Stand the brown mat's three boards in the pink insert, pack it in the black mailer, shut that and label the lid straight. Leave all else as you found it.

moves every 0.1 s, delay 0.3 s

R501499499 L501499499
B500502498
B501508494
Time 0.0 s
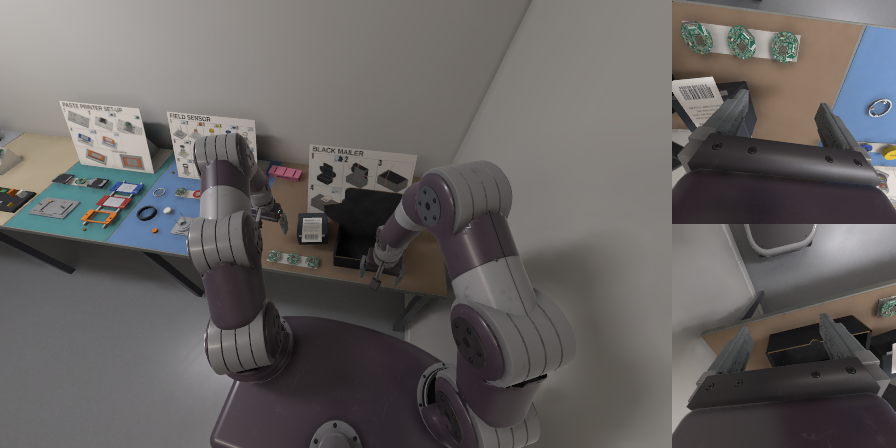C554 R532680329500600501404500526094e539559302 L440688380500600500403500526094e448574340

B501516488
B502525482
B503533476
B504540471
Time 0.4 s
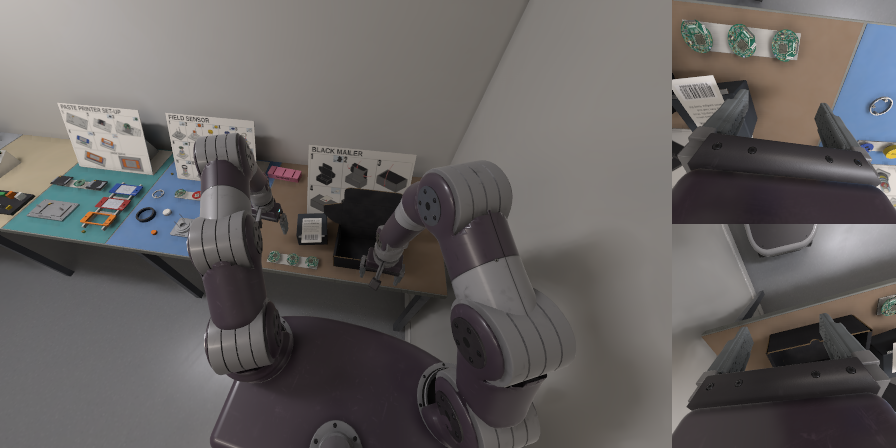C554 R531680329500600501404499526094e537559302 L439688381500600500403500526094e446574341

B505546466
B506551462
B506557458
B507562454
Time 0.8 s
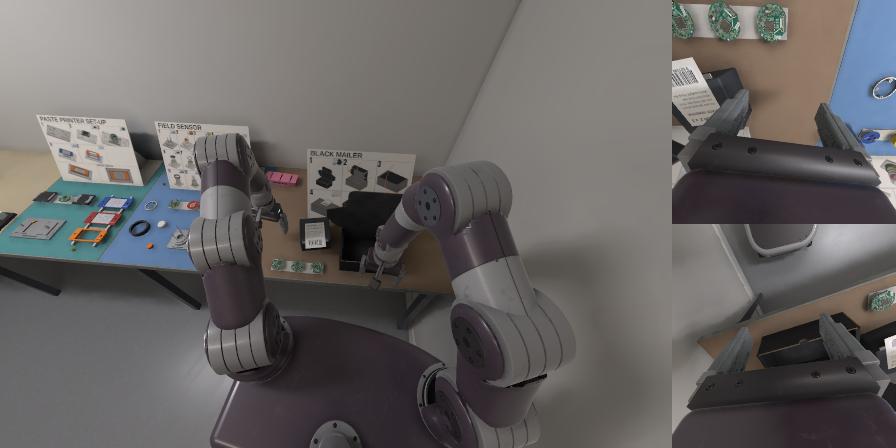C554 R532680329500600501404500526094e538559302 L440688381500600499403500526094e448574341

B508565452
B508566451
B508568450
B508568449
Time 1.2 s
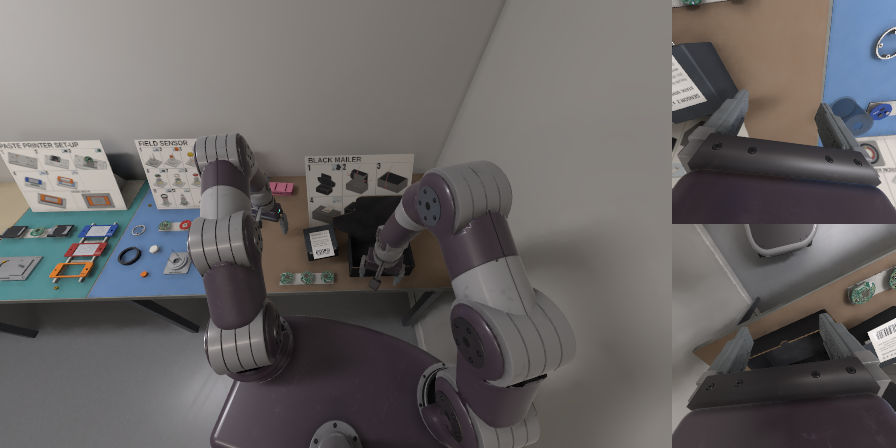C554 R532680329500600501404500526094e538559302 L440688381500600500403500526094e448574341

B508569448
B508566450
B508565452
B507561455
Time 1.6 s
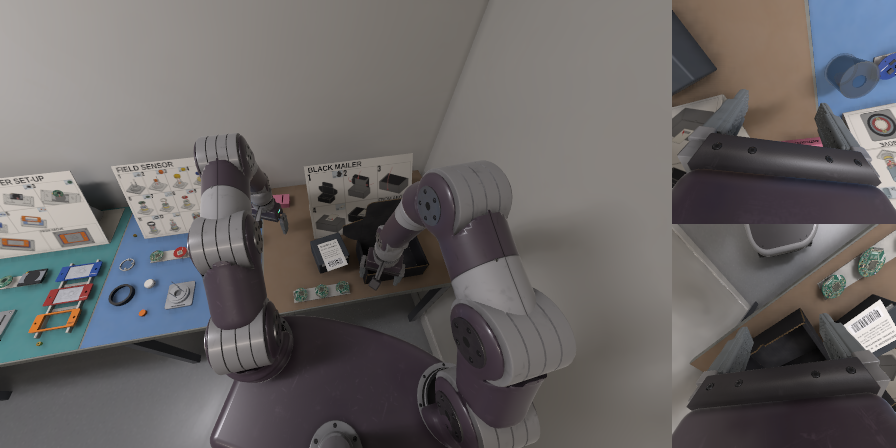C554 R532680329500600500404500526094e539559302 L440689381500600499403500526094e448574341

R501500499 B506556459
B505551462
B505545467
L501498498 B504538472
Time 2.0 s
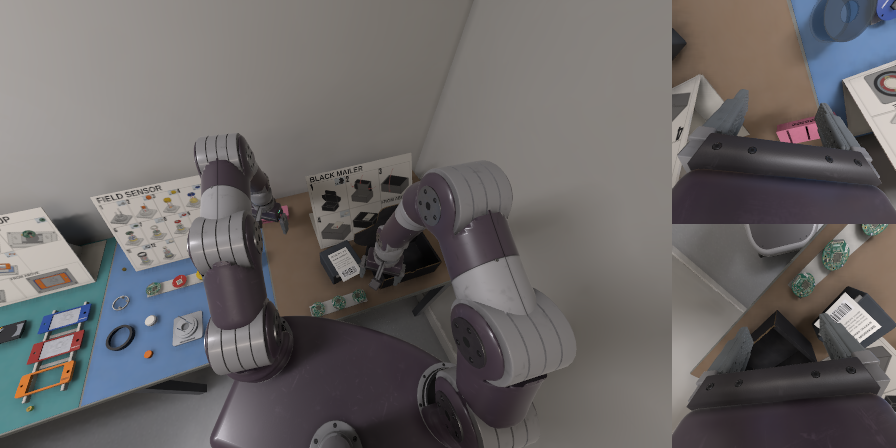C554 R533680328500600500404500526094e540559301 L441689380500600499403500526094e449574340

B503531477
B502522483
B501514489
B500507495
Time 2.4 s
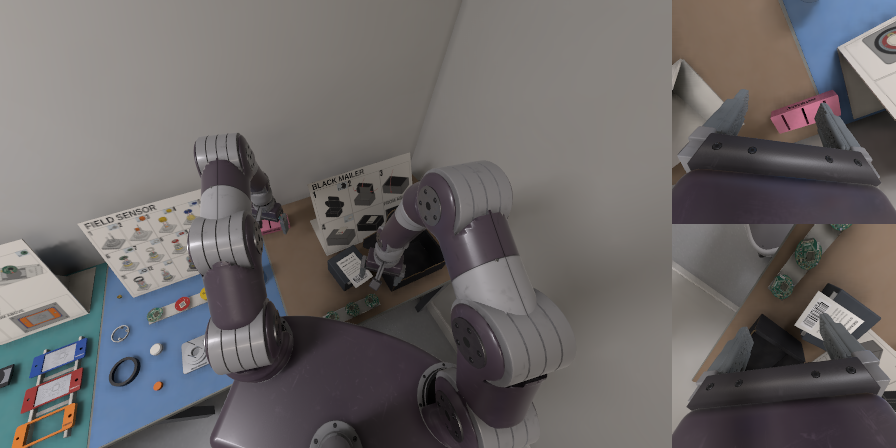C554 R533680328500600500404500526094e540559301 L441689380500600499403500526094e449574340

hold
hold
hold
hold
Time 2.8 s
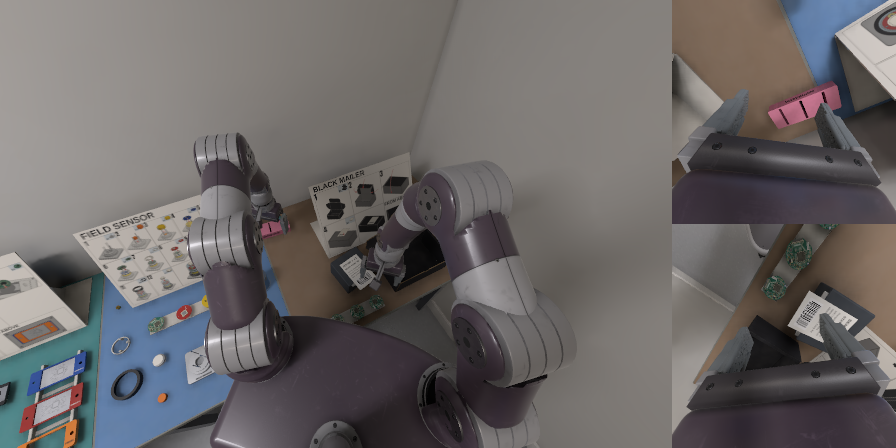C554 R532680328500600500404500526094e539559301 L440688380500600499403500526094e448574340

R486508488502490500500 L497497503500488500500
R473515479505480501500 L494493506500476500497
R467515487510475503500 L492492508500470500500
R468508504515476505500 L493494507500471500500
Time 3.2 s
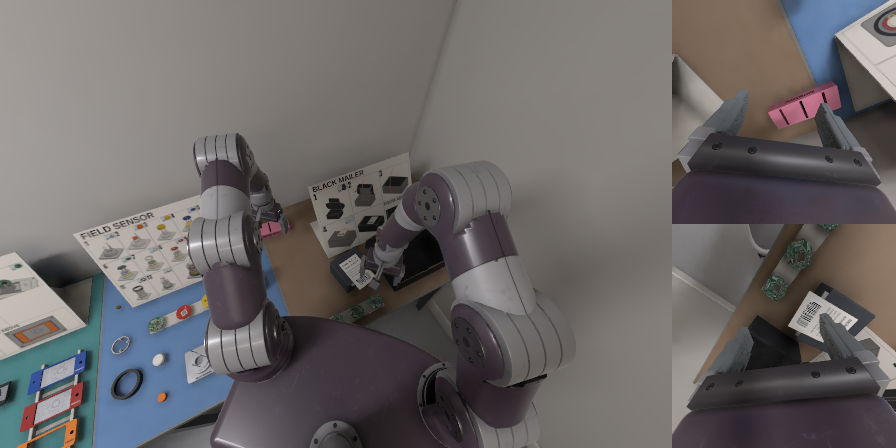C554 R530682327500600501402500522094e537559301 L439688381500600499402500520094e447574340

R472503513517479505500 L495497507500475500500
R476500514516484504500 L496498506500479500500
R479498513514486504500 L496498505500481500497
R482496511512488504500 L496498504501485500500
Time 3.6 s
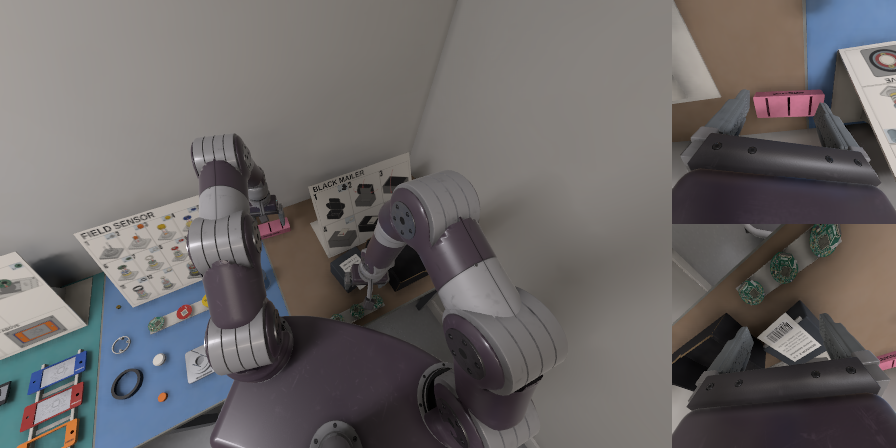C554 R517686327492598519401495488094e529563300 L437686385500600499402500479091e446575341

R487495508510491503500 L497499503501489500500
R490496506508494502500 L498499501500491500500
R490496506507494502500 L499499501500491501500
R490495507507494502500 L499499502500491501500
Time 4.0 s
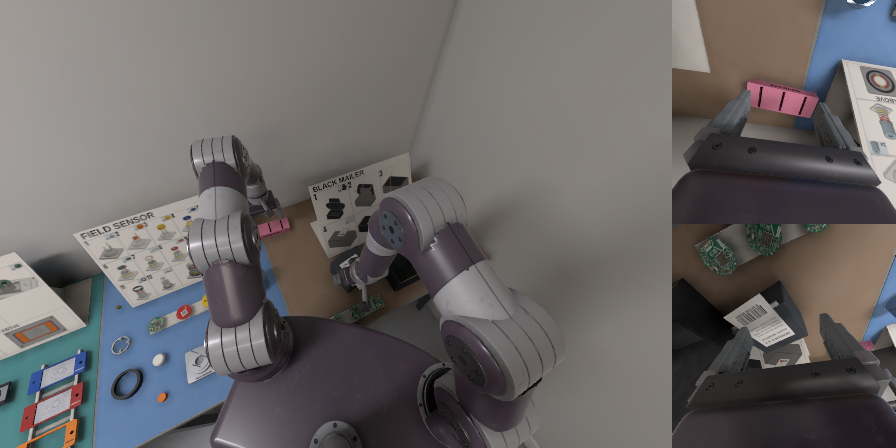C554 R509685332484593533405494470094e526564298 L435686387501600500410501457088e445576342

R489495506507494502500 L499500502500491500500
R486493507510492503500 L497500502500489500500
R477487512516488504500 L495501505500481500500
R467479515522484506500 L494502507501474500497
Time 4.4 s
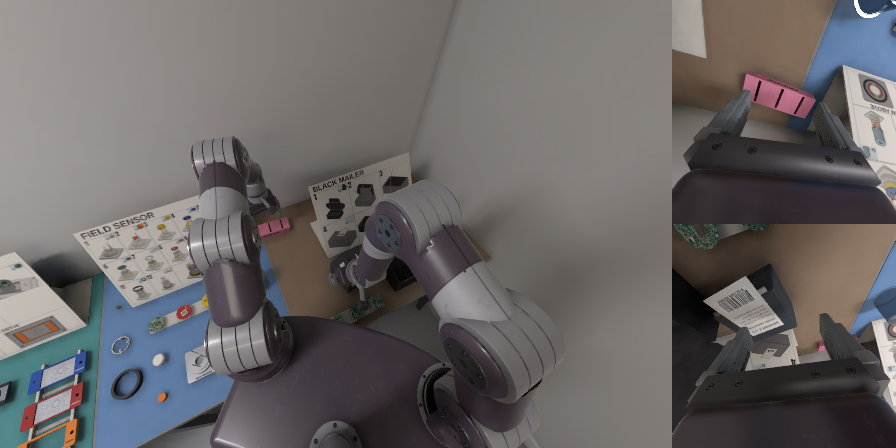C554 R505683335478589541408495461094e525565298 L434686388500600499416500446088e445577342

R459474512523482509500 L493505508501471500500
R459478501519480509500 L492506509501470500500
R471496483507481502500 L493508509500470500500
R486515467496481494500 L493509508500470500500
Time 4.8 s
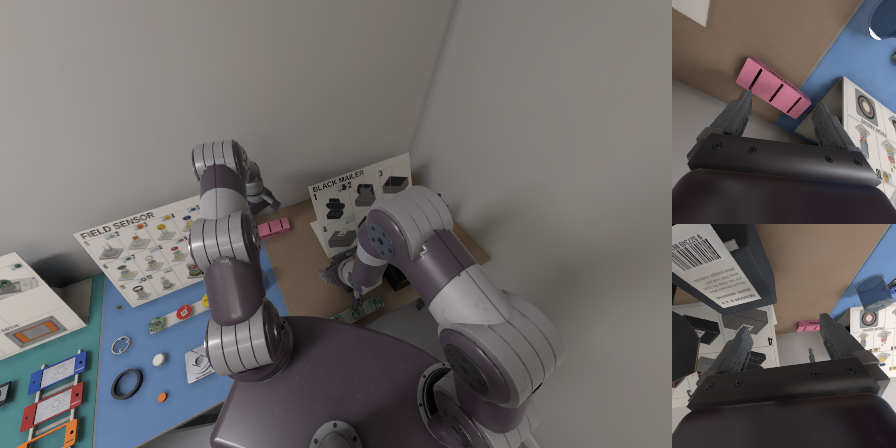C554 R492676341462573557418502442094e522566296 L431688391500600500439500421085e443581344

R500528456488482486500 L493510508501471500500
R510533451485482481500 L493511508501471501500
R519533449484482479500e525516456 L492513508500470501500e498511504
R525530450484482478500 L492514509500470500500
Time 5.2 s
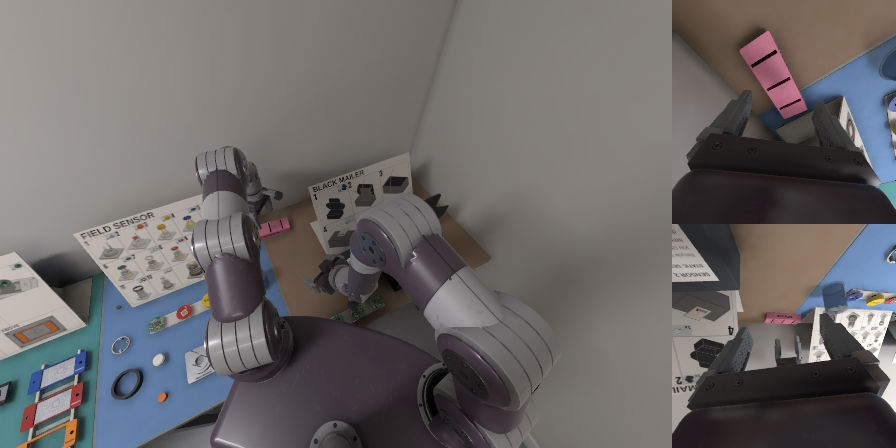C554 R484680330452576544437506423094e518568295 L428692395501600500479500402085e441587346

R537528449485481474500 L493516507500470500500
R535520458488483477500 L494513508501474500500
R519510476492491487500 L496510505501485500500
hold
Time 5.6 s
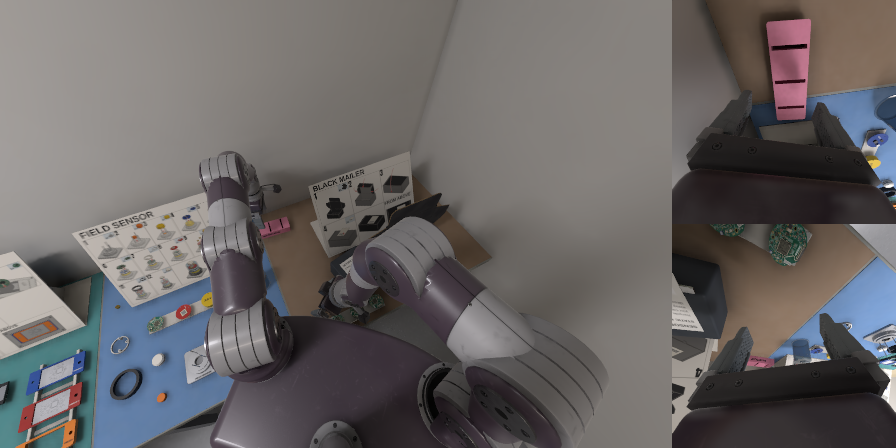C554 R492692310470594516461503408094e522571286 L425697399500600499522499403085e439595349

hold
hold
R502500498
hold
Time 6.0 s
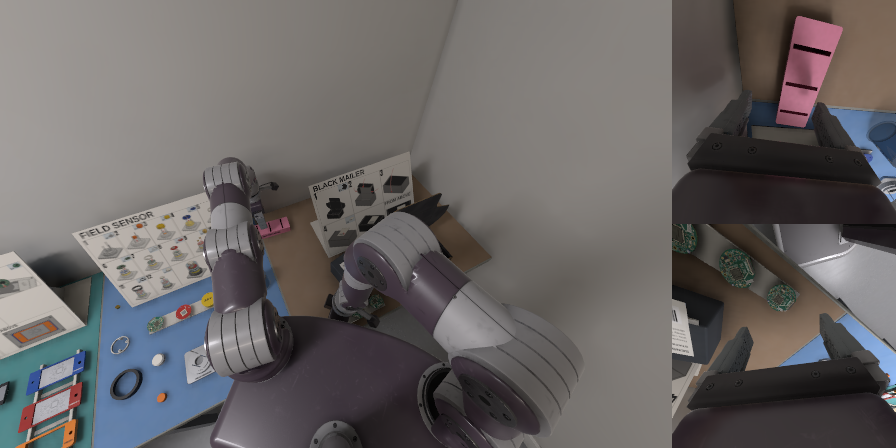C554 R497694304480598507468500405094e518570288 L424700400501600500535500406085e439598349

hold
hold
hold
hold
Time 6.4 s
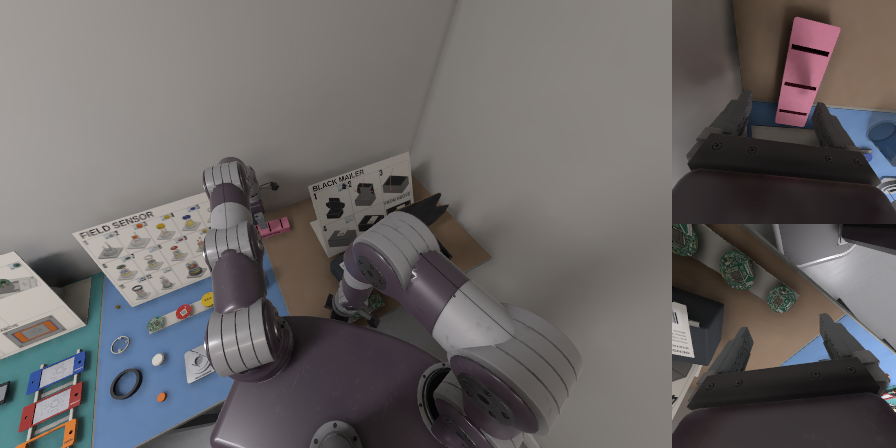C554 R497694304480598507468500405094e518570289 L424700401501600500535500406085e439598349

R501499497 L501497498
R501499497 L502497497
hold
hold
hold
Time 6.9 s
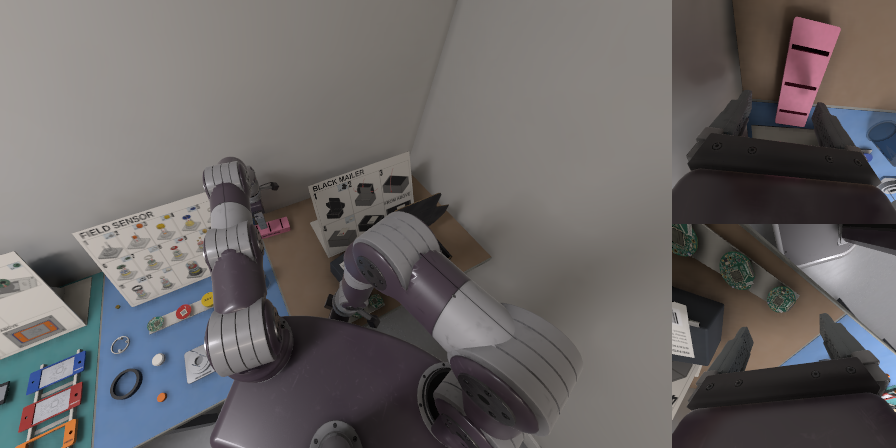C554 R497694304480598507468500405094e518570288 L424700401500600500535500406085e439597349

R502514499500499500482 L510504493
R503528498500499500472 L519510489
R504533498 L518517489
R503529498 L510521494
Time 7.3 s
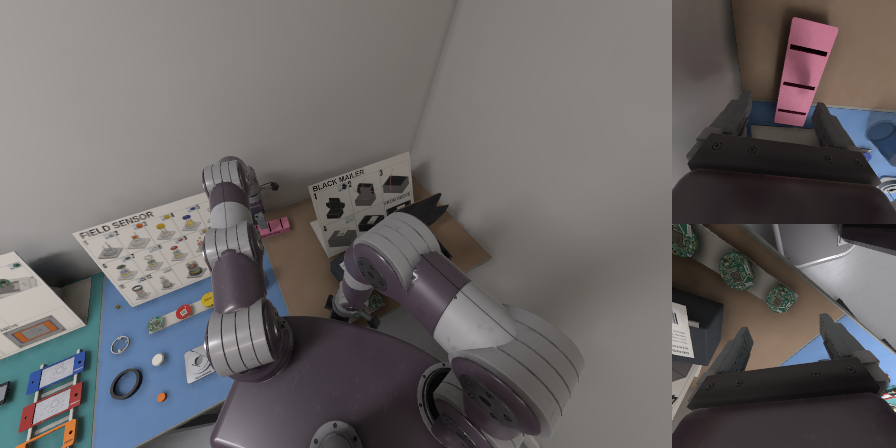C554 R497695304480598507468500405093e518572289 L424700400500600500535500406085e440597349

R502524499 L505526496
R501519499 L501525499
R501511499 L500516499
hold
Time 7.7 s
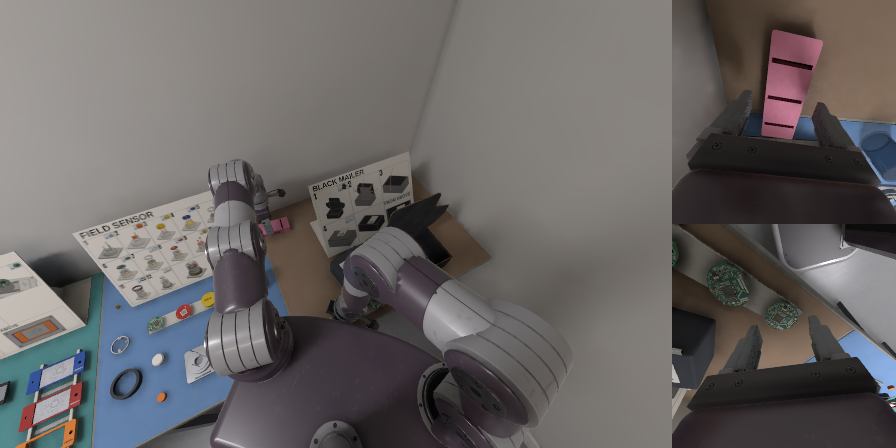C554 R498708303481598506469500405066e517585290 L430708397500600500535500406085e442601350

hold
R500499499500500500476 L501498499500500501468
hold
hold
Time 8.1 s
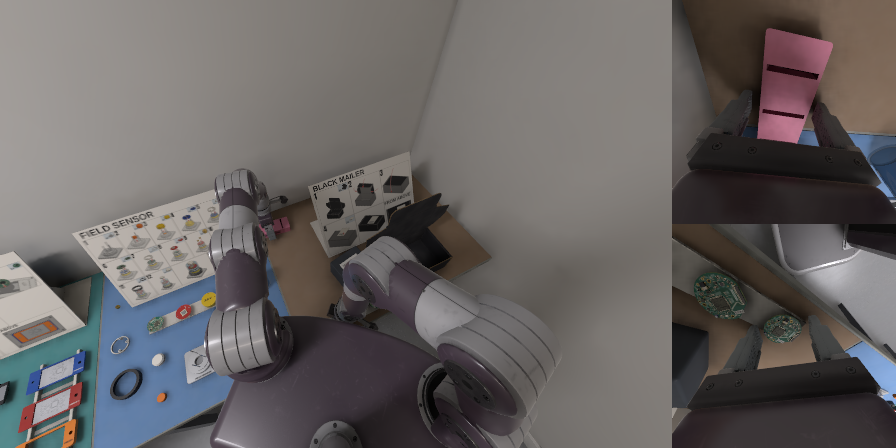C554 R498712303481598506469500405066e518588290 L430714396501600500535500406085e442605350

hold
L500498499501500500500
hold
hold
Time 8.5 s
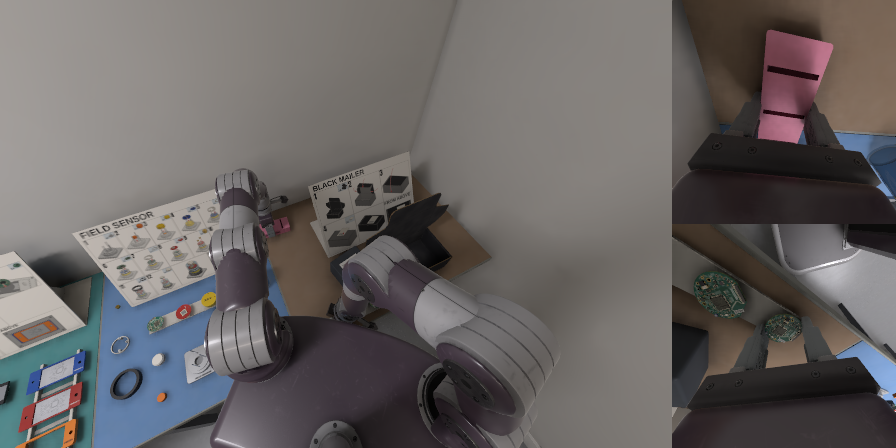C554 R498712304481598506469500405048e517588290 L430714397500600499535500406058e442605351

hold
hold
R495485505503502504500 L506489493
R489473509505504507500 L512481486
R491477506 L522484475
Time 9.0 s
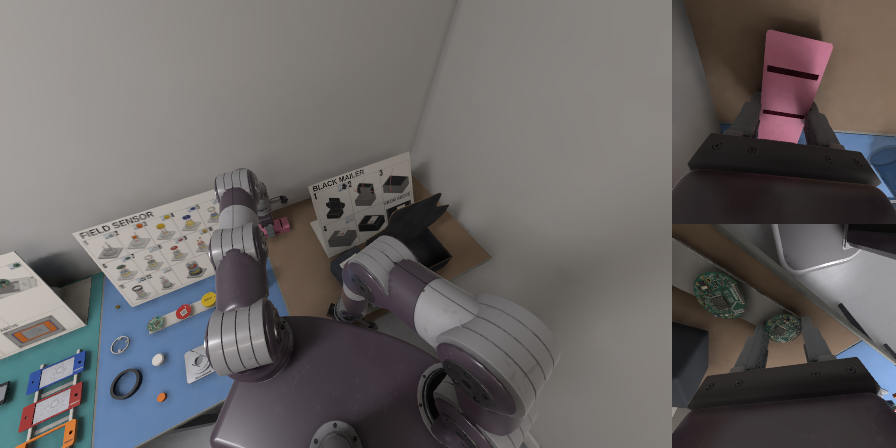C554 R498712304481598506469500405047e517588290 L430714397500600500535500406058e442605351

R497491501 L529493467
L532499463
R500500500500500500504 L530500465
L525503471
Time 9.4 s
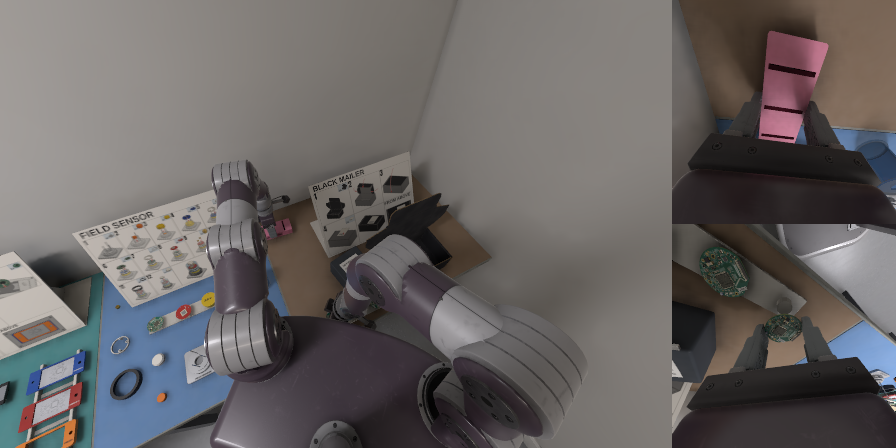C554 R495704306475596511466502406049e519582288 L436709390500600501535501406060e446593350

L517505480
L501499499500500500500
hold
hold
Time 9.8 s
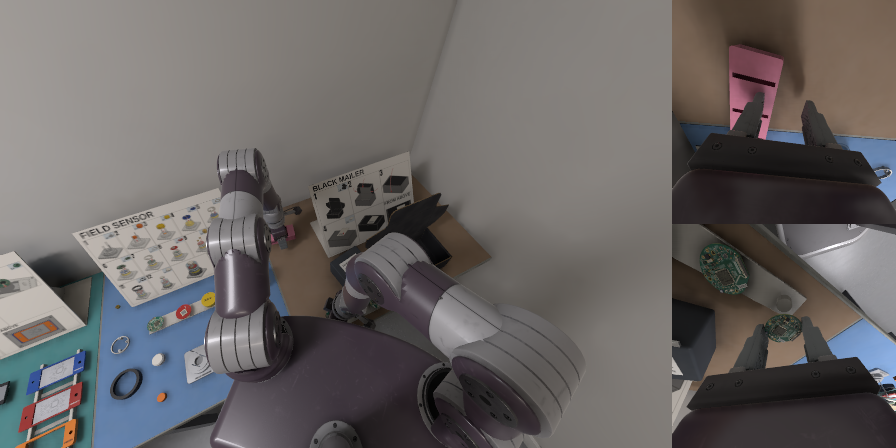C554 R495705307475596511466502406048e519582288 L447709377499600502535502406053e452587349

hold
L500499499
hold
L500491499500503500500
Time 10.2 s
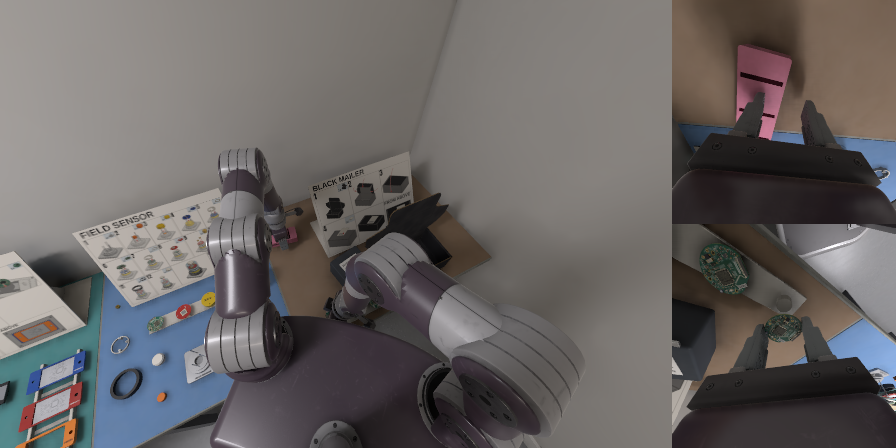C554 R495705307475596511466502406048e519582288 L447709378499600501535502406053e451588348

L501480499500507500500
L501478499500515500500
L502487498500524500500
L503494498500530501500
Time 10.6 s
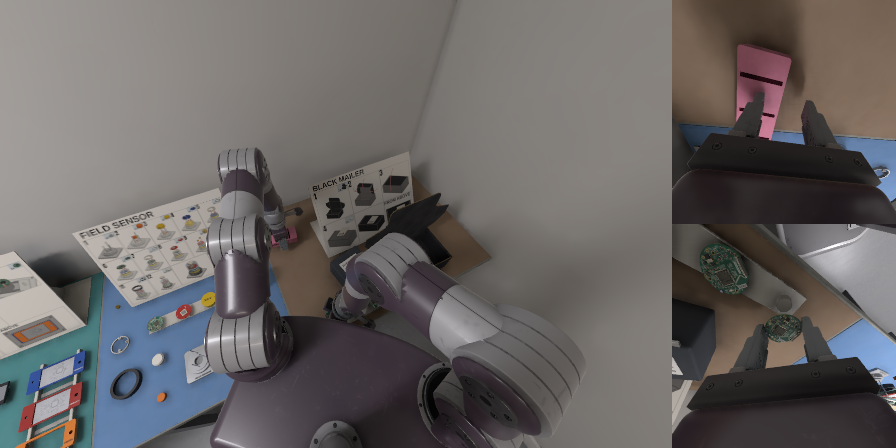C554 R495705306475596511466502406048e519582288 L446707378499600502532502405053e451584347

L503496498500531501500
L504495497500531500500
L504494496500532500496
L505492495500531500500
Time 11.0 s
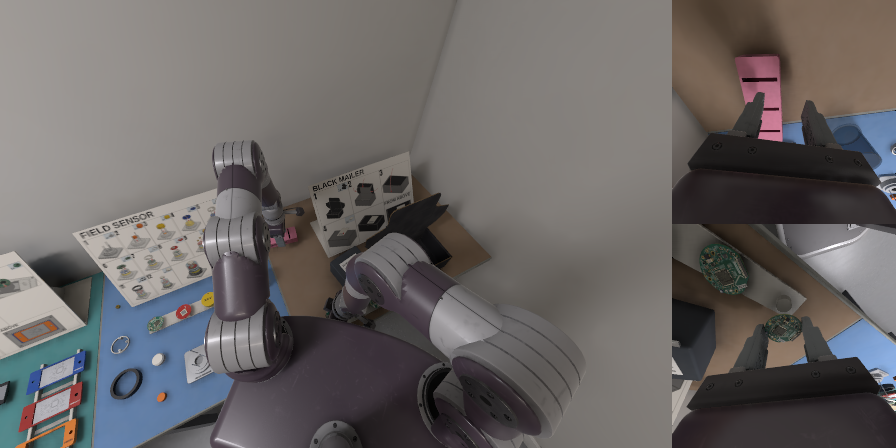C554 R495705307475596511466502406048e519582288 L447702378499600502497502400053e452581346

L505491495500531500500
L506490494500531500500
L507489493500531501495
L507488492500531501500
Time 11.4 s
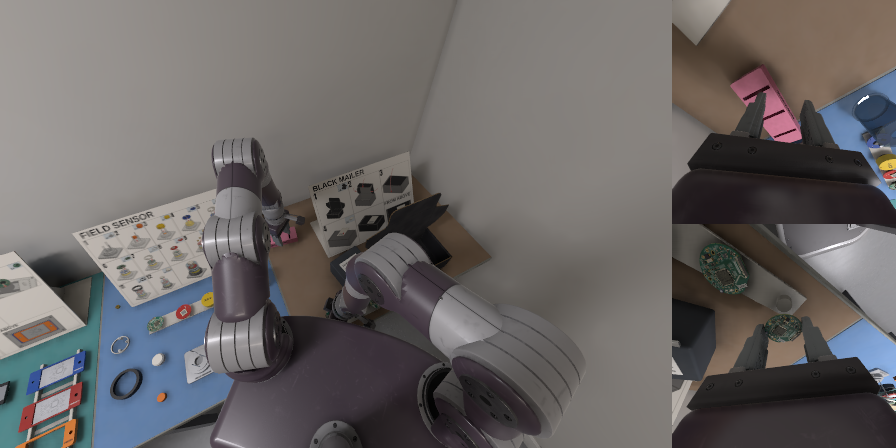C554 R495705306475596511466502406048e519582288 L449699377501600502453502412049e452578345

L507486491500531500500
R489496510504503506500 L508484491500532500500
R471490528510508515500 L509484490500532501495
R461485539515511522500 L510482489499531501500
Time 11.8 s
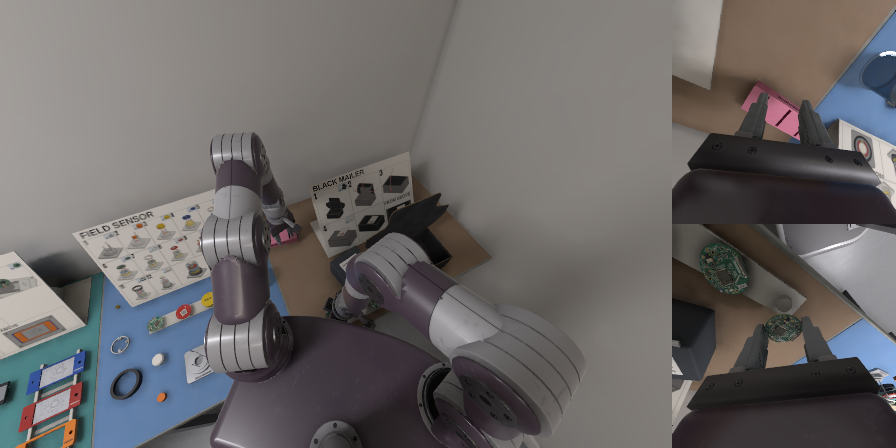C554 R495705306475596511466502406048e519582288 L451695374501600502419502442044e454573343

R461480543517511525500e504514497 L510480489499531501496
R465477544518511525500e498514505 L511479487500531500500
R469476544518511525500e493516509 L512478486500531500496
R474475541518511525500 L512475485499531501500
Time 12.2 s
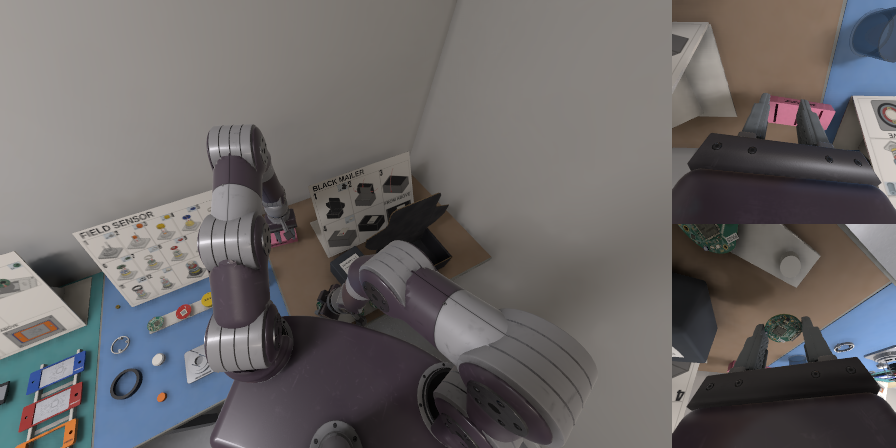C554 R483701319457586529454507411048e521586285 L455688370501600501401501484035e457566339

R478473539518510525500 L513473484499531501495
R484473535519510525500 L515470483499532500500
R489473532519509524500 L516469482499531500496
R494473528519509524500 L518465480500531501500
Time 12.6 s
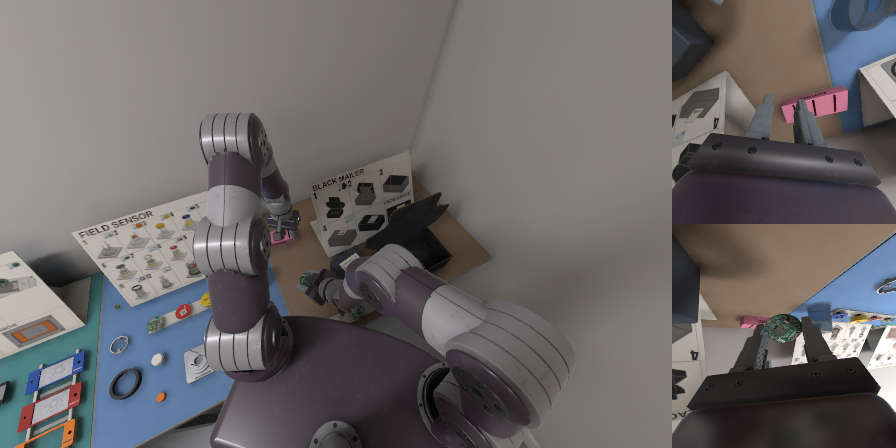C554 R470690337438557555438509422048e520593288 L459678365500600501404500529026e461557331

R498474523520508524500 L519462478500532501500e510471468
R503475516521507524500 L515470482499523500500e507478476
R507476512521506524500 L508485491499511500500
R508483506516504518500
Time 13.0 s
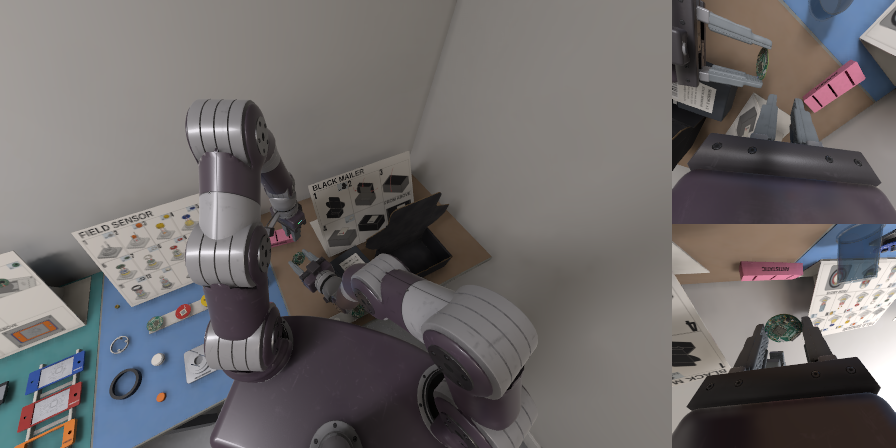C554 R466679350434517573427505432048e518607290 L466664357500600501427499569022e464545319

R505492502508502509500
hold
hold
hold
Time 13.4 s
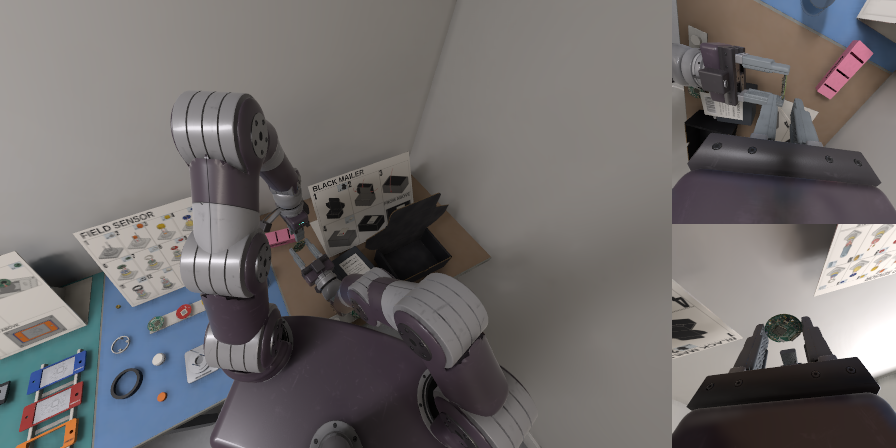C554 R468672355439481577421500438048e518620291 L469660354500600500439500579022e465544316

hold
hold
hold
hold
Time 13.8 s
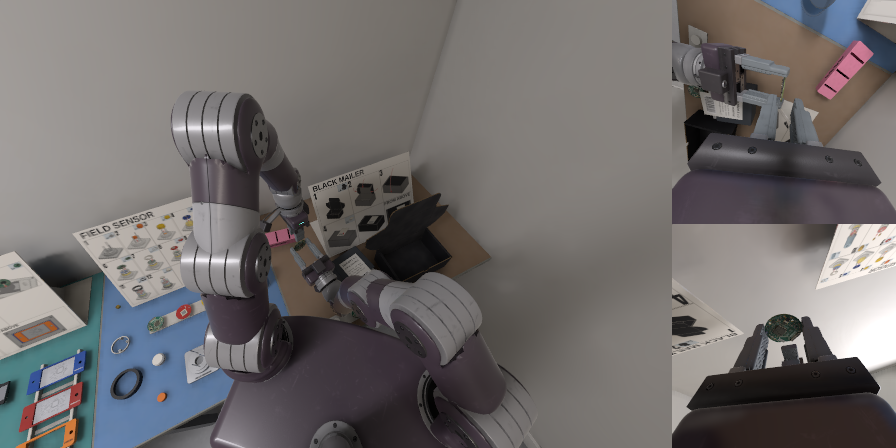C554 R468672355440479577421500438048e518620291 L469660354500600500439500579022e465544316

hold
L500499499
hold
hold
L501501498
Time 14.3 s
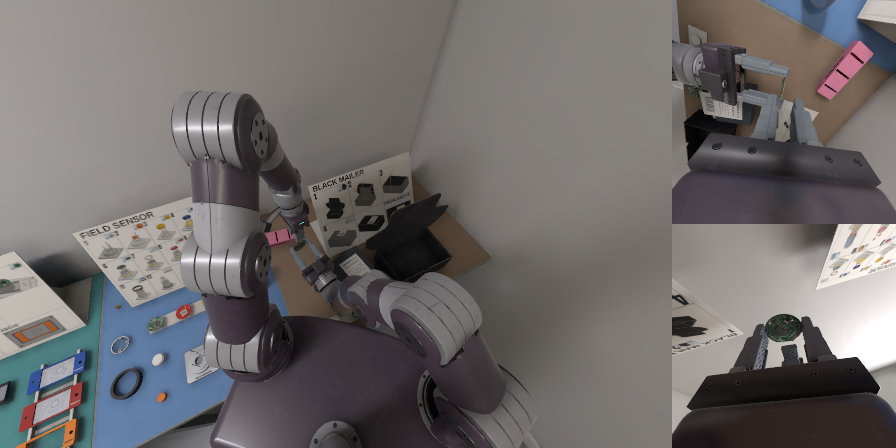C554 R468672355440479577421500438048e518620291 L469660354500600500439500579022e465544316

L501514497
L501527497
L501530498500499500500
L501525499
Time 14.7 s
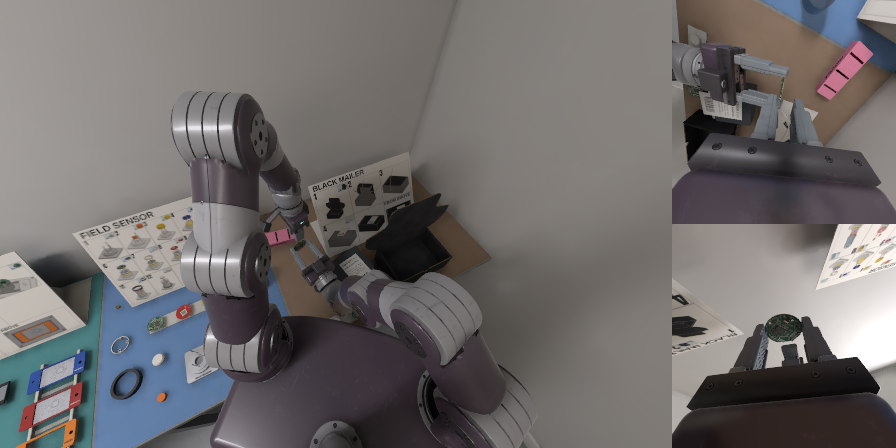C554 R468672355440479577421500438048e518620291 L468661354500600500439500579022e465545318

L501514499
hold
hold
hold
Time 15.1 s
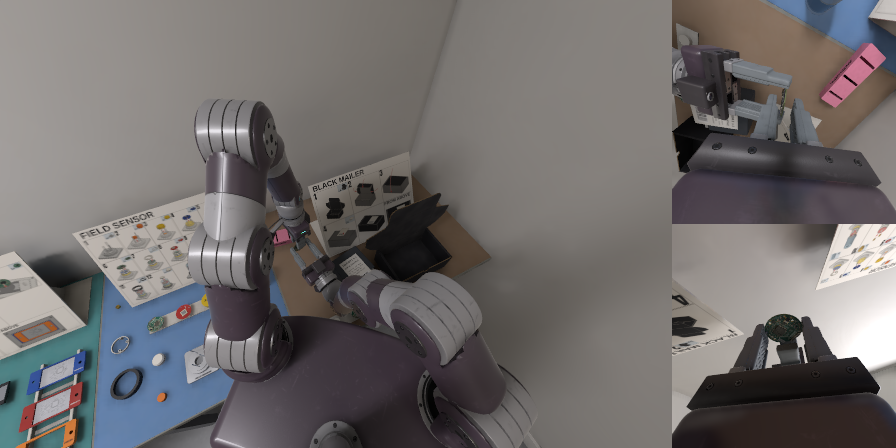C554 R468672355440480577421500438048e518620291 L469673354500600499438500578022e466551325

L501499499500500500478
hold
hold
L500499499
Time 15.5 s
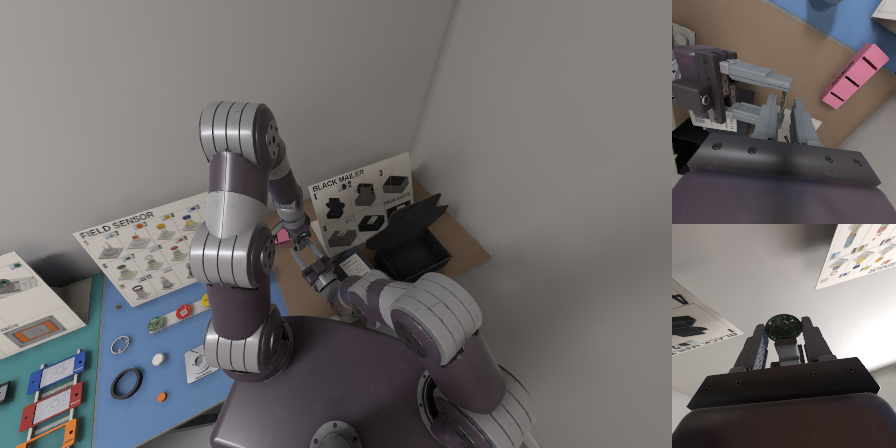C554 R468672355440479577421500438048e518620291 L469673354500600500438500578022e466551325

hold
hold
R501499498500501500518
hold
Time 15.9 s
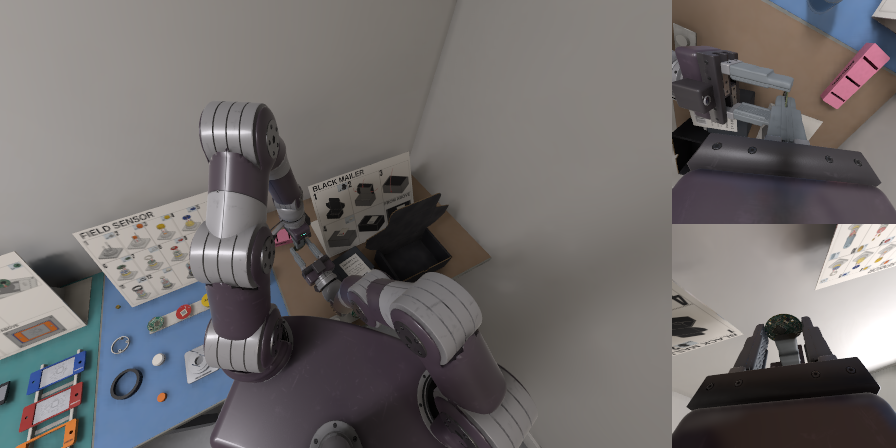C554 R468672355439479577421500438048e518620291 L469673353500600499438500579002e466551325

hold
R501499499
R502500498 L500497499
R508504491497500498500 L497489501500497500500
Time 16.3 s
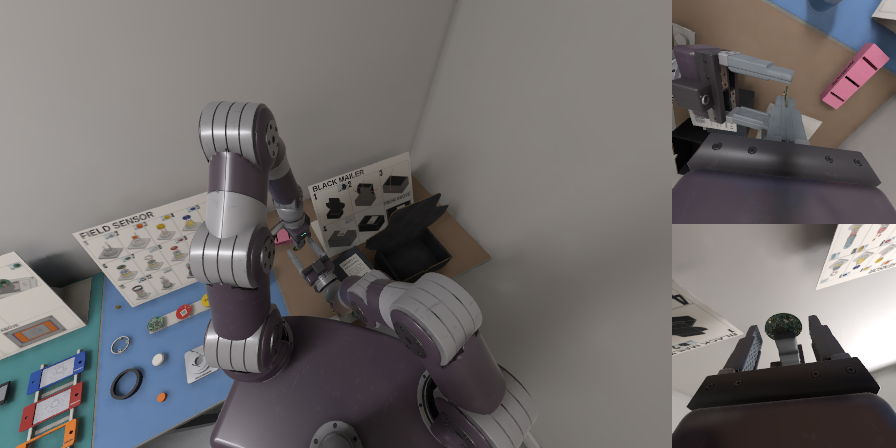C554 R468672355440480577421500439066e518620291 L468673354500600500438500578002e466551325

R513509484493500495500 L492484505500492500500
R510513488487500489500e500474500 L481495511500484500500e495496497
R506516496481501484500e498463503 L471511518500477500500e482515516
R507515498477501482500 L465521523500472500500e478522524
R511512494476502482500 L464523523501471501500
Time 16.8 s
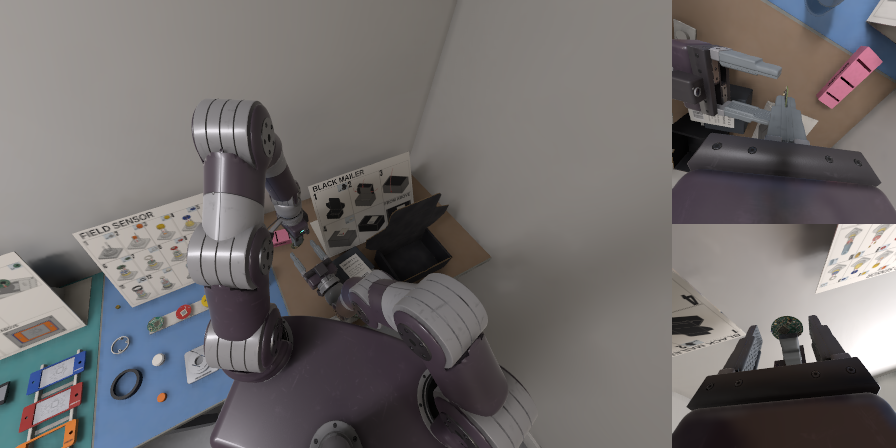C554 R471675351439488579421500439066e518615290 L466669355500600500432500573002e463550324

R518508487475502482500 L464522522501471501500
R525501481475502482500 L466521521501472501500
R532493476475503482500 L465521521501471501500
R537487473476504483500 L465521522501471501500
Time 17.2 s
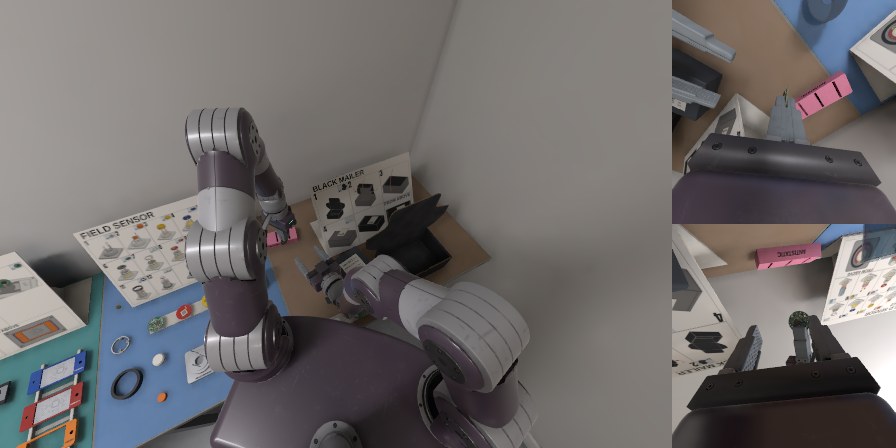C554 R475682349443529577420500440066e520596289 L452678365500600499409501541002e454560333

R543484469476506484500 L465521522501471501500
R547485466475507484500 L466522521501473501500
R548498462475506484500 L472524517501478501500
R545516460477505485500 L481523512501484501500
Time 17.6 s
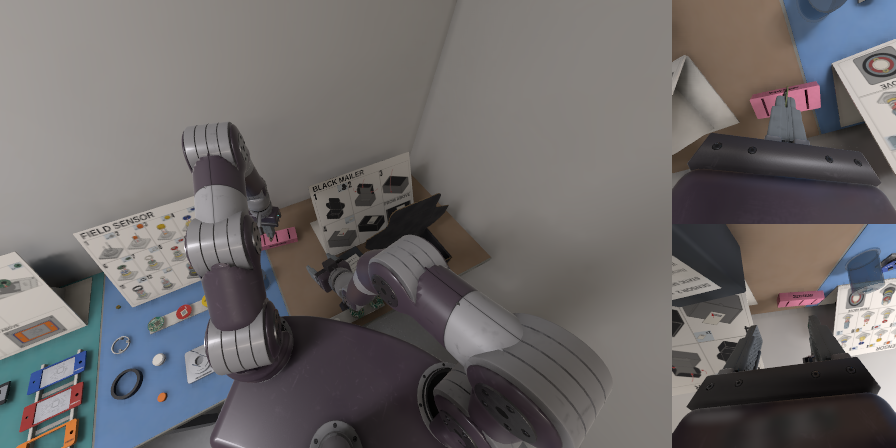C554 R489679339458567562417499445066e527572283 L437687375501600499400501501002e444571340

R538533462479504487500 L491515507501491501500
R530544465481503489500 L497506502
R522549472485502491500
R515546478490501494500
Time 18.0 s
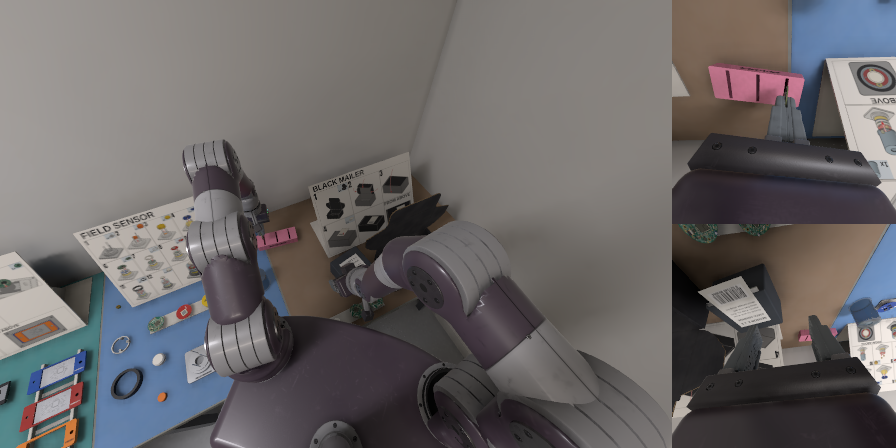C554 R507681323479590537412499452066e532565282 L427697381500600499404500472002e439582344

R508529487495501497500
hold
hold
R500499499
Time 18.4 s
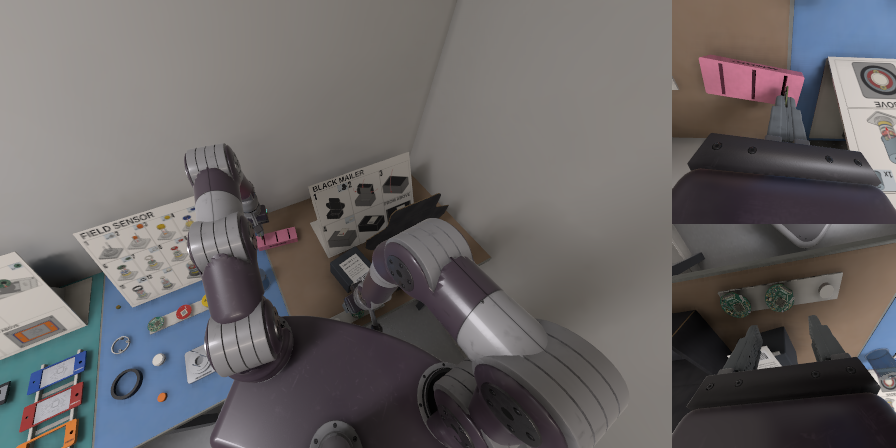C554 R515701313490598519411500454066e528577290 L427698381500600500404500471002e439582344

hold
hold
hold
hold
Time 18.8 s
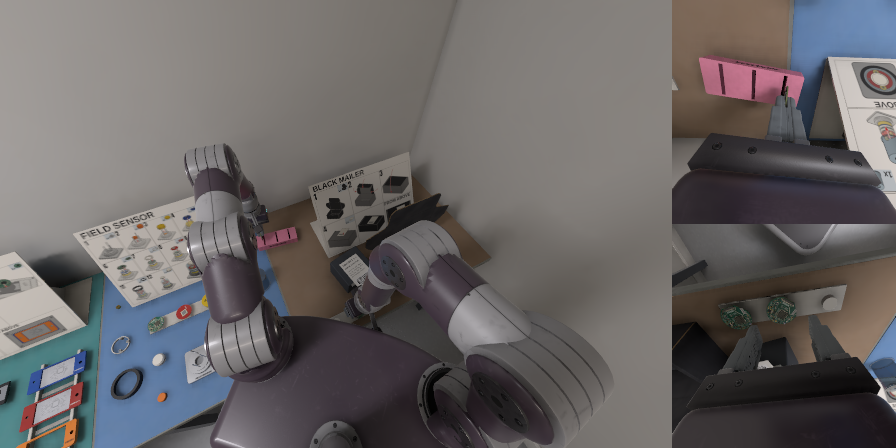C554 R515702312490598519411500455066e527577290 L427698381500600500404500471002e439582344

hold
R500499500
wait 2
R501499499
hold
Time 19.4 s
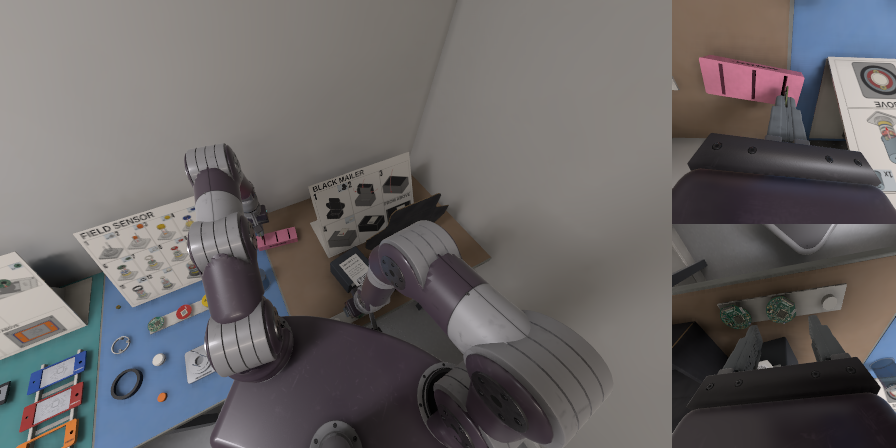C554 R515701313490598519411500455066e527577290 L427698381500600500404500471002e439582344

hold
L501500499
L501503499
L501504499500500499500
L501504499
L501504499
L501505499501500500500
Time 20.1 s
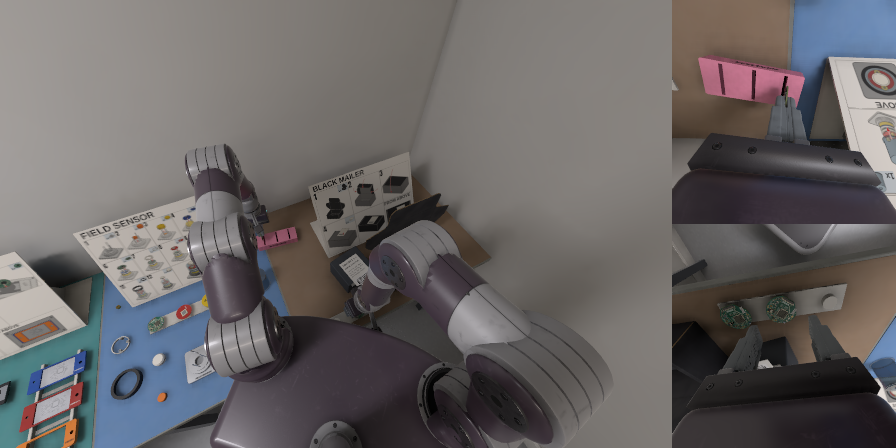C554 R515701313490598519411500455066e528577290 L427699381500600500404500471002e439583344

L501504499
L500504499
L500504499
L501504499
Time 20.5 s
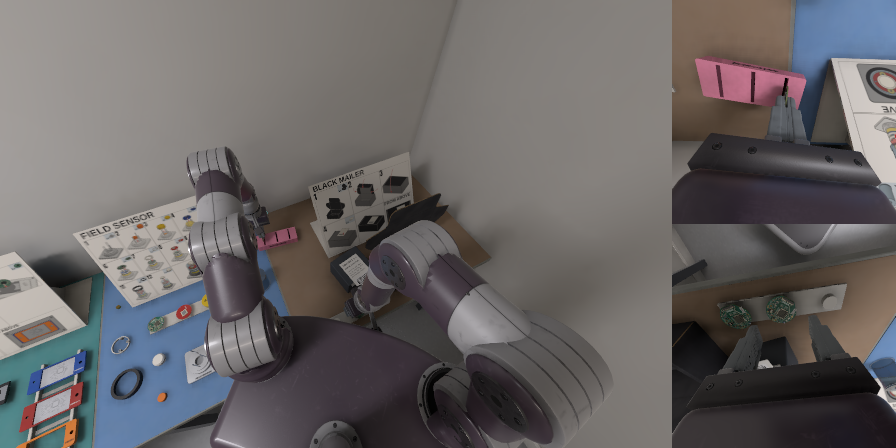C554 R515701313490598519411500455066e528577290 L427701381501600500404501471002e438585345

L501504499
L501504499
L500504499
L500504499
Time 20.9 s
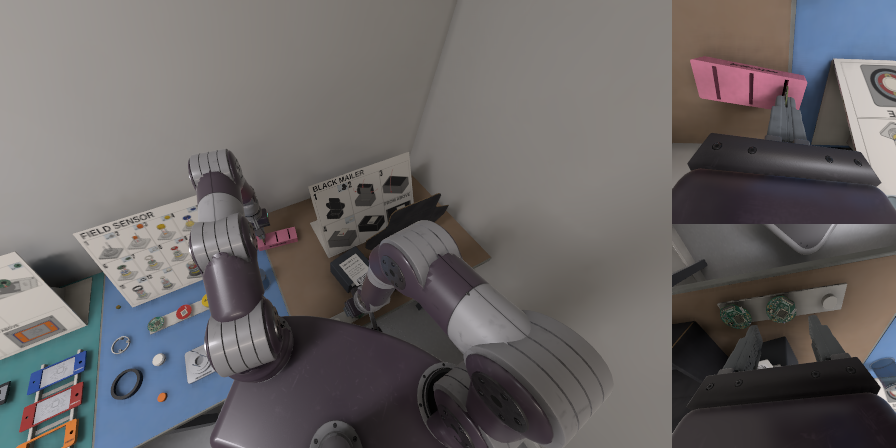C554 R515701313490598519411500455066e528577290 L427703381501600500404501471002e438587345

L501504499
L501504499
L501504499
L500504499
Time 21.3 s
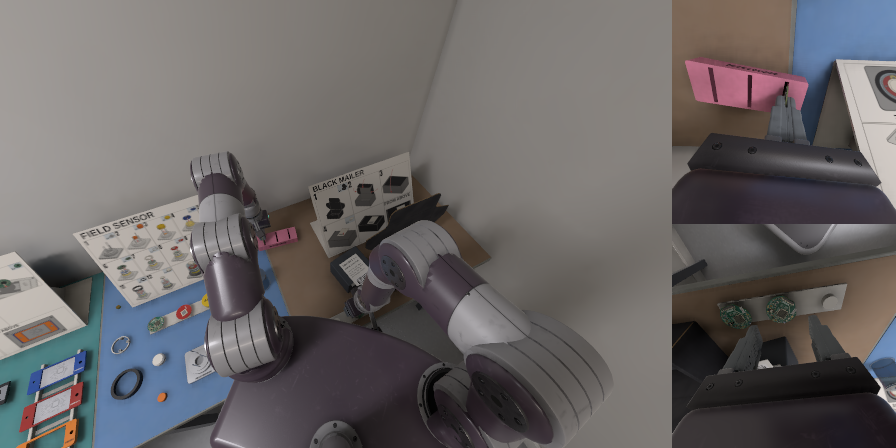C554 R515701313490598519411500455066e528577290 L427706382501600500404501471002e438589346

L501504498
L501504498
L501499499
hold
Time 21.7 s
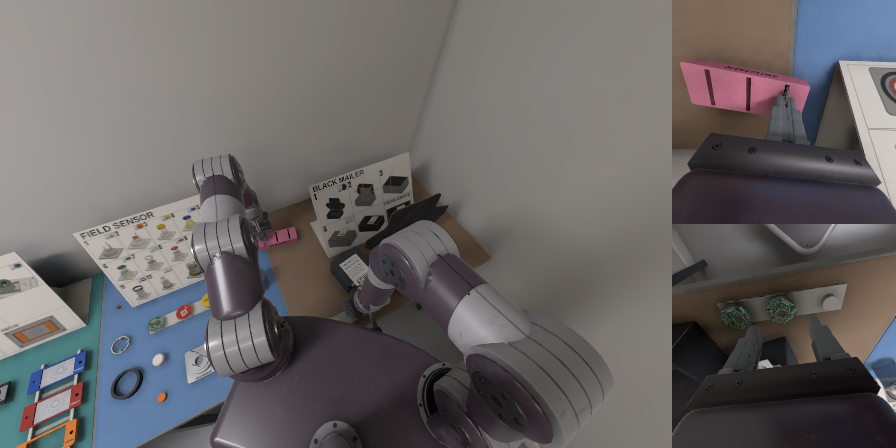C554 R515701313490598519411500455066e528577290 L427708382501600500404501471002e438591346

hold
hold
hold
hold
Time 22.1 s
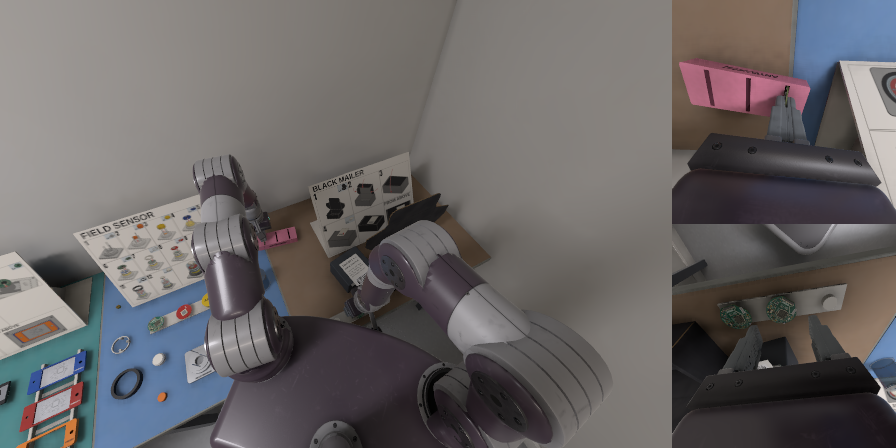C554 R515701313490598519411500455066e527577290 L427708382501600500404501471002e438591346

R501512499 L501499498500500500520
R501525499
R501527499
R501522499500500500476 L500497499
R501512498 L500490499
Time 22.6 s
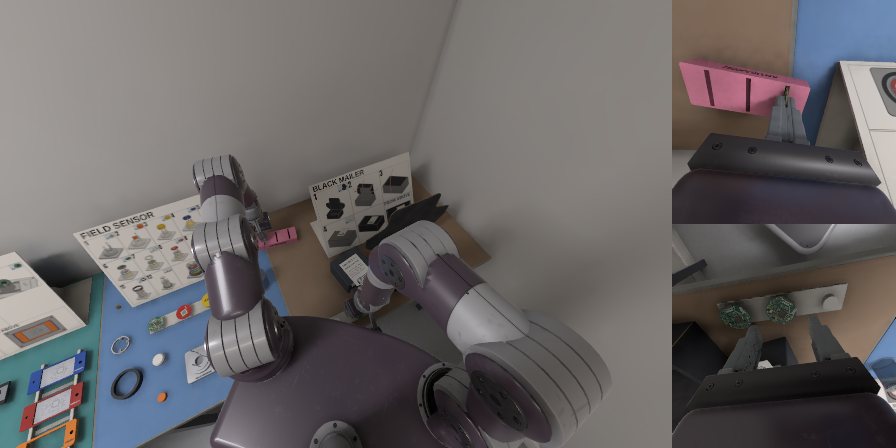C554 R515705313490598519411500455066e526582293 L427708382501600500404501471016e438591346

L501483498
L501479499
L501480499
L500487499
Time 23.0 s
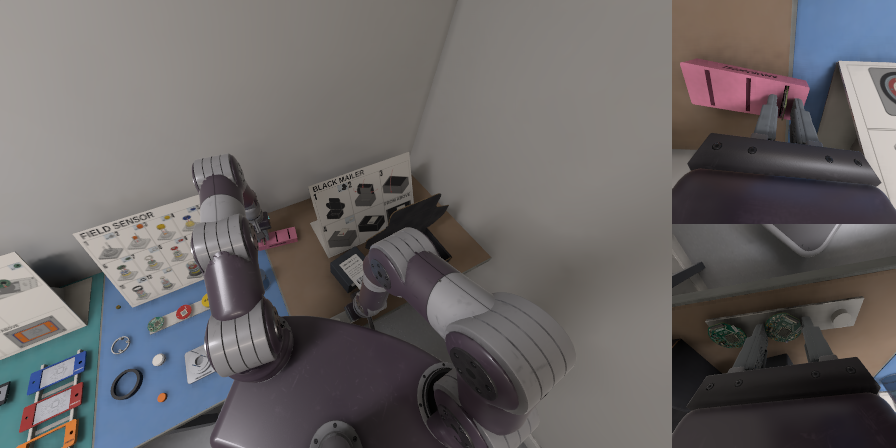C554 R516713313491598518411500455046e525588294 L427705381501600500404501471022e438588345

L500494499
hold
hold
R506480499501501500500 L515486490500511500500
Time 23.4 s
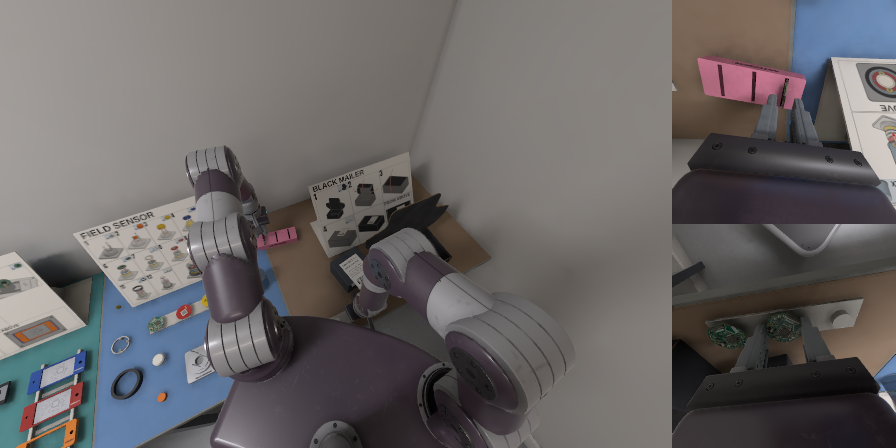C554 R515713313491598518411500455046e525588294 L427699381501600500404501471022e438584344

R512461499501504501500 L529473482500522500500
R519448501504507502500 L535466477500527500500
R524444506508509503500 L535467476500528500500
R520445520514510505500 L534468477500528500500
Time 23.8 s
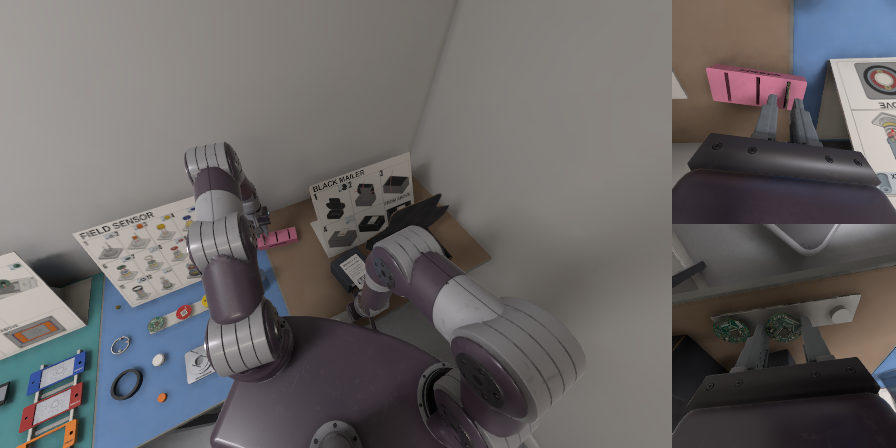C554 R518705312490598519410500457046e529580291 L433694378501600500401501486022e443577341

R512448535520509508500e520466485 L535468477500528500500e513481488
R495461545525504509500 L534469478499528500500
R477476550528498510500e495507508 L534468478500528500500
R461492548528494511500e483528517 L534468477500527500500
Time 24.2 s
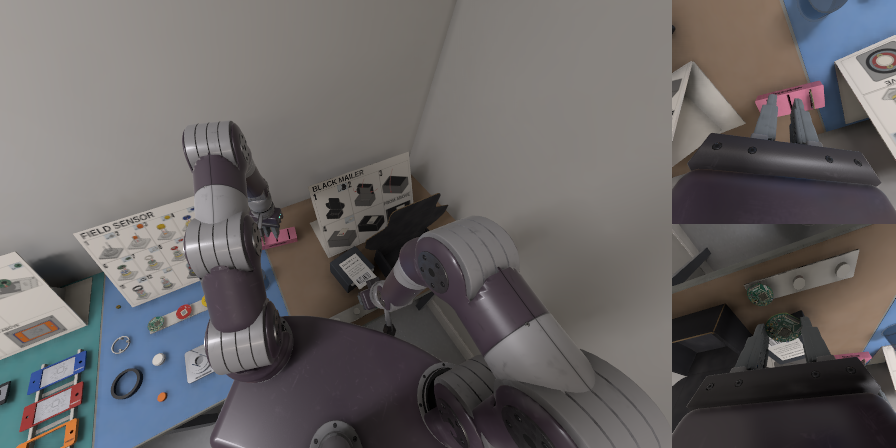C554 R525683321486591539405499468046e538563283 L446681369501600500403500526022e451563335

R450501543528491511500e478541520 L535467477499527500500e513485480
R443504537528489512500 L535467477499528500500
R441502532528489514500 L532469478500526500500
R443500525527489515500 L521481484499517500500
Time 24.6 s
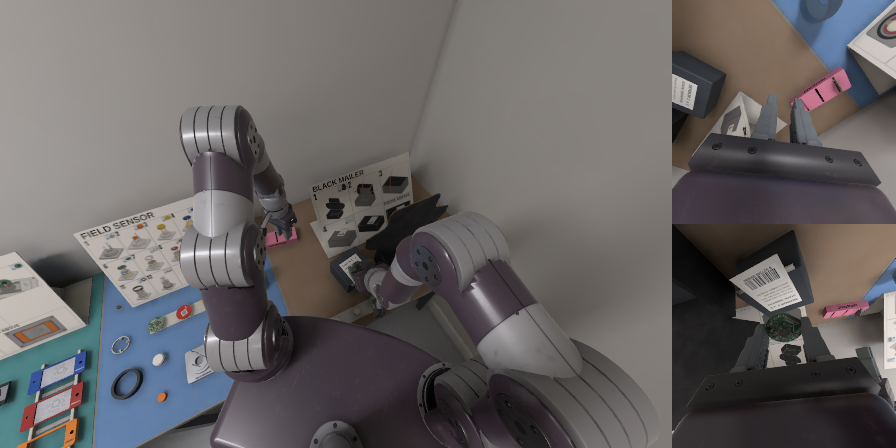C554 R511677341472567568407499462046e533571289 L460668360500600500421500561022e460550323

R445496519527490516500
R449493514527491517500
R454489509526492517500
R460486503527493518500
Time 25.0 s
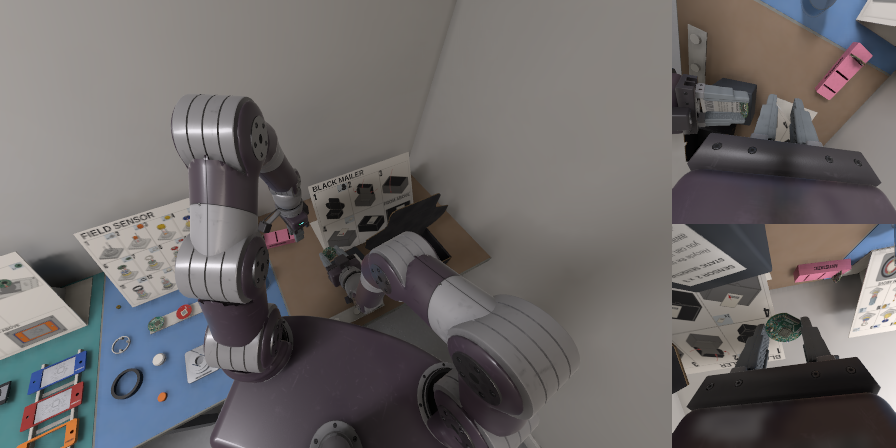C554 R487678353451529582414499449046e523594294 L468660354499600500439500579022e465544316

R468486497525494518500
R482490495516496512500
hold
R500498498
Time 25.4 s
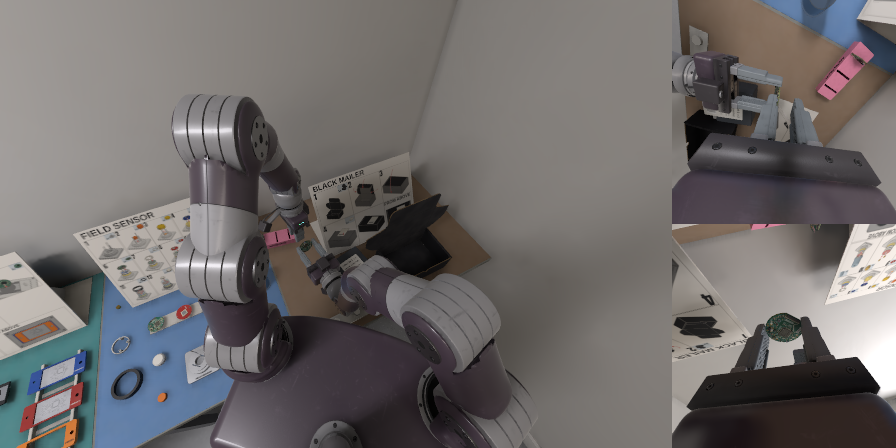C554 R470673356441486580420500441046e516616294 L469660354500600499439500579022e465544315

hold
hold
R500499499
hold
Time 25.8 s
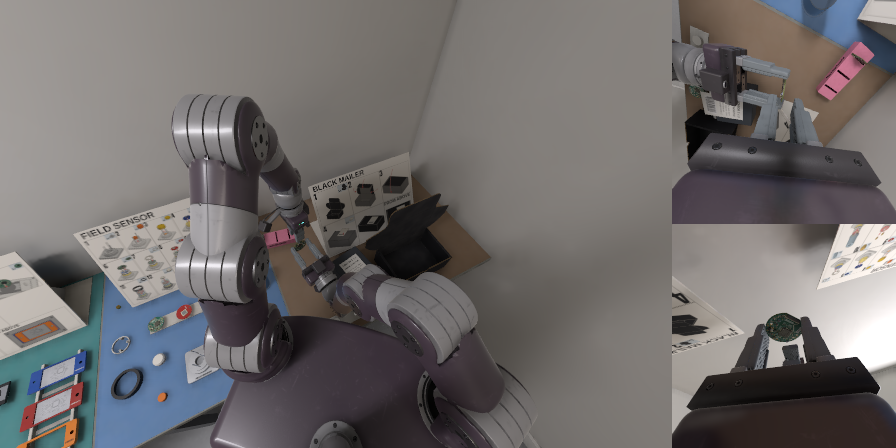C554 R468673355441479578421500439046e515619294 L469660354500600499439500579022e465544316

hold
L502513498
L502527498500501500500
L502531499
L501526499
L501515498
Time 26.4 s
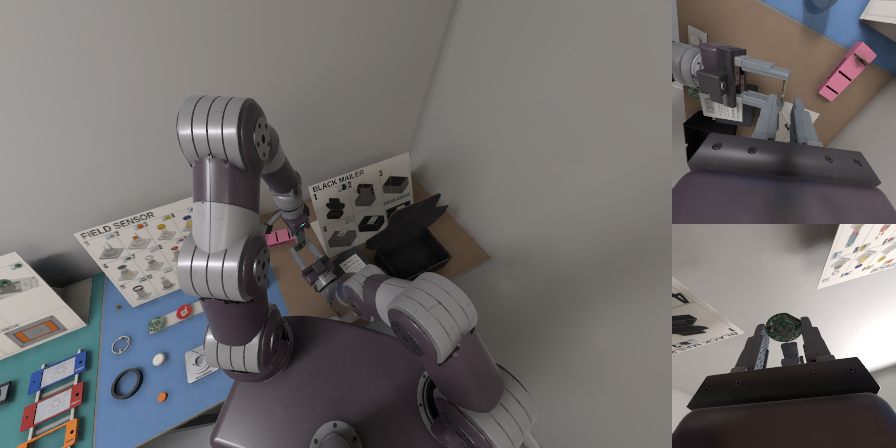C554 R468673356441479578421500439046e515619294 L469666354500600499439501579022e466548320

hold
hold
hold
L501499499501500500478
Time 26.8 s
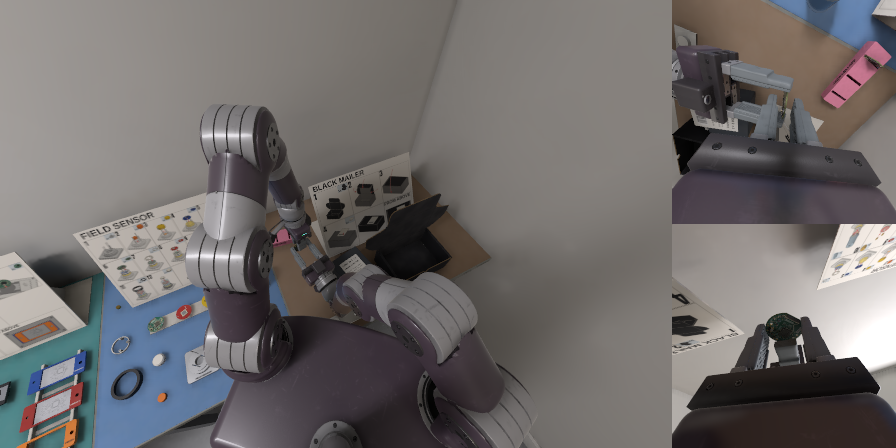C554 R468673355441479578421500439046e515619294 L469673354500600499439501579022e466552324

hold
L500499499500500500500
hold
hold
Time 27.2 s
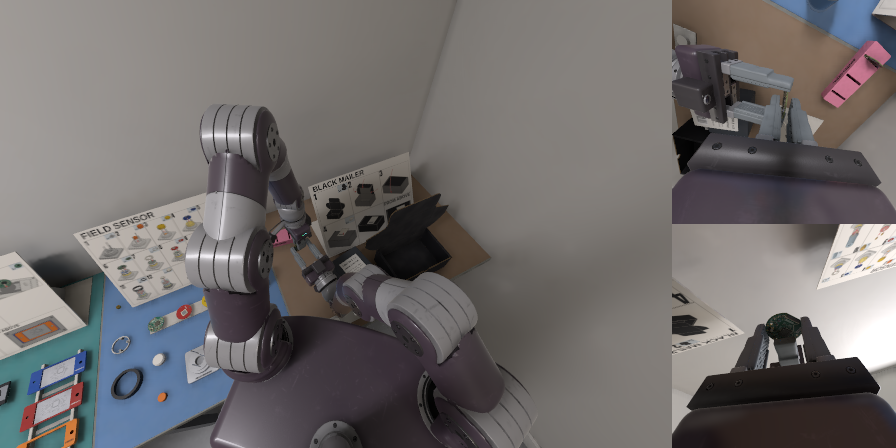C554 R468673355441479578421500439046e515619294 L469673354500600500439500579002e466552324

hold
R501499499501500500520
hold
hold
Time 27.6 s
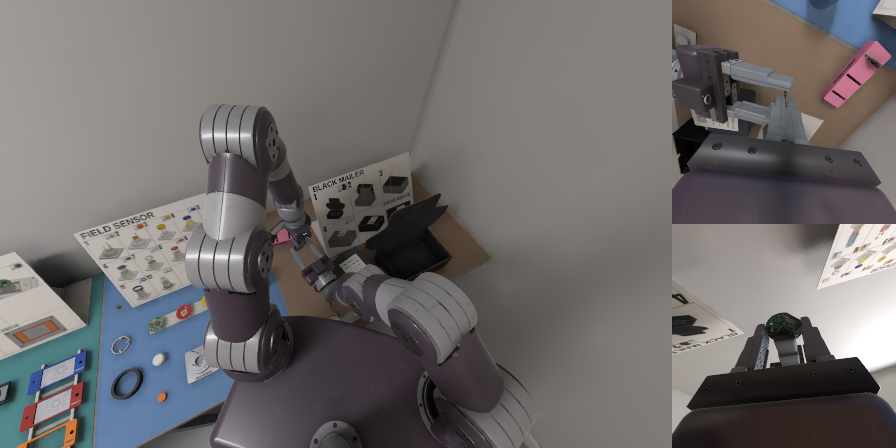C554 R468673355441479578421500439046e515619294 L469673354500600500439501579002e466552324

hold
R506500494498500499500 L500494500500498500500
R514501487495500496500 L498485503500495500500
R518497488489501492500 L495489511500488500500
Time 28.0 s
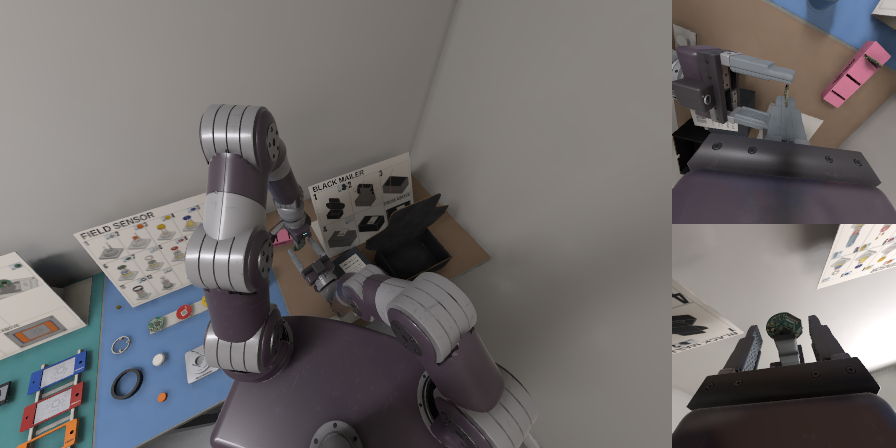C554 R468673355441479578421500439066e515620294 L469673354500600500439500579002e466552324

R518491497482503487500 L490505520500480500500
R519484504478504484500 L486519526500474500500
R522478503477505484500 L485524528501471500500
R528472499478506485500 L485524528501471501500
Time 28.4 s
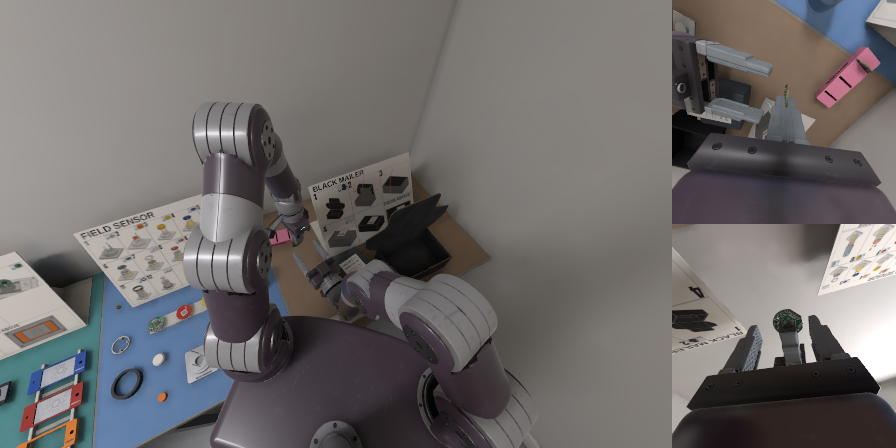C554 R474671353441498580420500441066e518606293 L466671359500600499427501568002e464552326

R532467496480506487500 L485523527501471501500
R539465494480508488500 L485523527501471501500
R546467492479509488500e529437474 L485523527501471500500e495517511
R552481486477510488500 L485524528501471500500
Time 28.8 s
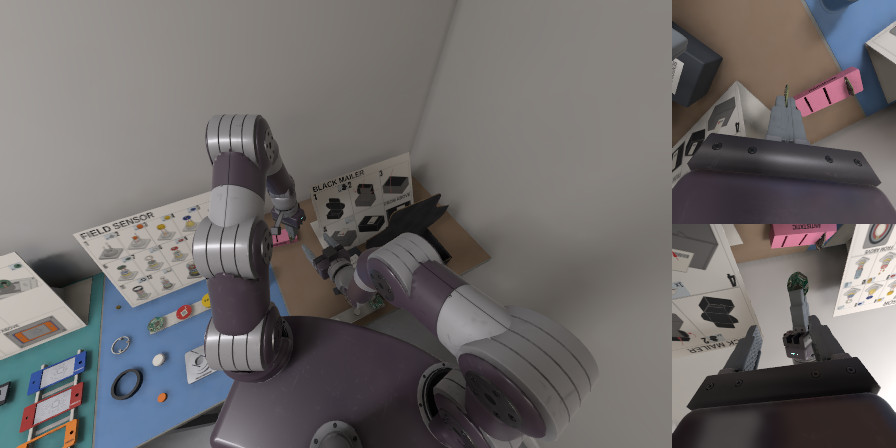C554 R485661352450535579415499447066e527576286 L460681371500600499405501532002e460564336

R553505480475511488500 L485524529501471500500
R550527475475511489500 L486525525501475501500
R544541471476509490500 L490526519501481501500
R539549468477508491500 L494521511501487500500
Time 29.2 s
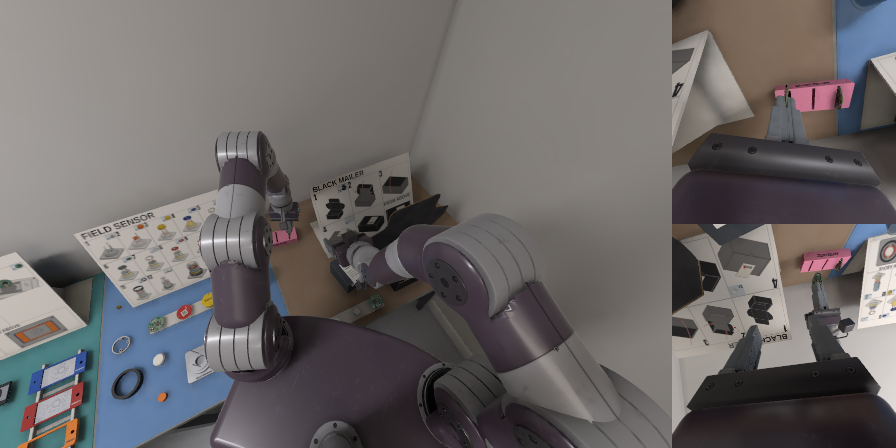C554 R505655347468566568409498459066e537556278 L454692383501600499400501491002e456577344

R534551468479507492500 L498510504501494500500
R531552467480506492500
R528552467482505493500e495526538 Le501501499
R524553470484505495500
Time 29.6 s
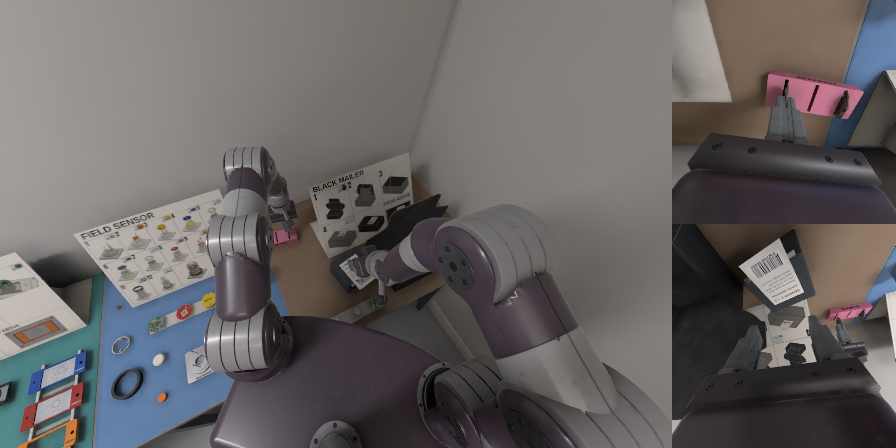C554 R521674334485588545404498471066e539559284 L451700388500600499404500471002e454586347

R519553476487504496500
R513540483491503497500
R506518491
R502503496
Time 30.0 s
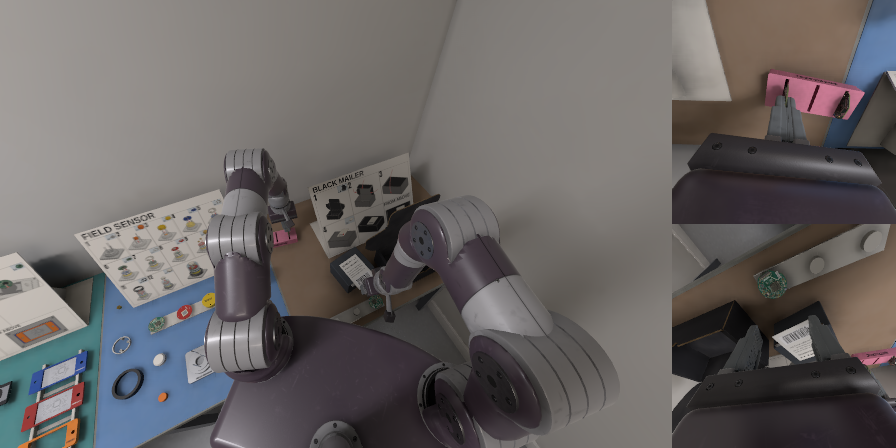C554 R531698323494597524403499477066e537573298 L451701388500600500404500471002e454587347

hold
hold
hold
hold
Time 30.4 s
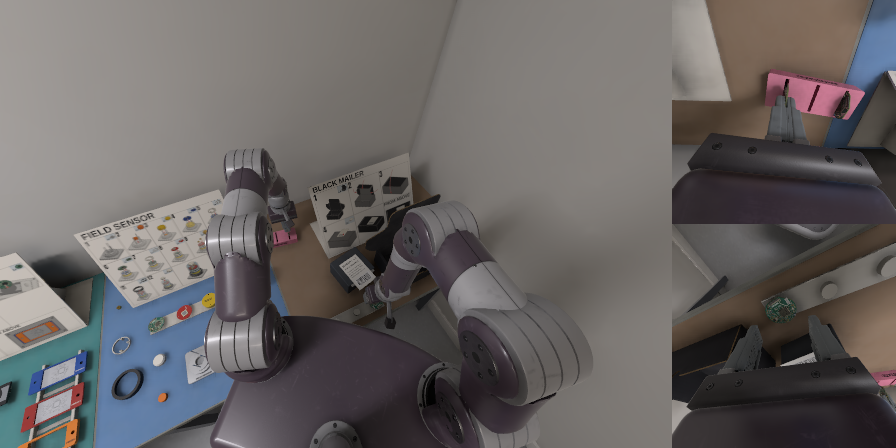C554 R533702321496598520402500479066e537577301 L451701388500600500404500471002e454587347

hold
L500500499
L499502500501501499500
L499503500
L500504500
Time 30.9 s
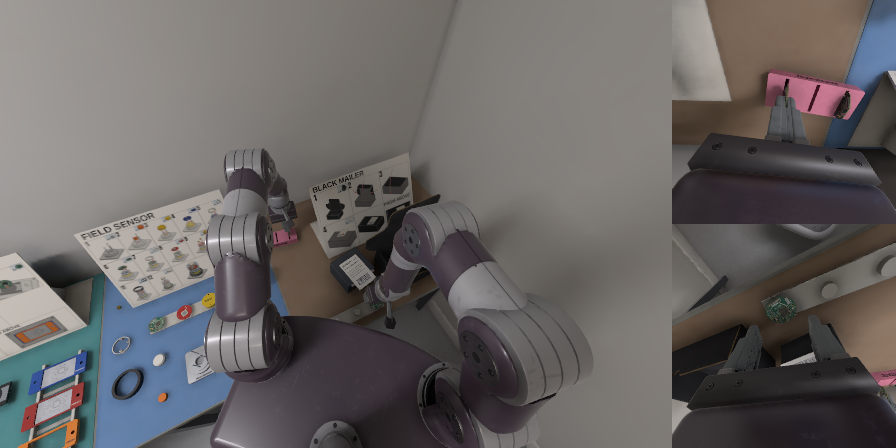C554 R532702321496598520402500479066e537577301 L451701388500600500404500471002e454587347

L501505499
L501499499
hold
hold
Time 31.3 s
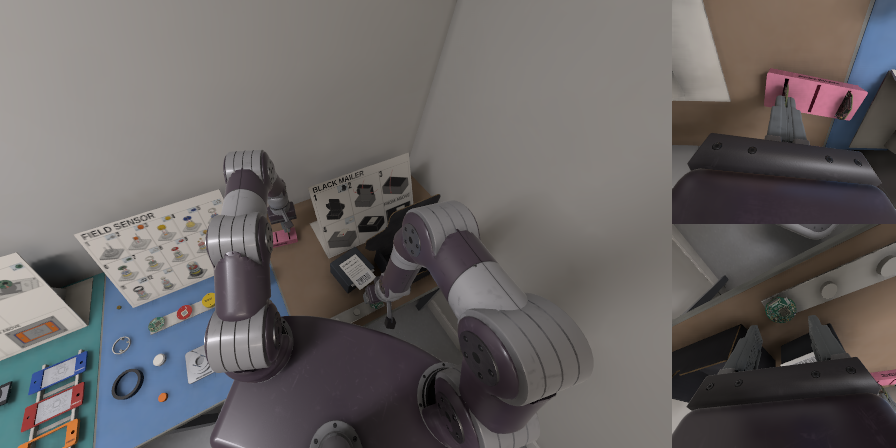C554 R533702321496598520402500479066e537577301 L450702389501600500404501472002e454589348

hold
hold
hold
hold
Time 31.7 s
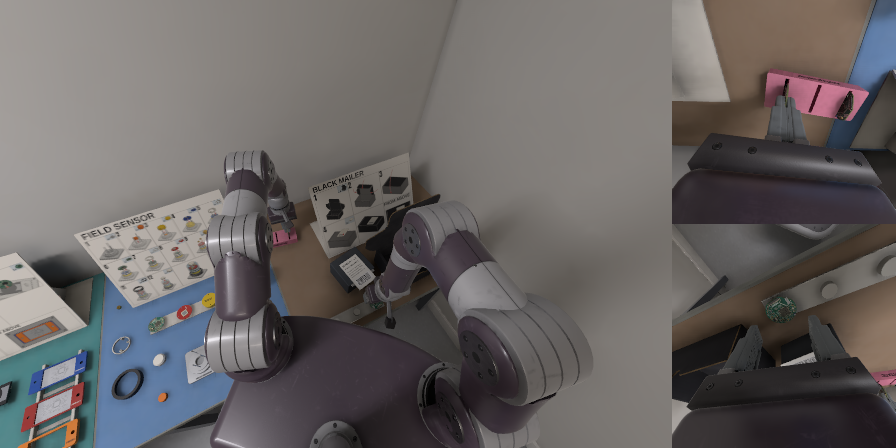C554 R533702321496598520402500479066e537577301 L450703389501600500404501472002e454588347

L500497499
L500495499
hold
hold
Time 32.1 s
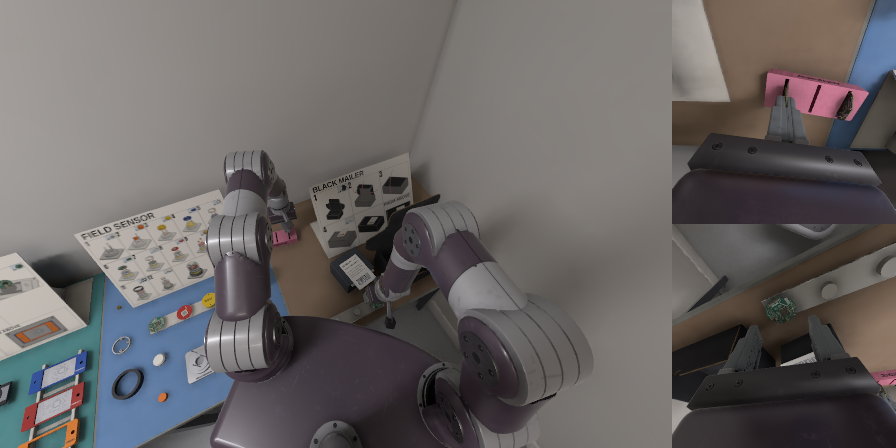C554 R532702321496598520402500479066e537577301 L450702389501600500404501472002e454588347

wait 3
L501500499
L501501498500501499500
L500503498
L500504498
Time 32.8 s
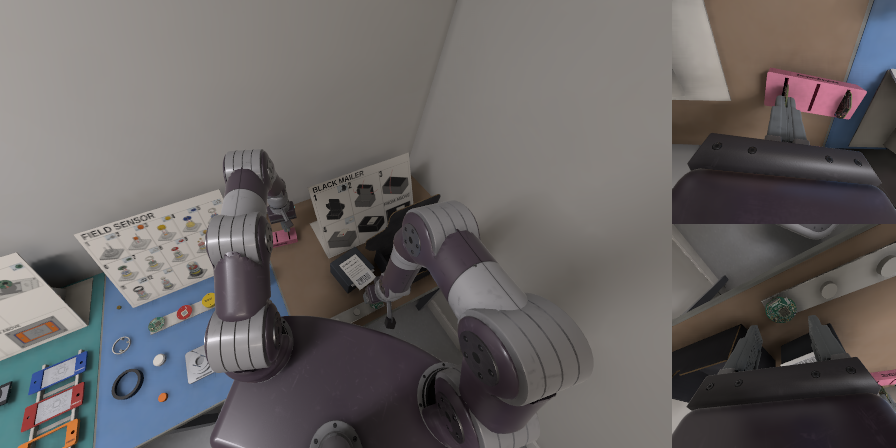C554 R532702321496598520402500479066e537577301 L450701389501600500404501472002e454588347

L500504498
L501499499
hold
L500499499
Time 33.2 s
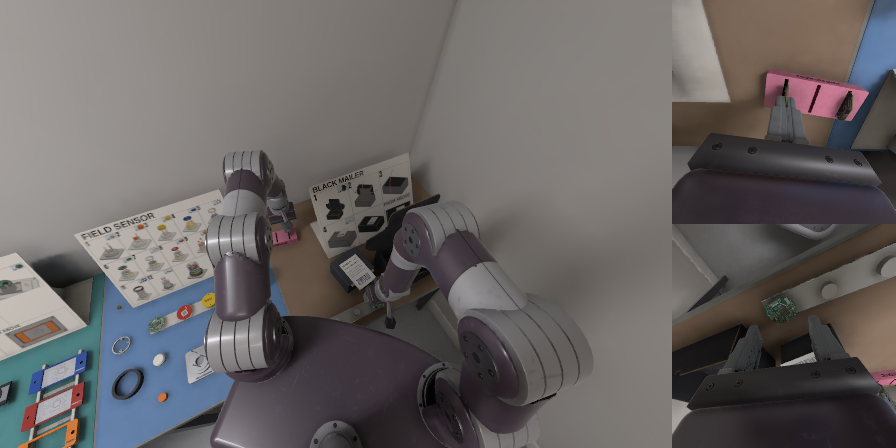C554 R532702321496598520402500479066e537577301 L450702389502600500404502473002e453589348

hold
hold
hold
L501497499
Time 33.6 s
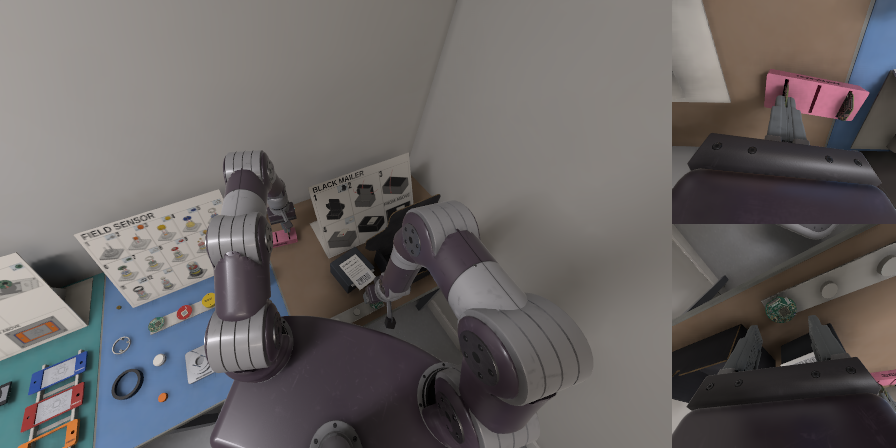C554 R533702321496598520402500479066e537577300 L450703388502600500404502473002e453588347

L501495499
hold
hold
hold
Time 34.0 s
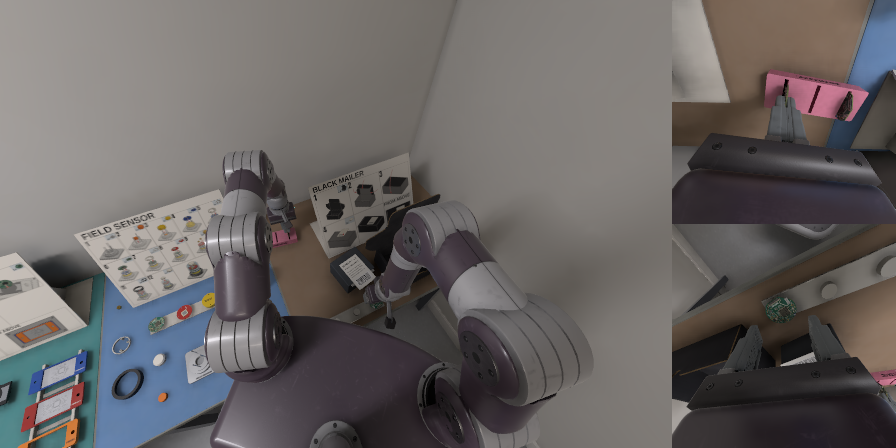C554 R532702321496598520402500479066e537577301 L450702388502600500404502473002e453588347

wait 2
L501499499
L503500499501499500500
L503502499
L502503499
L501504499
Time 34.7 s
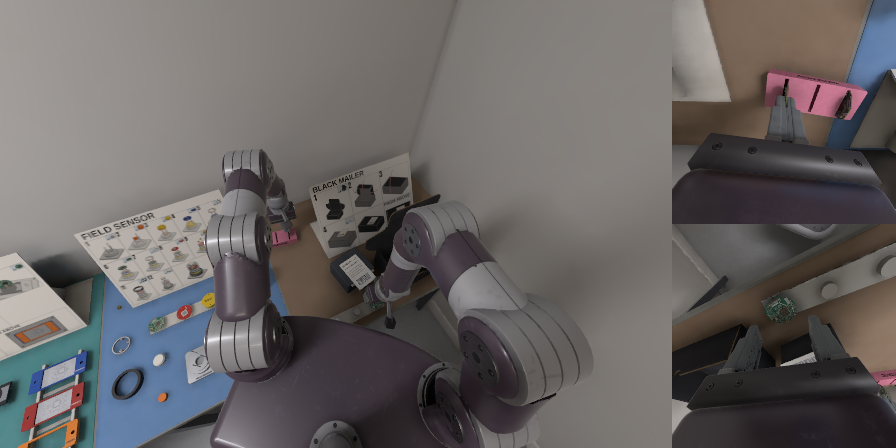C554 R532702321496598520402500479066e537577301 L450701388502600500404502473002e453587347

L501504499
L501505499
L500505499
L500504499
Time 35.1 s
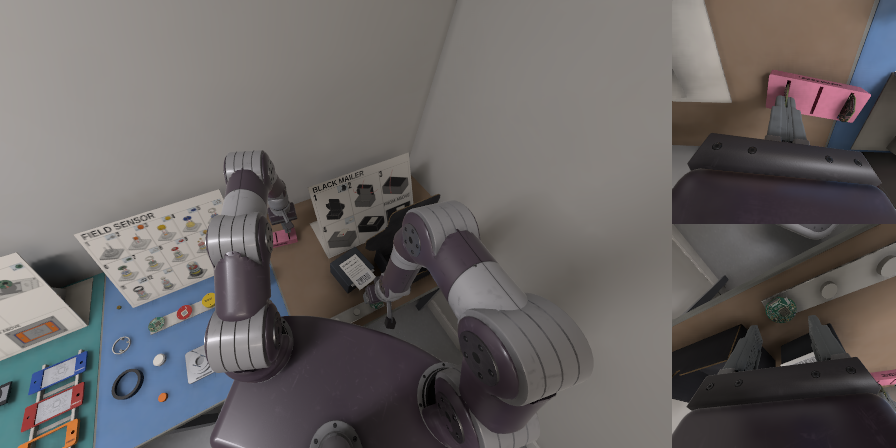C554 R532702321496598520402500479066e537577301 L451703389502600501404502472002e454589348

L500504499
L501504499
L501504499
L501499499
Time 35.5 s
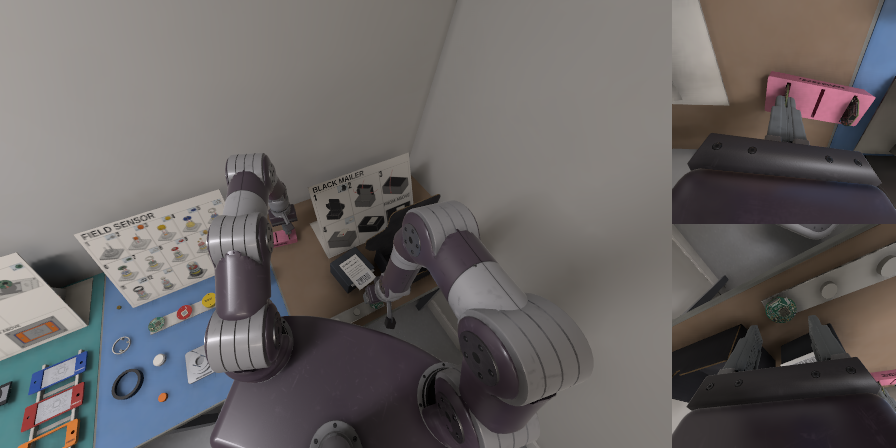C554 R532702321496598520402500479066e537577301 L451706389502600501404502472002e454591348

hold
hold
hold
hold
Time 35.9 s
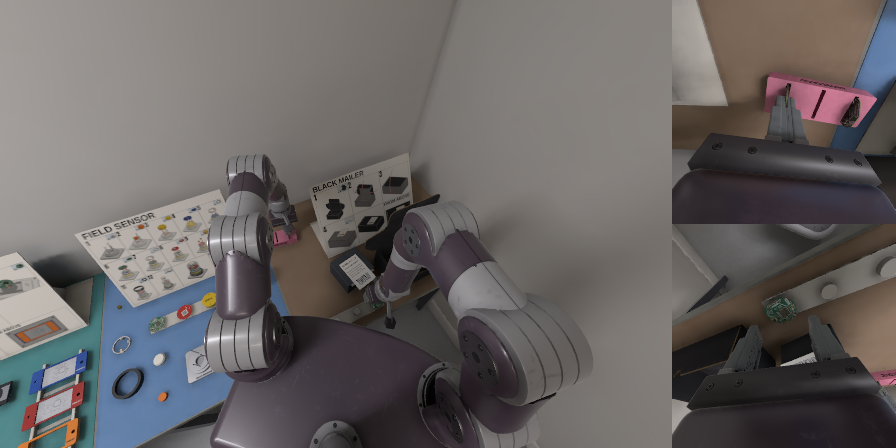C554 R532702321496598520402500479066e537577301 L451706389502600501404502472002e454591349

hold
L500499498
L499500498
L498501498
L499503498
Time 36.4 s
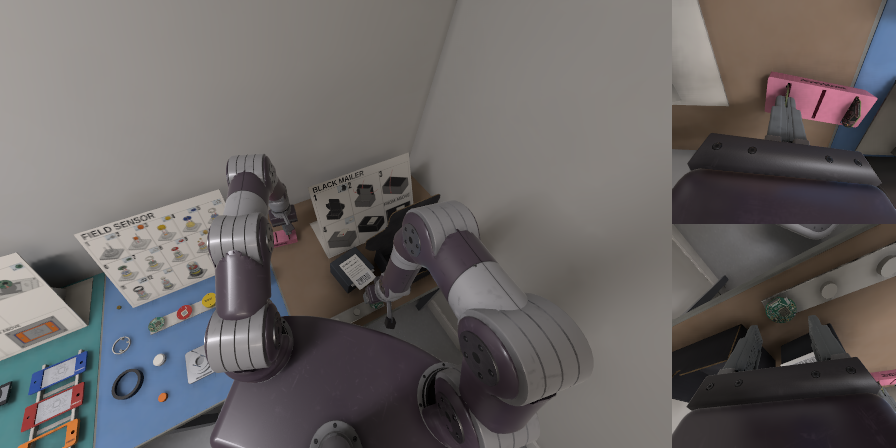C554 R532702321496598520402500479066e537577301 L451706389502600501404502472002e454591348

L500499499
hold
hold
hold
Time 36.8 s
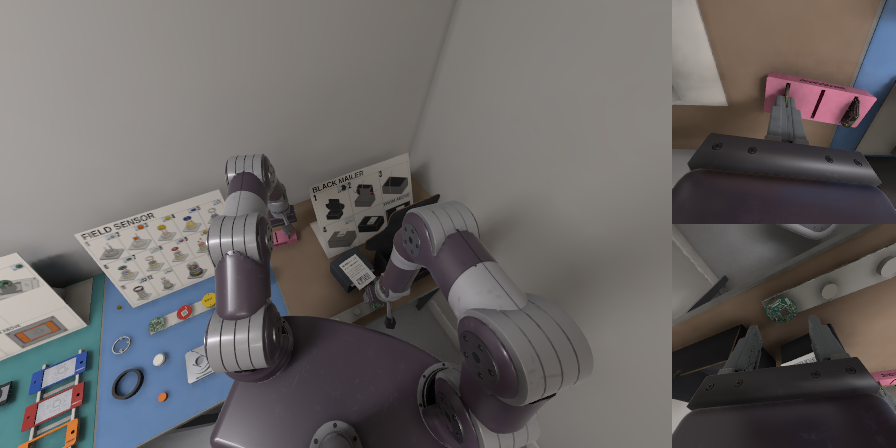C554 R532702321495598520402500479066e537577301 L450706389502600501404502472002e453591349

hold
hold
L500498498
hold
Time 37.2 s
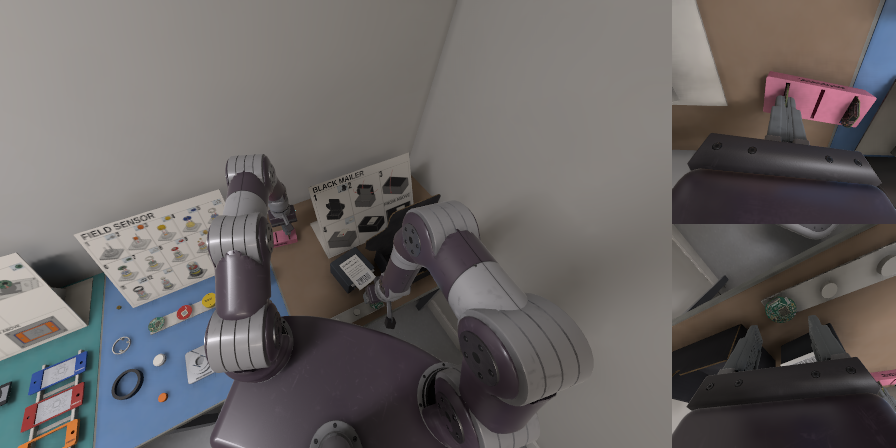C554 R532702321496598520402500479066e537577301 L450706388502600501404502472002e453591348

L500497499
L499497499
hold
L499498498
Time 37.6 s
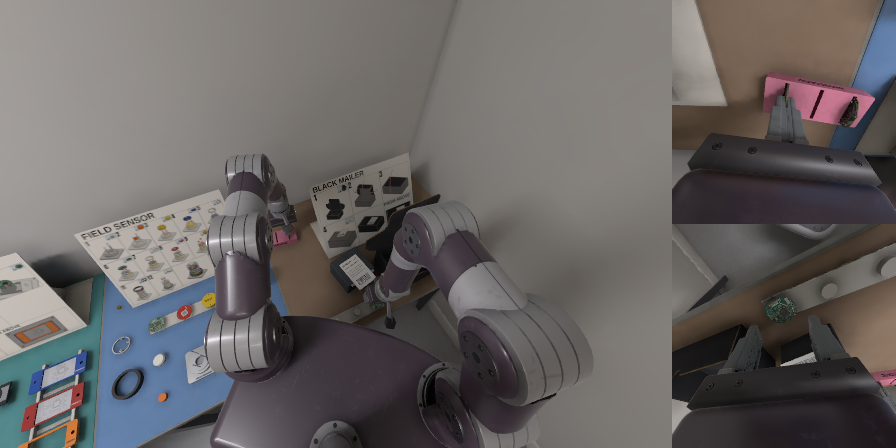C554 R533702321496598520402500479066e537577301 L450706388502600501404502472002e453591348

hold
L500501499
L500503499
L501504499
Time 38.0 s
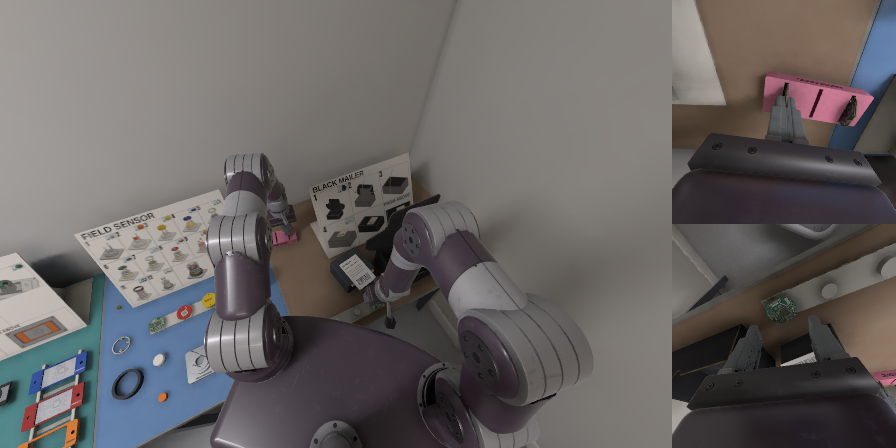C554 R532702321496598520402500479066e537577301 L450706388502600501404502472002e453590348

L501504499
L501504499
L500504499
L500504499
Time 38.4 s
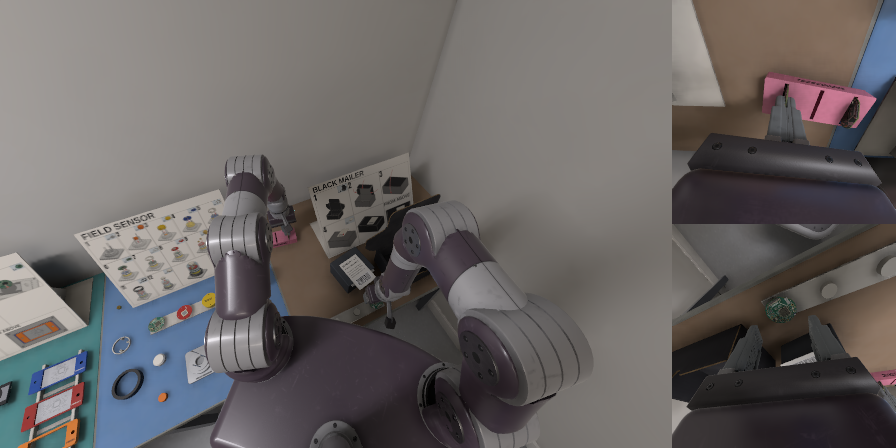C554 R533702321496598520402500479066e537577301 L450707388502600501404502472002e453592348

L501499499
hold
hold
L500499499
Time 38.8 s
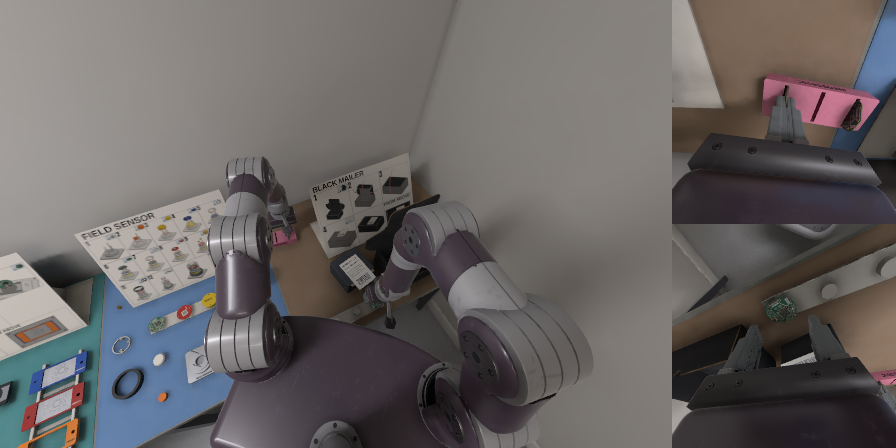C554 R532702321495598520402500479066e537577301 L450708389502600501404502472002e453593349

hold
hold
R502512499 L500499499500500500520
R502525500
R502527500
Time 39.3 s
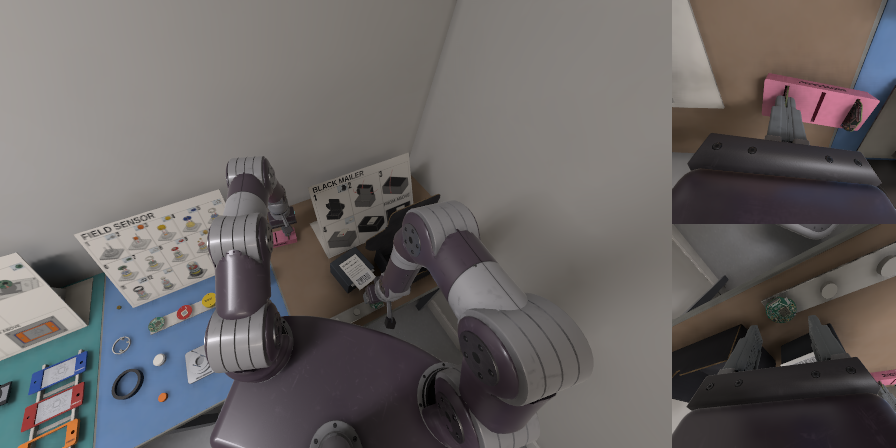C554 R532702321496598520402500479066e537577301 L450708388502600501404502472002e453593349

R502521499500500500476 L501497499
R501512498 L501490499
L501483498
L501479498
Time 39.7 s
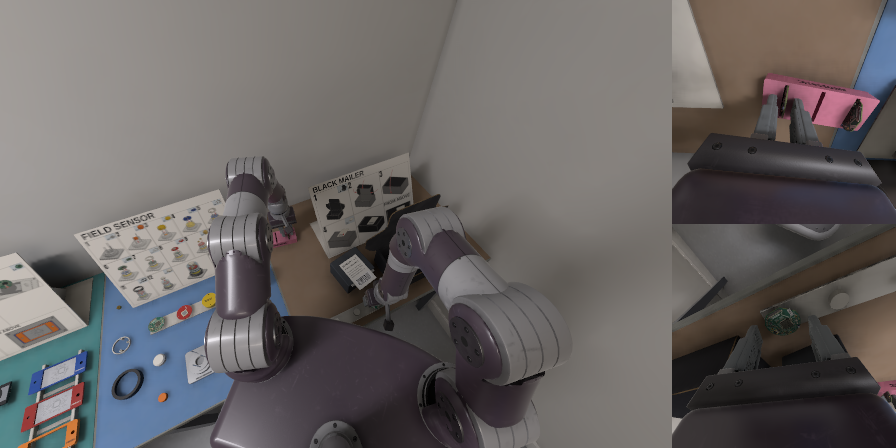C554 R533713321496598520402500479049e537587305 L450708388502600501404502472022e453593348

L500480499
L500487499
R501502498
hold
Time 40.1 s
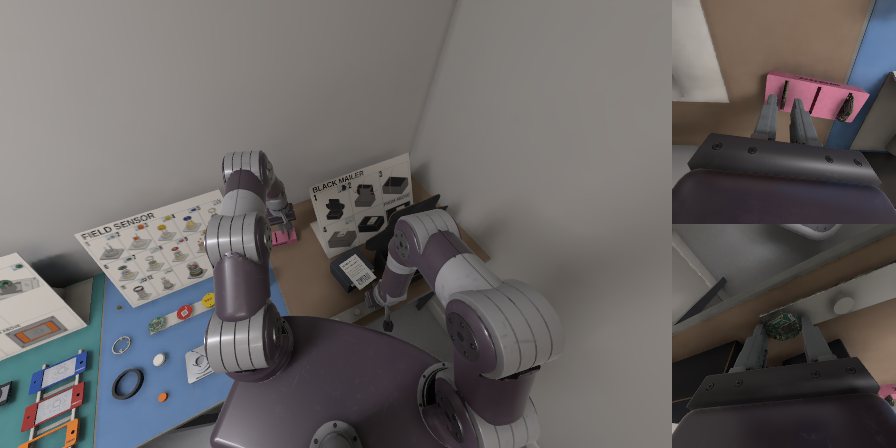C554 R533713321496598520402500479048e537588305 L450701388502600501404503472022e453587347

hold
R503482497503501501500 L509484487500513501500
R504462497508501502500 L517468473500526501500
R502447502517500504500 L521459465500533501500
R497446508524499506500 L520461464500533501500
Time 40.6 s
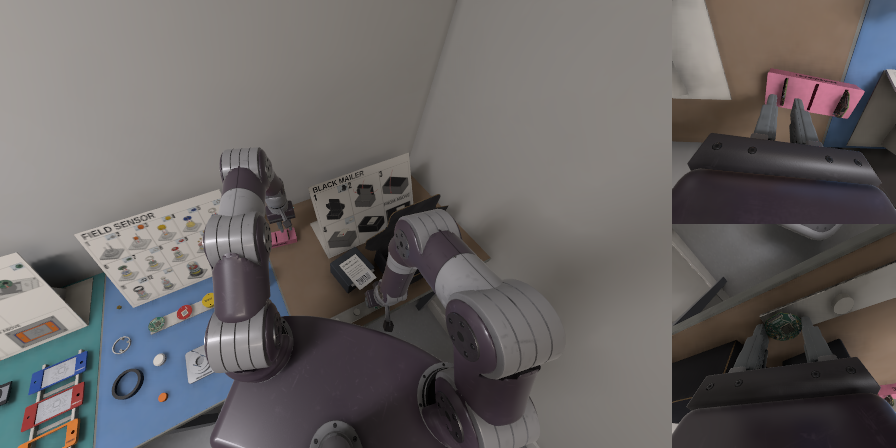C554 R533713321496598520402500479048e538585304 L450700388502600501404502473022e454583346

R482455518528495507500 L519462465500533500500
R466467527529491508500 L519463466499533500500
R452479533528488509500 L518463468499533501500
R443485534528486510500 L518462467499534501500
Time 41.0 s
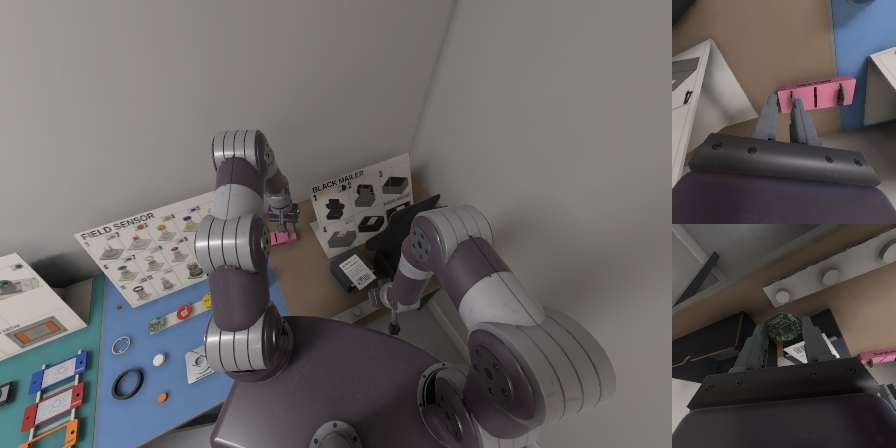C554 R532692324489588545402499478048e539572294 L457684375501600501402501519022e459565336

R440488532527486511500 L518462466499533501500
R438488529527487513500 L518464467499531501500
R438488527527488515500 L512477478499520500500
R439487525527489516500
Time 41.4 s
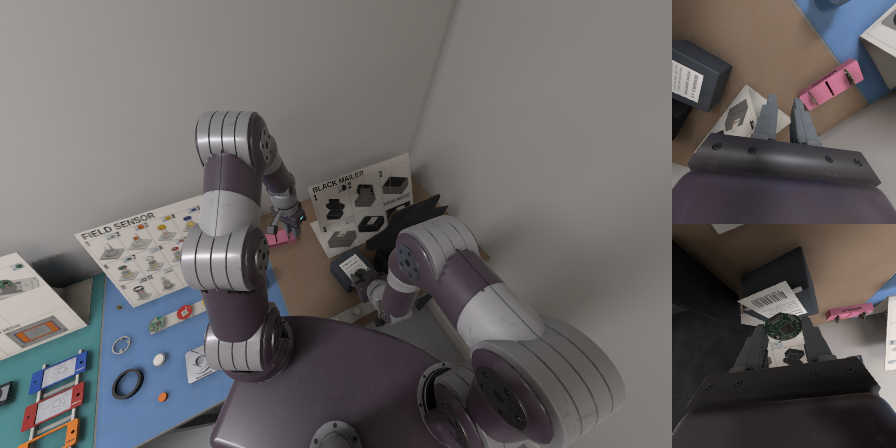C554 R512684337470562572408500462048e530581293 L465668361500600501422500563022e464550321

R443486522526490516500
R447485519526491517500 L500500500499500500500
R453484514526493518500
R461484508524494518500
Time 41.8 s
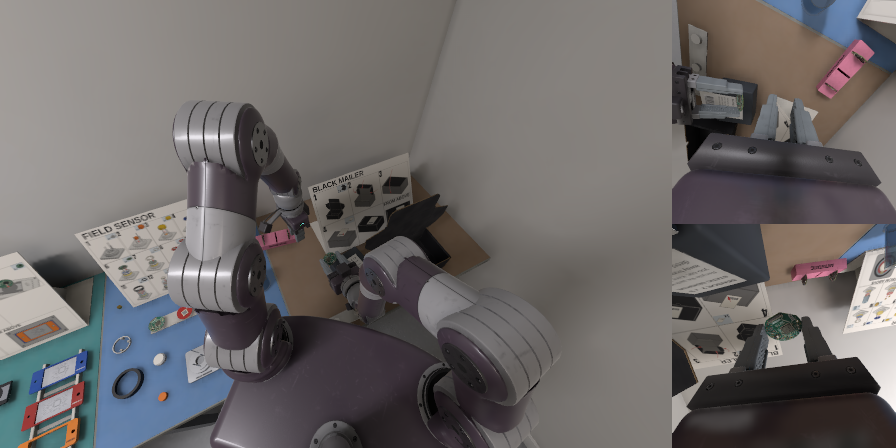C554 R487680350449524583415500448048e520600295 L469661355500600500439500579022e465546315

R478489502516496512500
hold
hold
R500498499
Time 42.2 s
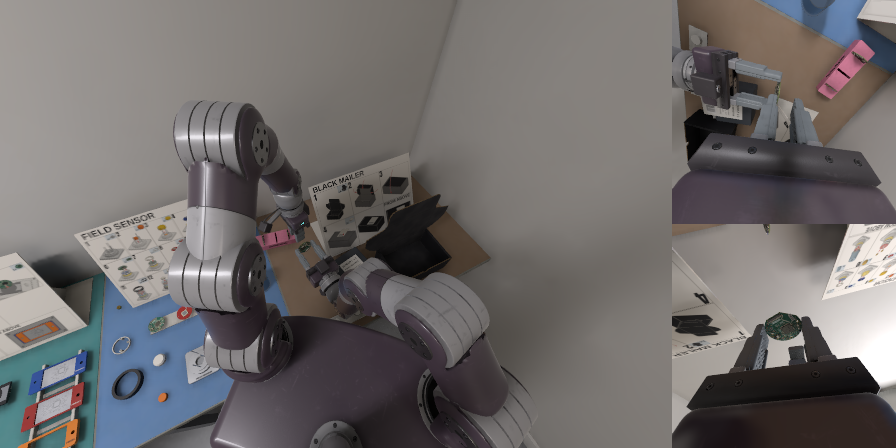C554 R469674355441482579420500440048e515620295 L469661354500600500439500579022e465546315

hold
R500499499
hold
hold
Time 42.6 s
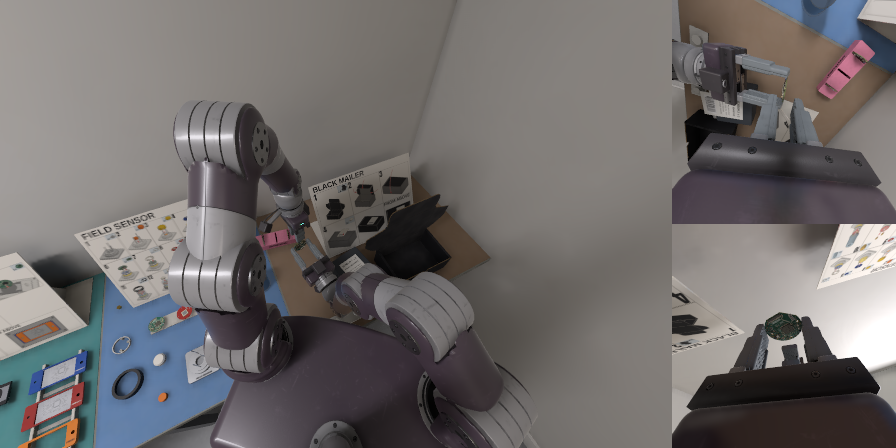C554 R468673355441479578421500439048e515620295 L469661354500600500439500579022e465546315

L501513499500501500500
L500526500500502500500
L500530500
L500524499501501500500
L501513498
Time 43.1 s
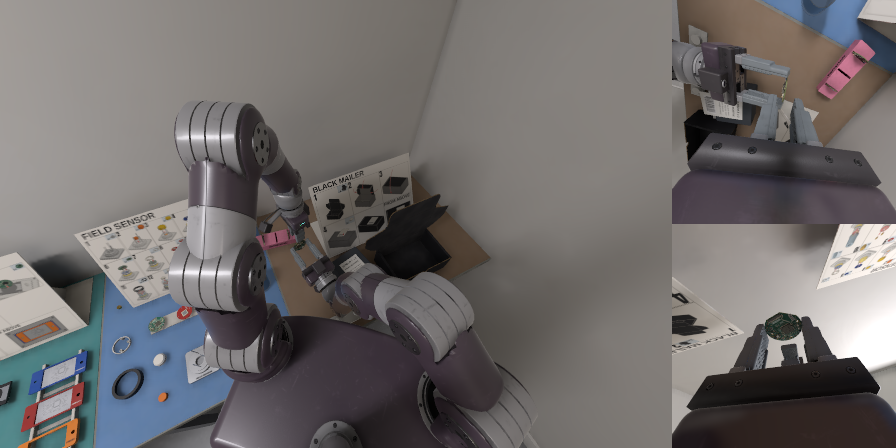C554 R468673356441479578421500439048e515620295 L469665354500600499439501580022e465549319

L501504498
hold
hold
L501499499500500500478
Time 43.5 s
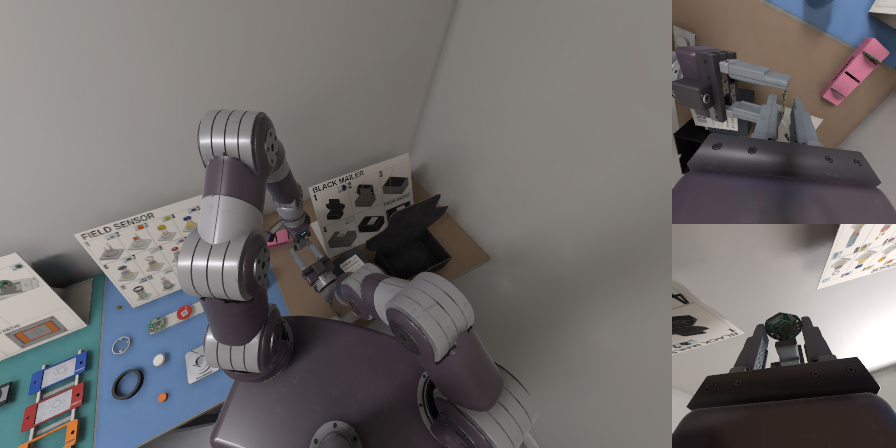C554 R468673355441479578421500439048e515620295 L469673354500600500440500580022e466553323

hold
hold
hold
hold
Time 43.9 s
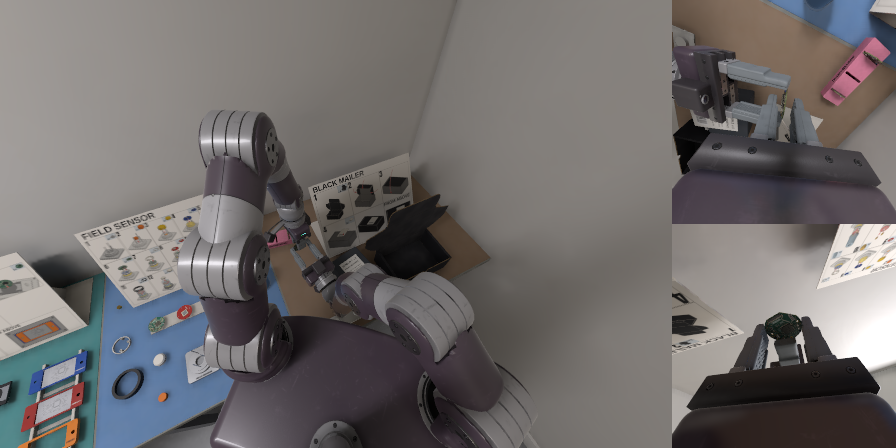C554 R468673355441479578421500439048e515620295 L469673354500600500440500580004e466553323

hold
R501499498500500500518
hold
L500499499
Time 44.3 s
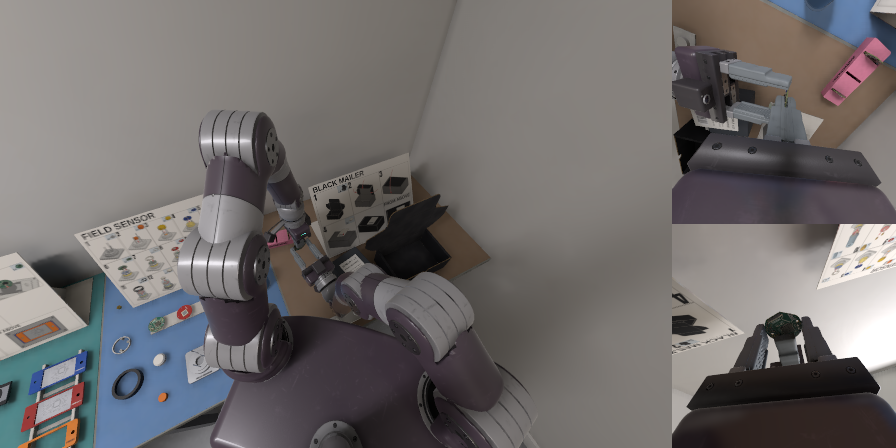C554 R468673355441479578420500439048e515620295 L469673354500600500440500580003e466553323

hold
R505497497 L499494500500498501500
R514492493 L496485503500495501500
R517479499 L490489509500488500500
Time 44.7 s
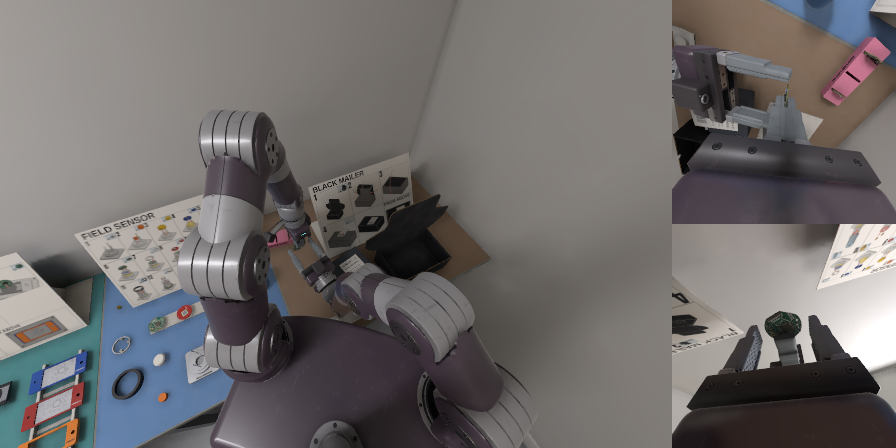C554 R468673355441479578420500439066e515620295 L469673354500600500440500580003e466553323

R514461515 L483505517500479500500
R508461522 L477519523500473500500
R504478514 L474524525501471500500
L474525525501471501500
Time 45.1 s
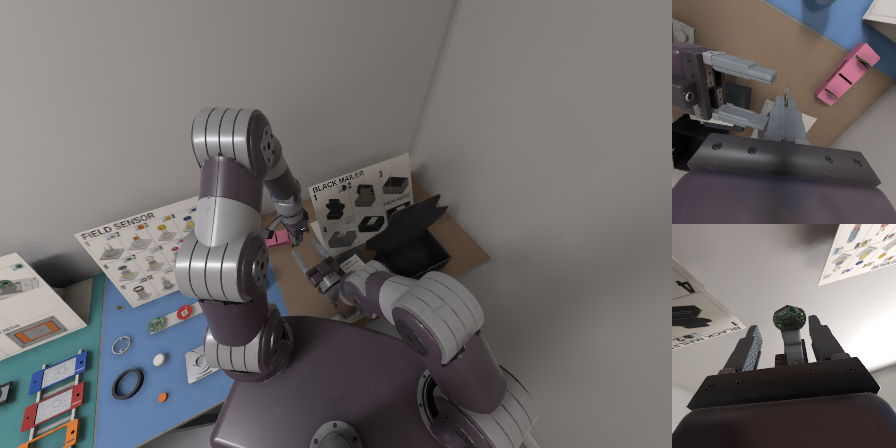C554 R473668355440480578421500439066e519611297 L465670358500600500431500572003e463553324

L474524524501471501500
L475524523501471501500
L475524524501470500500
L475524524501471500500
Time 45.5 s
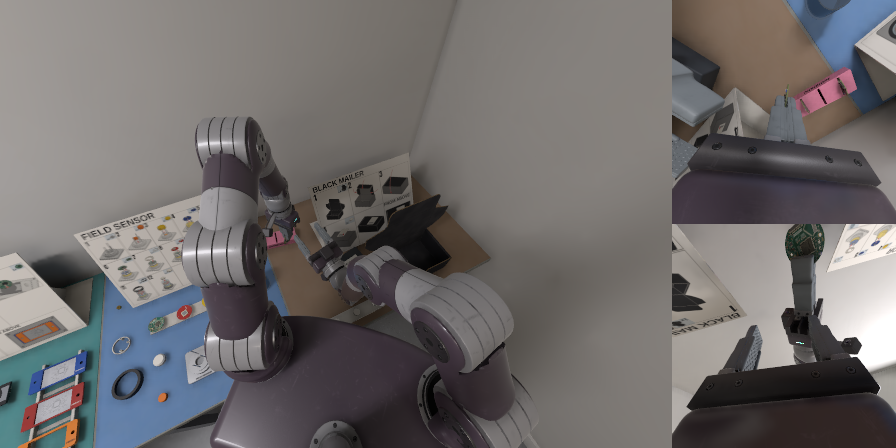C554 R475660360441480578421500439066e521606297 L455680368500600499408500538003e457564334

L475524524501471501500
L478525521501474501500
L483526517501480501500
L489521510501487501500
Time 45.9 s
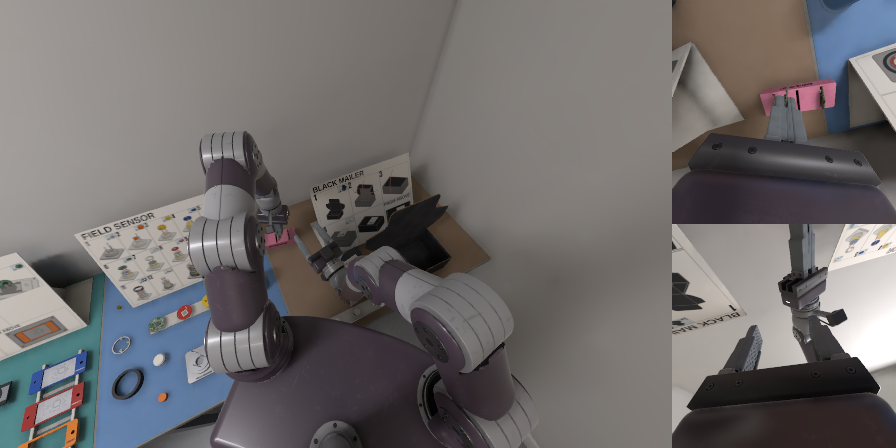C554 R475660360441479578421500439066e520606297 L444691378500600499400500497003e450577342

L496510504
L500501500
L501499498501500500500
hold
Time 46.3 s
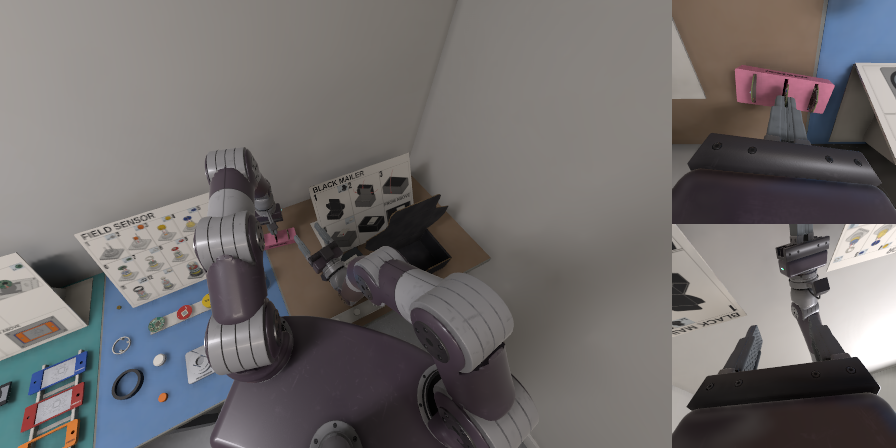C554 R475660360441479578420500439066e521606297 L438701385500600499404499471003e447586345

hold
hold
L501500499500500499500
L501502499501501497500
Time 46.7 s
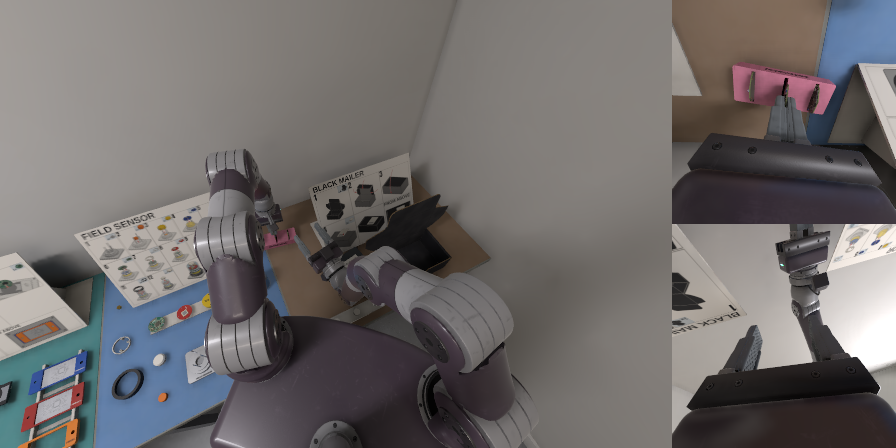C554 R475660360441479578421500439066e521607297 L438701385500600500404500471003e446586345

L501503499501501497500
L501504498
L501504498
L501504499
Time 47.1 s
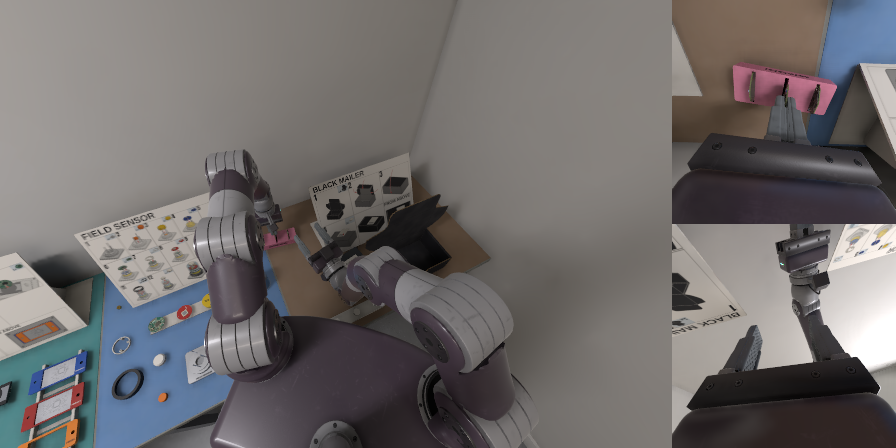C554 R475660360441479578421500439066e520607297 L438702385502600500404502472003e445587345

L500504499
L500504499
L500504499
L500505499
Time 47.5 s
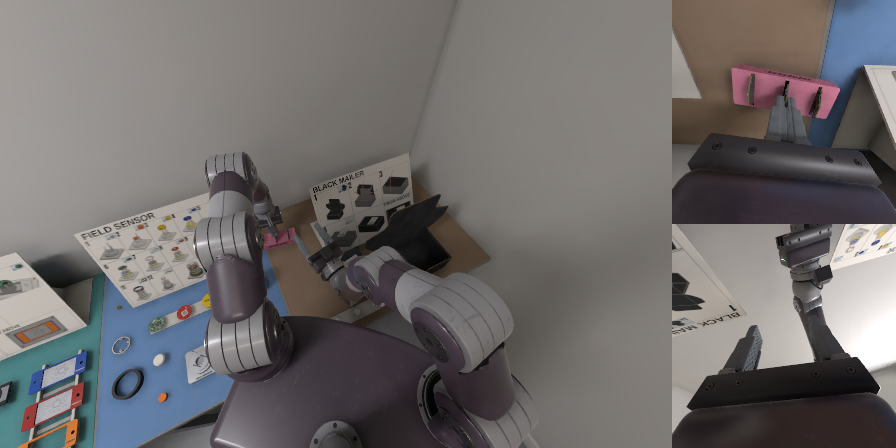C554 R475660360441479578420500439066e521607297 L438704385503600500404503472003e445589346

L501505499
L501504499
L501504499
L500504499
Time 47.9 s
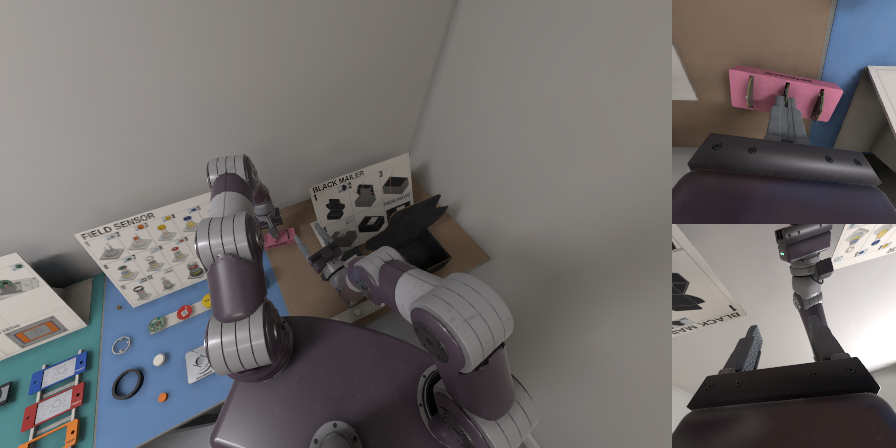C554 R475660360441479578420500439066e521607297 L438707385503600500404503472003e445591346

L500504499
L501499499
hold
hold
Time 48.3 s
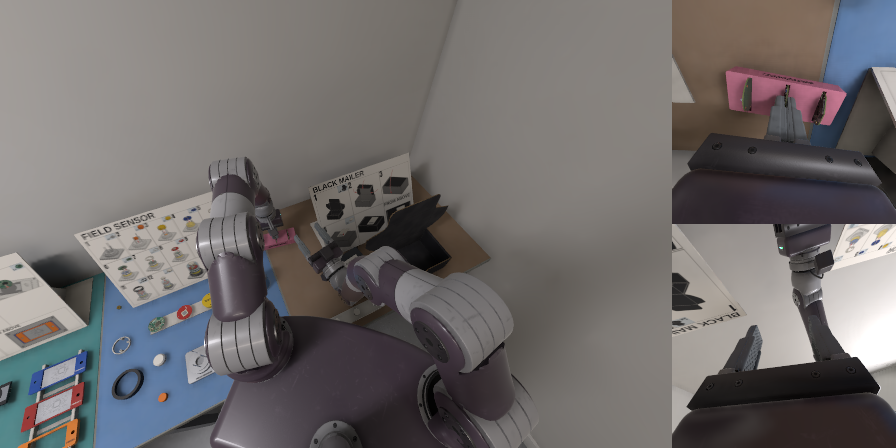C554 R475660360441479578420500439066e520607297 L438708385503600500404503472003e445593347

hold
hold
hold
R520487508495505497497 L501499499500500499519
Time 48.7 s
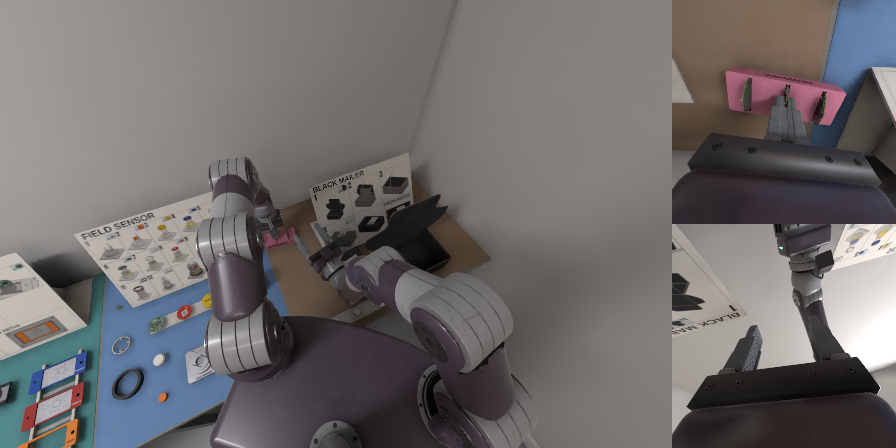C554 R475660360441479578420500439066e521607297 L438708385503600500404503472003e445592347

R539474517490511493500
R550467519490513493500
R551468517492513495495 L501496498
R552468515493513496500 L500486498
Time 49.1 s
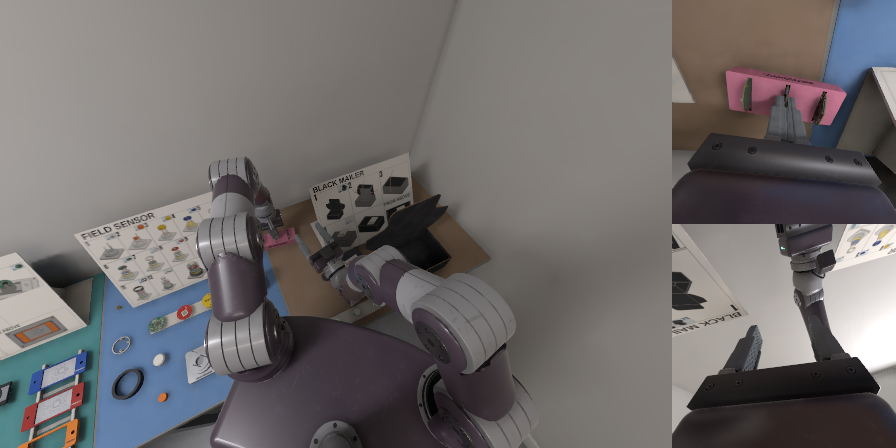C554 R480656362444485581418500443063e525597296 L438708385504600500404503472019e445593346

R553468514494514497500 L500477499501498501500
R555469513496514498500 L500482499500487500500
R555471511498514499495 L501493499499476500505
R558473511498515500500 L501499500499470500500
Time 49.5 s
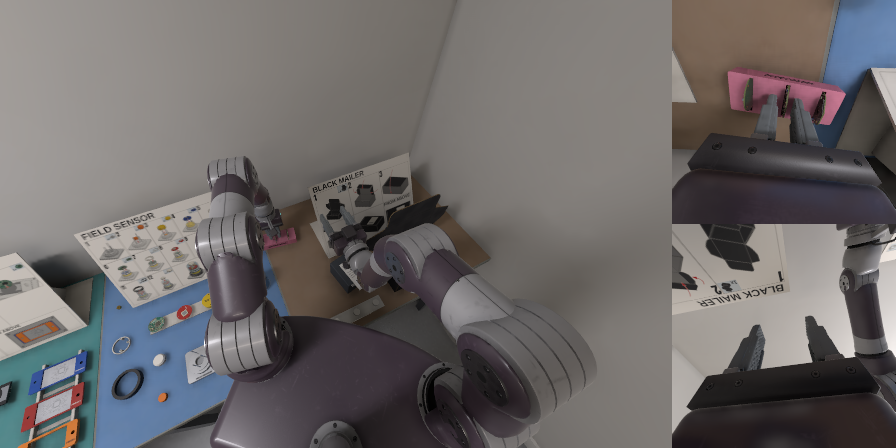C554 R501644369459499591409500459058e535578292 L438705385503600501404503472022e445588345

R559475511498515500500 L501499500499470500510
R562480508499515500500 L500499499500469500500
R563484506499516500500 L500499499500469500508
R564491504499516500500 L500498499500470500500
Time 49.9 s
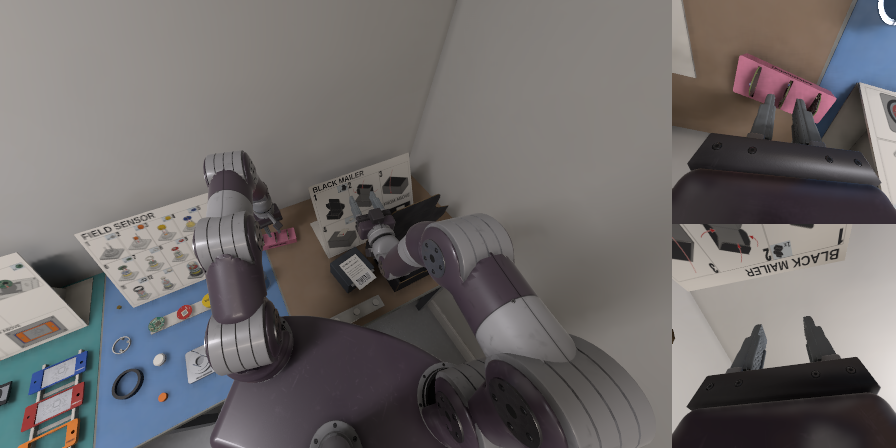C554 R524632374478504597403500478053e544567288 L438702385503600501419503441033e445587345

R565496504499516500497 L500498499499470500509
R564504502499515500497 L501499499499469500500
R560508501499514500500 L501500499499469500513
R538506499499509500500 L500499498500470501500
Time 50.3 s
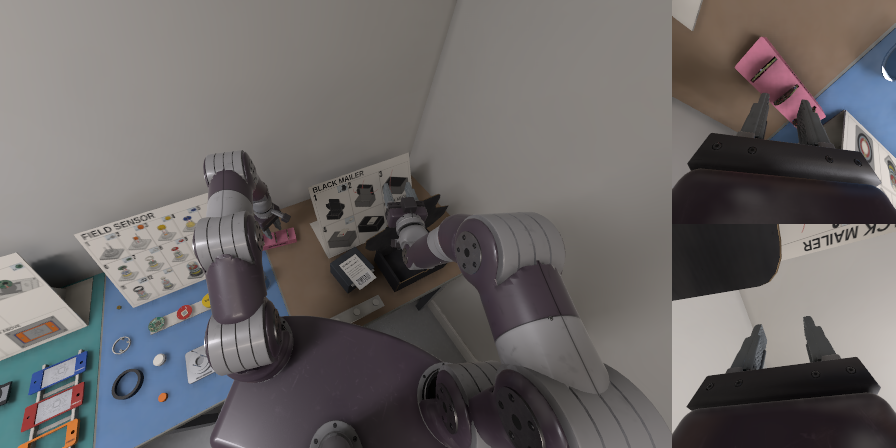C554 R550627377499505600400500499053e552564286 L438702385502600501453502412050e445587345

R516502498 L500498498500470501521
L501498498499469500500
R500499498500501500500 L501499498499471500500
R500500499 L501500498500482500500
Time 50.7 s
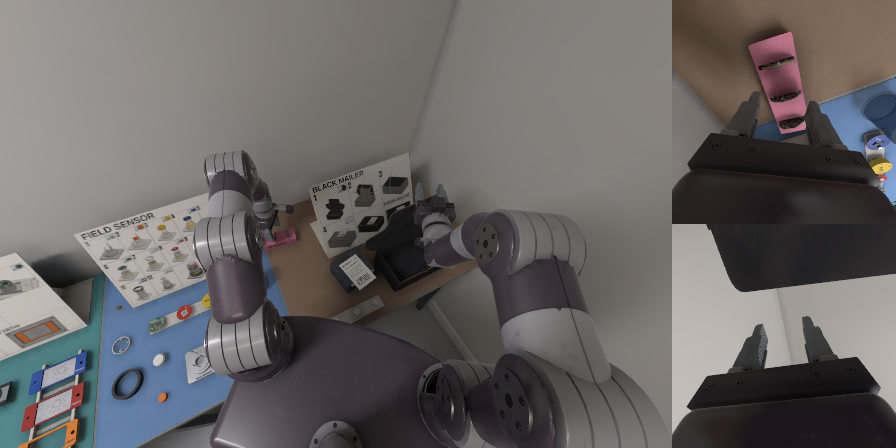C554 R569630377514507599401500514050e557565287 L437702385501600501496501400077e445587345

hold
hold
L500498499
hold
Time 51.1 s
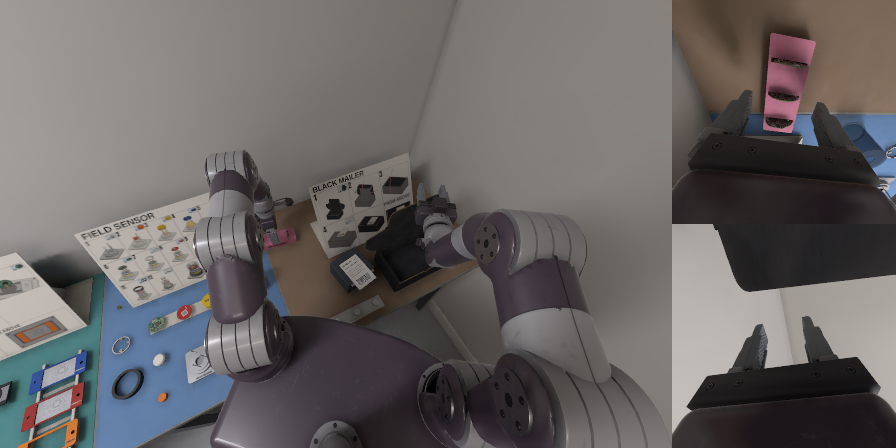C554 R569630377515507599401500515050e557565288 L438702384501600500529500404084e446587345

hold
hold
L500512500
L499525500
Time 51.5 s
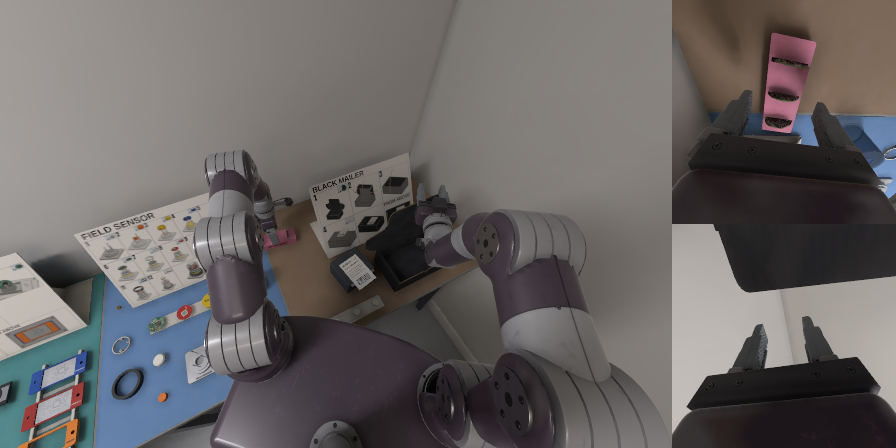C554 R569630377515507599401500515050e557565288 L438702384501600501528500404084e445587345

L499531500
L500529500
L501517499
L501505498
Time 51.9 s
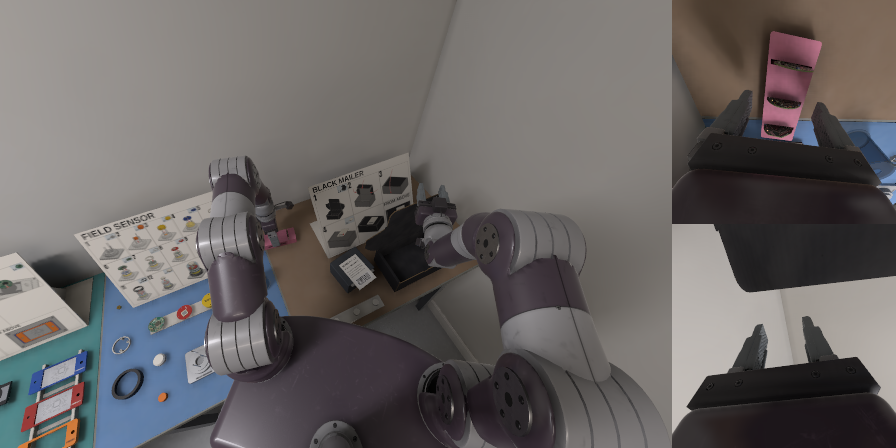C554 R569630377515507599401500515050e557565288 L437710385501600500528500404084e445595347

hold
L501499499500500501470
hold
L500499499500500500500
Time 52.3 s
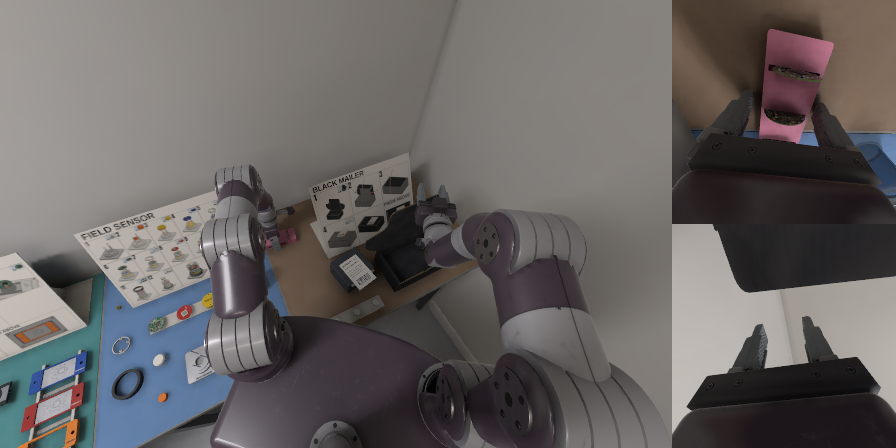C554 R569630377515507599401500515050e557565287 L437715385501600500528500404084e445599348

hold
hold
L500499499500500500496
hold
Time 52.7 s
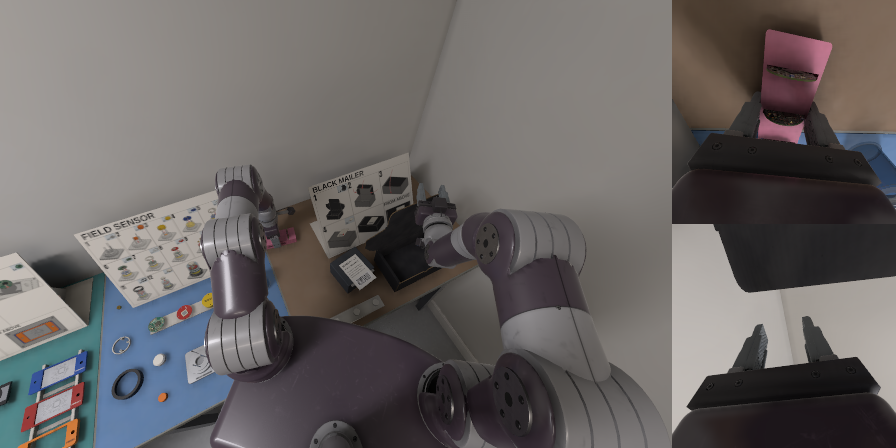C554 R569630377515507599401500515050e557565287 L437715385501600500528500404058e445599348

hold
L501481499
L501463499
L500448499
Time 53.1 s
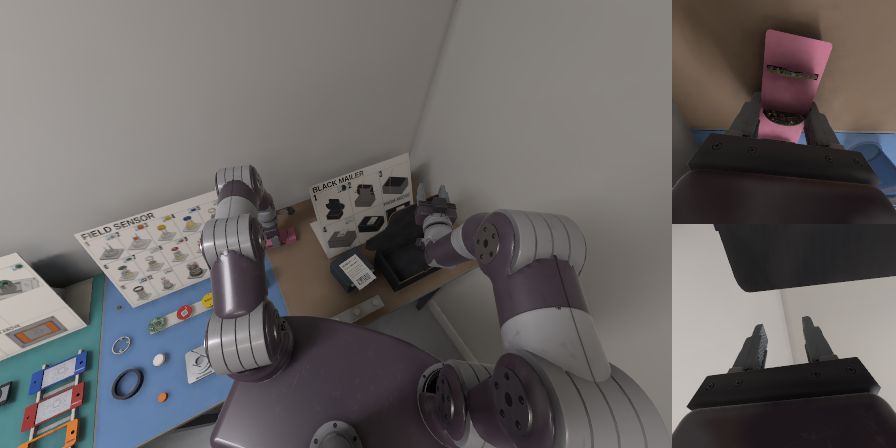C554 R569630377515507599401500515050e557565288 L437715385500600500528500404058e445599348

L500442498
L500438498
L501443498
L501463499
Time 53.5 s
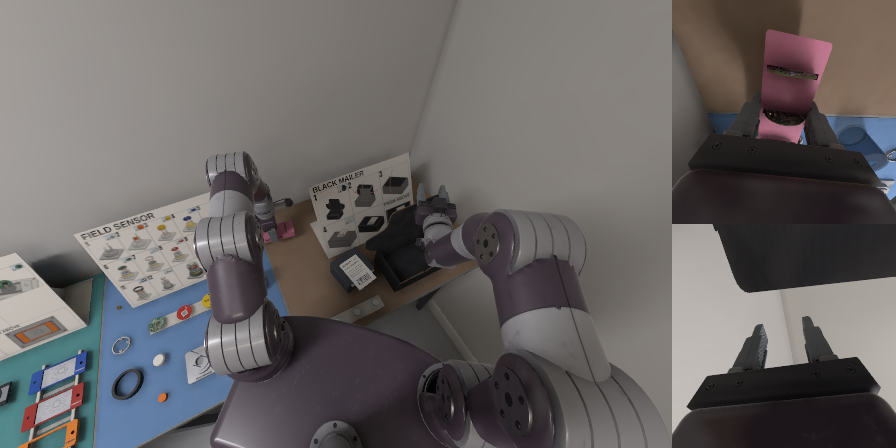C554 R569630377515507599401500515050e557565287 L437697385500600501528501404058e446583344

L501485499
L500497499
hold
hold
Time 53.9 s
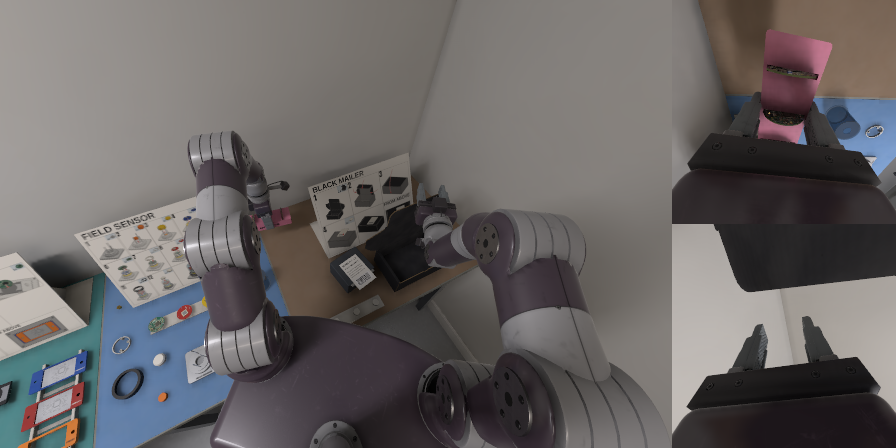C554 R569630378515507599401500515050e556565288 L437681385500600500528500404058e447572339

hold
B500498501
B498492505
B497482510
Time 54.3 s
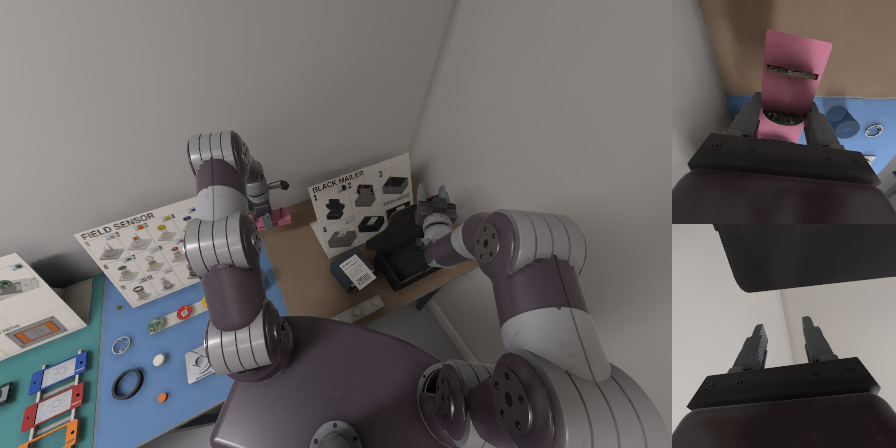C554 R569630377515507599401500515050e557565287 L437681385501600500528500404058e447572339

B495472515
B494463520
B492455524
B491447528
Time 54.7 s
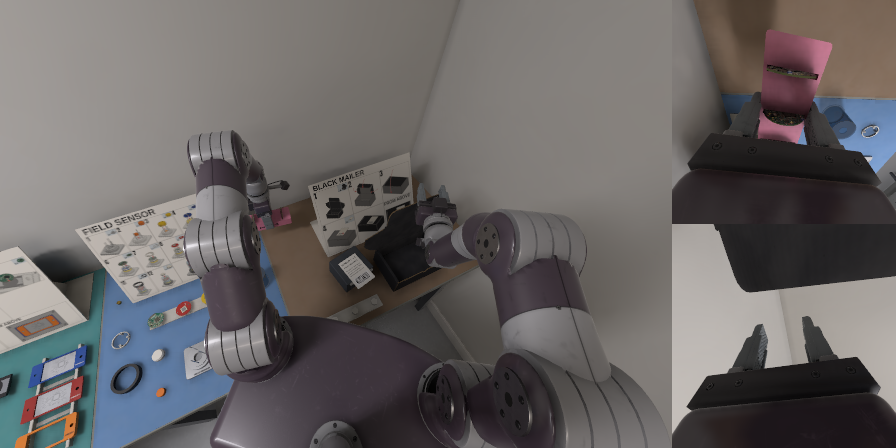C554 R570630377515507599401500515050e559565287 L438682384501600500528500404058e449572338

B491442531
B490437535
L501499499 B490433537
B490431537
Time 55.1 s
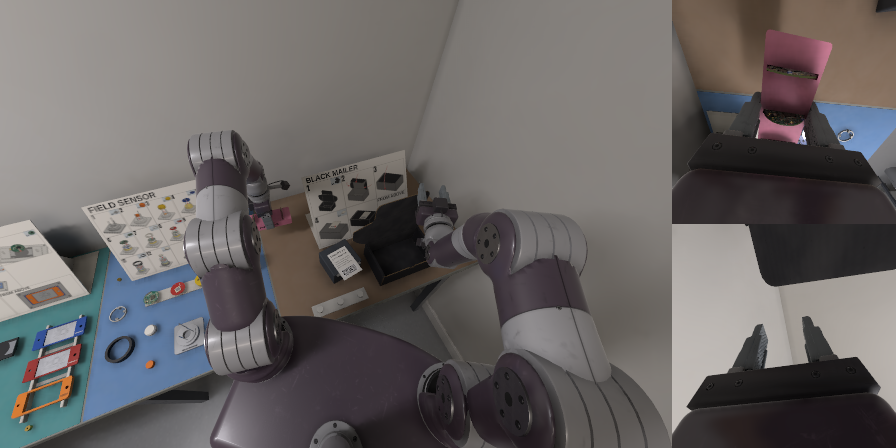C554 R570630377515507599401500515050e557565288 L438681385501600500528500404058e448572339

B489429538
B489430538
B490431537
B490436535
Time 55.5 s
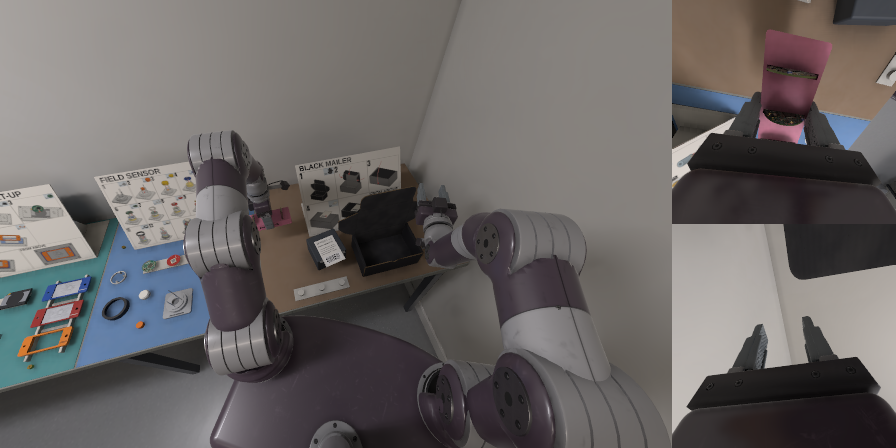C554 R569630378515507599401500515050e557565288 L437681385501600500528500404058e447572339

B490440532
B491445530
B493452526
B494460522
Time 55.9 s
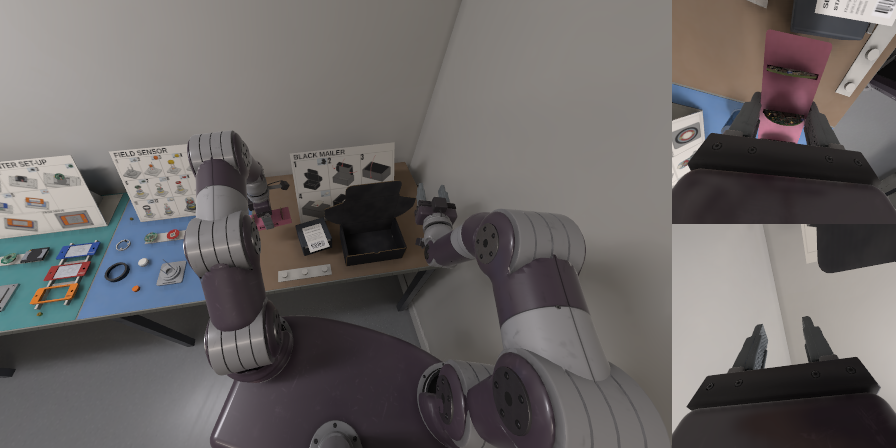C554 R569630378515507599401500515050e556565288 L437681385500600500528500404058e446572339

B494468517
B496478512
B498488507
hold
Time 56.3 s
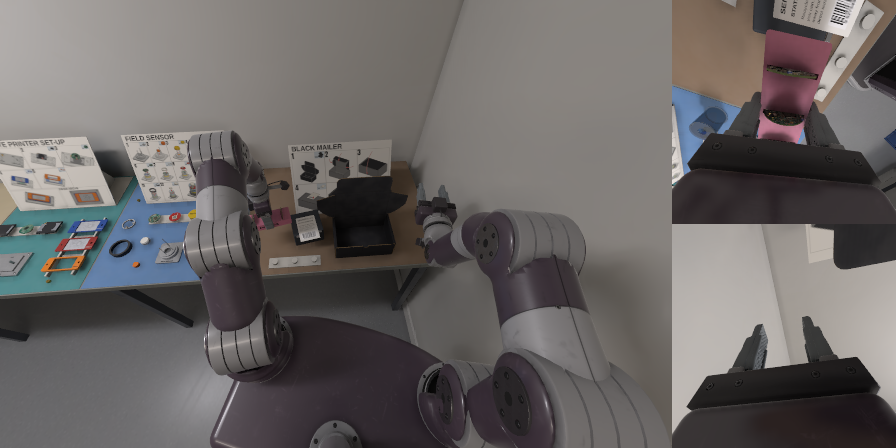C554 R569630378515507599401500515050e555565288 L437681385500600500528500404058e445572340

hold
hold
hold
hold
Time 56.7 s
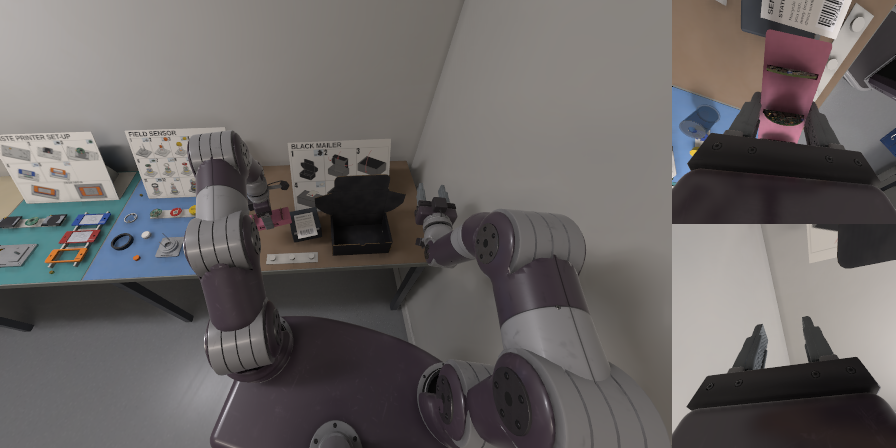C554 R569630378514507599401500515050e556565288 L437682385500600500528500404058e447572339

R501521498499500500500 L524498484
R500542499498499500500 L547499473500501500500
R500552500498499501500 L560499473500503500500
R500553500 L564499480499504500500
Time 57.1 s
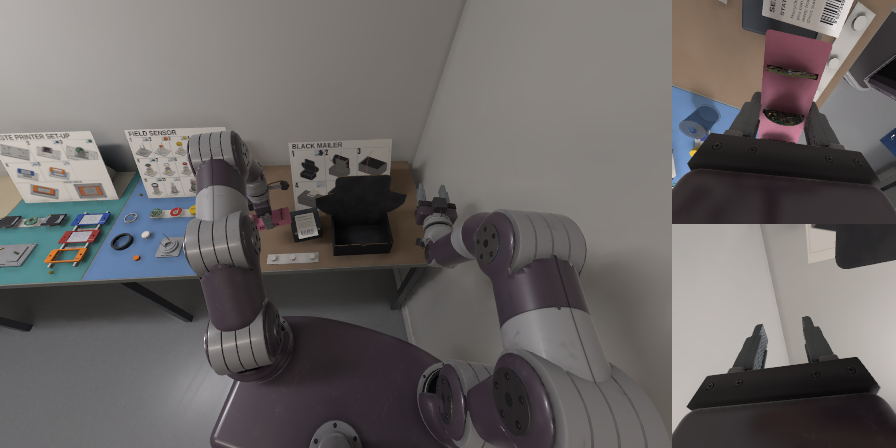C554 R569633378515508599401500515050e557567289 L441682383501600500528500404058e449570338

R498553500501499500500 L566500487499504499500
R498548500503499500500 L566500494500504499500
R499531499 L567500501500505499500
L567499506500506499500
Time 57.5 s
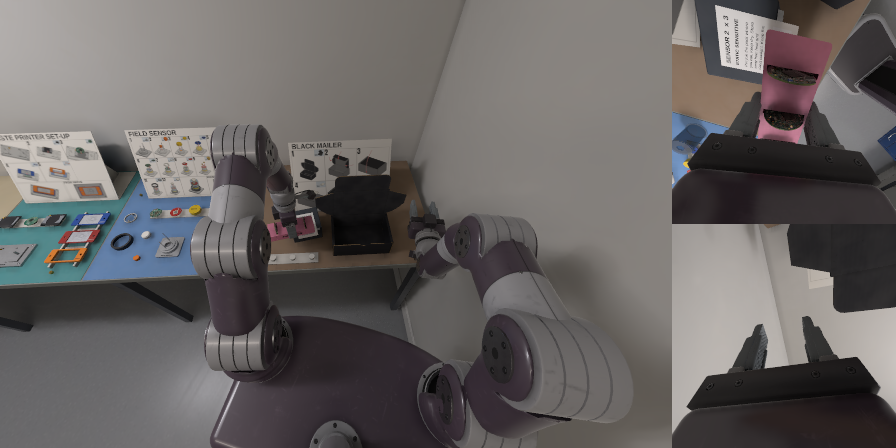C554 R568655379513509599401500513050e558585299 L466682374500600500524500403058e464566335

L566499510500506499500
L564500513500506499500
L564500517500507499500
R500500499 L563501520501507499500
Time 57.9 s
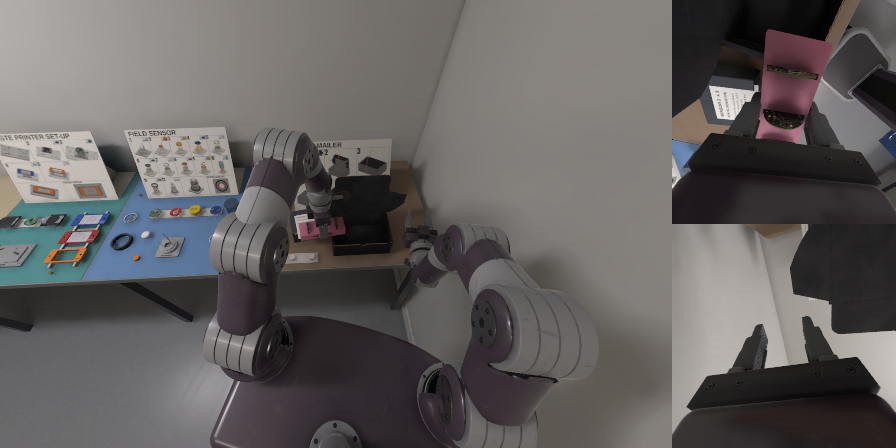C554 R568663378513507599401499513050e558593302 L493682376499600500516500401058e480569335

L554507519501506499500
L542513514501505499500
L524510508
hold
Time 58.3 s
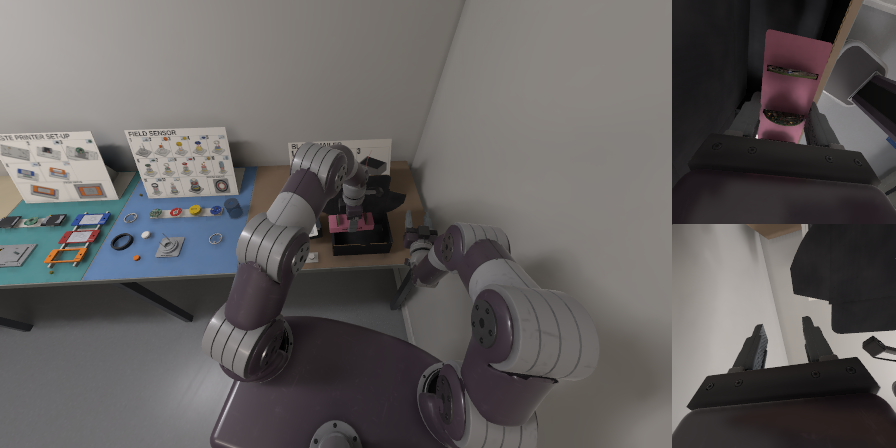C554 R568663378513507599401499513050e558593302 L517684384499600500507500400058e493581337

hold
L499498499500500500500
hold
hold
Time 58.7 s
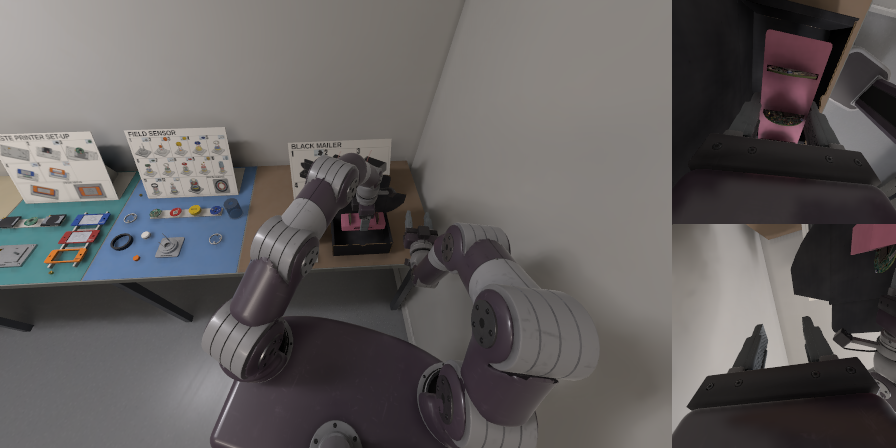C554 R568663378513507599401499513050e558593302 L524686386500600500505500400058e497586337

hold
hold
hold
hold
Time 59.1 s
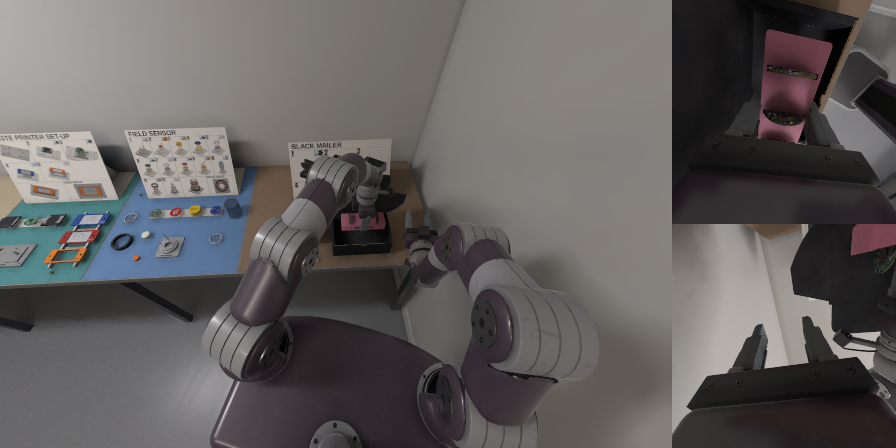C554 R568663378513507599401499513050e558593302 L524686386500600500505500400058e497586338

R498498499 L499499499
L498499500
hold
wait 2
L499513499
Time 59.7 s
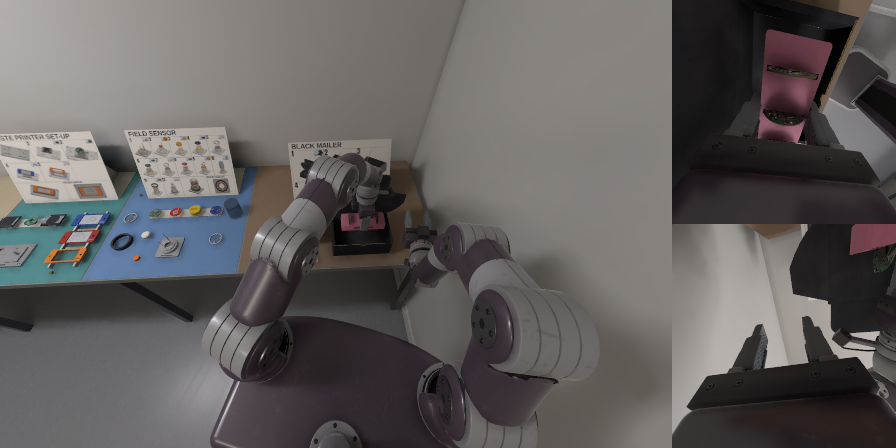C554 R568663378513507599401499513050e558593302 L523686386500600500505500400058e497586338

L499529500
L499540501
L499542501
L499541499
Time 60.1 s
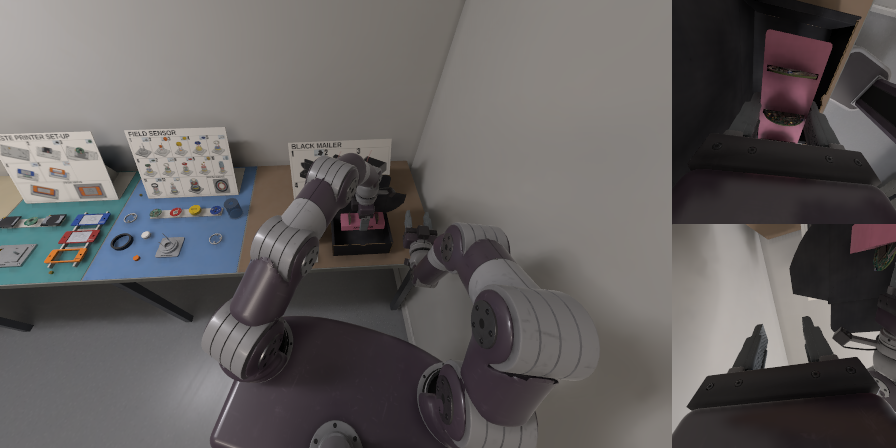C554 R568663378513507599401499513050e558593302 L523690386500600500505500400058e497591339

R499499499 L499536498
L500526499
L500515499
L500506499
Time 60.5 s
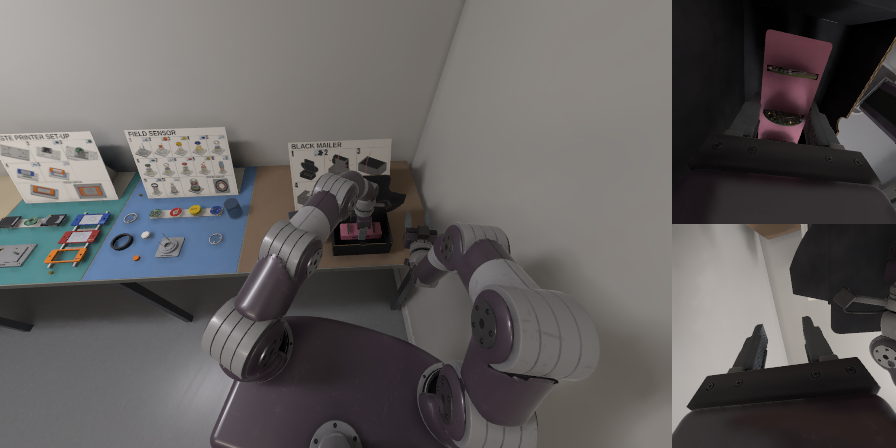C554 R568663378513507599401499513050e558593302 L523708386500600499505499400058e498605341

L499502499500500500512
hold
hold
hold
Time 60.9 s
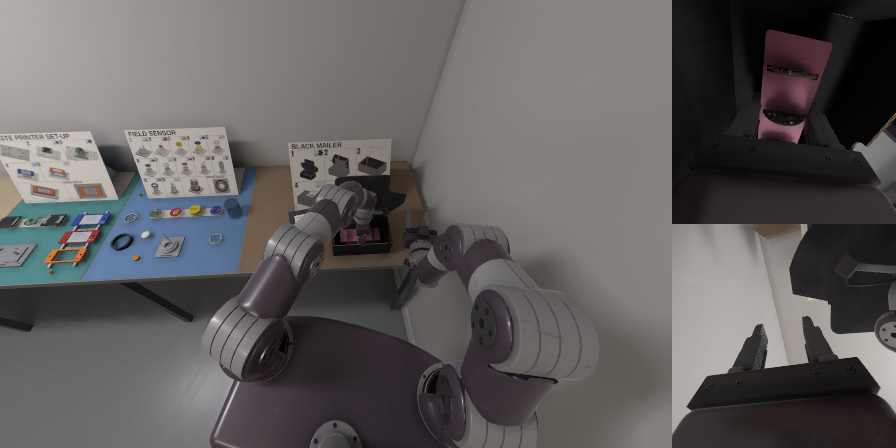C554 R568663378513507599401499513050e558593302 L523714386500600500505500400062e498610341

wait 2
R500499500 L500476499
R500499501 L500453499
L500441499
L497443497501501501497
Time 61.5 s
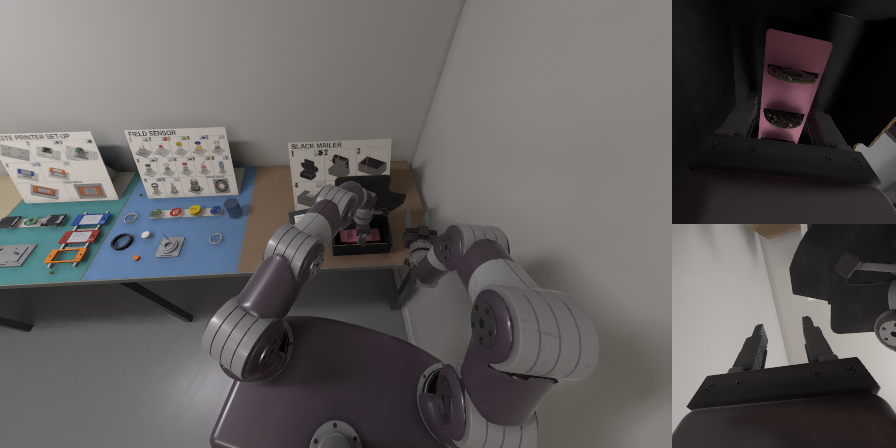C554 R568663378513507599401499513050e558593302 L523714386500600500505500400070e498607341

L489449494504508506500
L480454491508515510500
L475457491512520513500
L474458494514523513494
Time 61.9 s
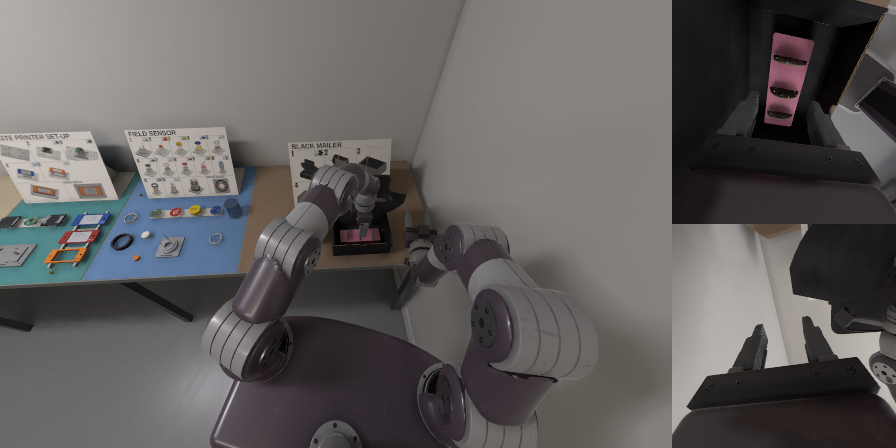C554 R568663379513507599401499513050e558593302 L522691386499600502503502400067e497586337

L476459499515526512500
L479459504516527510497
L483460507516527508500
L485460507515528506496
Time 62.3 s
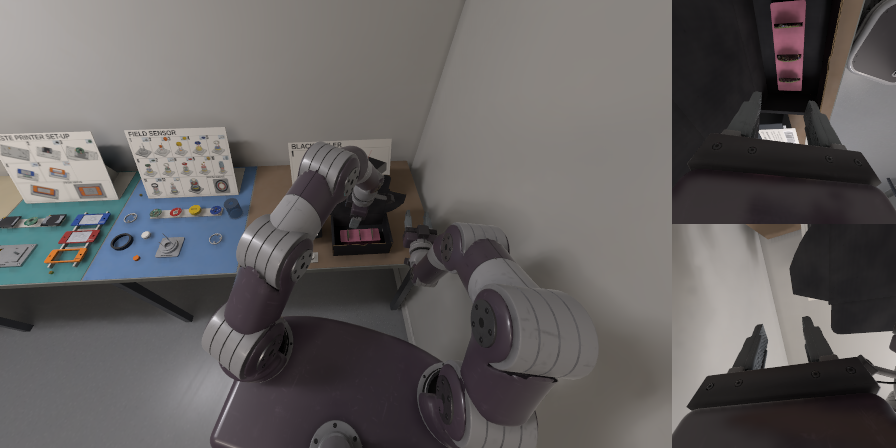C554 R568663379513507599401499513050e558593302 L513673384486597522472518406061e494567327

L485462506514528505500
L484464505513529504496
L485471501510530503500
L486477498507530502496
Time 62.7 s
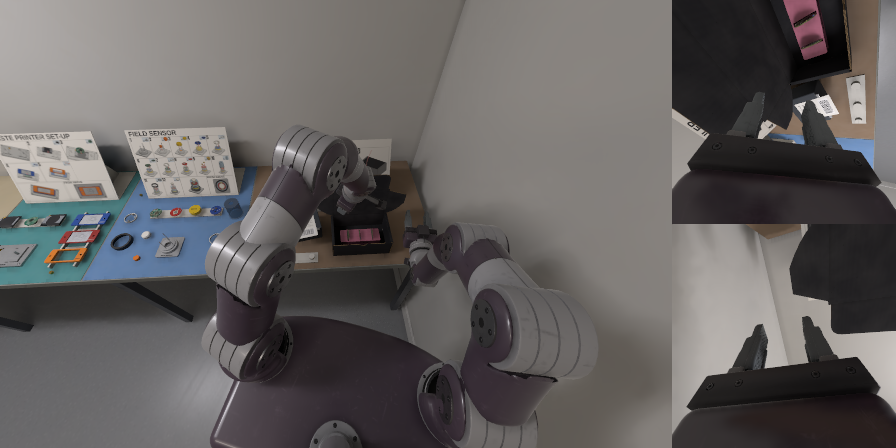C554 R568663379513507599401499513050e558593303 L506657387492587548435532431054e485555316

L487481497506530500500
L488484498506531498495
L487486503508531497500
L485487508510530497496
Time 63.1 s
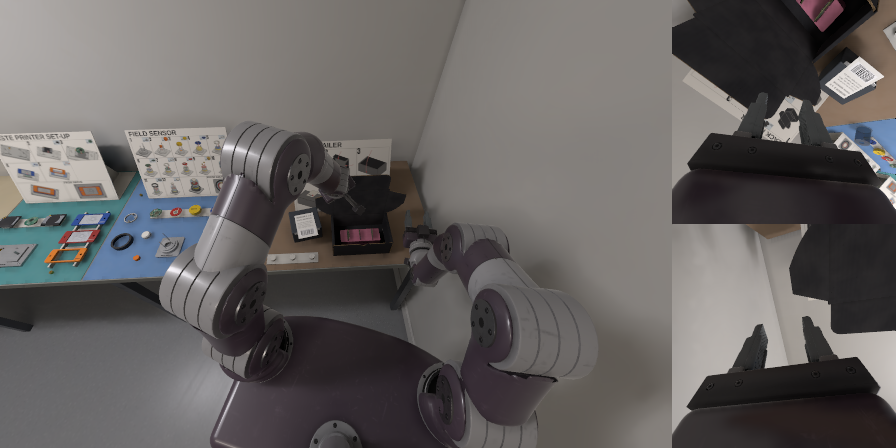C554 R568663379513507599401499513050e558593303 L500646388514580559412538470046e473550307

L484488512512529497500
L486491514513528497500
L489494515514528496500
L492496514515528496500
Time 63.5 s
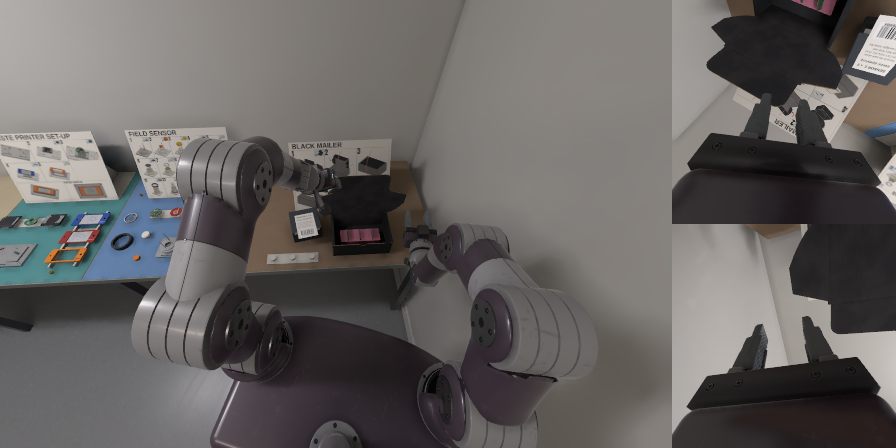C554 R568663379513507599401499513050e558593303 L495640390543571555411542515037e463554307

L494498513516528496500
L497499512516527496500
L499502510517526496500
L501505509518526496500
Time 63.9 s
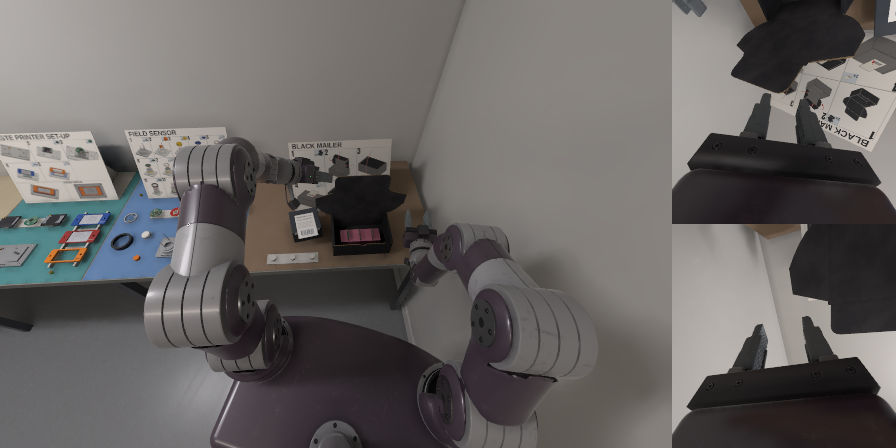C554 R568663379513507599401499513050e558593303 L490638396568558545428539558037e455563317

L502507508518526496500
L502510506518526496500
L503513505519526496500
L503514505519523497500
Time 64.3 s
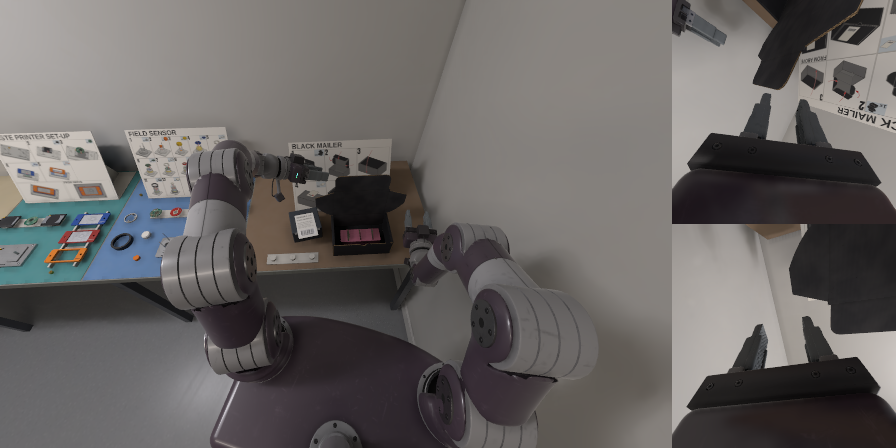C554 R568663379513507599401499513050e558593302 L490640401586544527460524588037e450577331

L502510502512514498500
hold
L501499498501500499500
Le501506497
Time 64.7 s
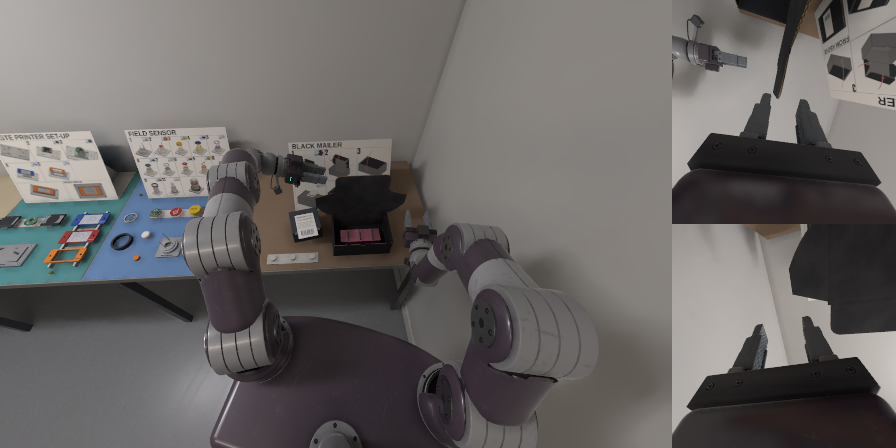C554 R568663379513507599401500513050e558593302 L491645403593535505494500600037e447593340

hold
hold
hold
hold
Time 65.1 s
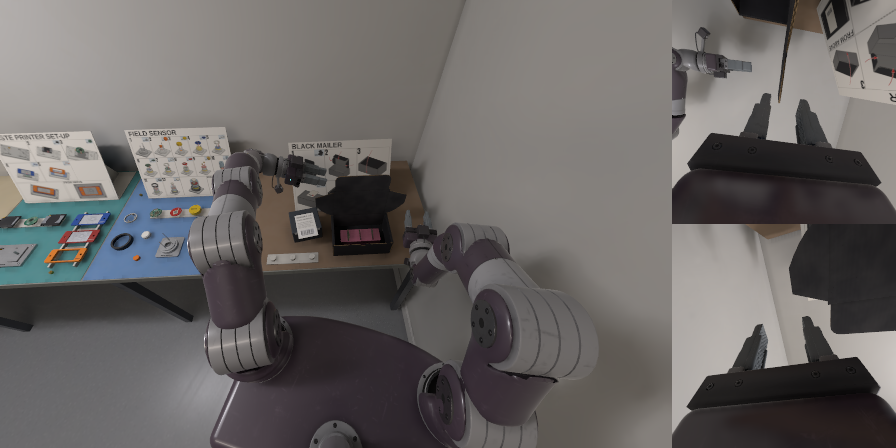C554 R568663379513507599401499513050e558593303 L491646404594534504496498600037e447594341

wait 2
R501499498
L502499498
hold
R501499499
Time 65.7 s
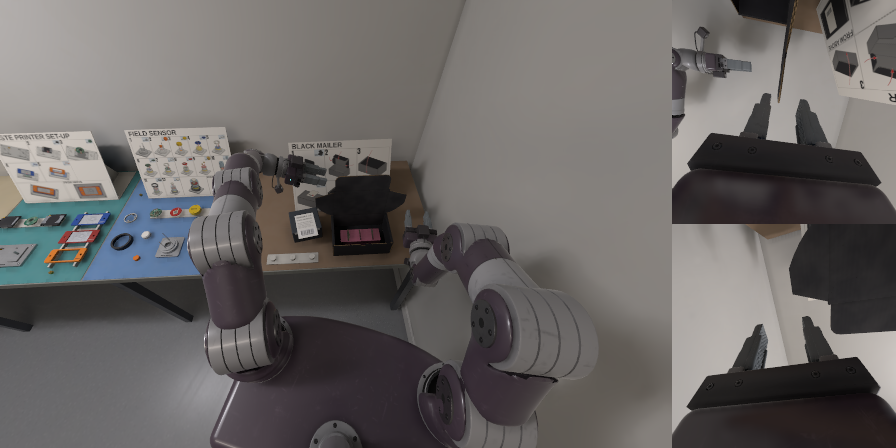C554 R568663379513507599401500513050e558593302 L491646404594534505496499600037e447594341

hold
hold
L515504496500500500497
L528509493499500500500e515502498
L532510494499500500488e517505498
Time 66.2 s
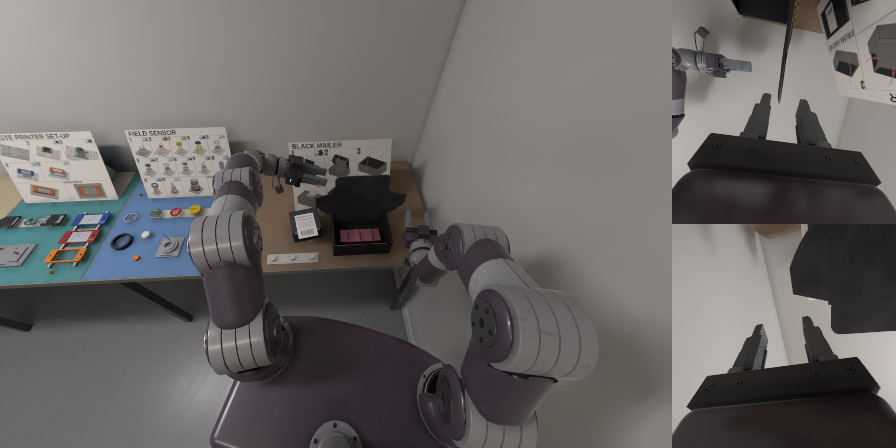C554 R568663379513507599401500513050e558593302 L491646403594534505496499600037e447594340

L527508498500500500466
L516505499
R500499499
hold
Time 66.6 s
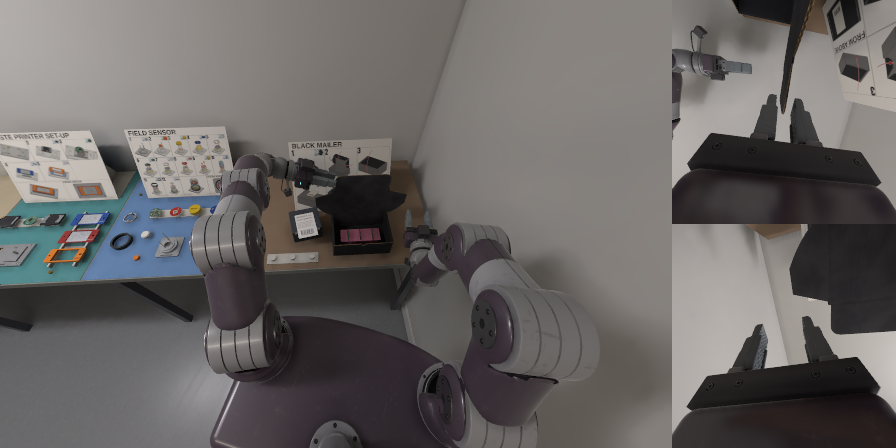C554 R568662379513507599401499513050e558592302 L501649402594534504496500600008e453595340

L503502498500500501500
L503502494506500501500
L503503489512500501500
L504504484516500502500
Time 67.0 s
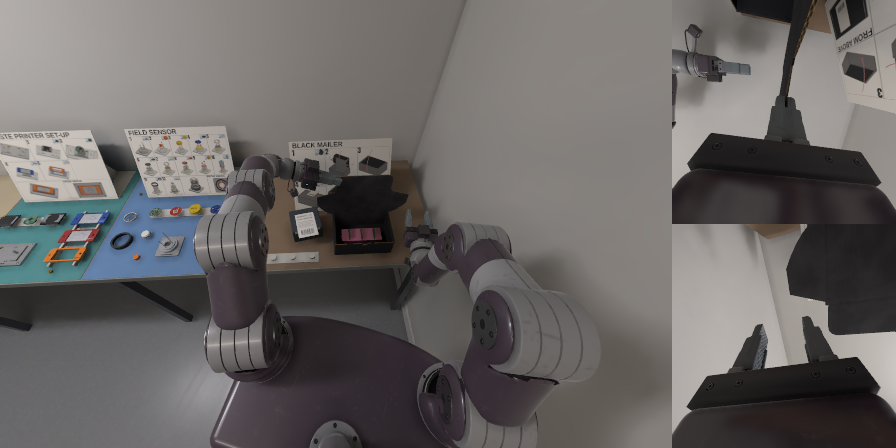C554 R568662379513507599401500513050e559592302 L504649402594534504496499600002e454595340

L504505482518500502500
L504506480521500502500
L504507478524500502500
L504508479525500503500
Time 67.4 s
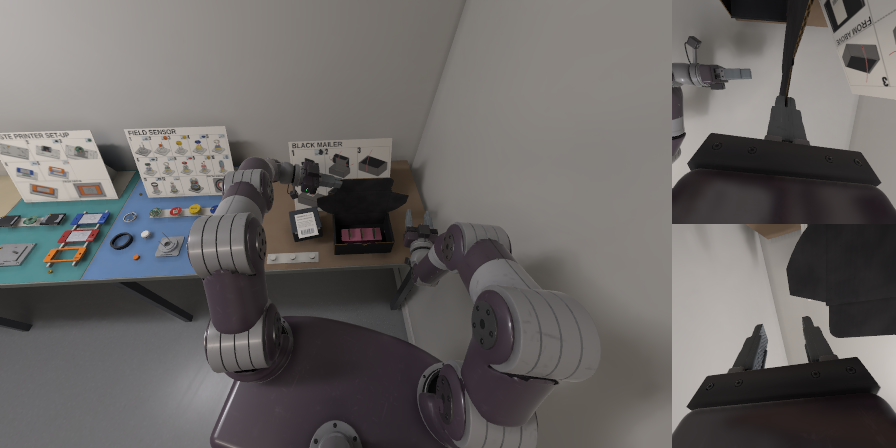C554 R568662379513507599401500513050e559592303 L504649398594533511496481598002e455590335

L504509482525500503500
L503509486526500503500
L502509489527500503500
L502509492526500502500e501506495
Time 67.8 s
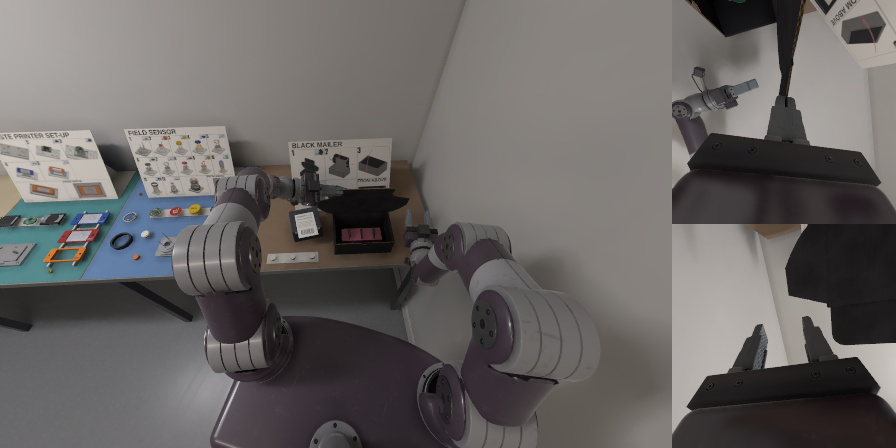C554 R568662379513507599401500513050e559592303 L504651390593529522496449586002e455588326

L501509493526500502500e500506501
L501509494526500502500e500509503
L501510494526500502500e500512504
L501510495526500502500
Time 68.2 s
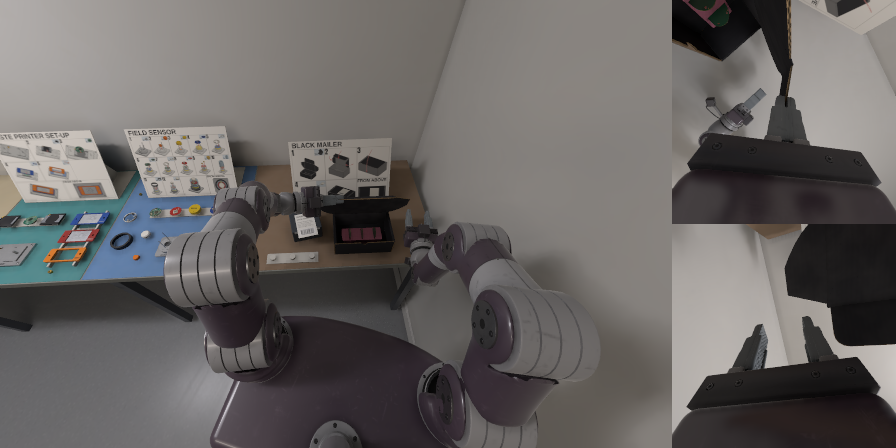C554 R568662379513507599401499513050e559593303 L505655386593520531497421561002e455591324

L501509496526500502500
L501509497526500502500e499519508
L500509498526500502500
L500510499526500502500
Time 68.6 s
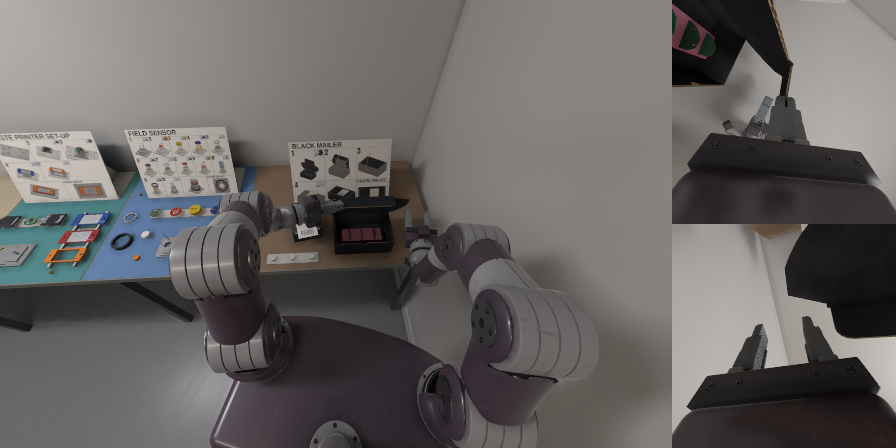C554 R568662379513507599401499513050e558593303 L505659384592509537498404528002e455598324

L500509500527499502500
L500509500527499502500
L500509501526500502500
L500508502523500501500
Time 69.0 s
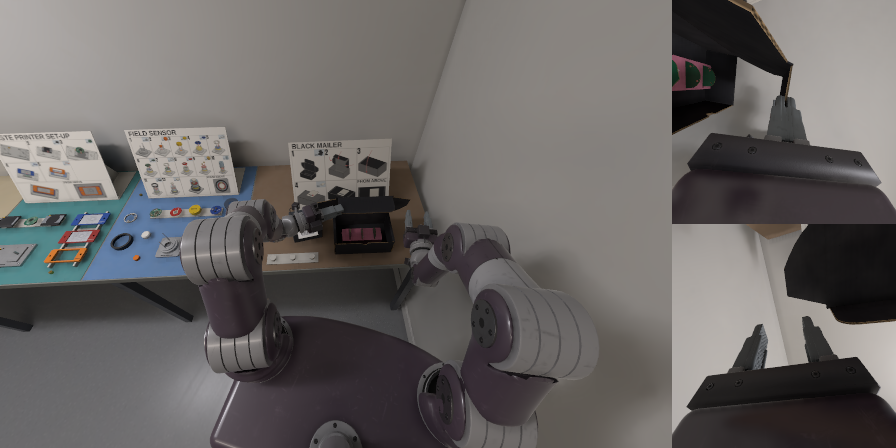C554 R568663379513507599401499513050e558593302 L505664383593497538500400491002e454608327

L500507502521500501500
L500505502518499501500
L500504502517499501500
L500504502516499501500
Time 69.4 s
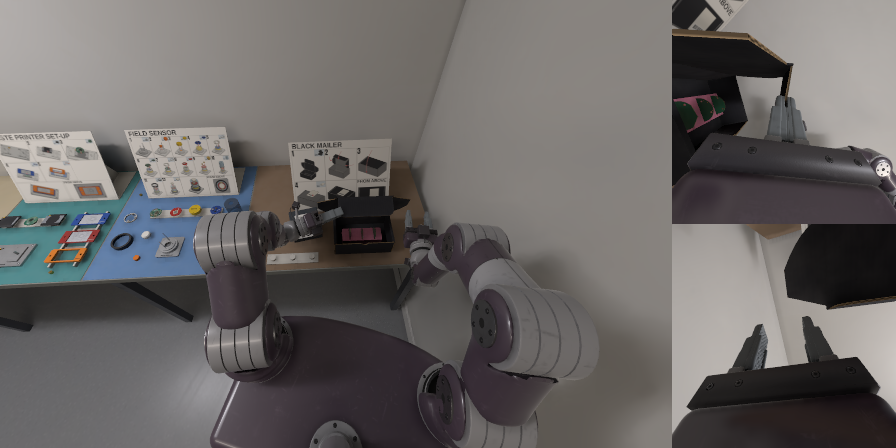C554 R568663379513507599401499513050e558593302 L505668384593485535501410457002e454619328

L500504502516500501500
L500504503516500501500
L500503503513500501510e500511507
L500500501503499501508
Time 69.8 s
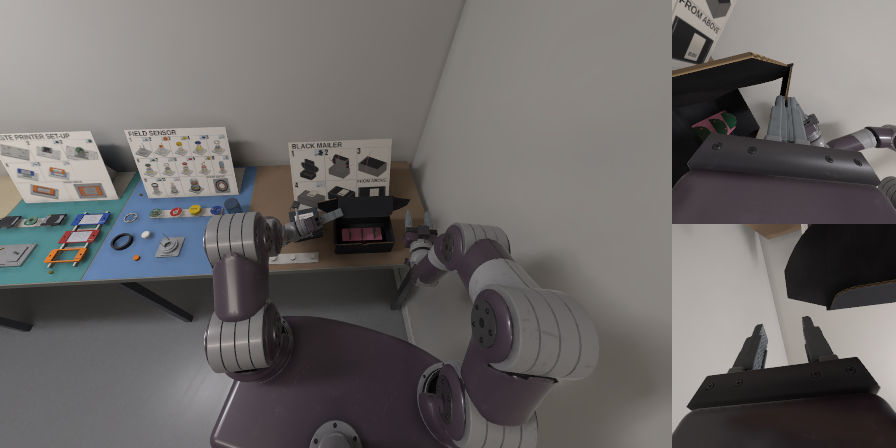C554 R568663379513507599401499513050e558593302 L504670385593478530502423436002e454627329

L500496499492499500505
L501492498481500499500
L501490499474500499504
L500488500471500499500
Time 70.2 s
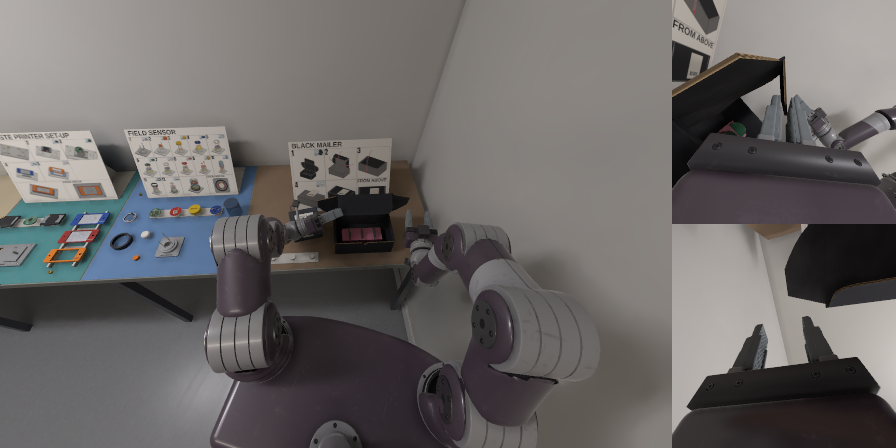C554 R568662379513507599401500513050e558592302 L504670386593475528503430429011e454627331

L500488500470500499506
L500487501470501498500
L500487502471501498508
L500487503471500499500
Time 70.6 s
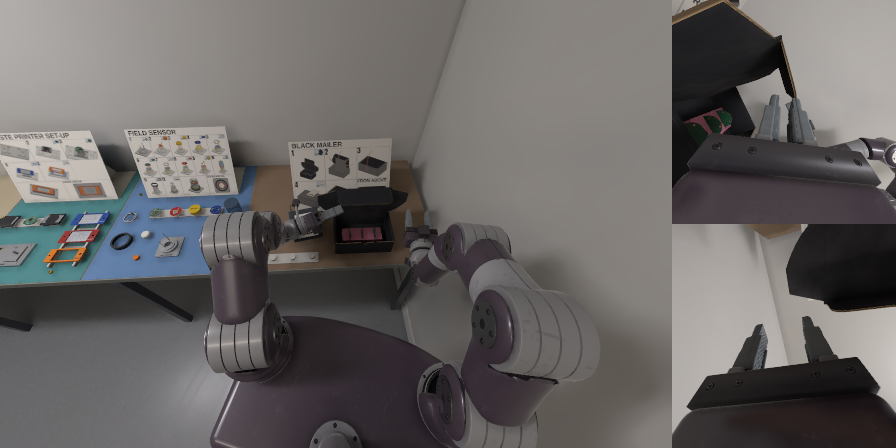C554 R568662379513507599401499513050e558592302 L504666387592486536502409459022e454614330

L499487503471500499506
L495487501473500499500
L489487499477500498500
L478486498483497497500
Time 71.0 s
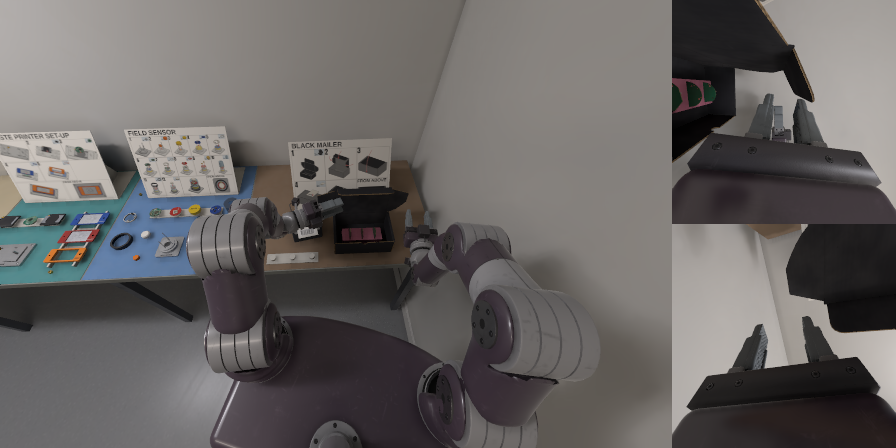C554 R568662379513507599401499513050e558592302 L504661388592501539500400501036e454601330

L468483501488493496500
L470476514489486492500
L477470528488480487504
L480467533487477484500
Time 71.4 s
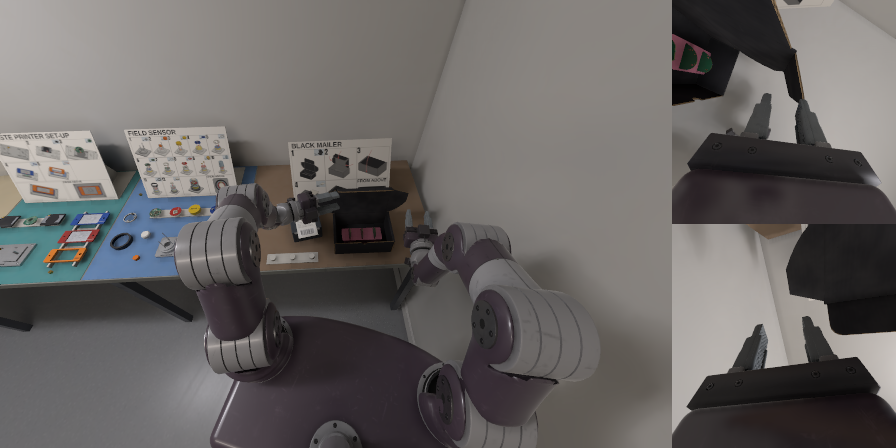C554 R568662379513507599401499513050e558592302 L497656388591510540496405532036e449591327

L481469529487477482500
L480472523486477481500
L480478517486478480504
L482483512486479479500
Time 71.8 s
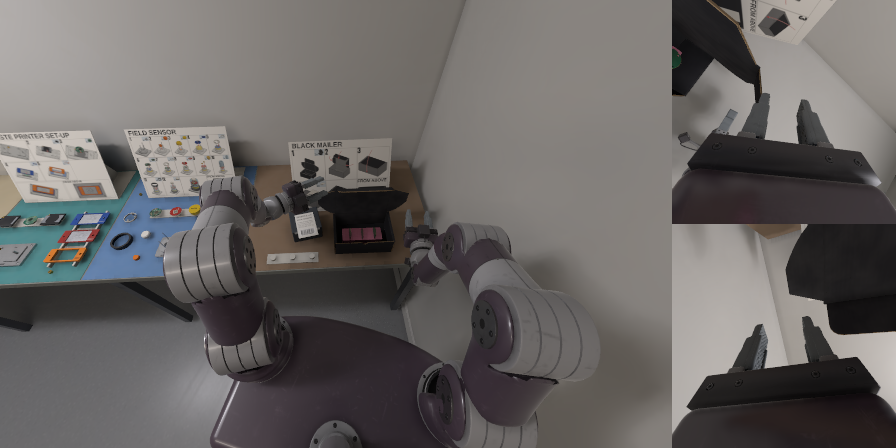C554 R568662379513507599401500513050e558592302 L487644400578504563468416544040e450584325

L485489507486481479503
L489498500486482478500
R499500502500498500500 L493508494484482478504
R495503517497490504500 L498522487482483479500
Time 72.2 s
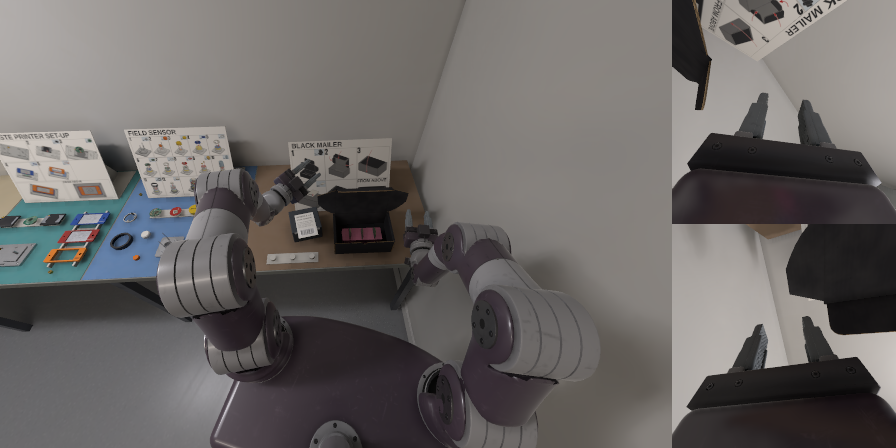C554 R568662379513507599401500513050e558592302 L479636407555500583433440544047e453577321

R490506533494481508500 L504535482481485481500
R489511537491476505500 L509550479481488485500
R491514533489475499500 L512559478482492489500
R498518528488477492500 L511563480484495493500
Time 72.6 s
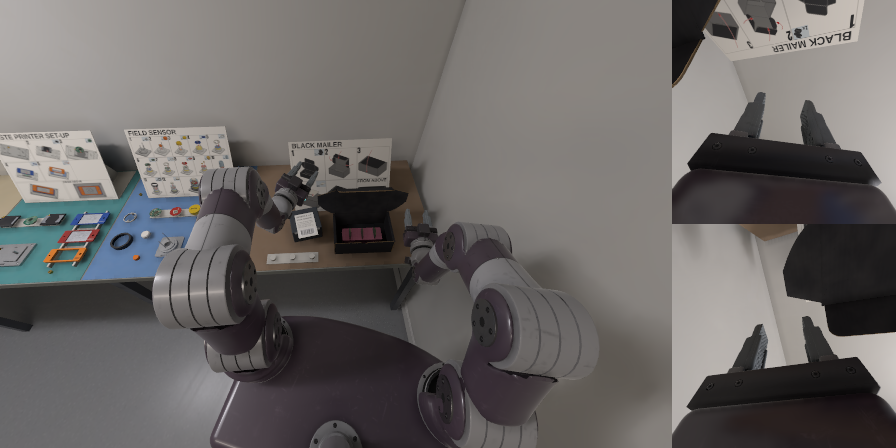C554 R567663384503509600400496504050e562593305 L477642404534509594410475535051e459575319

R505519522489480488500 L508559484488497497500
R506513512493487491500 L504538490493499499500
R503504503497495496500 L501514495
hold
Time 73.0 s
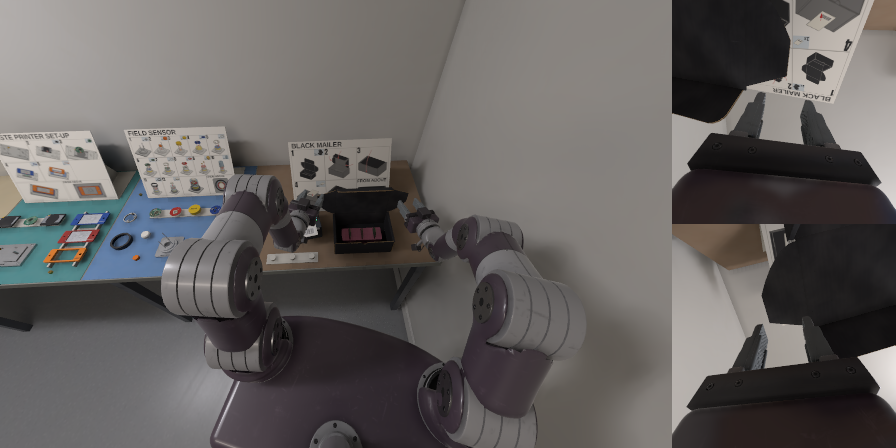C554 R564670398472525593404498471050e571597310 L481667396526528593404496528051e465586324

R499498498
hold
hold
hold
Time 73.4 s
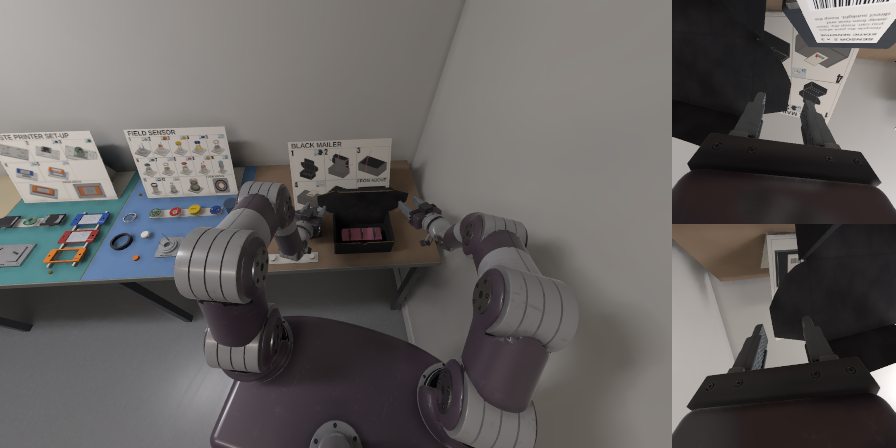C554 R565672400466531589407502464050e572598311 L481674394525531592404498527051e465588324

hold
L499499499
L499499500
hold
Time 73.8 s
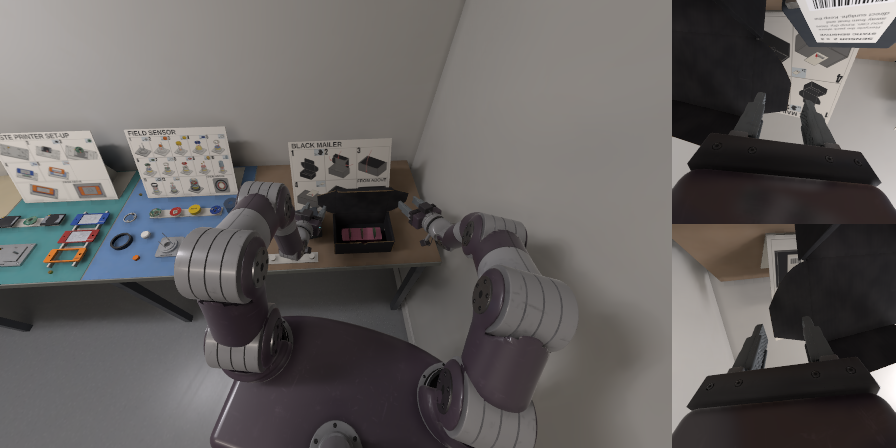C554 R565672400466531589407502464050e572598310 L481674394525531592404498527051e465588324

hold
hold
R494499514496493499500 L508498516497506500500
R489499526492487499500 L516497532494511500500
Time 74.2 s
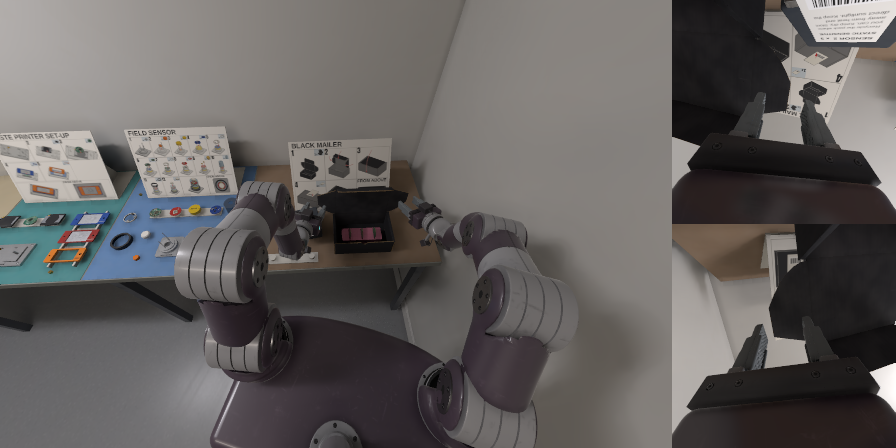C554 R565672400466531589407502464050e572598311 L481674394525531592404498528051e465588325

R488500525493487499500 L518497535494514501500
R490500514497491499500 L515498526496513501500
R492498502500499500500 L511498512
R495497494501507500495 L508497501500500500495
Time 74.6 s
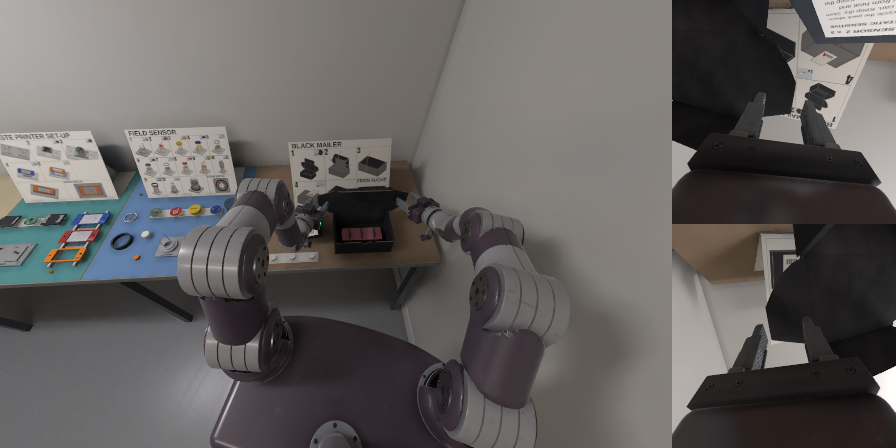C554 R563672408457537582412500453050e573601316 L486673403534536587407499537051e464588329

R498497490500514500500 L505498493500491499500
R497498489500516500492 L504498490500485500492
R496500487500516500500 L505499488500483500500
R495500485500516500492 L506499486500483500492
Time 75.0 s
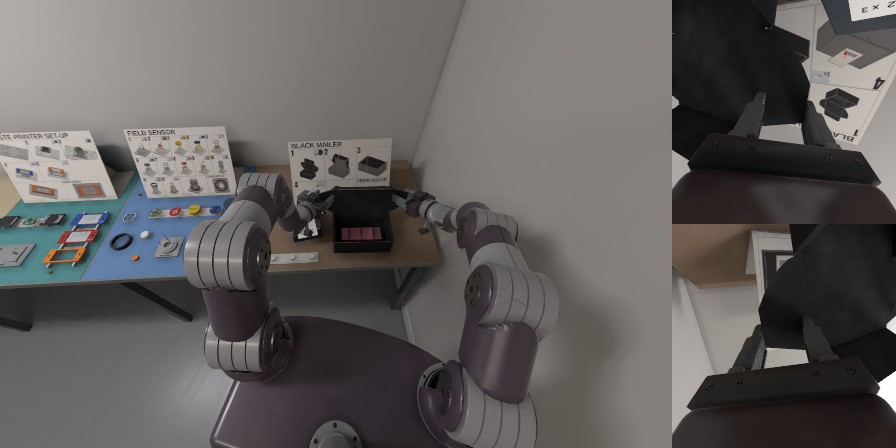C554 R561672408459538583410500456047e570598314 L489673407539538584409500542048e465588329

R494500483498514499500 L507499483499484500500
R492500482495513499493 L508499482497485500492
R489501483492511498500 L511501482493487501500
R487501485489510498494 L514501484489488501493
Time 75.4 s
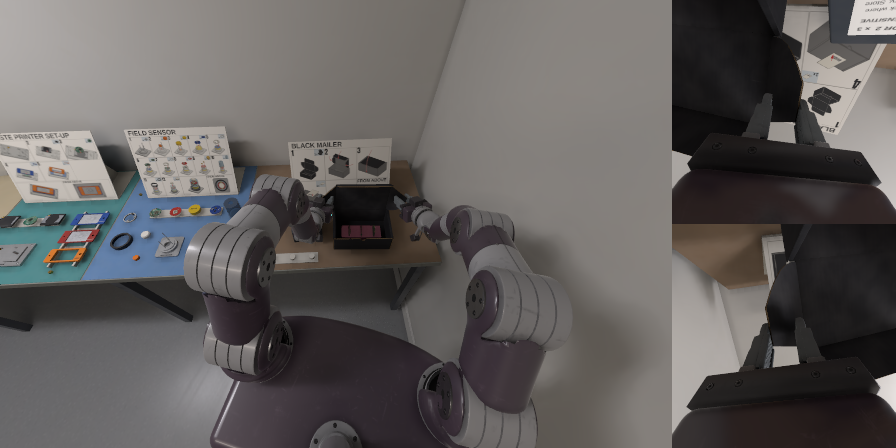C554 R560672403480538590402500479032e562593310 L490673403518538591402500519034e475586324

R485501487487509499500 L516501486487490500500
R483502488487508499496 L518501488486492500497
R482501491487506499500 L520501492486494500500
R482501493488504500493 L520501494488496499493
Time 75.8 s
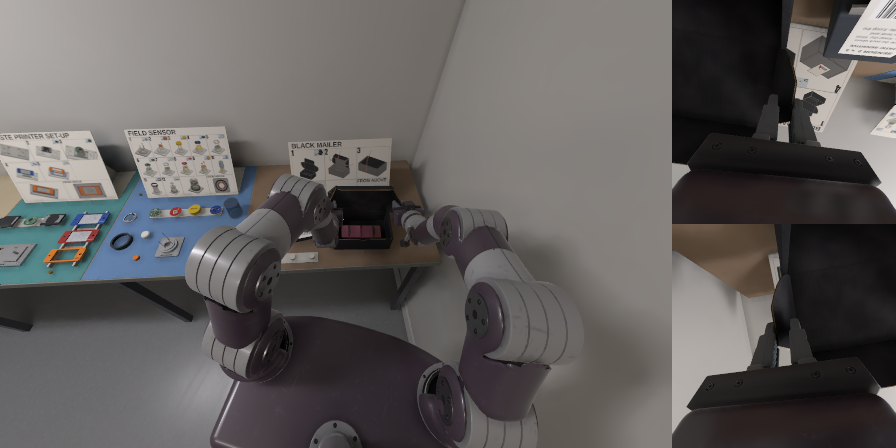C554 R555672397495550587400500494020e554586307 L495674396500549587400500500020e484581321

R489500496 L512500496492498499500
R498500497497500500491 L502499497497500499490
R503499498499498500500 L496499498
R502498499 L498498499500503500500
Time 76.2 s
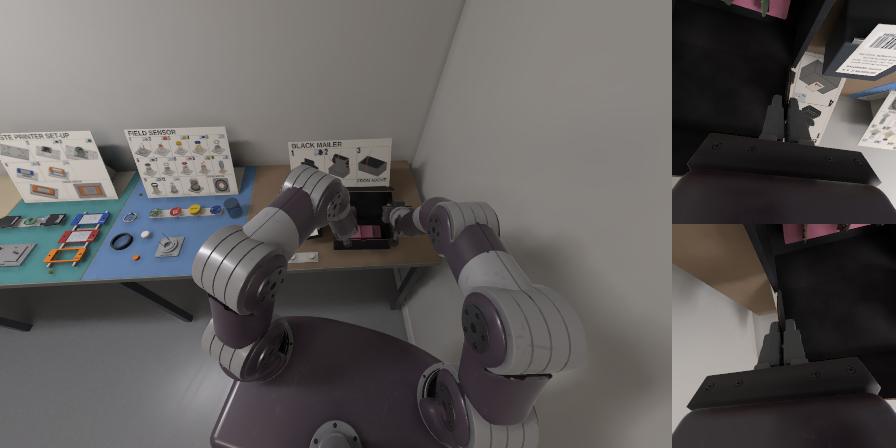C554 R548673394502564577400500502009e549582307 L503674393494564577400500492010e489576320

hold
R498500499501498500500 L502499498502503501500
R497503495507498500500 L502502495507502501500
R497506490513498500500 L503506491513502501500
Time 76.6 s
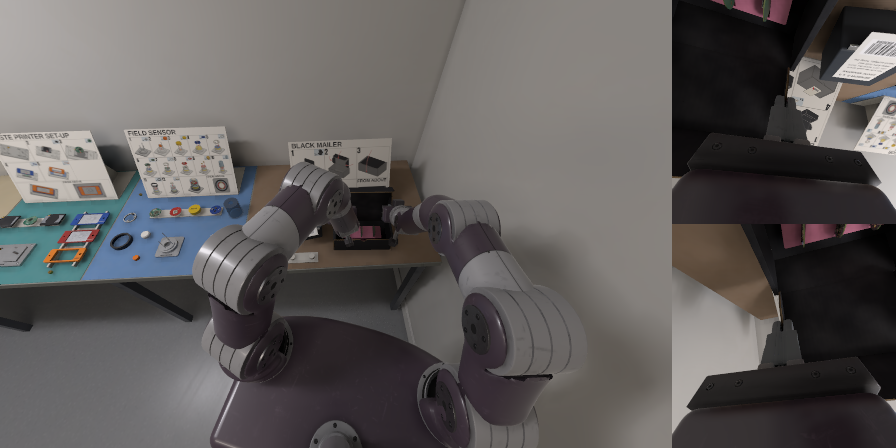C554 R550673394502565576400500502002e550582306 L501675393494565576400500492003e488576320

R497508488516498500500 L503508488516502501500
R498509488516497501500 L503509488516502501500
R498510489516497501500 L503510489516503502500
R497510490516498500500 L503511491517502502500
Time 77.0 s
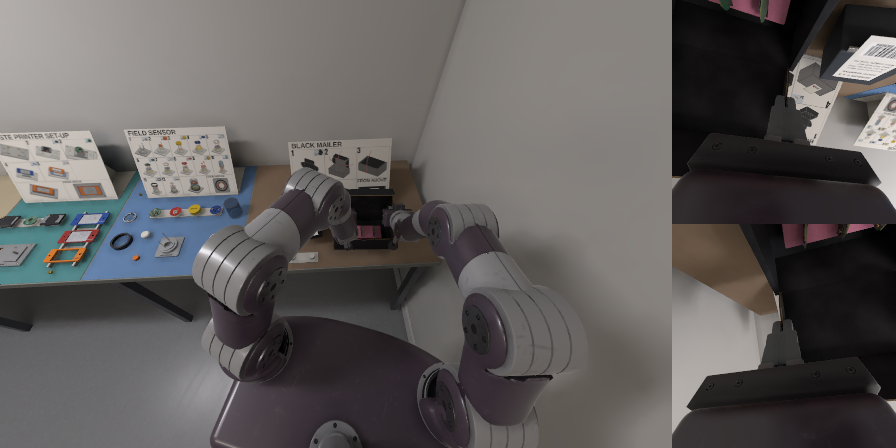C554 R550675392502555584400500503002e550586306 L501676391493555583400501491002e491582319

R497511490516498500500 L503512491517502502500
R497511490516498501500 L503512491516502502500
R497512491516497501500 L503512491516502503500
R497512491517497500500 L503512492517502503500
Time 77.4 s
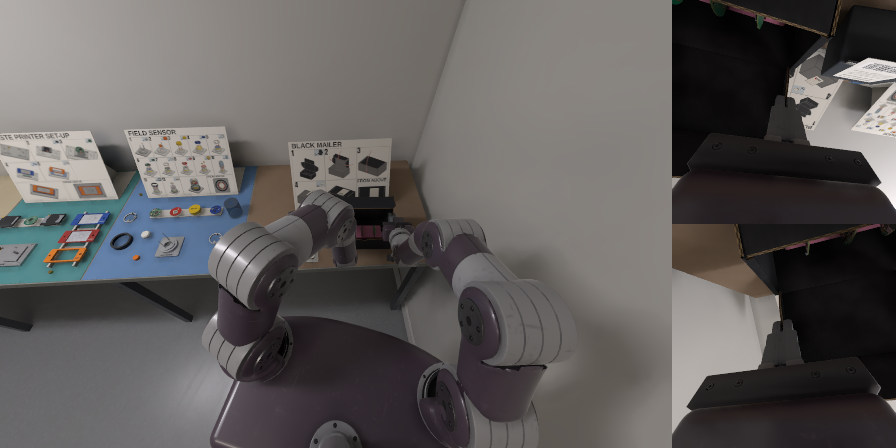C554 R550680388502534594400499503002e550599306 L501681387493535594400503492002e495596318

R497512492516497500500 L503513493517502503500
R496512492515498500500 L502512494515502502500
R496507494510498500500 L502507495510501502500
L502502497504501502500e497513495
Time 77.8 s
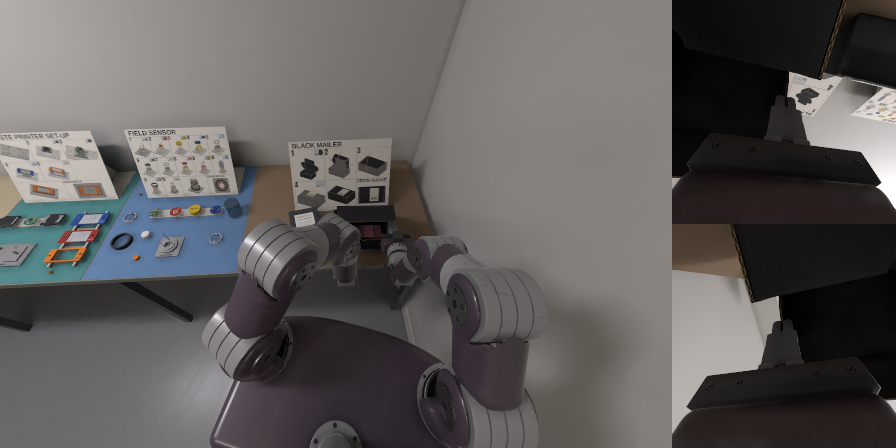C554 R551685385502511599400498502002e550615307 L501686384493512599400503493002e498614317

L502499498
hold
hold
hold
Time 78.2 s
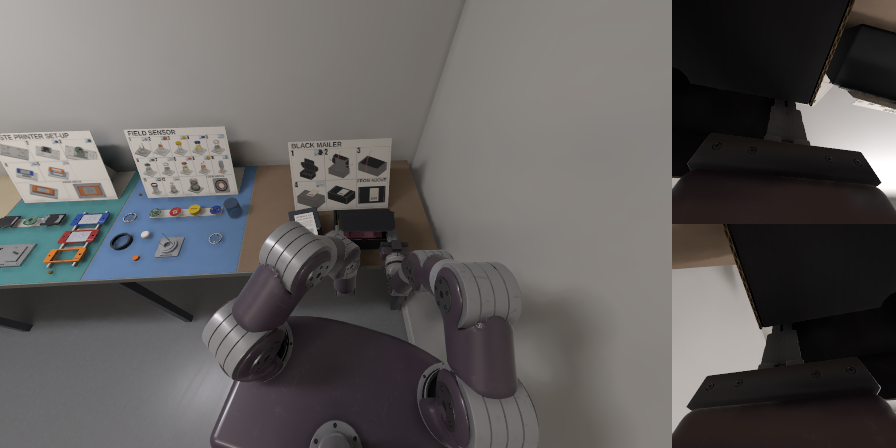C554 R550688384502500600400497502002e550622306 L501689383493500600400504493002e497621315

R497499498500497499512
hold
hold
hold
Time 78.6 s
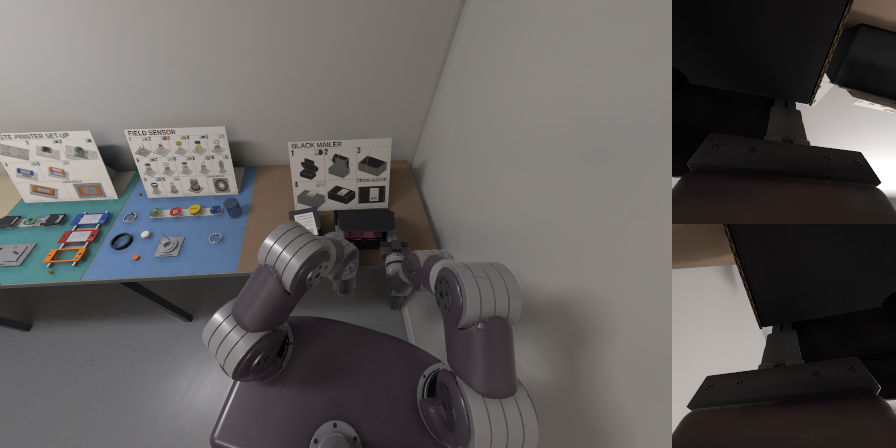C554 R551688384502500600400498502002e550622306 L501689383494500600400504494002e498621315

R499498490
R499496473
R503495462498499503500
R509495461493499508500
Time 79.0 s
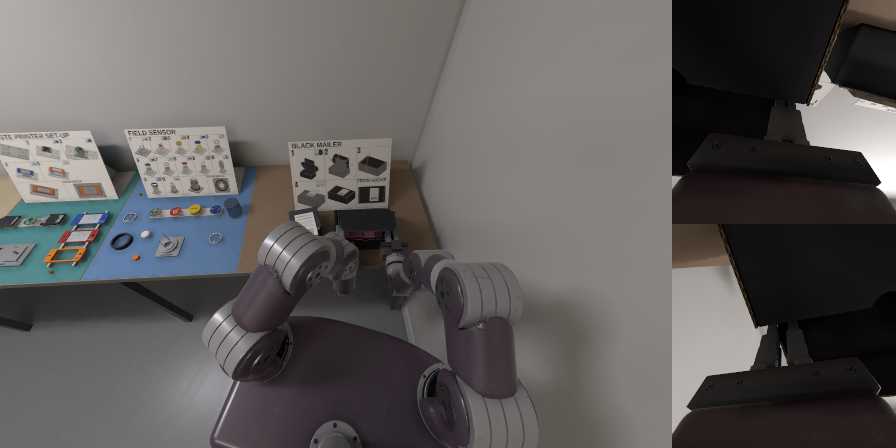C554 R550688382500500600400498500014e550622306 L501689383494500600400503494002e498621315

R517492466489498515497
R521487471486497521500
R519474478488495525496
R514458485492493527500
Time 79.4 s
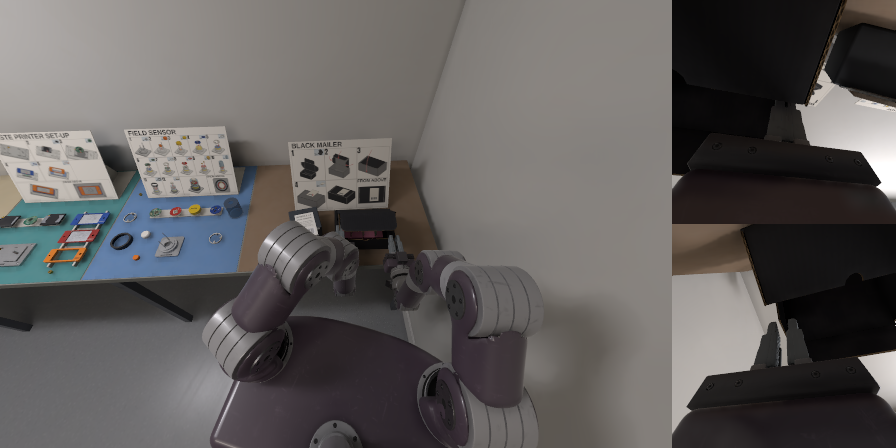C554 R553686367497510599401487499014e555612302 L502689383495500600400502495002e498621315

R506445493497491525500
R497438499501488520500
R488436504504484515500
R481435506506481511503
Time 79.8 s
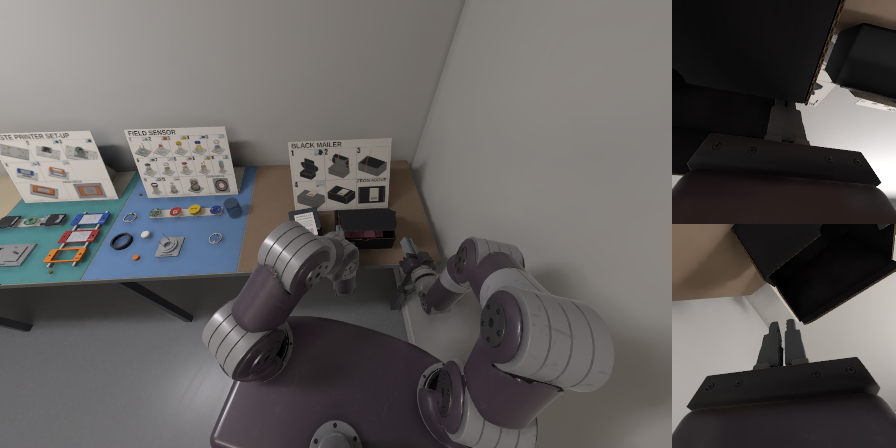C554 R559670360482519597412452493010e566592295 L501689383495500600400502495002e497621316

R475437506507478507500
R469439505507475504495
R466446503506473500494
R463454501505471496500
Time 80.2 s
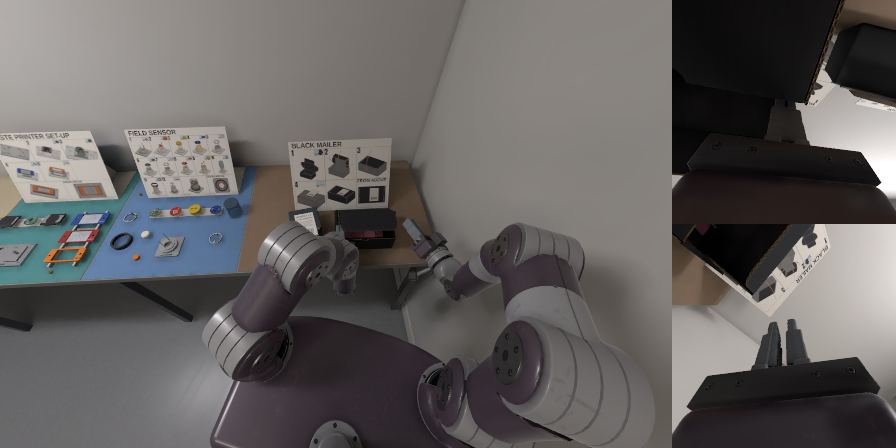C554 R553648362460510591425440473013e569579291 L502689383495500600400502495002e497621316

R463466500504470492500e497482508
R465479500502471488500
R469491503501472485495
R473504505500474482500
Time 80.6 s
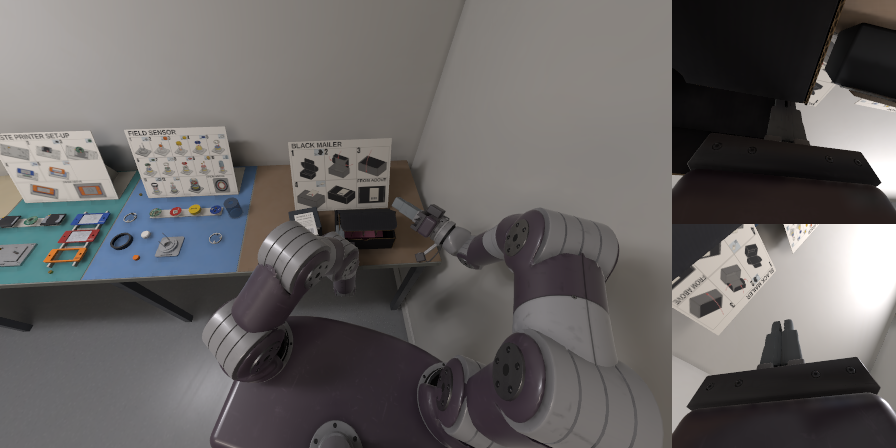C554 R537627363425506566442446439004e567566289 L502689383495500600400502495002e498622316

R478514509499476480500
R484524514498479477500
R489534520499482475500
R493542526500485474500
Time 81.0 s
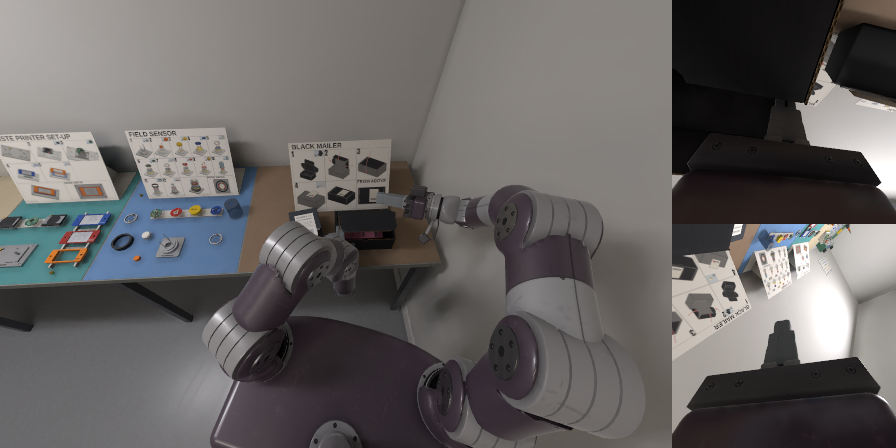C554 R525628366410528534457458420000e565566297 L502690383495500600400502495002e497622315

R496547532502488474500
R498549537504492474500
R499549540507494476500
R499548543509496478500
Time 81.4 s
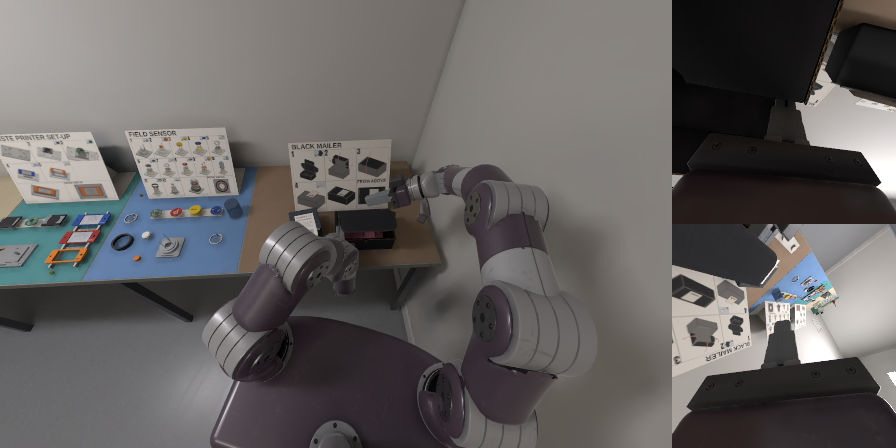C554 R522645377421560513465472411000e560576311 L502690383495501600400502495002e497622315

R499543536510498482500
R499536523509500487500
R500527507507500492500
R501518494
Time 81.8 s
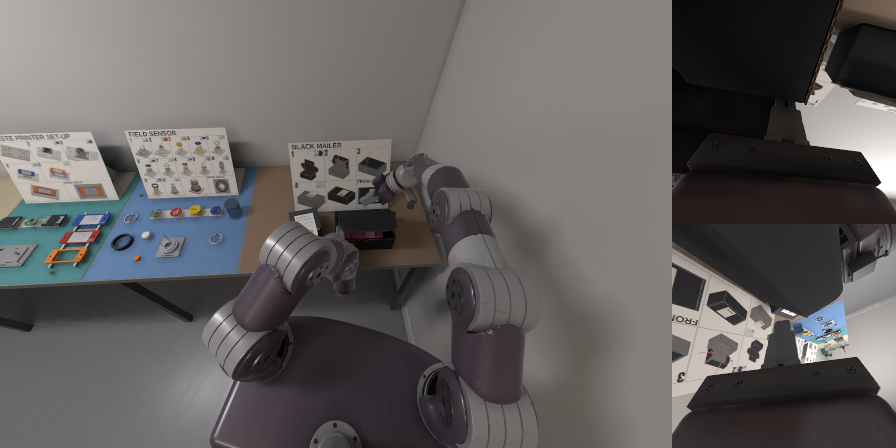C554 R522665393442580514466492406000e554592321 L502690382495501600400502495002e498622315

R501509490 L500499499501500500512
R500503493
R500500497
hold
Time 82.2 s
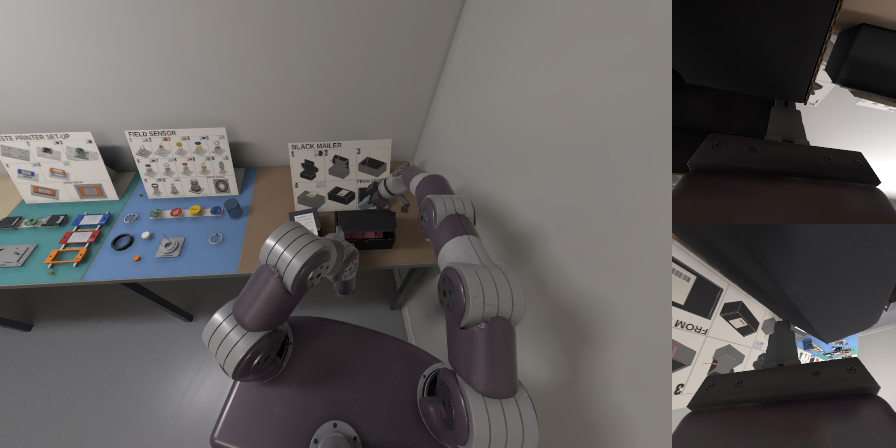C554 R522674394448583519466500406000e552595321 L502690382495500600400502495013e497622315

L500497490
L502495473
L503493463496501502500
L504491466490505504500
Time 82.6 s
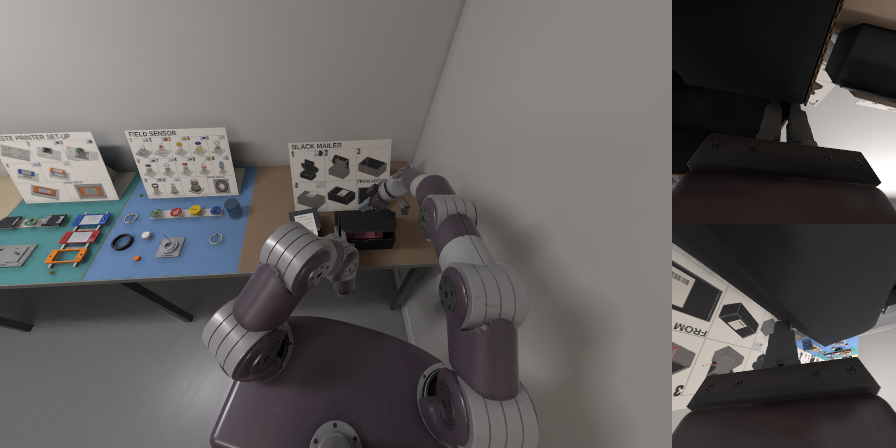C554 R522674394448583519465500406000e552594321 L502690381495500600400502495014e498622314

L504488472484509507497
L504485475478512509500
L504480474475514509500
L505473471475515507500
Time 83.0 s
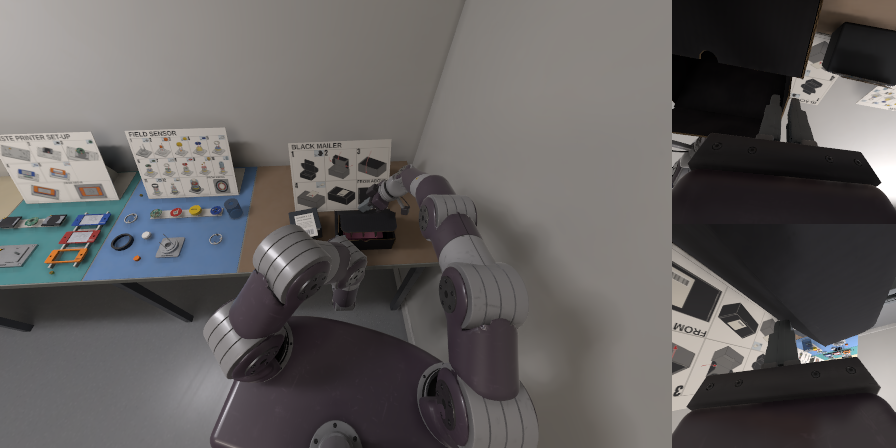C554 R522674394447583519465500406000e552595321 L503687368502513599400497502011e500610308

L510463472479517503496
L515453477484518499500
L522448490491518497495
L529449507499517495500
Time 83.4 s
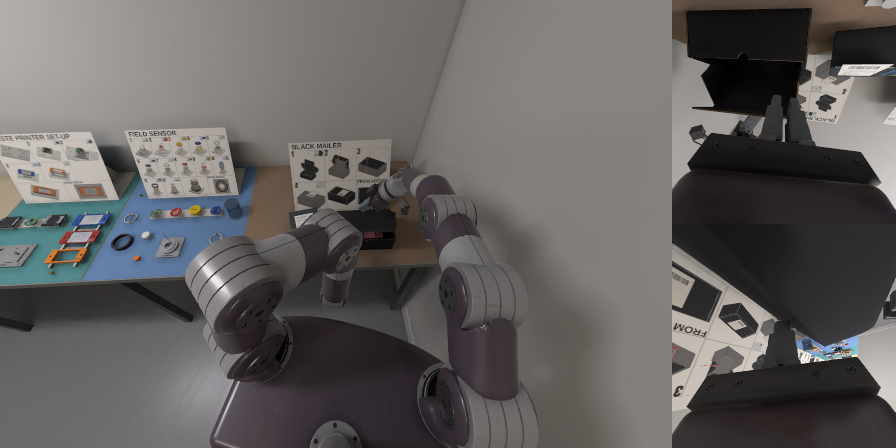C554 R522674394447583519466500406000e552595321 L506676357519546587404492526004e492580303

L534463526504514494500
L535486541506510495500
L531507544506505496500
L523521537505502497500
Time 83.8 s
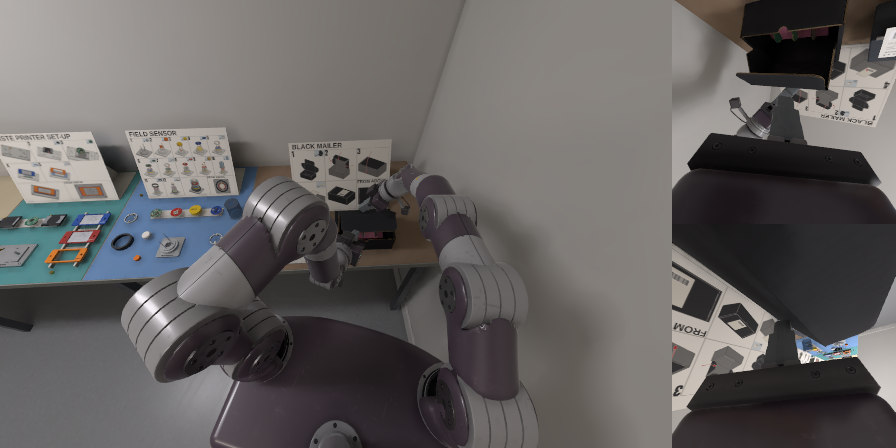C554 R523674394448583519465500406000e553595322 L518657359542548577412499548000e482562299

L512520522504501498500
L504510508
hold
L500499498
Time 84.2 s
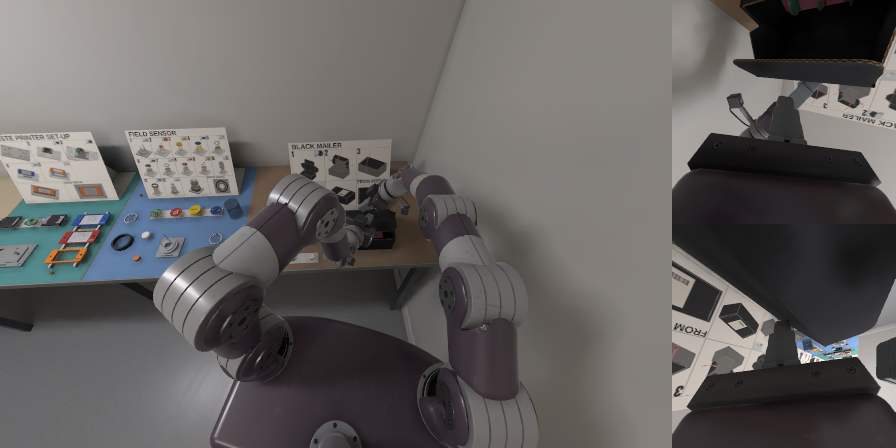C554 R522674393448583519465500406000e552594321 L528663374547541578415500552000e487574309

hold
hold
hold
hold
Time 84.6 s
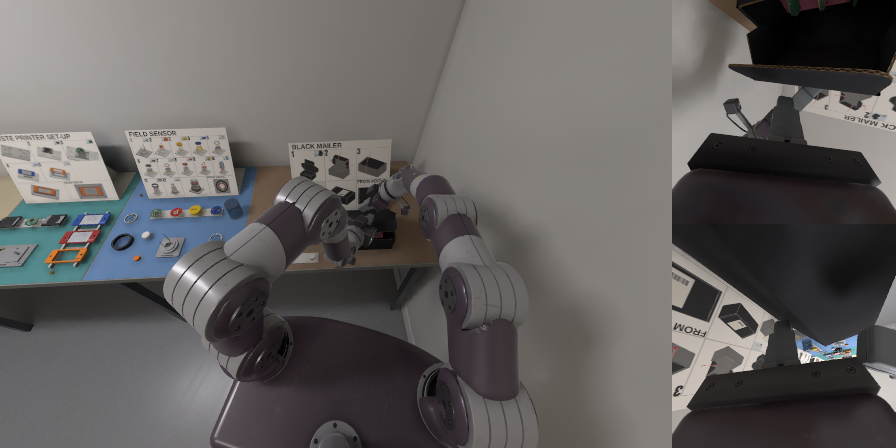C554 R522674394448583519465500406000e552594321 L528664374548540578415500552000e487575310

hold
R504499502 L502507500500499500500
R508500506500499500500 L504514501
R508500505 L505517500501499499500
R504500501 L505516500503500498500
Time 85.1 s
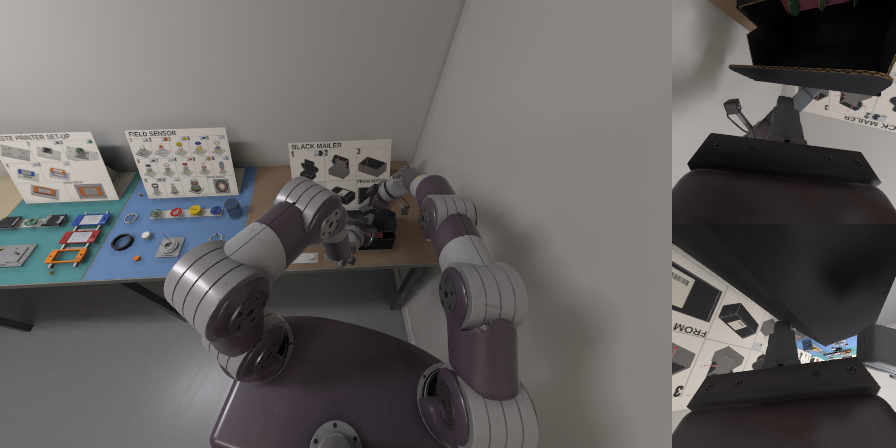C554 R522674394448583519465500406000e552595321 L528664374548540578415500552000e488576311

L503515500506500497500
L501514500507500496500
R500499497 L500514502508500495500
R500500497 L500514504508500495500
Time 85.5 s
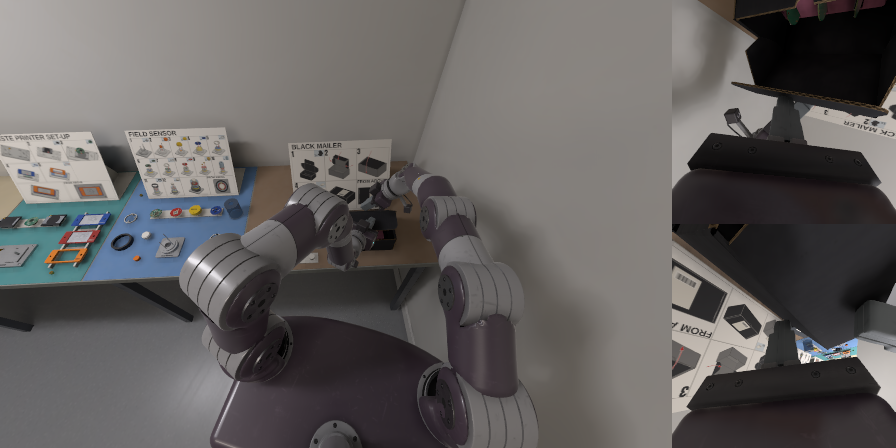C554 R525675395447583519466500406000e553597322 L530671375548537580414500551000e491584313

R500502496 L499514504508500495500
R500503495 L499515502507500496500
R501503493 L499515501507500496500
R501504492 L499515501506499496500
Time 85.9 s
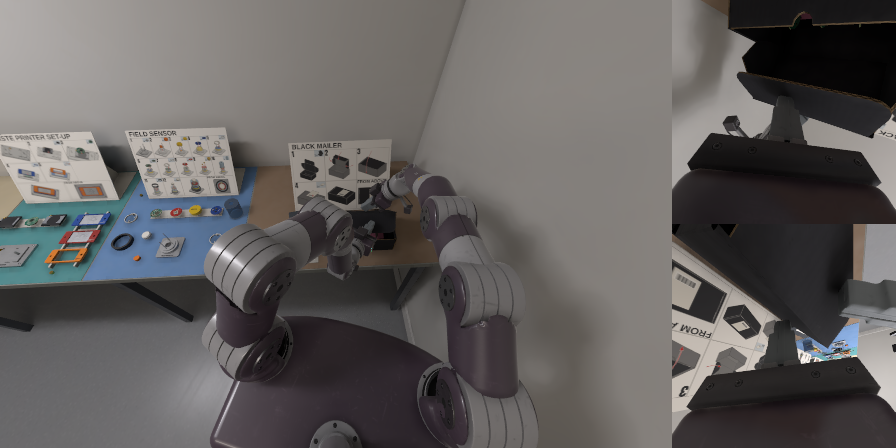C554 R525675395447583519466500406000e554596322 L530677377550524583414500551000e493597317

R500506491 L499515500505499497500
R500507492 L499515499504500498500
R500507492 L499515499504500498500
R501507492 L499514498503499498500
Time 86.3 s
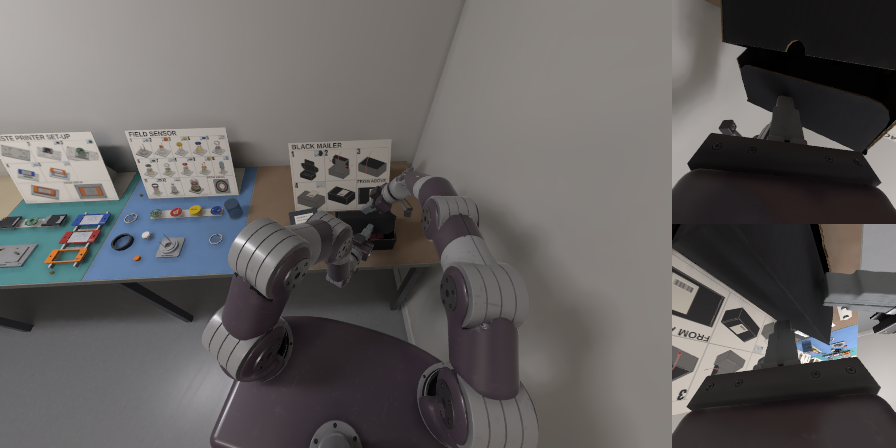C554 R525677392447583519466500406000e554595321 L530683377551513585414500551000e494609318

R500509492 L499514497
R500509492 L499513496500500500500
R500508493 L499508496
R500508493 L498502495
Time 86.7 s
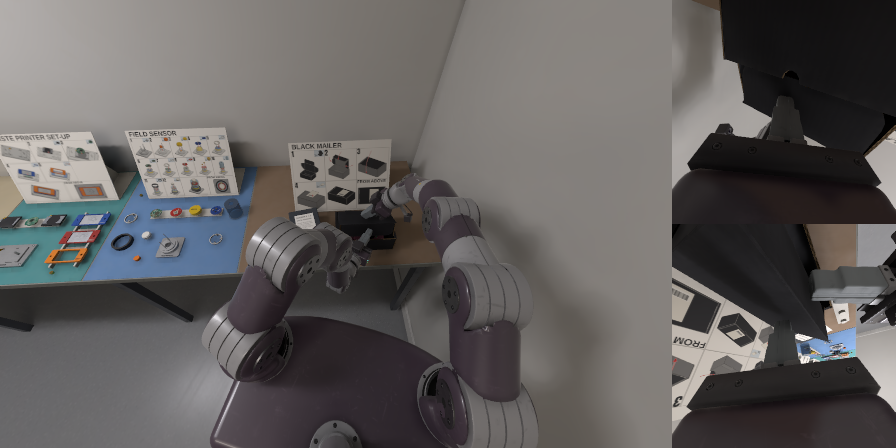C554 R525681389447583519466500406000e554595320 L530690376551507586414500551000e494619318

R500511493 L493498486
R499514492 L490496476499500498510
R499516492 L502497469494501492507
R498516492 L516499466488502486511
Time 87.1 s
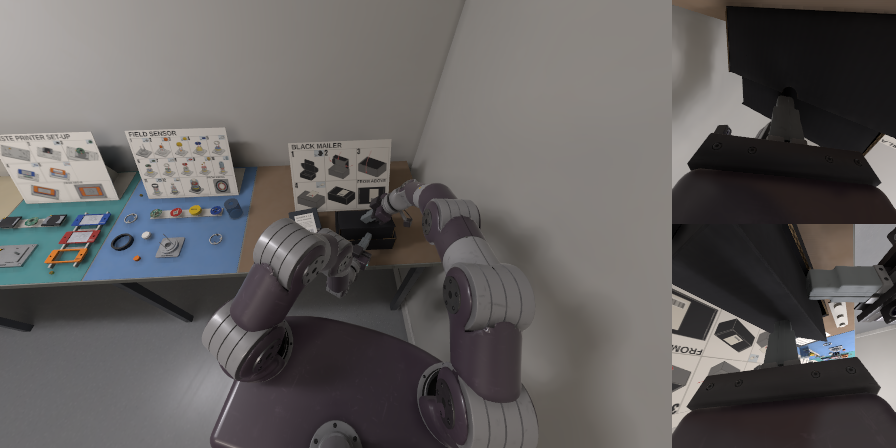C554 R525684387447583519466500406000e554596319 L529693374551507586414500552000e494620317

R498515494 L523499468484501480500
R498514495 L521499474482499477505
R497513496 L512498482482496476500
R497512497 L502497489483493476506
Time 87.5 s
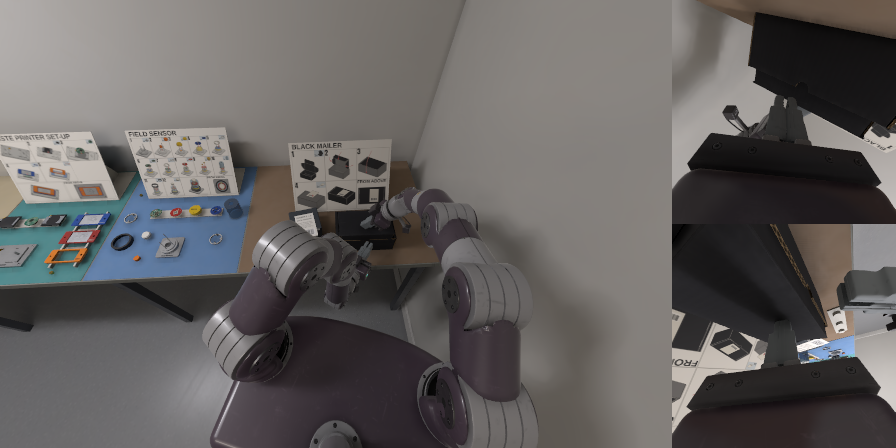C554 R525691385447583519466500406000e554600320 L531692361554510584416518552011e500617309

R498507499 L491498496484489476500
L483498502485486477505e506494497
L474498508486484477500
L467498513488482478500
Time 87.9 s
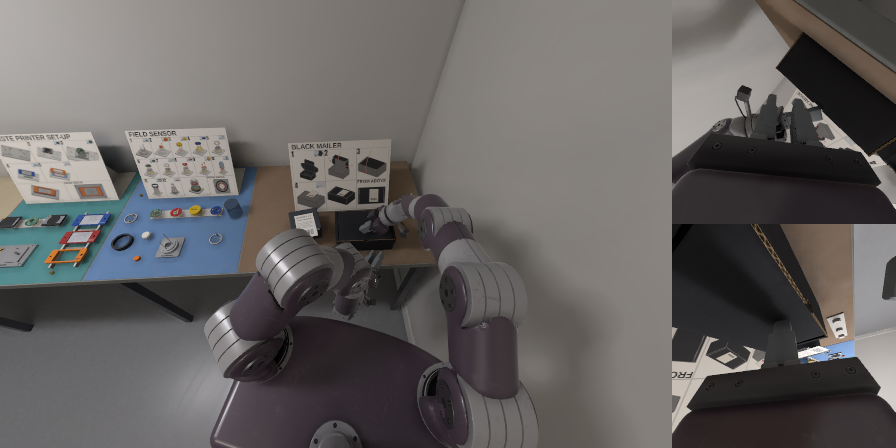C554 R524695384447583519466500406000e553603320 L535692355551513585426557536023e503615303

L459499515490480479500
L453498516492478479500
L447497516494477480500
L443497515496476481503
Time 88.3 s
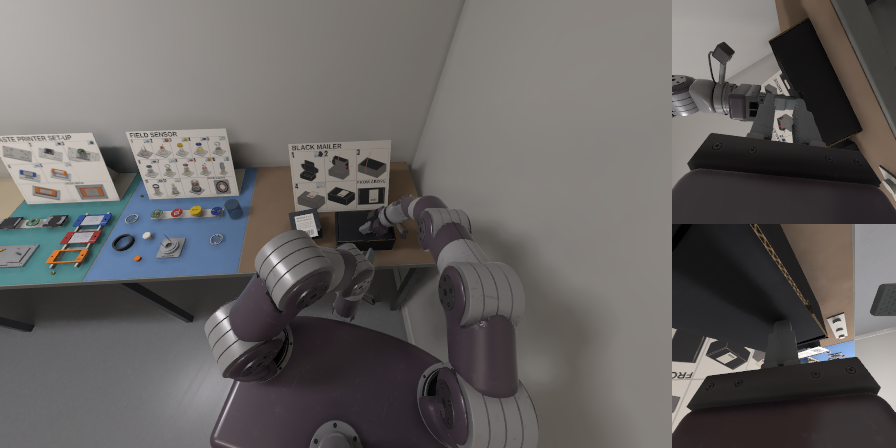C554 R524696384447583519466500406000e553604321 L524692359535517592445583506028e502614305

L439497514497474481500
L437496513499474482500
L436495511502474483500
L438495508503475484500
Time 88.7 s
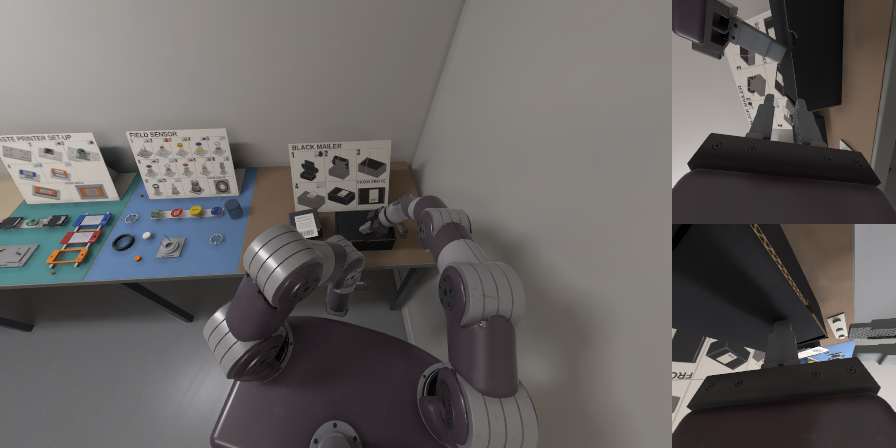C554 R524696384447583519466500406000e553604321 L501691366508519598473595484031e496611309

L461496504502484490500
L485497501501493497500
hold
hold
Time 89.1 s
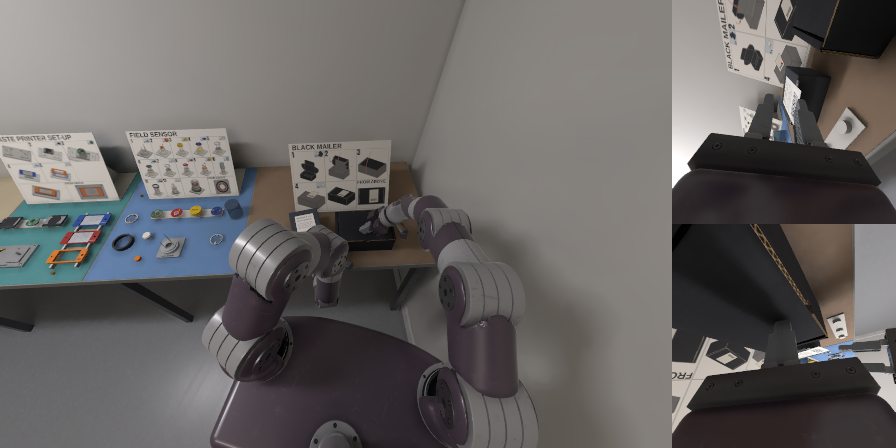C554 R525696384447583519466500406000e554604321 L477690370478519596503598481031e489610314

hold
hold
hold
L499500500
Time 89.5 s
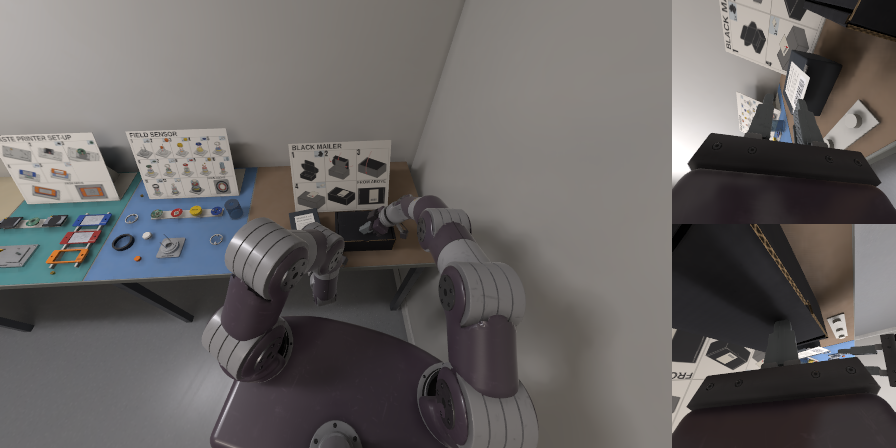C554 R524696384447583519466500406000e554604321 L475689371476519595504598481031e489610314

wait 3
R499491499 L497512505
R500479501500501500500 L494524510500501500500
R505469508501504500500 L492524514e492524518
R511466511500507500500 L492515515500501500500
R516464515500510500500 L494507517500501500500
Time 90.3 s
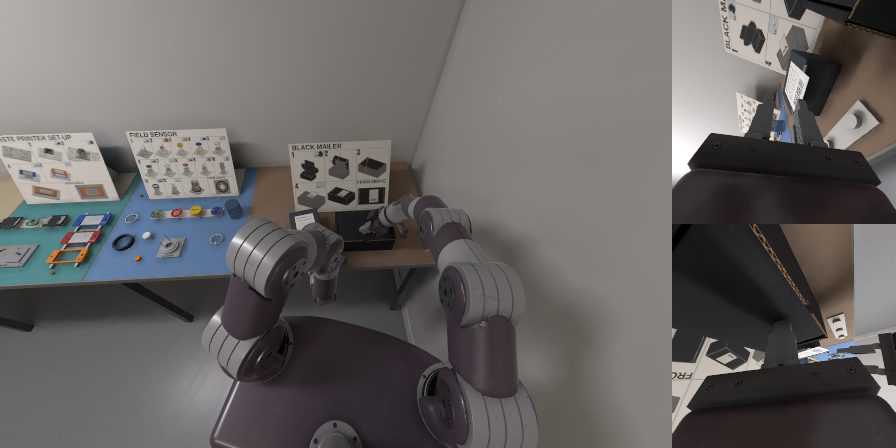C554 R524694384447583519466500406000e553600320 L474693372476519595504598482031e488615316

R518463519500511500500 L495502517
R519463521500512500500 L497500511
R518466520500511500500
R512478511500507500500
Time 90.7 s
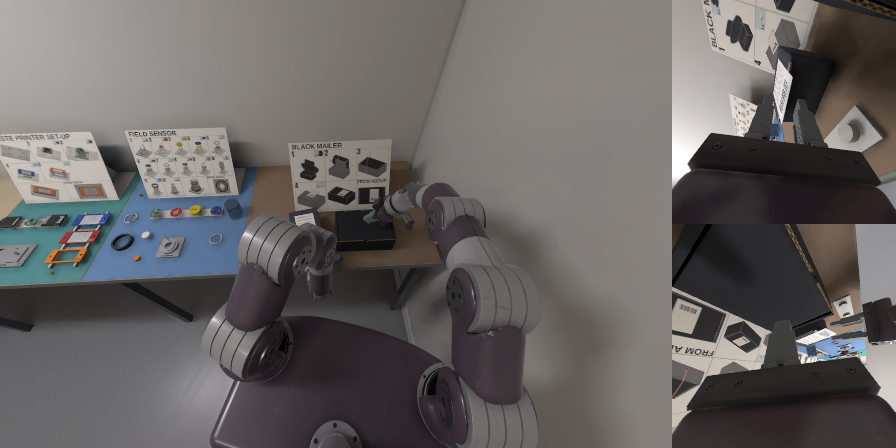C554 R530679389450583525455500410000e556590318 L472698379477519596504598482031e484619321

L500499499
R500499499
L500500499500500500470
L500500499
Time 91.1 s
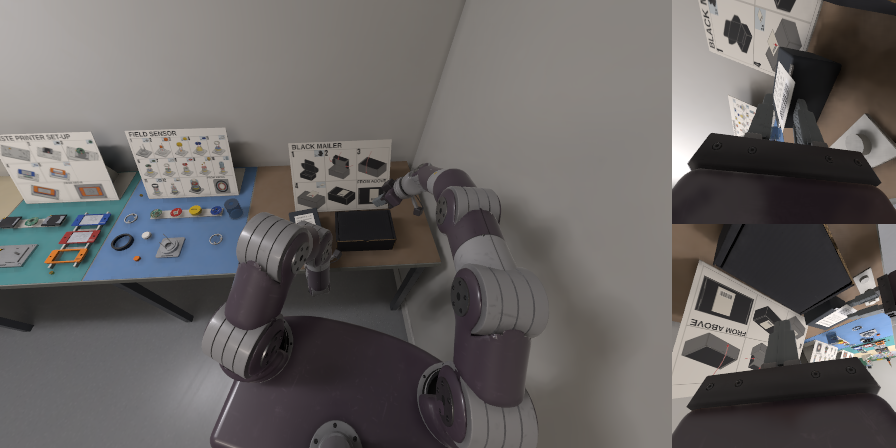C554 R536668396453583531444500417000e557586318 L471698381477519596504598482031e483619322

L500499499
hold
hold
hold
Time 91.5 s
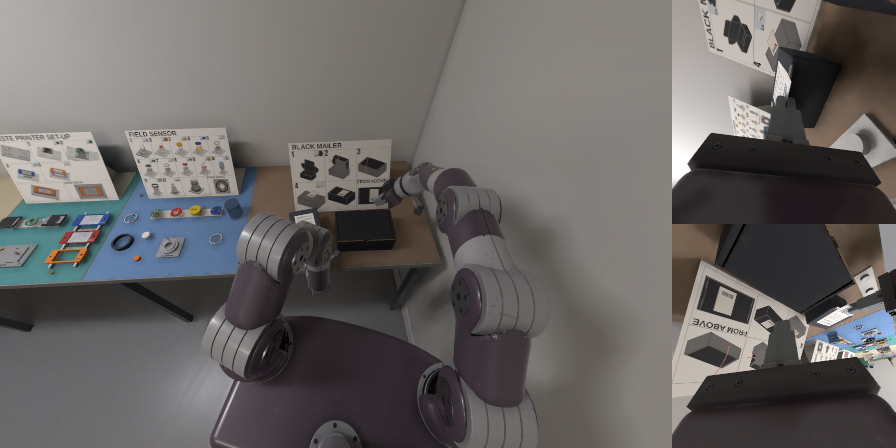C554 R536668396454583531444500417000e557586318 L471698381477518596504598482000e483619322

hold
hold
R500499500
hold
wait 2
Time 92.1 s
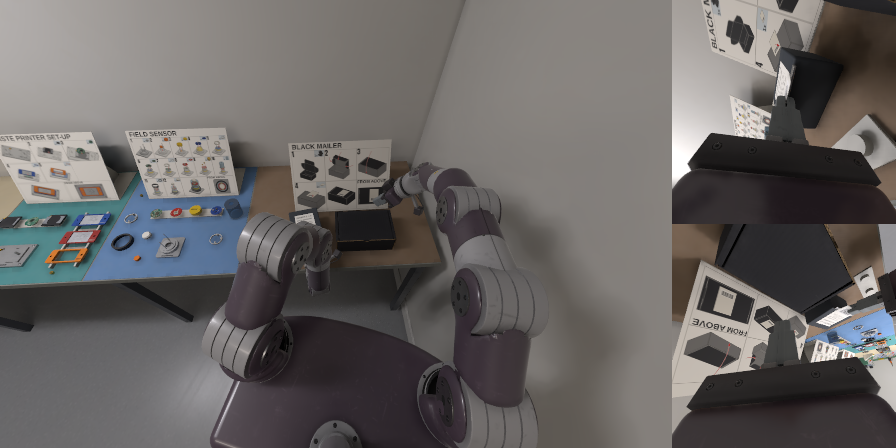C554 R536668396453583531444500417000e557586318 L471698381477518596504598483000e483619322

L500492498
L502482497
L508470496501501500500
L516464496503503500500
L532466499504504500500
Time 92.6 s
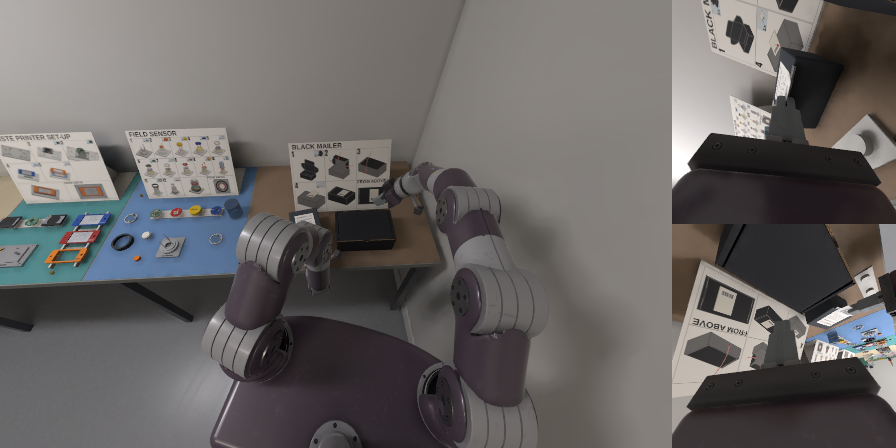C554 R536668396453583531444500417000e558586318 L471696381477519596504598482000e484615321

L547472502505504500500
L557480503505504501500
L560486503504505501500
L560491501504505500500
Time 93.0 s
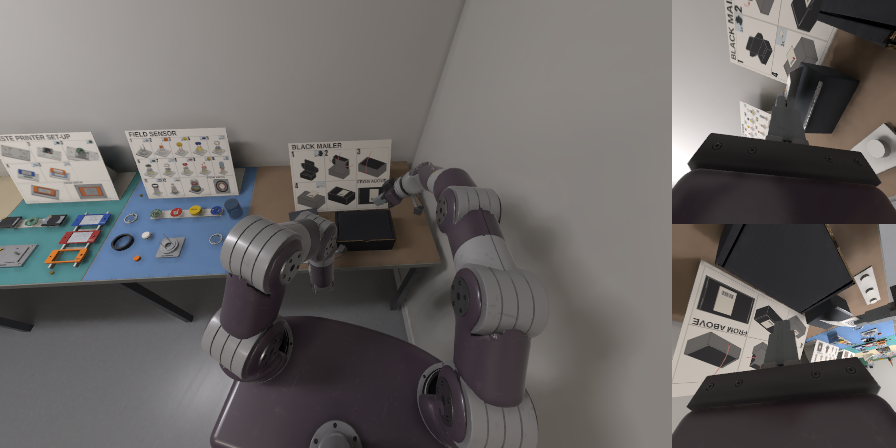C554 R536668396454583531445500417000e558586318 L481683381481515597503599485000e491605317

L559494501504504500500
L559498501504504501500
L558502501504505501500
L551510500505506501500
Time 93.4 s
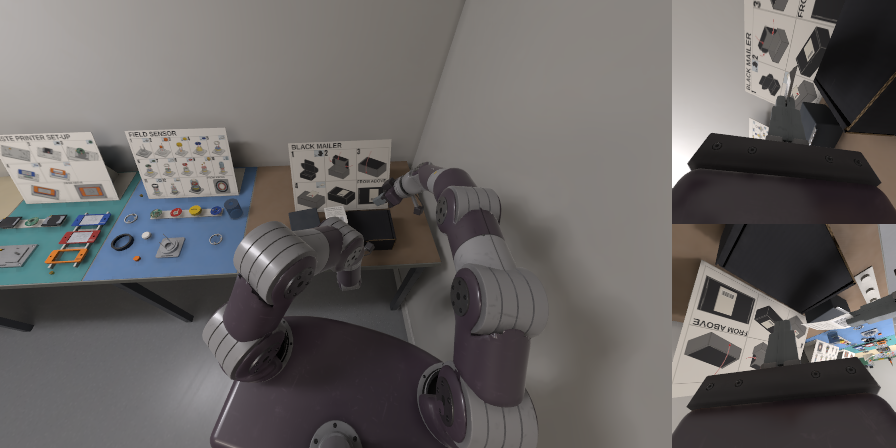C554 R535668396453583531444500417000e557586318 L505678381487509599502600491000e503607311

L541516500505506501500
L523513500
L507505499501502500500
hold
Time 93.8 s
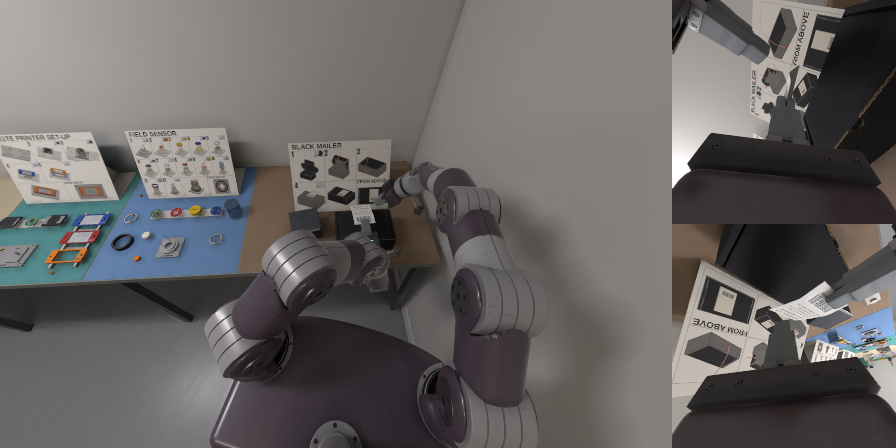C554 R535668396453583531444500417000e557586318 L528680382493502600500600498000e512618308

hold
hold
L499499500
hold
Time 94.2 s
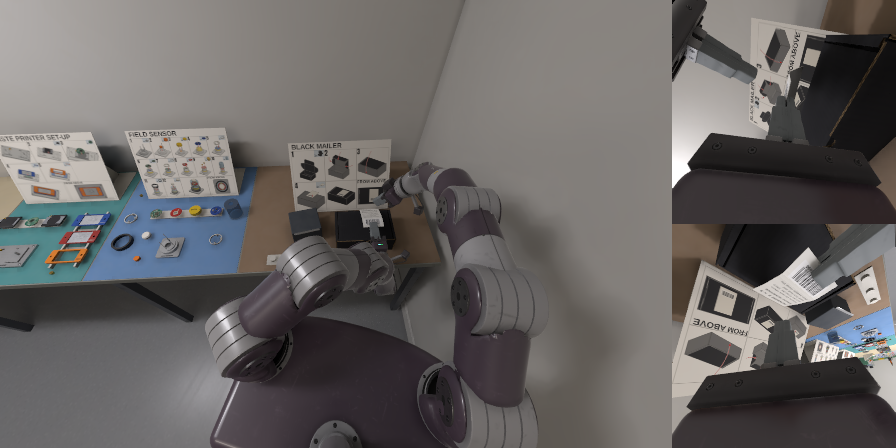C554 R535668396453583531444500417000e557586318 L532683382495500600500600500000e512620307

hold
hold
hold
L499499499
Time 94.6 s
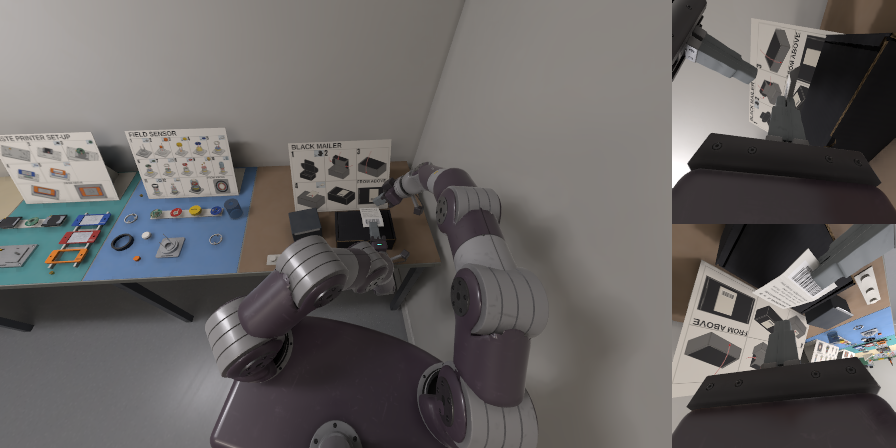C554 R535668396453583531444500417000e557586318 L532683382496500600500600500000e512620308

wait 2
R495516504 L498509501499501500500
R490532509 L497519502496501500500
R488541512 L497521502493500499500
R488540513500499500500 L499516500491500499500
R489539511 L500514497489500499500
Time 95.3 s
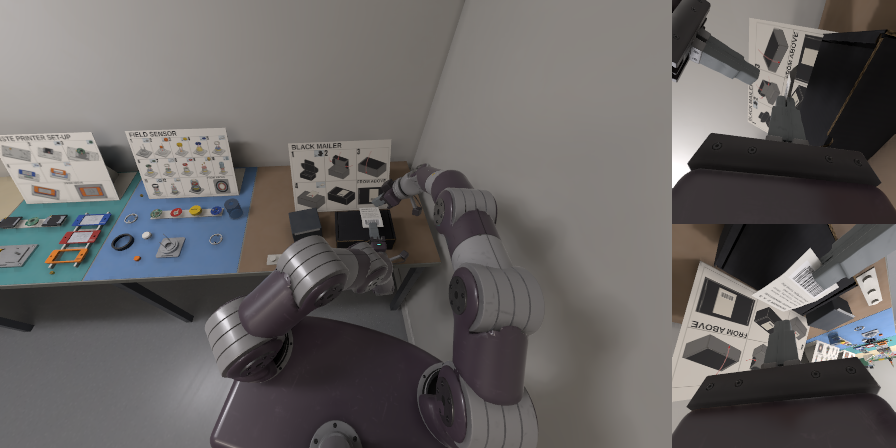C554 R534675399453583531445500417000e556592321 L532687383496503600499600497000e512622309

R490535509 L500512496488500499500
R493526506 L500507497491500500500
R497517502
R499508500
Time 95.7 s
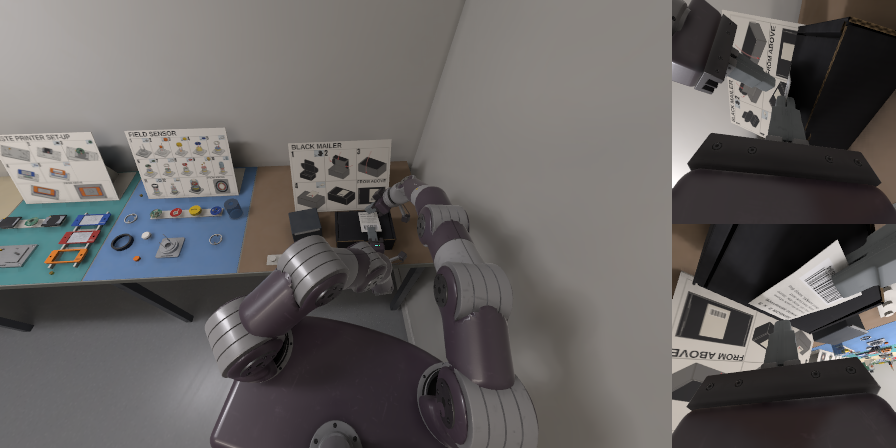C554 R529691403453583529446499416000e554610325 L532694382496517598501598483000e512620308

L499499499500500500510
L499498499
L499496498
L500495491
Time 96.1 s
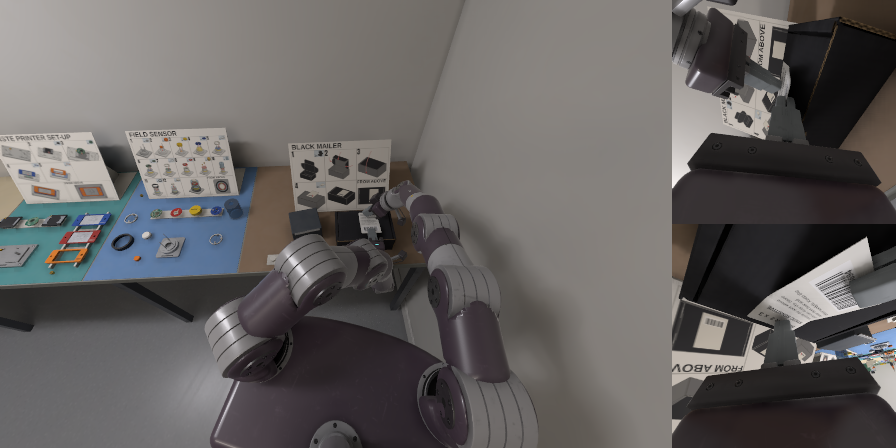C554 R529695405453583531445500416000e554615326 L532694383496521598500598479005e512619310

R499504497 L499495483
R499499493 L496494480
R500494487 L490491484500500500511
R500494478 L478484491
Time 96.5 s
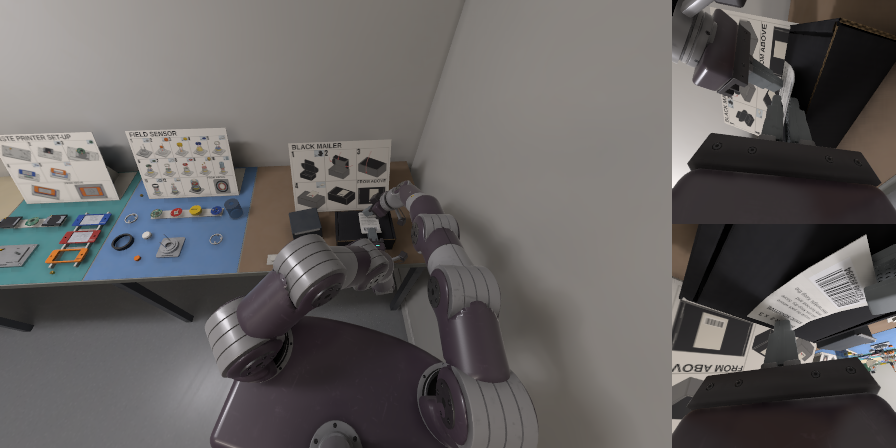C554 R529694405453583531445500416000e554615326 L532693379496521598500598479011e513617307

R501498473 L466478498501500500516
R500505479e501494490 L459475502
R500508491 L458474504501499500510
R499506498 L458475505500499500500
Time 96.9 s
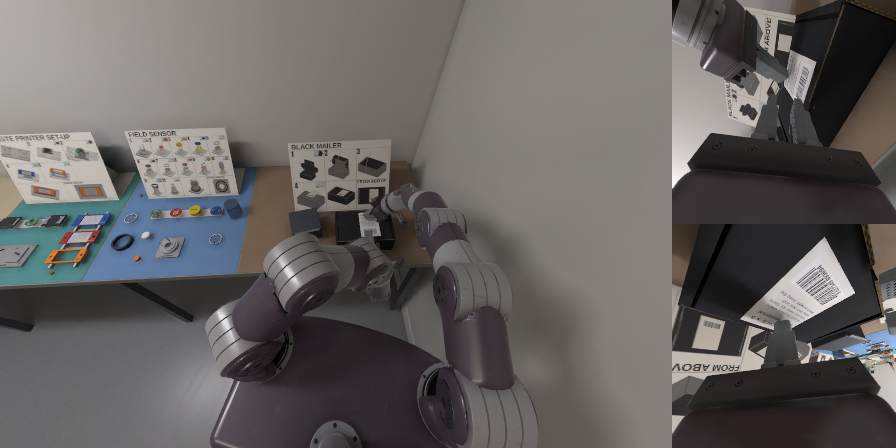C554 R529694397453583531445500416000e554605323 L523687374497521598500598479031e509609306

R500504498 L461477504
R500499493 L476485502
R501494487 L491494501
R501494478
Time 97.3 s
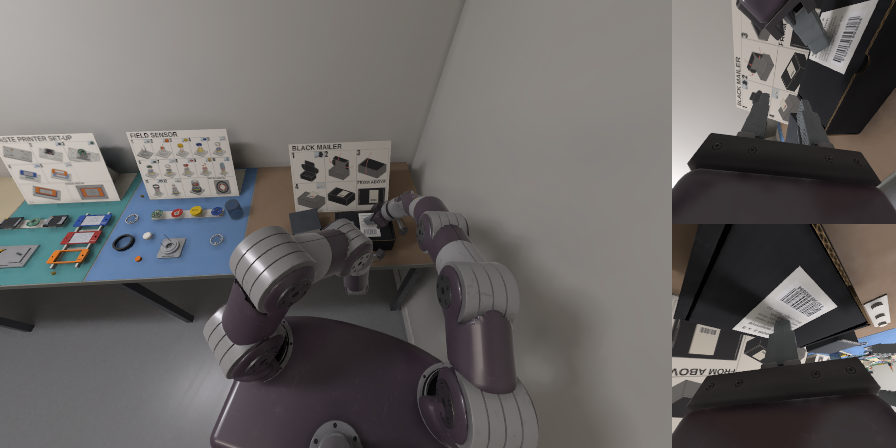C554 R530696396453583531445500416000e555608322 L507678376497521598501598479041e499598310

R502497473
R501504479
R500508491
R499507498
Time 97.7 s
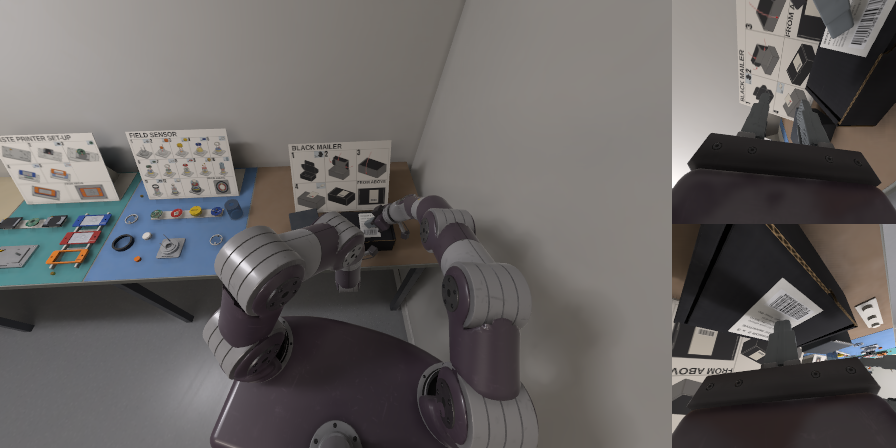C554 R530695387453583531445500416000e554601318 L504677376496521598500598479041e498597310

R500502500
R500491500
R500479501500500500510
R502467506
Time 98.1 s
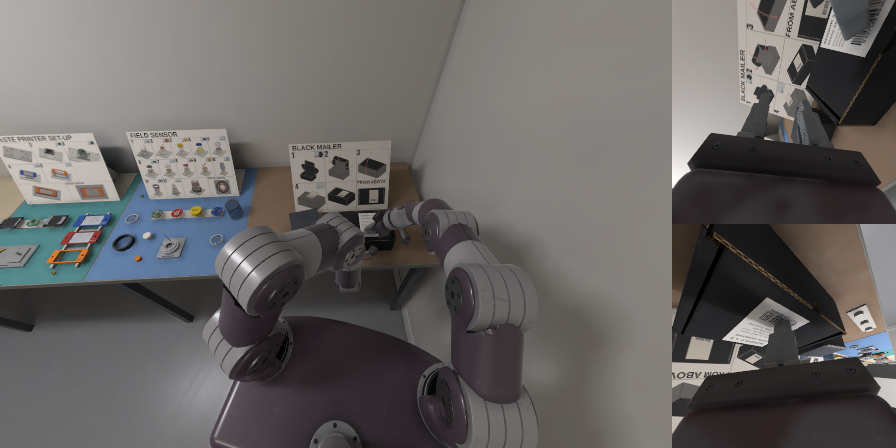C554 R530696386453583531445500416000e555601318 L504677377496521598501598479041e498597311

R504464510500500500525
R507462516
R509462520500500500515
R510462522
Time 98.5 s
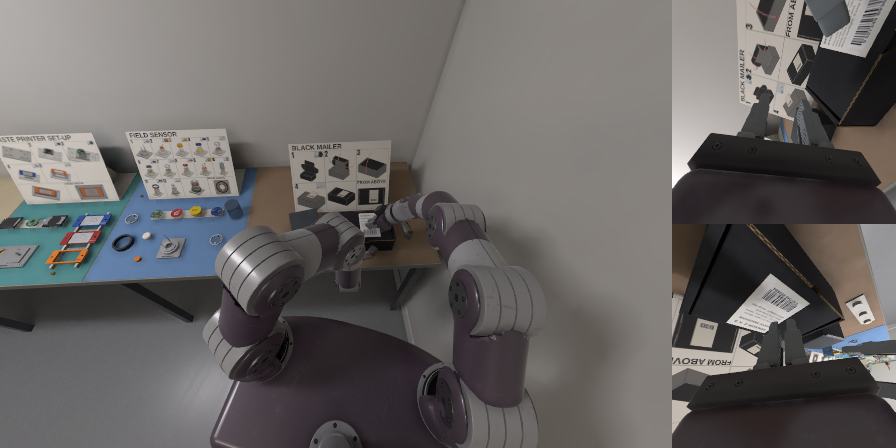C554 R531685388453583531445500416025e555593317 L504677376496521598501598479041e498597310

R509464520
R505476512
hold
hold
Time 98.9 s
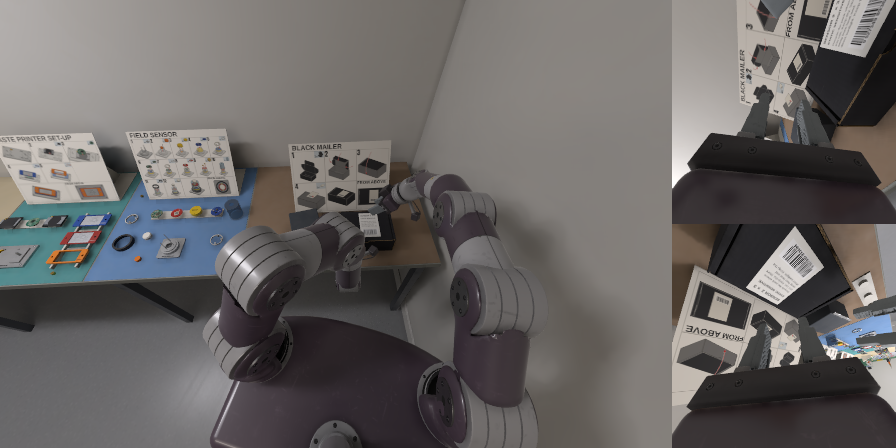C554 R535670396453583531445500416040e557588318 L504677376496521598500598479041e498597310

hold
R500499499
hold
hold
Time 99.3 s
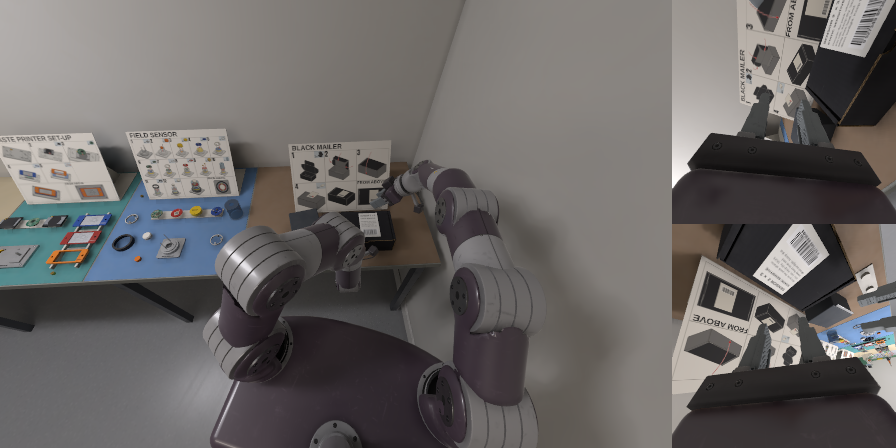C554 R535668398453583531445500416040e557588319 L504677376496521598500598479041e498597310

hold
hold
hold
hold
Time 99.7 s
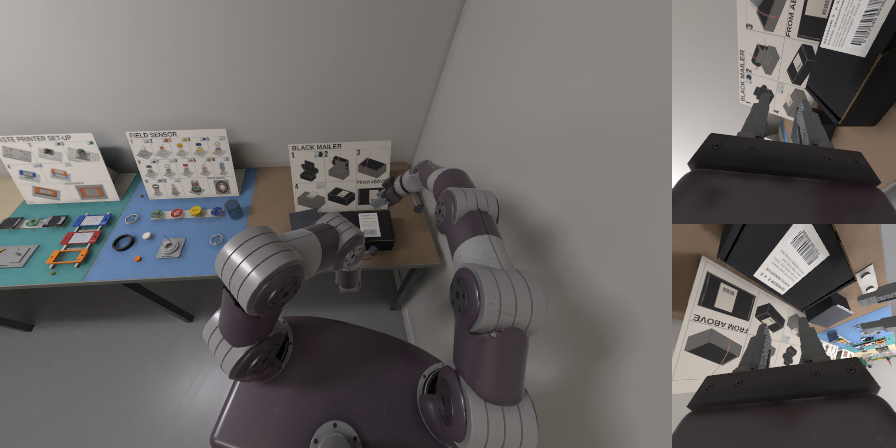C554 R536668398453583531445500416040e557588319 L504677376496521598500598479041e498597310

hold
hold
hold
hold
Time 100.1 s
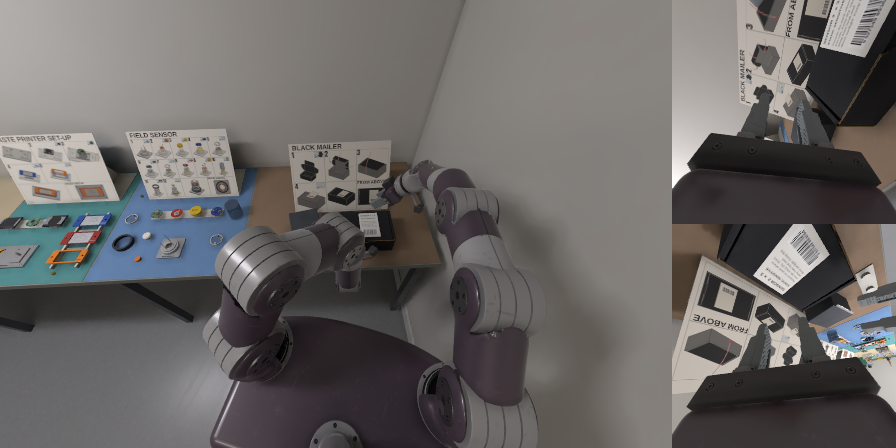C554 R536668398453583531445500416040e557588319 L504677376496521598500598479041e498597310

done
